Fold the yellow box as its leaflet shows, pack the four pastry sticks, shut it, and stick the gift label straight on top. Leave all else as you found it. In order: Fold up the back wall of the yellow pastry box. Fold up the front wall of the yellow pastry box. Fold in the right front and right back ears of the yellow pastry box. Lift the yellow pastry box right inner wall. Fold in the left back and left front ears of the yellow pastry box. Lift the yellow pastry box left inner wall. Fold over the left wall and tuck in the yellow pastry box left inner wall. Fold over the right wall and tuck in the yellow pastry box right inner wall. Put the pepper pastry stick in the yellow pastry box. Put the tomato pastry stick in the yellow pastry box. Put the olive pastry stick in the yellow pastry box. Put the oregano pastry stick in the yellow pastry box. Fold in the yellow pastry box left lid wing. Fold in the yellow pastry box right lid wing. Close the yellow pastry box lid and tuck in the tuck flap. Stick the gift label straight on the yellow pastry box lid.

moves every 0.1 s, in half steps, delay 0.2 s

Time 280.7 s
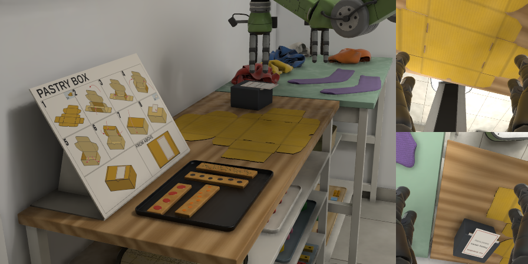C519 R607583693500600500484500401126t518426647i518574647m482574647r482426647e656537635 L547575621500600500516500599126t518574647i518426647m482426647r482574647e601538572

R501498499 L503498497
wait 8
Lt500499500i500498499m500498499r500498500
Lt500499499i500486493m500486493r500497500
Lt500485505i500484492m500484492r500483505
Lt500474507i500485492m500485492r500483505
Lt500474506i500485490m500485490r500483504
Lt500470502i500486489m500486489r500483502
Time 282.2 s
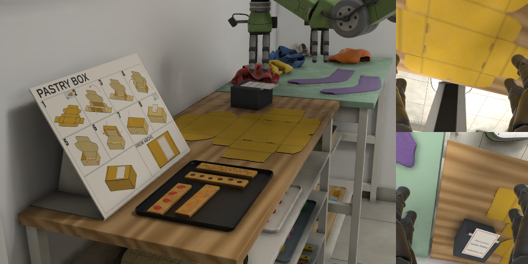C519 R607583693500600500484500401126t518426647i518574647m482574647r482426647e656537635 L547575621500600500516500599126t518561651i518411640m482411640r482562650e601538572

Lt500468498i500488491m500488491r500483502
Lt500469496r500483501
Lt500471493r500483500
Lt500472489r500483499
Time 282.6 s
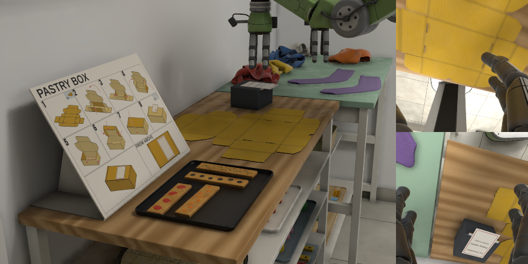C519 R607583693500600500484500401126t518426647i518574647m482574647r482426647e656537635 L547575621500600500516500599109t518522651i518397628m482397628r482542653e601538572

Lt500474486r500483498
Lt500476484r500484497
Lt500479482r500484496
Lt500485482r500484495
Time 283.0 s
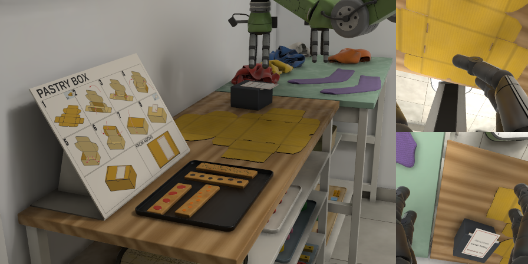C519 R607583693500600500484500401126t518426647i518574647m482574647r482426647e656537635 L547575621500600500516500599076t518488636i518396628m482396628r482522651e601538572

Lt500490483r500485494
Lt500494484r500485494
L504496496t500497486r500486493
Lr500486492
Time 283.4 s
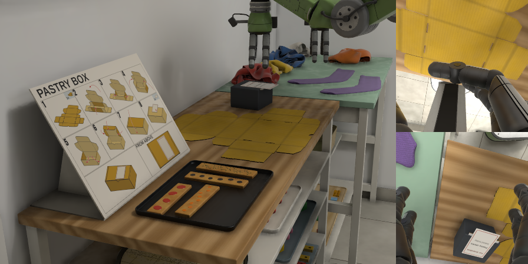C519 R607583693500600500484500401126t518426647i518574647m482574647r482426647e656537635 L547575621500600500516500599060t518472614i518396628m482396628r482504645e601538572

Lr500487492
Lr500488491
Lr500491492
Lt500500497r500494493
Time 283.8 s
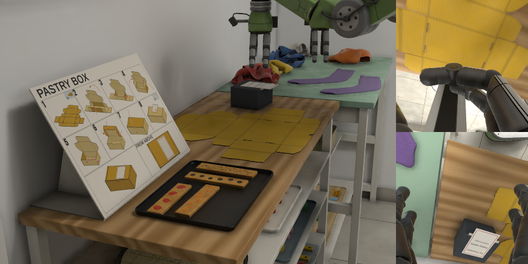C519 R607583693500600500484500401126t518426647i518574647m482574647r482426647e656537635 L548575621500600500516500599059t518471605i518396628m482396628r482490637e601538572

Re499516501 Lt500501497r500496494
Re496526504 Lr500497495e499498501
Lt500502498r500497495
Lt500501497r500498495
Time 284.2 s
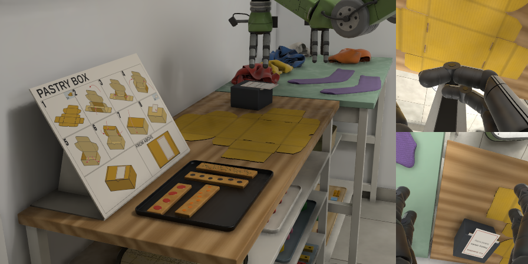C519 R607583693500600500484500401126t518426647i518574647m482574647r482426647e655540635 L548575621500600500516500599059t518471602i518396628m482396628r482482627e601538572

Lt500501497r500498495
Re497506503 Lt500501497r500499495
Lt500501497r500499495
Lt500501497r500499495
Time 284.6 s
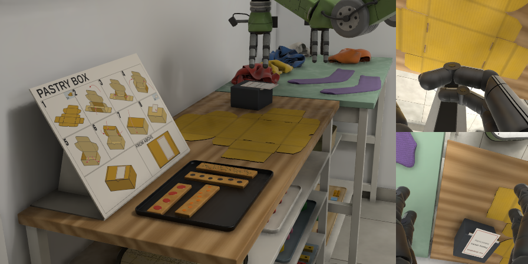C519 R607583693500600500484500401126t518426647i518574647m482574647r482426647e655541636 L548575621500600500516500599061t518473600i518396628m482396628r482479622e601538572

Lr500499495 B500500498
Lt500501498r500499495 B499501488
Lr500499495 B497502471
L503498497r500499495 B496503455
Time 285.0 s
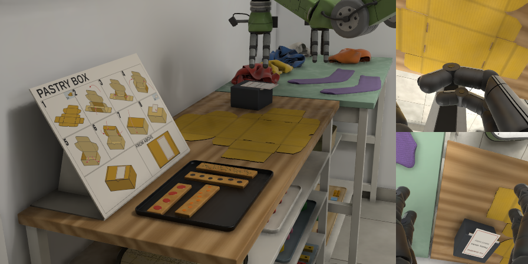C519 R609583694500600500483500401126t518426647i518574647m482574647r482426647e656541636 L548575622500600500517500598062t518474596i518396628m482396628r482478615e601538573

Lr500500495 B495504445
Lr500500495 B495504443
Lr500500495 B495503448
Lr500500495 B497502461
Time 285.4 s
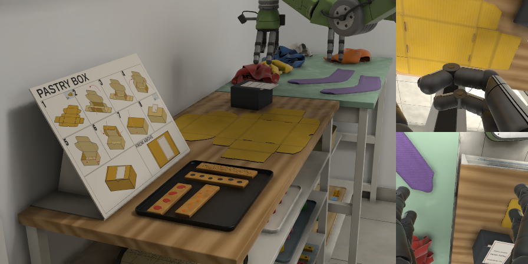C519 R630583700500600500468500405126t518426647i518574647m482574647r482426647e667541636 L559575639500600500533500595062t518474595i518396628m482396628r482477608e603538582

Lr500500495 B498501479
Lr500500495
Lr500501495
Lr500501495
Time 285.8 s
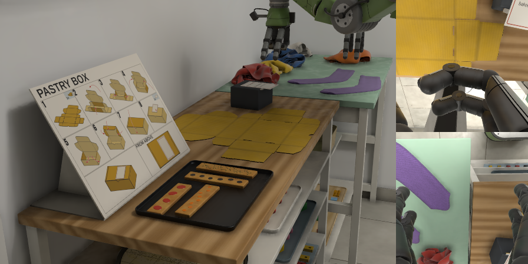C519 R640583702500600500461500408126t518426647i518574647m482574647r482426647e672541635 L565575647500600499540501592062t518474595i518396628m482396628r482477603e605538586

hold
hold
E503500
Lt500501500 E519498
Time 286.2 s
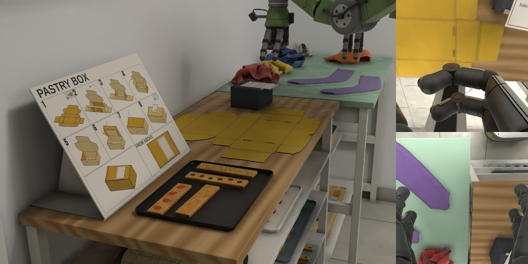C519 R640583702500600500461500408126t518426647i518574647m482574647r482426647e672541635 L564575647500600500539500592062t518475595i518396628m482396628r482478598e605538586

E548494
E582490
Lt500500499 E611487
E628485
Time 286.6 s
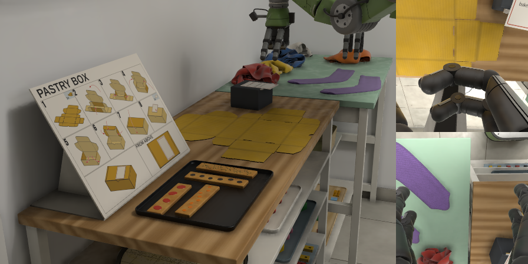C519 R640583702500600500461500408126t518426647i518574647m482574647r482426647e672541635 L564575647500600500539500592063t518475595i518396628m482396628r482478598e605538586

E631485
E619486
E593489
E558493
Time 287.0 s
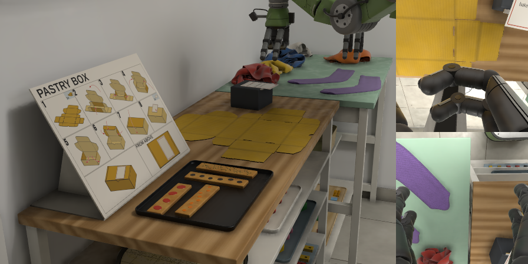C519 R640583702500600500461500408126t518426647i518574647m482574647r482426647e672541635 L564575647500600500539500592063t518475594i518396628m482396628r482478598e605538586

hold
hold
hold
hold
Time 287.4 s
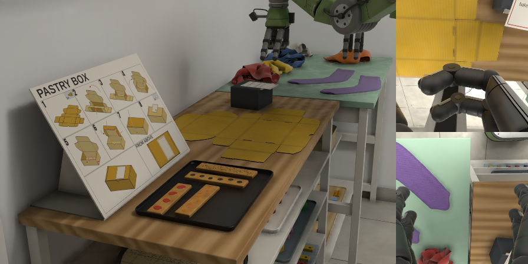C519 R640583702500600500461500408126t518426647i518574647m482574647r482426647e672541635 L564575647500600500539500592063t518475594i518396628m482396628r482478598e605538586

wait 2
Rt500502500i500498500m500498500r500502500 L481502468502472502500
Rt500503501i500496501m500496501r500504501 L463506441504444501500
Rt500513504i500481505m500481505r500519505 L455506430504436501500
Rt500503500i500497500m500497500r500503500 L455504430504434501500
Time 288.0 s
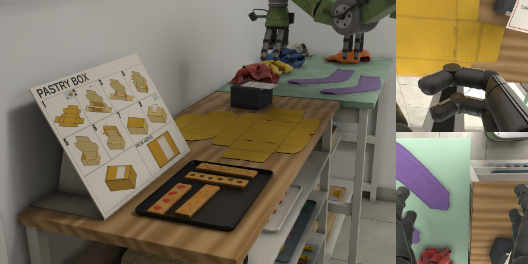C519 R640583703500600500461500408126t518427647i518572647m482572647r482428647e672541635 L561576643499600501525500597063t518475594i518396628m482396628r482478598e604541582

Rt500509502i500486503m500486503r500514503 L455506432504434501500
Rt500495498i500507497m500507497r500493497 L456506434502434502500
Rt500502500i500497500m500497500r500503500 L458506434502434502500
R497498492t500512501i500482501m500482501r500518501 L458508434502436502500
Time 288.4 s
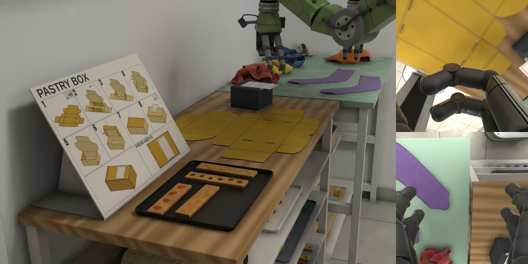C519 R640583702500600500461500408109t518436649i518561650m482561650r482439650e672541636 L551577628497600504475496597063t518475594i518396628m482396628r482478598e602545573

R471496456503500506500t500498498i500505498m500505498r500495498 L456506434502436502500
R447494419505500509500 L456506434504436501500
R437492402506500511500 L457506432504436501500
R434492399504500514500t500496499 L457506432502434502500
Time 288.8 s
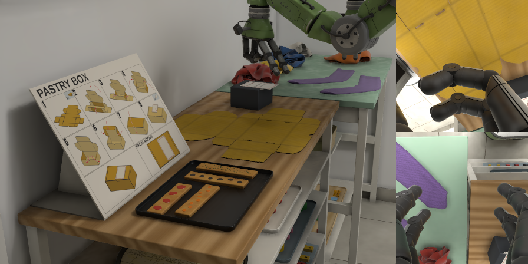C519 R635583696498600501461500408103t518438648i518557649m482557649r482443649e675543630 L541579614494600504431493572063t518475594i518396628m482396628r482478598e600549566

R434494401502500514500 L458506436502434498500
R435494403502500512500 L459506440503436495500
R435494403504500512500 L459506440503436493500
R502500502500500500500 L502498502500500500500
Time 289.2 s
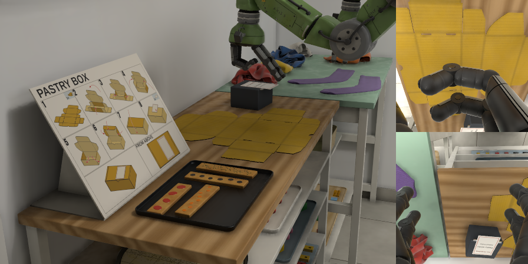C519 R621581675489599506460501408121t518431646i518568647m482568647r482432647e681548623 L532580599494600504405493530063t518475594i518396628m482396628r482478598e596550560

hold
hold
hold
hold
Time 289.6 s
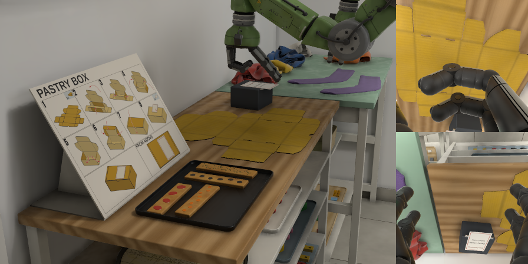C519 R620581674489599507461502408121t518431646i518568647m482568647r482432647e681548623 L531581598494600504404493527063t518475594i518396628m482396628r482478598e596550560

R459496486500500502500 L487502480502478498500
R418492478 L474504459503456495500
R401490474501500504500 L467506452503450493500
R402490470501500506500 L467506452503450491500
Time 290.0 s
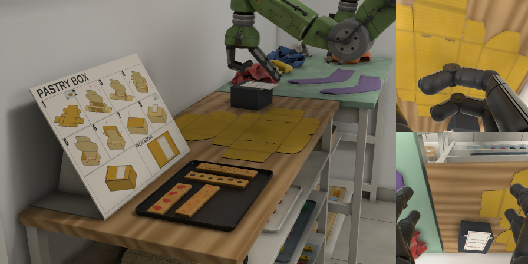C519 R614581672488599507461501408121t518431646i518568647m482568647r482432647e677548627 L529581595495600504401494515063t518475594i518396628m482396628r482478598e594549559

R418494452501500508500 L469504452503450493500
R437496431503500510500 L470504452503450493500
R449498417504500512500 L470504452503450493500
R454500410504500514500 L472504452503450493500
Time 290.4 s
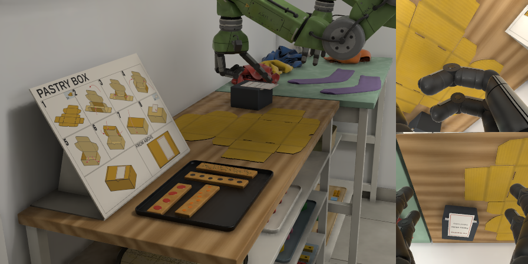C519 R594580663485599508460501408121t518431646i518568647m482568647r482432647e668550631 L522583585499600505403500477063t518475594i518396628m482396628r482478598e589547555

R458502407502500514500 L470504452503450493500
R460500407502500512500 L468504452503450495500
R465498404504500512500 L468506452501450496500
R473496401504498514500 L468506452501450494500
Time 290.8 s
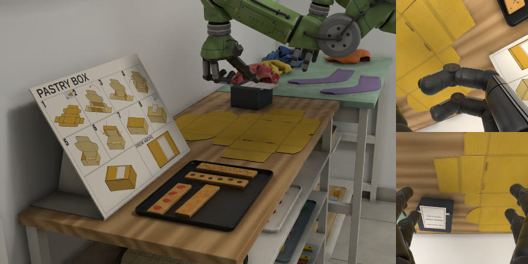C519 R585580646477597511460501408121t518431646i518568647m482568647r482432647e668553629 L516584575502600508416506445063t518475594i518396628m482396628r482478598e585545551

R477494400502498514500 L469502454503450493500
R479492400502500514500 L471504454503448493500
R479492400502500514500 L471504454503450495500
R480494406502498512500 L473502458503454495500
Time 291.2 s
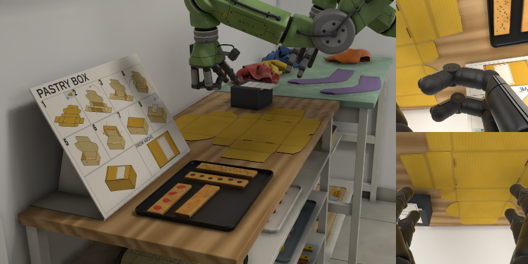C519 R577579622468594515460501408121t518431646i518568647m482568647r482432647e665555625 L507586564504599511448511415063t518475594i518396628m482396628r482478598e579541545

R487496443501498508500 L486500474502472498500
R497498482 L497500490500490500500
hold
hold
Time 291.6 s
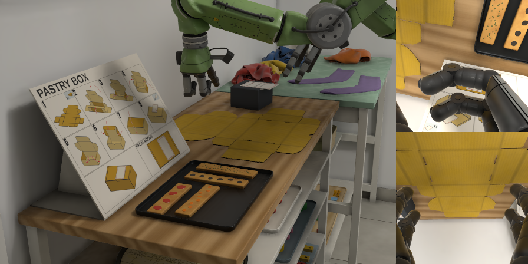C519 R573578606462591517460500408121t518431646i518568647m482568647r482432647e661555622 L502587556504599514473515405063t518475594i518396628m482396628r482478598e576539542

L505496503
hold
L502498502
R504498499 L505496503
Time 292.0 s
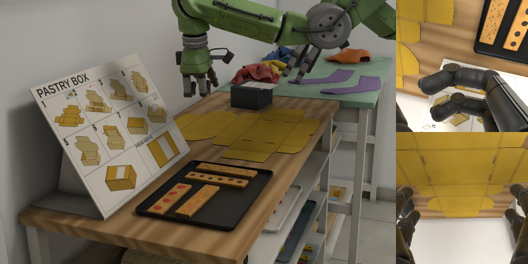C519 R573578607461591516461499408121t518431646i518568647m482568647r482432647e662555622 L502587557504599514474514405063t518475594i518396628m482396628r482478598e576539542

L505496503
hold
hold
R502502502 L502502502
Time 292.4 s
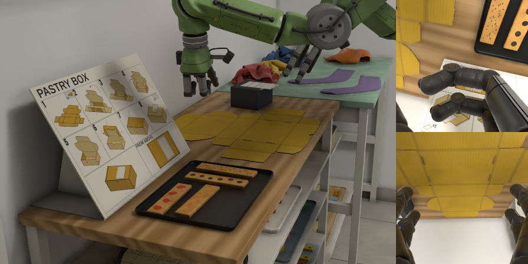C519 R573578606461591516461499408121t518431646i518568647m482568647r482432647e662555622 L503587557504599514474514405063t518475594i518396628m482396628r482478598e576539542

R502514502e500510500 L502514500e498514500
R502530502e500528500 L504528499e498532500
R502542500e500542500 L504540501e498542500
R502550500e500546500 L502550502e500542500
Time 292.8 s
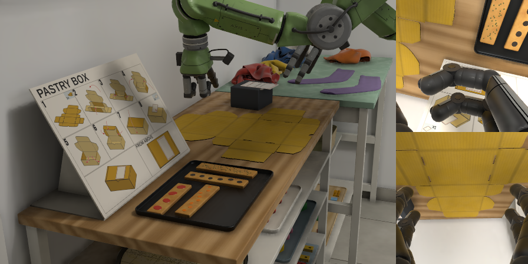C519 R573581607461591516460500408121t518431646i518568647m482568647r482432647e662558622 L503589557504599514474514405063t518475594i518396628m482396628r482478598e576542542

R502548502e502544500 L502548502e500540500
R502542502e500540500 L502542502e498538500
R504538501e498540500 L502536500e498538500
R504536499e498540498 L504534499e498538500
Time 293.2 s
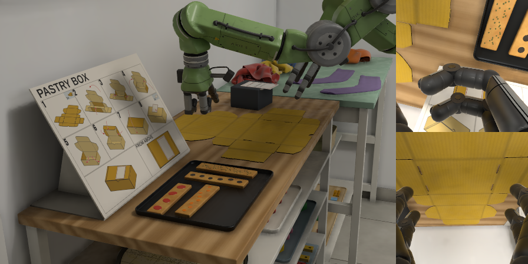C519 R573590606461591516461500408121t518431646i518568647m482568647r482432647e663566622 L503599557504599514474514405063t518475594i518396628m482396628r482478598e576550542

R502536500e498538498 L504534499e498538500
R502536502e498538498 L502536502e498538500
R502530502e496538499 L502530502e496538501
R502516502e494526499 L502514502e496526501
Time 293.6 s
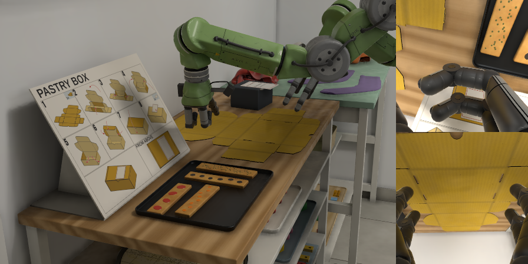C519 R573600606461591516461500408121t518431646i518568647m482568647r482432647e663577622 L503609557504599514474514405063t518475594i518396628m482396628r482478598e576561542

hold
hold
hold
L504500499
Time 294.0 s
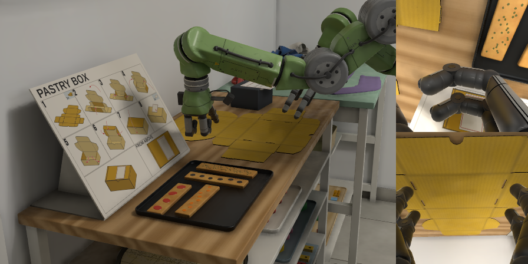C519 R573603607461591516461499408121t518431646i518568647m482568647r482432647e662580622 L502612557503599514474514405063t518475594i518396628m482396628r482478598e576564542

hold
R491516507503502506500
R476540518506502515500
R469556523509500521500
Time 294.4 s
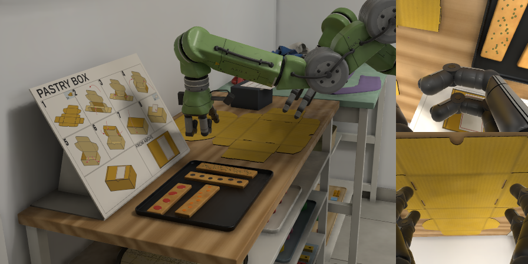C519 R573603607461590517460499408121t518431646i518568647m482568647r482432647e663580622 L503612557504599514474514405063t518475594i518396628m482396628r482478598e576564542

R467560525509500521500
R477550520507502517500
R491532509
R500524502
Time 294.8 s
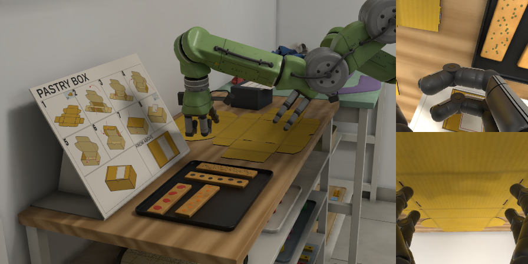C519 R566614611451584522460500409121t518431646i518568647m482568647r482432647e666584624 L503612557504599514474514405063t518475594i518396628m482396628r482478598e576564542

R502522502
R514514496
R533510489
R544510483
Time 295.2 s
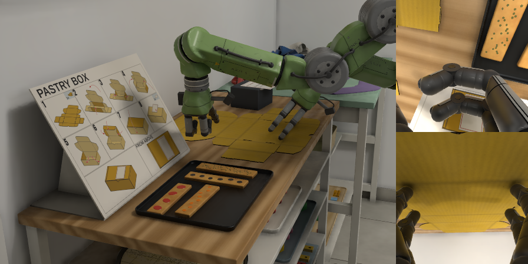C519 R565620612447582523459499409122t518430646i518569647m482568647r482432647e668585625 L503612557503599514474514405063t518475594i518396628m482396628r482478598e576564542

R546508483
R546508483
R546508481t502502501
R540494484
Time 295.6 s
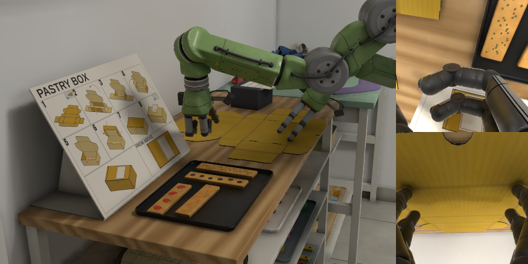C519 R573620608447582523459499409124t517430646i518570646m482568647r482432647e675586627 L503612557504599514474514405063t518475594i518396628m482396628r482478598e576564542

R531474489i500498501
R515468494501488494500
R505482495502470484500t500499500i500499500
R502498498501460478500i500501500
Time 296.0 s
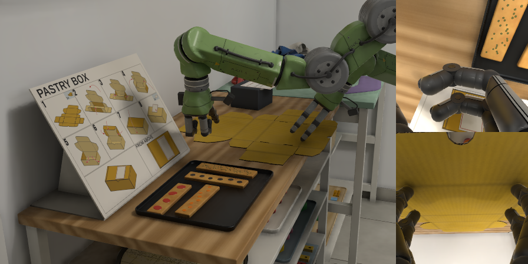C519 R580617605448582523460500408121t519432647i518569647m482568647r482432647e677585628 L503612557504599514474514405063t518475594i518396628m482396628r482478598e576564542

R500500498501458478500t499499500i500501500
R499500496501458478500
R499500496500458476500
R499500496500460476500
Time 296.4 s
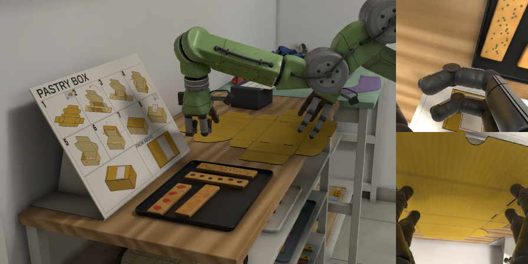C519 R580616604457590509490505401122t519431647i518569647m482568647r482432647e674584627 L503612557504599514474514405063t518475594i518396628m482396628r482478598e576564542

R497498496501460478500
R500500498500468484500
R502500500499486492500
hold
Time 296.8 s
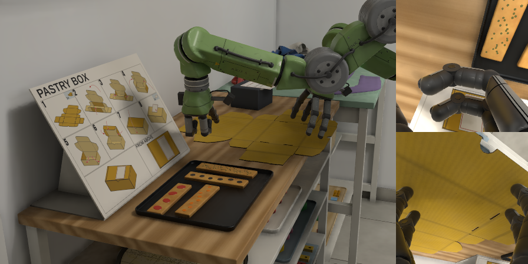C519 R580616603472596499521505402122t518431647i518569647m482568647r482432647e667582625 L503612557504599514474514405063t518475594i518396628m482396628r482478598e576564542

hold
L504500501
R502500500504500501500 L507516505
R502504498509502503500 L511534508
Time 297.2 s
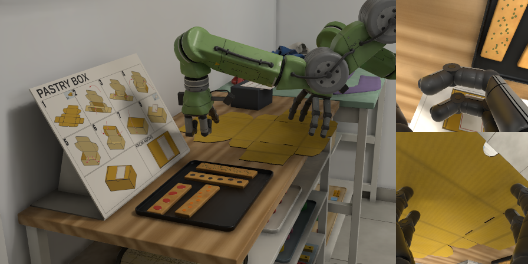C519 R580617603474596497524504403122t518431647i518569647m482568647r482432647e666581625 L503612557503599514474514405063t518475594i518396628m482396628r482478598e576564542

R502508498515502504500 L514540510500502500500
R502510498519500503500 L516542510
R504512497521500505500 L515542508
R504512497519500505500 L513540508
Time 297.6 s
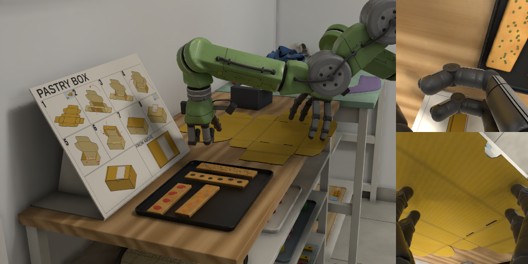C519 R580618602472596507523514404122t518431647i518569647m482568647r482432647e666582624 L505621559504599514473514405063t518475594i518396628m482396628r482478598e579567543

R502510498i500499500 L513530516
R502506502 L512520526498502500500
R503506504498500500500 L515512544
R503506504496500499500i500498500 L519504562
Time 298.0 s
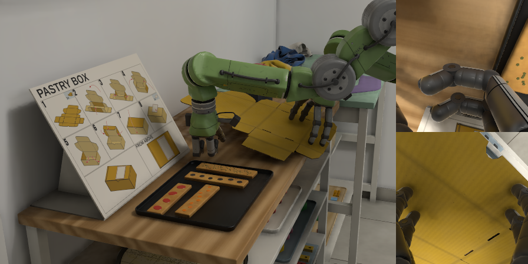C519 R580620602470594515523522405123t518431647i518570646m482568647r482432647e666582623 L507628562504599513472514405063t518475594i518396628m482396628r482478598e581569544

R503506504496502499500m500501500 L523502569
R502506502496502499500 L522500563
R500512502493502491500 L516500540
R497516505487502482500i500498501 L506498515
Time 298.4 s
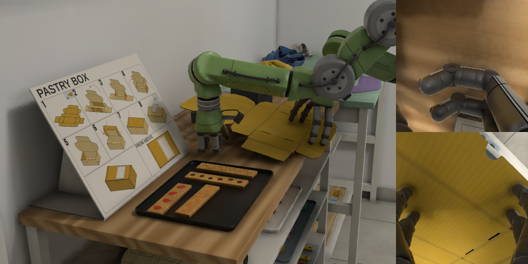C519 R580620602471595511523518404123t518431647i518569646m482569647r482432647e666582624 L511629576504599512472513405063t518475594i518396628m482396628r482478598e584570550

R497518505486502472500 L501498504
R497522505487502468500t500501500 L501498504m500498497
R497524505490502473500i500499501 L501498504
R501524504493502483500t501503500m500499500 L501498506m500498498
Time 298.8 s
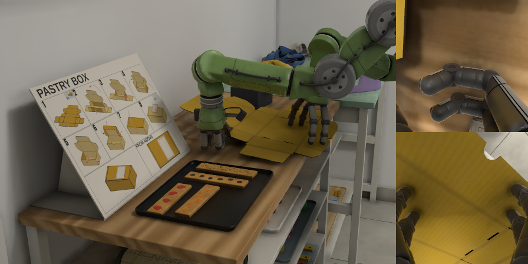C519 R579622602489599502524504403123t518429646i518568646m482569647r482432647e657579622 L512629578504599513472513405063t518475594i518396628m482398629r482478598e584570551

R503524504494500487500t500504501 L503496506i500498498
R505524503494500489500 L503496506m500496497
R505526503497502492500t500504501i500500501
R507526505495500495500t500504501 L501498504502500500500i500496496m500501500
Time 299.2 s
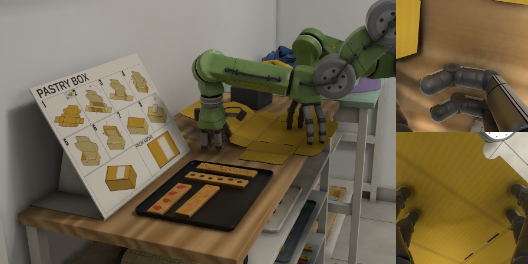C519 R578623602500600499524499403122t519429646i518568647m482569647r482431646e651577621 L512629579504599512472513405060t518475594i518400631m482395627r482478598e584570551

R507526505t500505501 Lm500503502
R507526505495500495500 Li500497496m500505504
Li500496496m500503504
Rt500504502r500501502 Li500493494m500504505
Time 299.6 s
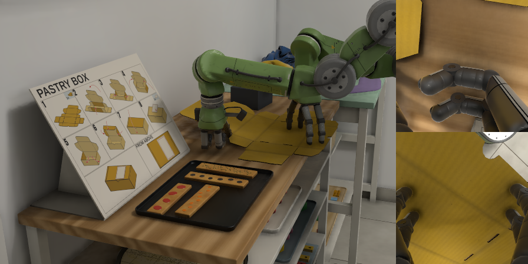C519 R578622602500600499523499403122t519431646i518568647m482569646r482431646e651577621 L512629579504599513472514405058t518475594i518401632m482397628r482478598e584570551

Ri500501500 Li500493494m500500501
L502496502i500492493m500499499
L506486499502502500500i500491492m500497497
L510476497504506497500m500496496
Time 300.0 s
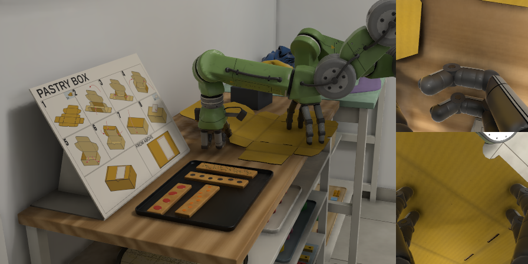C519 R578622602500600500523500403121t519431647i518568647m482569646r482431647e651577621 L512629579504599513472513405059t518475594i518400631m482399631r482478598e584570551

L514470498506512497500
R509526505493500497500i500501499 L518470501504520497500i500491491m500495495
R511524504490500512500 L522476509498524498500m500496496
R515522506486500528500 L522482515492524501500i500493493
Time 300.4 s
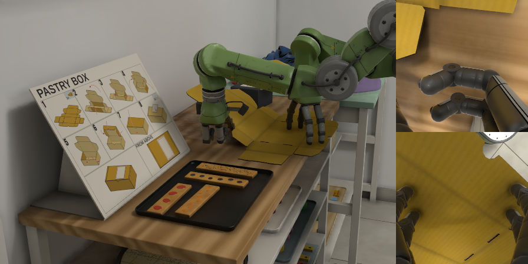C519 R578622602500600500523500403122t519431647i518569647m482569646r482431647e651577621 L514623578505599515465516408062t518475594i518397629m482398630r482478598e585571550

R519518507485500537500 L520482515491524505500i500495495
R522518509483500537500r500500499 L520482515491524505500i500498498
R519518507484498539500t499504501i500498501 L525484518494528503500i500500499
R517518506484498539500 L530488524498536500500i500500499
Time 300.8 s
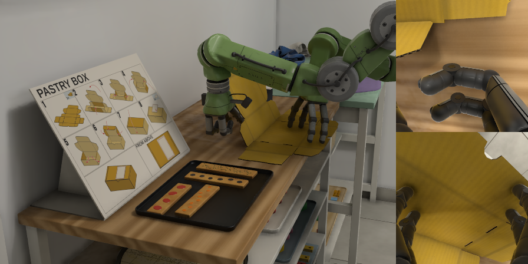C519 R579621603474596495523501403124t517432647i518571646m482569646r482432648e667583625 L518619580504600509450510414065t518475594i518394626m482398629r482478598e587572553

R517518506484498539500t501503501 L530496528498538500500i500500499
R515518504485498537500i500496502 L530502526498534500500i500499499
R512518502487498522500i500495502 L530508514500522498500i500496497
Rt503502501 L530510499i500498499
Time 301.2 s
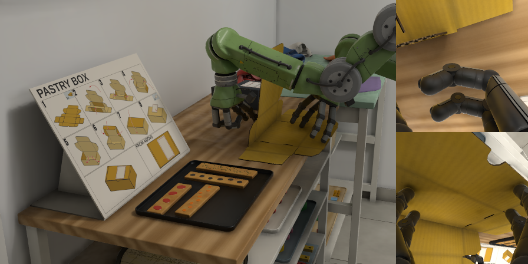C519 R581620603447584488523500403124t517432646i518572645m482569646r482432647e686585631 L524618586506600506429508430061t518475594i518398629m482397629r482478598e590574555

Rt503502502i500495502 L527514492500502500500i500500501
R504518499496498499500i500494502 L525518488i500500501
Rt504503502 L521520489
Rt504503501i500494502 L517520493i500501501
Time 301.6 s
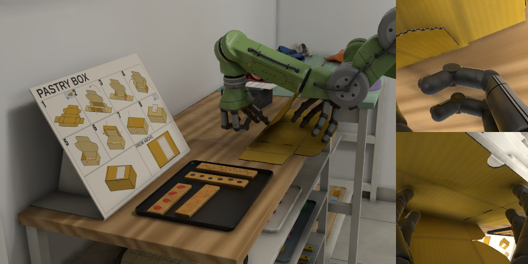C519 R582620603444582486523500403123t516431647i518571646m482569646r482432647e689585631 L530620585507600506427509432063t518475594i518396628m482397629r482478598e594576554

L512516496i500497497
Rt504503500i500494502 L506510497i500496496
L492492499498502502500i500497497
Rt504503501i500493502 L474476504499500504500
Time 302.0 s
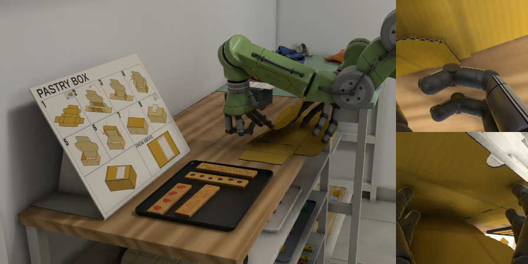C519 R581620603444581486524500403123t518431647i518570646m482569646r482432647e690585631 L531622584508599507428510431065t518475594i518394626m482397629r482478598e596578553

Rt504503501 L456472507499496504500
L444482506498488502500
Ri500493502 L442502493498478502500
R505520503t504504501 L448518478500472502500
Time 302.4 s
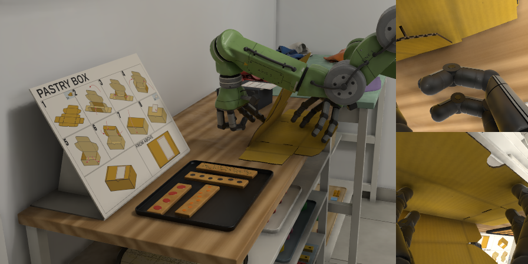C519 R581620603444581486524500403123t518431647i518570646m482569646r482432647e689585631 L523618584507600506432509427067t518475594i518392624m482397629r482478598e589573555

Ri500492502 L469514480500480502500
L489504494500492502500i500502502
Li500503503
Rt504504501 Li500504504
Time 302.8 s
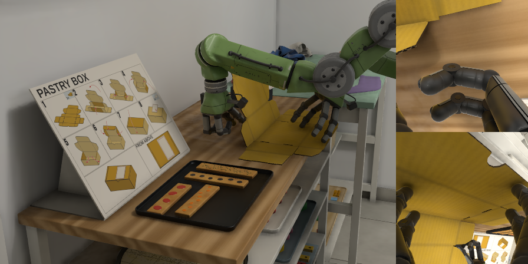C519 R581620603444581486524500403123t518431646i518570646m482569646r482432647e689585631 L516621581506600507442509419067t518475594i518392624m482397629r482478598e585570554

hold
Li500504504
L500500500i500502502
Ri500492502 L498502500i500501501
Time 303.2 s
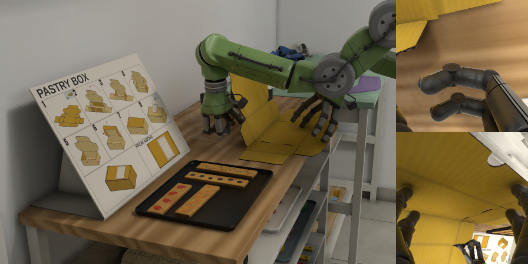C519 R581620603444581486524500403123t519431646i518569646m482569646r482432647e689585631 L516621581505600507443509419063t518475594i518396628m482397629r482478598e585570554

Li500499499
Li500498498
hold
Ri500492503
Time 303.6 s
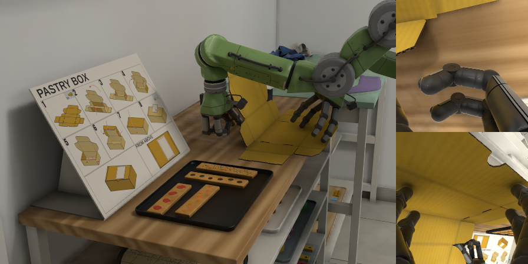C519 R581620603444581486524500403122t519431646i518569646m482569646r482432647e689585631 L515621581505600507443509419062t518475594i518397629m482397629r482478598e585570554

Rt501507501i500492501m500494500r500506500 L493500479500496500500
Rt500512500i500488500m500488500r500511500 L477504441500490500500
Rt500513500m500488500r500512500 L469504416500486500500
Ri500486501m500488500r500511500 L474502411498484500500
R505514503495510497500t501513502i500483502m500488500r500512500 L504490422496486503500
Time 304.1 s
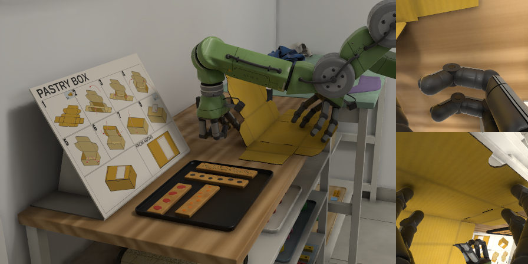C519 R581620603444581486524499403119t517432645i518567645m482559647r482441647e689585631 L511622570505600507448509415062t518475594i518397629m482397629r482478598e583569549

R503506508498524498500t501514502i500482502m500488500r500512500 L550474442494490503500
R501502510498528498500t502513502i500483502m500488495r500512496 L565466462492494503500
R501500510498524498500t502511501i500484501m500488490r500512490 L553474478494498503500
R501500508498518500500t501509501i500486497m500487485r500513485 L538482484494498501500
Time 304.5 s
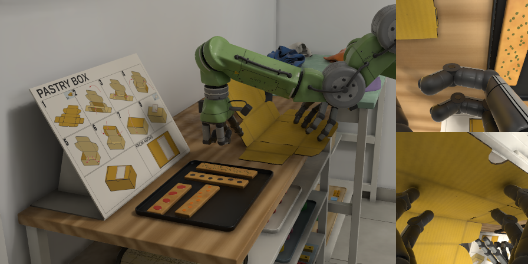C519 R581620604443582492513499401100t517441646i518558646m482547646r482453647e689585632 L516618557502600505455506411062t518475594i518397629m482397629r482478598e587573544

R501498506498514500500t501508500i500487491m500490488r500510487 L532486487
R499496504500514500500t501510497i500487485m500497493r500503493 L530486487496498501500
R499492504500516500500t500511493i500489488m500498498r500502498 L533486491496498501500
R499486508500524500500t500510490i500497494 L545486515
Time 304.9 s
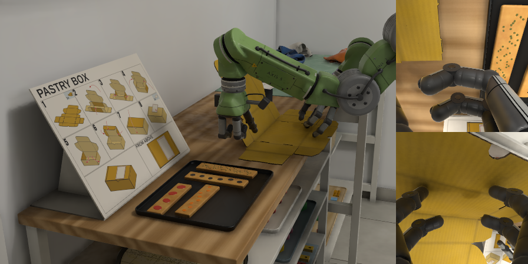C519 R580619607443582500499499400066t518454646i518536638m482531631r482469631e687585632 L525614553500600502456501410062t518475594i518397629m482397629r482478598e597578542

R498484512500534500500t500512487i500498498 L553488545498498500500
R496482515502536500500t500514494i500491497m500490497r500511497 L553494571
R494484515502536500500t500498501i500499499m500499500r500501500e481502493 L548502588e530490524
R496484513504530499500t500498498m500501500r500499500e470496488 L545506594
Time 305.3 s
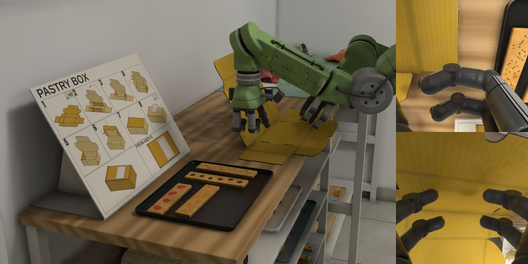C519 R580616609444582513477499403044t519470633i518530631m482528630r482471630e683585631 L535612561499600500458500409062t518475594i518397629m482397629r482478598e605577545

R501486510508520497500t500499496m500505501r500495501 L544504592
R513494506515492492500t500503496i500502500 L546504592
R525500504522466485500t500502498 L546504592
R531500505524454484500 L546502592
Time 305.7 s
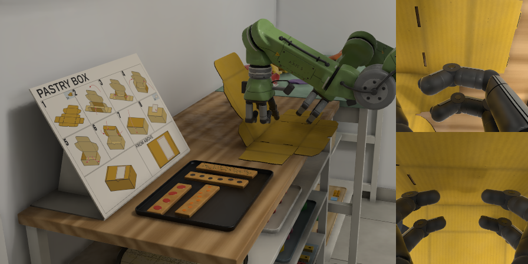C519 R580614612448582524467506406045t518469631i518530631m482529630r482471630e679584629 L545613582500600499458499409062t518475594i518397629m482397628r482478598e610577550

R531502505526450484500 L543502586
R531504503526452484500 L528500552
R529502502526452484500 L511498517
R529502502526452484500 Le505468495
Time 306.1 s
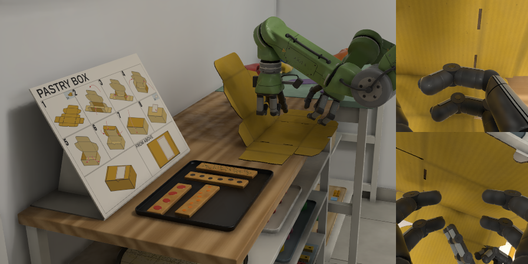C519 R586614613450584522499525403044t518470631i518530630m482530630r482470630e683583631 L552614598500600499458499409062t518475594i518397629m482397628r482478598e611578556

R529502502524452484500 Le505468495
R531504501524452482500 Le505468495
R531502503526452484500
R531502503526452484500
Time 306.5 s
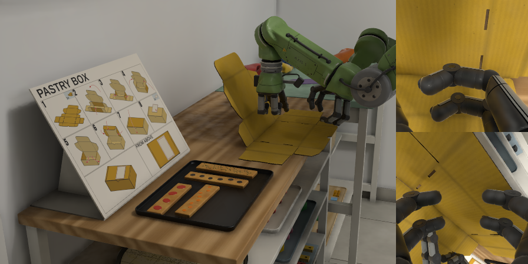C519 R593615613453586520542541419044t518470631i518530630m482530630r482470630e689581634 L553614599500600500458500409062t518475594i518397629m482397628r482478598e611578556

R529502502526452484500
R529504502526452484500
R529502502524456484500
R518502501515472490500
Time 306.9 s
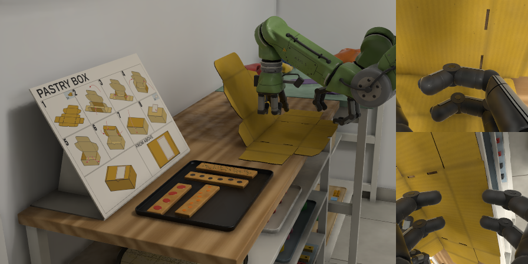C519 R599615614456588520572548450044t518470631i518530630m482530630r482470630e693579637 L553614599500600500458500409062t518475594i518397629m482396628r482478598e611578556

hold
R502500500
hold
hold
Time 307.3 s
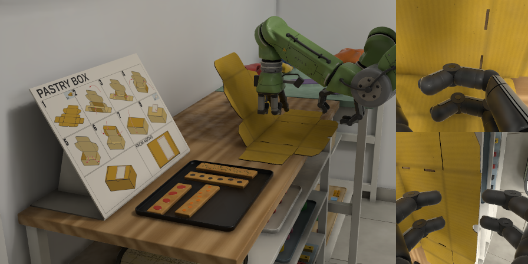C519 R602616615458588520580547462044t518470631i518530630m482530630r482470630e694578638 L553614599500600500458500409062t518475594i518397629m482396628r482478598e611578556

hold
hold
L502498498
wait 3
Lt500501506i500500499m500500499r500501505
Lt500510527i500507506m500507506r500513529
Lt500548553i500517512m500518513r500542549
Lt500583547i500520513m500520513r500584544
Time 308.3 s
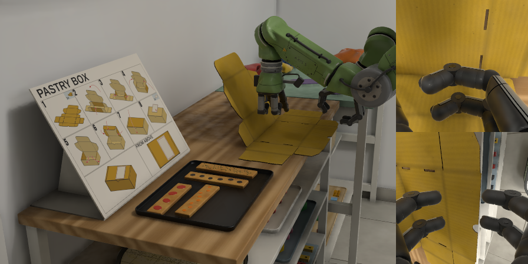C519 R602616615458588520580547462044t518470631i518530630m482530630r482470630e694578638 L553613599500600500458500409061t518477603i518400631m482400631r482480605e611578556

Lt500583525i500517510m500517510r500583523
Lt500550504i500509504r500556503
Lt500525495i500502500m500502500r500527495
Li500498498m500498498
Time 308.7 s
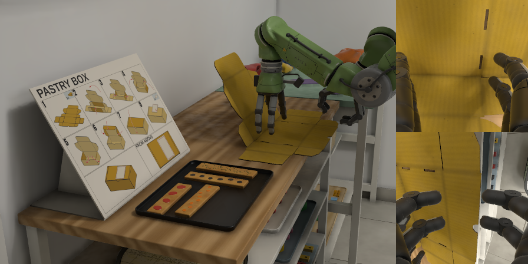C519 R602616615458588520580547462044t518470631i518530630m482530630r482470630e694578638 L553613599500600500458500409122t518563650i518425648m482425648r482564650e611578556

Lt500507497i500496497m500497497
R502504498 L502502500t500497499i500504498m500504498r500496499
R502514498 L505504503t500490500i500509497m500509497r500489499
R500520498 L505504507t500487500i500510497m500510497
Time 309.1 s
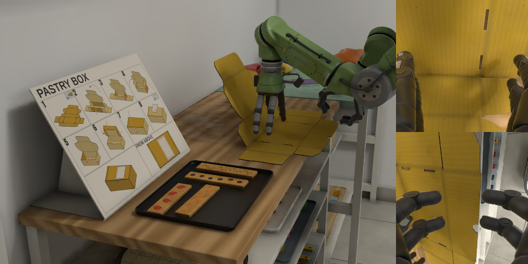C519 R602616615457588520580547462044t518470631i518530630m482530630r482470630e694578638 L553614599500600500458500409126t518573647i518428649m482428649r482573647e611578556

R500520500 L505506507t500490500r500490499
R502520500 L505508507t500493500i500506499m500506499r500489500
R502520500 L505506507t500495500i500511500m500511500r500488500
R502522498 L505506507t500495500i500512500m500512500r500488500
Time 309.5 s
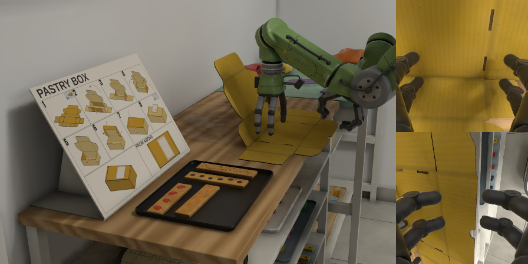C519 R602620615458588521580547462044t518470631i518530630m482530630r482470630e694579638 L554615601500600500458500409105t518559647i518439647m482439647r482560647e611578557

R500522498 L505506507500500500500t500494500i500512500m500511500r500488498
R500520500 L505508505t500493499i500511496m500511496r500489493
R502520500 L505508505t500493499i500510493m500510493r500494496
R498516500 L507506507t500493499i500506495m500506496r500497495
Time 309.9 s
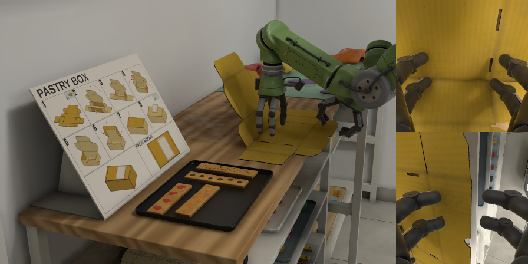C519 R601625615458588521580547462044t518470631i518530630m482530630r482470630e695580638 L554617602500600500457500410084t518552647i518452647m482452647r482545646e611579557

R491506505 L507506507t500492495i500503496m500503496r500499498
R485500508 L505506507t500499500i500504499m500504499r500495499
R483498509 L503506508t500490501i500515497m500516496r500485497
R483498507 L503508504t500497497i500499500m500499500r500501500
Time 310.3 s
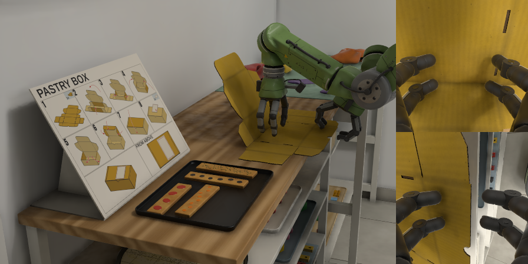C519 R599628616458588520580547462044t518470631i518530630m482530630r482470630e694580637 L555619604500600500457500409065t518542644i518462640m482461640r482539640e612580558

R483500507 L504512501t500491497i500506499m500506499r500494499
R485500506 L502518500t500489495i500510497m500510497r500490497
R485498508 L502518498t500502498i500495501m500495501r500505501
R487496506500500500500 L502518498i500491501m500491501
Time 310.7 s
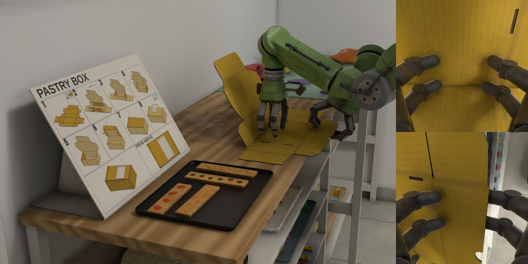C519 R595628617458588520580547462044t518470631i518530630m482530630r482470630e692581635 L556622605500600500457500409048t518534642i518470639m482470639r482530639e612580558

R492494503498500498500 L502518500r500512502
R498484500497500494500 L502516498
R498472500497500492500 Lt500504501i500495501m500495501r500505501
R494462503497500490500 L501516496t500505501i500495501m500495501r500505501
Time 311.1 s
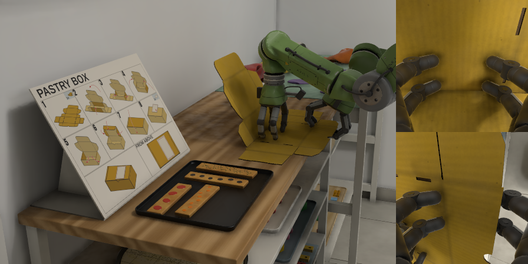C519 R593627618459589519580546462044t518470631i518530630m482530630r482470630e691581633 L556624605499600500458500409056t519536639i518465639m482464639r482535639e613581558

R488458504494500489500i500499500 Li500494501m500494501r500506501
R479460507494500489500 Lt500505502i500494502
R472460512497500490500m500498499 Lt500506502i500493502m500494501r500507501
R464464516497500492500i500497499m500497499 Li500492502
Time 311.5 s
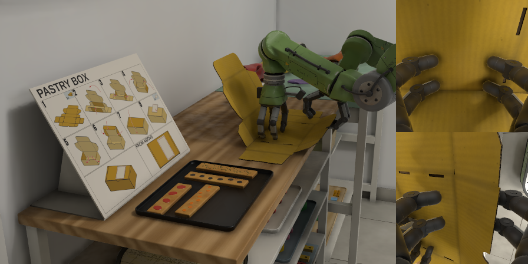C519 R591619619466593516584537460046t518470630i518532631m482532631r482470630e684580630 L556624605499600500458500409057t519537639i518464639m482463639r482537639e613581558

R458472518m500496499 Li500492502m500494501
R455480521i500496498 L503516495500502498500t499506502i500492502m500495502
R453492521 Lr500505502
R453502521i500496498m500495498 Li500492503m500496502
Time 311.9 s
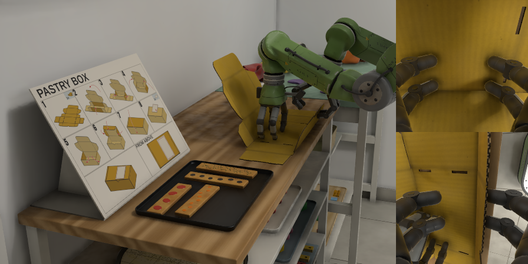C519 R583613623469594514585534460046t518470630i518532631m482532631r482470630e674579627 L555624606500600500457500410060t519538639i518462639m482460639r482540639e612581558

R456512519 Lt500504501i500493502
R464518518m500495498 Lr500503501
R472524514i500498500m500495499 Lm500497501
R481520509
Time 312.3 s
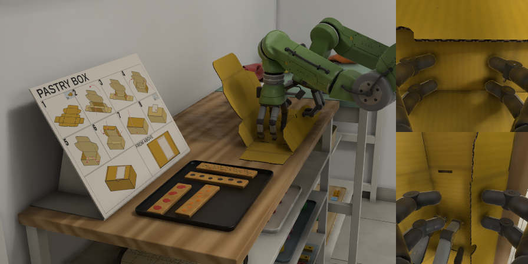C519 R574615627470594514585534460043t518470630i518529630m482530630r482470630e666579627 L555624606500600501457500410063t518539640i518460640m482460640r482540640e612581558

R491512505 Lt500502500
R502502500m500496501
R517486491i500500502m500496502 Li500495501m500498500r500502501
R536480482i500501502m500497502
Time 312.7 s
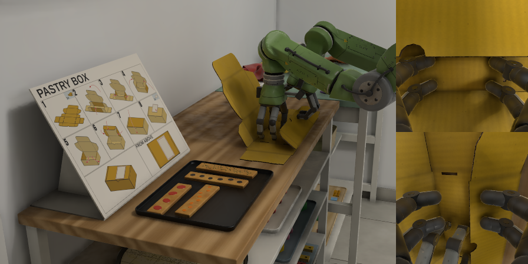C519 R573616628469594514585534460042t518470630i518528629m482529629r482470630e665579627 L555624606500600501457501410064t518540640i518460640m482459640r482540640e612581558

R553482474i500502501 Lm500499501
R560494471m500500501 Lt500501501i500496502
R562512470m500501501 Li500497502m500500501r500502502
R547518477m500502500
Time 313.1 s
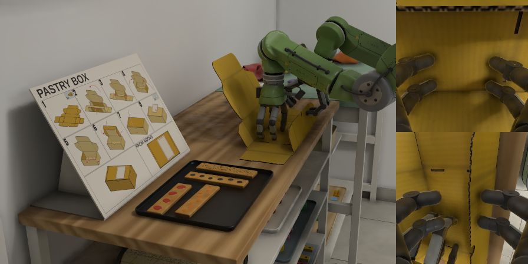C519 R583613623469594515585534460043t518470630i518529631m482527631r482470630e673579627 L555624606500600501457501410064t518540640i518459640m482459640r482540640e612581558

R521510491m500503500
Li500497501m500501500r500501501
hold
Lt501500501i500498501
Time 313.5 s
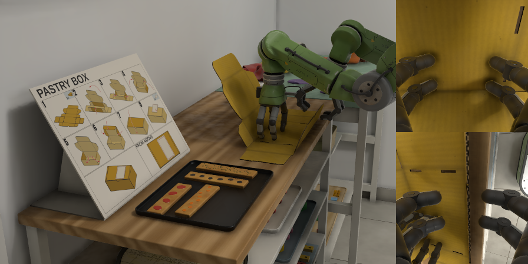C519 R589615621469594515585534460044t518470630i518530631m482529631r482470630e679579629 L555624606500600501457500410064t518540640i518460640m482460641r482540640e612581558

Lr500500501
Lm500502500
R498502500
Lt500500501
Li500499501m500502500r500499501
hold
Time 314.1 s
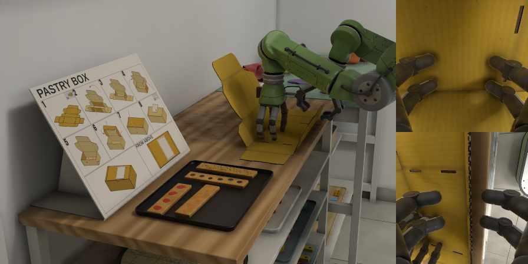C519 R589615621469594515585534460044t518470630i518530631m482530631r482470630e679579628 L555624606500600500457500410064t519540640i518460640m482460640r482540640e612581558

Lt500499501m500503500
R498494502500502498500t500498500i500503500m500502500r500498500
R498464514493510491500t500494506i500508508m500508508r500492508 Li500500501
R497436531485520484500t500490512i500510513m500510513r500490513 Lr500499501
R490446552481526485500t500489513i500507511m500507511
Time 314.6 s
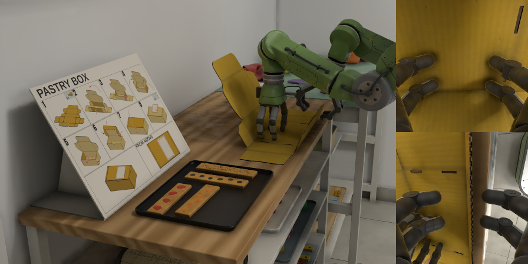C519 R589614621471595514585532458046t518469631i518531631m482531631r482469631e679579628 L555624606500600500457500410064t519539640i518459640m482462640r482540640e612581558

R482470569478528487500i500506508m500506507r500494508 Li500501501r500498500
R479484576476528489500t500497504 Lt499499500
R479486576476528491500t500498502i500502502r500498502 Lm500500499
R479486574478528491500t500501499 Li500502501
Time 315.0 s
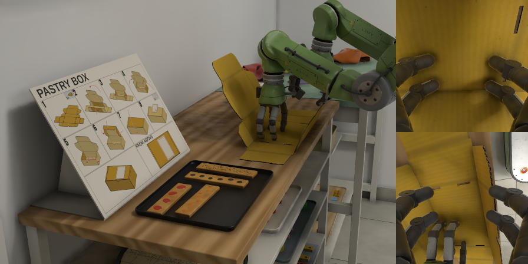C519 R586604635484599501576513436069t518457645i518543645m482542645r482457645e666573629 L555624606500600500457500410064t519539640i518459640m482462640r482540640e612581558

R476490566481528493500t500500499
R465506552490532498500e459488522 Lm500499500
R455520535498536498500e466498515 Lm500499501
R450526528502538500500 Li500503501
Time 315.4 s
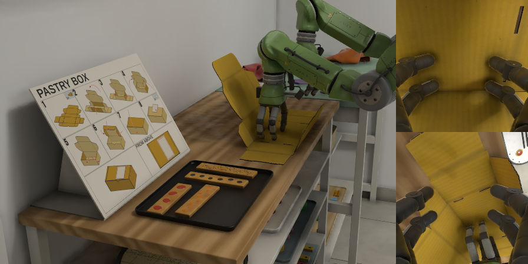C519 R580603650488599490560500420070t518457645i518543645m482543645r482457645e655570634 L555624606500600500457500410064t518539640i518460640m482462639r482540640e612581558

R451530524502536502500 Lt500499501
R466542513502522502500 Lr500497500
R484554502
R491550491500496502500
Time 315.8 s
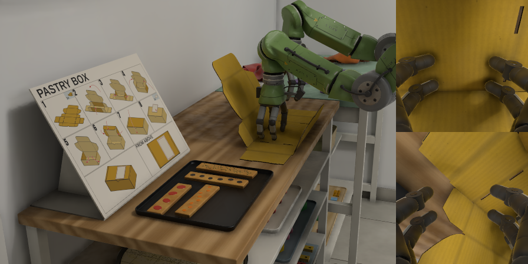C519 R570610655487599494539499408070t518457645i518543645m482543645r482457645e648572637 L555624606500600500457500410064t518539640i518460640m482461640r482540640e612581558

R491538483501488504500 Li500504501m500499500
R490524475502482502500 Lt500498500
R492512471500476502500
R505504479498472502500
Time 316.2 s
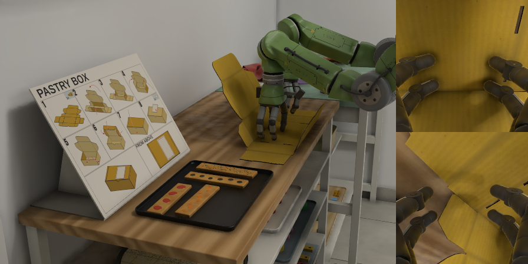C519 R568619652487599493546500411070t518457645i518543645m482543645r482457645e648575636 L555624606500600500457500410064t518540640i518460640m482462640r482538640e612581558

R519502493497470505500 Lt501498501i500504501r500499501
R526502498497470505500 Lr500500501
R526502500497470505500 Li500505501
R524502500495470505500 Lt500497501
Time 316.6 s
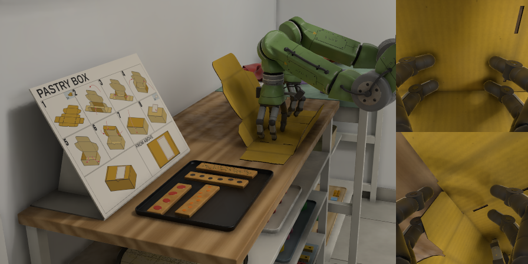C519 R570619649486598489563500422070t518457645i518543645m482543645r482457645e650575635 L555624606500600500457500410064t518540640i518460640m482461640r482538640e612581558

R526504496495470505500r500501500
R523502492496468503500 L505518493
R523500489496466503500 Lr500501500
R522502487496466503500r500503500
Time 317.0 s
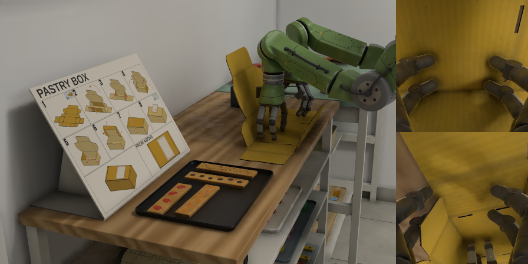C519 R576620649486597481581500441070t518457645i518543645m482543645r482455645e655576635 L555624606500600500457500410064t519540640i518460640m482461640r482538640e612581558

R518502487496468501500 Lt500497500i500505500
R513500490498480500500
Rr500504500
Li500505501
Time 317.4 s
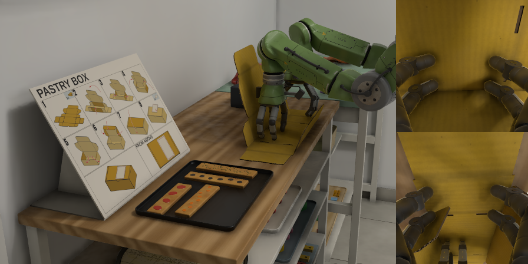C519 R580620646489597476592500460070t518457645i518543645m482543645r482455645e658575635 L555624606500600500457500410063t519540640i518460640m482461640r482538640e612581558

Lt500496501i500505501r500502501
Rr500504499 Lm500501501
R497500494
R485500468 Lt500496500
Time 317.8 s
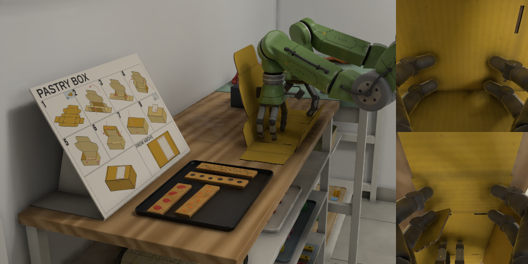C519 R580620646489597476592500460070t518457645i518543645m482543645r482457645e658575635 L555624606500600500457500410063t519540640i518461640m482461640r482538640e612581558

R469500440r500502500
R456500426 Lr500502500
R457500432r500499501
R491500491 Lt500496500
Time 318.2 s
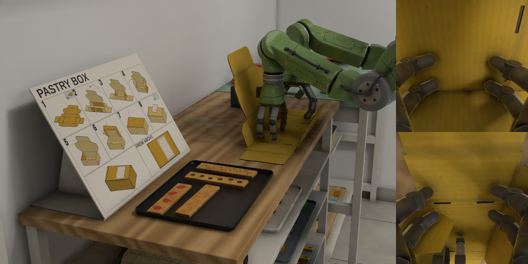C519 R575620635490597477592500460070t518457645i518543645m482543645r482460645e654575633 L555624606500600500457500410062t519539640i518461640m482461640r482539640e612581558

R528500552r500498501
R547500582r500498500
R549500584r500498500 Lm500501500
R559500570 Li500504500
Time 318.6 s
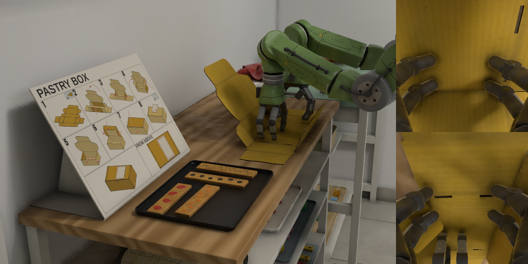C519 R578620642489597476592501460070t518457645i518543645m482543645r482459645e656575634 L555624606500600500457500410062t519539640i518461640m482461640r482539640e612581558

R571500552 Lr500502501
R581500524
R578500496
R539500464
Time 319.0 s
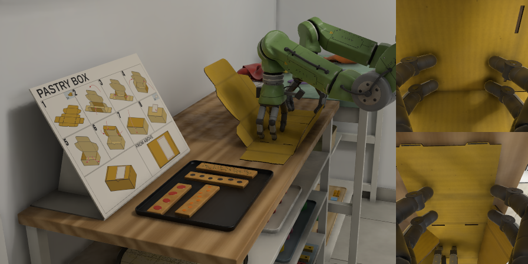C519 R592620653489596476592501460070t518457645i518543645m482543645r482458645e666575633 L555624606500600500457500410061t519539640i518462640m482461640r482539640e612581558

R489500443
R449502469 Li500502501
R428502503
R427500509 Lt499496500
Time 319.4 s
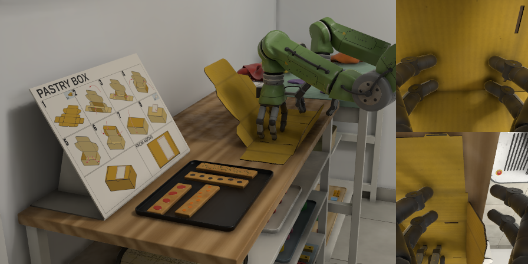C519 R593620646489597477592501460070t518457645i518543645m482543645r482458645e668576631 L555624606500600500457500410061t519539640i518462640m482461640r482539640e612581558

R436498493
R452498463
R468500436m500497500 Lt500497500i500501501
R477500416 Lr500502501
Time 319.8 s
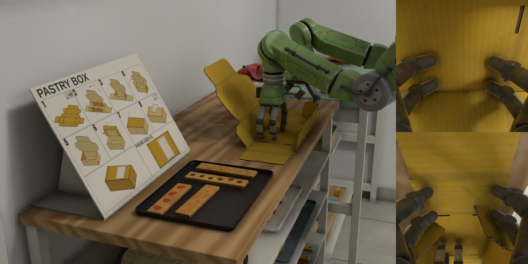C519 R579620644490597476592500461070t518457645i518543645m482544645r482458645e656575634 L555624606500600500457500410059t518538640i518462640m482461640r482539640e612581558

R482498420 Li500500501
R500498484r500499500
R520500554
R529502587 Lt501498500
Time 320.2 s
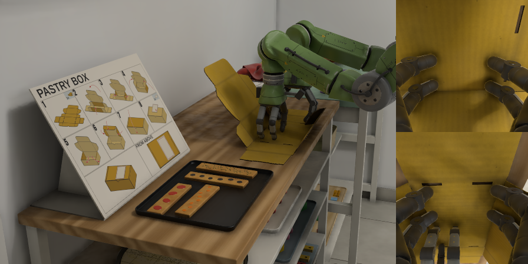C519 R576620631490597477592500460070t518457645i518543645m482542645r482458645e656576632 L555624606500600500457500410059t518537640i518462640m482461640r482539640e612581558

R529502585m500501500 Lt501499500i500500501r500503501
R518500552
R507500517
Li500499501
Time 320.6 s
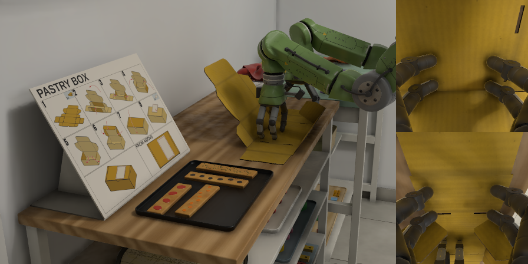C519 R581620648489596476592500460070t518457645i518543645m482542645r482457645e658575635 L555624606500600500457500410058t519537640i518462640m482461640r482539640e612581558

hold
Lt500501500i500498501
hold
R502496502t500502497i500498497m500498497r500502497
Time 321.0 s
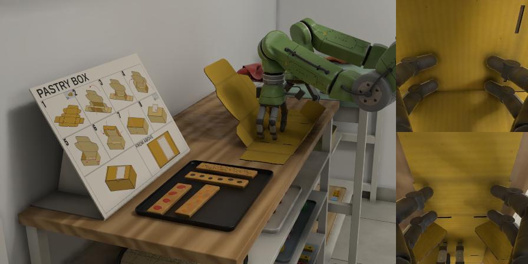C519 R581620648489597476592500460070t518457645i518543645m482542645r482457645e658575635 L555624606500600501457500410058t519536639i518462640m482461640r482539640e612581558

R513476530t500506492i500492489m500493489r500508489
R525454561500502498500t500511487i500488486m500489486r500512486
R529458560499514496500t500511490i500492493m500493493r500508493 Li500497502
R523474545499528494500t500507499i500495501m500494501r500505501 Lt500502501
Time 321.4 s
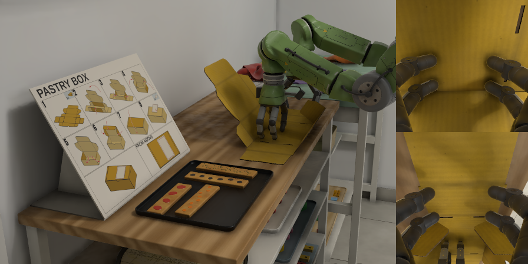C519 R584615655489597476591500460055t518464637i518535636m482535636r482465636e658573637 L555624606500600501457500410059t519537639i518462640m482461640r482539640e612581558

R512492526500544490500t500494506i500501498m500500498r500499498
R506504513500556488500t500496501i500499496m500498496r500502496 Li500496502r500502502
R503508508500560486500t500500494m500500495r500500495
R503508508500560486500t500505493i500499498m500499498r500501498 Lt499502500m500500501
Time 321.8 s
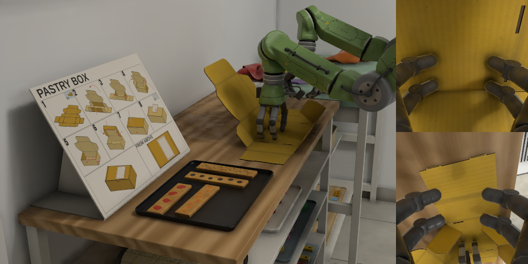C519 R587612662488597479574495433050t518465638i518531633m482530632r482469633e658573638 L555624606500600501457500410059t519537639i518462640m482461640r482539640e612581558

R505510507502560488500t500503498i500498499m500495499r500505499 Li500495502
R505510507500560488500t500507498i500489495m500486495r500514495
R503508508500562488500t500501499i500499500m500501500r500500501
R503508508500562488500t500500499i500502501m500504501r500496501
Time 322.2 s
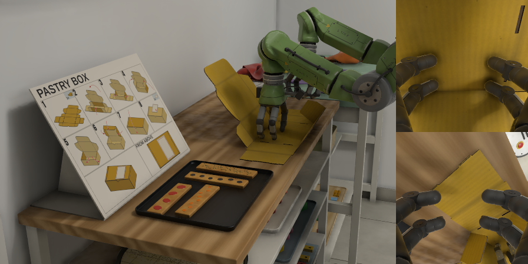C519 R588614664490598485536489407041t518470632i518528630m482525629r482474630e659575637 L555624606500600501457500410060t518538639i518462640m482461640r482539640e612581558

R503510508500560488500
R503510508500560488500 Lt501500500i500494501r500503502
R503508508500560486500
R503508508500558488500
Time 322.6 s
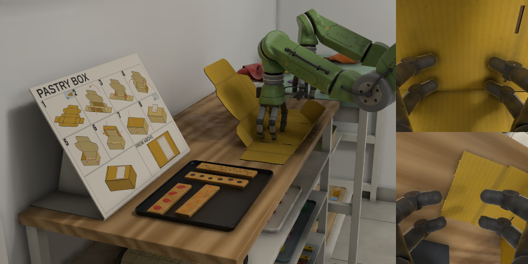C519 R589616666493599489488488401043t518471631i518529631m482529630r482471631e658577638 L555624606500600501457501410061t518538639i518462640m482461640r482539640e612581558

R503506504499536492500 Lt500500501
R500502500500512498500 Lt500501501
Lm500501500
R500498500
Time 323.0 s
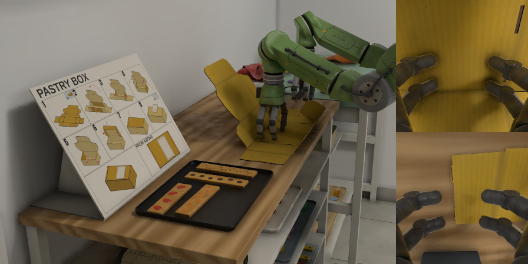C519 R590618667496599490460489409043t518470631i518529631m482529630r482471631e657578638 L555624606499600501457500410061t519538640i518461640m482460640r482539640e613581558

R500502500 Li500494502r500504502
R499524494
R497544490
R497538492
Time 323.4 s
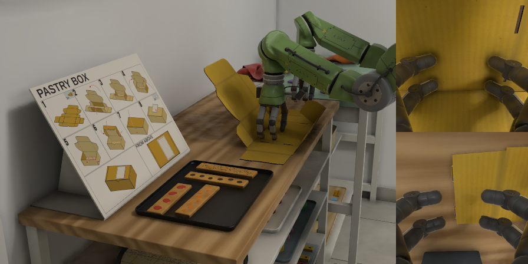C519 R590618667496599491461490409043t518470631i518529631m482529630r482471631e657578638 L555624606499600500457500410061t519538640i518461640m482461640r482539640e612581558

R497522496 Lt499502501
R500512498
R502510498 Lm500502500
R499506494 Lt500502501i500493502
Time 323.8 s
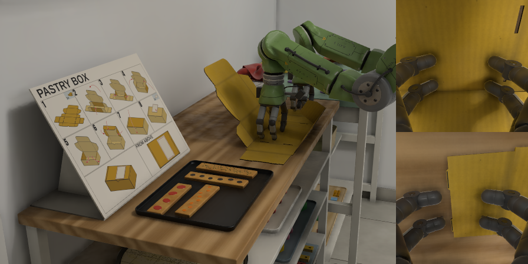C519 R589626666496599490461489409043t518470631i518529631m482529630r482471631e658581637 L555624606499600500457500410061t518538640i518461640m482461640r482539640e612581558

R496504488
R494504485
R493502483
R496490486t500500501
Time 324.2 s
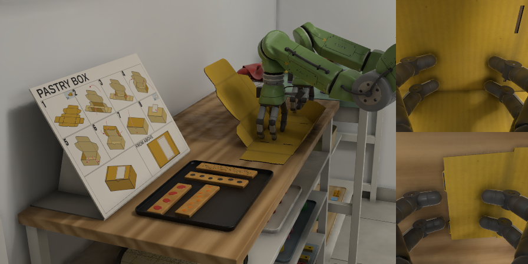C519 R588626665495599491461490409043t518470630i518529631m482529630r482471630e658581637 L555624606499600500457500410061t518539640i518461640m482462640r482539640e612581558

R497476490 Lm500500501r500505501
R496464486t500499501i500499500m500499500
R493458481t500503499i500493498m500494498r500508497
R490460475t500508498i500488496m500488496r500515495 Li500492502m500499500
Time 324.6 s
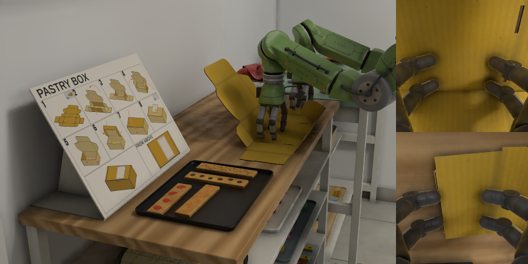C519 R588623663495599491460490409045t518469632i518529631m482529630r482468631e657581637 L555624606499600500457500410061t518539640i518462640m482462640r482539640e612581558

R490468475t500510496i500486494m500486495r500518493 Lr500504501
R501498496494498501500t500506498i500494498m500494498r500513496e500492502 Lt501502501m500498500
R511532519488498502500t500499501i500503502m500503502r500505500e511502508
R512554523486500504500t500495502i500507503m500507503r500500502 Li500491501
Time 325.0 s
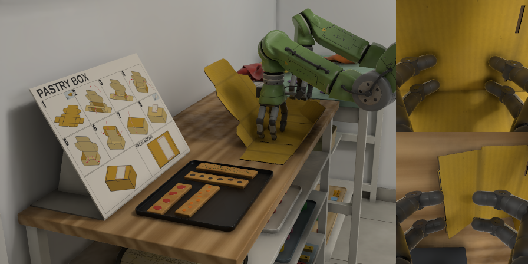C519 R587615661495599490461489409025t518476629i518517626m482517626r482474627e656577637 L555624606500600500457500410062t518539640i518462640m482462640r482540640e612581558

R508556513488500504500 Lt500501501m500498500
R503534504t500498500i500509502m500509502r500498501
R500512498r500497502
R496502488t500499501 Li500493502m500499501r500504501
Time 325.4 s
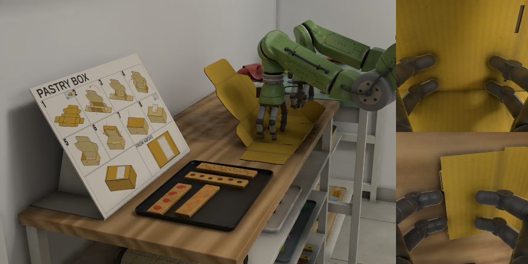C519 R588626664493598482461481410037t518471630i518524629m482524629r482473629e658580638 L555624606500600500457500410063t519539640i518460640m482461640r482539640e612581558

R493496481t500499501
R493474481
R493448481
R490432473494498503500t500504498 Li500493502r500503501
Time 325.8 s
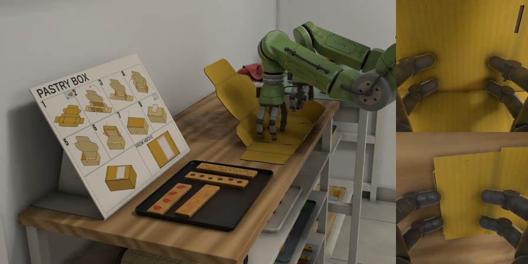C519 R587623662493598483461482410046t518467632i518529630m482529630r482467632e658579637 L555624606500600500457500410063t519539640i518460640m482461640r482540640e612581558

R485430466490498503500r500504499e490466501 Lt500501500e505506495
R482432458486500504500t500505497r500504499e490458501 Le505508495
R479436453481500507500
R476444449475500510500 Lt500501500m500498500
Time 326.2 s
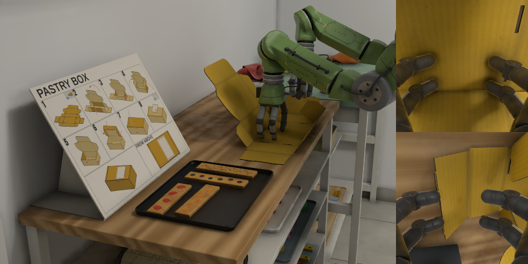C519 R585608656490597478462476411044t518469631i518529630m482529630r482470631e656573638 L555624606500600500457500410063t519539640i518460640m482461640r482540640e612581558

R476454447471498510500t500503499r500501500 Li500494501
R484492462481498507500t500502500 Lr500503501
R490534477492500503500r500499500 Lt500501501
R487540470t500500501 Li500495502
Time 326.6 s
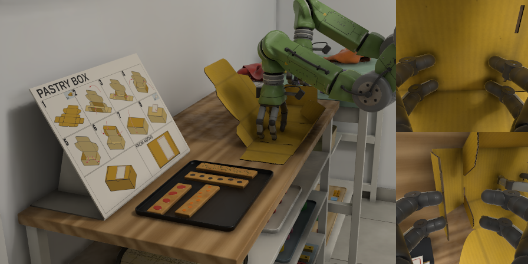C519 R580600645484591462464459416041t518472629i518529630m482529630r482472630e654572638 L555624606500600501457500410063t519539640i518460640m482460640r482539640e612581558

R481526454
R475508441
R475492441t500499501 Li500495502m500499501
R497470490508500497500 Lt500500501
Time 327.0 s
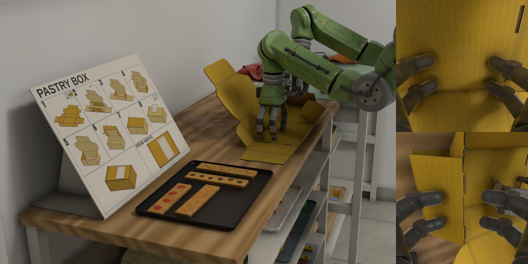C519 R576606636484591461464458417041t518472630i518529630m482529630r482470630e654577636 L555624606500600500457500410063t519539640i518460640m482460640r482539640e612581558

R521456547515500494500t500498500r500501501 Li500496502
R534448576523500490500t500499500
R534446578526500488500 Lt499501501
R524464549519500491500
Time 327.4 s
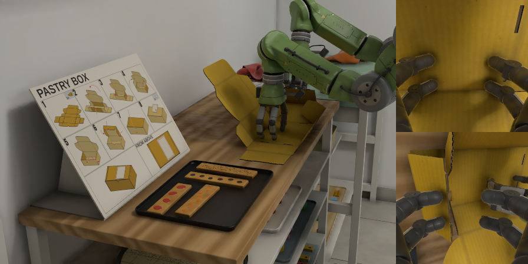C519 R579597643487595472463469413043t518470630i518529630m482529630r482471631e653569636 L555624606500600500457500410063t519539640i518460640m482460640r482539640e612581558

R509486519 Lm500500501
Lm500500501r500502501
Li500497501m500500501
R500502502 Lm500501500
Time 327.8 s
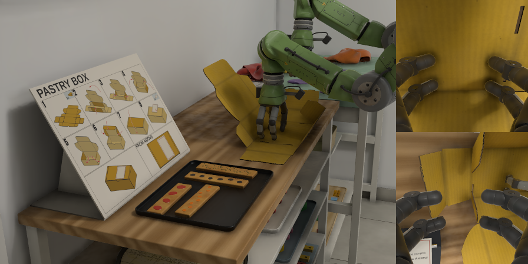C519 R582593649491597479462477410043t518471630i518529630m482529630r482471631e654562636 L555624606500600500457500410063t518539640i518460640m482460640r482539640e612581558

R509514519513500494500e504494497 Lm500500499
R516530538525500488500e509488493 Le507502495
R516542538526500488500e511498490 Lt500500501
R514554528525500490500e509516491
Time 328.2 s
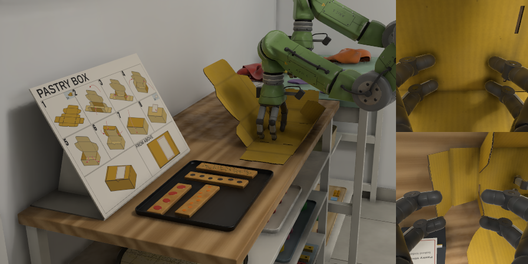C519 R583595653494599486461485409043t518471630i518529630m482529630r482471631e654561636 L555624606500600500457500410063t518539640i518460640m482461640r482539640e612581558

R503570508515500494500 Lt501500500
R494582487
R494556485 Li500498501
Li500498502m500500501
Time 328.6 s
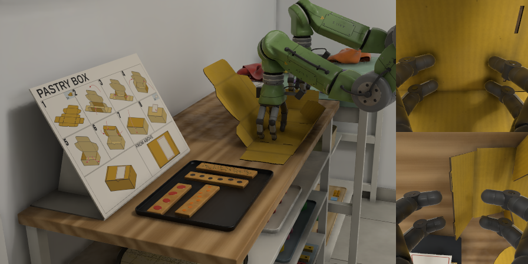C519 R585609657501600499461500408043t518471630i518529630m482529630r482471631e655564635 L555624606500600500457500410063t518539640i518460640m482461640r482539640e612581558

hold
Li500499502
R500500500t500503500i500498500m500498500r500502500
Rt500505500i500495500m500495500r500505500
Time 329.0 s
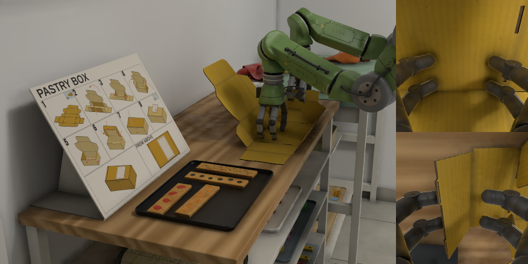C519 R585614656500600500461500408043t518471630i518529630m482529630r482471631e656568634 L555624606500600500457500410063t519539640i518460640m482461640r482540640e612581558

Rt500505500r500505500 Lt500500501r500501502
Ri500495500m500495500r500505500 Li500499502
Rt500502500i500495500m500495500r500505500
Rt500502500i500495500r500505500
Rt500502500i500495500m500496500r500505500 Lt499500501r500501501
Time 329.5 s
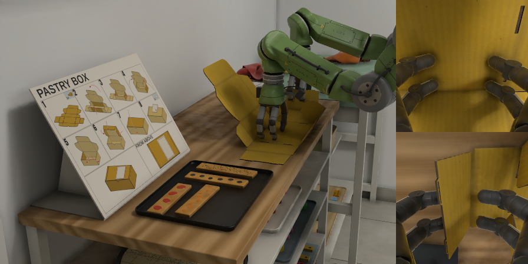C519 R585614656500600500461500408032t518476631i518524630m482524630r482477631e656568634 L555624606500600500457500410062t519539640i518460640m482461640r482539640e612581558

Rt500503500i500495500m500496500r500505500
Rt500504500i500495500m500496500r500505500 Lt499500500i500500501
Rt500504500i500495500m500496500r500505500
Rt500504500i500495500m500496500r500505500
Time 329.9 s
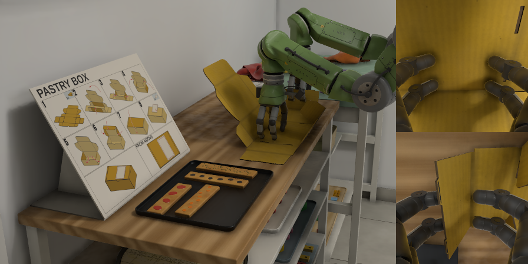C519 R585614656500600500461500408024t518479631i518518630m482519630r482482631e656568634 L555624606500600500457500410062t518538640i518460640m482461640r482539640e612581558

Rt500504500i500495501m500496501r500505500
Rt500504500i500495501m500496501r500505500
Rt500504500i500495500m500495500r500505500 Lt501501501r500500501
Rt500504500i500494500m500495500r500505500
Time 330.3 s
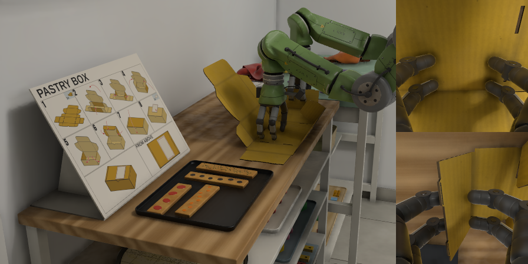C519 R585614656500600500461500408013t518484631i518513631m482515631r482488631e656568634 L555624606500600500457500410062t518538640i518460640m482461640r482540640e612581558

Rt500504500i500494500m500495500r500506500
Rt500504500i500500499m500495500r500501499
Rt500505500m500495500 Lm500500499
R499498496t500505500i500500498m500498500 Li500501501
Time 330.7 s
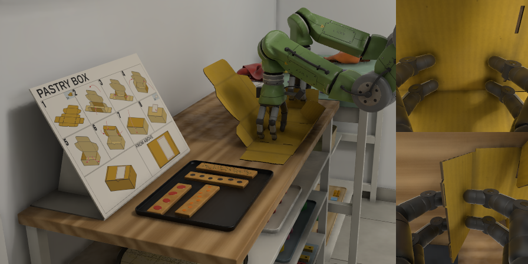C519 R585614656500600500460500408005t518489631i518509632m482509631r482491632e656568634 L555624606500600500457500410062t519539640i518460640m482461640r482540640e612581558

R488476474t500501499i500496499m500497498r500505498
R478452449t500503496i500491496m500492494r500510495 Lt500501500m500500501
R475450441t500505495i500487493m500488491r500513493
R475462443t500506496m500488492r500513493
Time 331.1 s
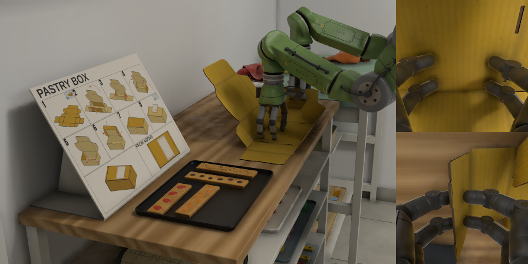C519 R583610652500600500461500408000t518492631i518508630m482508631r482492631e654566633 L555624606500600500457500410062t519539640i518461640m482461639r482540640e612581558

R476476445 Lr500499500
R478488449t500505497r500513493 Lr500499501
R484500462 Lr500498501
R490508475i500488492
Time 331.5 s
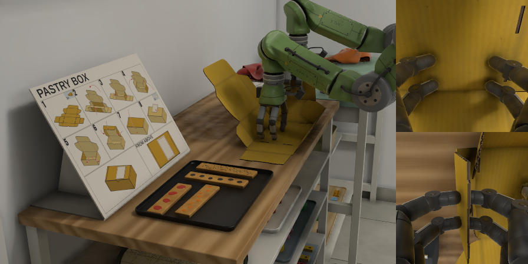C519 R578602640500600501460500408000t518492629i518507630m482507630r482492630e650562631 L555624606499600500457500410062t519539640i518461640m482461640r482540640e612581558

R493512483 Lt500500501
R496514486
R497514492 Lr500498501
hold
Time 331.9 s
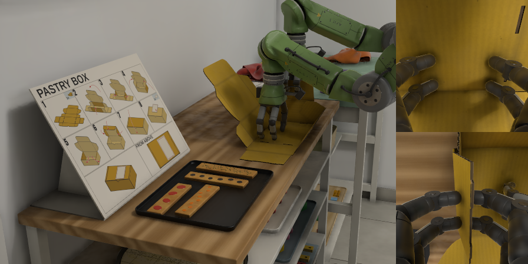C519 R576601635500600501460500408000t518492628i518507630m482507630r482492630e648562630 L555624606499600501457500410062t518539640i518460640m482461640r482540640e612581558

Rt500504499
Li500502501m500500499
hold
hold
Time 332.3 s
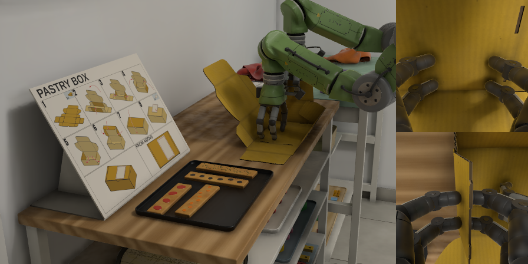C519 R575601634500600500460500408000t518492628i518507630m482507630r482492629e648562629 L555624606499600500457500410062t518538640i518460640m482461640r482539640e612581558

R505510507t500503500i500489494m500489494r500511495 Lr500498500
R509504519t500501499i500496498m500496498r500505498e511490504 Le506504497
R518488542t500500499i500501501m500501501r500500501e518476509 Le503504495
R528470563t500499499i500502501m500502501r500499500e519476515
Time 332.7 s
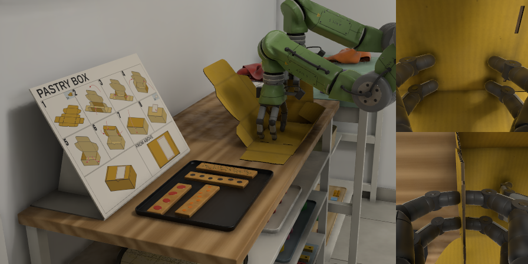C519 R576601635500600500460500408000t518492629i518506629m482506629r482492630e649561630 L555624606500600500457500410062t518538640i518460640m482461639r482539640e612581558

R524450555t500498499i500502500m500502500r500498499 Li500503501
R518448538502500500500t500497500i500502500m500502500r500498499 Lm500500501
R509468519t500495500i500505499m500505499r500495499
Rt500489502i500511500m500512500r500490500
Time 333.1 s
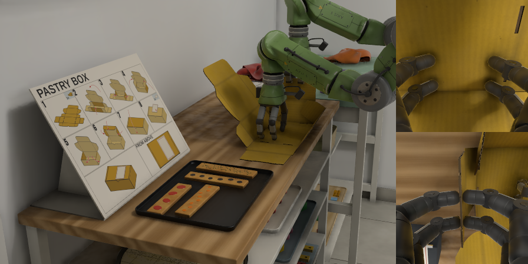C519 R580595645500600499461499408002t518491628i518509631m482508631r482491630e652557632 L555624606500600500457500410062t518538640i518460640m482461639r482540640e612581558

Rt500485502i500516500m500516500r500485501 Li500503501r500497501
Ri500514500m500514500r500486501
Rt500493500i500510500m500509500
Rt500497500 Lm500501500
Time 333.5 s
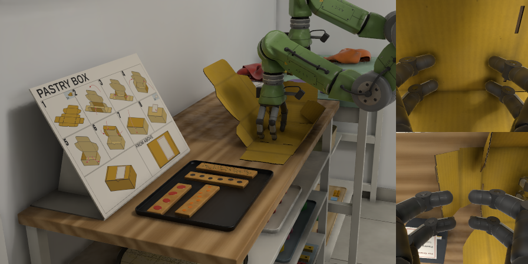C519 R581591648500600500460500408027t518477630i518520630m482521630r482479630e652554633 L555624606500600500457500410062t518539640i518460640m482461640r482540640e612581558

R497502494t500496501i500505500m500505500r500496500 L505512493t500503502i500501504m500498503r500499504
R485508466 L506478489500498498500t500504505i500499507m500496506r500501507
R471514432t500498500 L508438485498496498500i500498508m500495507r500502507
R470512424m500501500 L502418488500498502500t500501503i500498503m500498503r500503503
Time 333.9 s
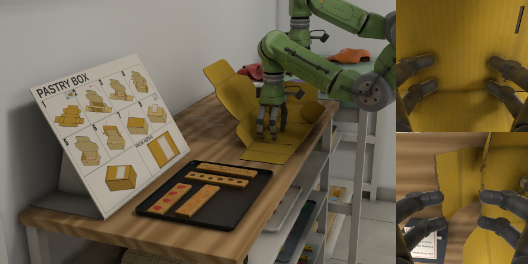C519 R580591647500600500460500408041t518471631i518529630m482528630r482472631e651554632 L556623605500600500457500410064t518540641i518460642m482460642r482539642e612581558

R476510433 L502430490t500500501i500499499m500501500r500502499
R479510440 L504440489502502500500
R479524444 L499456482504520499500
R477546445 L492480473506544501500
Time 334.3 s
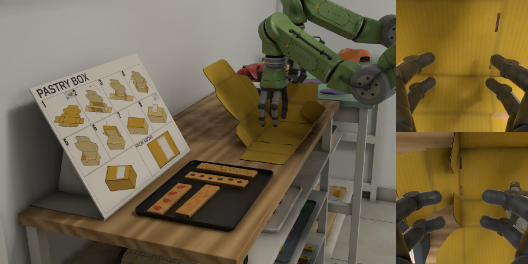C519 R574594631501600501460501408044t518470631i518530630m482530630r482470631e646557628 L556608603500600500458500409068t519543645i518458646m482457646r482542646e612572557

R479568453 L487496468509558503500
R483588468i500500501 L494492473513564504500i500498500m500492499
R488604486m500507503 L500484476517568506500m500482498
R491610495m500506502 L505482479517570507500m500471498
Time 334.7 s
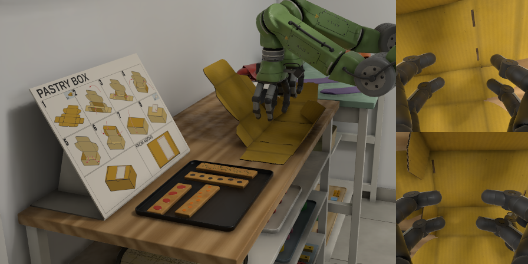C519 R570605620498600499463498407044t518470631i518530630m482525629r482470631e646567626 L552606595500600503433503425067t519543645i518459646m482476646r482543645e612571553

R495578497m500507501 L495494468514568510500m500475498
R502546502m500501500 L487496466511564508500m500493500
R504528501 L487496466511562506500m500503501
R502524502m500498499 L487496466511562504500
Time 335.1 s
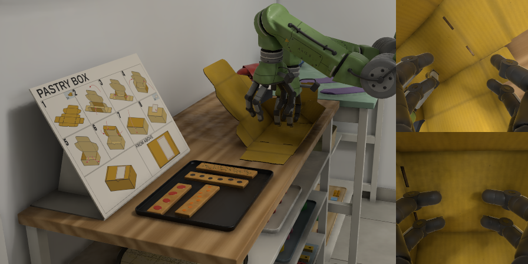C519 R569623619500600500461500408044t518470631i518530631m482532631r482470631e645573625 L551603590501599514408506461070t519543645i518457645m482453644r482543645e614570549

R502518502 L487496466509560505500m500505501
Ri500501501 L485496466509560505500
Rm500499501 L475504467509552503500
R505516503500500498500i500502501 L461510469507542503500
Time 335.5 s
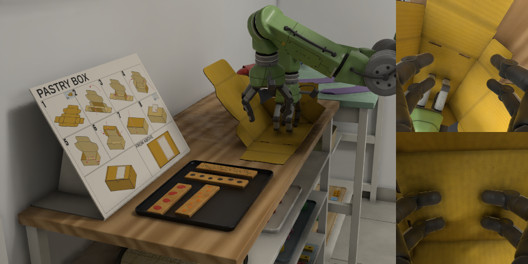C519 R568626619499600500461500408043t518470630i518529630m482530630r482470630e645574625 L548602583505598521400504508069t519542645i518457645m482456645r482543645e613567546

Rt500500501i500502502r500500502 L443520468505526503500
Rm500499502 L425532469502510502500
L440526479
Ri500503502r500499502 L472510492
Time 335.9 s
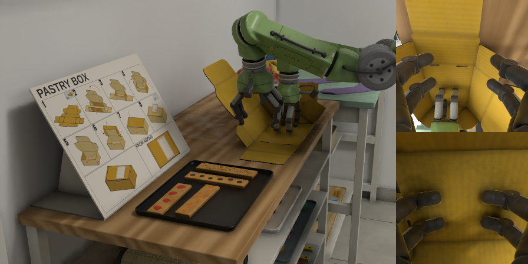C519 R568626619499600500461500408043t518470630i518529630m482530630r482470630e645574625 L538606575511597524408501540070t519542645i518457645m482457646r482543645e602564544

hold
R507516503
Rt500500501m500500502
Rt500500502i500504503r500499503
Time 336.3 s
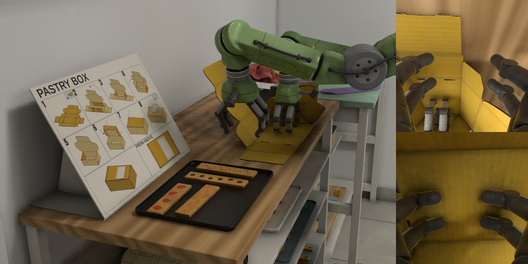C519 R568626619499600500461500408043t518470630i518529630m482530630r482470630e645574625 L532608572511597524408500540070t519542645i518457645m482457646r482543645e599564544

L500500502
L501500504
Rm500500502
Ri500505502r500498502 L500500502
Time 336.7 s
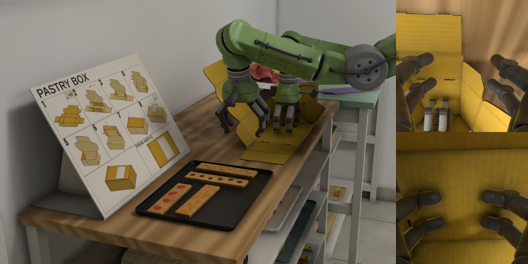C519 R568626619499600500461500408043t518470631i518529630m482530630r482471630e645574625 L532608573510597524408500540070t519542645i518457645m482457646r482543645e599564544

hold
Ri500505503
L500508500
Ri500505503 L500530502
Rt500499501r500497502 L503548504
L506548511
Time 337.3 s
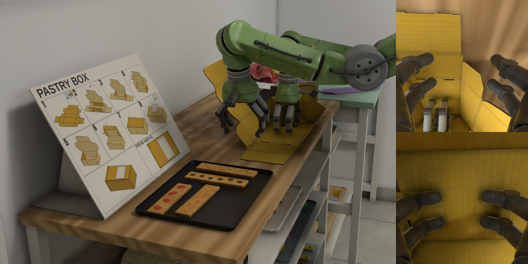C519 R568626619499600500461500408043t518470631i518529630m482530631r482471631e645574625 L532609573510597524408500539070t519542645i518457645m482457646r482543645e599564544

L509536521
Ri500506503 L515522534
L527510534
L552504510
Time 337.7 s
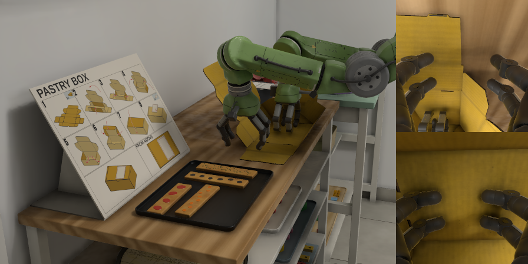C519 R568626619499600500461500408043t518470631i518529631m482530631r482470631e645574625 L533619575511597524408500540070t519542645i518457645m482457646r482543645e601568545

Rr500497502 L571500489
Ri500507502m500501501 L575500491
L566500510
L549502543500502498500r500497500
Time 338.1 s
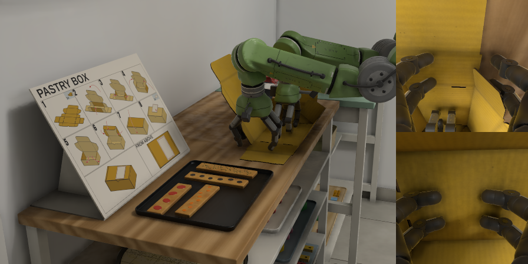C519 R568626619499600500461500408043t518470631i518529631m482530631r482470631e645574625 L545620578509597524408499539070t519542645i518457645m482457646r482545645e614573543

L533502570
L525502585
Rm500502502 L516500568r500499501
Ri500505503 L496500499
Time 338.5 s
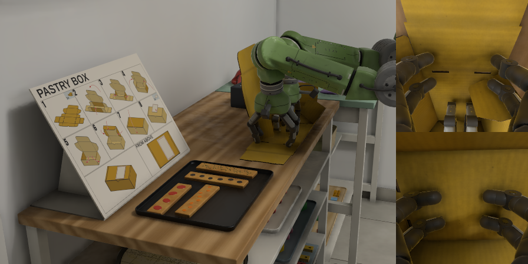C519 R568626619499600500461500408045t518470631i518531630m482530631r482470630e644574625 L555620589510597523408500540070t519542645i518457645m482457646r482542645e618574546

L476500435
Rr500496503 L470500409
L474500407r500501500
Rt500499500r500496502 L490500410r500501499
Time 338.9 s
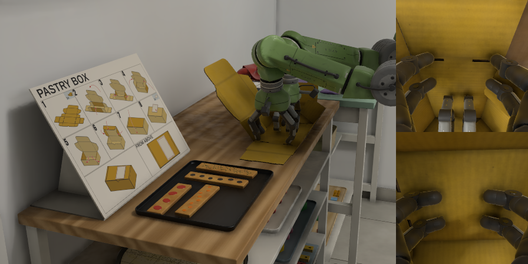C519 R568626619499600500461500408045t518470631i518531630m482530631r482471630e645574625 L553620585510597524408500540070t519542645i518457645m482457646r482542646e617574544

L511500415
Rr500496502 L542500427
Ri500504503 L558500453
L550500509
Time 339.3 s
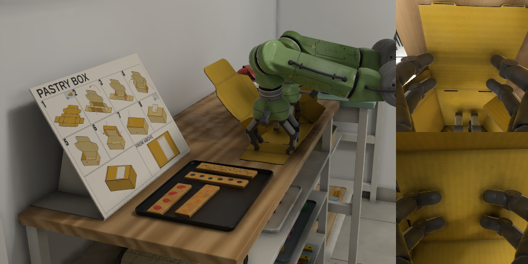C519 R568626619499600500461500408045t518470631i518531630m482530631r482470630e645574625 L553620566510596524408500540070t519542645i518457645m482457646r482542645e624573539

L524500551
Rr500496502 L478500558
Rm500503501 L447500551
L447500550
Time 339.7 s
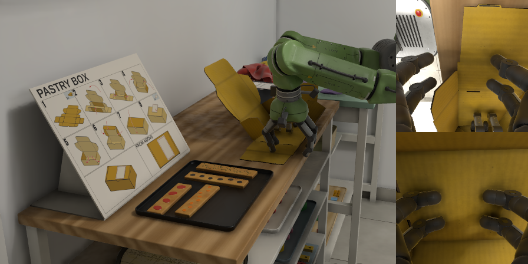C519 R568626619499600500461499408045t518470630i518531630m482530631r482470630e644574625 L561620569510597524408500540070t519542645i518457645m482457646r482543645e626574539

Rr500495503 L468500555
L503500562
Rt500500501 L531500568m500503499
L548500574
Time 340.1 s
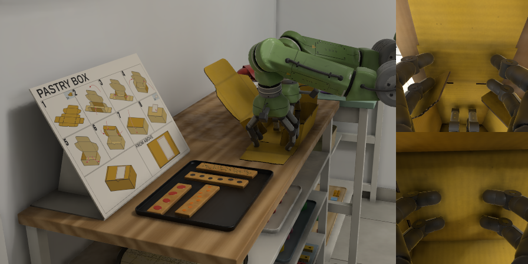C519 R568626619499600500461500408045t518470630i518530630m482530630r482470630e645574625 L552620580511597523408501540070t519542645i518457645m482455645r482543645e617574544

L543500558
Rm500503502 L504500497
L467500440r500501501
L453500418
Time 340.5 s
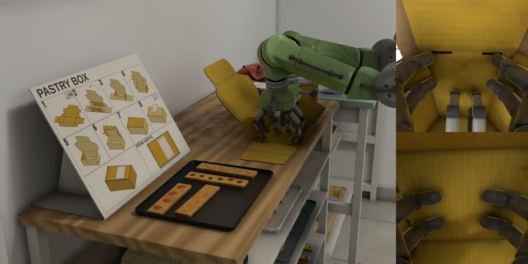C519 R568626619499600500461500408045t518470631i518531630m482530630r482470630e644574625 L559620593510597523408500540070t519542645i518457645m482459645r482542645e620575545

L468496424m500499501
Ri500503503 L512488448
L554482468
L571476475
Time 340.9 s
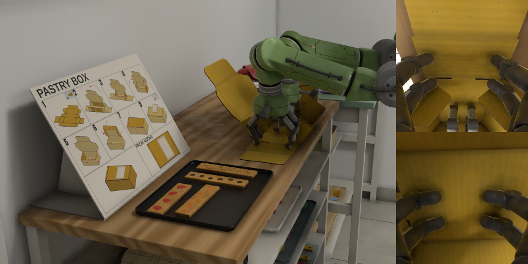C519 R568626619499600500461500408045t518470631i518530630m482530630r482470630e645574625 L552620578510596524408500540070t519542645i518457645m482458645r482544646e618574542

L567480488r500499499
L553490526
Rr500495503 L523496557
L470496557
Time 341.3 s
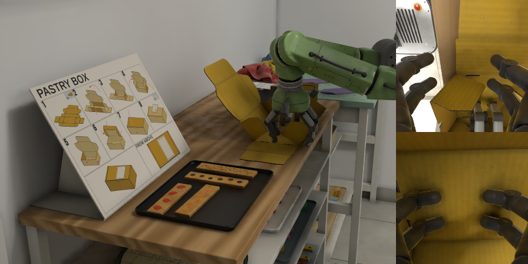C519 R568626619499600500461500408045t518470631i518530631m482530631r482470630e644574625 L567615573509597524408499539070t519542645i518457645m482457645r482543645e633574538

L438490532
Ri500503503 L454486479
L481486444
L496492460
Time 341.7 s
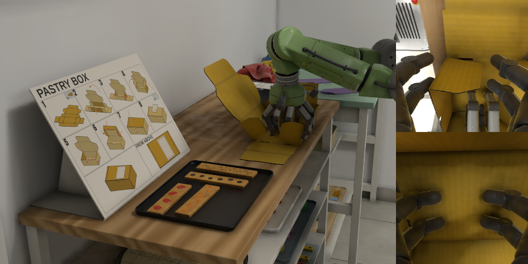C519 R568626619499600500460499408045t518470631i518530631m482530631r482470630e645574625 L560613582511597523408501540070t519542645i518457645m482455646r482543645e623572542

L500498488
Rm500504501
hold
hold
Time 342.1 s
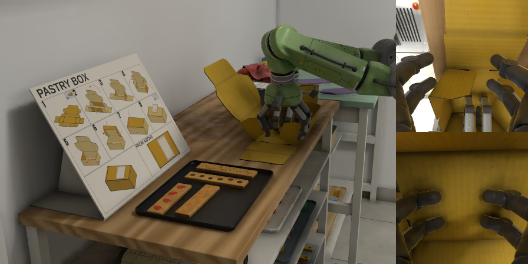C519 R568626619499600500460500408045t518470631i518530631m482530631r482470631e644574625 L559612574510597524408500540070t519542645i518457645m482457646r482543645e624571540

Rr500494503 L464496473t500497496i500504495m500504495r500496495
Rm500502501 L430494450500498500500t500493490i500510487m500509487r500491487
L430496450498486498500t500489486i500512486m500511486r500489487
Rt500501500 L450500461493472497500t500489492i500504498m500504498r500496499
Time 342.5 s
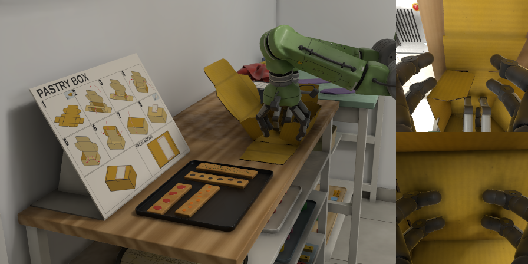C519 R568626619499600500461500408045t518470631i518530631m482531631r482470631e644574625 L554611571510597524408500540065t519540643i518460643m482460643r482540642e618569540

Rt500501500i500503503m500501501 L474502476491456495500t500493500i500509500m500509500r500490500
L492506489491444493500t500505503i500502497m500502497r500497497
Ri500503503 L497508492491438493500t500504499i500501494m500501494r500500494
Rr500495503 L497510492491438493500t500501495m500498496r500503496
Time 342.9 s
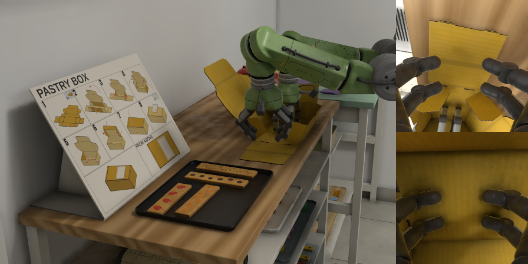C519 R568626619499600500461500408044t518470631i518530631m482531631r482470631e644574625 L545612563508597522401505515042t519529635i518470636m482470636r482529636e614570540

Rm500501501 L497510492491438491500t500496496i500501498m500501498r500499498
Rm500500501 L497508492491438491500t500493499i500511496m500511496r500488496
L497508492491440491500t500501501i500501500m500501500r500499500
Rt500500499 L497510492491440491500t500500499i500498501m500498501r500503501
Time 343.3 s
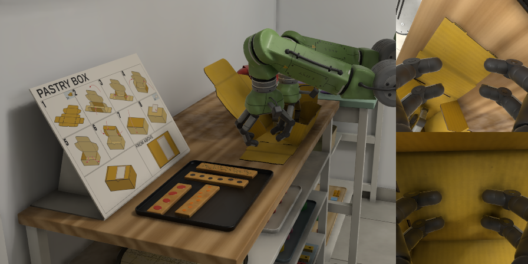C519 R568626619499600500461500408044t518470631i518530631m482531631r482470631e644574625 L544614561505598519406511467044t519530631i518471630m482471630r482529630e614573540

L495510493489438492500
Rt500499500 L495508493489438492500i500497501
Rm500500501 L497508494491440491500
L497508494493444493500m500499500
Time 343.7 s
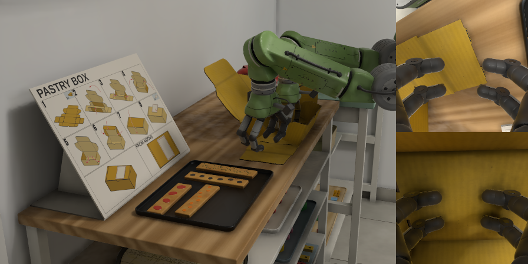C519 R568626619499600500461500408043t518470630i518530631m482531631r482469631e644574625 L543616559504599513433512427042t519529631i518472630m482472631r482529630e613575540

Ri500504503 L497506496495466497500
Rr500496503 L500502500498488498500
Rm500499501
hold
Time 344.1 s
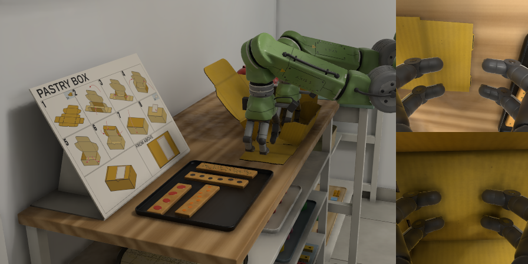C519 R568626619499600500461500408044t518470631i518530631m482531631r482469631e645574625 L542618557504599510460511409042t519529630i518471630m482471631r482529631e613576541

L500504502
L503524508
L504544514
L503538510
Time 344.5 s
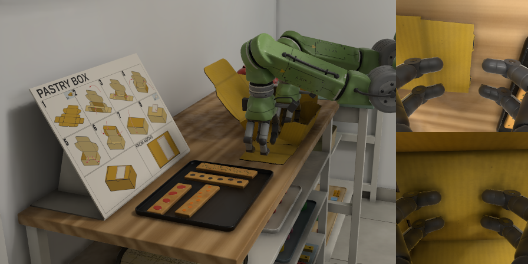C519 R568626619499600500461499408044t518470631i518530631m482531631r482469631e645574625 L542618557504599510461511409043t519529630i518471630m482471631r482529631e613576541

L503520504
L500510502
Rr500497503 L500510502
Ri500505502 L503506506
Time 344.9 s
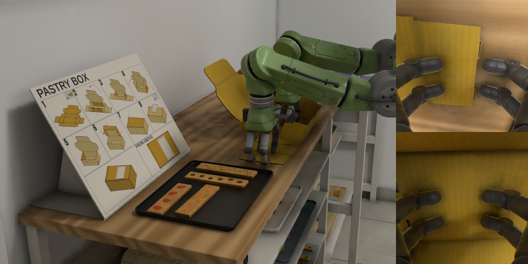C519 R568626619499600500461499408044t518470631i518530631m482531631r482469631e645574625 L543626559505599510461511409043t519529630i518471630m482471631r482529631e614579541

Rm500498500 L506504511
L508504513t500500501
L508500513500502500500
L508488511r500500501
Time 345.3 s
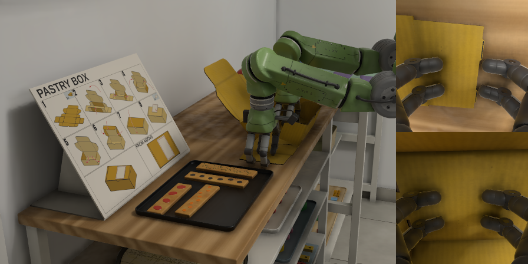C519 R568626619499600500461500408045t518470631i518530630m482530631r482470631e645574625 L543626560504599509461510409043t519530630i518471630m482471631r482530630e615580541

L508474511t500500501i500501500m500501500r500498500
Rt500501500m500499501 L508464515t500496498i500506498m500507498r500492497
Ri500505503 L511460521t500491497i500512496m500512496r500485494
L514460526t500488495i500514494m500514494r500481492
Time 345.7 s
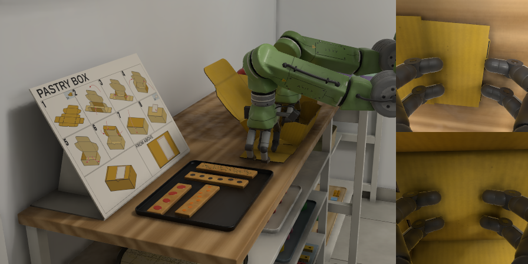C519 R568626619499600500461500408045t518470631i518530630m482530630r482469630e645574625 L544623562504600509460510409046t518533632i518471630m482471631r482533632e615578542

Rm500500501e502506502 L514472526502500498500t500491497i500508497m500508497r500484494e503480504
Rm500501501 L503504504507500495500t500498500i500499501m500499501r500492499e497488496
Rr500499503 L493538479511500492500t500504503i500492504m500492504r500500503
Rm500501501 L492556477511500492500t500505503i500493503m500493503
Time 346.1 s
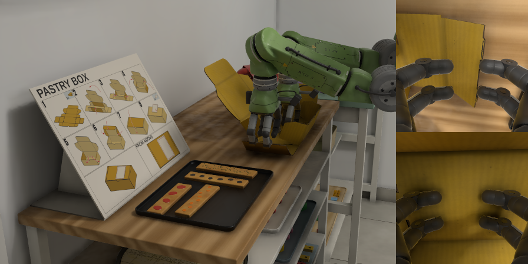C519 R568626619499600500461500408043t518470630i518529630m482529630r482469630e645574625 L545615565503600509460509409025t518524628i518484626m482484626r482525627e614575542

L496556486509502495500t500504501i500494502m500494502r500500501
Rm500502501 L499534494t500499500i500495502m500495502r500498501
Rr500499503 L502512502502500500500t500501500i500494502m500494502r500501501
L508500511i500495501m500495501r500502501
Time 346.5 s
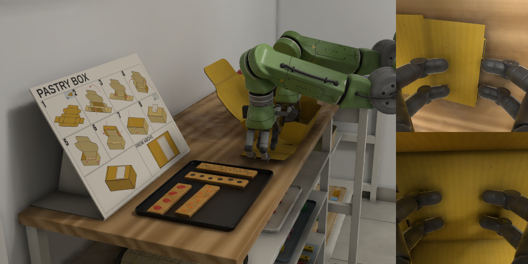C519 R568626619499600500461500408043t518471630i518530630m482529630r482469630e645574625 L543625560508598517460519410037t518529631i518476629m482476629r482528630e613578540

L511498521r500503501
Rr500499503 L514490528506500497500
Ri500505504m500502501 L517480534509500495500
L518474536506500497500t500493498r500493499
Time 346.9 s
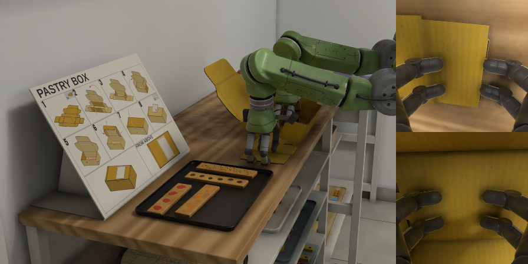C519 R568626619499600500461500408044t518471630i518530630m482529630r482469630e645574625 L544625562507598517461519410047t518534632i518471631m482471631r482534632e614578540

Rr500502503 L518472538498500500500t500490497r500490498
Ri500507504r500504503 L520474541488500504500t500488497r500488497
Ri500508503m500502501r500505502 L521478543483500507500t500487496r500486497
Rm500502501r500506502 L517490532479500507500t501486496r500486497
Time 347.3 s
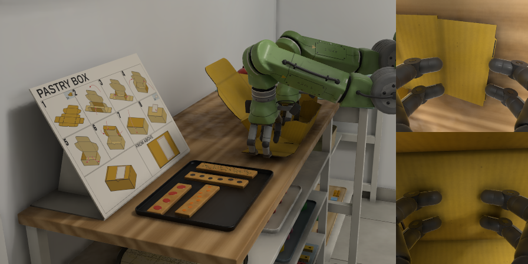C519 R568626619499600501460501408042t518471630i518528630m482530631r482466631e644574625 L546620567507598518461519410051t518538633i518471631m482471631r482538632e615577541

Rr500506502 L511502519479500507500t501487497r500487497
Ri500508503r500507501 L508508513486500504500t501488498
Ri500508503 Lr500491499
Ri500508503r500507501
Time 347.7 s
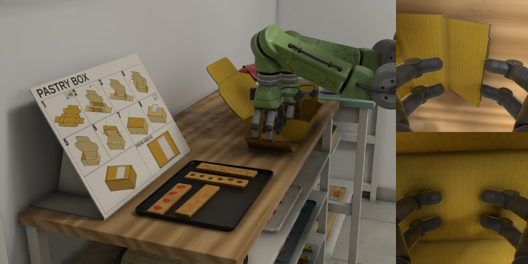C519 R568626619499600501460501408043t518471630i518529631m482530631r482466631e644574625 L547615571499600500460499408043t519530629i518471631m482470631r482529629e617575545

Ri500509503r500506501 Lt500493500r500494500
Rm500502501 Lt500494501r500495501
L507514505503500495500r500496501
Ri500509504 L498516488513500492500t500495502
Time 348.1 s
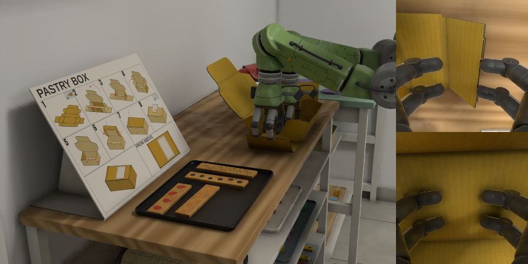C519 R568626619499600501460500408043t518471630i518530630m482530630r482471631e644574625 L547615571498600499460498408041t519527628i518471631m482470631r482526629e617575545

Rr500502501 L491520469521500489500r500497501
Rt500499500 L489538465525500488500t499497501r500498501
Rr500500501 L490552471523498488500r500501501
Rr500500502 L496536484513498494500t499501501r500502501
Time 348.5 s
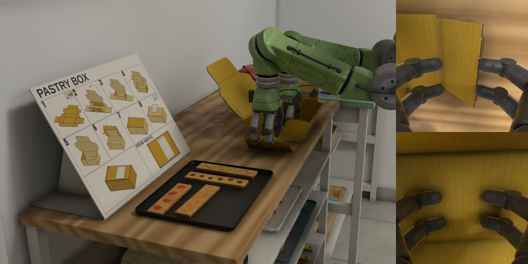C519 R568626619499600500460499408044t518471630i518531630m482531630r482473630e645574625 L546618567504600509460510409037t519524630i518471631m482470631r482524630e615577542

Rr500499502 L499512494t500504500r500504500
Ri500508504r500499502 Lt500505500r500504500
Rt500499501r500498502 Lt501505500
Lr500502500
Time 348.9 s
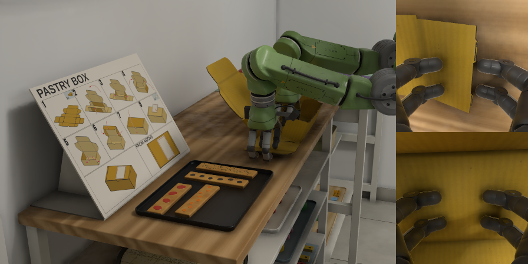C519 R568626619499600500460499408045t518470630i518530630m482530630r482472630e645574625 L545624564507598517461519410039t518526631i518471631m482470631r482527631e615578541

Rr500497502
L500500498
Rr500496502
Rt500500501m500501502 L500500498
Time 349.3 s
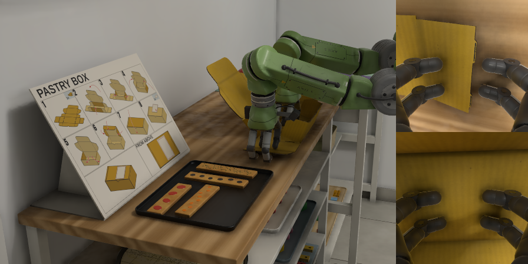C519 R568626619499600500460500408045t518470630i518530630m482530630r482472630e644574625 L545624564507598517461519410043t519529631i518471631m482470631r482529631e615578541

Rr500496502
hold
Ri500507504r500495502
L500502502504500497500
Rm500502501 L503506506508500497500
Rr500495502 L506506511508500497500
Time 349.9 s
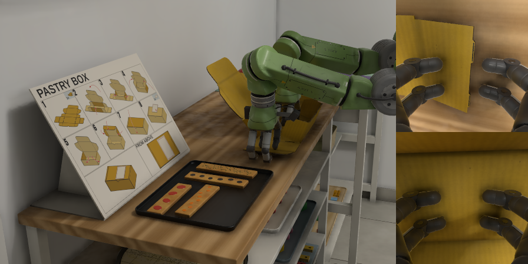C519 R568626619499600500461500408045t518469631i518530630m482529631r482471630e644574625 L545624564507598517461519410043t519529631i518471631m482470631r482529631e614578541

L509504517
Rt500501500m500503501 L511502521
Rr500495502 L511502523
L512498525t499500500
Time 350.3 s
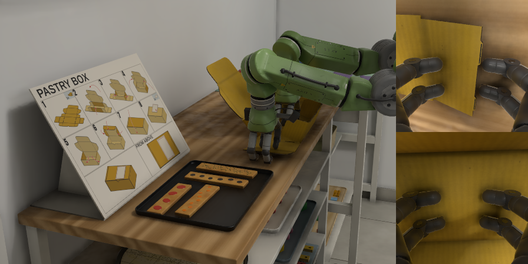C519 R568626619499600500461500408045t518469631i518530630m482529630r482471630e644574625 L546625567509597521462523411043t519529631i518471631m482470631r482529631e615579541

Rt500501501i500508505m500503502 L512494526502500500500
Rr500494503 L512486526500500500500
L512474525496500503500
L510466523491500505500
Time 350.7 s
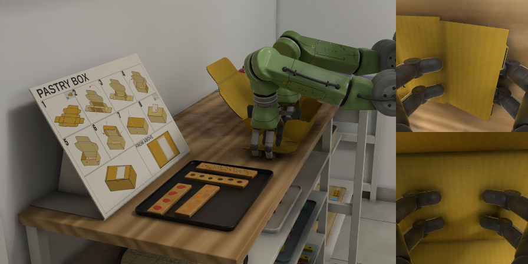C519 R568626619499600500461499408044t518470631i518530630m482530630r482470630e644574625 L549624572509597521462523411043t518530631i518471631m482470631r482529631e616579542

Ri500508504m500503501 L509464521483500507500
Rt500501500 L509472517479500507500
L503484510475500510500
Rm500503501 L500492502477500510500t501500500
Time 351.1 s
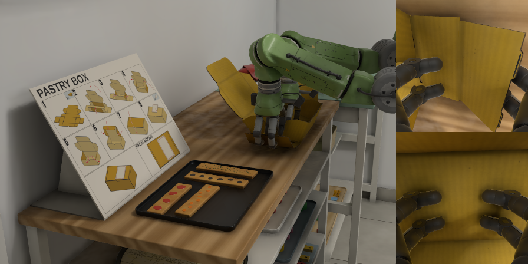C519 R568626619499600500461499408044t518470631i518530631m482530631r482470631e644574625 L550618576506599514461515409043t518530631i518471631m482470631r482530631e617577544

L500496500
Lr500499500
Lt500499499
hold
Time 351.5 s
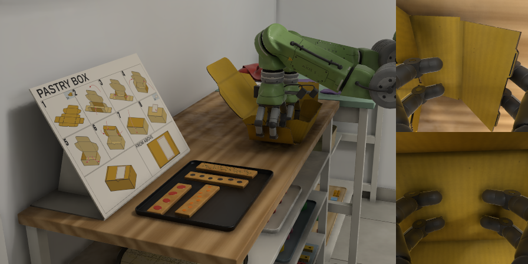C519 R568626619499600500461499408043t518471631i518530631m482530631r482470630e644574625 L551616577500600500461500408043t519530631i518471631m482470631r482530631e617576546

Rt500499500 Lt500494500i500505500m500505500
Lt500499500
Li500505500m500505500
Lt500502500i500505500m500505500r500501500
Li500505500m500505500
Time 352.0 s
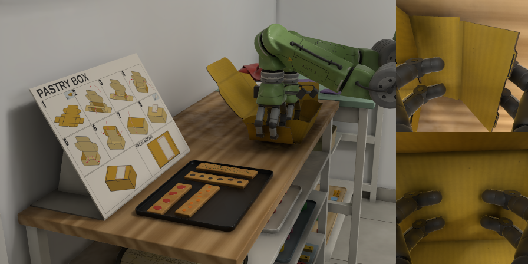C519 R568626619499600500461499408044t518470631i518530631m482530631r482470630e644574625 L550616577500600500461500408037t519527631i518474631m482474631r482529631e617576546

Ri500509503 Li500505500m500505500
Rm500502501 Li500505500m500505500
Li500505500m500505500
Li500505500m500505500
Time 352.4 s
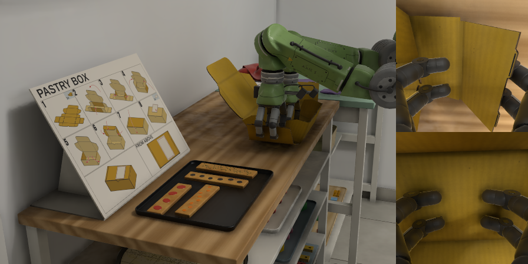C519 R568626619499600500461499408044t518470631i518530631m482530631r482470630e644574625 L551616577500600500461500408034t519529631i518480631m482480631r482530631e617576546

Li500505500m500505500
Li500505500m500505500
Li500505500m500505500
Lt500504501i500505500m500505500
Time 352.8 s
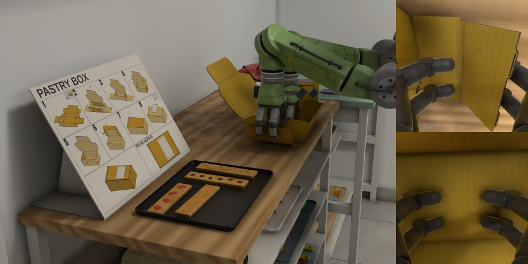C519 R568626619499600500461499408044t518470631i518530630m482531631r482470630e644574625 L551616577500600500461500408029t519529631i518485631m482485631r482530631e617576546

Ri500508504m500501501 Li500505500m500505500
Li500505500m500505500
Rr500494503 Li500505500m500505500
Lt500499501i500502499m500502499r500497499
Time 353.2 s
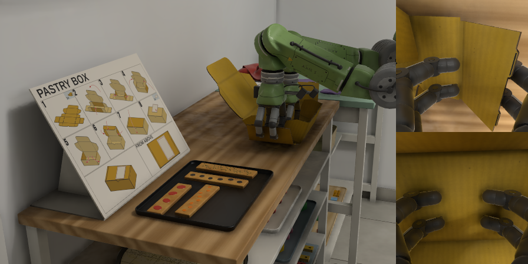C519 R568626619499600500461500408044t518470631i518530630m482530631r482470630e644574625 L551616577500600500461500408026t519532632i518490631m482490631r482530631e617576546

Lt500495499i500505496m500505496r500491497
Lt500491498i500508493m500509493r500487495
Lt500492497i500509494r500487495
Lt500494497i500507496m500507496r500490497
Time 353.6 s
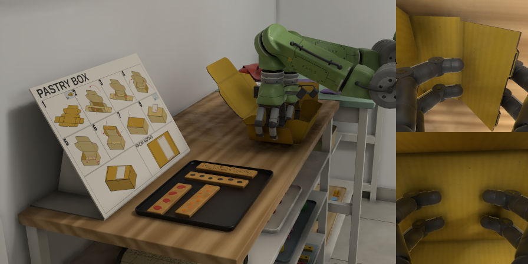C519 R568626619499600500461500408044t518470631i518530630m482530631r482470630e644574625 L550616577500600500461500408018t519530632i518496629m482496629r482527630e617576546

Lt500491496i500510498m500510498r500488497
Lt500492497i500509499r500489498
Rm500501501 Lt500493498r500488497
Li500508496m500508496r500487495
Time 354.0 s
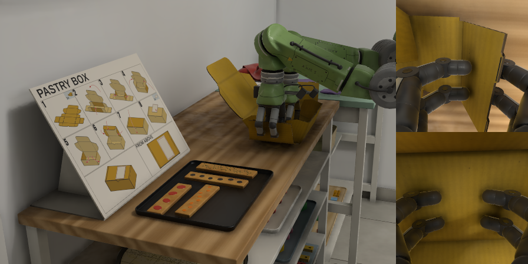C519 R568626619499600500461500408044t518470631i518530630m482530631r482470630e644574625 L550616577500600500461500408003t519522628i518503625m482503625r482520628e617576546

Lm500508494
R507512503 Li500509494m500509494
R507500505
R511494521m500500501
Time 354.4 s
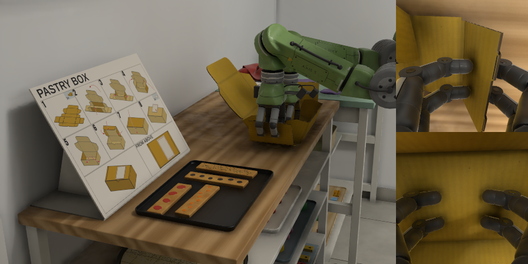C519 R568626619499600500461499408044t518470631i518530630m482530631r482470630e644574625 L551616577500600500461500408001t519520630i518504627m482504628r482520630e617576546

R520496541m500499500r500497502
R523502543i500500501m500499499r500502499
R516510526i500497499r500505498
R507516509i500495499
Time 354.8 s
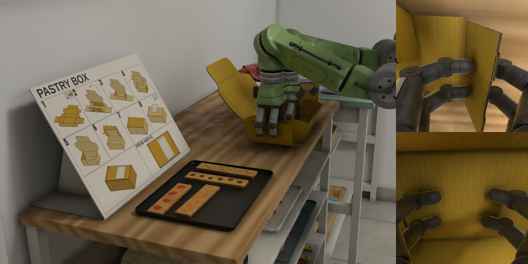C519 R570625625500600500460500408053t518470631i518539634m482531631r482465633e647574627 L550616577500600500461500408000t519520630i518504627m482504628r482520630e617576546

R505520505i500493499r500503498
R505522505i500492500r500502499 L503482508
Ri500491500 L510450523502500500500
Rt500500501i500491500m500496499r500504500 L518438538504500499500
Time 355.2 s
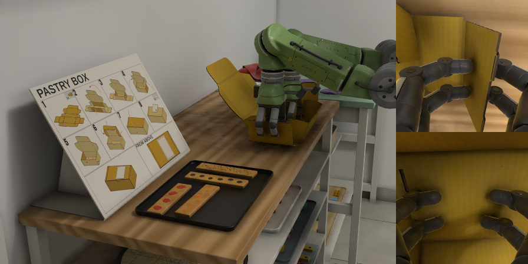C519 R571626626499600499460499408051t518470631i518537631m482530631r482469630e647575628 L551615577500600500461500408000t519520630i518504628m482504628r482520630e617575547

Rt500506499i500486498m500491498r500509498 L521448547506502497500t500496498i500509493m500509492
Rt500505499i500489498m500492498r500508499 L522464549506502497500
Rt500502500i500494500m500497500r500504500 L522478551506500497500m500509492
Ri500501501m500502501r500498501 L518488542i500509492
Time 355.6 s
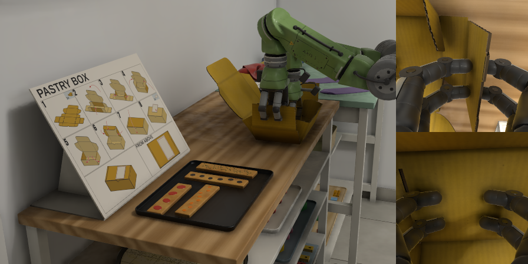C519 R571627627500600500460499408042t518471629i518530629m482527629r482472629e647575628 L554605584501600503461503408000t519519629i518504628m482504628r482518630e616570548

Rt500498502i500504502m500504502r500496502 L512496526
Rm500505502 L509500517
Ri500505502r500496502 L508504513t499497499r500489496
Rt500498502m500505502r500495502 L506504511
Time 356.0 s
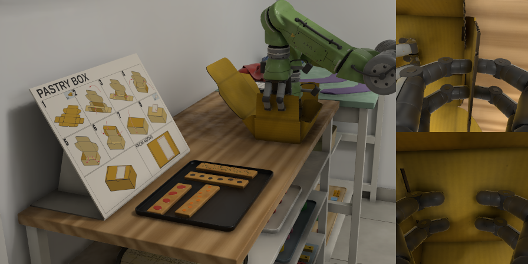C519 R571627627500600500460500408033t518474628i518523628m482523628r482476628e647575628 L557602593502600505461506408000t519519629i518504627m482504628r482519629e616569551

Rt500497502
Lm500509493
Ri500504502m500504502 Lt500498500
hold
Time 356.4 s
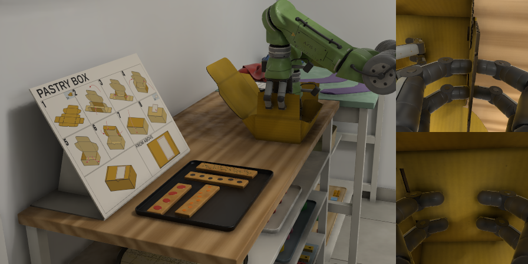C519 R571627627500600500460500408036t518473628i518525628m482525628r482475628e647575628 L558602595502600505461506408000t518519629i518505627m482504627r482519629e616569552

L499504496t500499500i500505496m500505496r500494498
L497498490t500500499i500501500m500501500r500499500
L490488473t500501500i500499500m500499500r500501500
L478470449t500501500i500498500m500498500r500501500
Re504506499 L472456437504500499500t500502499i500498499m500498499r500502499e501448478
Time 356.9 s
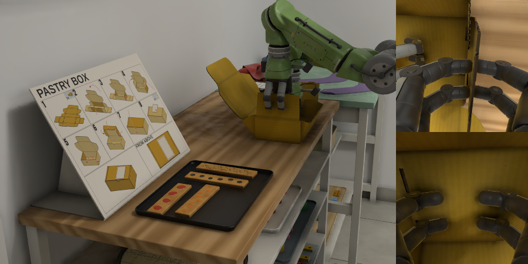C519 R571627627500600500460500408037t518473628i518525628m482525628r482475628e647575627 L557601592503600506461506408000t518520629i518504628m482504628r482520629e616567551

L477454445506500497500t500503500i500497500m500497500r500503500
L487466466504500497500t500507500i500486501m500486501r500509500
Rm500504502e504506499 L494484487t500508501i500476502m500476502r500511503e499478494
Re504508499 L500496498500500500500t500504501i500477502m500477502r500508501e502488498
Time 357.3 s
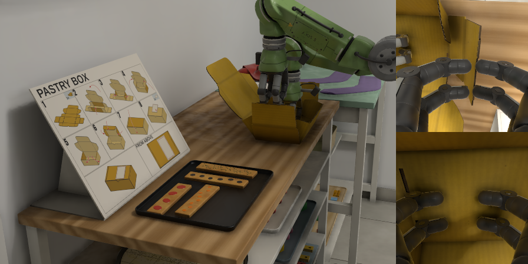C519 R571627627500600500460500408037t518473628i518525628m482525628r482474628e647575628 L552593581504599509461510409008t518524629i518499628m482499628r482523629e615558547

Lt500499501i500484502m500484502r500503501
Lt500496501r500499500
Lr500497500
Lr500496500
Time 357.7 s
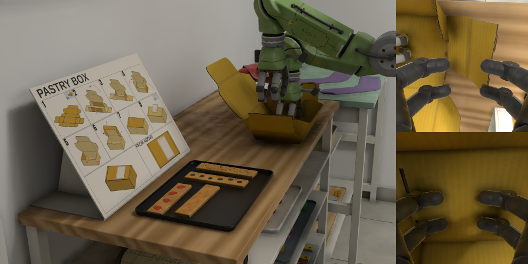C519 R571627627500600500460500408037t518473628i518525628m482526628r482474628e647576627 L552592581504599509461510409033t518527630i518478630m482478630r482531631e616557546

R504494499t500502502i500498502m500497502r500503502 L494504485502500500500t501494500i500505500m500505500r500496500
R502452498t500504501i500494500m500493500r500507500e500500500 L478514451508500497500i500505500m500505500r500495500e497492482
R495412497t500508498i500489497m500489497r500511497e492502499 L468522424511500494500t500496500r500495500e494488475
R495398493t500500501i500502501m500502501r500498501e482496499 L467526416513500494500r500495500e486496474
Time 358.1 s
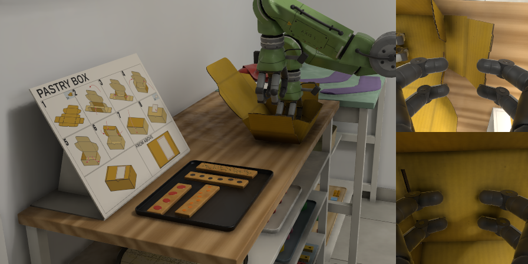C519 R571623627500600500460500408034t518474630i518524629m482524630r482476630e647576627 L550594576505599512461513409026t519521630i518479630m482479630r482526631e616556544

R499412508i500505502 L470534422510500497500t500499500r500495500
R502448524 L480532448t500502500i500502500m500502500r500498500
R505484519 Lt500499499i500506498m500506498r500495498
L500502500t500501500i500501500m500501500r500499500
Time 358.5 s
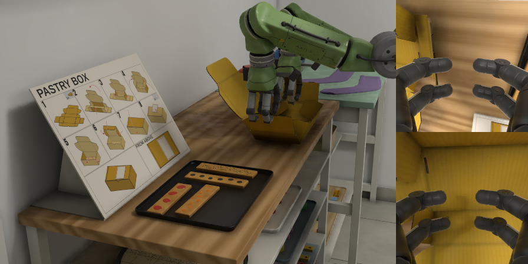C519 R571606629500600500461500408034t518474631i518525630m482525630r482475630e643571628 L543601561509598519462521410022t518519631i518481630m482481630r482521631e613557540

Lt500499500i500498500m500498500r500499500
Li500497501m500497501r500500501
hold
R505494509 L499506492
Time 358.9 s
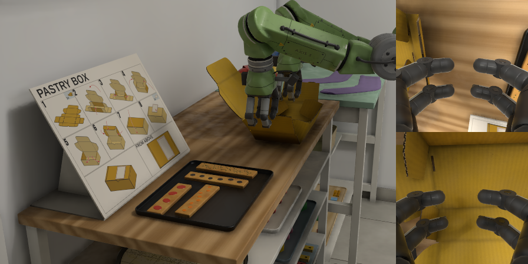C519 R571606630500600500461500408036t518474631i518525630m482526630r482474630e643571628 L543601561508598519462520410022t518520630i518482630m482482630r482519630e613557540

R511488531 L495522479502500500500
R516490554 L494546475
R519504574e515490522 L498570486504500499500
R516518568e517494518 L502568498506500499500
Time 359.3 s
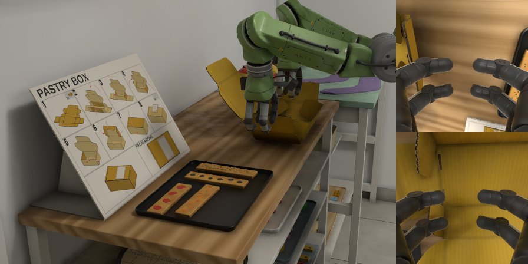C519 R573604636500600500461500408036t518474631i518526630m482526630r482474630e644569630 L542607557509598520462522410022t518519630i518482630m482482630r482519631e612560539

R509528535e511500508 L502536502
R503532508e508506501 L502508500
R500532500
R502526498
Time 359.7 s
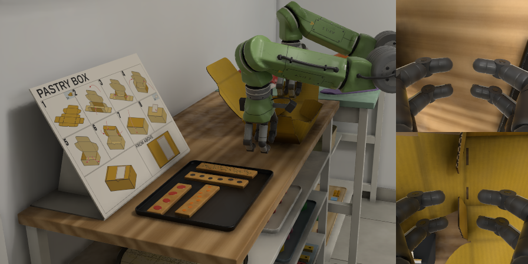C519 R574610645501600500461500408036t518474631i518526630m482526630r482474630e647569633 L542616557510597522462524411022t518519630i518482630m482482630r482519631e612564538

R502512500
hold
hold
hold
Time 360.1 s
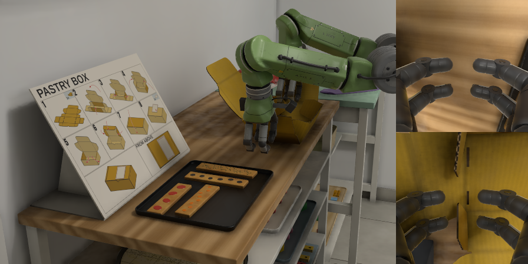C519 R574613645501600500461500408036t518474631i518526630m482526630r482474630e647571633 L542616556509597522462524411022t518519630i518482630m482482630r482519631e612564538

hold
hold
R504498499 L504498501
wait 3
Rm500497502r500503502
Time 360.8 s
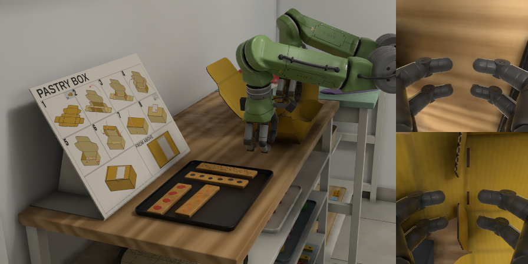C519 R574613645500600500461500408036t518474631i518526630m482526630r482474630e648571633 L542616557509597522462524411022t518519630i518482630m482482630r482519631e613564538

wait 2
Rm500497501r500503501
Rm500497501r500503501
Rm500497501r500503501
Rm500497501r500503501
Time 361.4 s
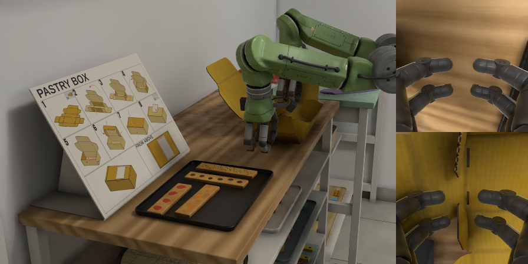C519 R574613645500600500461500408036t518474631i518526630m482522633r482478633e648571632 L542616557510597522462524411022t518519630i518482630m482482630r482519631e613564538

Rm500497501r500503501
Rm500497501r500503501
Rm500497501r500503501
Rm500497501r500503501
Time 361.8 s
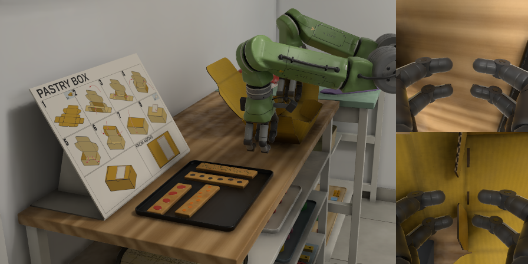C519 R574613645500600500461500408036t518474631i518526630m482519634r482481634e648571632 L542616557510597522462524411022t518519630i518482630m482482630r482519631e613564538

Rm500497501r500503501
Rm500497501r500503501
Rm500497501r500503501
Rm500497501r500503501
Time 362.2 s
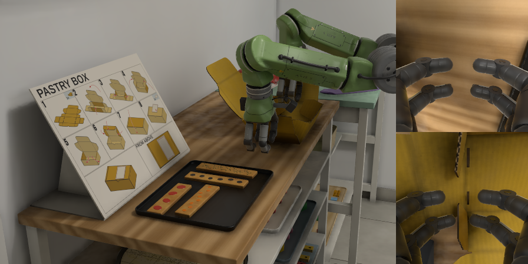C519 R574613645500600500461500408036t518474631i518526630m482516635r482484635e648571632 L542616557510597522462524411022t518519630i518482630m482482630r482519631e613564538

Rm500497501r500503501
Rm500497501r500503501
Rm500497501r500503501
Rm500497501r500503501
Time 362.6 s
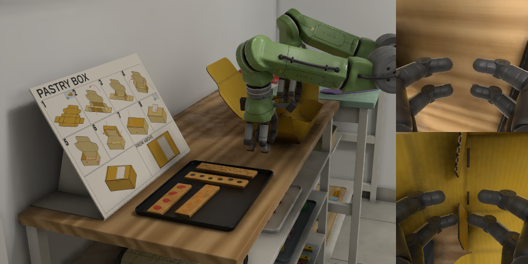C519 R574613645500600500461500408036t518474631i518526630m482512637r482487637e648571632 L542616557510597522462524411022t518519630i518482630m482482630r482519631e613564538

Rm500497501r500503501
Rm500497501r500503501
Rm500497501r500503501
Rm500497501r500503501
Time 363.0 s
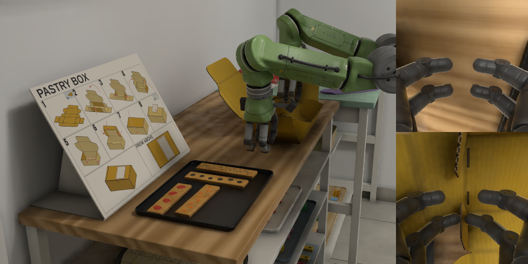C519 R574613645500600500461500408036t518474631i518526630m482509638r482490638e648571632 L542616557510597522462524411022t518519630i518482630m482482630r482519631e613564538

hold
Rm500497501r500503501
hold
hold
R504500499m500497501r500503501
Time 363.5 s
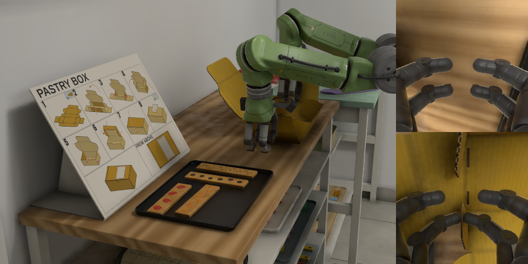C519 R574613645500600500461500408036t518474631i518526630m482508640r482492640e648571632 L542616557509597522462524411022t518519630i518482630m482482630r482519631e613564538

R510504497
R515510494
R517514491
R517514489
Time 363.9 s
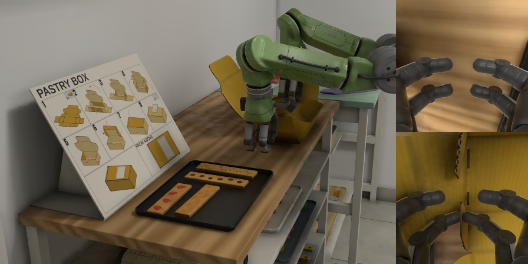C519 R575613645500600500461500408036t518474631i518526630m482507642r482491642e649571632 L542616557510597522462524411022t518519630i518482630m482482630r482519631e613564538

R515514490
R515512492
R512508496
hold
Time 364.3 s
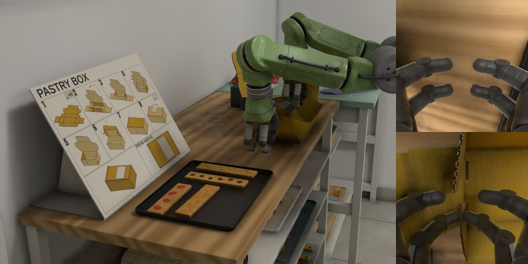C519 R579617642500600500461500408036t518474631i518526630m482507642r482491643e653573631 L542616557510597522462524411022t518519630i518482630m482482630r482519631e613564538

hold
Rt500502504i500497501
hold
Rt500503504i500497501
Rt500503504i500497501
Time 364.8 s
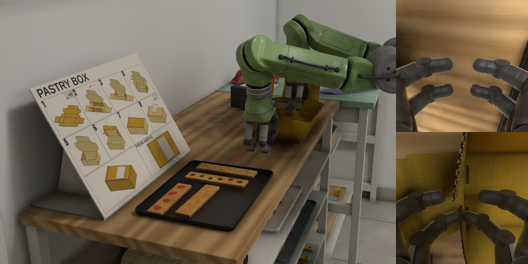C519 R579617642500600500461500408035t518474632i518525630m482507642r482491643e653574631 L542616557510597522462524411022t518519630i518482630m482482630r482519631e613564538

Rt500503504
Rt500503503i500497501
Rt500504502i500497501
Rt500504502
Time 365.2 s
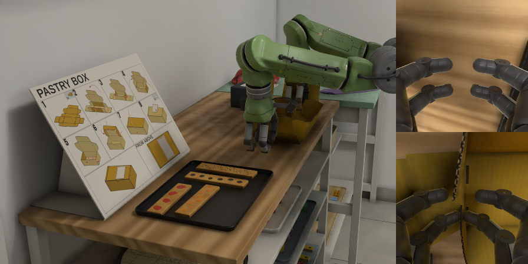C519 R579617642500600500461500408028t518478637i518522632m482507642r482491643e653574631 L542616557510597522462524411022t518519630i518482630m482482630r482519631e613564538

hold
hold
hold
hold
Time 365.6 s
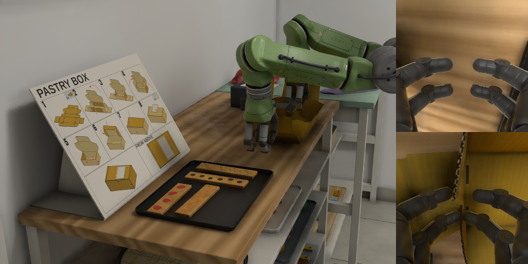C519 R579617642500600500461500408021t519482640i518519633m482507642r482491643e653574631 L542616557510597522462524411022t518519630i518482630m482482630r482519631e613564538

Rt500502503i500497501
hold
Rt500502503
Rt500503502i500497501
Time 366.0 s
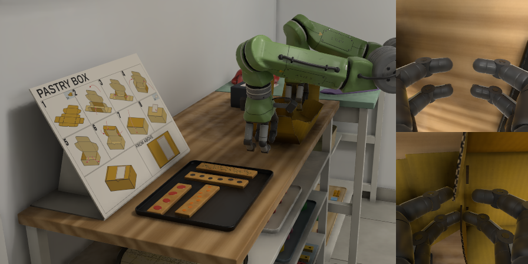C519 R579617642500600500461500408020t519483641i518518633m482507642r482491643e653574631 L542616557510597522462524411022t518519630i518482630m482482630r482519631e613564538

Rt500503502i500497501
Rt500503502
Rt500504501i500497501
hold
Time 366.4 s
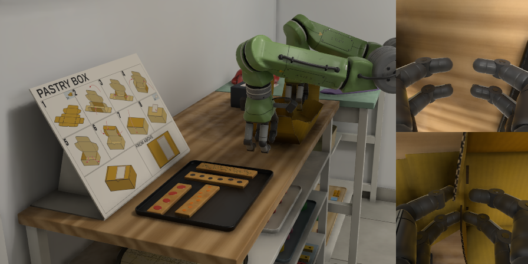C519 R579617642500600500461500408012t519487645i518514634m482507642r482491643e653574631 L542616557510597522462524411022t518519630i518482630m482482630r482519631e613564538

hold
Rt500501501i500497501
Rt500504500
Ri500497501
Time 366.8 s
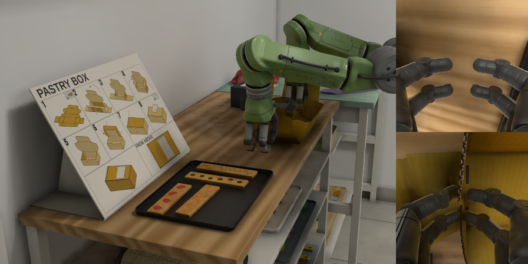C519 R579617642500600500461500408007t519490646i518512635m482507642r482491643e653574631 L542616557510597522462524411022t518519630i518482630m482482630r482519631e613564538

Ri500497501
Ri500497501
Rt500502499
Ri500497501
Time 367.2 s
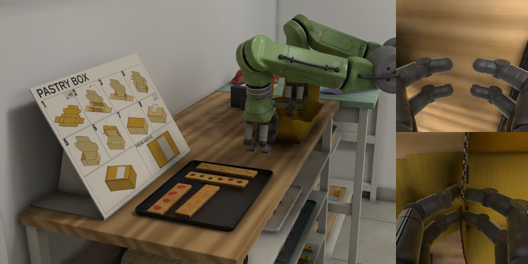C519 R579617642500600500461500408000t519493646i518509637m482507642r482491643e653574631 L542616557510597522462524411022t518519630i518482630m482482630r482519631e613564538

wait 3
R499506496504500499500 L505500509
R495512493506500497500 L511502519502500500500
R495518493508500497500 L511502521
R497522494510500497500 L509502521502500500500
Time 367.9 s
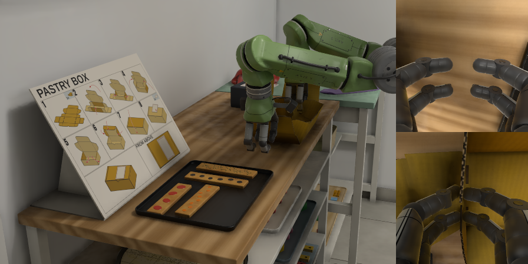C519 R579618642500600501461501408000t519493646i518508639m482507642r482491643e653574631 L542616557509597522462524411022t518519630i518482630m482482630r482519631e613564539

R499524494508500497500 L509502521
R501526494508500497500 L511500521502500500500
R503518495t500501500i500497501 L512494525506500497500
L515488530511500494500
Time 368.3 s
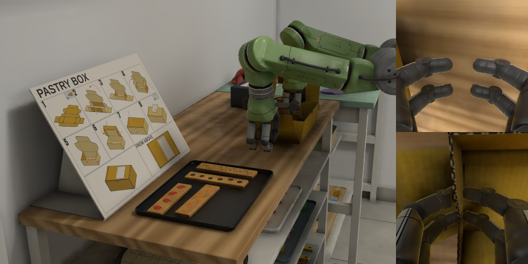C519 R578622641503600507461508408000t518493646i518508639m482507642r482491643e651574630 L544617562510597523462525411022t518519630i518482630m482482630r482519631e614565539

Rt500499502 L521478547515500494500
Rt500498502 L527468561515500494500
L520476541510500497500
L508492515
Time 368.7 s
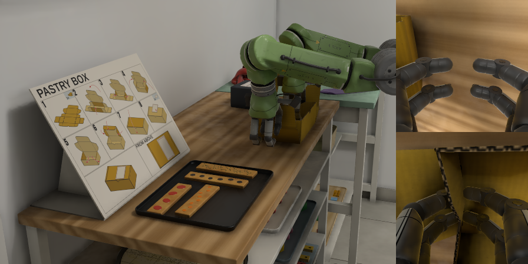C519 R577622640504599510461510409000t518494645i518509640m482507642r482491643e651574629 L548614570513594531463533413022t518519630i518482630m482482630r482519631e615566540

hold
hold
Li500499501
hold
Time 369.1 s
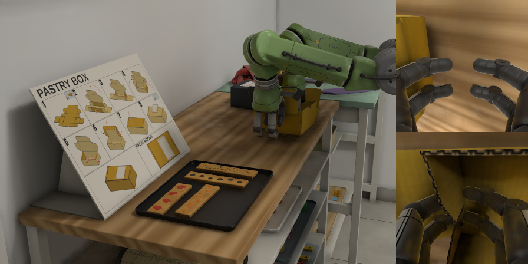C519 R577622640504599510461510409000t518494646i518508640m482507642r482491643e651574629 L550611575515593535463538415022t518519630i518482630m482482630r482519631e616566541

L500498502
L501498504
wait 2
R504512499497500496500
R501512496497500492500
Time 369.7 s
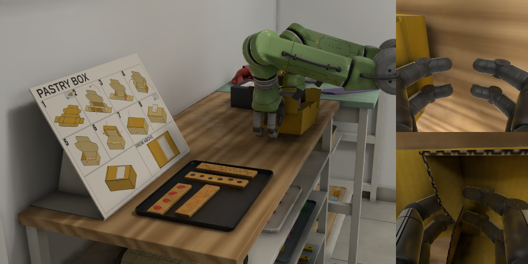C519 R577622640504599510461510409000t518494646i518508640m482507642r482491643e651574629 L550611575514593535463538415022t518519630i518481631m482482630r482519631e616566541

R501512494495500493500t500501499
R501510494495500493500i500498500
Li500499499
R504510497498500498500t500505499i500499501m500500501
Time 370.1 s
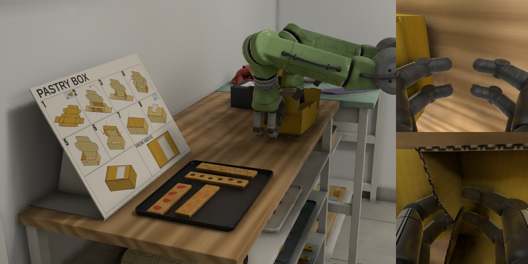C519 R577623639508599507461510408000t518491647i518507640m482506641r482491643e647573630 L550611575515593535463538415022t518519630i518481631m482482630r482519631e616566541

hold
R504510497t500505498m500501501r500504499
R504508497 L499504496
R504502497496500503500 L491522479494500501500
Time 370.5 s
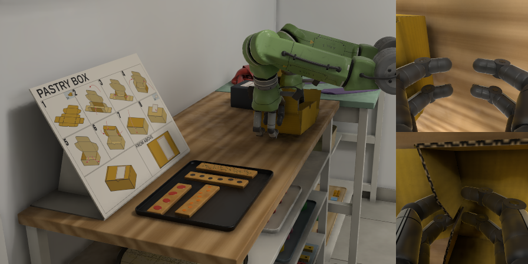C519 R577623639510599507461510408000t518491647i518506641m482505641r482490643e647573630 L550611575515593535463538415023t518519630i518481630m482482630r482519631e616566541

R504494497495500505500 L482534458488500504500
R503492493495500505500 L481526452489500506500i500500501
R499494490496500503500i500498500m500498500 L486510458491500505500i500501501
R499502494t500503499i500497499m500498499 L492502475
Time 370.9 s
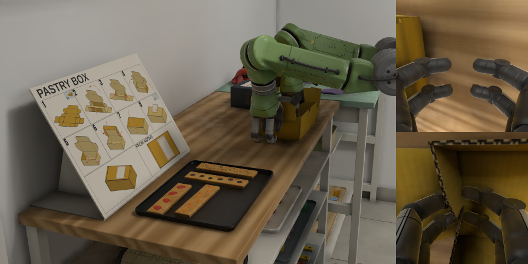C519 R577622639508600504461507408000t518492646i518507642m482507642r482491643e648573630 L547616569514594530463533413023t518519630i518480630m482482630r482519631e614566540

R502508498498500500500t500502499 Li500501500
R502510500i500496499
R504512501t500501500
R504510501
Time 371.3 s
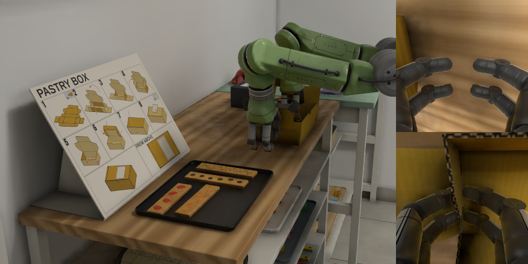C519 R576622637507600503461505408000t518492646i518507642m482507642r482491643e648573630 L545617565512595528462530412022t518519630i518481631m482482630r482519631e614566539

hold
hold
L513488532508500497500
Rm500499500 L526474565517502493500
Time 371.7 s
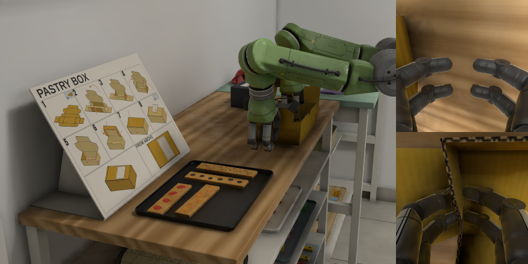C519 R576623637507600503461505408000t518493646i518507642m482507642r482491643e648573630 L545617565512595527462530412022t518519630i518481631m482482630r482519631e614566539

L531470572517502493500
L530474564513500494500
L518486540
hold
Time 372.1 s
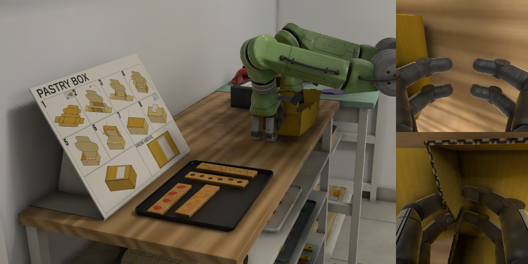C519 R576622637507600503461505408000t518492646i518507642m482507642r482491643e648573630 L550613576516592536463539416022t518519630i518481631m482482630r482519631e615567541

L502498502
hold
L500500502500500500500i500499499
L500500502m500499501
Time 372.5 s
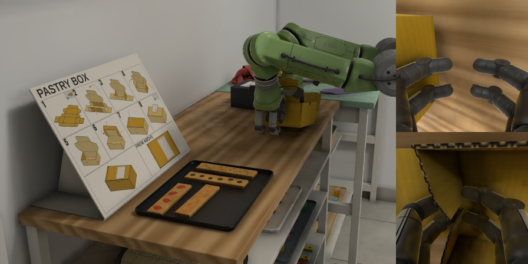C519 R576622637506600503461505408000t518492646i518506642m482506641r482491643e648573630 L552611581517591539464542417022t518519630i518481631m482482630r482519631e616567541

R504512501504502497500 L497500490
R504512501512502496500 L484502462494500503500i500499500
R504512499521500493500i500497500 L473504441492500503500
R504512497525500490500 L473506441494500503500m500500499
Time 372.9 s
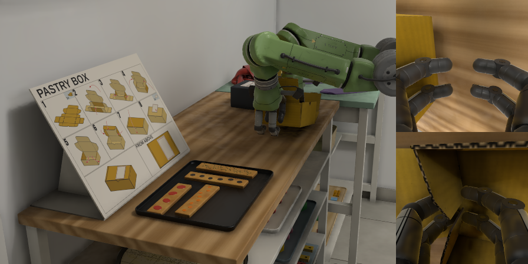C519 R576622637507600505460507408000t518492646i518506642m482506641r482491643e647573629 L551611579517591539464542417022t518519630i518481630m482481631r482519631e615566541

R504512499521500493500t500500501i500496499m500499500 L481508454i500499501
R504510501512500496500 L492506477500500500500i500500501
L503498504506500497500e498494498
L515488534511500494500e502496502
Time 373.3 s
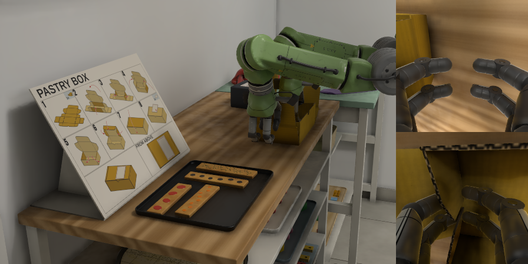C519 R576623637511597519461522411000t518493646i518507643m482507642r482491643e645572627 L546613568516592536463539416023t518519630i518481630m482481630r482519631e612565539

L524480555511500494500e509502507
L530482562e516506512
L527488557500500500500e518506511
Ri500499500m500501501 L517494534m500500501
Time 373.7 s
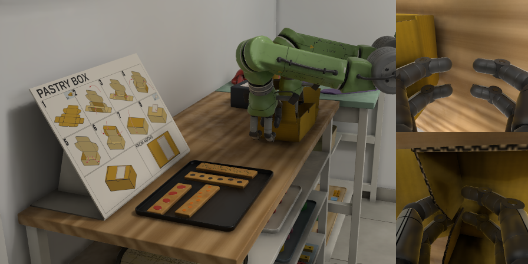C519 R576623637512597521461524411000t518492647i518506642m482506641r482490644e645572627 L549610575519589542464546419022t518519630i518481631m482481630r482519631e614565540

Ri500500501m500502502
hold
Ri500501501m500503502 L502500502
R507512503500500502500 L497504494496500503500
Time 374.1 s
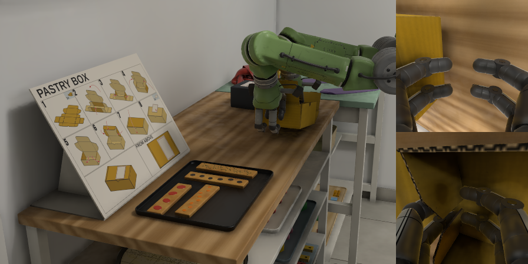C519 R576622637511597520461523411000t518491647i518505642m482505641r482490644e645572627 L552609581519589542464546419022t518519630i518481631m482481631r482519631e615566541

R509510503498498514500 L485514470489500506500
R510506502498494527500 L476524447485500506500
R512506502499494535500i500499500m500499500r500503499 L475524441483500507500
R510506500501496532500i500498499 L480520448485500508500
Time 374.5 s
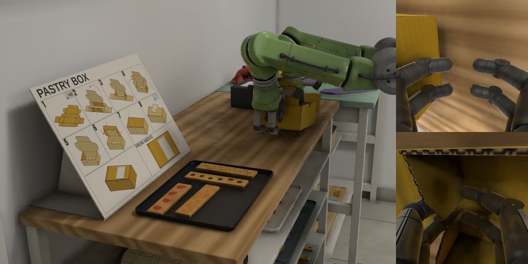C519 R576622637504598520460519410000t519491647i518506642m482508642r482491644e652575627 L549611576517591538463542417022t518519630i518481631m482481631r482519631e614565540

R508508501501498518500i500497499m500497499 L490512471491500505500
L497504492
hold
hold
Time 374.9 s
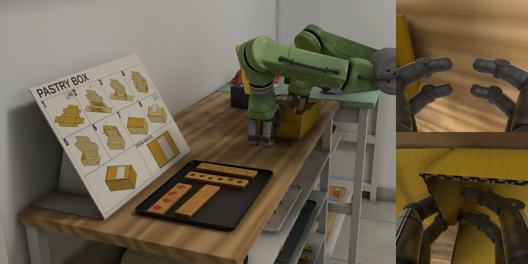C519 R577621637486597520460513409000t519492647i518507643m482508642r482491644e660579627 L546615567513594531462534414022t518519630i518481631m482481631r482519631e613565540

L512484526508500497500
L524468551515500494500
L530472562515500494500
R504512499498500498500 L529480560511500494500
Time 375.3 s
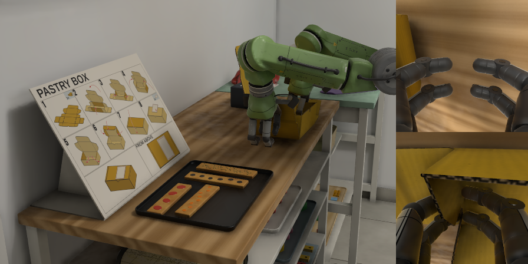C519 R577621637486597520460513409000t519492647i518507643m482507642r482491644e660579627 L547613571515593534462537415022t518519630i518481631m482481631r482519631e614565540

R502514502494500489500 L518490538
R500516502489502477500
R498518502488504472500 Lm500500499
R498518502488504474500
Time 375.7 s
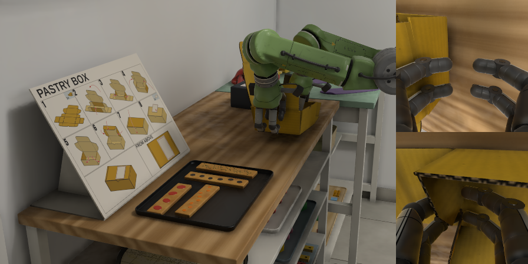C519 R577622637492598517460512409000t518492647i518507643m482507642r482491644e655577628 L552609581517590540464543418022t518519630i518481631m482481631r482519631e615566541

R502516502492502485500
hold
hold
R506512499506500497500 L490508473496500501500
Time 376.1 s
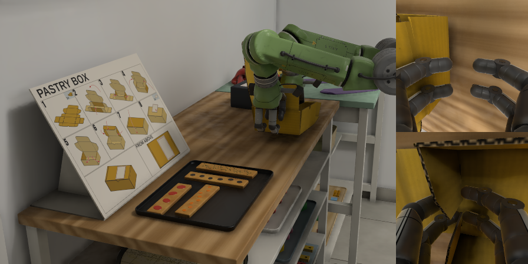C519 R576622637508599510460513409000t518492647i518506643m482507642r482491644e647573629 L552609581518590540464544418022t518519630i518481631m482481630r482519631e615566541

R506512497512500496500 L476520445492500503500
R504512497514500496500 L470522434493500505500
R504512497514500498500 L469516430492500503500
R506510499516500498500 L472502435494500503500
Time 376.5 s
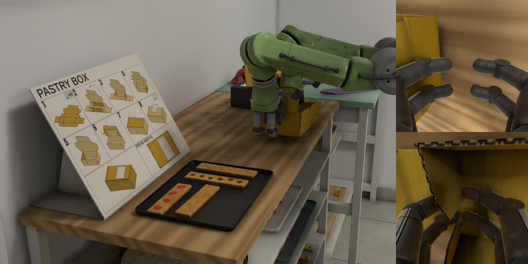C519 R576623637509598516461519410000t518492647i518507643m482507642r482491644e646573627 L548612573516591537463541417022t518519630i518481631m482481630r482519631e613566540

R506510499514500496500 L476490445
R506510501508500499500 L487490470
hold
L502498500
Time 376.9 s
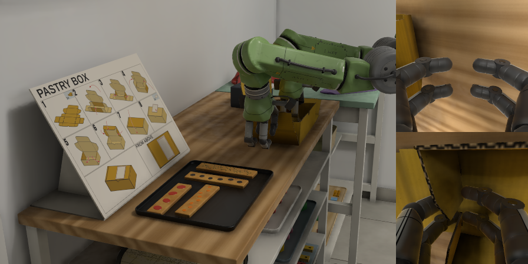C519 R576623637512596526461529412000t518492647i518506643m482507642r482491644e645572626 L542612559515592535463538416022t518519630i518481631m482481630r482519631e609563537

hold
L505496505
L512480526
L521464547
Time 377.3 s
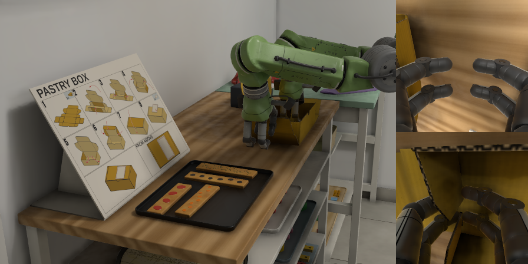C519 R576623637511596527461529412000t518492647i518507643m482507642r482491644e645572626 L542612559515593535462538415022t518519630i518481631m482481630r482519631e609563537

L529466560
L533476568504500497500e516498514
L533488568506500497500e516502512
L530498566506500497500
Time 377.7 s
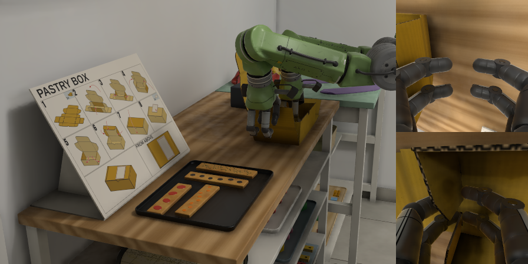C519 R576623637512596527461529413000t518492647i518507643m482506642r482491644e645572626 L547606569515593535462538415022t518519630i518481631m482481630r482519631e613562540

L527506559506500497500
L524510549
L520514539
Ri500498500 L515514530502500500500
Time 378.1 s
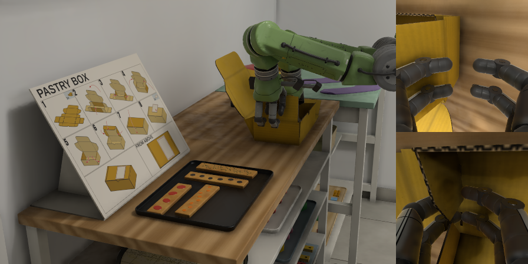C519 R576623637512596527461529412000t518492647i518507643m482506642r482492643e645572626 L553606583517591538463541417022t518519630i518481631m482481630r482519631e616565542

L509508517
Li500499500m500500501
hold
hold
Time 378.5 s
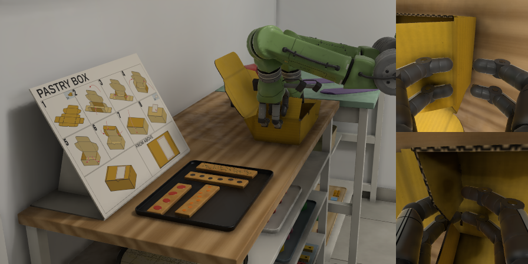C519 R576623637512596527461529412000t518492647i518506643m482506642r482492643e645572626 L555608588517591539463542417021t518519630i518482630m482481630r482519631e617567543

Ri500499500r500501500 L487486470498500500500
Rt500499500i500499500m500499500r500501500 L472476437496500503500
Ri500501500m500501500r500499500 L466484420494500503500i500499500
Rt500498501i500502500m500502500r500498500 L463498415
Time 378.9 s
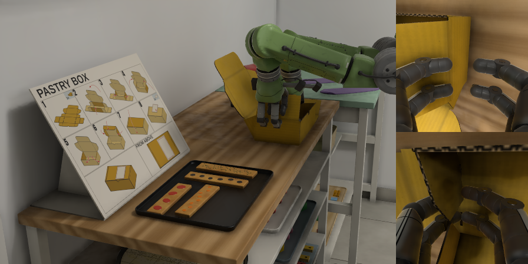C519 R576623637512596527461529412000t518492647i518506643m482506642r482492644e645572626 L552606581516591538463541417022t518519630i518481630m482481631r482519631e615565542

Rt500497502i500504501m500503500r500497500 L460508409494500501500
Rt500494502i500505500m500504499r500496499 L460514411494500503500i500501500
Rt500476503i500508494m500506495r500495494 L476510445i500501500
Rt500472503i500509494 L493502483
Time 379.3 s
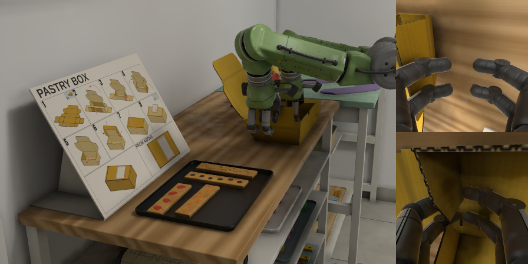C519 R576623637511596527461529412000t518491647i518508642m482508642r482490644e645572626 L544607564516592536463539416023t518519630i518480630m482481631r482519631e611562539

Rt500472502i500508494r500497496
Rt500484500i500503499
Ri500501501m500502500
Rt501498500i500499502
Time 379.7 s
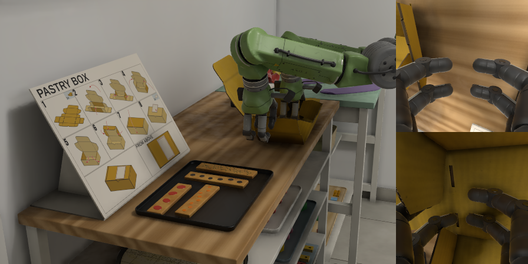C519 R576624637511596527461529412038t518462649i518516635m482513637r482485638e646573626 L542608559515592535463538415022t518519630i518481630m482481631r482519631e609561537

Rt501502501i500498502m500502501 L502500498
Rt501505501i500499502
Rt500507501i500499502 L502500500
Rt500508500i500500502
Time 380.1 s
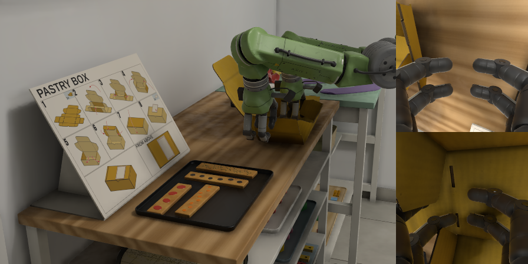C519 R576624637511596527461529412037t519461650i518514637m482514637r482485638e646573626 L542608559515592535463538415022t518519630i518481630m482481631r482519631e609561537

Rt499508500
Rt499508499
hold
Rt500508498i500499501m500498500r500503500
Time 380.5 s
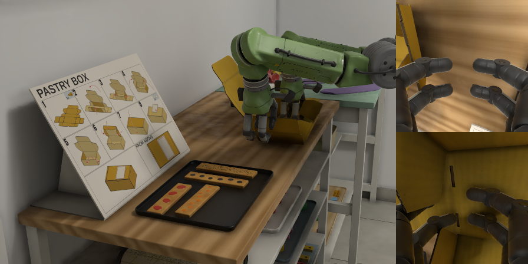C519 R576624637511596527461529412029t518468650i518513638m482514637r482485638e646573626 L542608559515593535463538415022t518519630i518481630m482481631r482519631e609561537

Rt500498500i500505500m500504499r500497499
Rt500487499i500511496m500509496r500493496
Rt500478498i500518493m500513495r500488494
Rt501477497i500522493m500516495r500487495
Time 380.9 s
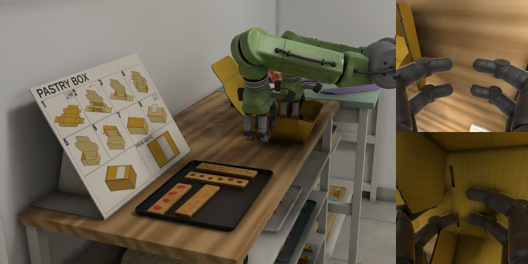C519 R577624637512596527461529412030t518469649i518514636m482516636r482484637e646573626 L542608559515593535463538415022t518519630i518481630m482481631r482519631e609561537

Rt501482496i500518493m500511496
Rt500506492i500505498m500505498r500495498
Rt500513494i500497501
Rt500499502m500499500
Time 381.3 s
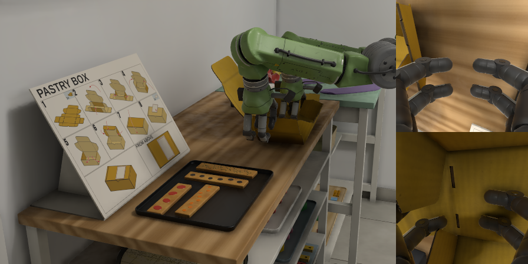C519 R577624637511596527461529412071t519448645i518535628m482530630r482472632e646573626 L542608559515593535463538415022t518519630i518481630m482481631r482519631e609561537

Rt500494505
Rt500499504
Rt500498500i500499500
Rt500495500
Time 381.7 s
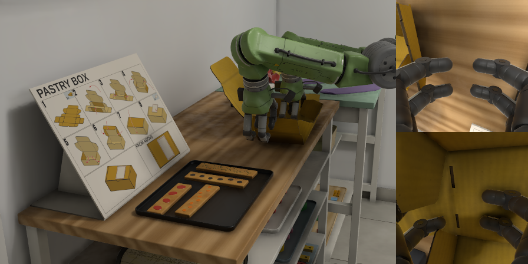C519 R577624637511596527461529412063t519451646i518530630m482529630r482471631e646573626 L542608559515593535463538415022t518519630i518481630m482481631r482519631e609561537

hold
Rt500495501
Rt500497500
hold
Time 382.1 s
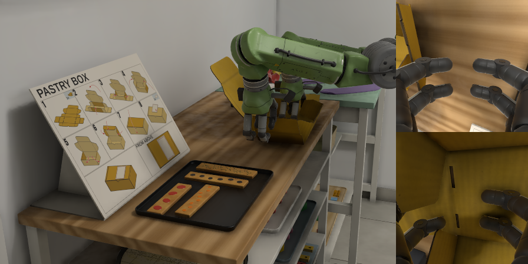C519 R577624637511596527461529412068t519445647i518529630m482529630r482471631e646573626 L542608559515593535463538415022t518519630i518481630m482481631r482519631e609561537

Rt500492501i500495499m500496499r500505498
Rt500502503i500488496m500488496r500512495
Rt500514503i500481492m500481492r500519492
Rt500521502i500482492m500482492r500518492
Rt500517500i500489495m500489496r500511496
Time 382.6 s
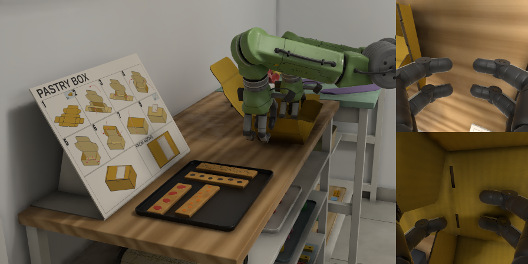C519 R577624637511596527461529412064t519442648i518522628m482522628r482478628e646573626 L542608559515593535463538415022t518519630i518481630m482481631r482519631e609561537

Rt500511498i500496499r500504499
Ri500500502m500500502r500500502
Rt500504499
Rr500499501
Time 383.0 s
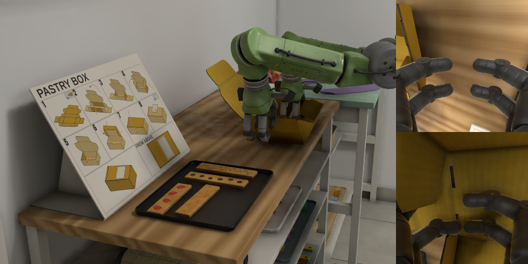C519 R577624637511596527461529412031t519461649i518509622m482509622r482492623e646573626 L542608559515593535463538415022t518519630i518481630m482481631r482519631e609561537

hold
Ri500501500m500501500
hold
hold
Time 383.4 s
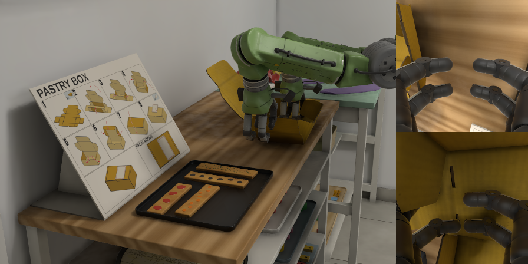C519 R577624637511596527461529412030t519464648i518510624m482510624r482490624e646573626 L542608559515593535463538415022t518519630i518481630m482481631r482519631e609561537

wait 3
R502500500
R502502500
hold
hold
R502500502500500500500i500501500m500501500r500498500
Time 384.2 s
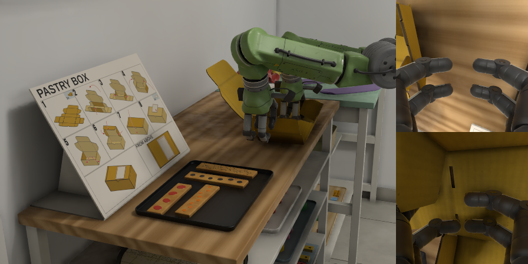C519 R577624637512596527461529412030t519464648i518510624m482510624r482490624e646573626 L542608559515593535463538415022t518519630i518481630m482481631r482519631e609561537

hold
hold
hold
R502498500
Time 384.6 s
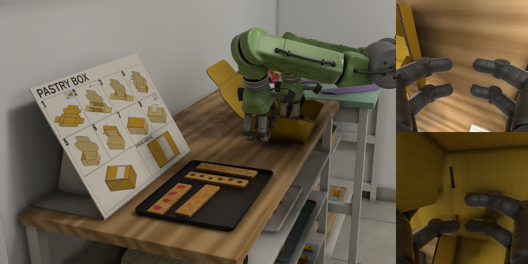C519 R577624637512596527461529413031t519464648i518511624m482511624r482489624e646573626 L542608559515593535463538415022t518519630i518481630m482481631r482519631e609561537

Ri500501501m500501501r500499501
hold
hold
hold
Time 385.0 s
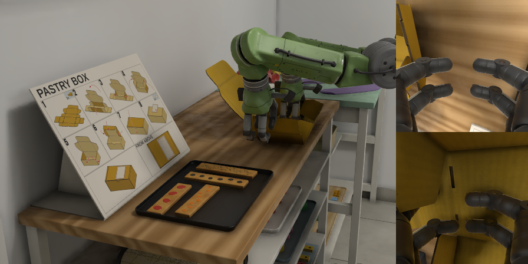C519 R577624637512596527461529412031t519464648i518512625m482511625r482488625e646573626 L542608559515593535463538415022t518519630i518481630m482481631r482519631e609561537

R516492498496500503500t500499500i500496498m500496498r500505498
R528482498490500503500t500496500i500498499m500498499r500503499
R525458506481500509500t500493500i500500501m500500501r500501500
R517434518472500512500t500493500i500503502m500503502r500497502
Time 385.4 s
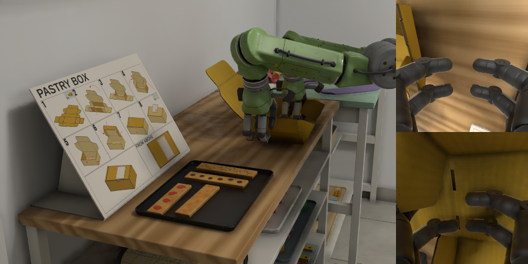C519 R579622637510597524461526412030t519463648i518510624m482510624r482491624e649573626 L542608559515592535463538415022t518519630i518481630m482481631r482519631e609561537

R506422523470500513500t500494500i500504502m500504502r500496502
R496422525472500512500t500476498i500515505m500515505r500484505
R487448522483500507500t500484499m500514505r500486505
R482480517t500490499
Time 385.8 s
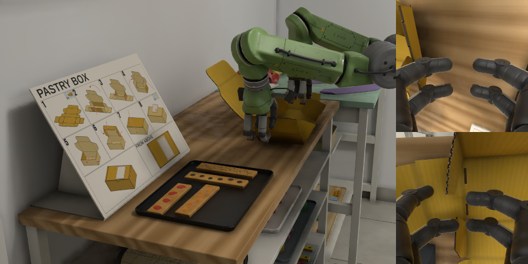C519 R581607640500600502460502408047t519452648i518515627m482515627r482486627e653569630 L542608559515593535463538415022t518519630i518481630m482481631r482519631e609561537

R480496513t500499499
R482500513
R489498508t500496500i500499500m500499500
Rt500494502i500495498m500494498r500505498
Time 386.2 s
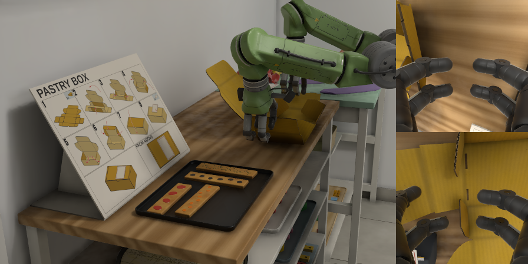C519 R576605644500600500460500408069t519441647i518525630m482525631r482475631e648567632 L542608559515593535463538415022t518519630i518481630m482481631r482519631e609561537

Rt500501503i500490496m500490496r500510496
Rt500506503i500489495m500489495r500511495
Rt500508502i500493497m500493497r500507497
Ri500497499m500497499r500503499
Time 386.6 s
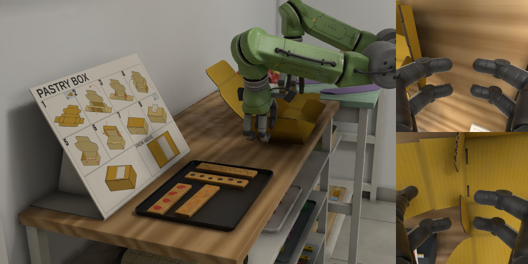C519 R575605644500600500460500408062t519440649i518517627m482517627r482483627e648567632 L542608559515593535463538415022t518519630i518481630m482481631r482519631e609561537

R502498502t500503500i500500501m500500501r500500501
hold
hold
hold
hold
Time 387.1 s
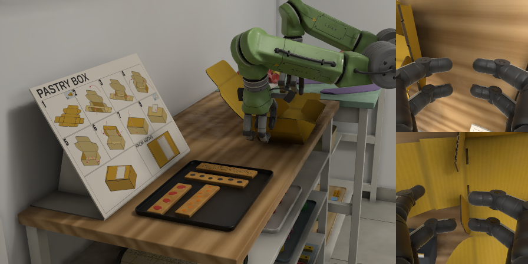C519 R576604644500600500460500408054t519445650i518515627m482515627r482485627e648567632 L542608559515593535463538415022t518519630i518481630m482481631r482519631e609561537

hold
R500506498500496500500i500498500m500499500r500502500
R498514498498492500500t500488497i500509504m500510504r500491504
R498522498t500493497e500506500
R500526500500498502500t500497497r500491503e506508499
R502528500
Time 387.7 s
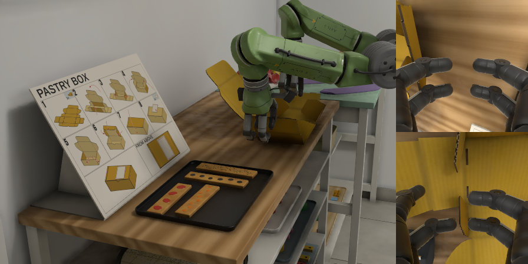C519 R575607644500600499463500407062t519440649i518518629m482518629r482482629e647568632 L542608559515593535463538415022t518519630i518481630m482481631r482519631e609561537

R502526500m500501500
R502516500t500501500
hold
hold
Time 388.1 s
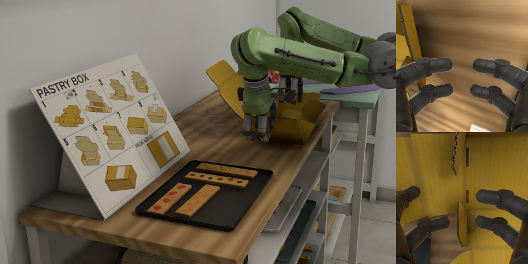C519 R575613643500600500463500407068t519440647i518524631m482524631r482476631e649570632 L542608559515593535463538415022t518519630i518481630m482481631r482519631e609561537

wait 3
Rt500492501i500497499m500497499r500503499
Rt500497502i500493497m500493497r500507497
Rt500504503i500490496m500489496r500511496
Rt500508502i500492496m500491496r500509496
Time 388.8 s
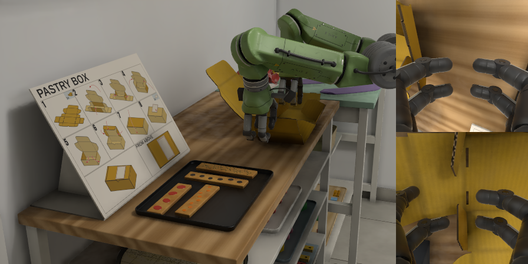C519 R575613643500600500463500407070t519435648i518521630m482522630r482478630e649570632 L542608559515593535463538415022t518519630i518481630m482481631r482519631e609561537

Rt500507501i500495498m500495498r500505498
Rt500504500
Rt500503500
hold
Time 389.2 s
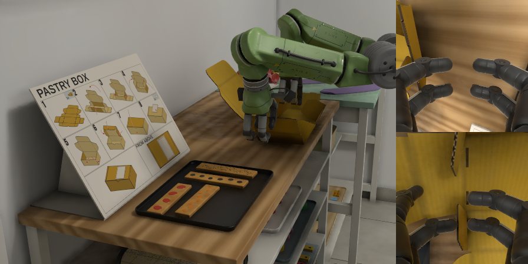C519 R575613643500600500463500407053t519445650i518513626m482514626r482486626e649570632 L542608559515593535463538415022t518519630i518481630m482481631r482519631e609561537

Rt500486497i500511504m500511504r500489504
Rt500491497
Rt500497497
hold
hold
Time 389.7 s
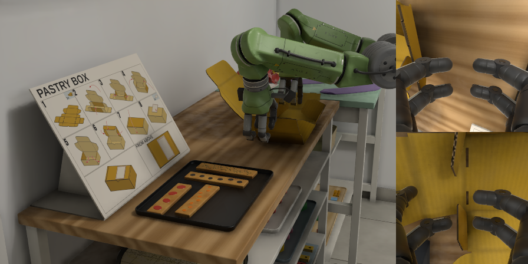C519 R575613643500600500463500407070t519437647i518523630m482523630r482477630e649570632 L542608559515593535463538415022t518519630i518481630m482481631r482519631e609561537

Rt500502500
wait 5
Rt500494501i500498499m500498499r500502499
Rt500496499i500496499m500497502r500503502
Rt500504501m500497501r500503501
Rt500511503m500497501r500503501
Rt500511502m500497501r500503501
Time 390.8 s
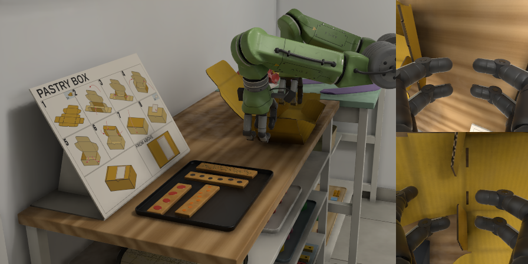C519 R575613643500600500463500407067t519438647i518521629m482522631r482478631e649570632 L542608559515593535463538415022t518519630i518481630m482481631r482519631e609561537

Rt500511502m500497501r500503501
Rt500511502m500497501r500503501
Rt500511501m500497501r500503501
Rt500509501m500497501r500503501
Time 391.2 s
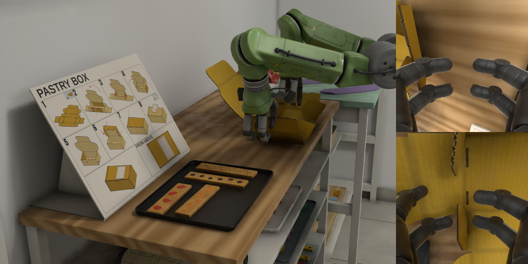C519 R575613643500600500463500407052t519453650i518520629m482519632r482481632e649570632 L542608559515593535463538415022t518519630i518481630m482481631r482519631e609561537

Rm500497501r500503501
Rt500504500m500497501r500503501
Rt500502500m500497501r500503501
Rm500497501r500503501
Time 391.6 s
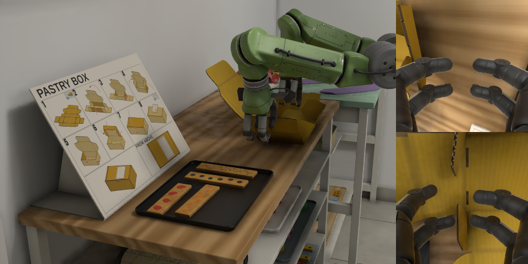C519 R575613643500600500463500407043t519462651i518520629m482516634r482484634e649570632 L542608559515593535463538415022t518519630i518481630m482481631r482519631e609561537

Rm500497501r500503501
Rm500497501r500503501
Rt500495499m500497501r500503501
Rm500497501r500503501
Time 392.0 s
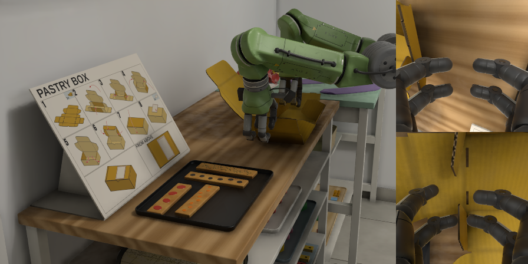C519 R575613643500600500463500407042t519463651i518520629m482513635r482487635e649570632 L542608559515593535463538415022t518519630i518481630m482481631r482519631e609561537

Rt500502500m500497501r500503501
Rt500505500m500497501r500503501
Rm500497501r500503501
Rm500497501r500503501
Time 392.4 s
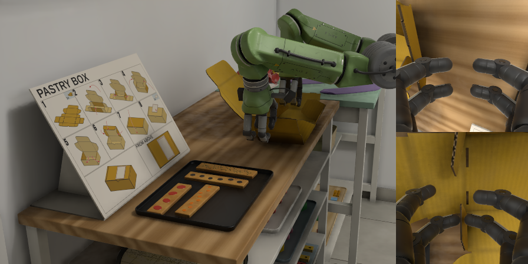C519 R575613643500600500463500407042t519462650i518520629m482509636r482490636e649570632 L542608559515593535463538415022t518519630i518481630m482481631r482519631e609561537

Rm500497501r500503501
Rt500501500
Rt500502500m500497501r500503501
Rt500503500
Rt500504500
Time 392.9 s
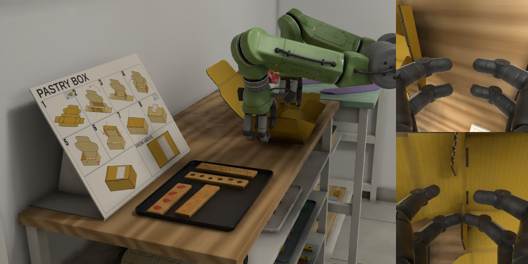C519 R575613643500600500463500407040t519465650i518520629m482508638r482492638e649570632 L542608559515593535463538415022t518519630i518481630m482481631r482519631e609561537

Rt500504499m500497501r500503501
hold
L506492501498500500500
L521454503488496504500
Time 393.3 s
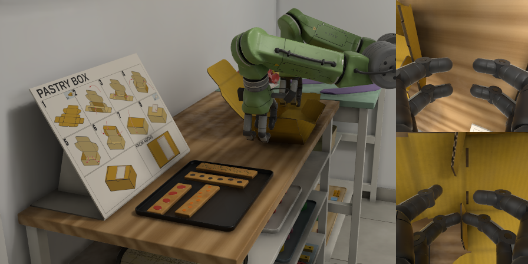C519 R575613643500600500463500407036t519469650i518520629m482507639r482492640e649570632 L542608559515593535463538415022t518519630i518481630m482481631r482519631e609561537

L536422513479492509500
L551440543477494510500
L560476574479498505500
L560496592480500503500
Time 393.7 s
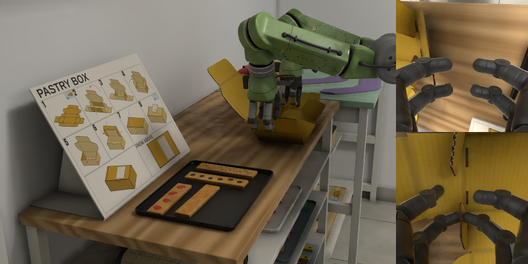C519 R575613643500600500463500407034t519470649i518520629m482507641r482491641e649570632 L547597561509596525464527410022t518519630i518481630m482481631r482519631e617557539

L562504592480502503500
L574512576484502502500e534504511
L586520560486500502500e542504498
L594526548488500502500e543510489
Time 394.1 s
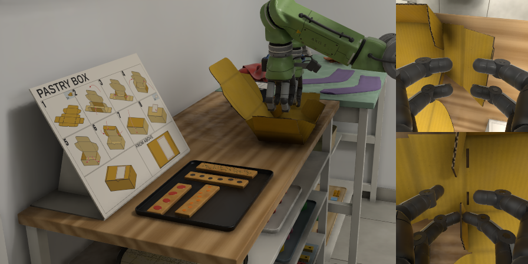C519 R575613644500600500463500407034t519470649i518520629m482507641r482491641e649570632 L560597580506599510464511407022t518519630i518481630m482481631r482519631e625559543

R504500499 L597530540490500500500e540510484
R508504497 L598534534492500499500e537508478
R513508494 L593538526494500499500
R517512491 L573558513
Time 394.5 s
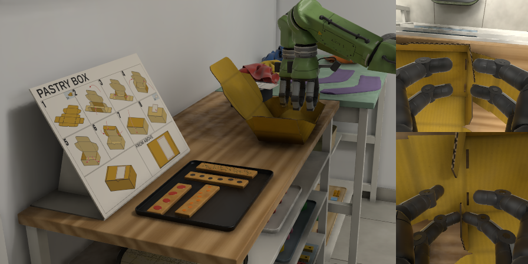C519 R575613644500600500463500407034t519470649i518520629m482507641r482491642e649571632 L581603590504600500464501407022t518519630i518481630m482481631r482519631e634561540

R517512491 L547568501
R517514491 L514546502
R515514492 L487514508
R509508495 L475502510
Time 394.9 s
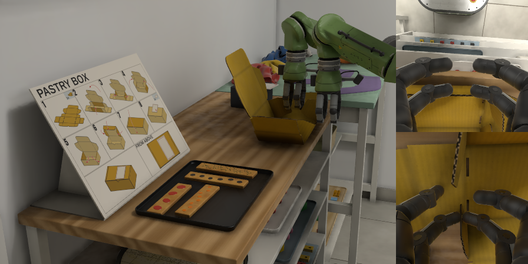C519 R578616642500600500463500407034t519470649i518520629m482507641r482491642e653573631 L594616592505600497464499407022t518519630i518481630m482481631r482519631e638568536

L477498510
L487498506
hold
hold
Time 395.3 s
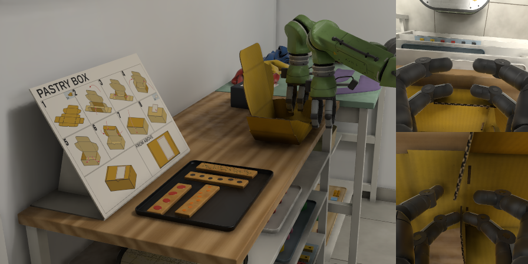C519 R580617641500600500463500407034t519470649i518520629m482507641r482491642e654573631 L589616595505600498464500407022t518519630i518481630m482482631r482519631e635568539

Lm500499499
hold
hold
Lm500499500
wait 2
Rt500509499i500497501 Lm500499501
hold
Rt500509499
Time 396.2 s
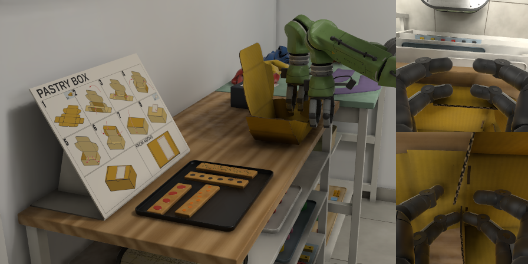C519 R580617641500600500463500407034t519470649i518520629m482507641r482491642e654573631 L589616595505600498464500407022t518519630i518481630m482481630r482519631e636568539

Rt500508499i500497501
Rt500508499i500497501
Rt500508499
Rt500508499i500497501
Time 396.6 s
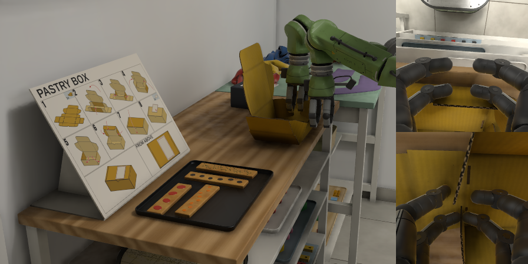C519 R580617641500600500463500407019t519482648i518517631m482507641r482491642e654573631 L589616595505600498464500407022t518519630i518481630m482481631r482519631e636568539

hold
hold
Lm500500501
Rt500503499i500497501
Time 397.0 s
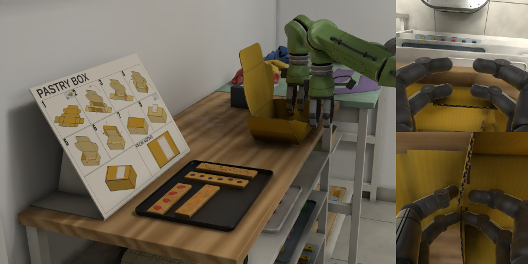C519 R580617641500600500463500407007t519491647i518514632m482507641r482491642e654573631 L589616595505600498464500407022t518519630i518481630m482481631r482519631e636568539

hold
Ri500497501 Lm500501500
Ri500497501
Ri500497501 Lm500501499
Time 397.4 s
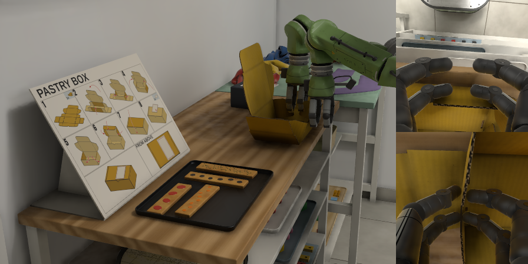C519 R580617641500600500463500407002t519493646i518512633m482507641r482491642e654573631 L589616595505600498464500407022t518519630i518481630m482481631r482519631e636568539

Ri500497501 Lm500500499
hold
hold
hold
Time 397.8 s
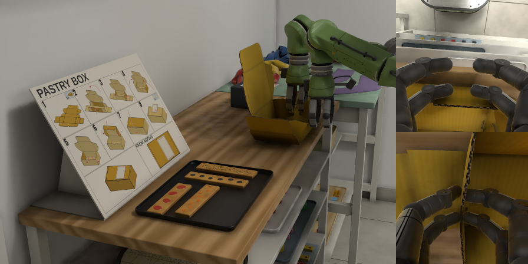C519 R580617641500600500463500407000t519493646i518509634m482507641r482491642e654573631 L589616595505600498464500407022t518519630i518481630m482481631r482519631e636568539

hold
Ri500497501
Rt500502499
Rt500503498
Rt500504497i500497501
Rt499505497
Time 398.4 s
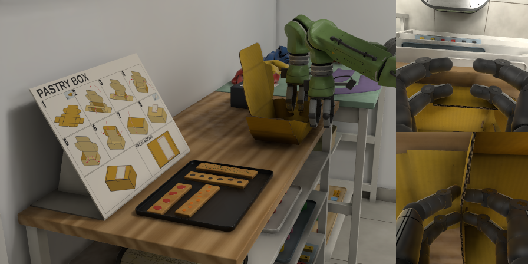C519 R580617641500600500463500407000t519493646i518508636m482507641r482491642e654573631 L589616595505600498464500407022t518519630i518481630m482481630r482519631e635568539

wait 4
L517468493
L524436486
L491436481504502499500
L448448476506502499500
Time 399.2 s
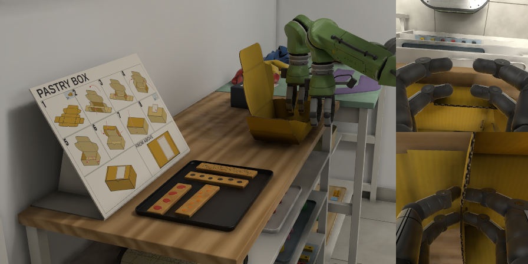C519 R580617641500600500463500407000t518493645i518508637m482507641r482491642e654573631 L591612594505600498464500407022t518519630i518481630m482481630r482519631e637564537

L421462472508500499500
L410470467510498499500
L408472465510500499500
L409474461510500499500
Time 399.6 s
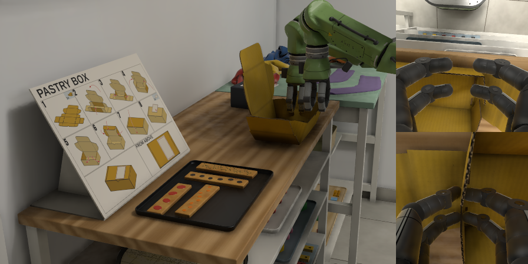C519 R580617641500600500463500407000t518493645i518508637m482507641r482491642e654573631 L579601588506600504464506407022t518519630i518481630m482481630r482519631e632559541

L419480447512500498500
L431486432514500498500
L439492420518500497500
L445498415518498497500e471488482
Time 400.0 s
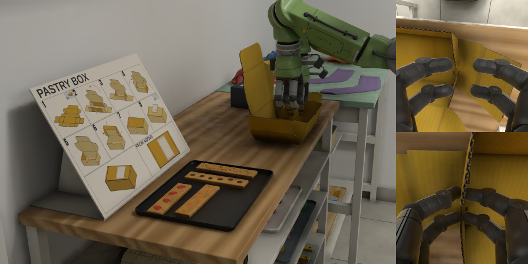C519 R580617641500600500463500407000t518493645i518508637m482507641r482491642e654573631 L560597578509599513464515408022t518519630i518481630m482481630r482519631e622556542

L451508416518498497500e469492480
L458520425518500497500e466502479
L472554448516500498500e475520482
L487578470512500496500
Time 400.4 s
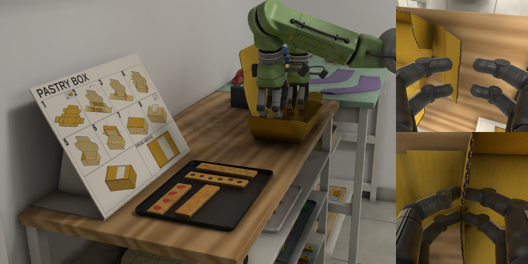C519 R580617641500600500463500407000t518493645i518508637m482507641r482491642e654573631 L548597560512595528465530411022t518519630i518481630m482481630r482519631e615554538

L496554486
L502516498
L505500503500498502500
hold
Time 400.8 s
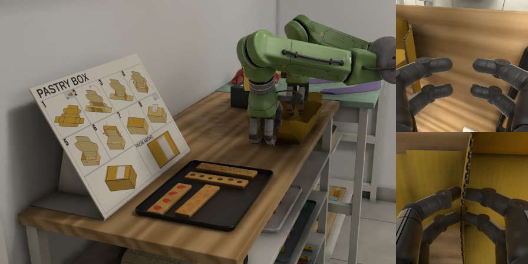C519 R580617641500600500463500407000t518493645i518508637m482507641r482491642e654574631 L545609554514593535466537414022t518519630i518481630m482481630r482519631e613559536

hold
L496502529498506500500
L493502558498510500500
L503492558500508500500
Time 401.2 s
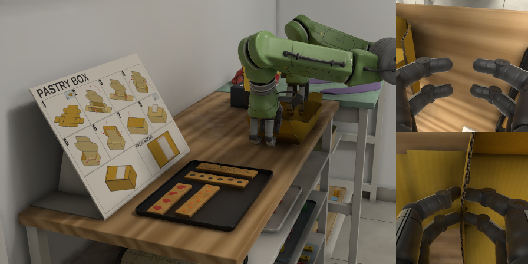C519 R580617641500600500463500407000t518493645i518508637m482507641r482491642e654574631 L545609555514593535466538414022t518519630i518481630m482481630r482519631e613559536

L517480548
L526476551
R502500500502502500500 L531480556504500499500
R499504496508504497500 L526488551506500499500
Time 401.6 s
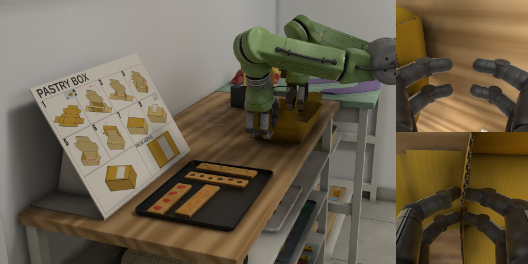C519 R580617641500600500463500407000t518493645i518508637m482507641r482491642e654574631 L546607568516593534462537415022t518519630i518481630m482481630r482519631e613559540

R497512492513506494500 L520496537506500497500
R495518491517506491500 L509500521
R494522489521504491500 L503500508
R496526488523502490500
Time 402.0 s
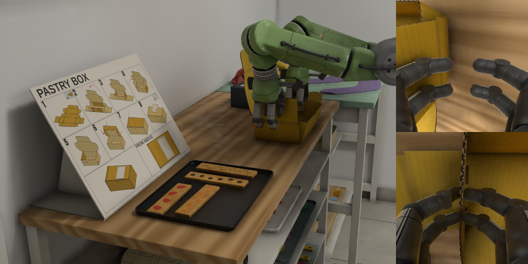C519 R579619640503600507460508409000t517494645i518508637m482507641r482491641e652573629 L551605578517592536462540416022t518519630i518481630m482481630r482519631e615561541

R499526490523500490500
R501518494513500494500
Rt501499501i500497500
Rt502500502
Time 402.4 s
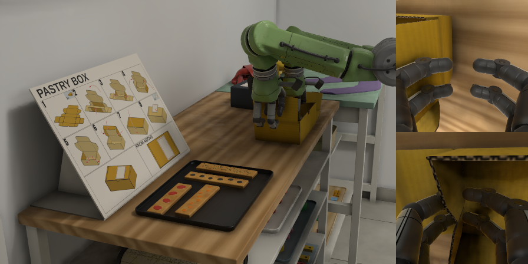C519 R578623639510597523460525412000t518494645i518508637m482507640r482491642e648573627 L551605578517592537462540417022t518519630i518482630m482481630r482519631e615561541

Rt503502501
Rt503503501i500497501
Rt503503500
Rt502502500
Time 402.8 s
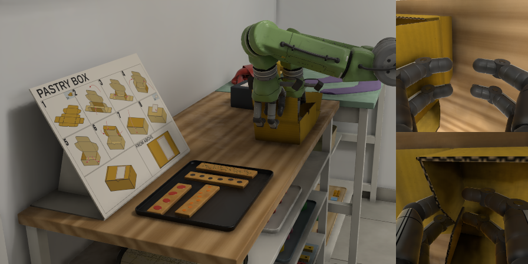C519 R577623638510597523460525412000t519494646i518508638m482507641r482491642e648573627 L551605578517591537462540417022t518519630i518482630m482481630r482519631e615561541

hold
R508510501500500498500 L505500507
R506508501499502496500 L511502523
R506508501497502494500 L517504534
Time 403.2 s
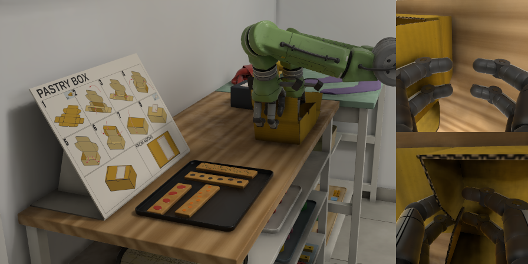C519 R577623638510597524460525412000t519494647i518507639m482507641r482491642e647573627 L551605578517591537462540417022t518519630i518482630m482481630r482519631e615561541

R506508501497502494500 L520508537502500500500
R506506501497502494500 L520514537504500499500
L517516534
L517516532i500499500
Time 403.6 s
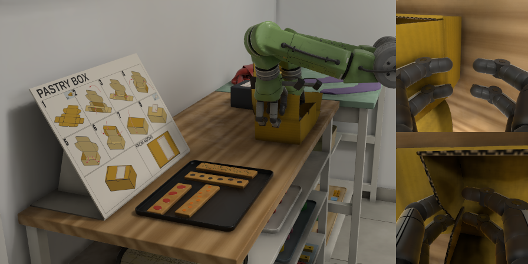C519 R577623638513597523461526412000t519494647i518507640m482507641r482491642e645571627 L554607585517591538463541417022t518519630i518482630m482481630r482519631e617564542

L517516534
L517518532
Ri500497500 L513526520i500496503m500497502
R504506499496502501500 L510532513492500503500i500495505m500495504
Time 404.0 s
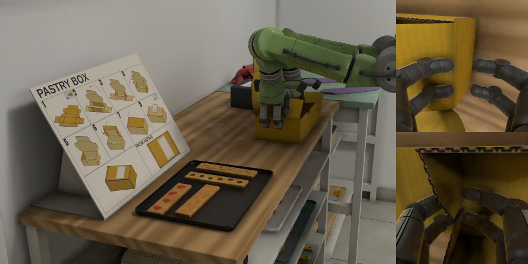C519 R578623639514596522461526412000t520492648i518507639m482507641r482491642e645571627 L557610592517591538462542417019t518519630i518485628m482484628r482519631e618566544

R504506501490502503500t501505498 L510536511479500507500i500493506m500493506
R504506501486500504500i500497500 L510542511468500513500m500493507
R504506501484500504500 L507548509462500516500i500491509m500492508
R502506502484500504500t501504499i500497501 L507552505462500514500i500489512m500490511
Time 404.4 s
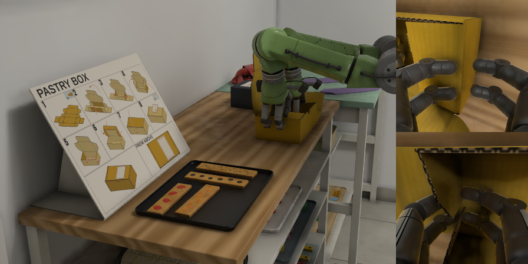C519 R578623639512597519460522411000t520491648i518506640m482507641r482491642e646572628 L558612594513594530461533414016t518519630i518488622m482487623r482519631e619566545

R503506504484500504500 L507556503459498512500i500486515m500487514
R500508502488500504500 L506556501465498509500i500483517m500484516
R500508500 L505554495480500503500i500480518m500481517
Ri500494497 L495522497t500499500i500485510m500486510
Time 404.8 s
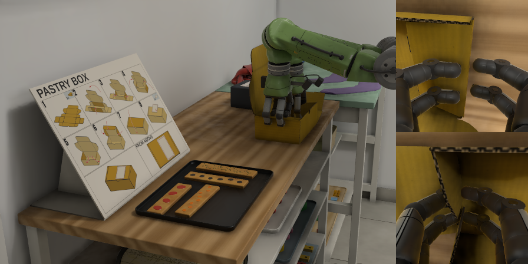C519 R578622639508599509460511409000t520493648i518507642m482507641r482491642e648573629 L558614595500600505459505409015t518519630i518488622m482488621r482519631e620565550

R502508500498500500500t500501500 Li500494504
R504508499 Lt500497499i500493501m500488503r500498499
Ri500495498 Lt500495498i500501497m500500498r500494497
Rt500503499 Li500503497m500504496r500495498
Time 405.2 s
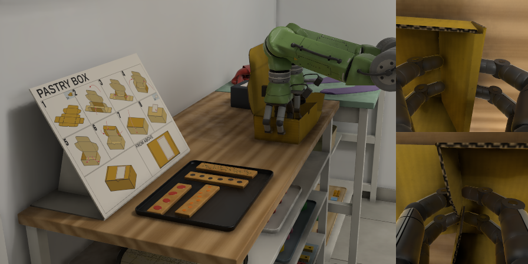C519 R578622639508599507460510409000t520492648i518507642m482507641r482491642e649573630 L558620594500600500459500409034t518519630i518469638m482469638r482519631e620566550

Lt500496499i500505497m500508496r500496498
Li500505499r500497499
Lt500497499i500504499r500496498
Lt500496498i500504499m500504499r500496498
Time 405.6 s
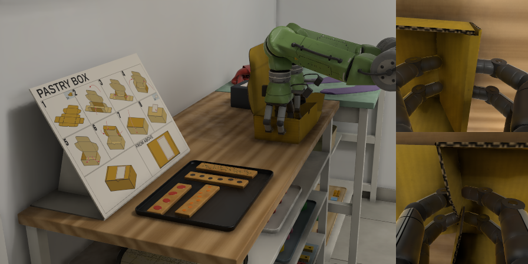C519 R578622639508599507459510409000t520492648i518507642m482507641r482491642e649573630 L558620594500600500459500409029t518515629i518470635m482470635r482514629e620566549

Lm500504499r500495498
Lt500496498i500504499m500505499
Lt500496498i500504499m500505499r500495498
Lt500494498i500506496m500506496r500493497
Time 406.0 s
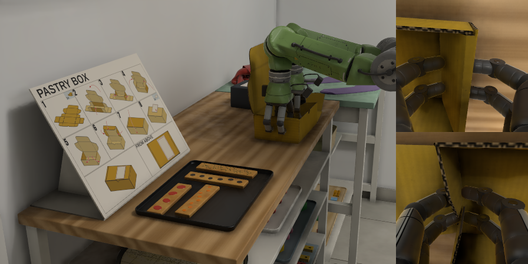C519 R578622639507599507460510409000t520492648i518506642m482507641r482491642e649573630 L558620594500600500459500409024t518514628i518473634m482472634r482512628e620566549

Lt500491497i500508492m500508492r500490496
L500500502t500490497i500507493m500508493r500489495
L500502502500502500500i500505496m500506496r500489495
Lt500492497r500490495
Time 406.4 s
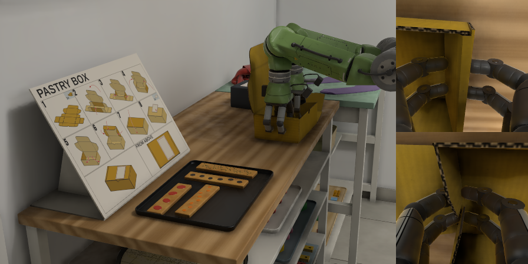C519 R578622639508599507460510409000t520491648i518506642m482507641r482491642e649573630 L558620593500600500459500409014t518510628i518480629m482478629r482508627e620566549

L501500504t500492496i500504500m500505500r500490494
L501500504500502500500t500491496i500505500m500506500r500489494
Rt500506498 L500500502t500491495i500507499m500508499r500488493
L500500502t500490494i500508498m500509498r500487491
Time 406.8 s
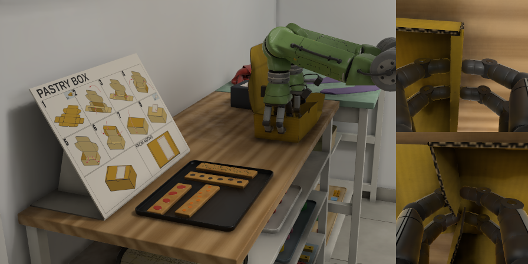C519 R578622639508599508460510409000t520490649i518505642m482507641r482491642e649573630 L557620593500600500458500409007t518505627i518482628m482481628r482504626e619566550

Rt500504498i500496498 L501500504500502502500t500490493i500509497m500509497r500486490
Lt500490493m500510497r500486489
L503498504500500500500t500489492i500511497m500511496r500485488
Lt500489491i500511496m500512496r500484487
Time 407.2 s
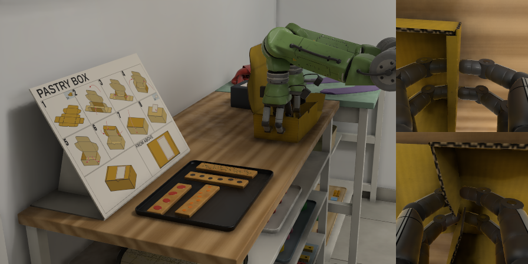C519 R578622639508599508460510409000t520489648i518504642m482507641r482491642e649573630 L556620593500600500456500410004t518502627i518483629m482482629r482502626e619566549

Li500512496r500484486
Lt500488490i500513495m500514495r500483485
Lt500488489i500514495r500483484
L503502504494498503500t500487488m500515494r500482482
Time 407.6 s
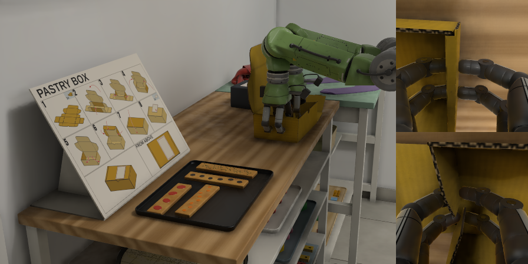C519 R578622639508599508459510409000t520489648i518504641m482507641r482491642e649573630 L556620593500600500456500410003t518502627i518482629m482482630r482501626e619566549

L503508504483498509500
L505512505477500511500
L505512503479500509500
L505516503483498507500t500487487i500514496m500514495r500481481
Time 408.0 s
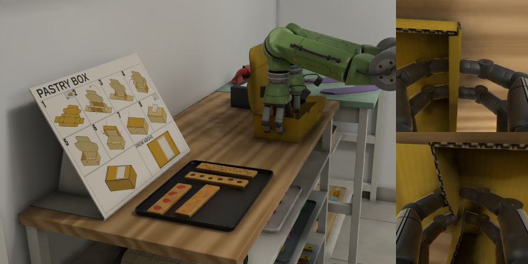C519 R578622639508599508459510409000t520489648i518504641m482507641r482491642e649573630 L556620593497600494456494410003t518502627i518482629m482481630r482501626e619566550

L504520501483498507500
L504522501485498506500t500489493i500517489m500519489r500484489
L504520501488498504500
hold
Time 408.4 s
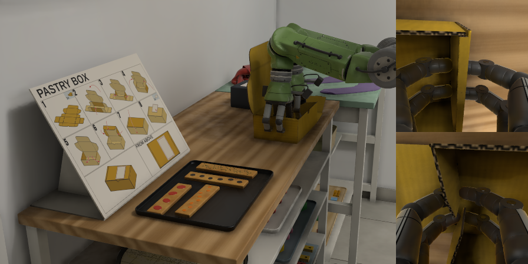C519 R578622639507599508460510409000t520489648i518504641m482507641r482491642e649573630 L556621593490598482457479412004t518502626i518482629m482481629r482502626e619565553

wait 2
Lt500493496i500510495m500511495r500489494
Lt500499499i500502499m500502499r500497499
Lt500501500i500499500m500500501r500500501
L502518500t500501500m500498501r500501500
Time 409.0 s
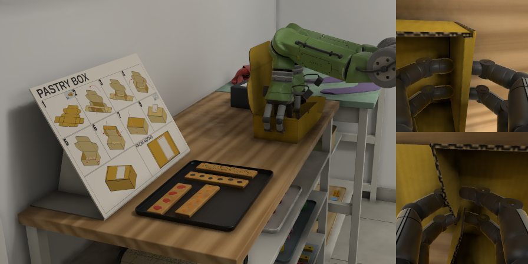C519 R578622639507599508459510409000t520489648i518504641m482507641r482491642e649573630 L556621593489597480457477413005t518504627i518483628m482482628r482503626e619565554

Lt500501500i500497501m500497501r500501500
Lt500502500i500497501m500497500r500502499
Lt500510502i500494502m500494501r500509501
Lt500513502m500496501r500515502
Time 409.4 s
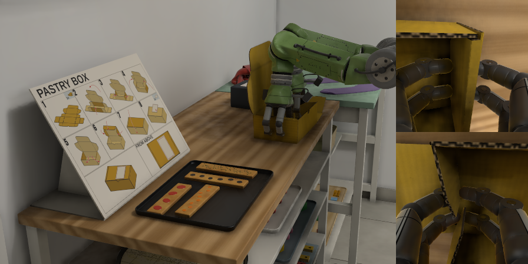C519 R578622639508599507459510409000t520489648i518504641m482507641r482491642e649573630 L556623593489597478458476413009t518506627i518481628m482480628r482505627e619566554

Lt501511503i500497502m500498502r500514503
Lt501505501i500500501m500501501r500507502
Li500503501m500503501
Li500504501m500504501
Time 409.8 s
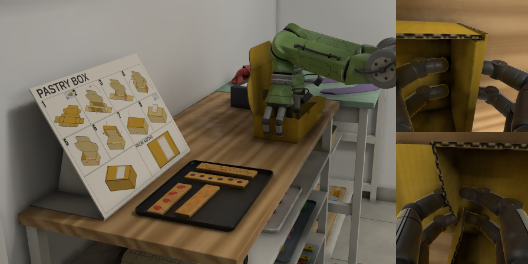C519 R578622639507599507459510409000t520489648i518504641m482507641r482491642e649573630 L556623593489597478458475413026t518519630i518476630m482476630r482519629e619566554

L502498500504500499500m500504501e500494498
L502492500511500494500
L502488498517500491500t500500501i500501500
L502488498517500491500r500500501
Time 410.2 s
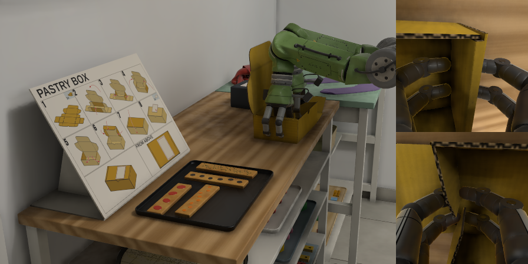C519 R578622639508599507459510409000t520489648i518504641m482507641r482491642e649573630 L556623593490597480458478412023t519519630i518480631m482480631r482519630e619565553

L500480500517500491500
L500460500515500494500
L502446498511500494500
L500440500509500495500
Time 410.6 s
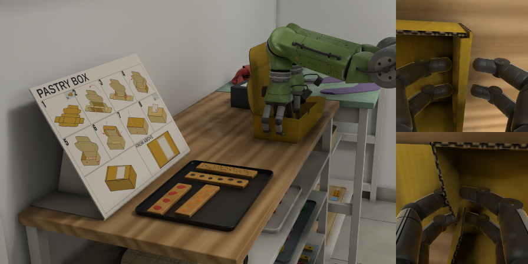C519 R578622639508599507459510409000t520489648i518504641m482507641r482491642e649573630 L557619593496600493457492410023t519519631i518481631m482481631r482519631e619564551

L497450494507500495500
L493474481
L490492477
L494498487
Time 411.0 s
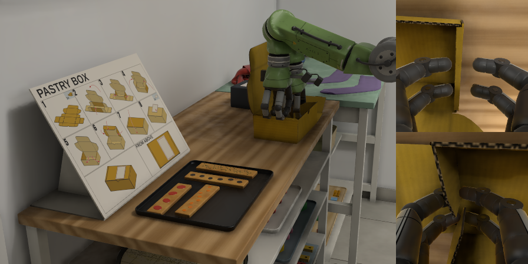C519 R578622639508599507459510409000t520489648i518504641m482507641r482491642e649573630 L556607592500600500457500410023t519519631i518481631m482481631r482519631e619560550

L499500496
hold
hold
Ri500496498 L501506504
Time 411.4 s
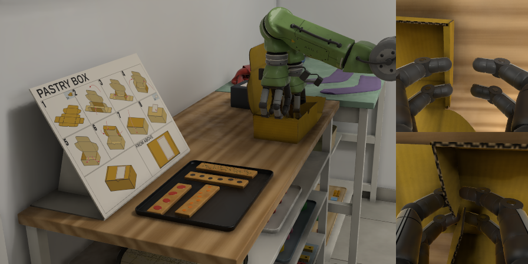C519 R578622639508599507459510409000t520489648i518504641m482507641r482491642e649573630 L555607590500600499457500410023t519519631i518481631m482481631r482519631e618560549

Rt500503499 L499514508500502500500
L499516506
Ri500495498 L500514502
L502516498
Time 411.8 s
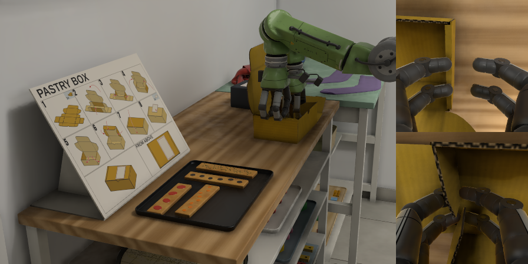C519 R578622639508599507459510409000t520489648i518504641m482507641r482491642e649573630 L555609591500600499456499410022t519519631i518481631m482481631r482519631e618561550

R504506497 L502518498i500500501
R504500499 Lm500498502
R504494499 Li500499503
R502492500 Lm500497504
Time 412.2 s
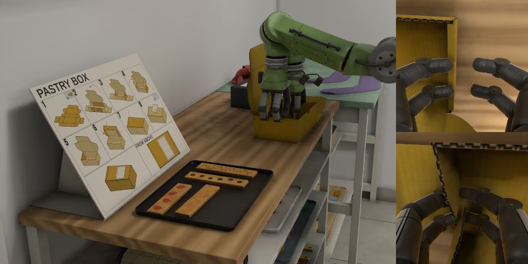C519 R578622639507599507459509409000t520489648i518504641m482507641r482491642e649573630 L555610592500600500456500410021t519519631i518482628m482483628r482519631e618562550

Li500497504m500496504
L501512496m500495505
Li500496505
Rt500502499i500496498m500498499r500503499 Li500496505m500494505
Rt500501500i500499500m500499500r500501500 Li500496505m500494505
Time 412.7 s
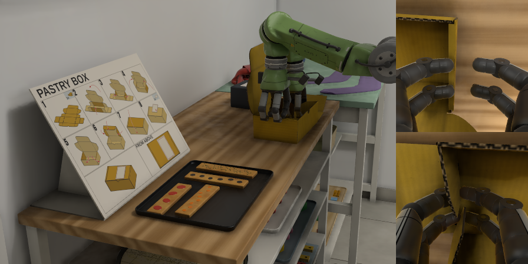C519 R578621639507599507459509409000t520490648i518504642m482507641r482491642e649573630 L555610592500600501456500410020t519519631i518483629m482483629r482519631e618562550

Rt500499500i500501500m500501500r500499500 Li500495505m500494505
Rt500498501i500501500m500502500r500499500 Lm500493505
Rt500497501i500502500m500502500r500498500 Li500495505
Rt500496501i500502499m500503499r500497499 Lm500493505
Rt500484502i500505496m500504497r500497496
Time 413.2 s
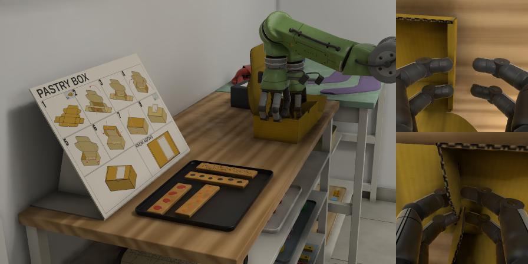C519 R578621639507600507459509409001t520490648i518506642m482509641r482489642e649573630 L555609592500600501456500410021t519519631i518482630m482482630r482519631e618561550

Rt500478502i500505495m500504496r500498495 L502516498i500495505m500493505
Ri500504497
Rt500493500i500502499
hold
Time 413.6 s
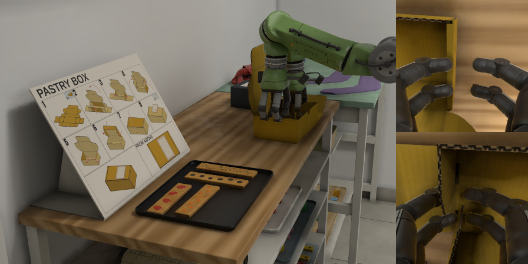C519 R579621639507600507459509409021t520474650i518510638m482512638r482487638e649573630 L555609592500600501456501410022t519519631i518481630m482482630r482519631e618561550

Rt499502500
Rt499502500 Lm500493505
Rt499503500
hold
Rt500502500
Rt501501500
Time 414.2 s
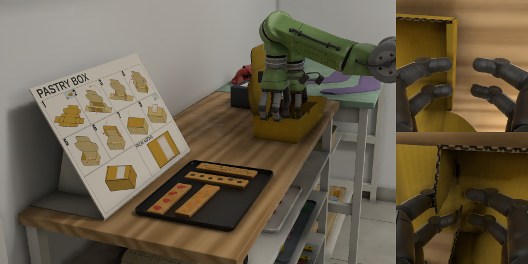C519 R579621639507599507459509409024t519472650i518511638m482513637r482486637e649573630 L555609592500600501456501410022t519519631i518481630m482481631r482519631e618561550

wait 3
Rt500501500
Lm500492505
Lm500492504
hold
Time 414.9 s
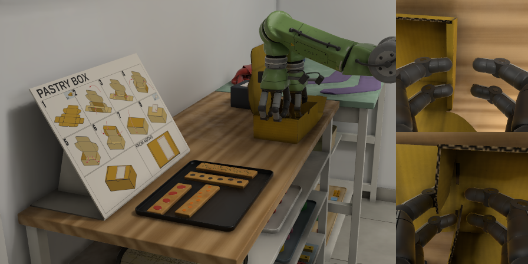C519 R579621639507599507459509409022t520474650i518511638m482513637r482486637e649573630 L555609592500600501456501410022t519519631i518481631m482481631r482519631e618561550

Rt500500499
hold
hold
hold
Rt500500501
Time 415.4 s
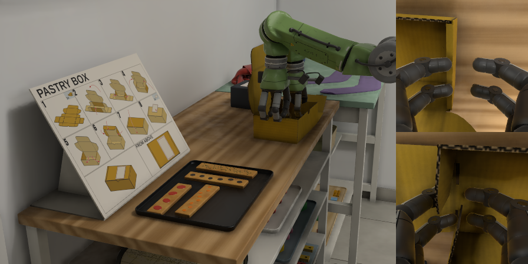C519 R579621639507599507459509409021t520474649i518511638m482513637r482486637e649573630 L555609592500600501456501410022t519519631i518481631m482481631r482519631e618561550

hold
hold
hold
hold
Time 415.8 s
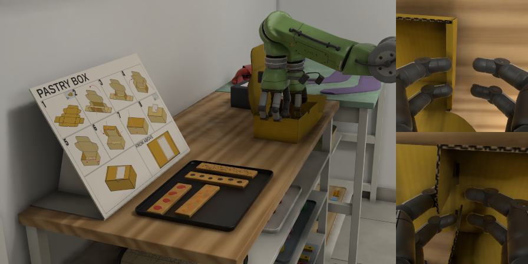C519 R579621639507599507459509409021t520474650i518511638m482513637r482486637e649573630 L555609592500600501456501410023t519519631i518481631m482481631r482519631e618561550

hold
hold
Rt500500499
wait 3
Rt500500501
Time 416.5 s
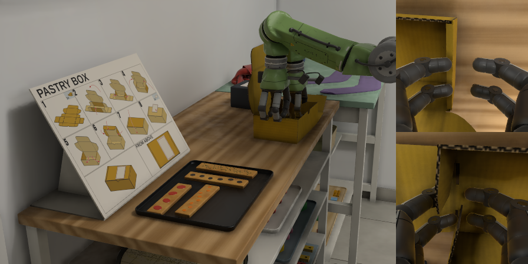C519 R579621639507599507459509409021t520474649i518511638m482513637r482486637e649573630 L555609592500600501456501410022t519519631i518481631m482481631r482519631e618561550

hold
Rt500501500
hold
hold
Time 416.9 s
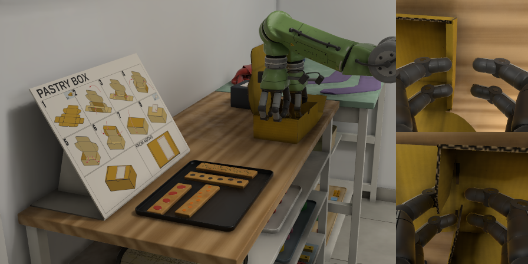C519 R579621639507599507459509409021t520474649i518511638m482513637r482486637e649573630 L555609592500600501456501410023t519519631i518481631m482481631r482519631e618561550

Li500497505
hold
hold
Li500497504
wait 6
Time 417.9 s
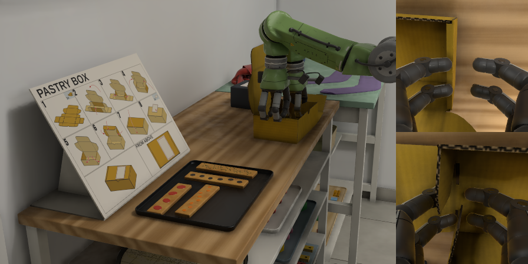C519 R579621639507599507459509409021t520474649i518511638m482513637r482486637e649573630 L555609592500600501456501410022t519519631i518481631m482481631r482519631e618561550

R498502500
hold
R498500500
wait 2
R501498504497502505500t499489497i500508493m500506493r500495493
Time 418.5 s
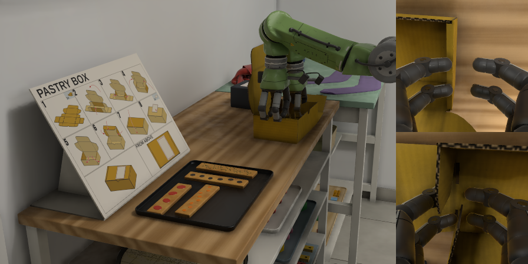C519 R578621639507599507459509409021t520475649i518511638m482513637r482486637e649573630 L555609592500600501456501410022t519519631i518481631m482481631r482519631e618561550

R503494508493504507500t499488490
R505492509491504509500t499494485m500505495
R505486509493504509500t500502485
R505460507495502505500t500506491
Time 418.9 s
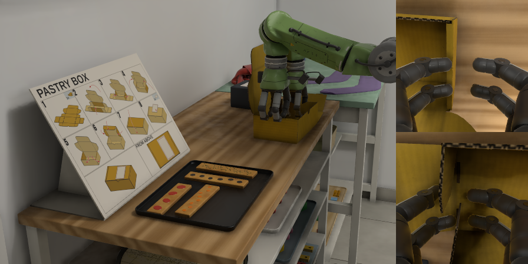C519 R579620640504600503457504410035t519465643i518517631m482517631r482483631e652574630 L555609592500600501456501410022t519519631i518481631m482481631r482519631e618561550

R503432508496500503500t500506495
R510426523496500503500t500508499 Lm500493504
R518432542494500503500t500507500
R530452562490500503500t500508500
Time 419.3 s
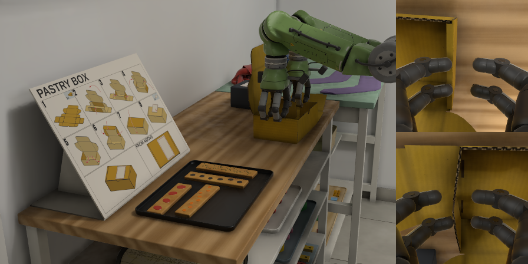C519 R580610642499600499456499410031t519472631i518519631m482518631r482481630e653569632 L555609592500600501456501410022t519519631i518481631m482481631r482519631e618561550

R540474579486500504500t500507498i500492497m500493497r500508497
R544490588486500504500t500502500i500499500m500501500r500500501
R544498590487500506500t500501500i500501500r500499500
R544500590487500506500m500504501r500496501
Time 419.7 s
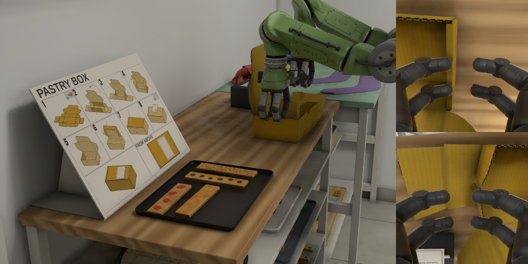C519 R587601657495599491456490411018t519481630i518516629m482516629r482484629e657565636 L555609592500600501456501410022t519519631i518481631m482481631r482519631e618561550

R543504586489500506500
R538528579492500503500
R533556568494500503500
R521576543492502503500 Lm500493504
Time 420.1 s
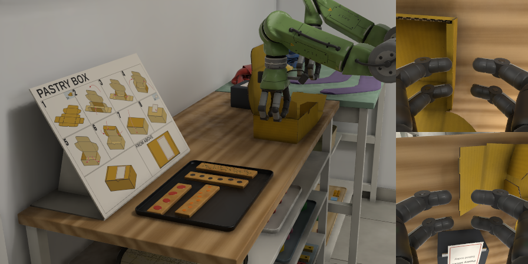C519 R596601676490598481457478412021t519482630i518518630m482519630r482481630e659564643 L555609592500600501456501410022t519519631i518481631m482481631r482519631e618561550

R511582521492502503500 Lm500493504
R503554508 Lm500493504
Lm500493504
hold
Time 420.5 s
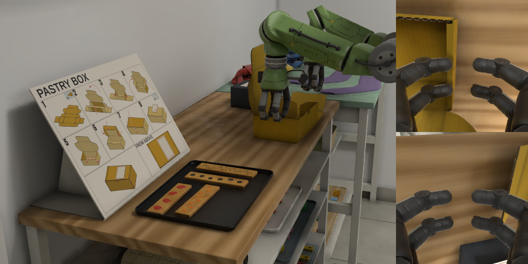C519 R601617684488596474457471414021t519482630i518519630m482519630r482481630e660571645 L555609592500600501456500410022t519519631i518481631m482481631r482519631e618561550

hold
hold
hold
R501514494508500497500
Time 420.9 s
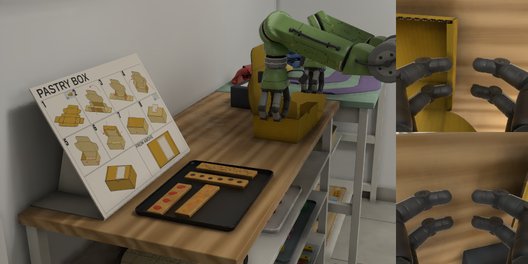C519 R601618685488596475457472414021t519482630i518519630m482519630r482481630e660572645 L555609592500600501456501410022t519519631i518481631m482481631r482519631e618561550

R504530489515502492500
R506534489519504491500
R504530485519504491500
R488520463513502494500
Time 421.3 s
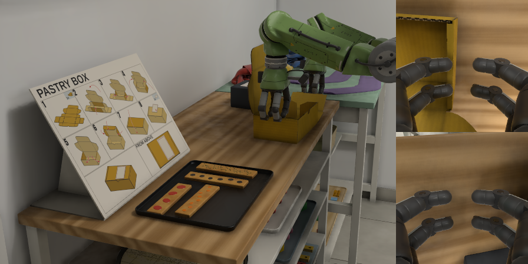C519 R601622683491598482456480413021t519482630i518519630m482519630r482481630e662574641 L555609592500600501456500410022t519519631i518481631m482481631r482519631e618561550

R471504440
R467490440496500501500 Li500496504
R472480450487500506500
R476462459477500511500
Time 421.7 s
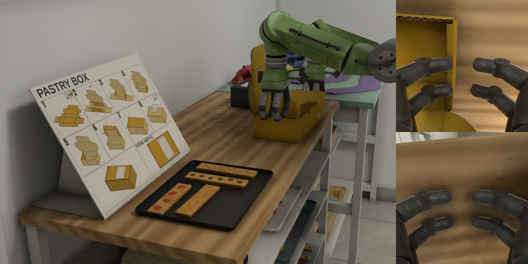C519 R598625675494599490454488412021t519482630i518519630m482519630r482481630e663576637 L555609592500600501456500410022t519519631i518481631m482481631r482519631e618561550

R478448461474500514500
R475444455476500514500
R470448446477500511500
R467464440481500509500
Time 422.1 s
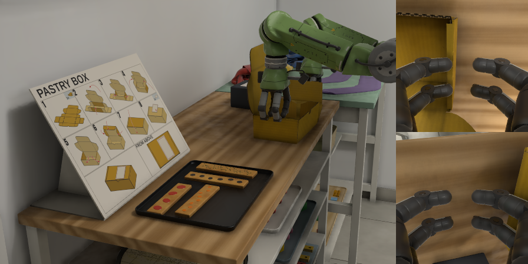C519 R593616665486596474455471415021t519482630i518519630m482519630r482481630e662574637 L555609592500600501456500410022t519519631i518481630m482481631r482519631e618561550

R470480446487500506500
R481490468492500503500
hold
R500500498
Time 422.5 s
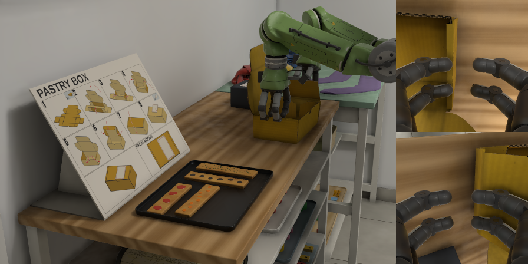C519 R587609653481591464457459419021t519482630i518519630m482519630r482481630e661574637 L555609592500600501456500410022t519519631i518481630m482481631r482519631e618561550

Rm500500501
R497502496
R489502483
R483502470
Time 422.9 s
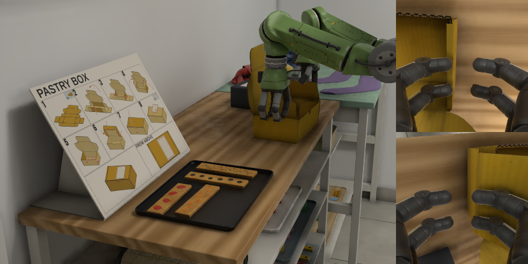C519 R586608652480591463457458420021t519481630i518519630m482519630r482481630e661575637 L555609592500600501456500410022t519519631i518481630m482481631r482519631e618561550

R480502465
R480504465 Li500496504
R480508465
R481514466
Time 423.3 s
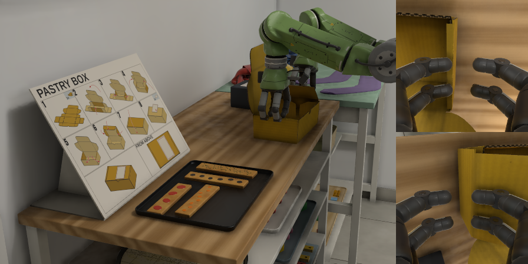C519 R583609646480591463457458420021t519481630i518519630m482519631r482481630e660576636 L555609592500600501456500410022t519519631i518481630m482481631r482519631e618561550

R486524474i500502502m500503502
R491534483502500498500m500506504
R497532490513500492500i500503502m500505504
R497524494526500486500 Lm500494504
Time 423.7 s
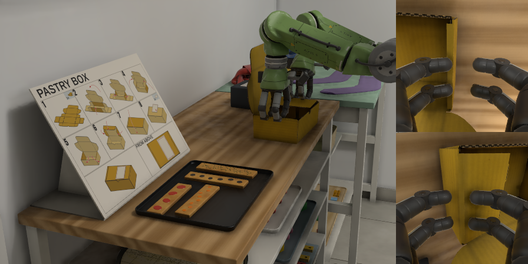C519 R580612640480591463457458420021t519481630i518518630m482518629r482481630e660577634 L555609592500600501456500410022t519519631i518481630m482481631r482519631e618561550

R497522494532500483500i500500501
R497520496534500483500
R497516496534500483500i500498500m500499500
R498512498532500483500
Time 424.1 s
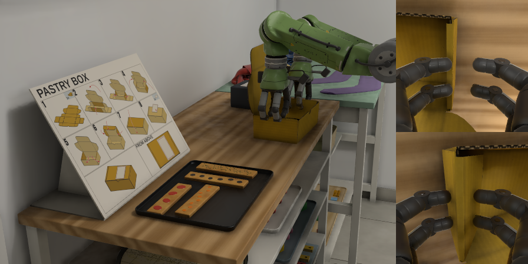C519 R579617639488597478455475414024t519481630i518521631m482521632r482481630e658577633 L555609592500600501456500410022t519519631i518481630m482481631r482519631e618561550

R498506498521500489500m500498499r500501500
Rt499500501i500498500
hold
Ri500498499m500499499
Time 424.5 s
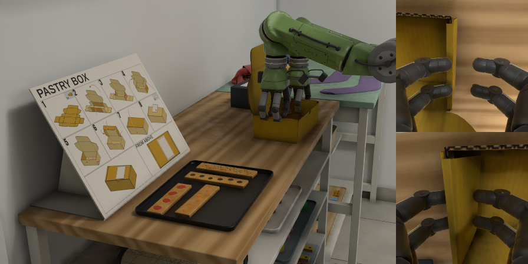C519 R579619639500600500453500412024t519481630i518520631m482520632r482480630e653575630 L555609592500600501456501410022t519519631i518481630m482481631r482519631e618561550

R500502500m500496499 Lm500495504
R500502502t501500499i500499499m500494499r500500501
R500502502t501501499i500499499m500499500r500501500
R501502504t500507496i500490495m500492495r500510495
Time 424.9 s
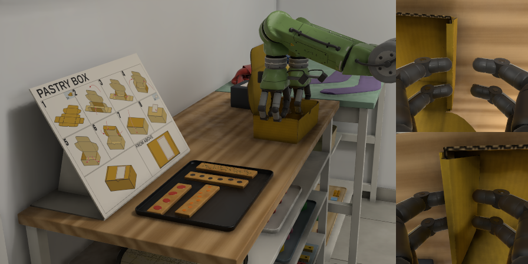C519 R579619639500600500453500412023t518480631i518519631m482519631r482480630e654575630 L555609592500600501456501410022t519519631i518481630m482481631r482519631e618561550

Rt500513493i500482490m500484490r500519489
R503500504t500515491i500477486m500478485r500523485
R502500502t500511494i500484490m500485491r500518489
R500500500t500511496i500486494m500487495r500518491 Li500494504m500494504
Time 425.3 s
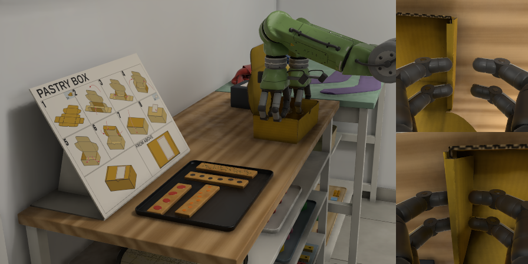C519 R580620641500600500453500412006t518487627i518509626m482509625r482487627e654575631 L555609592500600501456500410021t519519631i518482630m482482630r482519631e618561550

hold
R500500500i500486492r500518490 Lm500494504
R500500500t500510493i500485490m500486492r500518487 Li500494504
hold
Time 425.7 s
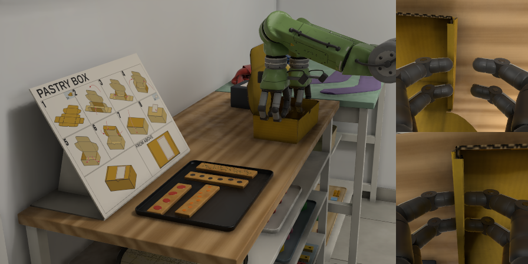C519 R580620641500600500453500412003t518489629i518508627m482508627r482489629e654575631 L555609592500600501456500410022t519519631i518481630m482481630r482519631e618561550

Lm500494504
R500500500502500498500
R500506500511500492500
R498512498523498489500
R500514498523498489500
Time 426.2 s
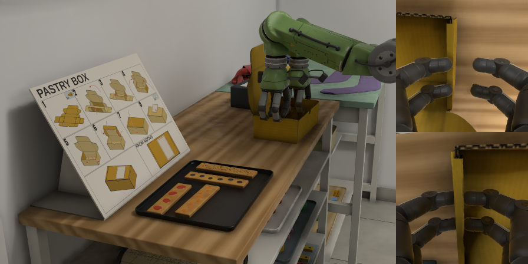C519 R580620641502600503453504412003t518489629i518508627m482508627r482489629e653575630 L555609592500600501456500410022t519519631i518481630m482481631r482519631e618561550

R500516500517500489500i500486491m500487493
R500518500515500490500
R500518502515500492500i500487493m500488495
R500518502i500486493m500486493r500519488
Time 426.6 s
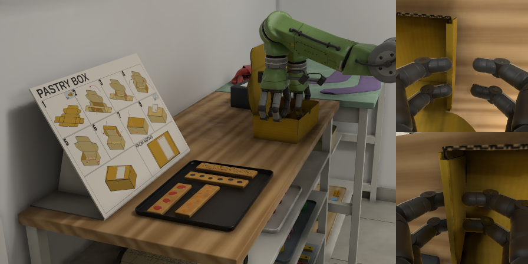C519 R580621641508598516454518413004t518488628i518508625m482507625r482488628e651573629 L555609592499600501456500410023t519519631i518481630m482480631r482519631e618561550

Lm500495504
Lm500496503
hold
R500518502501500496500t500509495i500489495m500490495r500515491
Rt500503499i500496499m500496499r500506498
Rt500499500i500500501m500500501r500501500 Li500496505
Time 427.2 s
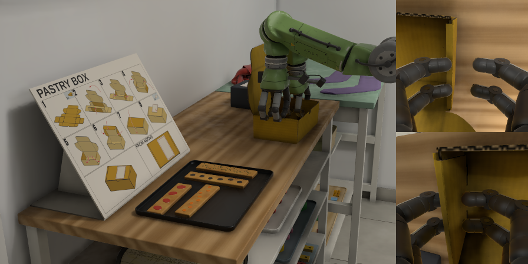C519 R580621641510597521454523414004t518487628i518507625m482507625r482487628e650573628 L555609591499600501456500410023t519519631i518480630m482480631r482519631e617561550

Rt500499500i500501501m500501501r500500501
Rt500499500i500502501m500502501r500499500
Rt500498500i500503500m500503500r500499500 Lm500496504
Rt500496500i500504500m500504500r500497499 Lm500496504
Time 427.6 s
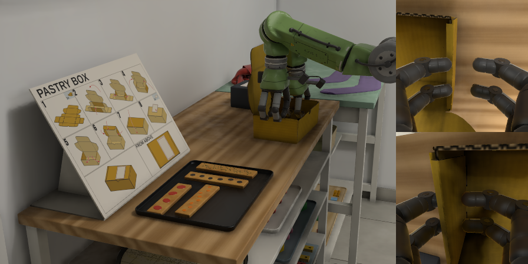C519 R580623641511597521454524414007t518485628i518508625m482508625r482486629e649573628 L555609592500600501456501410022t519519631i518481630m482481630r482519631e618561550

Rt500497500
Rt500499500i500503500m500503500
Rr500500501
Rr500501500
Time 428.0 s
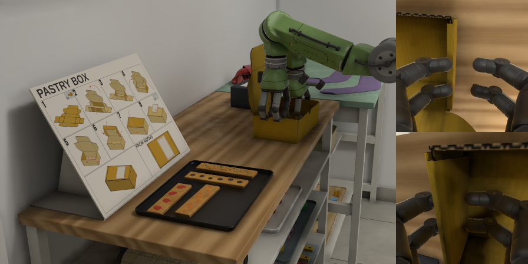C519 R580623641511597521454524414014t518482629i518512625m482512625r482483628e649573628 L555609592500600501456501410022t519519631i518481630m482481631r482519631e618561550

hold
R500498500498500500500
R500494500493500505500i500499500m500499500
R500490500485500508500 Li500494505
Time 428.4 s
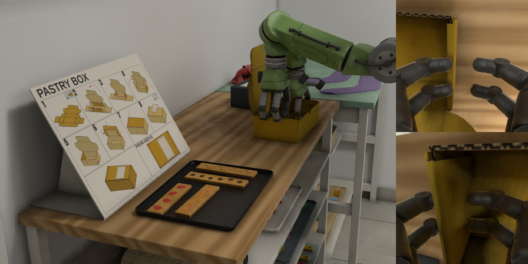C519 R580623641511597521454524414015t518482629i518513625m482513625r482484629e649573628 L555609592500600501456501410022t519519631i518481630m482481630r482519631e618561550

R500488502483500509500i500498500m500498500
R500484502483500509500
R500468502485500508500i500498499m500498500
R500450500489500506500i500498499
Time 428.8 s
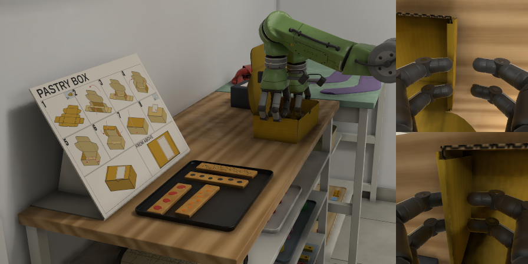C519 R580621641506599511453512412015t518482629i518513626m482513626r482484629e652574630 L555609592500600501456501410022t519519631i518481630m482481630r482519631e618561550

R500442500489500506500i500498499m500498499
R501446504491500505500i500498499
R508466513i500499500
R511488521i500502501m500502501r500500501 Li500493505m500495504
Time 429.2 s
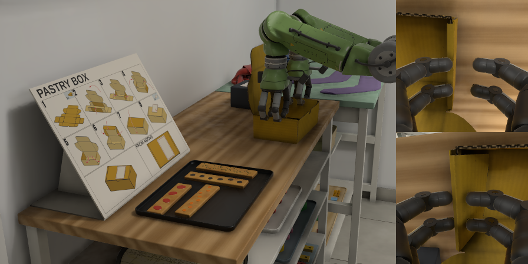C519 R580610641500600501453501412013t518482629i518511625m482511626r482483629e653570631 L555609592500600501456501410022t519519631i518481630m482481631r482519631e618561550

R509498517t500500501i500504503m500504503r500499501
hold
hold
hold
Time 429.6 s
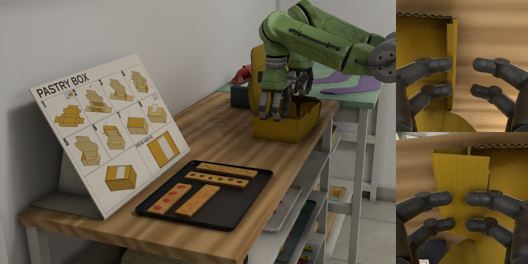C519 R582607644499600500453500412015t518482629i518513627m482513627r482483629e654569632 L555609592500600501456500410022t519519631i518481630m482481631r482519631e618561550

Rm500501500
R501500504496500501500t500505501i500500503m500499503r500503501
R509496521485500506500t500506501i500499503m500498503r500504501e518490509 Le502508500
R518490536476500514500i500498502
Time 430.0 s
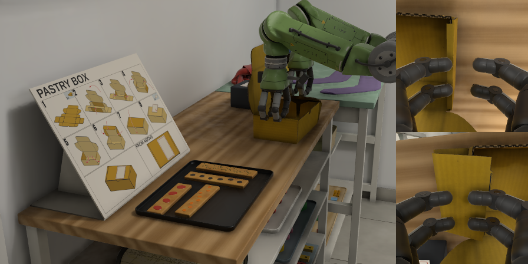C519 R582607644500600500453500412016t518482630i518515628m482515628r482483629e654569632 L555609592500600501456500410022t519519631i518481630m482481631r482519631e618561550

R522488539474500516500t500503500i500496500m500496500r500505500
R522496539474500514500t500502499i500496498m500496498r500504498
R520512537472500514500t500499500i500500501m500499500r500501500
R518526536474500514500t500501499i500497499m500497499r500503499
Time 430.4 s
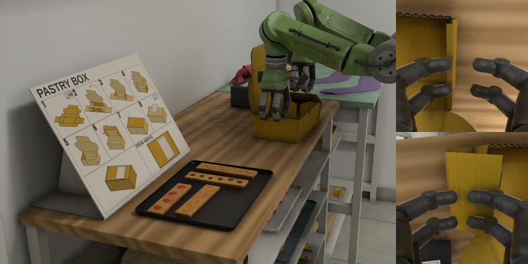C519 R586605651490598482454480413008t518489630i518512630m482512630r482488630e659569635 L555609592500600501456500410022t519519631i518481631m482481631r482519631e618562550

R520534535474500514500t500505497i500491496m500491496r500509496
R517538530474500514500t500499500i500500501m500500501r500500501
R506546513474500514500t500499502i500502502
R495542493477500511500t500498502m500504502
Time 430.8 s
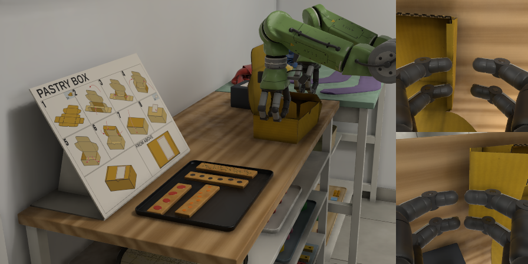C519 R590610659480590462458457420000t518491628i518507628m482507628r482493628e662573638 L555609592500600501456500410022t519519631i518481631m482481631r482519631e618562550

R483518468487500508500
R475492453
R472476446
R471474442
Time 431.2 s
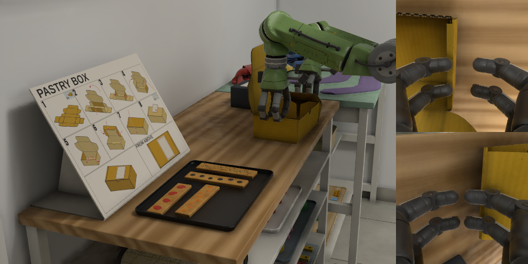C519 R587616655473582450462443427005t518489630i518510630m482509630r482489631e663576638 L555609592500600500456500410022t519519631i518481631m482481631r482519631e618562550

R468478438
R472480448m500501501
R483488470
R494500489
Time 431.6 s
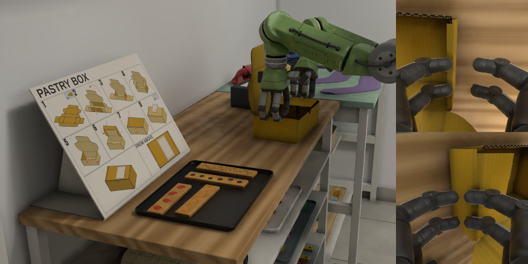C519 R581610643474583451461444427004t518489630i518509630m482509629r482489631e662576636 L555609592500600501456500410022t519519631i518481631m482481631r482519631e618562550

R497510496i500503502
R498518498i500503503m500502502e502516500
R500524498i500503503m500502502 Le504504497
R500526498r500501500 Lm500496503
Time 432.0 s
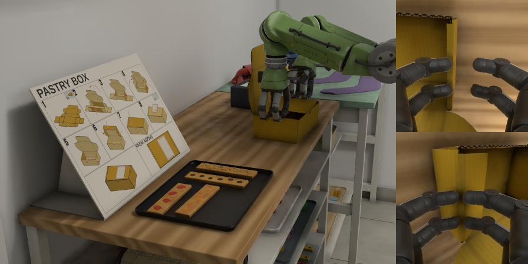C519 R580609641473582450462443427004t518489630i518509629m482510630r482489630e662577636 L555609592500600501456500410022t519519631i518481631m482481631r482519631e617562550

R500522498i500502504
Ri500501505
R500516498m500499500
Ri500501506
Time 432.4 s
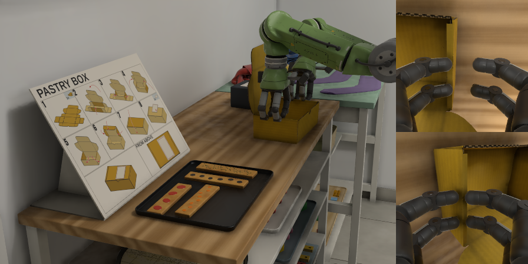C519 R580611641473582450462443427006t518489630i518511628m482512632r482489630e662578636 L555609592500600501456500410022t519519631i518481631m482481631r482519631e617561550

Rt500495500i500507506m500504499r500496500e500514498 Li500493504e504504499
R500512498t500492500i500512506m500508499r500491500
R500506498i500513507m500509499
R497502496i500514507m500505499r500495500
R497498496506500497500i500503500m500501500
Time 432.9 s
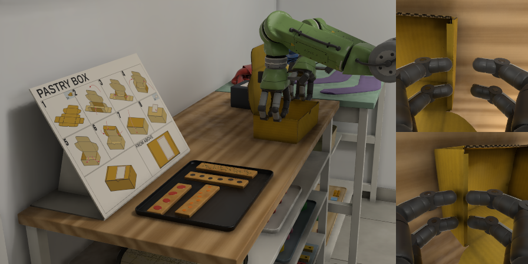C519 R580611641474582450462443427016t518484630i518515630m482517631r482484630e661580636 L555609592500600501456500410022t519519631i518481630m482481630r482519631e618561550

R495506491517500491500i500497497 Li500493505
R492518487526500486500i500495496
R495518491524500486500i500496498
R497514496521500489500m500499500
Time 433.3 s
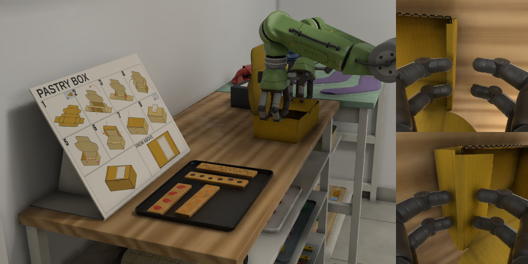C519 R580612640476586455460449424026t518481630i518523633m482520630r482481630e661579635 L555609592500600501456500410022t519519631i518481630m482481630r482519631e618561550

R500512498519500491500
R500512498519500491500
R499512496521500489500
R497510496523500489500
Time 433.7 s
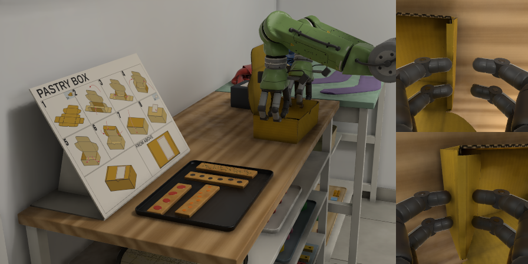C519 R579616639485595472456468416022t518481630i518519631m482519630r482481630e658578633 L555609592500600501456500410022t519519631i518481630m482481630r482519631e618561550

R498508498523500489500r500501500
R498508498522500487500
R498508498522500487500t501500501
R498506498521500489500r500501501 Lm500497504
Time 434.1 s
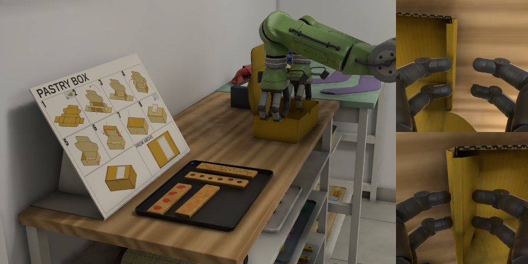C519 R579618639492599486454484413022t518481630i518519631m482519630r482481630e656577632 L555609592500600501456500410022t519519631i518481630m482481630r482519631e618561550

R500504498i500499499
Rt500501500 Li500493506
hold
Rr500502499
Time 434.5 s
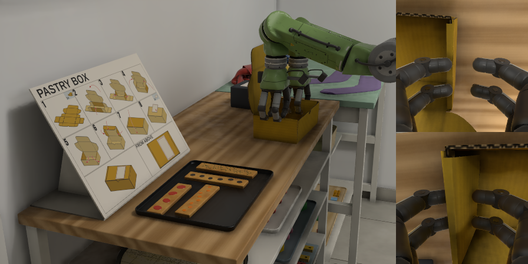C519 R579619639500600500453500412023t519481631i518519631m482519630r482481631e653575631 L555609592500600501456500410022t519519631i518481630m482481630r482519631e618561550

Rm500496500
R500502500i500500501m500495500r500501499
R500502502t499501499i500499500m500499500r500502499
R503502504t499508496i500490495m500491495r500512494
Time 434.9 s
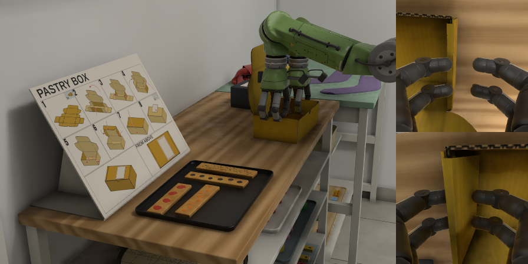C519 R579619639500600499453499412022t519481631i518519630m482518631r482481631e653576631 L555609592500600501456500410022t519519631i518481631m482481631r482519631e618561550

Rt500513492i500481489m500483489r500520488
R500500502t500516490i500478485m500478485r500524485
R500500500500500500500t500511494i500485492m500485491r500519489 Lm500496503
R500500500t500512494i500486493m500486493r500520489
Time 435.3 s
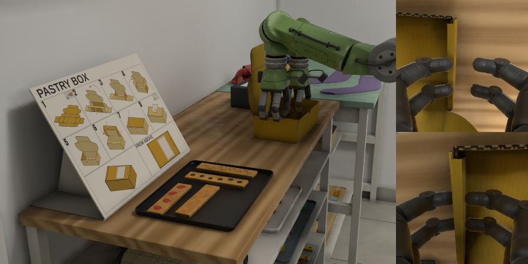C519 R580620641500600499453499412004t518488627i518508625m482508625r482488627e654576631 L554609592500600500456500410021t519519631i518482630m482482631r482519631e618561550

R500500500 Lm500495503
R500500500i500485492m500485492r500520488 Li500491505
Rm500485491r500520487 Lm500495503
hold
hold
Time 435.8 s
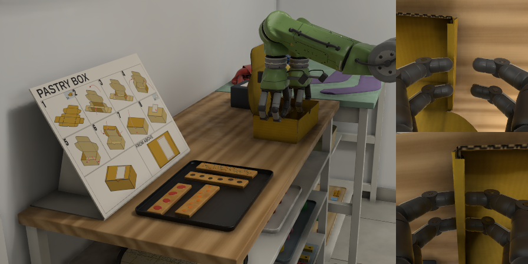C519 R580620641500600500453500412004t518489629i518509627m482509627r482489629e654576631 L554609592500600501456500410022t519519631i518481630m482481631r482519631e618561550

R500506498513500494500
R500512498524500486500
R500514498522500487500
R500516500517500489500
R500518500515498492500
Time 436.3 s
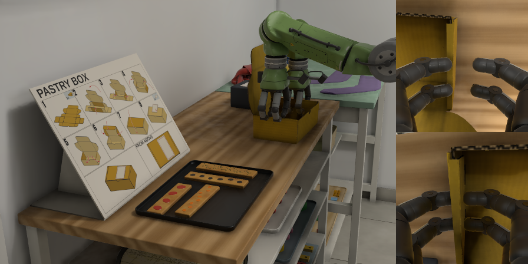C519 R580620641504600509453510412004t519489629i518509626m482509627r482489629e652575630 L554609592500600500456500410022t519519631i518481630m482481631r482519631e618561550

R500520502515498492500
R500522502513500490500t500512492i500485492m500485491r500521486
R500524502509500493500
Lm500497503
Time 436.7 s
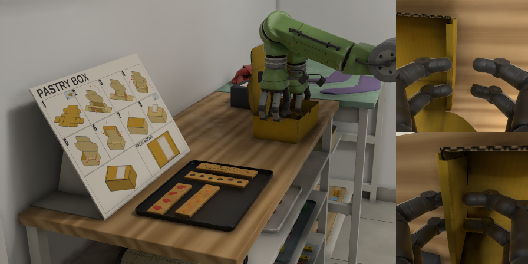C519 R580621641510597521454523414004t519488629i518508624m482508625r482488629e649573628 L554609591499600500456500410023t519519631i518480631m482480631r482519631e617561550

hold
R502522502501500496500
hold
hold
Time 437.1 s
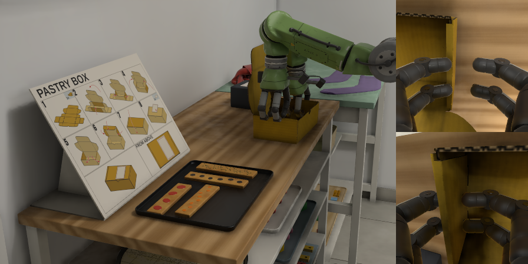C519 R580621641511596524454526415004t519487628i518507623m482508624r482487629e648573627 L554609591499600500456500410023t519519631i518480631m482480631r482519631e617561550

R502520502t500510494i500489496m500489495r500517490
R502518502500500498500t500504499i500496499m500496499r500507498
R502516502498500498500t500499500i500499500m500499500r500501500 Li500493506m500498503
R502512502496500499500t500499500i500501500m500501500r500500501
R500498502488498504500t500498500i500502501m500502501r500499500
R500482500483498509500t500498500i500503501m500503501
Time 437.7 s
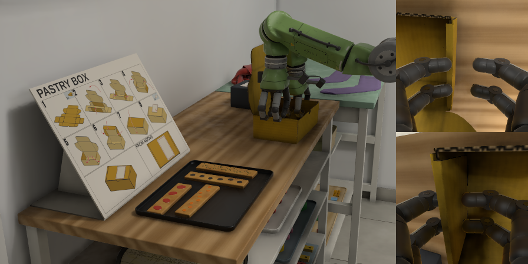C519 R580621641511597523454525415006t519486629i518507623m482507624r482486629e649573628 L554609591500600501456500410022t519519631i518481631m482481631r482519631e618561550

R500482500489500508500t500497499i500503500m500503500r500498499 Lm500497503
R500494500496500503500t500498500r500498499
hold
Rt500499501i500504503m500504503r500498501
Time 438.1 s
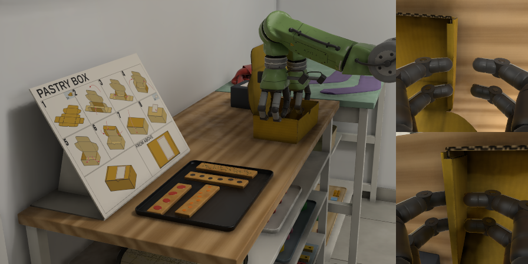C519 R580619641507599514454516413011t519483628i518510624m482510625r482485629e651574629 L554609592500600501456500410022t519519631i518481631m482481631r482519631e618561550

R500498500498500500500t500499501i500506505m500506504r500498501
R500484502490500503500t500499502i500506506m500506505
R502466502483500509500i500505504m500505504r500499501
R502448502481500511500r500499501 Li500492505
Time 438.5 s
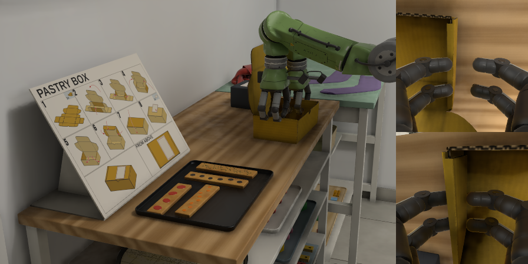C519 R580618641506599512454514412017t519482629i518515627m482515627r482482630e651573629 L554609592500600501456501410022t519519631i518481631m482481631r482519631e618561550

R503442504485500508500
R506462513492500503500e507470507 Le504508499
R511490523e511476506 Le504510499
R509510517 Lm500497502
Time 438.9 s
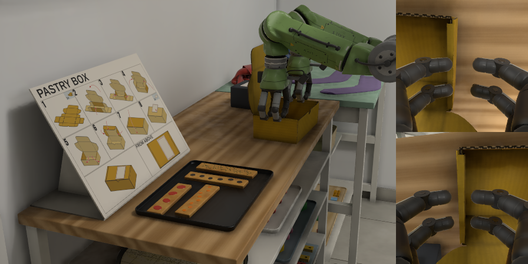C519 R580609641500600501453501411021t519481631i518518630m482518630r482482630e653571631 L554609592500600501456500410022t519519631i518481631m482481631r482519631e618561550

R503520506
R500520500
R500516500 L504510497
R500494500i500501502 L500472498498504500500
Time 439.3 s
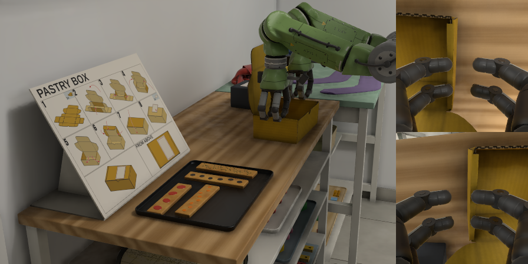C519 R582609644500600500453500411021t519481631i518518630m482518630r482481631e654569632 L554609592500600501456500410022t519519631i518481630m482481630r482519631e617561550

R502470502i500502503m500503503 L498434502498506500500
R500450502m500502501 L499440504i500501499m500501499
R504446499m500501500 L502476500500502500500i500506496m500502498
R504466497 L504496497
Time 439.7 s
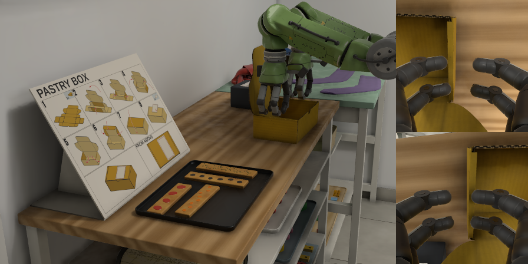C519 R582607644500600500453500411022t519481631i518519631m482518631r482481631e654568632 L554603592500600500454500411029t519519631i518474635m482479633r482519631e617558550

R502488498i500500499 Li500504497m500502499
hold
Li500501499
hold
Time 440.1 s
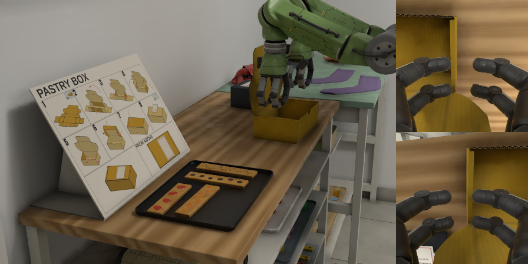C519 R582599644500600500453500412022t519481631i518519631m482519631r482481631e653563632 L554600592500600500453500412023t519519631i518480631m482481631r482519631e616556551

hold
hold
R506498499
hold
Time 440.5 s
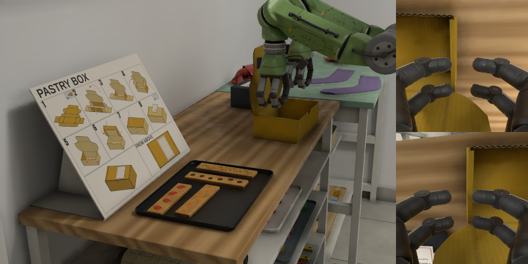C519 R582600644500600500453500412022t519481631i518519630m482519631r482481631e653563632 L554600592500600500453500412022t519519631i518480631m482481631r482519631e616556551

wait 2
Lt500502502i500499502m500498502r500502502
Lt500513511i500487511m500486511r500513511
Lt500530516i500467517m500466517r500533517
Lt500544513i500458514m500457514r500543514
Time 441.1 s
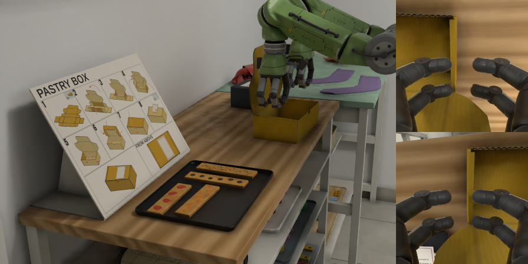C519 R582599644500600500453500412022t519481631i518519630m482519631r482481631e654563632 L554600592500600500453500412024t519520632i518480632m482480632r482520632e616556551

Lt499537506i500462506m500463506r500538506
Lt499524500i500476500m500475500r500526499
Lt500513498i500486498m500487498
Li500494499
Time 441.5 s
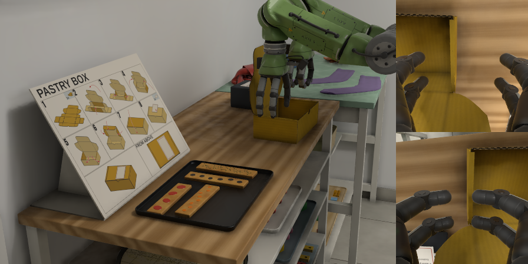C519 R582599644500600500453500412022t519481631i518519630m482519631r482481631e654563632 L554600592500600500453500412106t519561648i518440648m482439648r482561649e616556551

Lt500503499
hold
B502504499
B506514498
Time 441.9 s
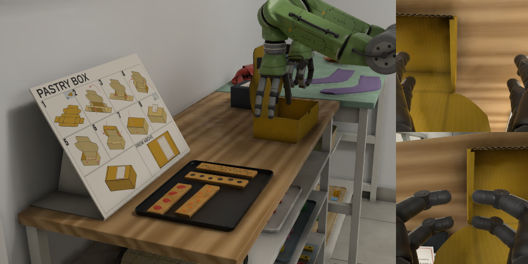C519 R582599644500600500453500412022t519481631i518519630m482519631r482481631e654563632 L554600592500600500453500412126t519574646i518426647m482427647r482573647e616556551

B510525496
R495500491 B512529496
B509522497
hold
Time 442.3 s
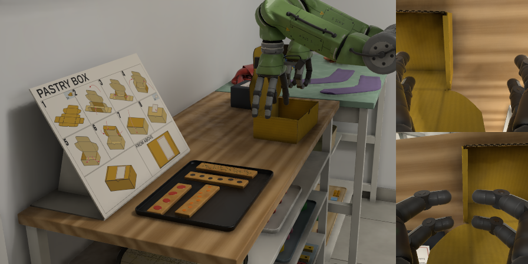C519 R578599640499600500453500412022t519481631i518519630m482519631r482481631e647563625 L549599588500600499452499412126t518574646i518426647m482426647r482574647e609556545

hold
hold
hold
hold
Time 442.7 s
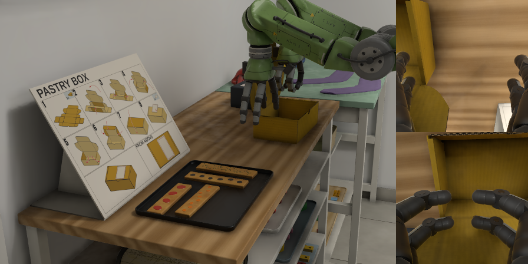C519 R574599636500600501452500412022t519481631i518519630m482519631r482481631e646563623 L545600584500600500452500412126t518574646i518426647m482426647r482574647e608556543

hold
hold
hold
hold
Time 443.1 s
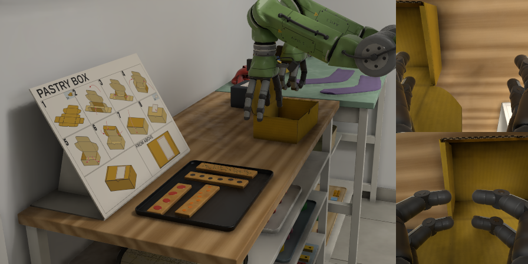C519 R574600637500600500452500412022t519481631i518519630m482519631r482481631e646563623 L545600585500600500452500412126t518574646i518426647m482426647r482574647e607556543

hold
R547496525480502511500t500495500i500504500m500504500r500495500e548504506 L515496453500502500500t500494500i500504500m500505500r500496500e498502500
R586494545461502521500t500490500i500510500m500510500r500489500e548506506 L516496402500506500500t500489500i500510500m500510500r500490500e545498452
R593498546459502523500t500486503i500515504m500515504r500485504 L494500391500526502500t500487500i500511500m500512500r500489500
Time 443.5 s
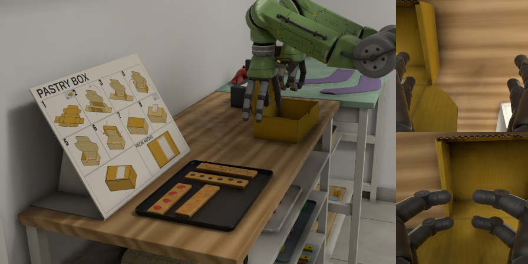C519 R575599637499600498452498412022t519481631i518519630m482519631r482481631e650563624 L546600584500600500452500412126t518574646i518426647m482426647r482573647e609557541

R577506534467502522500t500486508i500516510m500516510r500483510 L461504401500546500500t500490500i500510499m500511500r500490499
R542522520480500511500t500490508i500512509m500512509r500488509 L442510406500554500500t500493500i500510499m500511500r500490499e474496488
R509536507m500506505e504510499 L434512405498556500500t500496500i500511500m500511500r500490500e468498489
R498542500500500498500 L434510405498558500500t500496500i500512500m500511500r500488500
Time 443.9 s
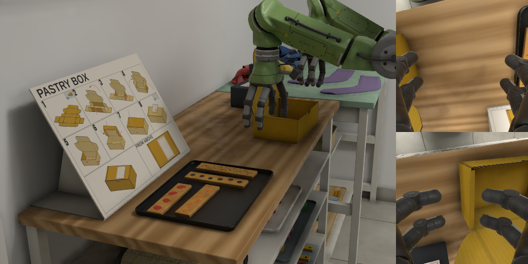C519 R593600646483594471454466418055t519465636i518536637m482536637r482464637e663569623 L542600561500600501432501426104t518559647i518439647m482440647r482560647e611555535

R500538498t500499501 L438508407498558502500t500495500i500512500m500511500r500488500
R504528497t499500500 L442508406498556502500t500493500i500512500m500511500r500489500
R506518499 L444506404498556502500t500492500i500512500m500511500r500488500
R504514499t500499500 L442508404498558502500t500491500i500512500m500512500r500488500
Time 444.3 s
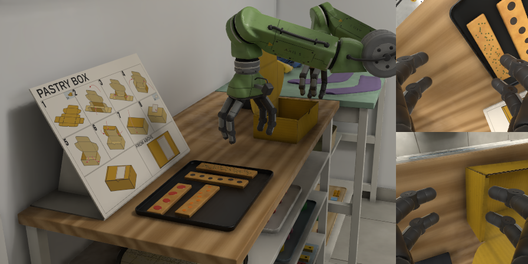C519 R592608646483594470454465418062t519462640i518539640m482539640r482461640e664572622 L528603541501600501408501462084t518553647i518453647m482454647r482547647e602553531

R502512500 L440508406499558504500t500491500i500512500m500512500r500488500
R502510500 L438508407499556504500t500491500i500505500m500505500r500495500
R502510500i500498501 L438508407498556502500t500490500i500505500m500505500r500495500
L438508407498558502500t500488500r500497500
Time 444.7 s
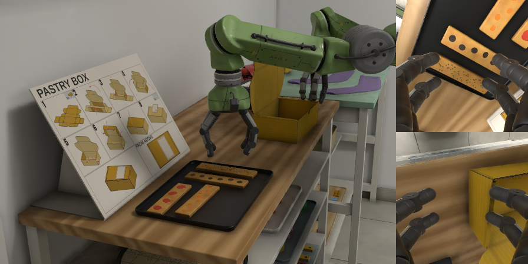C519 R593610646483594469454465418064t518461640i518541639m482539640r482461640e664573622 L516605520501600500400501504060t518543647i518467647m482467647r482533647e590549525

L443506412498554502500t500495499i500511498m500512498r500489498
Ri500497502 L465502447499532504500t500499500i500501500m500502500r500498500
R502508500 L489498482499512504500t500498500i500502500m500502500r500497500
Ri500497502 Li500496501m500496501r500504501
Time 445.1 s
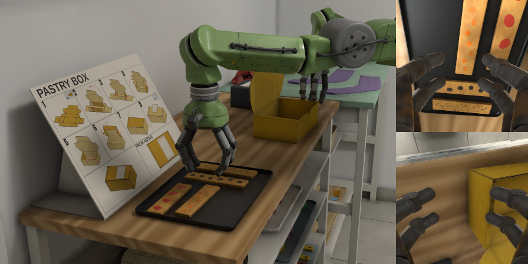C519 R593610646482593469454464418064t519461640i518541639m482539640r482461640e664573622 L503607501501600500409501542042t518532646i518474646m482474646r482527646e578544517

Ri500497502m500501501 Lm500497500
Rm500501501
Ri500496502 Lr500501500
Ri500495502 L498498500
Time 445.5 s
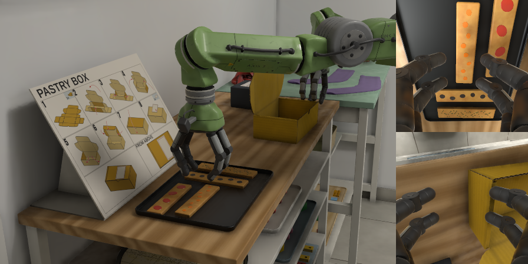C519 R593610646482593469454464419064t519461640i518541639m482539640r482461640e664573622 L503607500500600500410500545043t518530647i518471647m482471647r482529647e578544517

Rm500501500
Ri500495502m500502500
L500500502
hold
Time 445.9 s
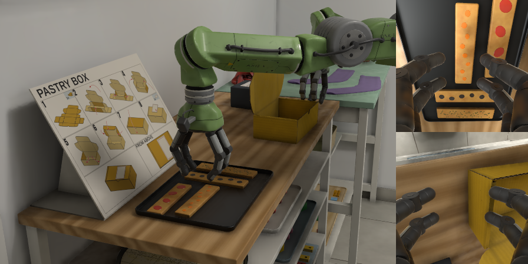C519 R593610646482593469454464419063t519461640i518540640m482538640r482461640e664573622 L502607500500600500410500545043t518530647i518471647m482471647r482529647e578544517

hold
R500504500i500495502 L499536492497500492500
R498500502504498499500i500494502 L495570485494500487500
R496496503 L496556488494500491500
R496492501m500499500 L499526496
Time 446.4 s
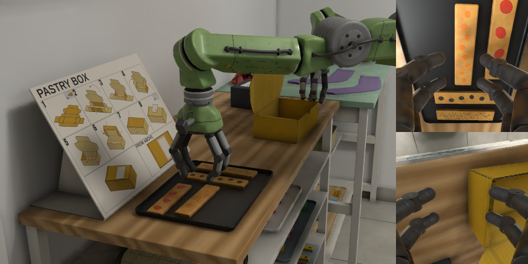C519 R593610646483593468455464419063t519461640i518539641m482540640r482461640e663572623 L502613499504600498411504544043t518530647i518471647m482470647r482529647e573545517

R498494498502498500500m500499500 L502512500
R501498496i500502499 L506508499
R504504497i500504499 L510504498
R502508500 L513502496
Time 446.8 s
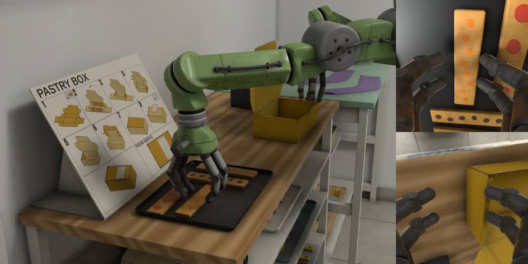C519 R591609646483594469456465417058t519461640i518535642m482539640r482461640e663572623 L501619498506600497411507544043t518530647i518471647m482470647r482529647e573546516

R500510500i500503499 L513500494
R500512500i500502500 L512496496
L506486499
R502510502i500502501 L498470502
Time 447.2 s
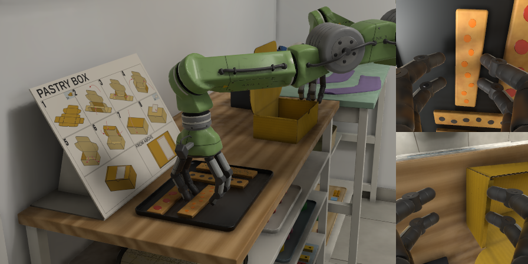C519 R591610646483594469456465417061t519461640i518538639m482539640r482461640e663573623 L504620497506600497411507544043t518530647i518471647m482470647r482529647e575547516

L496460503503500506500
Ri500502502 L498458502508500511500
L500474502506502509500
Rm500498501
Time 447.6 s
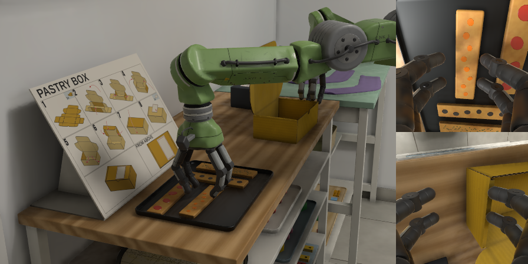C519 R591610646483593469457464417063t519461640i518539639m482540639r482461640e663573623 L503613497503600498410503544043t518530647i518471647m482470647r482529647e577546516

L500498502
Ri500501502
Rm500497501 L502500502
L506510509
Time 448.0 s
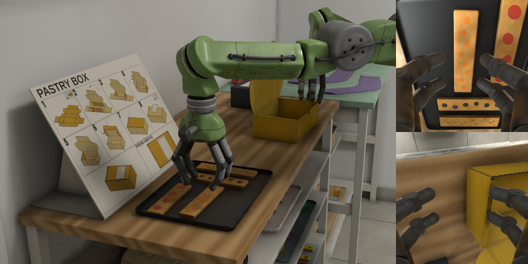C519 R591610646483593468457464417063t519461640i518540639m482540640r482461640e663573623 L503611497500600500411500545043t518530647i518471647m482470647r482529647e578546516

Ri500501502m500497501 L507520517
L507524521
Ri500501502 L507524521
L506524513
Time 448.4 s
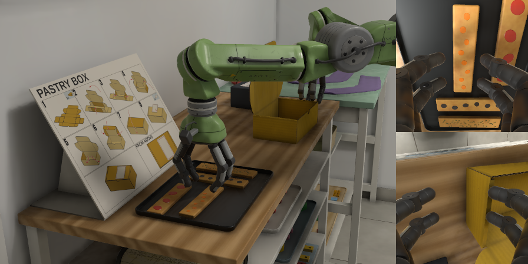C519 R591610646483593468457464417062t519461640i518539640m482540640r482461640e663573623 L504614500500600500411500545043t518530647i518471647m482470647r482529647e579548518

Rm500496500 L503522504
Ri500501502 L502522500
L502520500
L500512500
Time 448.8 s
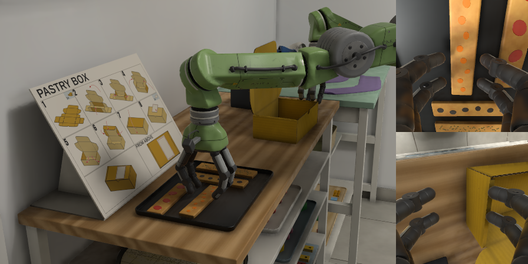C519 R591610646482593468457464417062t519461640i518539640m482540640r482461640e663573623 L505619502500600500411500545043t518530647i518471647m482470647r482529647e580551518

Rm500496500
L502500502
hold
R502510500504502497500i500502502 Lt500497500i500503500m500503500r500497500
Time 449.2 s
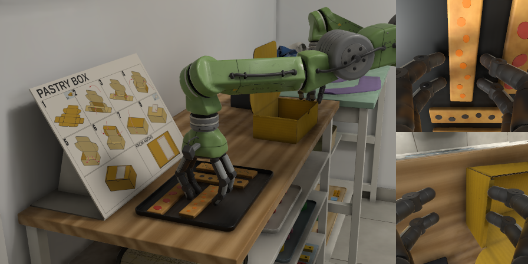C519 R591610646483593468457464417062t519461640i518539640m482540640r482461640e663573623 L505622502500600500411500545043t518530647i518471647m482470647r482529647e580551518

Lt500495500i500505500m500505500r500495500
Rm500495500 Lt500495500i500505500r500495500
Lt500495500i500505500m500505500r500495500
Lt500495500i500505500m500505500r500495500
Lt500501500i500501500m500501500r500498500
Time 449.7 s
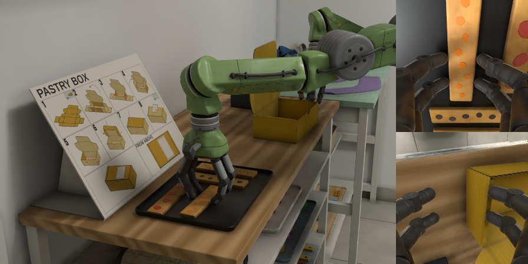C519 R591610646483593468456464418062t519461640i518539640m482540640r482461640e662573623 L505622502500600500411500545034t518524647i518475647m482475647r482525647e580551518

Lt500497499i500506499m500505499r500495499
Lt500496499i500508498m500507498r500493498
Lt500495499i500507498
hold
Ri500503502
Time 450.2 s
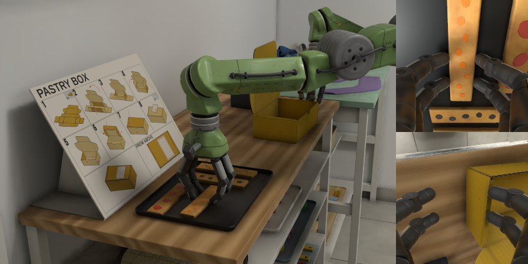C519 R591610646483593468456464418062t519461640i518539640m482540640r482461640e662573623 L505622502500600500411500545031t518523647i518477647m482477646r482523647e580551518

hold
Rm500495499
L500496500
L500476500
Rm500496500 L502452502
L505430507t500497499i500504499
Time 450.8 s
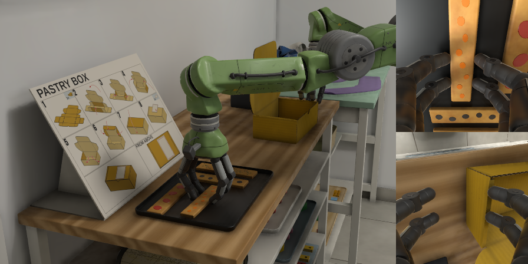C519 R591610646483593468456464418062t519461640i518539640m482538640r482461640e662573623 L505621502500600500411500545028t518522646i518478646m482478646r482522646e580551518

L515422520
L537442553
Rm500498501e504506497 L560472583e560500535
L570486596
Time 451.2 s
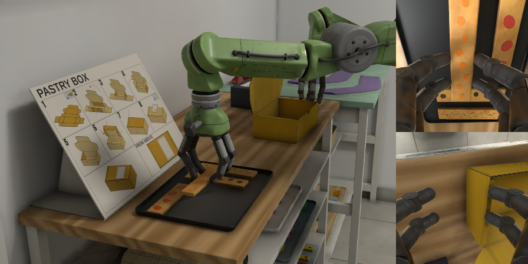C519 R591610646483593468456464418062t519461640i518539640m482538639r482461640e662572623 L507606505499600500411499545028t518522646i518478646m482478646r482522646e585547521

L572488596e566518534
Rm500498501e502506498 L573490598502502498500e561530528
R502510498i500503502e502502498 L571490598e557532525
Re503498495 L570488596e552522520
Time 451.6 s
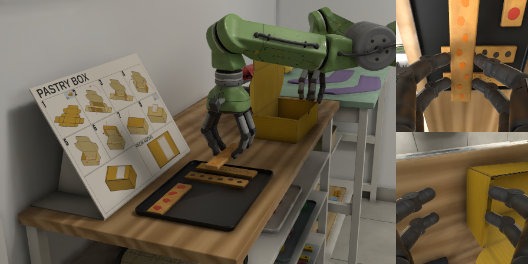C519 R591610646483593468456464418063t519461640i518540640m482538640r482461640e662573623 L522603526499600499411499545028t518522646i518478646m482478646r482522646e601551529

Rm500498501 L572490596501502496500e549510516
Re504500497 L573490598e545510513
Ri500502502 L571490598
Rm500499500 L569492598
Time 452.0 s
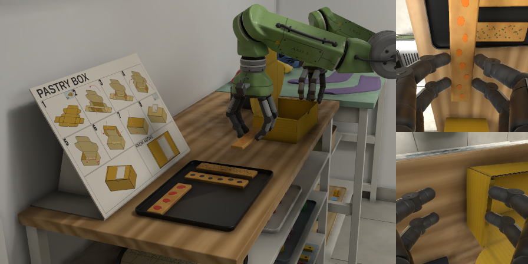C519 R591610646483593469456464418063t519461640i518540640m482538640r482461640e663572623 L537600547499600499412500547028t518522646i518478646m482478646r482522646e612555533

L567494599
L561498601
Ri500502501 L556500604
L548502610
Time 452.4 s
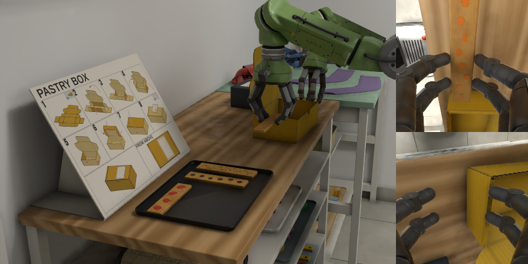C519 R591610646483593469456464418063t519461640i518540640m482538640r482461640e663572623 L550598566499600499412500547028t518522646i518478646m482478646r482522646e617556534

L543504613
Ri500501501 L535506614
Rm500499501 L529506615
L529506615
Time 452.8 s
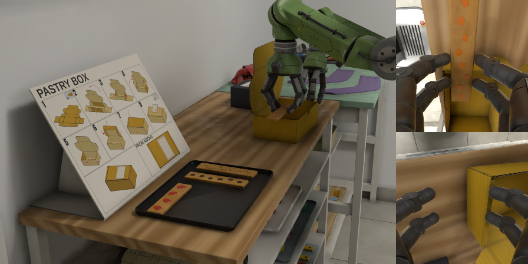C519 R591610646483593469456464418063t519461640i518540640m482539640r482461640e663572623 L562599593500600499412500547028t518522646i518478646m482478646r482522646e614558544

L530512611
Rm500500501 L524534585
L515558554
Ri500500502 L506578525
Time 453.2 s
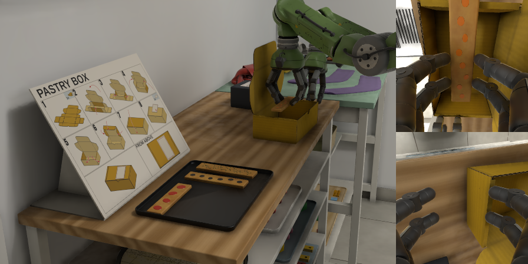C519 R591610646483593469456464418063t519461640i518540640m482539640r482461640e663572623 L568601617500600499412501547028t518522646i518478646m482478646r482522646e609559557

L501586506
L500562498
Ri500499502 L500530498
Ri500499501 L500516498
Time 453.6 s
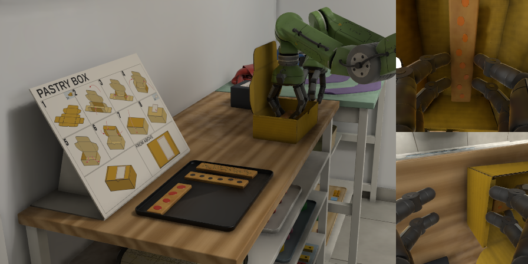C519 R591610646482593469456464418063t519461640i518540640m482539640r482461640e663572623 L569618622501600499412501547028t518522646i518478646m482478646r482522646e609567558

L502514498
hold
L500502500m500504499
Ri500498501
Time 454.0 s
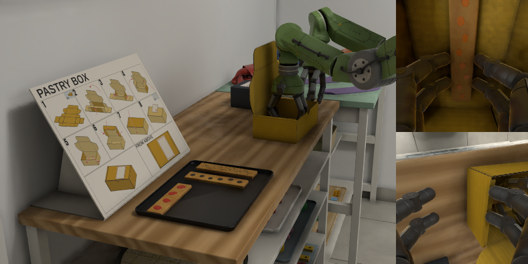C519 R591610646483593468456464418063t519461640i518540640m482539640r482461640e663572623 L569621622500600500412500547028t518522646i518478646m482478646r482522646e610568558

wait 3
L499500496
hold
Ri500497501
hold
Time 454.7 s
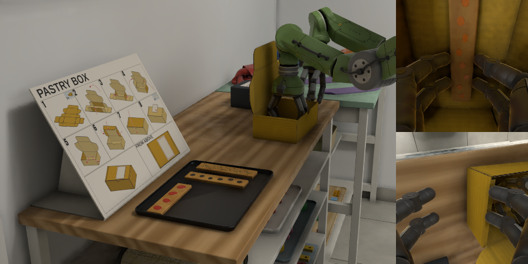C519 R591610646482593469456464418063t519461640i518540640m482539640r482461640e663572623 L569622622500600500412500547028t518522646i518478646m482478646r482522646e610568558

hold
Lt500499499i500502499m500502499r500498499
Lt500501500i500501500m500501500r500499500
Li500499500m500499500r500501500
Lt500502500i500498500m500498500r500502500
Ri500496500 Lt500502500i500497500m500497500r500502500
Rm500501501 Lt500503500i500497500m500497500r500503500
Lt500503500i500497500
Lt500503500
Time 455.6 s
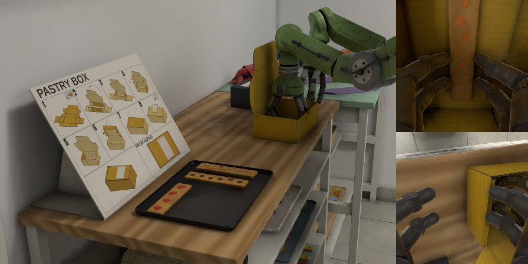C519 R591610646482593469456464418063t519461640i518540640m482539640r482461640e663572623 L569622622500600500412500547033t518524646i518476646m482475646r482524646e610568557

Li500499500
Lt500502500
L498492498t500502500
Ri500495500 L500482498
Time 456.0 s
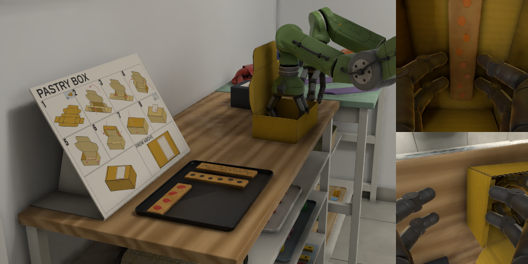C519 R591610646482593469456464418063t519461640i518540640m482539640r482461640e663572623 L569622622500600500412500547037t518526646i518473646m482474646r482526646e610568557

L500462500
L500440500
L500428500
L500424500r500501500
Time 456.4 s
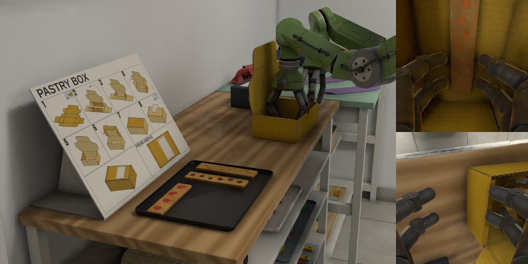C519 R591610646482593469456464418063t519461640i518540640m482539640r482461640e663572623 L569614622500600500412500547039t518528646i518473646m482474646r482526646e610565558

L493438471t500499500
Ri500494500m500502501 L481462422m500499500
L475482386i500499500r500501500
L474488377e527488427
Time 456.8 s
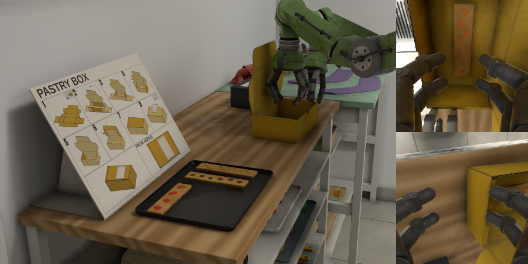C519 R591610646482593468456464418063t519461640i518540640m482539640r482461640e663572623 L567601614500600501412500547038t518528646i518473646m482474646r482527646e610560554

Re502508498 L472490379e530482434
L468494382e527486443
Ri500494501 L463500383e521496456
L451500386
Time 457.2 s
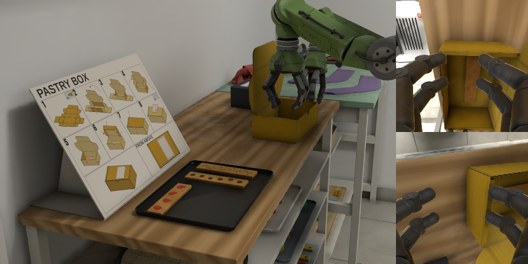C519 R591610646482593469456464418063t519461640i518539640m482539640r482461640e663573623 L561598588500600501412500547039t518527646i518473646m482473646r482527647e617558539

L438504393
L425508401
L416512408498498500500
L414514411
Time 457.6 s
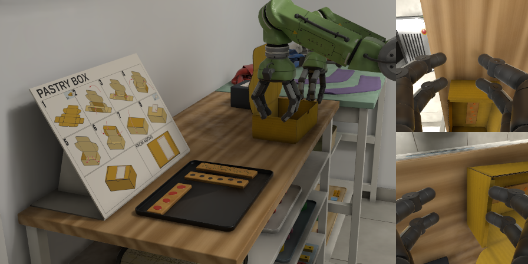C519 R591610646482593469456464418063t519461640i518540640m482539640r482461640e663573623 L550598567501600501412500547039t518527646i518472646m482473646r482527647e617557535

Re502504498 L412512411498496502500e444490493
L412512411
L412512411498498502500
L412512411498496502500
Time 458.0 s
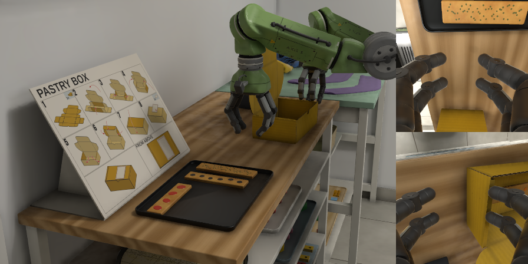C519 R591610646482593468456464418063t519461640i518539640m482539640r482461640e663573623 L531601548501600501411501545039t518527646i518472646m482473646r482527647e606555534

Rm500501501 L413512413
L415512413498498502500
L414510411498496502500
L412510411
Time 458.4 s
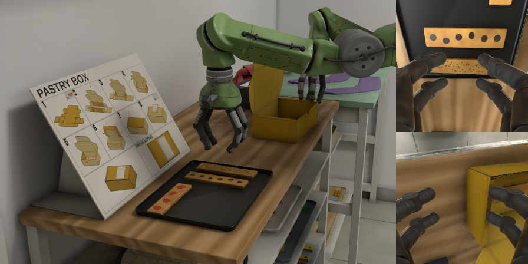C519 R591610646482593468456464418062t519461640i518539640m482539640r482461640e663573623 L510605526502600501410501543039t518527646i518472646m482473646r482527647e585551528

L413510413499496504500
L412510411
Rm500502501 L434506432499498504500
L471500468
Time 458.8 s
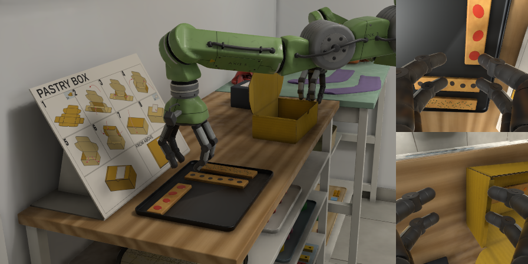C519 R591610646482593469456464418062t519461640i518539640m482539640r482461640e663573623 L491607506502600501409502541039t518527646i518472646m482473646r482528647e566543518

L495500493
hold
hold
hold
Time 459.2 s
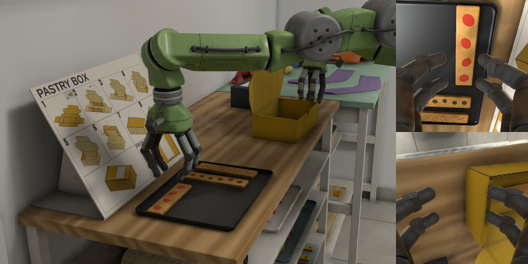C519 R591610646482593469456464418062t519461640i518539640m482539640r482461640e663573623 L487607502501600500408500540039t518527646i518472646m482473646r482528647e562541516

hold
L500500502
Ri500495501
L503498504
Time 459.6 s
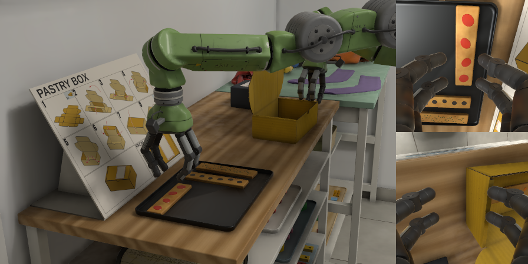C519 R591610646483593469456464418062t519461640i518538640m482539640r482461640e663573623 L487608502500600500408500540039t518527646i518472646m482473646r482528647e562541516

Ri500496501
hold
L500500500t500502500i500498500m500498500r500502500
L498516498
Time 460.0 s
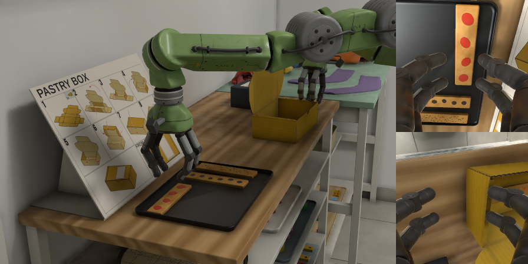C519 R591610646483593469456464418062t519461640i518539640m482539640r482461640e663573623 L487608502500600500408500540039t518527646i518472646m482473646r482528647e563541517

L495532497
Ri500496500 L495540495
Rm500501500 L495538495498502502500
L498530498
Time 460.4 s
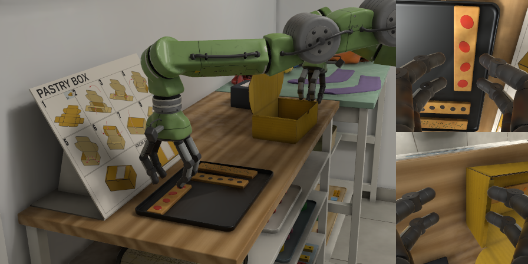C519 R591610646483593469456464418062t519461640i518539640m482539640r482461640e663573623 L486613501501600500408501540042t518529646i518471646m482471646r482529647e561541516

Ri500497501 L500522500
L500518502
L502518502
Rm500500501 L502512502
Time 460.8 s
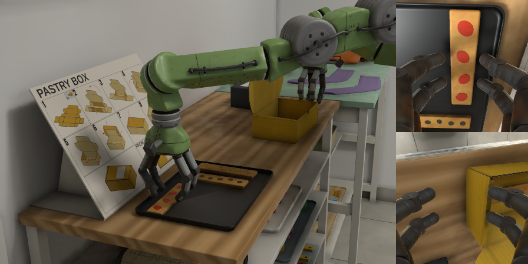C519 R591610646483593469456464418062t519461640i518539640m482540640r482461640e663573623 L485620501500600500409500541043t518529646i518471646m482471646r482529647e560543516

hold
L502498502
hold
Lt500498500i500502500m500502500r500498500
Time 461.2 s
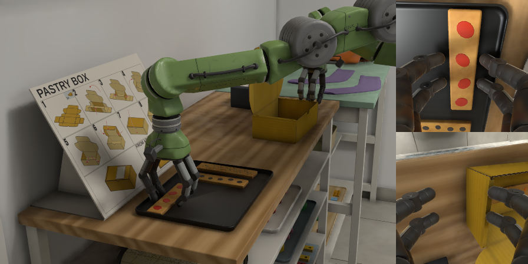C519 R591610646483593469456464418062t519461640i518539640m482540640r482461640e663573623 L485622501500600500409500541043t518529646i518471646m482471646r482529646e560543516

Lt500496500i500505500m500505500r500495500
hold
Lt500496500i500505500m500504500r500495500
Ri500497502m500499501 Lt500496500i500504500m500504500r500495500
Lt500501500i500501500m500499500r500501500
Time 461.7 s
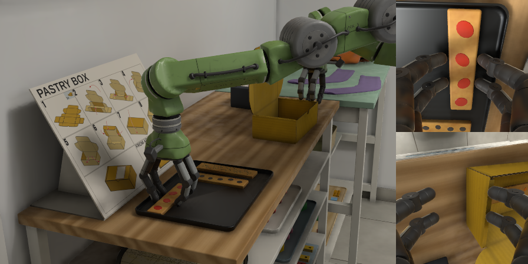C519 R591610646483593469456464418062t519461640i518539640m482540640r482461640e663573623 L485622501500600500409500541035t518525646i518475646m482475646r482525647e560543516

Lt500498500i500505499m500505499r500495499
Lt500496499i500507498m500507498r500493498
Ri500498501
Rm500499500
Lt500496499
hold
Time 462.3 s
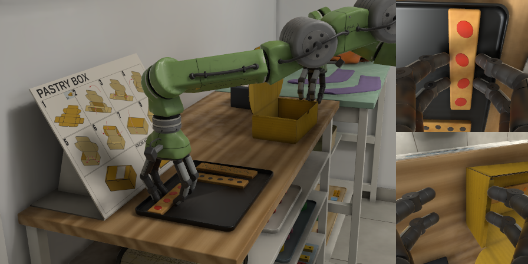C519 R591610646483593469456464418062t519461640i518539640m482539640r482461640e663573623 L485622501500600500409500541029t518523646i518478646m482478646r482522646e560543516

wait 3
L502496502
hold
Ri500499501
hold
hold
Ri500499502m500498500 L502474502
L505448503
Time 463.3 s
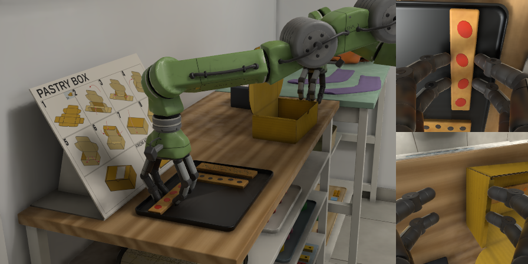C519 R591610646483593469456464418062t519461640i518539640m482540640r482461640e663573623 L485621501500600500409500541028t518522646i518478646m482478646r482522646e560544516

L512428510
L526424522
L552446548500502498500
L579474572
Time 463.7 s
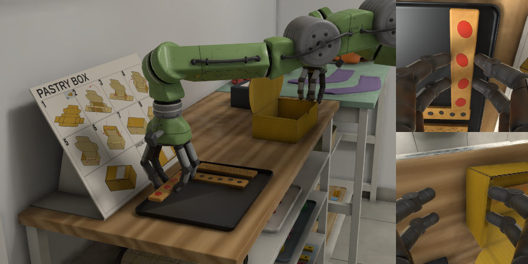C519 R591610646483593469456464418062t519461640i518539640m482539640r482461640e663573623 L486612502499600500409499541028t518522646i518478646m482478646r482522646e562543516

L591488584502504498500
Ri500500502 L593490586
L593490584501504496500
L591490584
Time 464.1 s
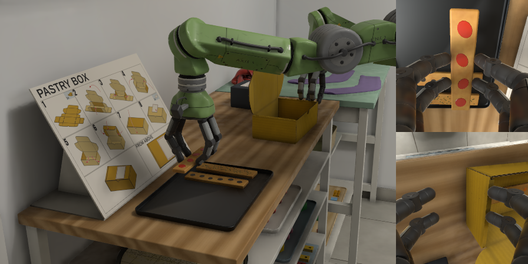C519 R591610646483593468456464418062t519461640i518539640m482540640r482461640e662573623 L503604518498600500410499543028t518522646i518478646m482478646r482522646e583552526

L591490584499504496500
L591490584
Rm500497500 L591490584502502498500
L591492584502504498500
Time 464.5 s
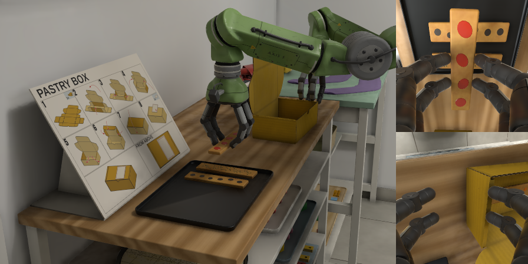C519 R591610646483593468456464418062t519461640i518539640m482540640r482461640e662573623 L523601537499600499411499545028t518522646i518478646m482478646r482522646e601555532

L590492582
L589492585501502496500
L578496595501502496500
L567500602
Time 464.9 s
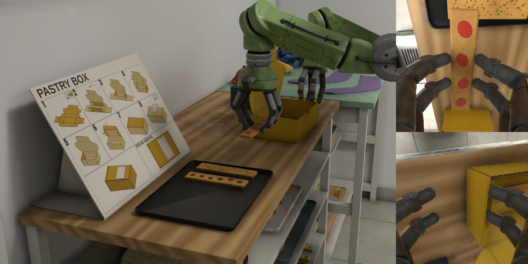C519 R591610646483593468456464418063t519461640i518539640m482539640r482461640e662573623 L542599555498600500412499547028t518522646i518478646m482478646r482522646e615556533

L562502607
L557502610
Ri500499501 L547504612
L537504616
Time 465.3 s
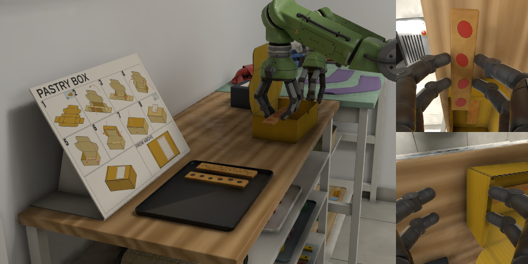C519 R591610646483593468456464418063t519461640i518539640m482539640r482461640e662573623 L557598578499600499412500548028t518522646i518478646m482478646r482522646e617558537

L530506619
L525512617
L523526602
L519544580
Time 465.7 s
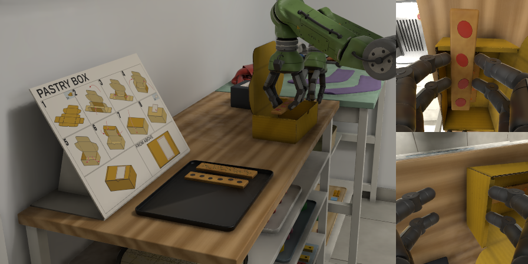C519 R591610646483593469456464418063t519461640i518539640m482539640r482461640e663573623 L564600603500600499412500548028t518522646i518478646m482478646r482522646e611559550

L509568545
L502582514
Ri500498501m500496500 L502560498
L502530498
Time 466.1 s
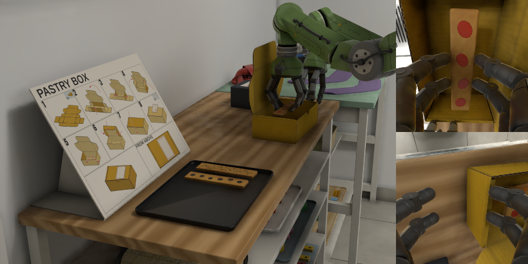C519 R591610646483593468456464418063t519461640i518540640m482540640r482461640e663573623 L567609618500600499412501548028t518522646i518478646m482478646r482522646e609563556

L500516498
Ri500498502 L500514498
hold
Ri500497502m500496501
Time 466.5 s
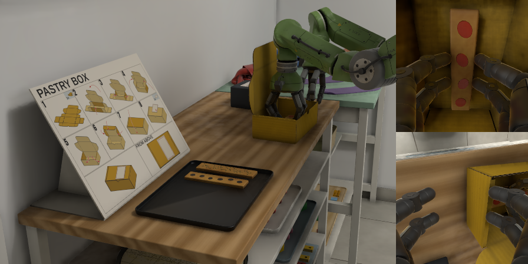C519 R591610646483593469456464418063t519461640i518540640m482540640r482461640e663573623 L567618618500600500412500548028t518522646i518478646m482478646r482522646e610567555

hold
Ri500497501 Lt500497499
Rm500496500
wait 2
L500502498
hold
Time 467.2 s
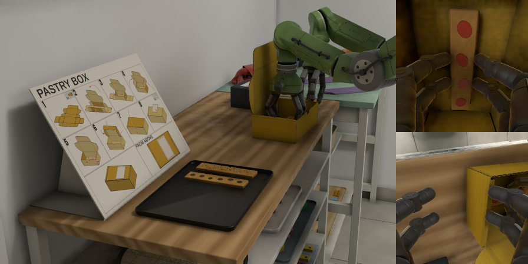C519 R591610646482593468456464418063t519461640i518539640m482539640r482461640e663573623 L567619618500600500412500548028t518522646i518478646m482478646r482522646e610568555

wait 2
Rm500497500 Lt500499500i500502500m500502500r500498500
Lt500501500i500501500m500501500r500500501
Li500499500m500499500r500501500
Lt500502500i500498500m500498500r500502500
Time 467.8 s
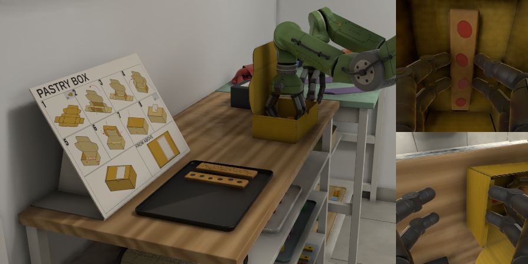C519 R591610646482593468456464418062t519461640i518539640m482539640r482461640e663573623 L567619617500600500412500548029t518523646i518478646m482478646r482522647e610568555

Lt500502500i500497500m500497500r500502499
Lt500502500i500497500r500502500
Ri500497500 Lm500498500r500502500
Lt500502500i500498500m500498500r500502500
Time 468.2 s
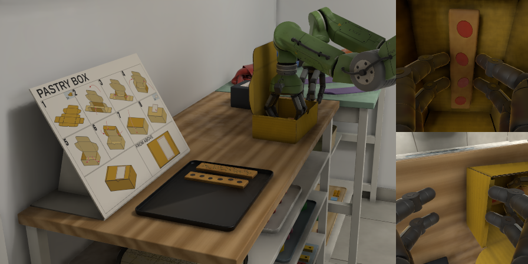C519 R591610646482593468456464418063t519461640i518539640m482539640r482461640e663573623 L567619617500600500412500548035t518525646i518475646m482475646r482525646e610568555

L500494498i500498500r500502500
L502482498m500498500r500502500
L502466500
Ri500497501 L500448500
L500438500
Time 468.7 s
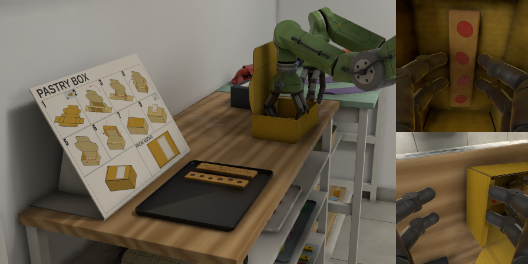C519 R591610646482593469456464418062t519461640i518539640m482539640r482461640e663573623 L567617617500600500412500548038t518527646i518473646m482473646r482527646e610566555

L500434500
L495446472
Rm500498501 L488466425
L482480391
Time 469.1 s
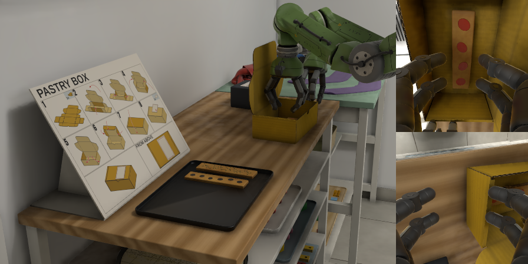C519 R591610646482593468456464418063t519461640i518539640m482539640r482461640e663573623 L567603617500600501412499548038t518527646i518473646m482472646r482527646e610561555

Ri500496501 L479486382
L473492383
L465496386
L458500389
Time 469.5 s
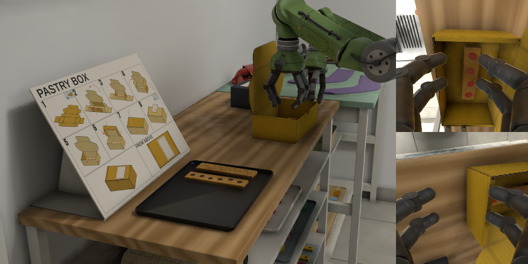C519 R591610646482593469456464418063t519461640i518539640m482539640r482461640e663573623 L563599594500600501412499548038t518527646i518473646m482472646r482527646e616560540

Rm500498500 L448502393
L446502403496492501500
L448506419496476501500
Re502504498 L451508435498462500500e481496497
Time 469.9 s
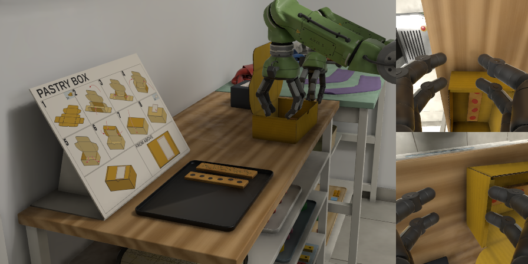C519 R591610646482593469456464418063t519461640i518539640m482539640r482461640e663573623 L553598570500600501412500547038t518527646i518473646m482472646r482527646e617558534

L453510447498452500500
L456510454498446500500
L456510454498444502500
L456510454498444502500
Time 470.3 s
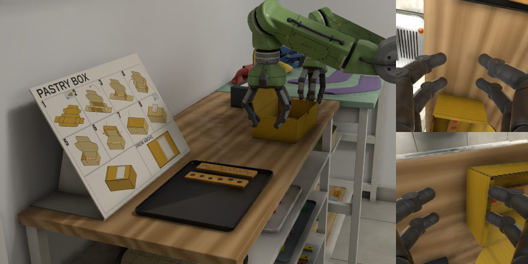C519 R591610646482593468456464418062t519461640i518539640m482539640r482461640e662573623 L542600556501600500402501518038t518527646i518473646m482472646r482527646e611558534

L456510456498444500500
L456510456498446500500
Rm500499501 L456510454500446502500
L458510454500444502500
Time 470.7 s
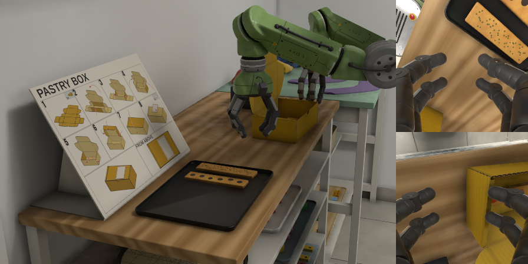C519 R591610646482593469456464418062t519461640i518539640m482539640r482461640e662573623 L534602548501600500402501480038t518527646i518473646m482472646r482527646e606560533

L458508456498444502500
L456508456498446502500
L456508456500446500500
L458510456500446500500
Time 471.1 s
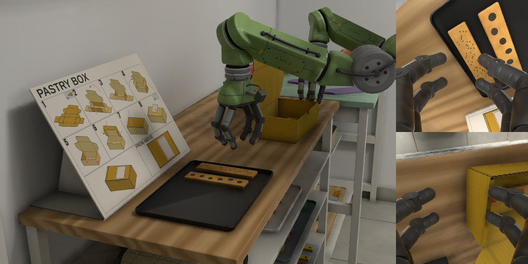C519 R591610646482593469456464418062t519461640i518539640m482539640r482461640e663573623 L523605536500600500422500437038t518527646i518473646m482472646r482527646e595563531

L458510456498446502500
L468506467498458502500
L485500484500480502500
hold
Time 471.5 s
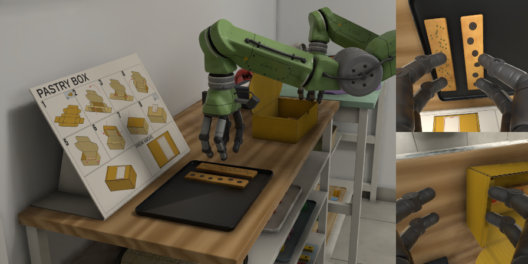C519 R591610646482593469456464418062t519461640i518539640m482539640r482461640e663573623 L513607527501600500454500411038t518527646i518473646m482472646r482527646e587563528

Rm500500501 L502498502
hold
hold
hold
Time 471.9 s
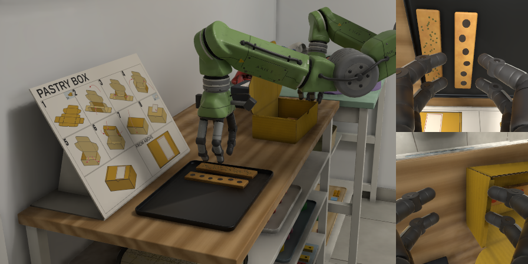C519 R591610646482593469456464418062t519461640i518539640m482539640r482461640e663573623 L512607525500600500458500409038t518527646i518473646m482472646r482527646e587563528

L502500502
hold
L502498502
Rm500501500
hold
L500506500498500500500t500502500i500498500m500498500r500502500
L497538494492500503500
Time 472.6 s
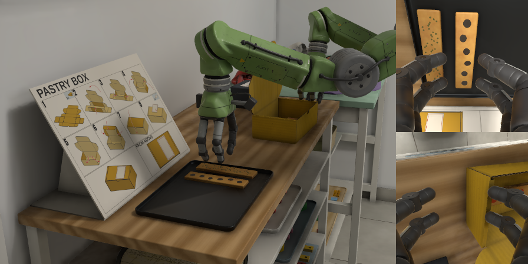C519 R591610646482593469456464418062t519461640i518539640m482539640r482461640e663573623 L512607526500600500458500409038t518527646i518473646m482472646r482527646e587563528

Ri500497501 L494564489487500506500
Rm500501501 L497552492
L500526498496500503500
R504510499 L502514500
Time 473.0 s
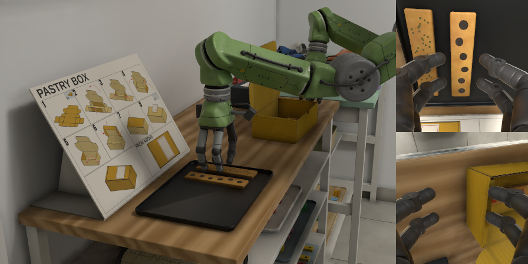C519 R591610646483593468456464418062t519461640i518539640m482539640r482461640e662573623 L512615524498600495458495409042t518529646i518471646m482471646r482529646e588567528

L502512500
L499506496
L496500490
L494500487
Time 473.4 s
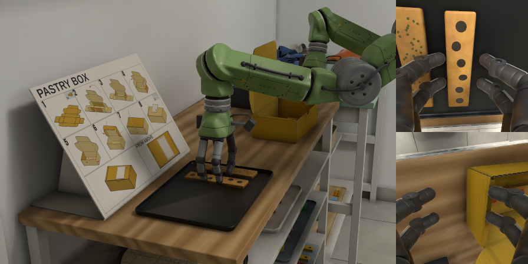C519 R591610646483593469456464418063t519461640i518539640m482539640r482461640e663573623 L511620524497600493458493409042t518529646i518471646m482470646r482529646e589568529

L496498488
L499484496
L503470504502500500500
L503460506508500497500
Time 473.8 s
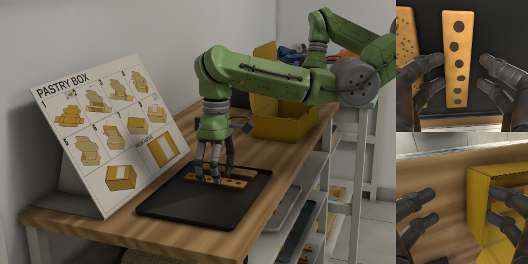C519 R591610646483593469456464418063t519461640i518539640m482539640r482461640e663573623 L510620522497600493458493409042t518529646i518471646m482470646r482529646e588568528

L503458504511500494500
Ri500496501 L500472502507500495500
L500490500504500497500
hold
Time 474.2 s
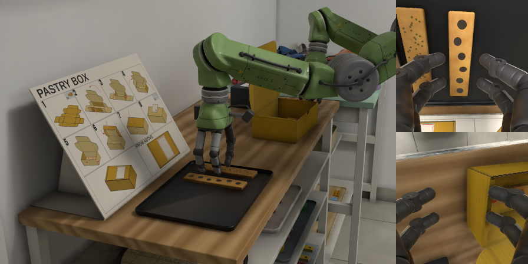C519 R591610646482593469456464418063t519461640i518539640m482539640r482461640e663573623 L511611522499600499458499409042t518529646i518471646m482470646r482529646e586564527

hold
L502510502
L503522504
L503524504500502502500
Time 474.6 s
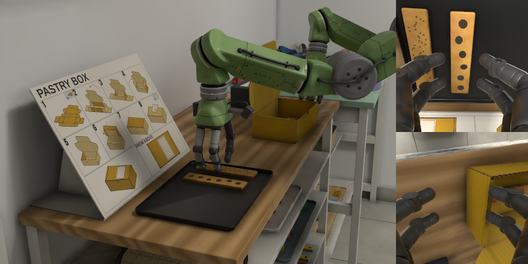C519 R591610646482593469456464418063t519461640i518539640m482539640r482461640e663573623 L511611522500600500458500409042t518529646i518471646m482470646r482529646e586564527

L503522504
L505524503
L502522502
L502522500
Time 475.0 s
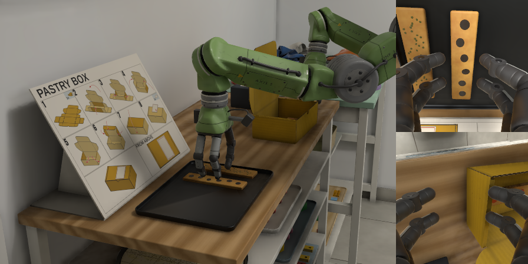C519 R591610646482593469456464418063t519461640i518539640m482539640r482461640e663573623 L511617523500600500457500410042t518529646i518471646m482470646r482529646e587567527

L500520500
L500512500
hold
Rm500501501
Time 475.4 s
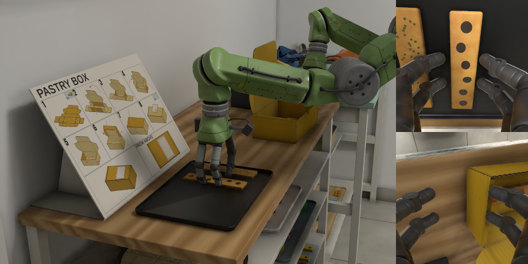C519 R591610646482593469456464418063t519461640i518539640m482539640r482461640e663573623 L511622523500600500457500410042t518529646i518471646m482470646r482529646e587568527

L502500500
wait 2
Lt500496500i500504500m500504500r500496500
Ri500495500
Lt500496500m500504500r500496500
Lt500496500i500504500m500504500r500496500
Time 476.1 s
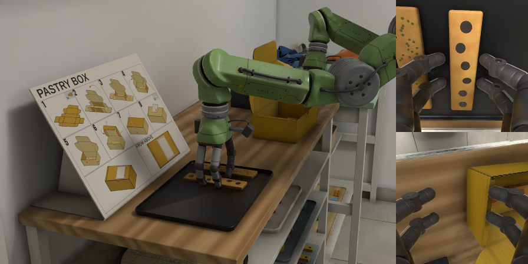C519 R591610646482593469456464418063t519461640i518540640m482539640r482461640e663573623 L511622523500600500457500410039t518527646i518472646m482472646r482528646e587568527

Lt500496500i500504500m500504500r500496500
Ri500495501 Lt500501500i500500501m500504500r500496500
Lt500499500i500502500m500503500r500498500
Lt500496498i500507498m500506498r500494498
Lt500495499
Lt500495499m500507498r500493498
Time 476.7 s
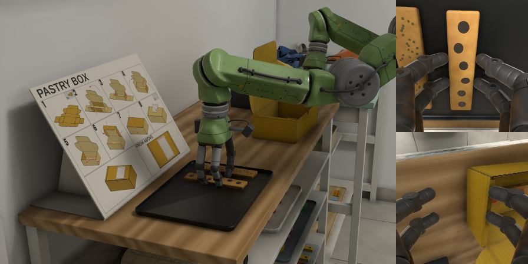C519 R591610646482593469456464418063t519461640i518539640m482539640r482461640e663573623 L511622523500600500457500410032t518524646i518476646m482476646r482524646e587568527

hold
Li500505499
hold
L502488502m500505499
L502464502
L502440502500504500500
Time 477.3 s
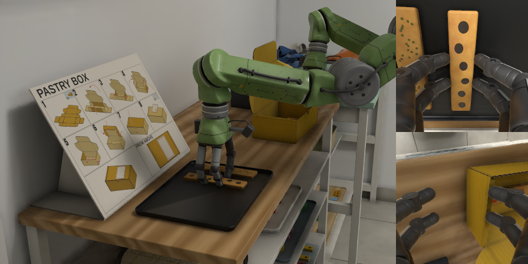C519 R591610646482593469456464418063t519461640i518539640m482539640r482461640e663573623 L511622523500600500457500410029t518522646i518477646m482478646r482522646e588568527

L507422507500508498500
L517432516500520498500
L529464530500536500500
L536484537500546500500
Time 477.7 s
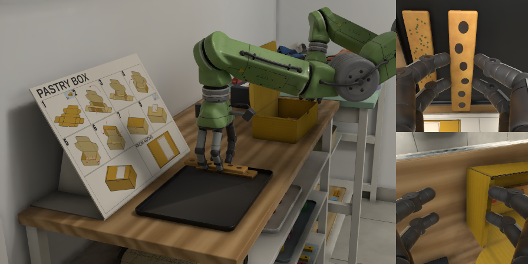C519 R591610646482593469456464418062t519461640i518539640m482539640r482461640e663573623 L512608524499600500453500412028t518522646i518478646m482478646r482522646e588563527

L541490538500550498500
L539492540500550498500
L539492538500548498500
L539492538500550498500
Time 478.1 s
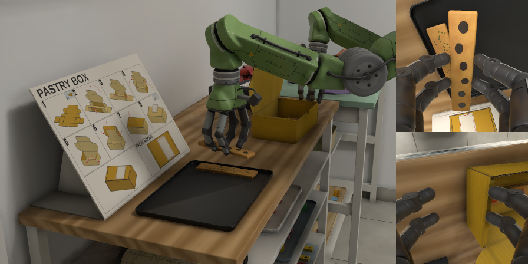C519 R591610646482593469456464418063t519461640i518539640m482539640r482461640e663573623 L520604532499600500425499433028t518522646i518478646m482478646r482522646e595563530

L541492538500550500500
L541492538500548500500
L539492538500548498500
Ri500494500 L539492538500548498500
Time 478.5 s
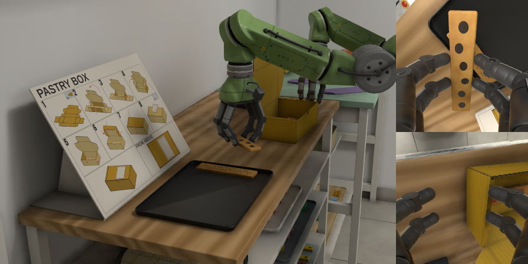C519 R591610646482593469456464418063t519461640i518539640m482539640r482461640e663573623 L528603541499600499406499466028t518522646i518478646m482478646r482522646e603562532

L539492538502548498500
L538492536502548500500
L538492536500550500500
L541492538500550498500
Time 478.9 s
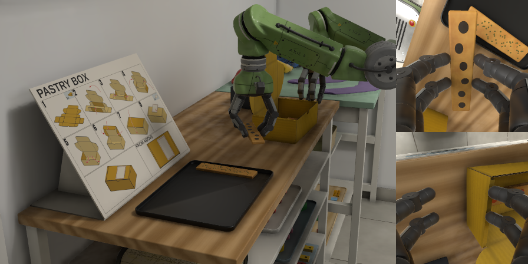C519 R591610646482593469456464418063t519461640i518539640m482539640r482461640e663573623 L536601548500600499400500498028t518522646i518478646m482478646r482522646e608560533

L539492538500548498500
L543494550502540500500
L548496569502528500500
L553498587500514498500
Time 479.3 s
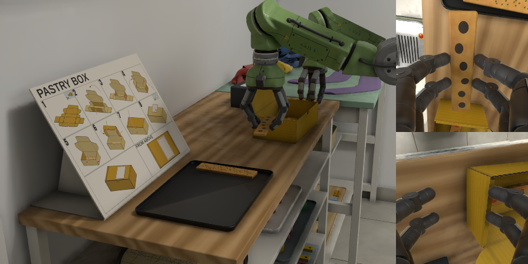C519 R591610646482593469456464418063t519461640i518539640m482539640r482461640e663573623 L545599558500600499408500539028t518522646i518478646m482478646r482522646e616558534

L557498600
L555502611
L545504616502500500500
Re502504498 L535504618e477500548
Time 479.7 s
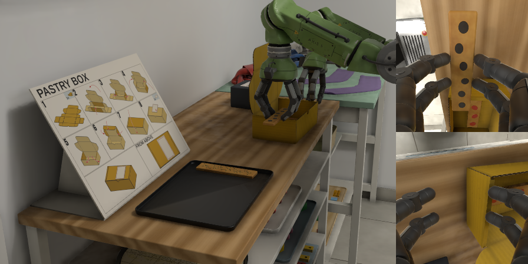C519 R591610646482593469456464418063t519461640i518539640m482539640r482461640e663573623 L557599578500600499412500548028t518522646i518478646m482478646r482522646e617559538

L530506621
L525512615
L521524604
L514546575
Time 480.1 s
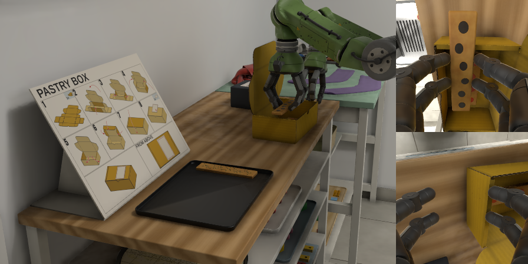C519 R591610646482593469456464418063t519461640i518539640m482539640r482461640e663573623 L564601604500600498413501549028t518522646i518478646m482478646r482522646e611559551

L505572534
L501572506
L499542496
L499518496
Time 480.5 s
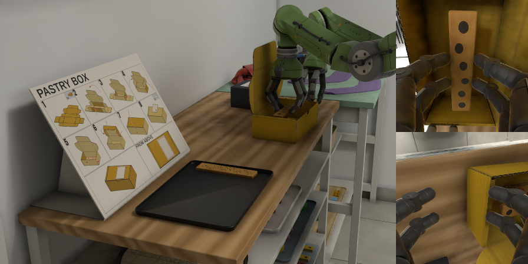C519 R591610646482593468456464418063t519461640i518540640m482540640r482461640e663573623 L567613618500600498413501549028t518522646i518478646m482478646r482522646e610565556

L500514498
Ri500493500 L500510498
L500504498
hold
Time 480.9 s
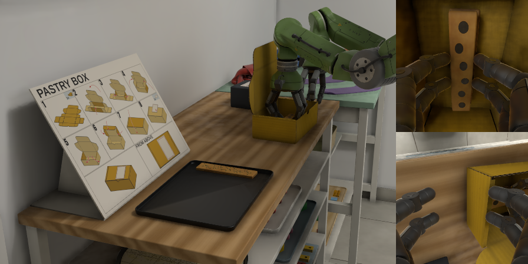C519 R591610646482593469456464418063t519461640i518540640m482539640r482461640e663573623 L567618617500600499412500548028t518522646i518478646m482478646r482522646e610567555

L500500500
hold
Lt500498500i500502500m500502500r500498500
Rm500500501 Lt500501500i500501500m500501500r500500501
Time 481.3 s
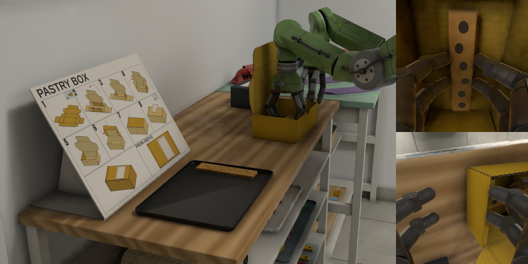C519 R591610646482593469456464418063t519461640i518540640m482539640r482461640e663573623 L567618617500600500412500548028t518522646i518478646m482478646r482522646e610567555

Li500499500m500499500r500501500
Ri500492500 Lt500502500i500498500m500498500r500502500
Lt500502500i500497500m500497500r500502500
Lt500503500i500497500m500497500r500503500
hold
Li500499500
Lt500501500m500499500r500501500
Lt500501500i500499500m500499500r500501500
L500492498t500501500r500501500
L502482500t500501500m500499500r500501500
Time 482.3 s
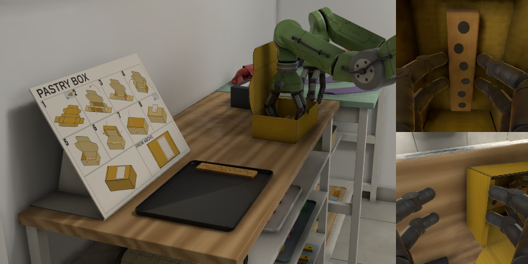C519 R591610646482593469456464418063t519461640i518539640m482539640r482461640e663573623 L567618617500600500412500548037t518526646i518474646m482474646r482526646e610567555

L502454500r500501500
L500416500
L495414472
L488448425
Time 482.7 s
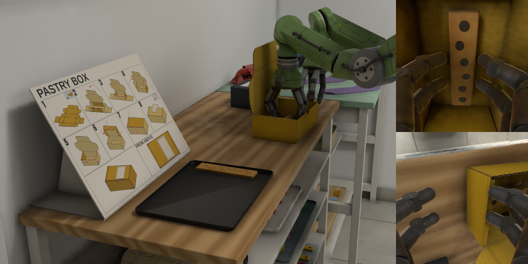C519 R591610646482593468456464418063t519461640i518539640m482539640r482461640e663573623 L567611617500600500412500548038t518527646i518473646m482473646r482527646e610563556

L482476391
L479486382
Ri500491500 L473490383
L465494386
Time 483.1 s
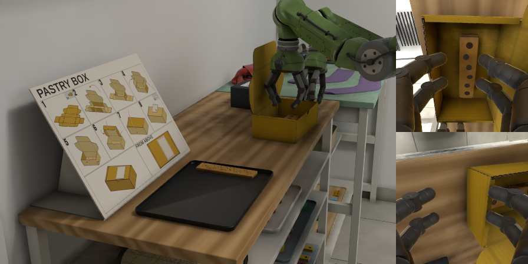C519 R591610646482593468456464418063t519461640i518539640m482539640r482461640e663573623 L564600601499600501412499548039t518527646i518473646m482473646r482527646e614560544

L458498389
Ri500492501 L450500393
L448502405498492500500
L451506425498478500500
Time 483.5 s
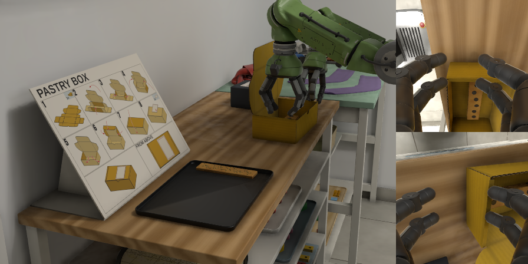C519 R591610646482593468456464418062t519461640i518539640m482539640r482461640e662573623 L556599576500600501412499548039t518527646i518473646m482473646r482527646e618559535

L455508447498462500500
Ri500492500 L459510462498452500500
L465510469498446500500
Rm500501501 L465510469498444500500
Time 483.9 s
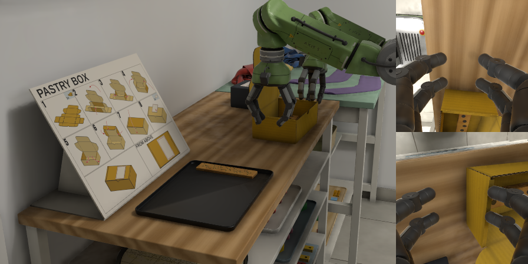C519 R591610646482593468456464418062t519461640i518539640m482539640r482461640e662573623 L546600561500600501404500529039t518527646i518473646m482473646r482527646e613560534

L465510469498446500500
Ri500493500 L465510471498446500500
L465508471498444502500
L465508471500444502500
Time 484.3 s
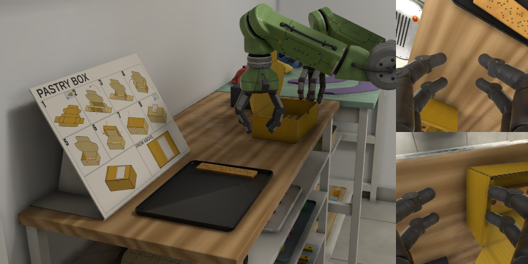C519 R591610646482593468456464418062t519461640i518539640m482539640r482461640e662573623 L538602554501600500401501487039t518527646i518473646m482473646r482527646e607562534

Rm500502501 L465510471500446502500
Rm500502500 L465510471500446500500
L465508471500446500500
L465508473498446502500
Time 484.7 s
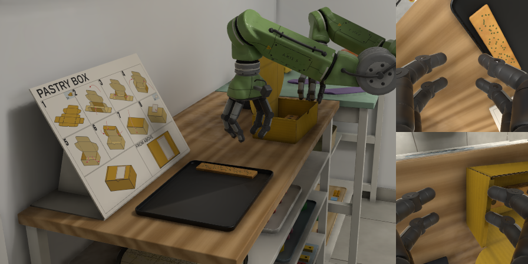C519 R591610646482593468456464418062t519461640i518539640m482539640r482461640e663573623 L530605548500600500415500447039t518527646i518473646m482473646r482527646e601565534

L465508471498446502500
Ri500493500 L465508471500446502500
L474506478500458500500
L490502489498480500500
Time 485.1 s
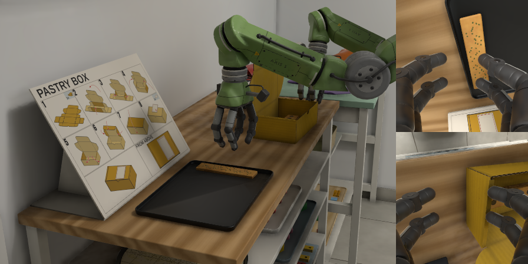C519 R591610646483593468456464418062t519461640i518539640m482540640r482461640e662573623 L521607541500600500444500417039t518527646i518473646m482473646r482527646e594566533

Ri500494500 L500500498
hold
hold
L497534496495502505500t500502500i500498500m500498500r500502500
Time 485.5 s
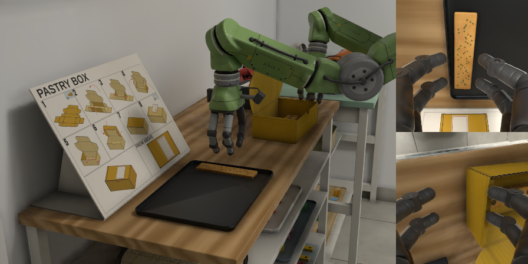C519 R591610646483593468456464418062t519461640i518539640m482540640r482461640e663573623 L519608539500600499457500410039t518527646i518473646m482473646r482527646e592566532

Rm500500501 L494566491489502508500
L497554494491500506500
Ri500494501 L500526498
L502514500
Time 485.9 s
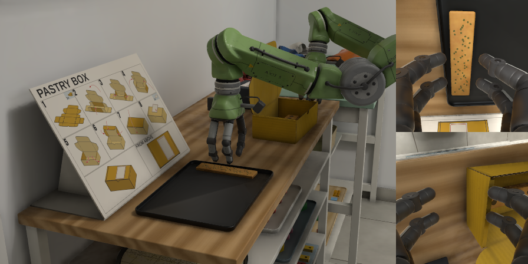C519 R591610646483593469456464418062t519461640i518539640m482540640r482461640e663573623 L518617538498600495456494410042t518529646i518471646m482471646r482529646e594571533

L502512500
Rm500499501 L499506494
L496502488
L495500485
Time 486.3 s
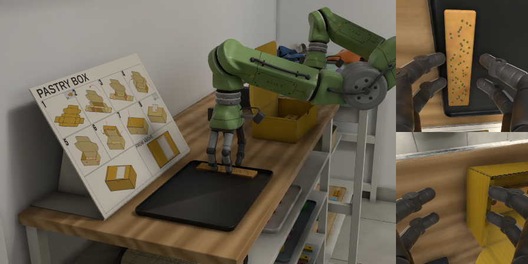C519 R591610646483593469456464418062t519461640i518539640m482540640r482461640e663573623 L518620537497600494456493410042t518529646i518471646m482471646r482529646e595572533

L496498487
Rm500499500 L497486494
L501470504502500500500
Rm500499500 L503460506508500497500
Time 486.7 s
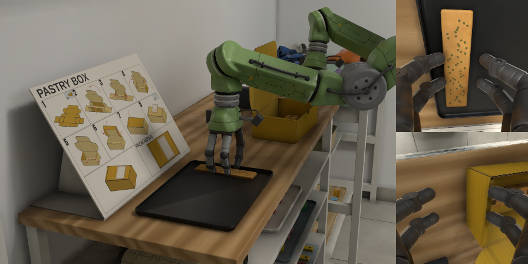C519 R591610646482593469456464418062t519461640i518539640m482540640r482461640e663573623 L517620534497600494456493410042t518529646i518471646m482471646r482529646e594571532

L503458504511500494500
L502472502507500495500
Ri500495501m500498500
hold
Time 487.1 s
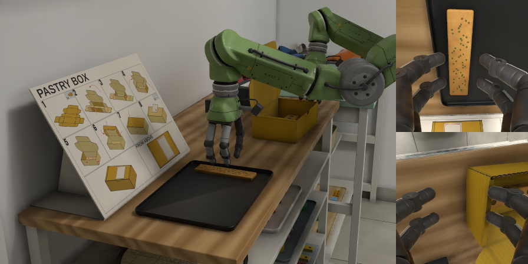C519 R591610646483593468456464418062t519461640i518539640m482540640r482461640e662573623 L517611535499600499456499410042t518529646i518471646m482471646r482529646e592568531

hold
L502522500494500503500
L504542499489500506500
L504536501491500506500
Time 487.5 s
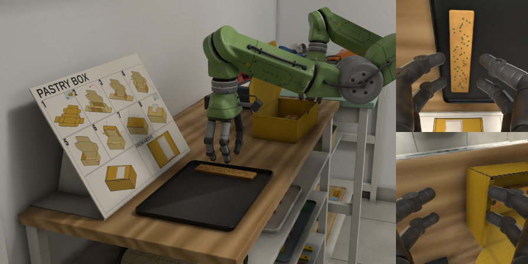C519 R591610646483593468456464418062t519461640i518539640m482540640r482461640e662573623 L517613535499600498456498410042t518529646i518471646m482471646r482529646e592569531

L502520500
L502512500
L500510500
L497506494
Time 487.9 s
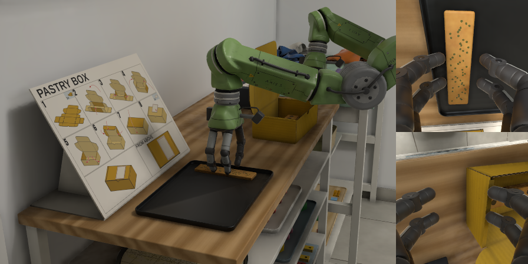C519 R591610646483593468456464418062t519461640i518539640m482540640r482461640e662573623 L517619535497600494456493410042t518529646i518471646m482471646r482529646e594571532

Ri500496501 L496502488
L496500487
Rm500497500 L494496489
L497484494
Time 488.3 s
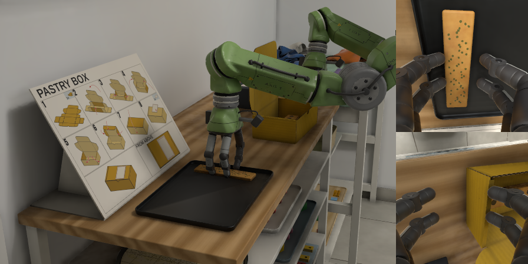C519 R591610646483593468456464418062t519461640i518539640m482540640r482461640e662573623 L516620533497600494456493410042t518529646i518471646m482471646r482529646e594572532

L502472502
L505468507506500497500
L503470508513500494500
L503484504
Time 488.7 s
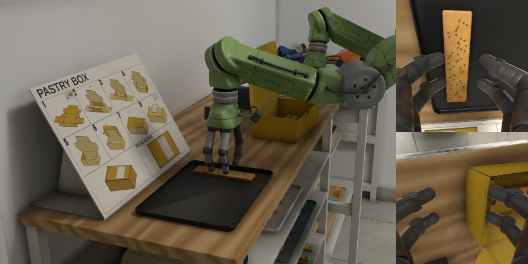C519 R591610646483593468456464418062t519461640i518539640m482539640r482461640e662573623 L516615533498600496456495410042t518529646i518471646m482471646r482529646e593570531

hold
Ri500497502 L502498500
hold
L502502502
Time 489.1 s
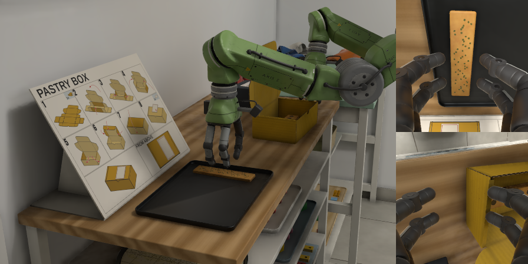C519 R591610646483593468456464418062t519461640i518539640m482539640r482461640e662573623 L516613534500600500456500410042t518529646i518471646m482471646r482529646e591569530

L503516504500500498500
L503528504
L503528504
L502520502
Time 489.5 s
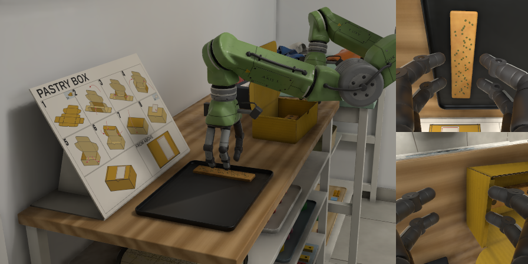C519 R591610646483593468456464418062t519461640i518539640m482539640r482461640e662573623 L517617534501600500456500410042t518529646i518471646m482471646r482529646e592570531

L502518500
L502518500
Ri500497501
hold
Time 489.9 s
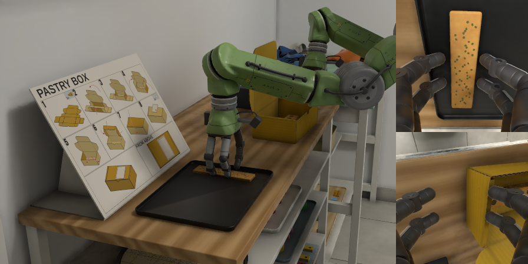C519 R591610646483593468456464418062t519461640i518539640m482539640r482461640e662573623 L517621534501600500456500410042t518529646i518471646m482471646r482529646e592571531

hold
L502500500t500496500i500504500m500504500r500495500
hold
Lt500496500i500504500m500504500
Lt500496500i500504500m500504500r500495500
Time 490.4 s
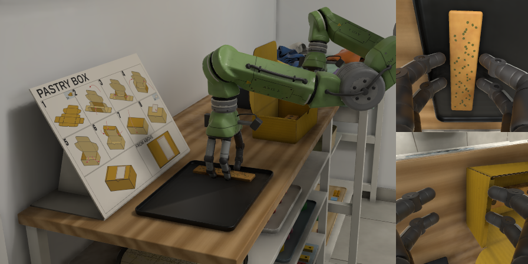C519 R591610646483593468456464418062t519461640i518539640m482539640r482461640e662573623 L517622534500600500456500410037t518527646i518473646m482473646r482526646e592572531

Lt500496500i500504500m500504500r500495500
Lt501500500i500500501m500500501r500499500
Lt500497499i500505499m500505499r500495499
Lt500496499i500507498m500507498r500494498
Lt500495499i500508498m500508498r500493498
Li500506498r500493498
hold
Rm500498501
Li500505499
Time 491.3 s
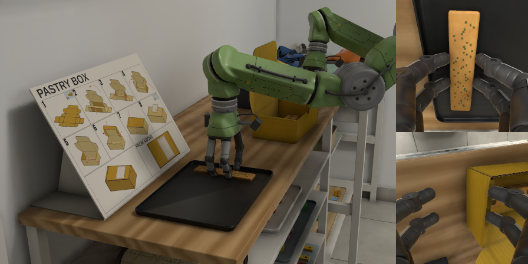C519 R591610646483593468456464418062t519461640i518539640m482539640r482461640e662573623 L517622534500600500456500410030t519523646i518477646m482477646r482523646e593572531

L500486500
L500464500
Rm500499500 L502440502500504500500
L505424505500508500500
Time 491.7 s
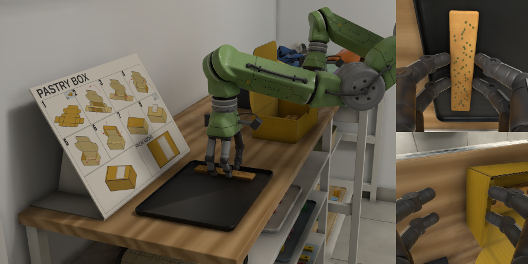C519 R591610646482593469456464418062t519461640i518539640m482539640r482461640e663573623 L517620534500600500456500410028t519522646i518478646m482478646r482522646e592570531

Ri500497500 L510434511500520500500
L517462516500536498500
R504504499 L522482521500546498500
R504492499i500497501 L522490523500548500500
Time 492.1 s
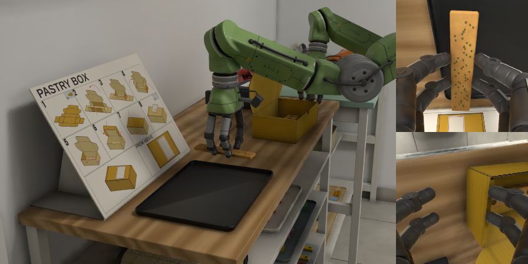C519 R591610646483593468456464418062t519461640i518539640m482539640r482461640e663573623 L518606535500600500446500416028t519522646i518478646m482478646r482522646e592565531

R504482499 L522490523500548500500
R502472500i500500501 L524490522500548500500
R481472495i500502500m500501500 L526490520500548500500
R445476489 L524490520502548498500
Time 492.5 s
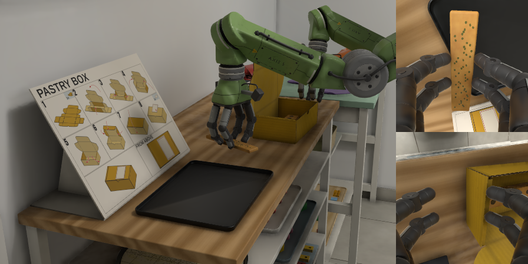C519 R591608646483594469455465418060t519461640i518537641m482538640r482461640e663572623 L522604540500600500422500437028t519522646i518479646m482478646r482522646e595564532

R442482489500502500500i500502499 L522490521502546498500
R469490495 L522492521500546500500
L524492520500548500500
L526490520500548500500
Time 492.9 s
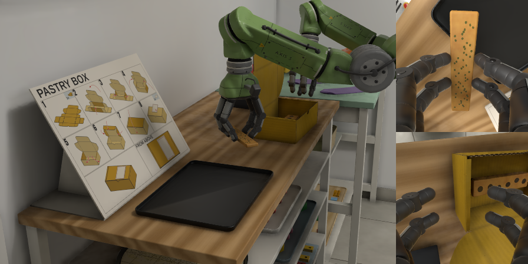C519 R582603644484594470455466417062t519461640i518539641m482539640r482461640e656570626 L527602545500600500405501470028t519522646i518479646m482478646r482522646e599562533

L526488520500548500500
L524490522500548500500
L522490523500548500500
L522490521502548500500
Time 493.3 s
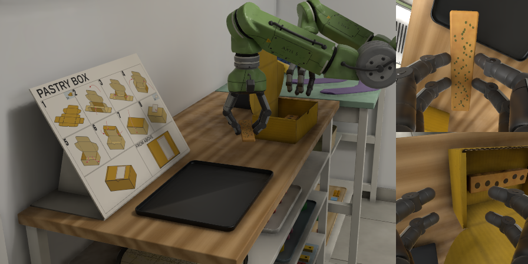C519 R582603644483594470455466418062t519461640i518539640m482539640r482461640e655570627 L532599550500600500401500511028t519522646i518479646m482478646r482522646e605559534

L517494516502536498500
L509496507500516500500
hold
hold
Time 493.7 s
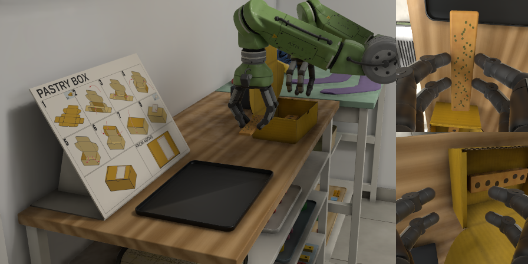C519 R581603644483594470455466418062t519461640i518539640m482539640r482461640e655570627 L536598554500600500408500539028t519522646i518479646m482478646r482522646e607557535

hold
hold
hold
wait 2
B496499496
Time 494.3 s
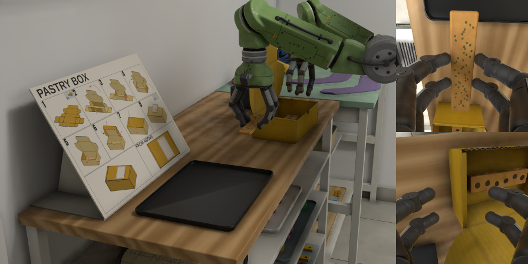C519 R582603644483594470455466418062t519461640i518539640m482539640r482461640e655570627 L536598554500600500409500541028t519522646i518479646m482478646r482522646e607557535

B484497485
L506498497500500500500 B472495473
B468495470
B476496477
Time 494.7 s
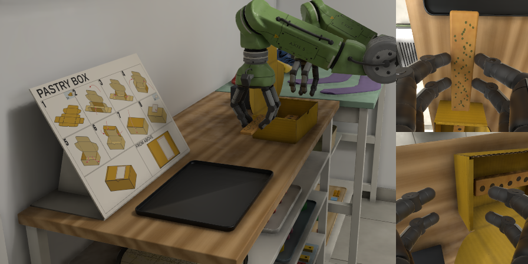C519 R590603646483594471451466420062t519461640i518539640m482539640r482461640e664570625 L540599558501600500410501544028t519522646i518479646m482478646r482522646e613557535

B489498490
L486508503
hold
hold
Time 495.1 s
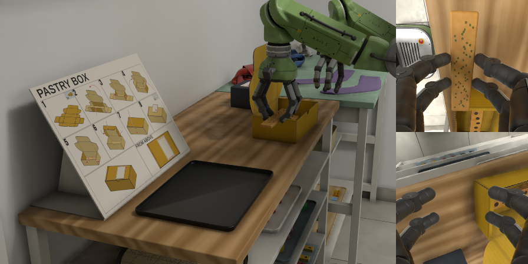C519 R603602647480594472448465422062t519461640i518539640m482539640r482461640e673570624 L550597561499600500412499548028t519522646i518479646m482478646r482522646e618557536

hold
hold
hold
Lt499497499i501504499m501504499r501495499
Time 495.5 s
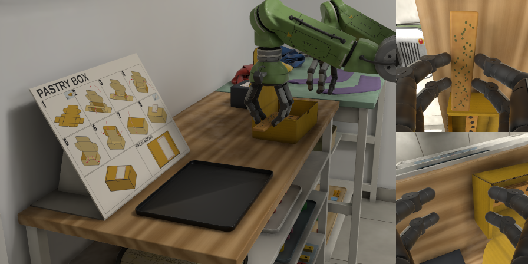C519 R600603647481594471448466422062t519461640i518539640m482539640r482461640e673570624 L548598562500600500412500548028t519522646i518479646m482478646r482522646e617557536

hold
hold
R464506503500494500500 L521502542e510494508
R431512505500488500500 L546502583
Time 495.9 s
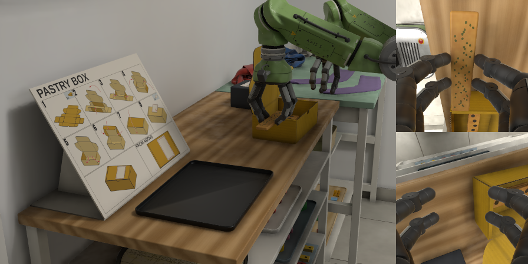C519 R601603647481594471448466422062t519461640i518539640m482539640r482461640e672570624 L548598562500600500412500548027t518522646i518479646m482478646r482521646e617557536

R421520507500488500500 L555502597
R430528507500492500500 L550502599
R458528504500496502500 L540504601
R486524501 L532504603
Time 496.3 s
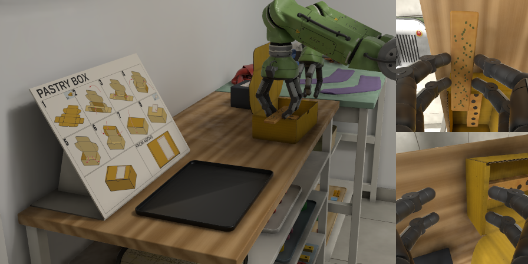C519 R585608649485594469454466418062t519461640i518539640m482539640r482461640e659570631 L558599582500600499412500548027t518522646i518479646m482478646r482521646e619558541

R502520500 L528504604
R504520501 L526504605
R504520499 L522508604
R504518499i500498501m500498501 L517520593
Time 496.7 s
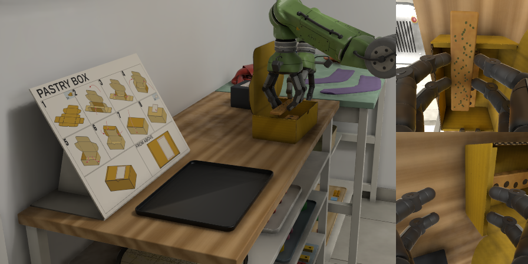C519 R583611649483594469456465418064t519461640i518541639m482541639r482461640e658571631 L564600605500600499412501548027t518522646i518479646m482478646r482521646e615558552

Ri500497502 L510550555
Ri500496502m500496502 L504574517
Ri500495502 L500560500
Ri500494502m500495502 L499530496
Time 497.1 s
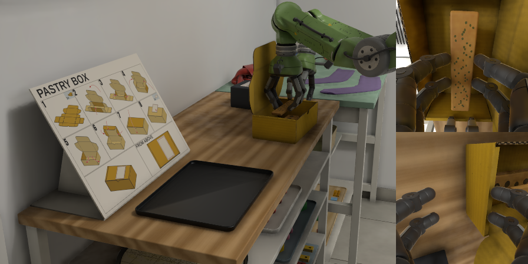C519 R583611649482593468456463418066t519461640i518542639m482542639r482461640e659571631 L566611618500600499412501548027t518522646i518479646m482478646r482521646e613562559

Rm500494502 L500514498
Ri500494502 L500512498
Ri500494501 L498506500
Ri500493501m500494501
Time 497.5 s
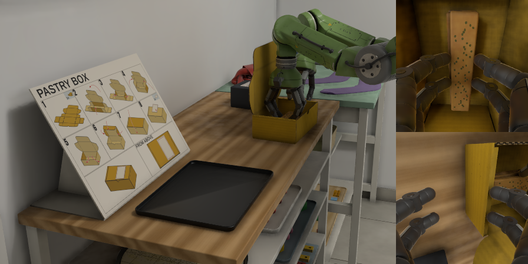C519 R583611649482593468456463418064t519461640i518541640m482541640r482461640e658571631 L566616617500600500412500548027t518522646i518479646m482478646r482521646e614565558

L500500500
hold
Ri500493501m500494501 Lt500498499i500503499r500497499
R504518499505500495500m500494501 L500500498t500499500i500501500m500501500r500499500
L500498498t500501500i500499500m500499500r500501500
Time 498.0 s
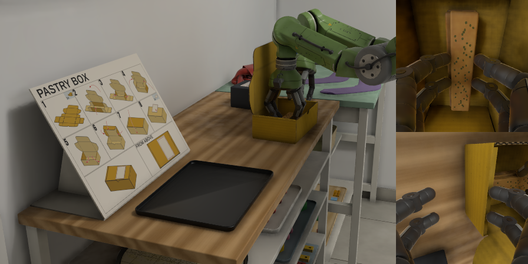C519 R583611649482593468456463418064t519461640i518540640m482540640r482461640e658571631 L566616618500600500412500548027t518522646i518479646m482478646r482521646e614565558

R504518501i500492500m500493501 L500488498500498500500t500501500i500498500m500498500r500501500
L500472500t500502500i500498500m500498500r500502500
L500444500t500503500i500497500m500498500r500503500
R506518500 L500426500t500503500m500497500r500503500
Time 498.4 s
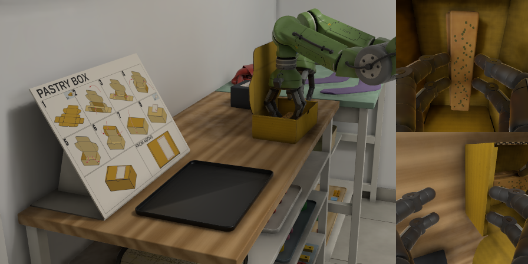C519 R583611649482593468456464418063t519461640i518540640m482540640r482461640e658571631 L566614617500600500412500547030t518523646i518477646m482476646r482523646e614564558

Rm500493501 L500448500i500498500r500503500
L500482502i500498500
Lt500501500
Ri500492501 L500498500r500501500
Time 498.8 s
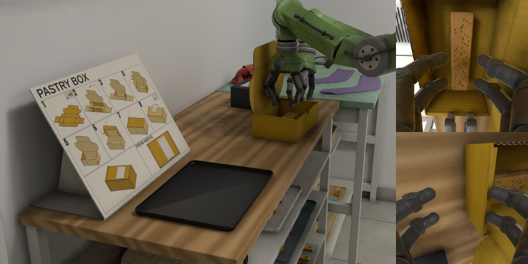C519 R583611649482593468456464418063t519461640i518540640m482540640r482461640e658571631 L566603617500600500412500547036t518526646i518475646m482474646r482526646e613560559

hold
L500498494500502502500t501503500i500497500m500497500r500503500
Ri500491500 L496490460506506507500t501510500i500491500m500491500r500509500
Rm500492501 L493482423510512514500t500512500i500488500m500488500r500512500
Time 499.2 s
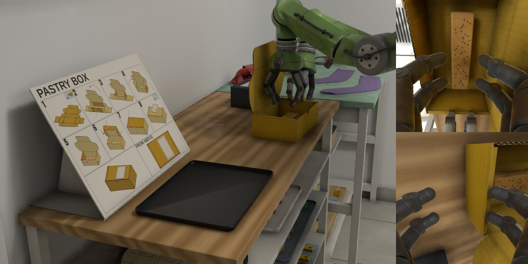C519 R583611649482593468456464418063t519461640i518540640m482540640r482461640e658571631 L566602617500600500412500548038t518527646i518473646m482473646r482527647e613559559

L493476407513514519500t500509500
R504518499 L492476403513514519500
Ri500491500m500492500 L491478405511514518500r500502500
Ri500491500 L491478407511514518500
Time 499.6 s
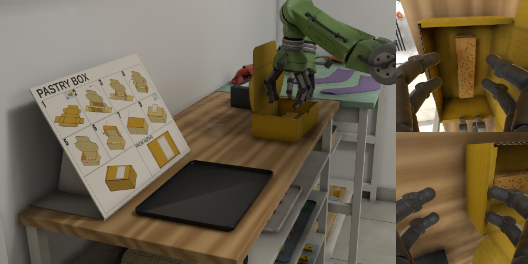C519 R583611649482593468456464418063t519461640i518540640m482540640r482461640e658571631 L564598601489599510417485554060t518539646i518462646m482462647r482538647e624565542

Ri500491500 L490478410511516518500
L483480418510520516500
L456488449507532511500
L428498483501548504500
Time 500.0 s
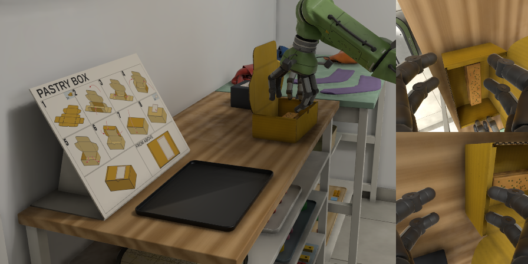C519 R583611649482593468456464418062t519461640i518539640m482539640r482461640e658571631 L562593581477595521427469561062t519539646i518461646m482461646r482539647e635567530

L413500497498556500500
L418500500498552500500
L451498500500532502500
Ri500492500m500494501 L484496502500510502500
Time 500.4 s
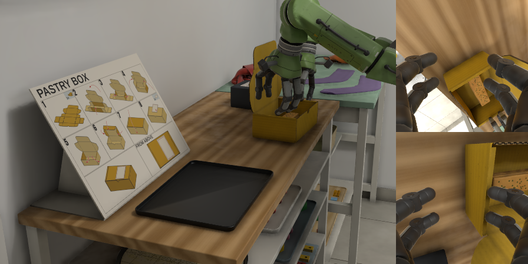C519 R583611649482593468456464418062t519461640i518539640m482539640r482461640e658571631 L547592576484594530455466582062t519539646i518461646m482461646r482539647e621563535

L500498502
hold
hold
Ri500493501
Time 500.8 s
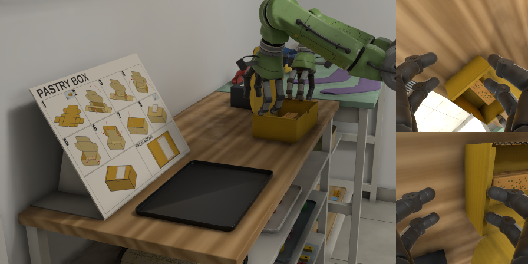C519 R583611649482593468456464418062t519461640i518539640m482539640r482461640e658571631 L543592576487594532462466586062t519539646i518461646m482461646r482539647e618563535

L501502504
Rm500495501 L501502506
hold
hold
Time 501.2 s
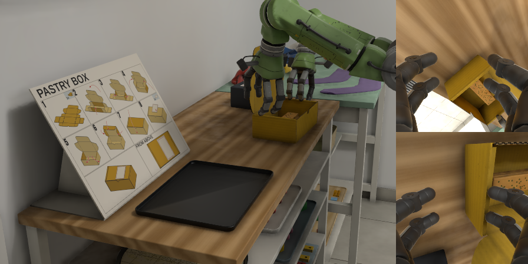C519 R583611649482593468456464418062t519461640i518539640m482539640r482461640e658571631 L543592576486594531462466586062t519539646i518461646m482461646r482539647e619563535

hold
L488498526
L479498549500498500500
L495498553500484500500
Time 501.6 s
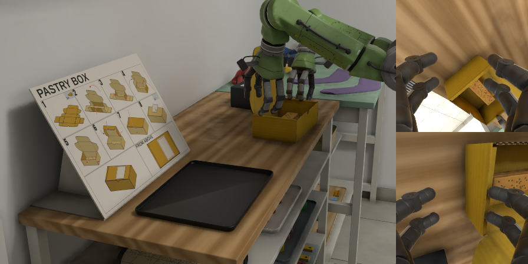C519 R583611649482593469456464418063t519461640i518539640m482539640r482461640e658571631 L542592578486594531462466586062t519539646i518461646m482461646r482539647e617563536

Ri500492500 L515498544500470500500
L522500530500466500500
L519500518500464500500
L517500512500464500500
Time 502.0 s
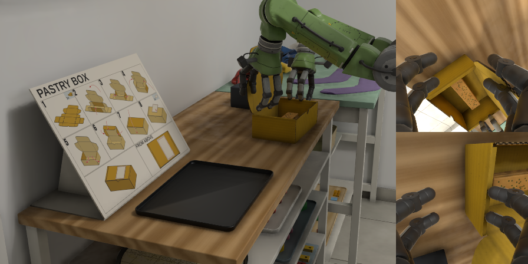C519 R583611649482593468456464418062t519461640i518539640m482539640r482461640e658571631 L543592588481594528447466578062t519539646i518461646m482461646r482538647e617564539

L517502512500464500500r500502500
L516500513500464500500
Ri500493500 L516500515500464500500r500503500e513500503
L518500514500464500500t500498500r500504500e511500503
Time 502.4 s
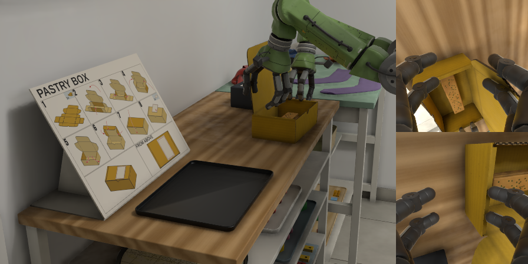C519 R583611649482593468456464418062t519461640i518539640m482539640r482461640e658571631 L546591590474594522428466560063t519540646i518461646m482461646r482537647e621566539

L520500514500464500500e510500506
L520502514500464500500r500505500
L520500514500464498500
L525500518500464498500r500506500
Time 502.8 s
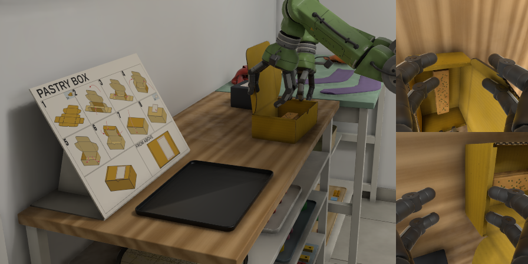C519 R583611649482593469456464418063t519461640i518539640m482539640r482461640e658571631 L550592592468594514414465538063t519540646i518461646m482461646r482537647e624566540

L531502523500466500500t499497500
L537502532500474500500r500506500
Rm500495501 L539500542500486498500t499497501
L530500552500492498500r500501500
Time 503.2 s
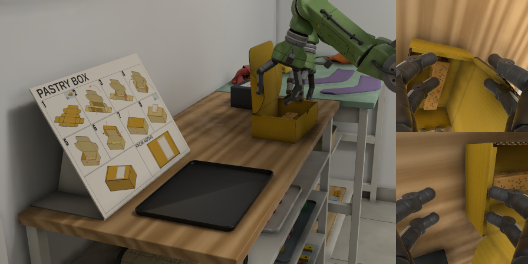C519 R583611649482593469456464418062t519461640i518539640m482539640r482461640e658571631 L555592596466594507408465517062t518539646i518461646m482461646r482540647e625566542

L517500560500492498500r500497500
L502500564
Rm500497501 L487500563500500500500t500501500
Ri500494501 L470500561
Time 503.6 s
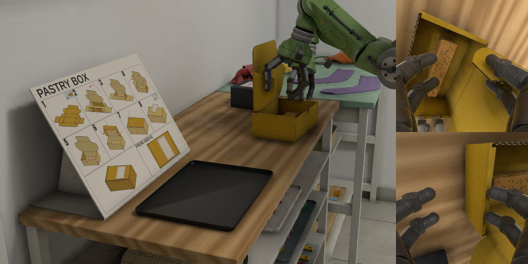C519 R583611649482593469456464418062t519461640i518538639m482538640r482461640e658571631 L560592609466594504407466510060t518537647i518461646m482461646r482541647e622564550

L462500555t500502499
L475500533t500502499
L495498505
Rm500499502 L526498471t500502500
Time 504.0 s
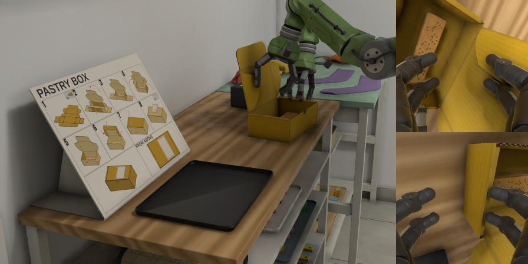C519 R583611650482593468456464418064t519461640i518540640m482537640r482461640e658571631 L554592620466594503406466510061t518538647i518461646m482461646r482538646e616561560

L546500447t500502500
L540500436t500502500
L523500436
Ri500491501m500499501 L507502438498508499500
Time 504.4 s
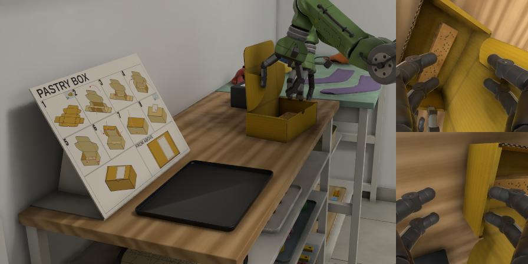C519 R583611650482593469456464418064t519461640i518540640m482538640r482461640e658571631 L561591611466594504407465510063t518539646i518461646m482461646r482539647e622565551

L496502443498516499500
L492500451500524500500t500499500
Rm500498499 L491492457500530500500
L495454472498528500500
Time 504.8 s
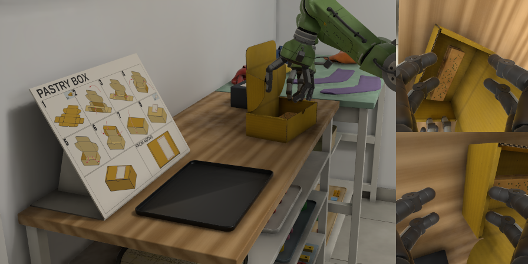C519 R583611649483593468455464418063t519461640i518540639m482539641r482461640e658571631 L561592599467594508409466521063t518540646i518461646m482461646r482539647e627567541

L497420488498520500500
L501440496498510500500
hold
Ri500491502 L500498502500500500500
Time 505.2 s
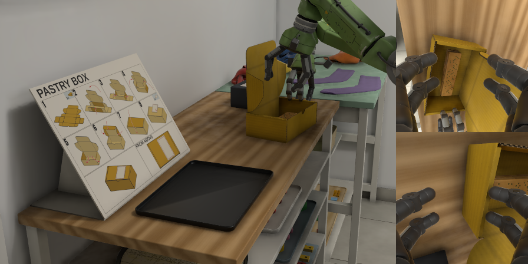C519 R583611649483593468455464418063t519461640i518540639m482539640r482461640e658571631 L560580595468594513413465535062t518539646i518461646m482461646r482539647e627563540

Rm500498499
hold
Ri500490502
hold
L501500498
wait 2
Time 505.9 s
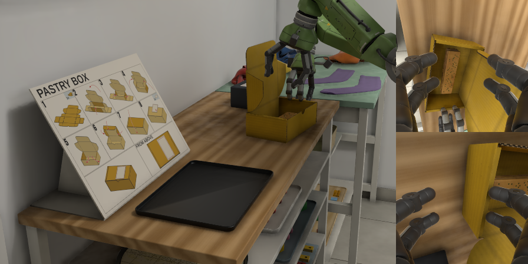C519 R583611649483593468455464418063t519461640i518540640m482539640r482461640e658571632 L560580595468594513413466536062t518539646i518461646m482461646r482539647e626561540

hold
L468498481507518486500t500495500i500506500m500506500r500494500
L433496465514536474500t500489500i500511500m500511500r500489500
Ri500489501m500497500 L421500466521538470500t500488500i500512500m500512500r500488500
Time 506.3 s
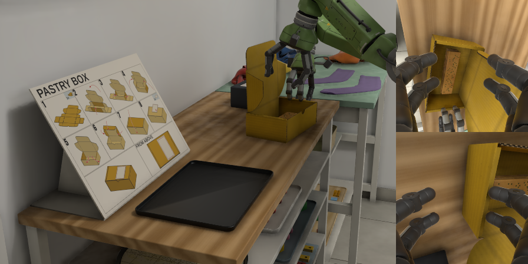C519 R583611649483593468455464418063t519461640i518540640m482539640r482461640e658571632 L560580595470594514413467537062t518539646i518461646m482461646r482539647e626561540

L425508480525534469500t500498500i500503500m500503500r500497500
L432522507528524464500t500496499i500507499m500507499r500492499
L438534532531512459500t500497500i500504500m500504500r500496500
L440540542531508459500m500505499r500495499
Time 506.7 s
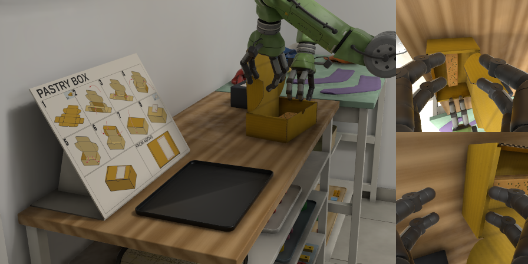C519 R583611649483593468455464418063t519461640i518539640m482539640r482461640e658571631 L542582590504593537420481556043t518530646i518471646m482471646r482529647e605555542

L447540544530506462500t500500501i500500501m500501501r500499501
Re505502495 L485528553519502477500t500499500i500502500m500503500r500497500e451516517
Rm500499501 L528516563i500500501m500500501r500501500
L543508557i500501500r500501500
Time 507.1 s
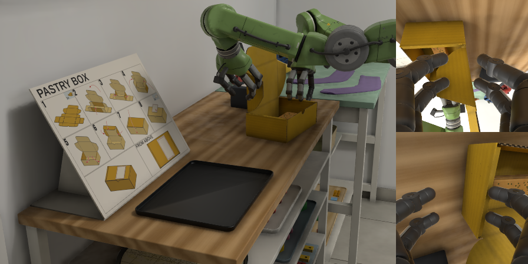C519 R582611649483593468455464418062t519461640i518539640m482538640r482461640e658571631 L533590600531579553419492558036t518526647i518474647m482475647r482525647e587553545

L536502545i500499500
Ri500504500m500501500 L527500534m500499500
Ri500508499 L524500529
Ri500508499 L517500516
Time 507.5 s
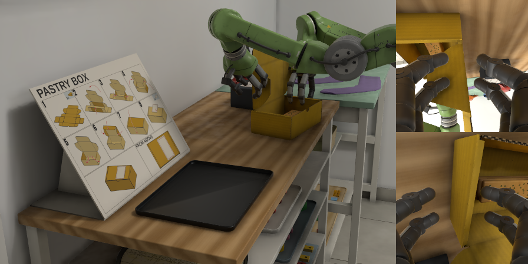C519 R583613650484594470455466418054t519461640i518530641m482538641r482461640e659571631 L540591611530579554419492557035t518525646i518475647m482475647r482525647e591560548

Ri500505499 L508500506
hold
L502498500
hold
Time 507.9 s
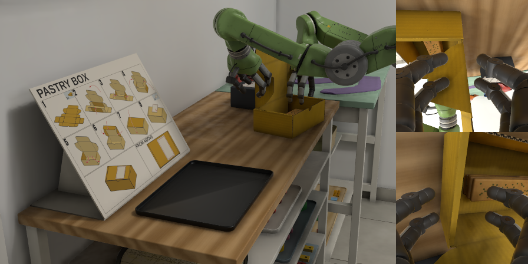C519 R583613649484594470455466417062t519461640i518539640m482539641r482461640e659571631 L542591614530579554418491557035t518525646i518474647m482475647r482525647e592562549

hold
R504500501503506497500t500504496i500495493m500496493r500505493
R507500502509512494500t500506493
R507502502511516493500i500496493m500496493r500505493
R507502502511516493500i500496495m500496495r500504495
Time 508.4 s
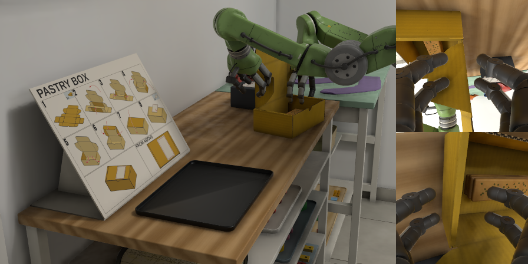C519 R584614650485595472452468418057t519463638i518536637m482536637r482464637e659571630 L542591614530579554418492557035t518525646i518474647m482475647r482525647e592562549

R507502502511514493500i500495498m500495497r500505497
R505502505509512494500t500501499i500495499m500495498r500505498
R503500503505508497500t500502498i500495500
Rt500503498i500495500m500495500r500505500
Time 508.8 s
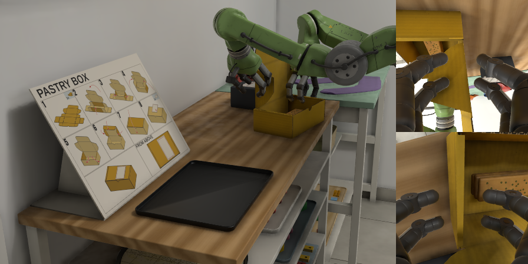C519 R585614651487598482440478423047t519467633i518530631m482530631r482470631e660572628 L542591614530579554418491557035t518525646i518474647m482475647r482525647e592562549

Rt500504499i500495500m500495500r500505500
Ri500495500m500495500r500505500
Rt500504500i500495500m500495500r500505500
Rt500505500i500495500m500495500r500505500
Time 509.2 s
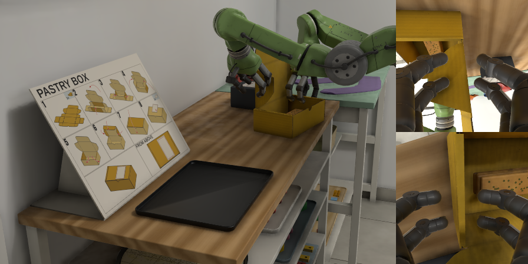C519 R585614651487598483439479423037t519471631i518524631m482525631r482475631e660572628 L542591614530579554418491557035t518525646i518474647m482475647r482525647e592562549

Rt500505500i500495500m500495500r500505500
Rt500505500i500495500m500495500r500505500
Rt500504500i500495500m500495500r500505500
Rt500504500i500495500m500495500r500505500
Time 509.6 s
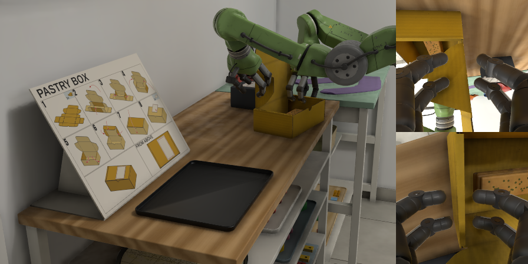C519 R585614651487598483439479423026t519476631i518518631m482519631r482481631e660572628 L542591614530579554418491557035t518525646i518474647m482475647r482525647e592562549

Rt500505500i500495500m500495500r500505500
Rt500505500i500495500m500495500r500505500
Rt500505500i500495500m500495500r500505500
Rt500505500i500495500m500495500r500499500
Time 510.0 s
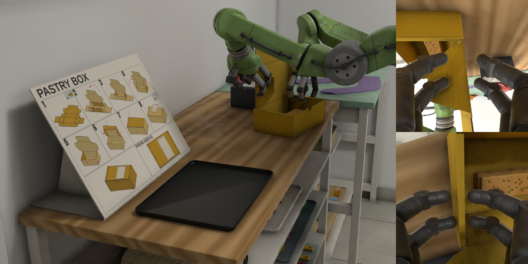C519 R585614651487598483439479423015t519482631i518512631m482513631r482486631e660572628 L542591614530579554418491557035t518525646i518474647m482475647r482525647e592562549

Rt500505500i500495500m500495500r500499500
Rt500505500i500500499m500495500
Rt500500499i500499499m500499499r500502499
R497500495500496500500t500505496i500491495m500492495r500510495 L503498497498498500500
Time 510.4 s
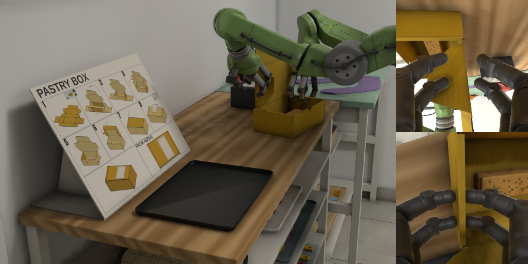C519 R585614651487598483439479423006t519487632i518509631m482509631r482486631e660572628 L542591614530579554418491557035t518525646i518474647m482475647r482525647e592562549

R491500488500494500500t500510493i500483490m500485490r500516491 L505498495498496499500
R488498486500494500500t500513491i500480486m500481486r500521487 L507498494498496499500
R488498486500492500500m500482487 L507498494498494499500
R488498486500492502500i500482487 L507498494500494498500
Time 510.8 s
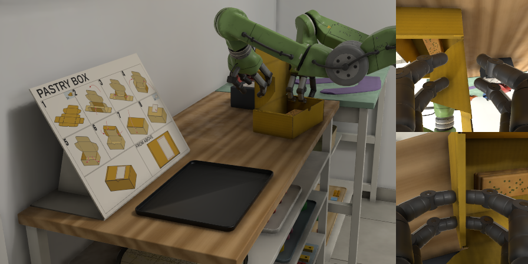C519 R583614650488598483442480421004t519488630i518507630m482507630r482487630e658571628 L543591613529579553417493556035t518525646i518474647m482475647r482525647e592562549

R489496488500492502500i500483489m500484489 L506500492500496498500
R489496488500492500500 L506500492497496497500
R488498486498494500500 L507498494497496497500
R488500486498494500500 L507498494498496499500
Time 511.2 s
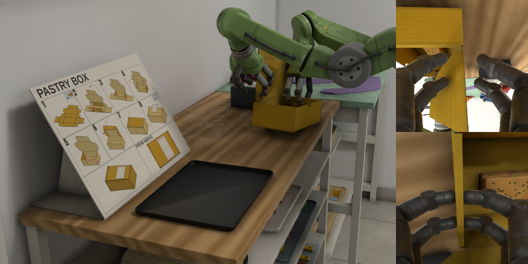C519 R580614647489598483447480418003t519488630i518507630m482507629r482487631e656571628 L544591611528580553415495552035t518525646i518474647m482475647r482525647e594563548

R489498488500492502500 L507498494498494499500
R489496488500492502500 L507498494498494499500
R491496488500492500500 L507498494498496499500
R494498491
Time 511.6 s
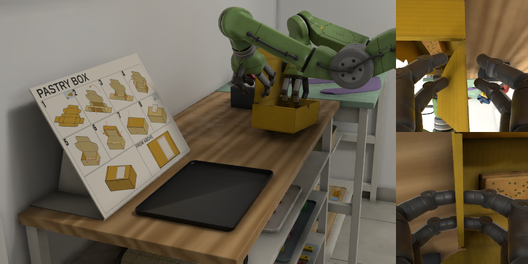C519 R578615645490598482451480415003t519488630i518507630m482507629r482487631e654570628 L544591610527580553413497549035t518525646i518474647m482475647r482525647e595563548

hold
hold
hold
hold
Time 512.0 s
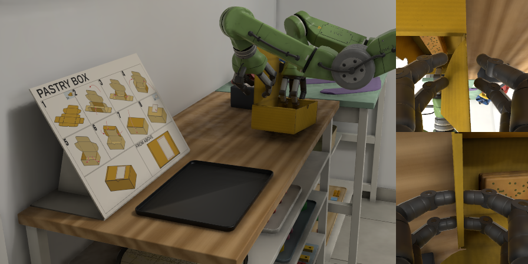C519 R576614643491598482453480414003t519488630i518507630m482507629r482487631e653570628 L545591610527580553413498548035t518525646i518474647m482474647r482525647e595564547

Lm500500499
R504496499 L504498499
Rr500521485
Lm500501500
L502498500
hold
Lt500498500i500503500m500499500r500497500
Lt500496500i500505500r500495500
L502498501t500496500i500505500r500495500
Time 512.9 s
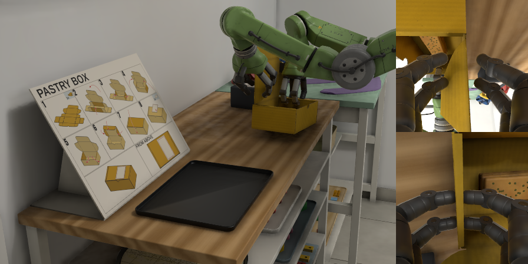C519 R576614643491598482453480414003t519488630i518507630m482507629r482487631e653570628 L545591610527580553413498548035t518525646i518474647m482474646r482525647e595564547

L500498502t500496500i500505500r500495500
L500498502t500496500i500505500m500499500r500495500
Lt500496500i500505500r500495500
L502498501t500496500i500505500r500495500
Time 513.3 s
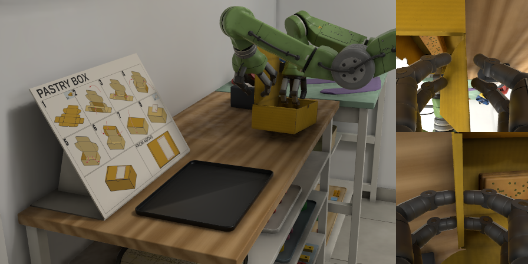C519 R576614643491598482453480414003t519488630i518507630m482507629r482487631e653570628 L545591610527580553413498549025t518520646i518480647m482472646r482520647e595564548

L503498503t500496500i500505500r500495500
Lt500496500i500505500r500495500
L500500502t500496500i500505500r500495500
L500500502t500496500i500505500m500499500r500495500
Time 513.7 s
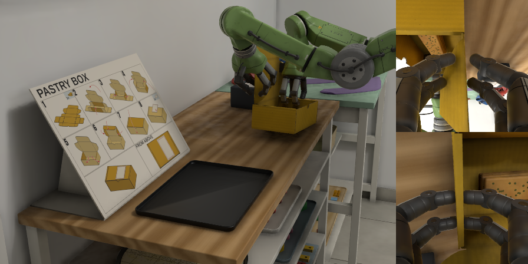C519 R576614643491598482453480414003t519488630i518507630m482507629r482487631e653570628 L545590611527580553413498549015t518516646i518485647m482471646r482515647e595564548

L502498501t500496500i500505500r500495500
Ri500483490m500484490 L502498501t500496501i500501500r500499500
L502498501t500496500i500500499r500500499
Lt501500500i500503499r500497499
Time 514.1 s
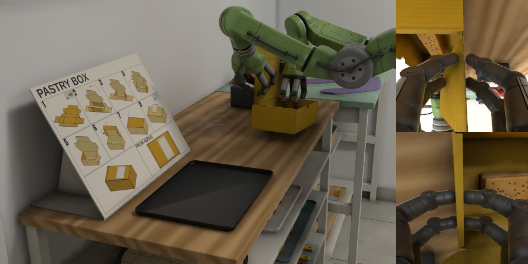C519 R576614643491598482453480414003t519488630i518507630m482507629r482487631e653570628 L544591611527580553413498548006t518510646i518489647m482471646r482510647e595563548

Lt500495497i500513495m500510498r500488495
Lt500489494i500522490m500520495r500480491
Lt500484492i500528486m500525492r500475487
Li500527486m500517495r500479489
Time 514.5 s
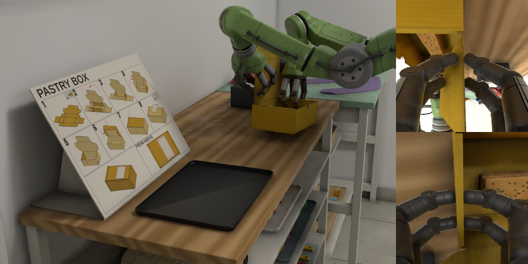C519 R576614643491598482453480414003t519488630i518507630m482507629r482487631e653570628 L544590611527580553413498548003t518508646i518490647m482474646r482507646e595563548

Li500527485m500507498r500483491
L500500498i500526486r500484491
L499506494i500525486
L498510490
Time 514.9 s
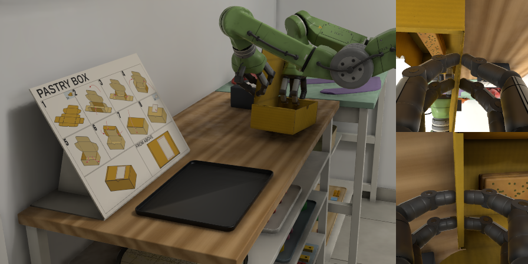C519 R576614643490598482453480414003t519488630i518507630m482507629r482487630e653570628 L544591611527580553412498548000t518505644i518491647m482484643r482502644e595563548

L495510489
R502498501 L495510487i500527485
L495512487
L495510489i500528484
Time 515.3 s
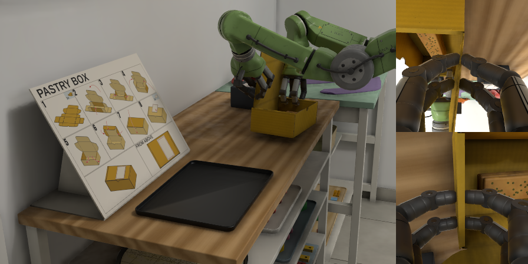C519 R576614643491598482453480414003t519488630i518508631m482507630r482488630e653570628 L544593610528580553412498548000t518504645i518491647m482484643r482502644e595564547

L496504493
hold
L499498494499500502500
hold
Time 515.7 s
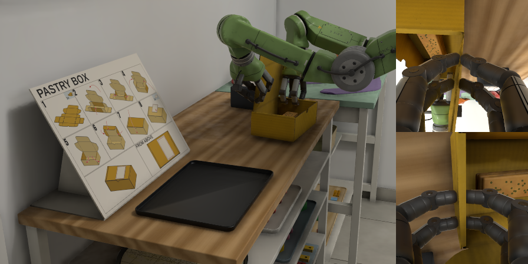C519 R576614643491598483453480414003t519489630i518508631m482508630r482488630e653570628 L543595609528580553412499548000t518504644i518491647m482484643r482502644e595565547

Lt500493497i500518491m500505499r500491496
Lt500499500i500503499m500501500r500498500
Ri500481487r500520485 L497498495t500501500i500499500m500499500r500501500
L499498494t500501500i500499500m500498500r500501500
L500496492t500502499i500499499m500498500r500501499
L497496486496500501500t500503500i500498500m500498500r500501499
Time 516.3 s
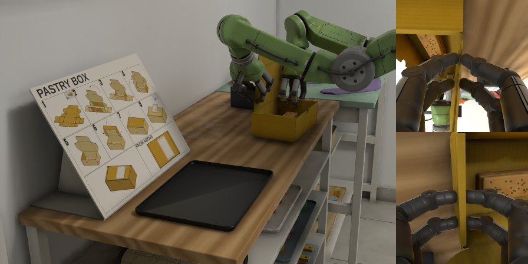C519 R576614643491598483453481414003t519488630i518508631m482508630r482488630e653570628 L543595608528580553412498548001t518505645i518489648m482482644r482504645e595565546

L496496483494500501500t500510501i500491500m500492501r500511500
L495494481494500501500t500517501i500486499m500483501r500521500
R502498500499500502500 L495494481494500501500t500515501m500480501r500523500
L495494481492500502500t500510501m500487501r500513501
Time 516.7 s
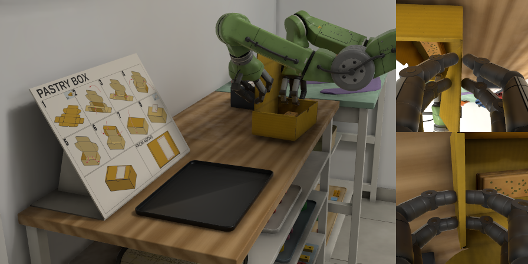C519 R576614643491598483453480414003t519488630i518507631m482507630r482488630e653570628 L542595605527582551412499548012t518512645i518484647m482476645r482510645e594564546

L490498469m500496501r500504501
L477500440m500502501r500499501
L479508419498500499500t500501500m500504500
L512522417495500495500m500504500
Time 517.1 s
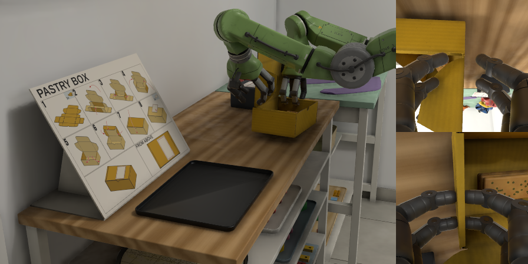C519 R576614643491598482453480414003t519488630i518507630m482507630r482488630e653570628 L540594600526584548412500548034t518525647i518475646m482461646r482527646e593562545

L544534423494500493500m500505500
L558536426494500491500m500505500
Re498502500 L550530438494500491500m500505500e542492477
Re498504500 L529516468m500505500e520488489
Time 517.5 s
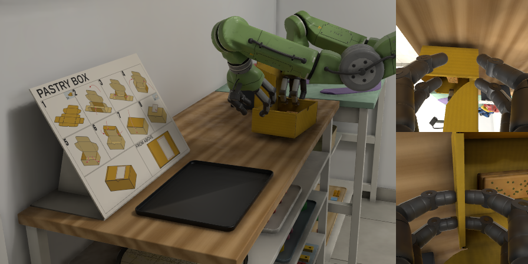C519 R576614643491598482453480414003t519488630i518507630m482507630r482488630e653570628 L543600581529584546412505547035t518526647i518474646m482466646r482526646e601563536

Lm500505500
Lm500505500
L500500502
hold
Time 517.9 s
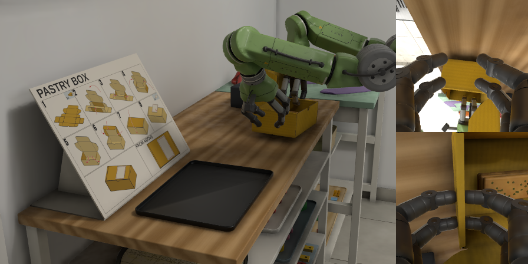C519 R576614643490598482453480414003t519488630i518507630m482507630r482488630e653570628 L548603574532584544412508547035t518526647i518474646m482471646r482526646e604562534

hold
Lt500503501i500498501m500498501r500502501
Lt500519503i500482503m500482503r500518503
R502498500 L502498500t500545499i500455499m500455499r500545499
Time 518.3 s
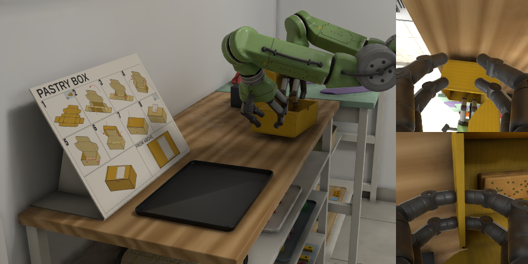C519 R576614643491598482453480414003t519488630i518507630m482507630r482488630e653570628 L548603575532584544412509547035t518526647i518474646m482474646r482526646e604562534

Lt500559488i500435487m500435487r500565487
Lt500555478i500441479m500441479r500559479
Lt500534481i500462481
hold
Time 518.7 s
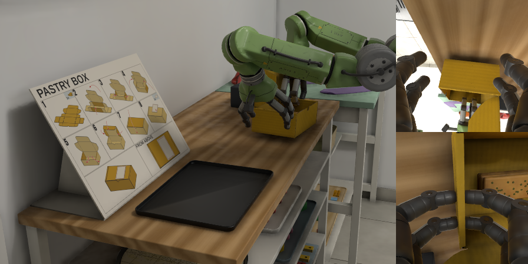C519 R576614643491598482453480414003t519488630i518507630m482507630r482488630e653570628 L548603575532584544412509547116t518567647i518435647m482435648r482565648e604562534

Lt500510492
Lt500506494
hold
hold
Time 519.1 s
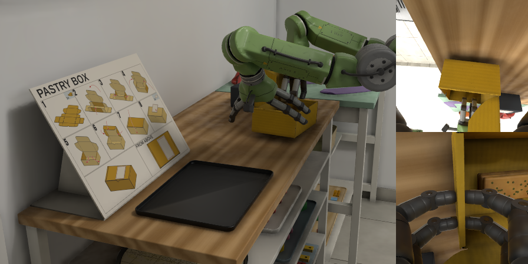C519 R576614643491598482453480414003t519488630i518507630m482507630r482488630e653570628 L548603574532584544412509547126t518601628i518397629m482399629r482602629e604562534

R501498498505500497500t500507495i500489493m500490494r500513491 Lt500495503i500506503m500505503r500495503
R501498496511500493500t500501499i500498499m500498499r500503499 Lt500490508i500512507m500511507r500489507
R501496496513500495500t500499500i500501500m500501500r500499500 Lt500489509i500513507m500513508r500487508
R503496495513498495500t500499500i500501500m500501500r500499500 L503502503t500499501i500502501m500503502r500497502
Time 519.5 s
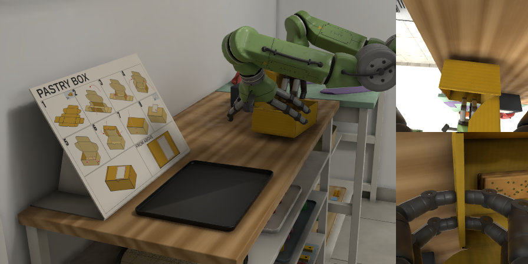C519 R576614643493599485453484413004t519488630i518507630m482507630r482488630e652570627 L548603575532584544412509547126t518599629i518401631m482401631r482599631e604562534

R503496497t500498500i500502500m500502500r500498500 L507522527t500495503i500509505m500510505r500490505
R504488499t500497500i500502500m500502500r500498500 L511542553502500500500t500496503i500504503m500503502r500497502
R506462500498500500500t500493500i500511500m500509500r500493500 L513544561t500494504i500508504m500509505r500491505
R517438502495500503500t500488501i500515500m500515500r500488500 L516534554t500490505i500514506m500516507r500484507
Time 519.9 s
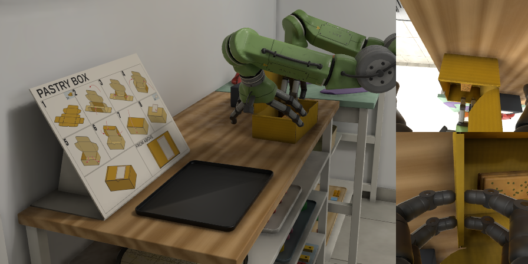C519 R577613642496600492453491412008t519486631i518510631m482509630r482485631e651569626 L549607579532584544412509548126t518591635i518411636m482412637r482588637e604566536

R541438514484500508500t500485500i500519500m500519500r500484500 L519522545t500501499i500498499m500499499r500501499
R563452529474500513500t500485504i500519504m500520505r500482507 L524512537t500497502i500505503m500504502r500496502
R568462534473496515500t500487509i500516509m500517509r500484511 L523508535t500501501i500495499m500493498r500507498
R561468530479486514500r500491507 L520508532t500502500i500496498m500494497r500506497
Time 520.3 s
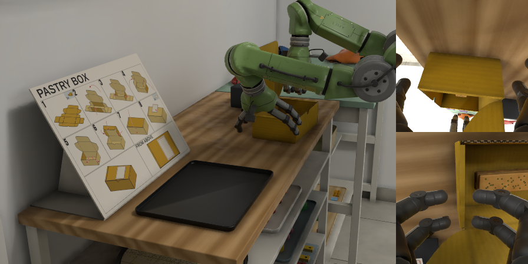C519 R582602644491598484454482413038t519472631i518525631m482525631r482472631e657566628 L552614590533584544413509548126t518585639i518418640m482420641r482580641e605570539

R537480517497468511500i500505505m500505505r500497503 L511504520
R516492504513454509500t500498502
R508496498521446509500t500499500
R507496496523444511500
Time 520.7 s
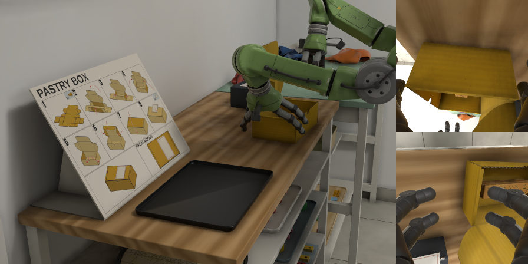C519 R592596650485595473467469411061t519461640i518539640m482539639r482460640e663564629 L555615596532584544412509547126t518587639i518414639m482414639r482586639e607571541

R509496496523446511500t500500499
R510494498521446511500
R510494499521446509500
R510496499521446509500
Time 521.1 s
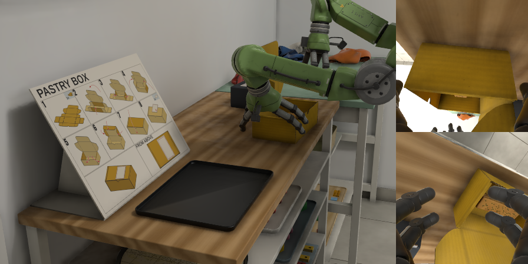C519 R594596649486598484514486402062t519461640i518539640m482539640r482461640e667562625 L555615595532584544412508547126t518588638i518413638m482413638r482587638e607571540

R508496498521446511500
R508494498521446511500
R510494498521446511500
R510496498521446511500
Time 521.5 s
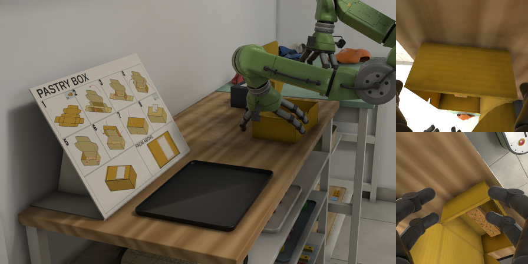C519 R595595650483598492549502413062t519461640i518539640m482539640r482461640e670562623 L555615595532584544412508547126t518588638i518413638m482413638r482587638e607571540

R510496498521448511500
R510496499521448511500
R510496499521446511500
R509496502521446511500
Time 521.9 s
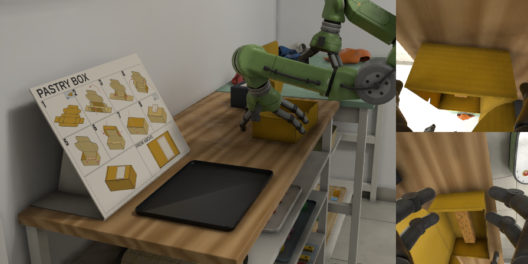C519 R597594649475597501582522447062t519461640i518539640m482539640r482461640e678563619 L555615595532584544412508547126t518588638i518413638m482413638r482587638e607571540

R497498513517446508500
R482498527512444505500
R467498548505442505500
R454498561500442502500
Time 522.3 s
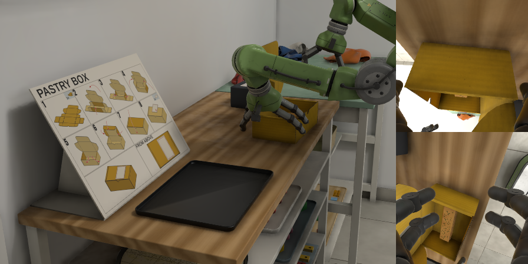C519 R596593652468595502594533489062t519461640i518539640m482539640r482461640e679563619 L555615595532584544412508547126t518588638i518413638m482413638r482587638e607571541

R449498567500442502500
R452496562500444502500
R474496537500466502500
R495496512
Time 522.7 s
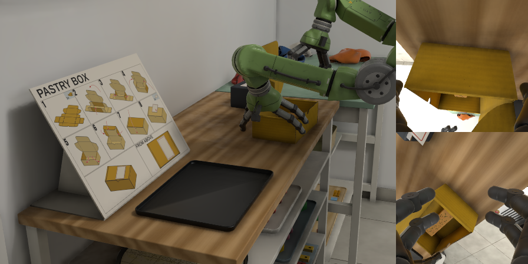C519 R587593663468594490591534526062t519461640i518539640m482539640r482461640e667560628 L555615595532584544412508547126t518588638i518413638m482413638r482587638e607571541

hold
hold
hold
hold
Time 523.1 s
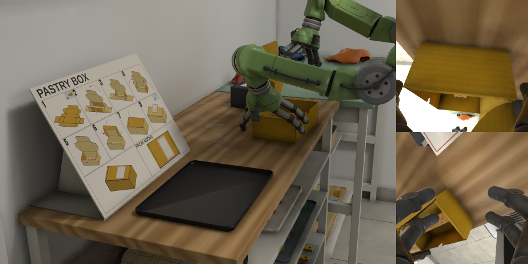C519 R584593667469594485585534539062t519461640i518539640m482539640r482461640e662557632 L555615595532584544412508547126t518588638i518413638m482413638r482587638e607571540

R498502500
R498502500 L500500500
L500500500
hold
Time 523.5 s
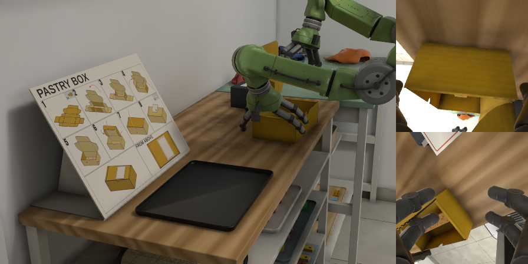C519 R583593667469594485586534539062t519461640i518539640m482539640r482461640e662557633 L555615595532584544412508547126t518588638i518413638m482413638r482587638e607571541

hold
L497498503500502500500t500495503i500500501m500501501r500499501
R501500498 L492498508500504500500t500490507i500506505m500506505r500494505
Lt500486508i500511507m500510507r500490507
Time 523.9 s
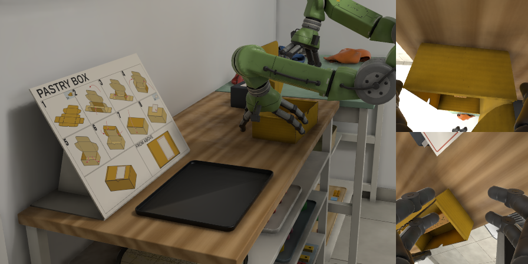C519 R583593667469594486585534539062t519461640i518539640m482539640r482461640e662557633 L555615596532584544412508548126t518588638i518413638m482413638r482587638e606571541

Re500482500 Lt500488505i500513507m500512507r500488507
R502498500e502482500 L502498500t500494502i500507503m500502501r500493503e500502500
Lt500500499i500506502m500507502r500494502
Lt500495501i500514504m500516505r500485504
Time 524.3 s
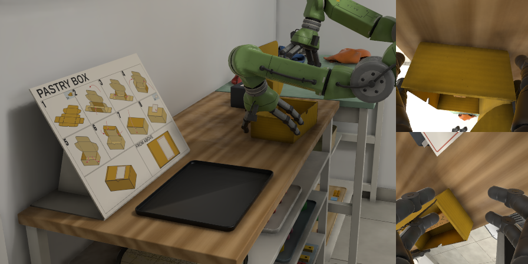C519 R583594667469594485585534539062t519461640i518539640m482539640r482461640e662555632 L553615597533584544413509549126t518572646i518424645m482421644r482577645e605571542

Lt500487503i500525506m500528507r500475506
Lt500486504i500524506m500527507r500474506
Li500518503
Lt500510497i500486496m500501501r500502500
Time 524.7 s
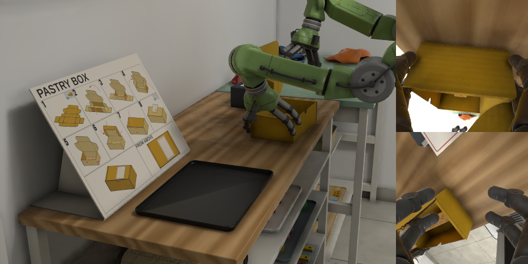C519 R583593667469594486585534539062t519461640i518539640m482539640r482461640e662555632 L553615597533584544413508549105t518562649i518442650m482428646r482569646e605571542

R497498497 Lt500513496i500483495
R483496488500502500500 Lt500514496i500481494
R469496477502506500500 Lt500505499i500488496r500499501
R474496463502520500500 Lt500499501i500499500m500504502
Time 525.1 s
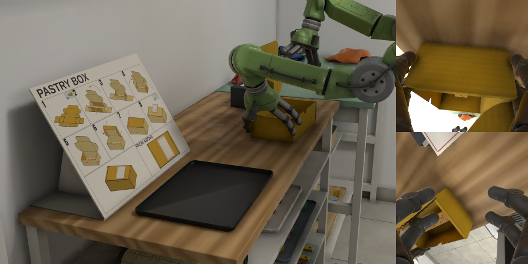C519 R582593667469594486586534539062t519461640i518539640m482539640r482461640e662555632 L553615597533584544413509549125t519571646i518430647m482426646r482573646e604571542

R487498458500532502500 Lt500496501i500504502m500505502r500497502
R496498466500536502500 Li500506502m500506502r500496502
R499498478500534500500 Li500504501m500507502r500495502
R500500484500534500500 Lm500507502r500494502
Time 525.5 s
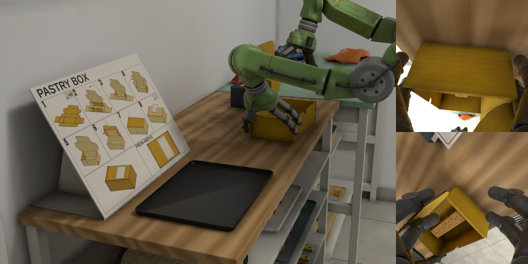C519 R577593659467594493592534520062t519461640i518539640m482539640r482461640e663558628 L553615597533584544413509549126t519571647i518427646m482426646r482575646e605571542

R502500483500536500500t500500501 Lr500493502
R504500483500536500500 Lm500507502r500492502
R505500480500536500500t499501501
R507500480500534500500t499502500
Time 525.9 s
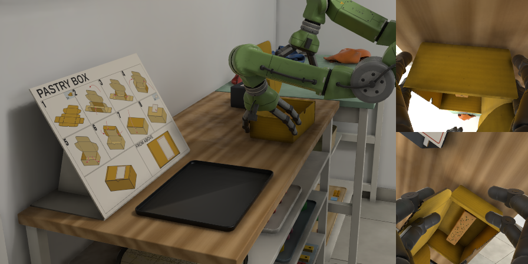C519 R577593656466594501594534498064t519460640i518539640m482539640r482462640e665559625 L553615597533584544413509549125t519571647i518429647m482427646r482573646e604571542

R509500479500534500500t499503500r500497500 Lm500507503r500493503
R507500480500536498500 Lm500507503r500493503
R503500481498536499500t500504499r500496500 Lm500508503
R501502481498536500500 Lr500492503
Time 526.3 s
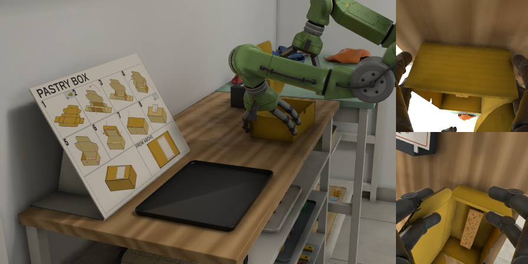C519 R579593651468594512589535470064t518459641i518539640m482539640r482463640e668561621 L553615597533584544413509549125t519571647i518429647m482428646r482572646e604571542

R501502481500538500500t500505499r500495500
R501502481500538498500r500494500 Lr500491503
R501502479498538499500t500505499 Lm500509502
R501502471498538500500r500493500
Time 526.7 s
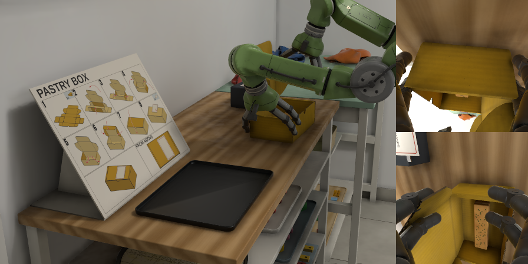C519 R579593647472594520578535448064t518459640i518539640m482539640r482464640e667562619 L553615597533584544413509549125t519571647i518429647m482428646r482572646e604571542

R501502463498534500500t500506499r500493500 Lm500509503r500491504
R494500452498524499500r500493500 Lm500509503r500490504
R484500446500514498500
R473500449500510500500r500501500
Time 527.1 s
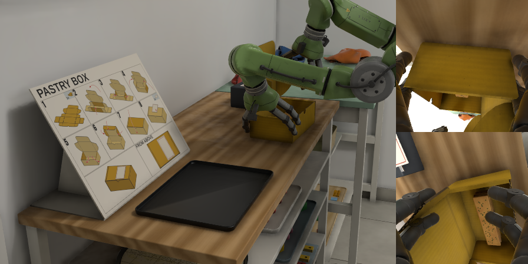C519 R578593639477594526563535430060t518464640i518539640m482539640r482458640e665562617 L553615597533584544413508549125t519571647i518429647m482428646r482572646e604571542

R460498456498508500500t501500500r500503500 Lm500510503r500489503
R449498468t501499500r500504500
R439498480 L502502500500502500500m500511503
R435498494t500498500
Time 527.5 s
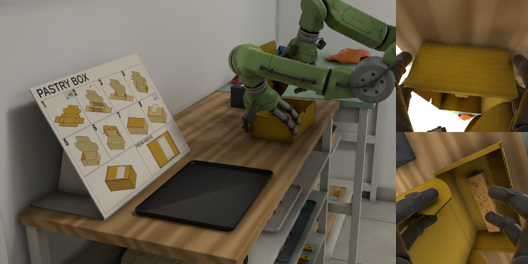C519 R570593629479594527558534426059t519464639i518539640m482539640r482459640e656560615 L553615597533584544413508549125t519571647i518429647m482428646r482571646e604571542

R439498505t500498501 Lm500511504
R464498505t499497501 L504500501
R498498500 Lr500489504
R541498492t499497500
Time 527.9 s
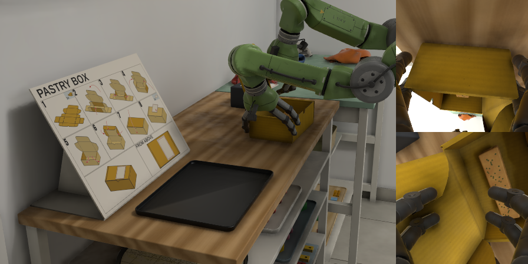C519 R558593629479594527559534426060t519463640i518539640m482539640r482462640e645557614 L553615597533584544413509549125t519571647i518429647m482428646r482572646e604571542

R574498490r500499501 Lm500512504
R577500501 Lr500488504
R567500514
R556500527500492498500
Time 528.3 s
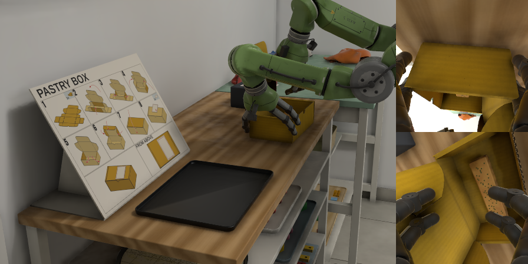C519 R570593628478594527559535427063t518460640i518539640m482539640r482461640e656560614 L553615597533584544413509549125t519571647i518429647m482429647r482572646e604571542

R548500533501482498500t500501500r500500499 Lm500512503r500487504
R540500535501474498500
R530490530500470500500
R521450517500474500500
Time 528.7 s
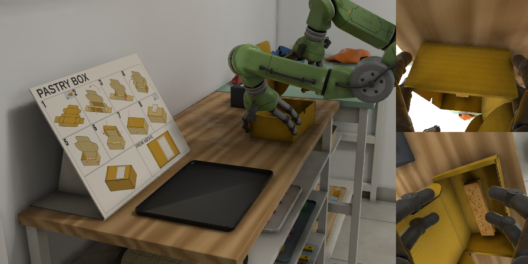C519 R580593634475594524568535435063t518460640i518539640m482539640r482461640e667562616 L553615597533584544413509549125t519571647i518429647m482428646r482571646e604570542

R512418507500480500500 Lm500513504
R504442501
hold
R500498500501500498500
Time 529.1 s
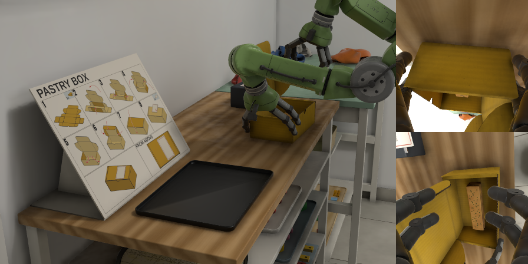C519 R582581637471594520576535446062t518461640i518539640m482539640r482461640e668558617 L553615597533584544413508549125t519571647i518429647m482428646r482571646e604570542

hold
Lr500487504
Lm500514504
hold
R504498499
hold
R504498499e504492499 Le498502500
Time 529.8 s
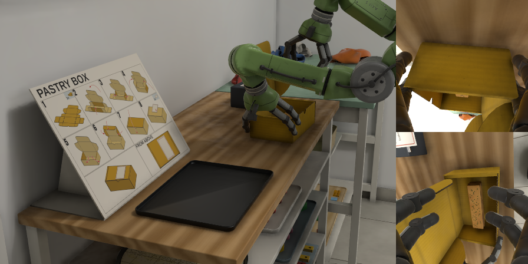C519 R582581637472594520577534446062t518461640i518539640m482539640r482461640e668557617 L553615597533584544413508549125t519571647i518429647m482428646r482571646e604571542

Lm500515504
hold
Ri500499499m500500499r500501499
R495476503501496504500t500505494i500495493m500495493r500506493
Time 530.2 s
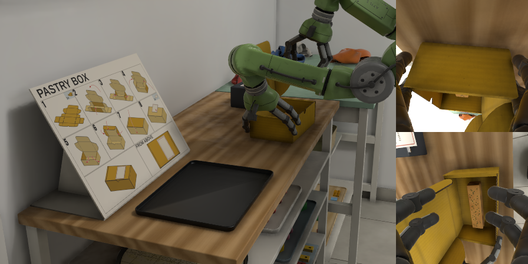C519 R583581637472594520577534446062t518461640i518539640m482539640r482461640e668556617 L553615597533584544413508549125t519571647i518429647m482429646r482571646e604571542

R482440509504488507500t500505493e472488505
R471422509504486509500i500496493m500495493r500505493e461480508
R465420507504486509500t500502497i500498496m500498496e452478508
R456428499504490509500
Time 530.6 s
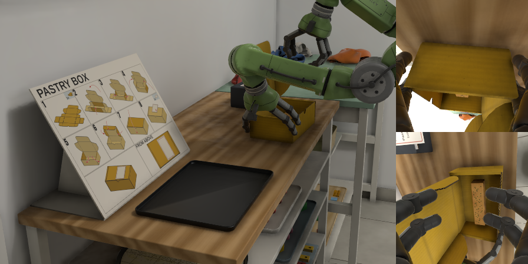C519 R579572638468593520578538451053t518465634i518534634m482534634r482466634e664554618 L553615597533584544413508549125t519571647i518429647m482429646r482571646e604571542

R444438489506496509500t500502498i500499499
R434448486t500502502i500497499m500497499r500503499 Lm500515504
R429458487501500504500t500504502i500492497m500492497r500508497
R421474491500500502500t500500499i500501500m500500499r500499500
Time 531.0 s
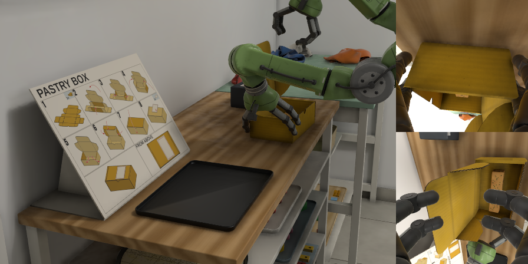C519 R568558637461590522579544457049t518467632i518532631m482532631r482468631e651547618 L553615597533584544413508549125t519571647i518429647m482429646r482571646e604571542

R414492495497500497500i500502501m500502501r500498501
R410502496494500493500 Le501494498
R411504498494500493500 Lm500516505r500486505
R437502497i500501500m500501500r500499500
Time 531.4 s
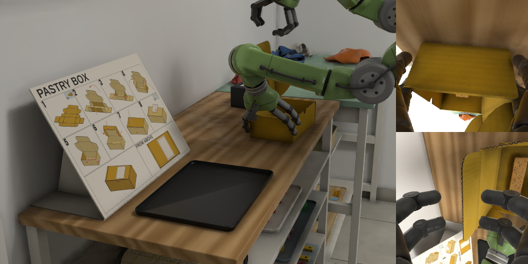C519 R552553635463591521580542457046t518468632i518530630m482530630r482470630e638541618 L553615597533584544413508549125t519571647i518429647m482429646r482571646e604571542

R475500500
R500500500499500502500
Lr500486504
hold
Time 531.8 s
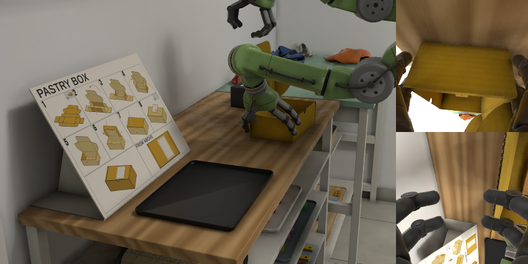C519 R538554635467593519581538455048t518468631i518532631m482532631r482468631e626534619 L553615597533584544413508549125t519571647i518429647m482428646r482571647e605571542

R499508502 L502502500
R497520503500500498500 Lm500517504
R499528502 Lr500486504
R499530502498500499500
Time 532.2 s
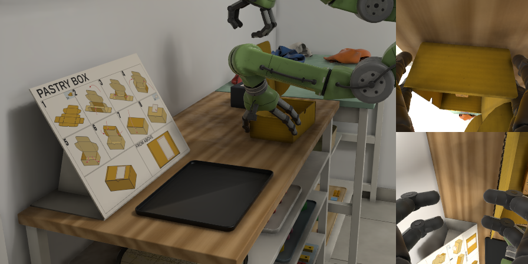C519 R538555635467593518581538455049t518468631i518532631m482532631r482468631e626535619 L553615597533584544414508550125t519571647i518429647m482428646r482571647e604571542

R513522495500500500500 Lm500518505
R536508481503500505500
R551514473504500509500
R549526473505500511500
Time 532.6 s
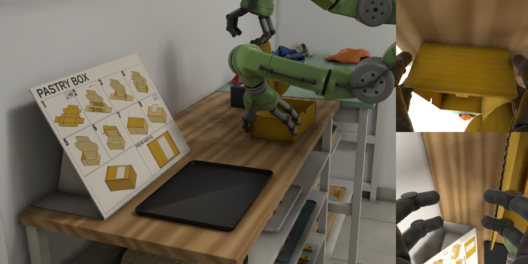C519 R539560634467593518581538455047t518468631i518531630m482531630r482468631e630540618 L553615597533584544414508550125t519571647i518429647m482429646r482571647e605571542

R533530483506500507500i500504503m500504502e544534487 Le498502500
R515528492i500507504m500507504 Lm500517504r500485504
Ri500509505m500509505 Lr500484504
R499520502i500509505m500509504 Lm500516504
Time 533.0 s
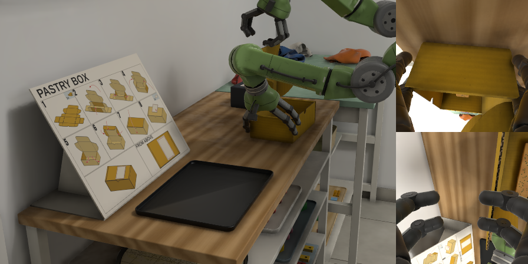C519 R548561629461590521578544457043t518468631i518527628m482527628r482468631e638545616 L554615597533584544414508550125t519571647i518429647m482430647r482572646e604571542

hold
Ri500504502m500504501
Ri500502501 Lr500486504
Ri500501500m500501500
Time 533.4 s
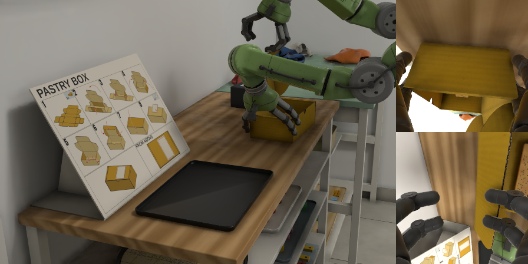C519 R548563630462590521579544457051t518468631i518535632m482535632r482468631e638546616 L553615597533584544414508550125t519571647i518429647m482429646r482570646e604571542

hold
R509512496501500506500i500499500m500499500
R520524491504500509500i500499500m500499500 Lr500486505
R524532488507500511500i500499500m500498500
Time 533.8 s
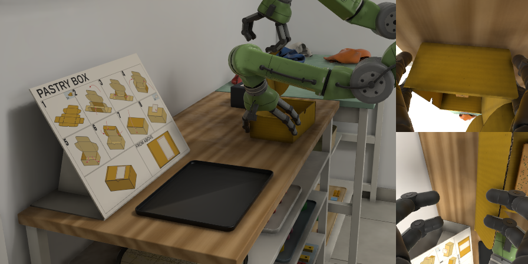C519 R548563629461590521578544457052t518468631i518535632m482535632r482468631e638546616 L553615597533584544414508550125t519571647i518429647m482429646r482570646e604571542

R520534489507500511500i500499500
R516536492504500509500m500499500
R513538495504500507500i500499500m500499499 Lm500518504
R509536496504500507500m500499499
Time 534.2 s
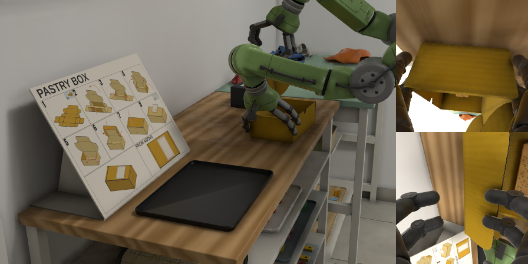C519 R552569627455586525575552459050t518468631i518533631m482533632r482468631e646554614 L553615597533584544414508550125t519571647i518429647m482429646r482572646e604571542

R506534499504500507500i500499500
R504524499i500499500
Lm500517505
Ri500501500 Lr500484505
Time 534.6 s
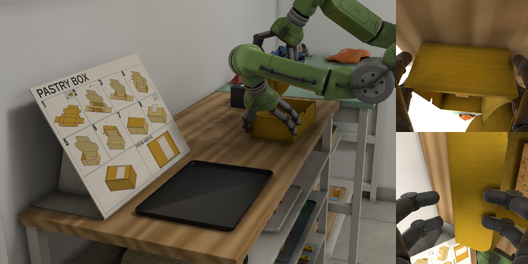C519 R553577626451583527572556460048t518467631i518532631m482532631r482468631e652560614 L553615597533584544414508550125t519571647i518429647m482429646r482572646e604571542

Lr500484504
hold
R502502501496500493500 Lr500484504
R502506501489500480500
R500508500485500473500m500501501 Lm500518505
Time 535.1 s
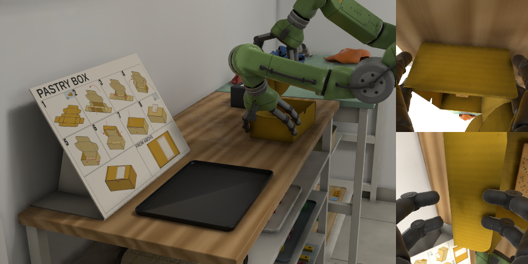C519 R554577626451583526573555459048t518467631i518531630m482532630r482468631e652560614 L553615597533584544414508550125t519571647i518429647m482429646r482570646e604571542

R500506500485500473500i500502501
R502506500485500473500
R504506499485500475500
R504508499486500477500 Lm500519505
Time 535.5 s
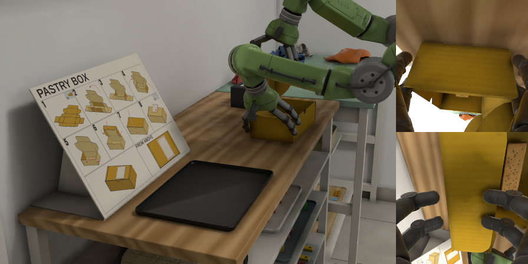C519 R554579626467592518581538455048t518468631i518532630m482532630r482468631e645554615 L553615597533584544414508550125t519571647i518429647m482428646r482570646e604571542

R504508499486500477500
R504510499485500475500 Lr500486505
R504510501485500475500
R506510499485500473500
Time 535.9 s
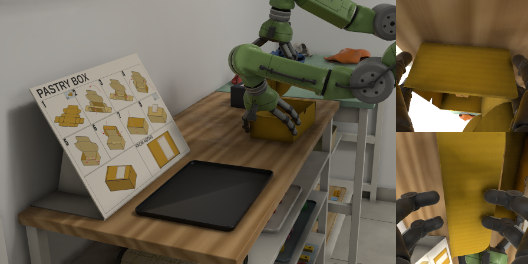C519 R555581625488599507587514452049t518468631i518533631m482532631r482468631e634544618 L553615597533584544414508550125t519571647i518429647m482429646r482570646e604571542

R509510496484500471500 Lr500485504
R510510498482500471500i500499500
R510512498482500471500
R516510492489500482500 Lr500485504
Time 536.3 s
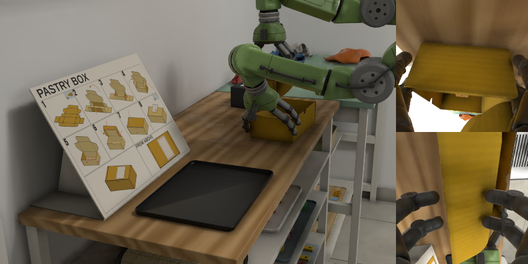C519 R557584624510599495587489452050t518468631i518533631m482532631r482468631e625534621 L553615597533584544414508550125t519571647i518429647m482429646r482571647e604571542

R527508485498500499500 Lm500520504
R535516483507500513500
R538524480514500521500e573552478 Le496502501
R536530481515500527500e580558476
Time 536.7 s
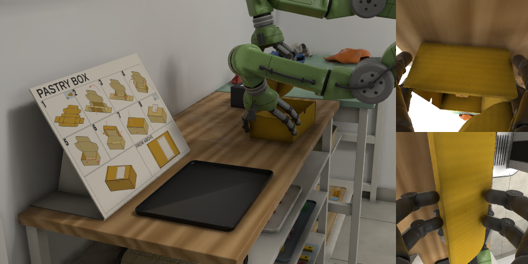C519 R561586622519598489585478453050t518467631i518533631m482533631r482468631e628536621 L553615597533584544414508550125t519571647i518429647m482429646r482570647e605571542

R533534483515500527500t501501500 Lm500519505e498494500
R526534487514500523500i500498499m500499499
R520532489511500520500t501503499 Lm500518505
R520534489510500516500r500503500 Lm500519505
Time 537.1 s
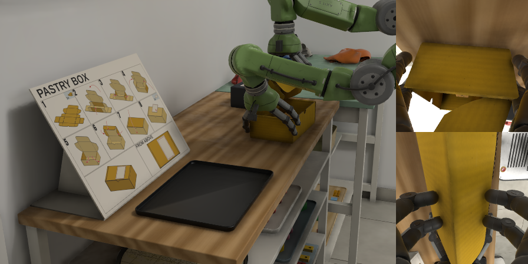C519 R567591619501600499587499452051t518466631i518533631m482533631r482467631e641545617 L554615597533584544414508550125t519571647i518429647m482430646r482571646e604571542

R520536489508500515500t500506499r500505500
R522546488511500518500t500508500r500508500e553558491 Lr500487504e500500500
R520548489515500525500t500509500i500498500r500508500 Lm500521506
R516536492513500526500t500508500i500495499m500496499r500508500 Lr500488504
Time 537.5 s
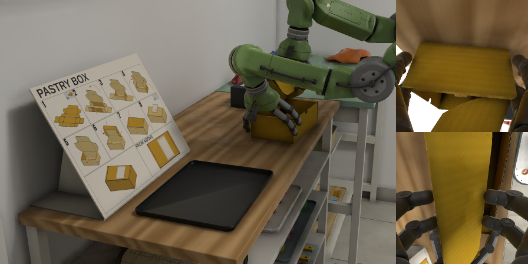C519 R569596618484598509586519452055t519464630i518535631m482534631r482464631e656557614 L554615597533584544414508551125t519571647i518429647m482428646r482569647e604570542

R511532495511500520500t500508500i500493498r500508500 Lm500522506
R509530496508500515500t499508501i500492498m500493498
R511528495504500509500t499508501i500490496m500492497
R515526492497500495500t499507502i500491499m500493499
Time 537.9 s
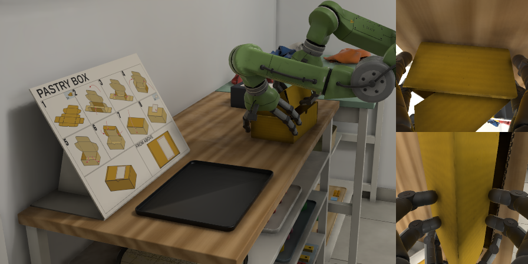C519 R571601617464591520580541456055t519467630i518538633m482537633r482466631e668566613 L554615597533584543414508551125t519571647i518429647m482428646r482570647e604570542

R518522491486500479500t500505501m500491498r500507499 Lm500522505r500488504
R520522491482500471500t500507500i500487497m500487497r500510498
R518524491484500471500t500511499i500481494m500482494r500515496 Lm500523505
R516526492484500471500t500515499i500478493m500478493r500520495
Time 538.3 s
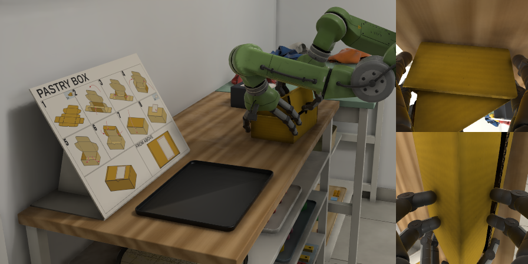C519 R572603616464591520580541455061t518464631i518540635m482540635r482464631e668566613 L554615597533584544414508551125t519571647i518429647m482428646r482570647e604570542

R518530491482500469500t500517498i500476491m500476491r500523494
R520536491479498466500t500519498i500474490m500474490r500526494
R520542491478498460500t500521497i500471488m500471488r500529492
R522546488480500462500t500523496i500469486m500469486r500532491 Lr500488503
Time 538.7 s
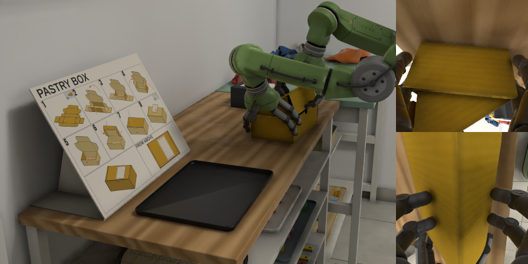C519 R574602615476596513584528453065t518459629i518540636m482540636r482458630e662562614 L554615597533584544414508551125t519571647i518429647m482428646r482571647e604570542

Ri500466484m500467484r500532491
Rt500523497m500466484 Lm500524506r500488503
R528552487482498471500
Lr500491503
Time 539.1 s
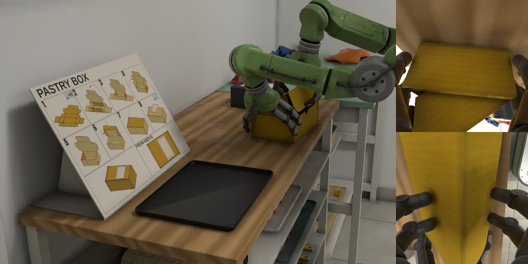C519 R573601615481598511585522452062t518462627i518540637m482539637r482461628e659561614 L554615597533584544414508551125t519571647i518429647m482427645r482569647e604570542

Rt500520499r500529494 Lm500527507
Lm500528507r500493502
Rt500517502i500474486m500475486r500525497 Lm500529507
Rt500514504i500480489m500480489r500521500 Lm500530507r500494502
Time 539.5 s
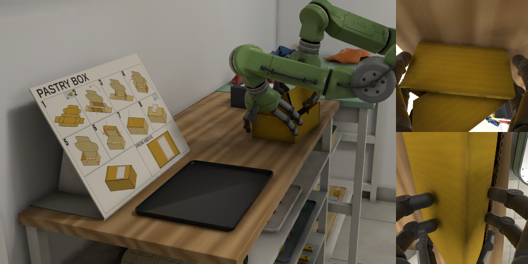C519 R573602615481598510584522451057t518463625i518536637m482536638r482462626e659561614 L554615596533584544414507551126t519571647i518429646m482425645r482567648e605571542

Rt500512505i500485491m500486491r500517502 Lr500495502
Rt500510506i500490493m500491493r500513504 Lm500531507r500496502
Rt500511506 Lm500531507
Ri500484493m500484493r500516502 Lm500531506r500495501
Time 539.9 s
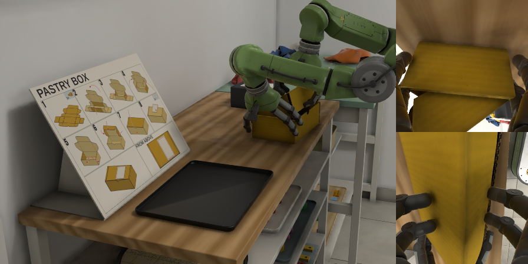C519 R574602615482598509585520451064t518460626i518539637m482539638r482460626e659561614 L554615596533584544414507551126t519571647i518429646m482426645r482569647e605570542

Rt500514504i500479493m500480493r500518501 Lm500531506
Rt500515503i500477492m500477492r500519500
Rt500515502i500475492m500476492r500520499
R512538497488496478500t500515501i500474491m500474491r500520498 Lm500530506
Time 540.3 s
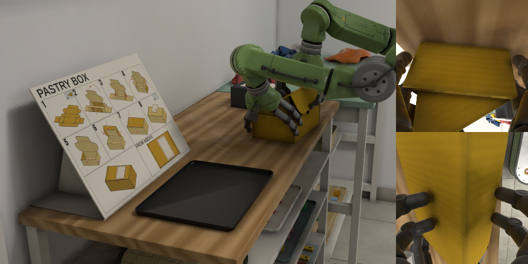C519 R575602614483598509585520451071t518460628i518546637m482546637r482459628e659561614 L555615596534584543415508551126t519571647i518429646m482429646r482571646e604570542

R506530500489496480500i500473491m500473491r500521498
R503522503489496482500t500515500i500472490m500473490r500522497
R501516504492496484500t500515500i500474490m500474490r500522496
R499510504492496485500
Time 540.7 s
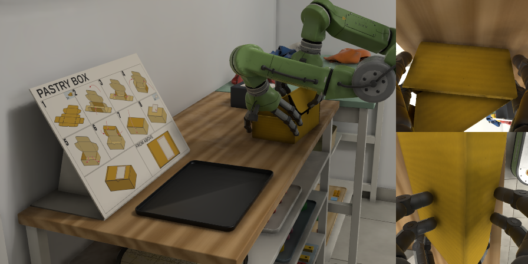C519 R574601615482598510584521451066t518462629i518543637m482543637r482460629e659560614 L555615596534584543415508551126t519571647i518429646m482429646r482570646e604570542

R499506504493496489500t500515499i500478490m500479490r500523495
R499502504496496491500
R499496502496496493500t500515499i500481491m500481491r500522495 Lm500532506r500495502
R502498500t500515498r500522494 Lm500533507r500496502
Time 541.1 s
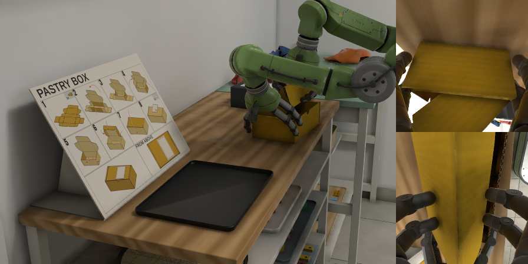C519 R572599616480597511584523451053t518464629i518533635m482533635r482463629e658560614 L554615596534583543415508551126t519571647i518429646m482428646r482570647e605571542

Ri500484492r500522493
R511504495496496493500t500512498m500487492r500520494 Lm500534507
Rt500508500i500488494m500493496r500515497 Lm500535507
Rt500504500i500495498m500497499r500509500 Lr500490504
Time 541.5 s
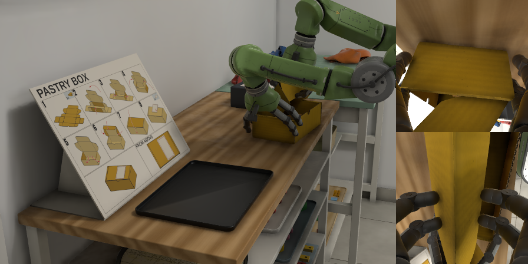C519 R570597617480597511584523451042t518470629i518528634m482525633r482468629e656559614 L554615596534584543415508551126t519571647i518429646m482426645r482571646e605570542

Rt500502500i500498499m500499500r500506501 Lr500488505
Rt500501500i500500499m500501500r500504501 Lr500486506
Rt500499501i500501500m500503501r500502501 Lm500529505r500485506
Rt500498501i500501499r500501501 Lm500528504r500483506
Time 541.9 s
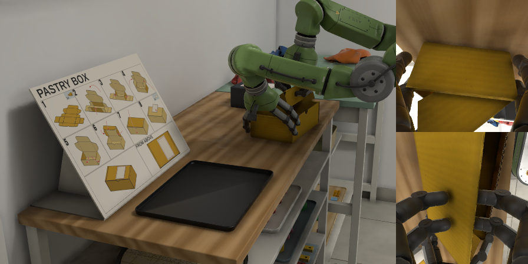C519 R571598617482598510585520452026t518479629i518520630m482519629r482478628e656558614 L554615597534584543414509550126t519571647i518429646m482432647r482577644e604570542

R500502500t500497501i500501499m500502500r500500501 Lm500527504r500481506
Rm500502500 Lr500480506
Rt500494501i500504501m500506501r500494502 Lm500525504r500479507
Rt500492501i500508501m500511501r500488502 Lr500479507
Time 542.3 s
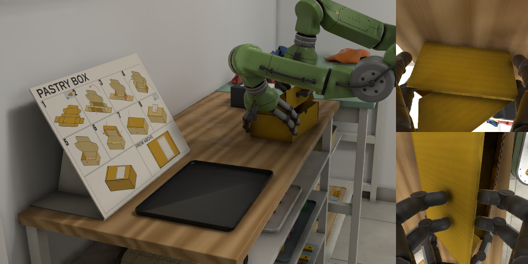C519 R571598617483598509586520452032t518477630i518525630m482523630r482477629e656558614 L554615597533584544414508550126t519571647i518429646m482432648r482577644e604570542

Rt500493501i500509501m500511501r500487502 Lm500524504r500478507
Ri500507500m500506500r500489501 Lr500477507
Rt500498501i500504500m500501500r500496500 Lm500524504r500476507
Rt500499500m500498500r500502500 Lm500524505r500476507
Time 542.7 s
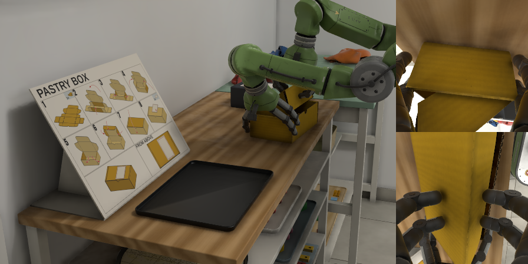C519 R571598617483598509586519452049t518469631i518533631m482533631r482466631e656558614 L553615597533584544414508550126t519571647i518429646m482431647r482575645e604570542

Ri500499500 Lm500523505r500475507
Rt500501499i500496500r500505499
R503500505500502500500t500501500i500494499m500496499r500505499 Lr500475507
R507500511500504500500t500504500i500491498m500493498r500507498 Lm500523505r500475507
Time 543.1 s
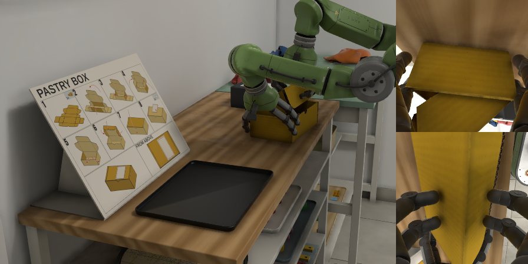C519 R571598617483598509586519452052t518468631i518536631m482533631r482466631e656558614 L553615597533584544414508550126t519571647i518429646m482430647r482574645e604570542

R509500512500506500500t500503500 Lr500474507
R511500512500506502500
R512508507504504509500t500502499 Lr500474507
R512518499510502516500i500498500m500498500 Lm500523505r500474507
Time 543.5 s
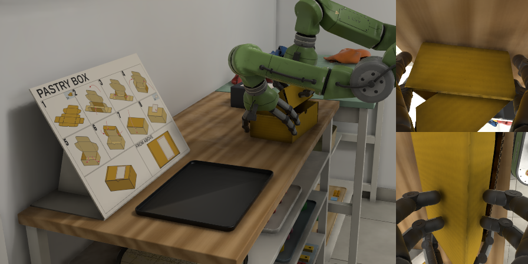C519 R572598619483598510584520450043t518470631i518529630m482528629r482471630e657558615 L553615597533584544414508550126t519571647i518429646m482430647r482573646e604570542

R511522495513500519500t500505499i500495500m500495500r500505500
R511520495513500519500 Lr500473507
R509516496510500516500t500504499
R507512496506500509500m500496499 Lm500523505
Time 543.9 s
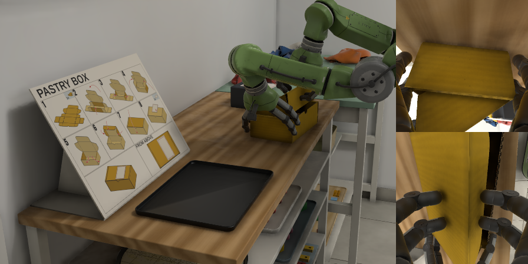C519 R574601619471594517580533451039t518472630i518527630m482527630r482473629e666564614 L553615597533584544413508550126t519571647i518429646m482429647r482572646e604570542

R505510497503500505500
R505510497503500505500t500501499i500498499m500498499 Lm500524505r500473507
R505508497i500499500m500499500r500501500
R505504497500500502500t500499500i500501500 Lm500524505
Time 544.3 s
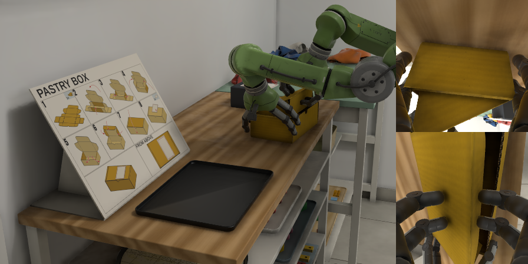C519 R574603618465591521578541452036t518474630i518525630m482525630r482474630e670566614 L553615597533584544413508549126t519571647i518429646m482429646r482571646e604570542

R504502499m500501500r500500501
Rt500499501i500501500
Lm500525505
Lr500473506
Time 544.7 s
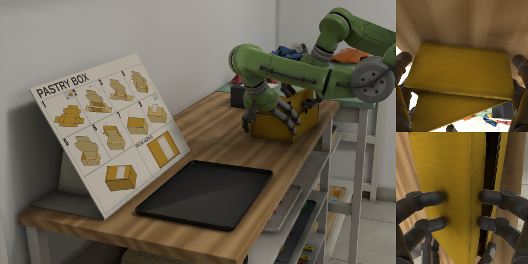C519 R575603618463590522577543452038t518473630i518526630m482526630r482473630e672567614 L553615597532584544413508549126t519571647i518429646m482428646r482571646e604570542

Rr500500499
R502502500500500498500
R507504496494500491500m500500501
R516508490489500482500
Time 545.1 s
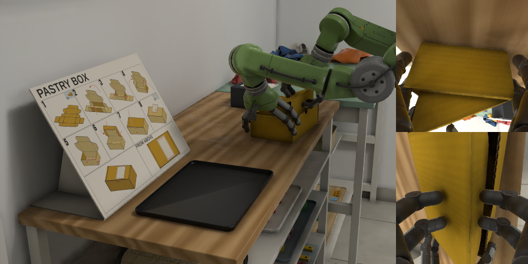C519 R575604618464590522577543452039t518472630i518527630m482527630r482472630e672567614 L553615597532584544413508549126t519571647i518429646m482428646r482571646e604570542

R516508490487498481500i500501500r500500501 Lm500526505
R513508493487500481500t500501500i500499500
R511506495489500482500m500500499 Lm500527505
R511508495489500482500t500501500r500501500 Lr500475506
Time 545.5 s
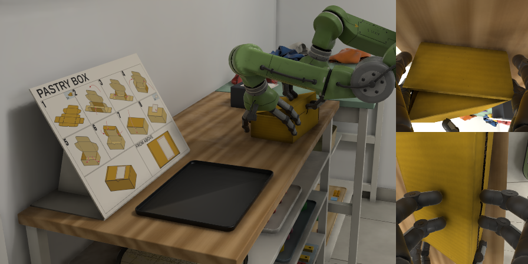C519 R578606616477596514582527450040t518471631i518528630m482527631r482471631e667565614 L553615597532584544413507550126t519571647i518429646m482428646r482570647e605571542

R509510496487500481500
R507510496486500479500 Lm500528506
R505508497492500485500 Lr500476506
R504508499496500493500t500501500i500499500m500499500r500504500
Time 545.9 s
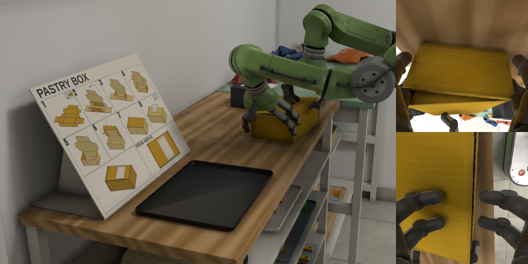C519 R580607615491599505585511448039t518472630i518527630m482527630r482470630e661561615 L553615597532584544414507550126t519571647i518429646m482428646r482570647e605571542

Rt500502500m500498500r500504500
Ri500498500r500504500 Lm500529506r500476506
Ri500499500 Lt500502500i500498500m500527507r500478507
Rt500501500r500503500 Lt500508498i500492498m500520507r500485506
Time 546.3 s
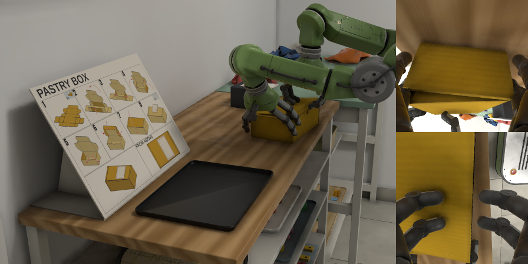C519 R580607615493600504585508448037t518473630i518525630m482526630r482472630e659561615 L553615597532584544414507550126t519571647i518429646m482428646r482570647e605571541

Ri500501500m500501500 Lt500513494i500487494m500512504r500493503
Rt500500501r500501501 Lt500514492i500486492m500506501r500499500
R506506499 Lt500510494m500503500r500501499
Ri500501500 Lm500500499r500502498
Lt500501499m500498498r500504497
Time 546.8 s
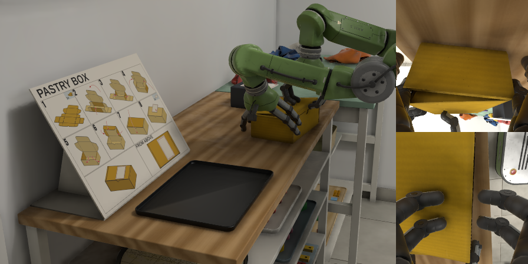C519 R580607615493600504585508448037t518473630i518526630m482526630r482472630e660561615 L553615597533584544414508550126t519585640i518416641m482427646r482575645e605571542

Lm500496497r500506496
R504504499i500501500m500501500 Lm500494497r500508496
Lm500493497r500508496
Lm500492496r500506497
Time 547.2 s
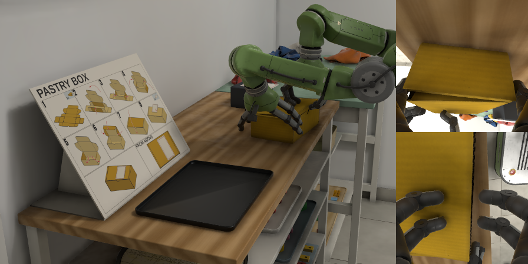C519 R580608615494600504585507448038t518473630i518527630m482526630r482472630e660561615 L553615597533584544414508550126t519588638i518413638m482424643r482579643e605571542

Lm500493497
hold
hold
hold
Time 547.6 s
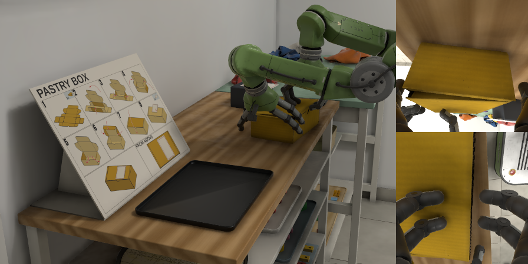C519 R580608615494600504585507448039t518473631i518527630m482527630r482472630e660561615 L553615597533584544414508550126t519587638i518412638m482414639r482587639e604570542

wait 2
R502504500500500498500
R504510499497500495500
R504514499494500493500
R502512500494500493500 L500498498
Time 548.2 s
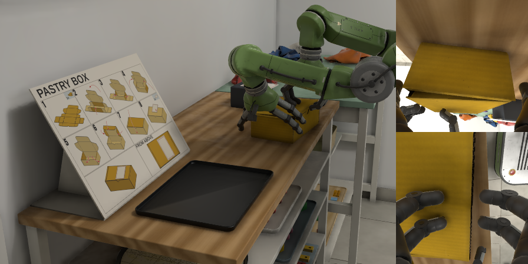C519 R580608615495600503585506448038t518473631i518527630m482527630r482473630e659561615 L553615597533584544414508550126t519587638i518412638m482413638r482587639e604570542

R502506500497500495500 L489490482
R504500499 L479482464500502500500
R504466499 L474480455500504500500
R502428500 L474480455500506500500
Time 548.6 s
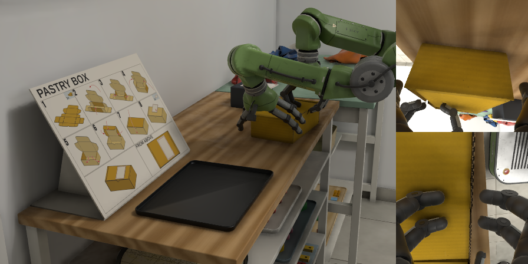C519 R581610615499600500585501448038t518473630i518527630m482527630r482473630e657560615 L552614594533584544414508550126t519587638i518412638m482413638r482587639e603569541

R502440500t500499500i500501500r500499500 L482484471
R502476501
R502494501
hold
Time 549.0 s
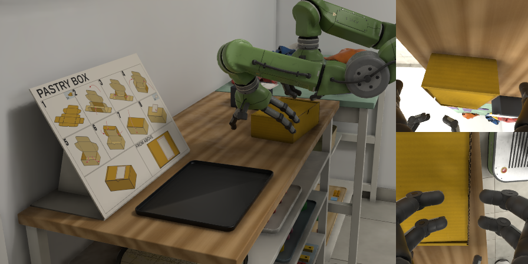C519 R581600614499600500585501448039t518473631i518527630m482527630r482473630e656556615 L547611586534583543415508552126t519587638i518412638m482413638r482587639e600566539

hold
hold
L504498499
hold
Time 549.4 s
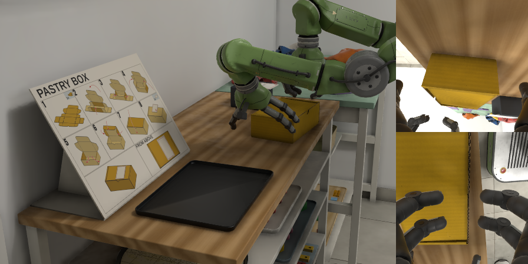C519 R581600614500600500585500448040t518472631i518528630m482527630r482472630e656555615 L547611586535584543415508552126t519587638i518412638m482413638r482587639e599566539

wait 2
Rt500499502i500501502m500502502r500499502
Rt500490509i500510509m500511509r500490509
Rt500479515i500526516m500527516r500473516
Rt500463514i500539514m500539514r500461514
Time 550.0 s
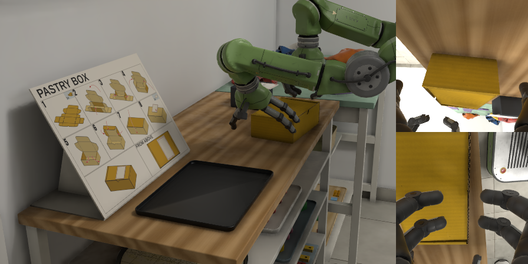C519 R581600614500600500585500448045t518470634i518531633m482530633r482470633e656555615 L547611586535584543415508552126t519587638i518412638m482413638r482587639e600566539

Rt500468508i500534507m500534507r500466507
Rt500477501r500480501
Rt500489498i500508499m500508499r500492499
Rt500495499m500503500
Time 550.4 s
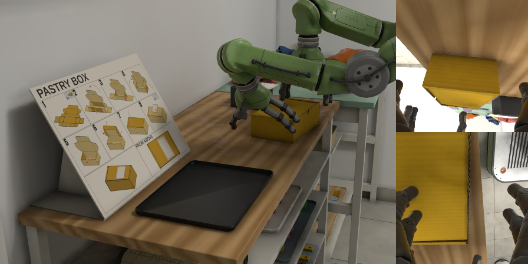C519 R581600614500600500585500448124t518431648i518571647m482571647r482429647e656555615 L547611586535584543415508552126t519587638i518412638m482413638r482587639e600566539

hold
hold
R510490539506500509500t500508500i500494500m500494500r500505500 L502460500488502509500t500494504i500505504m500505504r500495504
R517480576510502516500t500512500i500489500m500488500r500511500 L502426501477504516500t500489507i500511507m500511507r500490507
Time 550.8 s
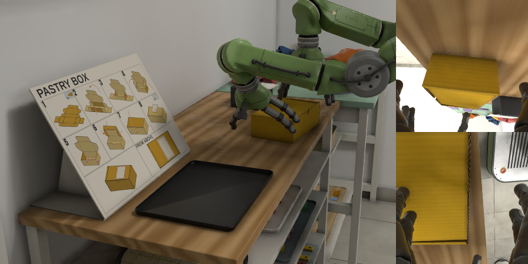C519 R581600614500600500585500448126t518426647i518574646m482574646r482426647e656555615 L547611586535584543415508552126t519587638i518412638m482413638r482587639e600566539

R522474587511502518500t500511500i500488500m500488500r500512500 L503418512474506519500t500488508i500513508m500513508r500488508
R521474590513502519500t500509500i500489500m500489500r500511500 L504428526473506517500t500490504i500514505m500514505r500486505
R518478588513504519500t500506500i500488500m500489500r500511500 L503452555477504514500t500492502i500513503m500513503r500485503
R514480587515504519500t500505500i500488500m500489500r500511500e533506508 L505478583480504511500t500493501i500510501m500511501r500487501
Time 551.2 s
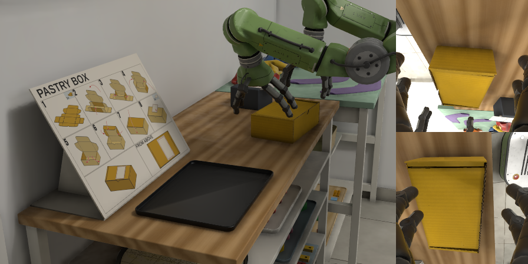C519 R584595633486599508583516447106t518439647i518561647m482561647r482439647e665558618 L547596588524594525416507554126t519575646i518425646m482425646r482575646e601556544

R503492586516500521500t500505500i500488500m500489500r500511500 L504488596482504509500t500496500i500511500m500512500r500489500
R491502587517498525500t500506500i500488500m500489500r500511500 L505488592484502508500t500497500i500512500m500511500r500490500
R487508588519500526500t500507500i500488500m500488500r500511500 L504490557491500506500t500494500i500512500m500511500r500490500
R487510588519500528500t500508500i500488500m500488500r500511500 Lt500490500i500512500m500511500r500489500
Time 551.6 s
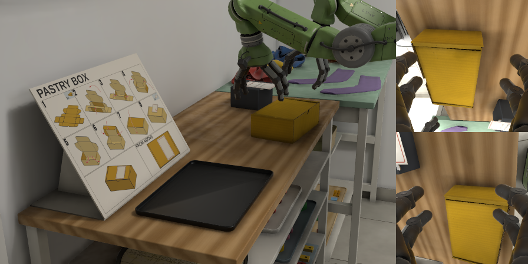C519 R584593650473595517580532449087t518445647i518548647m482549647r482451647e670560619 L547592605519597512417509555114t519568647i518438647m482439647r482561647e598553554

R487510586519498528500t500509500i500488500m500488500r500512500 Lt500489500i500512500m500511500r500489500
R487508578519498526500t500509500i500488500m500488500r500512500 L503498495t500490500i500512500m500511500r500490500
R491504548513500517500t500509500i500488500m500488500r500512500 Lt500491500i500512500m500511500r500489500
Rt500510500i500495500m500489500r500511500 Lt500491500i500512500m500511500r500489500
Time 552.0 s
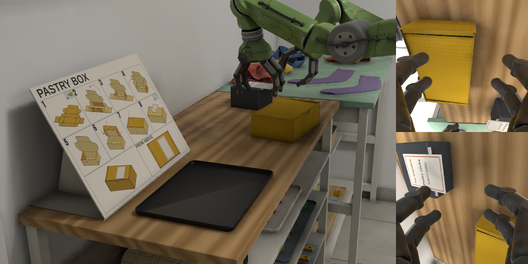C519 R579595672452583529570556456060t518457647i518532647m482534647r482466647e675568621 L547592609517598509417509554086t518556647i518454647m482453647r482547647e596551559

Rt500512500i500495500m500494500r500506500 Lt500491500i500512500m500512500r500489500
R501500498t500512500i500496500m500496500r500505500 Lt500490500i500512500m500512500r500488500
Rt500503499i500495499m500495499r500505499 Lt500490500i500512500m500512500r500488500
Rt500511496i500482494m500482494r500518494 Lt500490500i500512500m500513500r500487500
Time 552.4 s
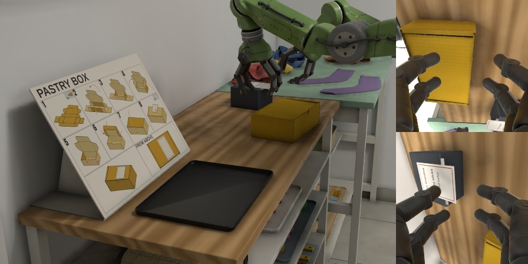C519 R579595674450581531568559457039t518470647i518525647m482524647r482475647e675568620 L547592610517598510417509554060t518544647i518468647m482467647r482534647e596551559

Rt500505500i500499500m500499500r500501500 L501498498t500488500i500512500m500513500r500487500
Rt500509498i500491497m500491497r500509497 L501498496t500488500i500512500m500513500r500487500
Rt500499502i500508503m500509503r500491503 Lt500487500i500511500m500512500r500488500
Ri500506502 Lt500487499i500506499m500506499r500493499
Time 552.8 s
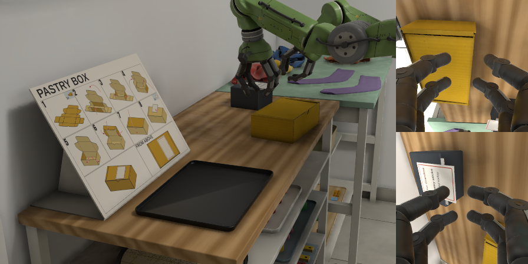C519 R579595674450581531568559457022t518478646i518517645m482516645r482484645e675568620 L547592609517598510417509554033t518530647i518482647m482481647r482519647e596551559

Rr500492502 Lt500487499i500505499m500505499r500495499
Lt500493499i500502499r500497499
Lt500497498i500509497m500510497r500490497
Ri500501500 Lt500499500i500501500m500501500r500499500
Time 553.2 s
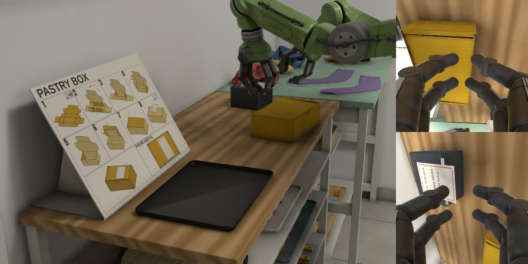C519 R579595674450581531568559457029t518477647i518522647m482522647r482477647e675568620 L547592609517598510417509554010t518515646i518489646m482489646r482511647e596551559

Lt500497501i500499501
Lt500498501
R500502500 Lt500496501m500498501
R487526507 Lt500496498i500508497m500507497r500493497
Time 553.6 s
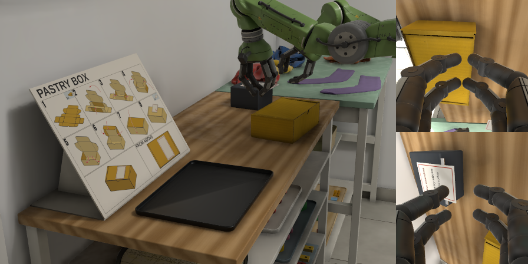C519 R579595674450581531568559457030t518477647i518523647m482522647r482477647e675568620 L547592609517598510417509554007t518513646i518491646m482491646r482509646e596551559

R473552517 Lt500499500i500499500m500499500r500501500
R469550522 L500500500t500499500i500499500
R469534522 Lt500501501
R470516520 Li500498501
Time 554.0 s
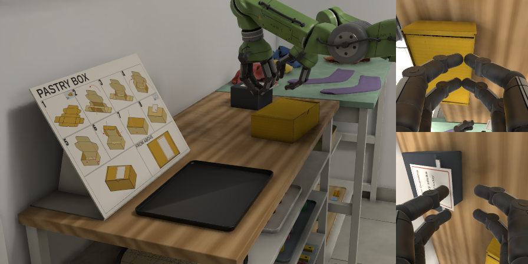C519 R574604677450581531569559457030t518477647i518523647m482522647r482477647e672570623 L547592609517598510417509554003t518511646i518491646m482491646r482509646e596551559

R471504518
R471500518
R473500517
R482500511
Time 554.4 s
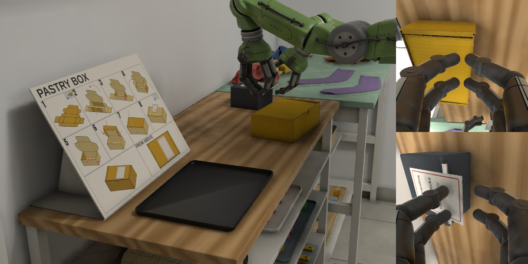C519 R567606682450581531569559457030t518477647i518523647m482522647r482477647e665570626 L547592609517598510417509554005t518511646i518489647m482490646r482511646e596551559

hold
hold
hold
hold
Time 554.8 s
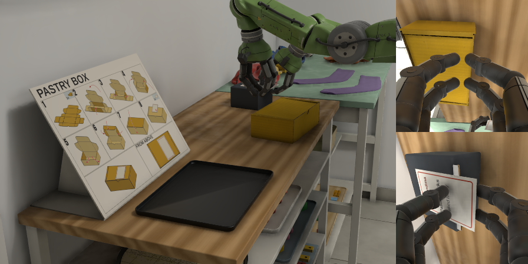C519 R564606683450581531568559457030t518477647i518523647m482522647r482477647e663569627 L547592609517598510417509554005t518511646i518489647m482490646r482511646e596551559

hold
R502498500t500506500i500495500m500494500r500505500
R503496497
R505494497t500506500i500495500r500505500
R505494497t500506500i500495500m500494500r500505500
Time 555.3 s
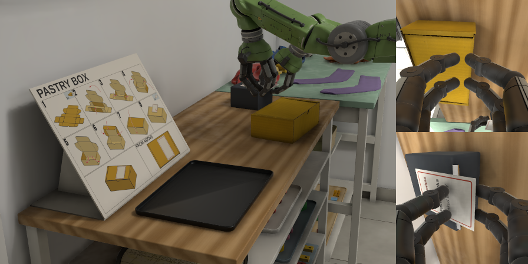C519 R564606683450581531568559457026t518479647i518521647m482520647r482479647e663569627 L547592609517598510417509554005t518511646i518489647m482490646r482511646e596551559

R503494497t500506500i500495500m500494500r500505500
R503494497t500506500i500495500m500494500r500505500
R503494497t500506500i500494500m500494500r500505500
R503494497t500506500i500495500m500494500r500505500
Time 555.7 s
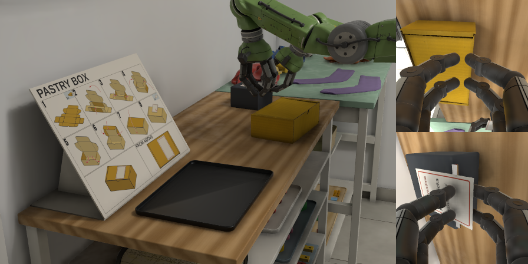C519 R565606683450581531568559457012t518487647i518515647m482513647r482485647e664569627 L547592609517598510417509554005t518511646i518489647m482490646r482511646e596551559

R503494497t500506500i500494500m500494500r500505500
R503494497t500500499i500494500m500494500r500505500
Ri500494499m500498499r500506500
R504500499t500507497i500494497m500493496r500505497
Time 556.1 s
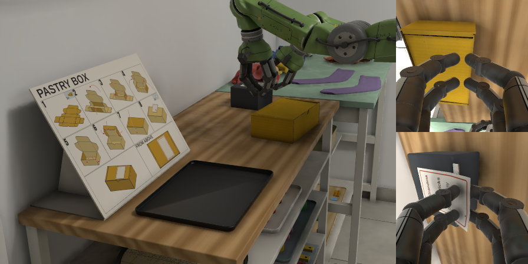C519 R566604682450581531568559457003t518492648i518510647m482508648r482490647e664569627 L547592609517598510417509554005t518511646i518489647m482490646r482511646e596551559

Rt500515495i500488494m500485492r500514493
Rt500520491i500480488m500477486r500522487
R503496497t500519490i500478487m500475486r500523487
R505480497r500521489
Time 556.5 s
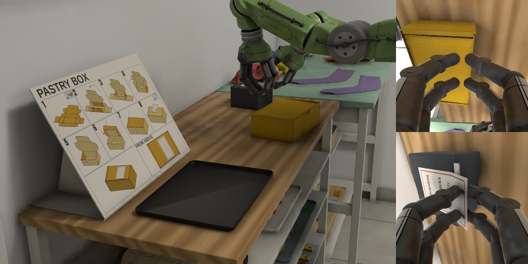C519 R565604683450580532568559457000t518493647i518507646m482507647r482493646e664569627 L547592609517598510417509554005t518511646i518489647m482490646r482511646e596551559

R507456496t500518491i500480489
R511430493m500478488r500520489
R514416488500500502500
R520414472506500509500
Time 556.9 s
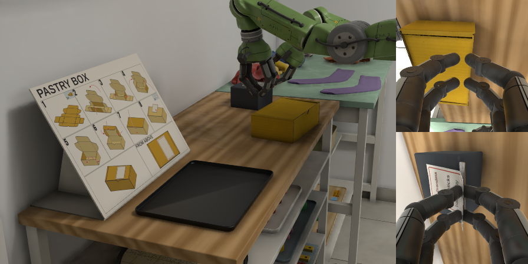C519 R566597682450581532568559457000t518495646i518506645m482504646r482493645e663567627 L547592609517598510417509554005t518511646i518489647m482490646r482511646e596551559

R524420455511500518500
R521456427513500519500
R517496405513500517500
R513512396511500518500
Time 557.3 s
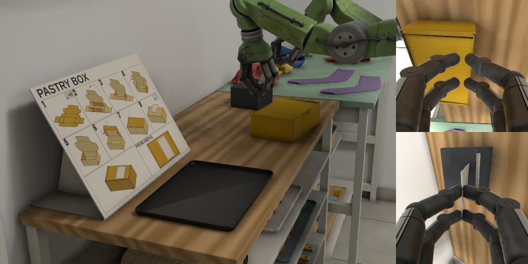C519 R570581677444575535564566460000t518495646i518506645m482504646r482493645e668566624 L547592609517598510417509554005t518511646i518489647m482490646r482511646e596551559

R512516394511500518500
R513518396511500518500
R513518396511500518500
R513516396511500518500
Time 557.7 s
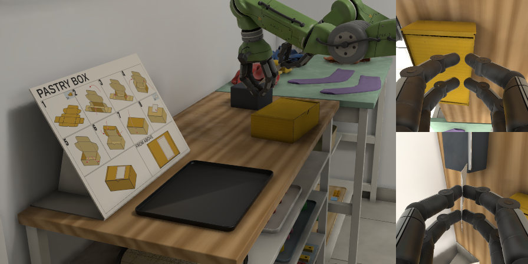C519 R573582652434562542553578467000t518495646i518506645m482504646r482493645e687572615 L547592609517598510417509554005t518511646i518489647m482490646r482511646e596551559

R513516396511500518500
R513516396511500518500
R512516402511498518500
R508510440507498511500
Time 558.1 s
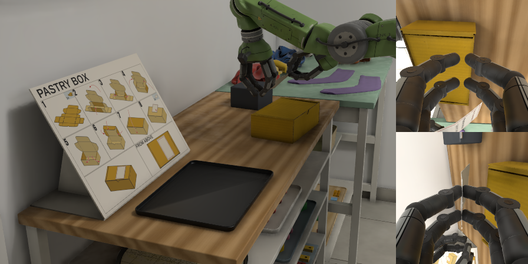C519 R576585630427549548541587474000t518495646i518506645m482504646r482493645e694574619 L547592609517598510417509554005t518511646i518489647m482490646r482511646e596551559

R503502479
hold
hold
R502522500 L516502521504500499500
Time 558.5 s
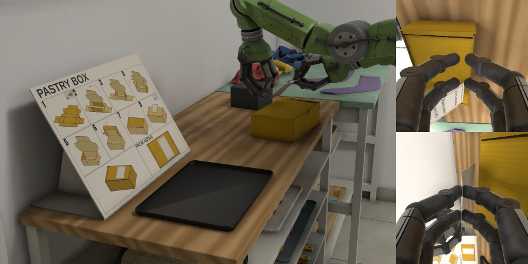C519 R577587619424542549535591477000t518495646i518506645m482504646r482493645e694575620 L547592609517598510417509554005t518511646i518489647m482490646r482511646e596551559

R502542500 L530506544507498496500e505504513
R506540499 L534510553507498494500e508498516
R509530496 L534510551507498496500
R513526493 L536516547507498496500
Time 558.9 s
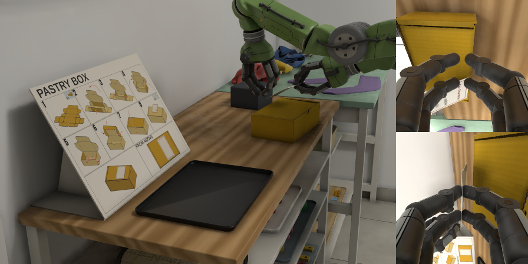C519 R577593619424542549536591477000t518495646i518506645m482504646r482493645e695576620 L551593616519597513416509554005t518511646i518489647m482490646r482511646e597552562

R512524491 L537524540
R511526493 L537534532504500499500
R509524494 L535538524
R505514495 L522532513
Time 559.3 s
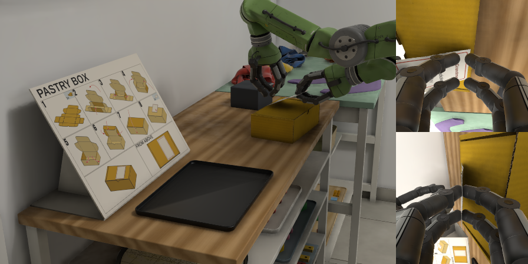C519 R580599618424542549536591477000t518495646i518506645m482504646r482493645e697577621 L558598626521596516416509554005t518511646i518489647m482490646r482511646e600556565

R503504497 L507522504
L501518498
L501520496
L503520495t500503502
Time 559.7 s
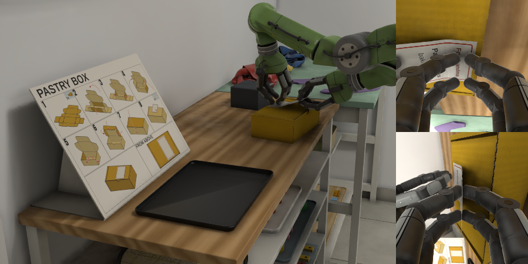C519 R580601617424542549536591478000t518495646i518506645m482504646r482494645e697577622 L562604629521596517416509554003t518509645i518489647m482490646r482511646e602559565

Li500501500r500499500
Lt500500501i500507498m500506498r500494498
Lt500496499i500512496m500510496r500489496
Rt500513493i500485493m500483491r500516492 Li500513495m500511495r500489495
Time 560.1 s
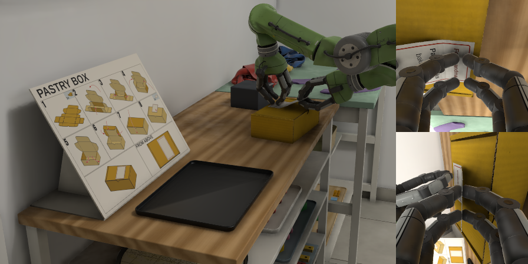C519 R580602617424542549536591478000t518495646i518506645m482504646r482494645e697577622 L562604629520596518416508554003t518508645i518489646m482490646r482511646e602559565

Rt500505498i500495498m500494498r500506498 Li500508497m500507497r500493497
R502496500t500499500i500501500m500501500r500499500 Lt501500501i500505499m500504499r500496499
Rt500499500i500501500r500499500 Lt501501501i500503499m500503499r500498499
Rt500498500i500502500m500502500r500498500 Li500502500m500502500r500499500
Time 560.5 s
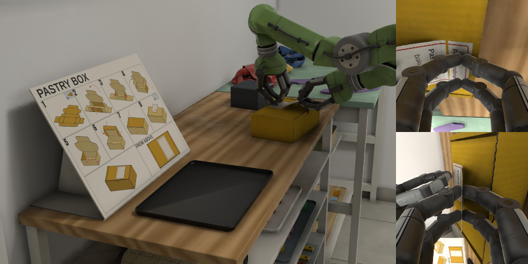C519 R580602617424542549536591478000t518495647i518506646m482505646r482493646e697577622 L561604629520596517416508554000t518505644i518493645m482494645r482506645e602560565

Rt500498500i500502500m500502500r500498500 Lt500502502i500501500m500501500r500499500
Rt500494500i500506500m500507500r500494500 Lt500503502i500500501m500499500r500501500
Rt500491499i500509500m500512499r500491500 Li500499501
Ri500507500m500512499r500493500 Lm500499500r500501500
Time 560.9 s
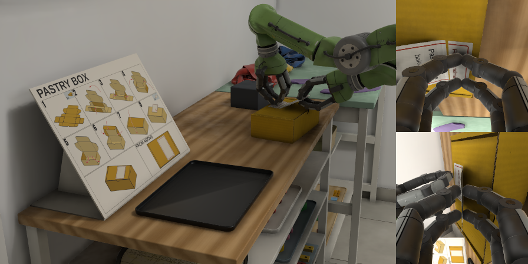C519 R581601617424542549536591477000t518492647i518508646m482507647r482491646e697577622 L561604629520596518416508554000t518505644i518493645m482493645r482507646e602560565

R500500498t500496500i500505501m500510499r500496501 Lt501504502
Ri500505502 Lt501503502
R501500498i500506502 Li500500501m500501500r500499500
R501498498i500507502m500501500 Lt500502502i500501500m500502500r500498500
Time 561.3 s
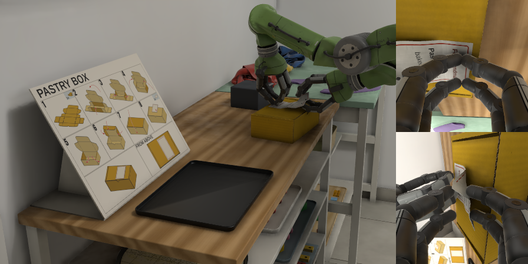C519 R580601618424542549535591477014t518483646i518513645m482520646r482483646e697577622 L561604629520596517416508554000t518506644i518493645m482492645r482508646e602560565

Rm500499500 Lm500502499r500498499
R501498498i500506501
Ri500506501m500497500 Li500501500m500501500r500500499
R501498498m500497500 Lt501503502i500500501m500499500r500501500
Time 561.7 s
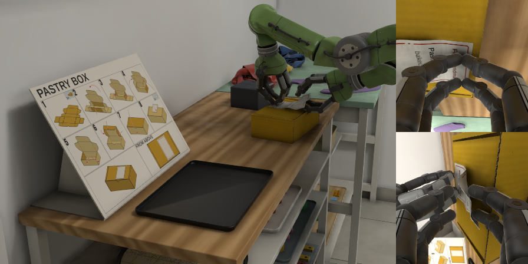C519 R580601617424542549536591478016t518483647i518516646m482522646r482483647e697577622 L561604629520596517416508554000t518505644i518493645m482493645r482507645e602560565

R501496498i500505501m500496500
Lt500504502m500499500
Rm500497500
Ri500501501m500497500 Lt500503502i500501500m500501500r500499500
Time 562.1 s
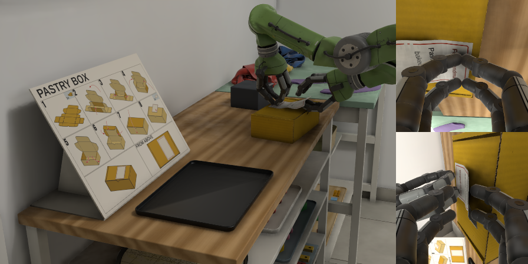C519 R581600617424542549536591477020t518483647i518520647m482519647r482483647e697577622 L561604629520596517416508554000t518505644i518493645m482492645r482508645e602560565

Rm500499500 Lt501502502i500502500m500503500r500498500
Ri500498500 Lt501501501i500503499m500504499r500497499
Ri500496499 Li500502499m500503499
Lt500502502i500501500m500501500r500499500
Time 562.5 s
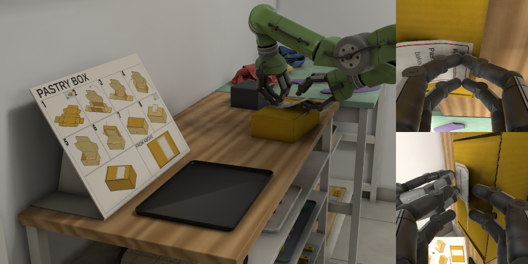C519 R581600617424542549536591477022t518483647i518521648m482516647r482483647e697577622 L561604629520596517416508554000t518505644i518493645m482493646r482507645e602560565

Lt500503502m500499500
hold
R498500500 Li500500501r500500499
Li500499501r500501500
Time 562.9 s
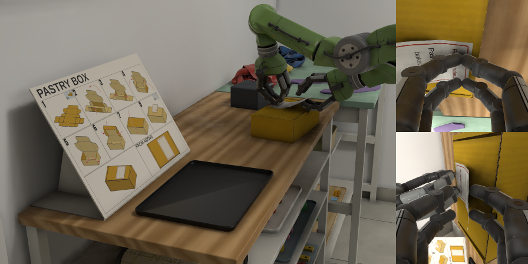C519 R581600617424542549536591477018t518483647i518517647m482517647r482483647e697577622 L561604629520596517416508554000t518505644i518493645m482493646r482507646e602560565

hold
Li500500501r500500501
R511496493 Li500501500m500501500r500498500
R530492480
R549488473 Lr500499499
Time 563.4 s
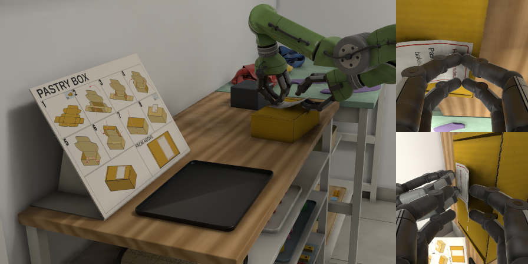C519 R581600617424542549536591477018t518483647i518517647m482517647r482483647e697577622 L561604629520596517416508554000t518505644i518493645m482492646r482508646e602560565

R562488474 Li500500501
R567490497 Li500499501m500499500r500501500
R566496539 Lt501504502
R563500571 L509504494497500503500
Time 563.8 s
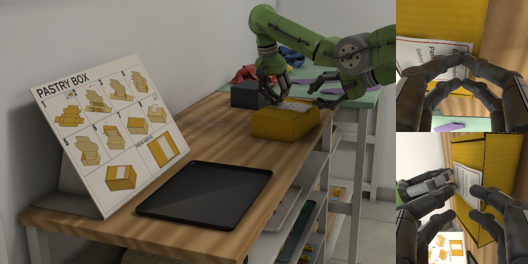C519 R592597612423542548535591477018t518483647i518517647m482517647r482483647e703574629 L561604629520596517416508554000t518505644i518493645m482492646r482507645e602560565

R562500583e594470530 L516484490490500511500t500503502m500501500
R561500586 L531476482486502518500t500500501i500502499m500502499r500498499
R560498584 L550482471484502525500t500502501i500498501m500498501r500503501
R558498576 L550498471485500522500
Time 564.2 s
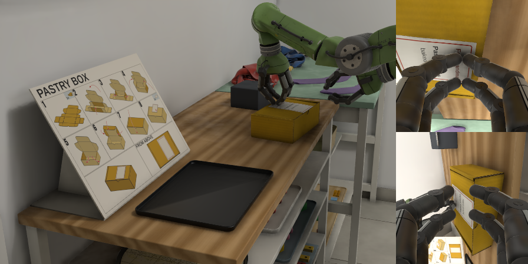C519 R605598628423543548536590477018t518483647i518517647m482517647r482483647e723567636 L563602628514598513416505553001t518509645i518492646m482492646r482508646e606560564

R551500563 L527508483491500513500
R543502557 L505516495493500504500
R527498541 L498524499494500501500
R508496516 L498528499495500503500
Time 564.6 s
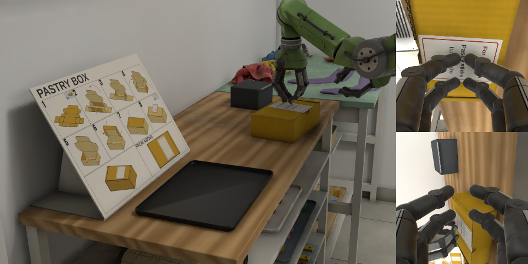C519 R616597643424543548536590477018t518483647i518517647m482517647r482483647e739559624 L571602624501600504416499554004t518510646i518490647m482490647r482510646e613562561

Re504526483 L500520498
Re505526495 L501514498t500501501
R500502502 L505500495
Re503526497 L508480492i500499500m500499500
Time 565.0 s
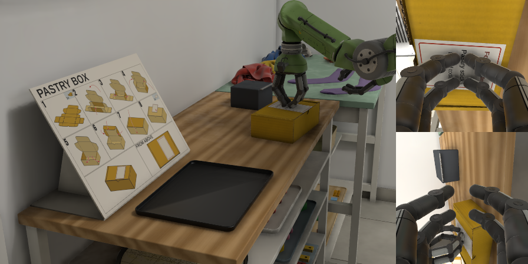C519 R620597648423542549536591477018t518483647i518517647m482517647r482483647e743557608 L571605624499600501416499553004t518510646i518490646m482490646r482510646e614563562

Re504526501 L522472482
Re505524505 L546484468
Re505524505 L544502470
Re505524505 L521516484
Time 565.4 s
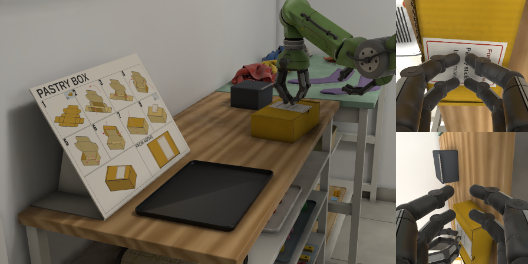C519 R619597649424542549536591477018t518483647i518517647m482517647r482483647e743557607 L574602621500600501416499554005t518511647i518489646m482489647r482511647e618562558

Re505524505 L505524497498500499500
Re505524503 L498526500
Re505526503 L498520500
R500500498
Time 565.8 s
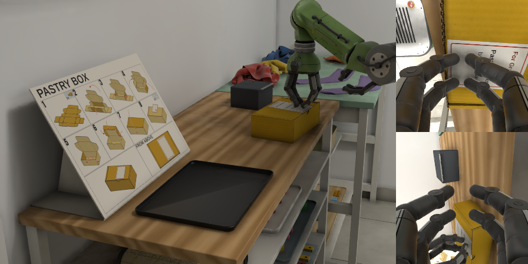C519 R620597649423542549536591477018t518483647i518517647m482517647r482483647e743557607 L579606618500600500416500554005t518510647i518489646m482489647r482511646e619565557

L503496497
L501470498t500503501r500502501
L500462500
L500480498t500501500e500480500
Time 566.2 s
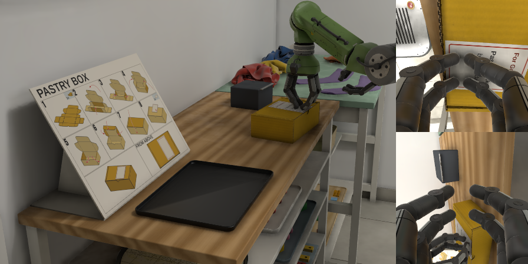C519 R620597649423542549536591477018t518483647i518517647m482517647r482483647e743557608 L579605618500600500416500554005t519510647i518489646m482489646r482510646e619563557

L501494498t500499500
hold
hold
hold
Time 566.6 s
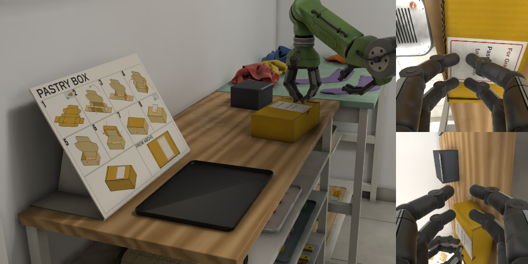C519 R620597649424542549536591477018t518483647i518517647m482517647r482483647e742556608 L579601618500600500416500554006t519511647i518489646m482489646r482511647e619561557

hold
L498500500
hold
hold
L498498492t500501500
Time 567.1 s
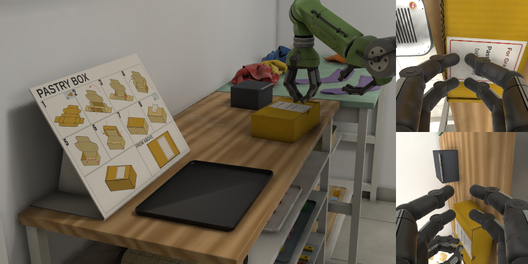C519 R620597649424542549536591477018t518483647i518517647m482517647r482483647e742556608 L578601619500600500416500554005t519510647i518489646m482489646r482511647e619561557

L482486469504500501500t500506500i500494500m500494500r500506500
Re500502500 L464474445507500502500t500512500i500488500m500489500r500512500e503486462
L454468433507502502500t500516500i500484500m500484500r500516500
L454468431509502502500t500518500i500482500m500482500r500518500
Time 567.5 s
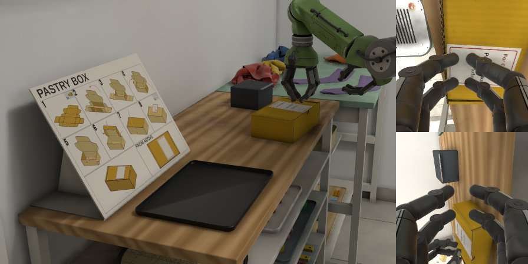C519 R620597649423542549536591477018t518483647i518517647m482517647r482483647e743556608 L576599615499600502416498554011t519514647i518487646m482487646r482513647e619561555

L454470433508500500500t500514500i500485500m500485500r500515500
L454470433506500500500m500490500
L455468435505500503500
L458470440505500503500
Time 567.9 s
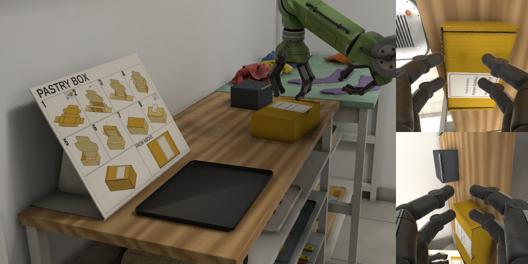C519 R620597648423542549536591477018t518483647i518517647m482517647r482483647e743557608 L564591598498600509416493554052t519534647i518467646m482467647r482533647e619557545

Re500502500 L476482463e500480485
Le500488494
L500500498
hold
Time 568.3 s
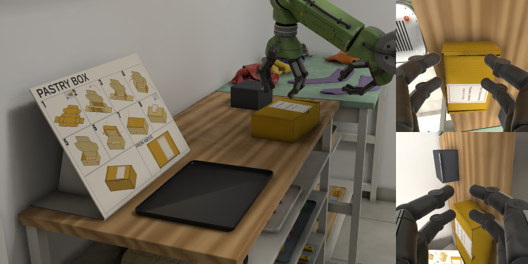C519 R620597648423542549536591477018t518483647i518517647m482517647r482483647e743557608 L558587590497599512416491554054t519535647i518465646m482465647r482535647e619554542

hold
hold
hold
hold
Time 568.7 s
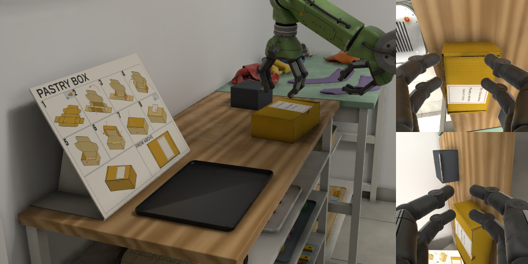C519 R620597649424542549536591477018t518483647i518517647m482517647r482483647e743557608 L558587590497599512416491554054t519535647i518465646m482465647r482535647e619554542

hold
hold
hold
hold
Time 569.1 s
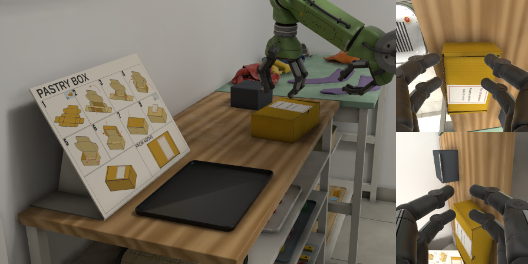C519 R620597649424542549536591477018t518483647i518517647m482517647r482483647e743557608 L558587590497599512416491554054t519535647i518465646m482465647r482535647e619554542

hold
hold
hold
hold
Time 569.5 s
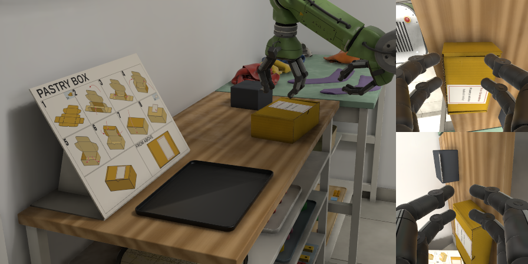C519 R620597649424542549536591477018t518483647i518517647m482517647r482483647e743557608 L558587590497599512416491554054t519535647i518465646m482465647r482535647e619554542

done
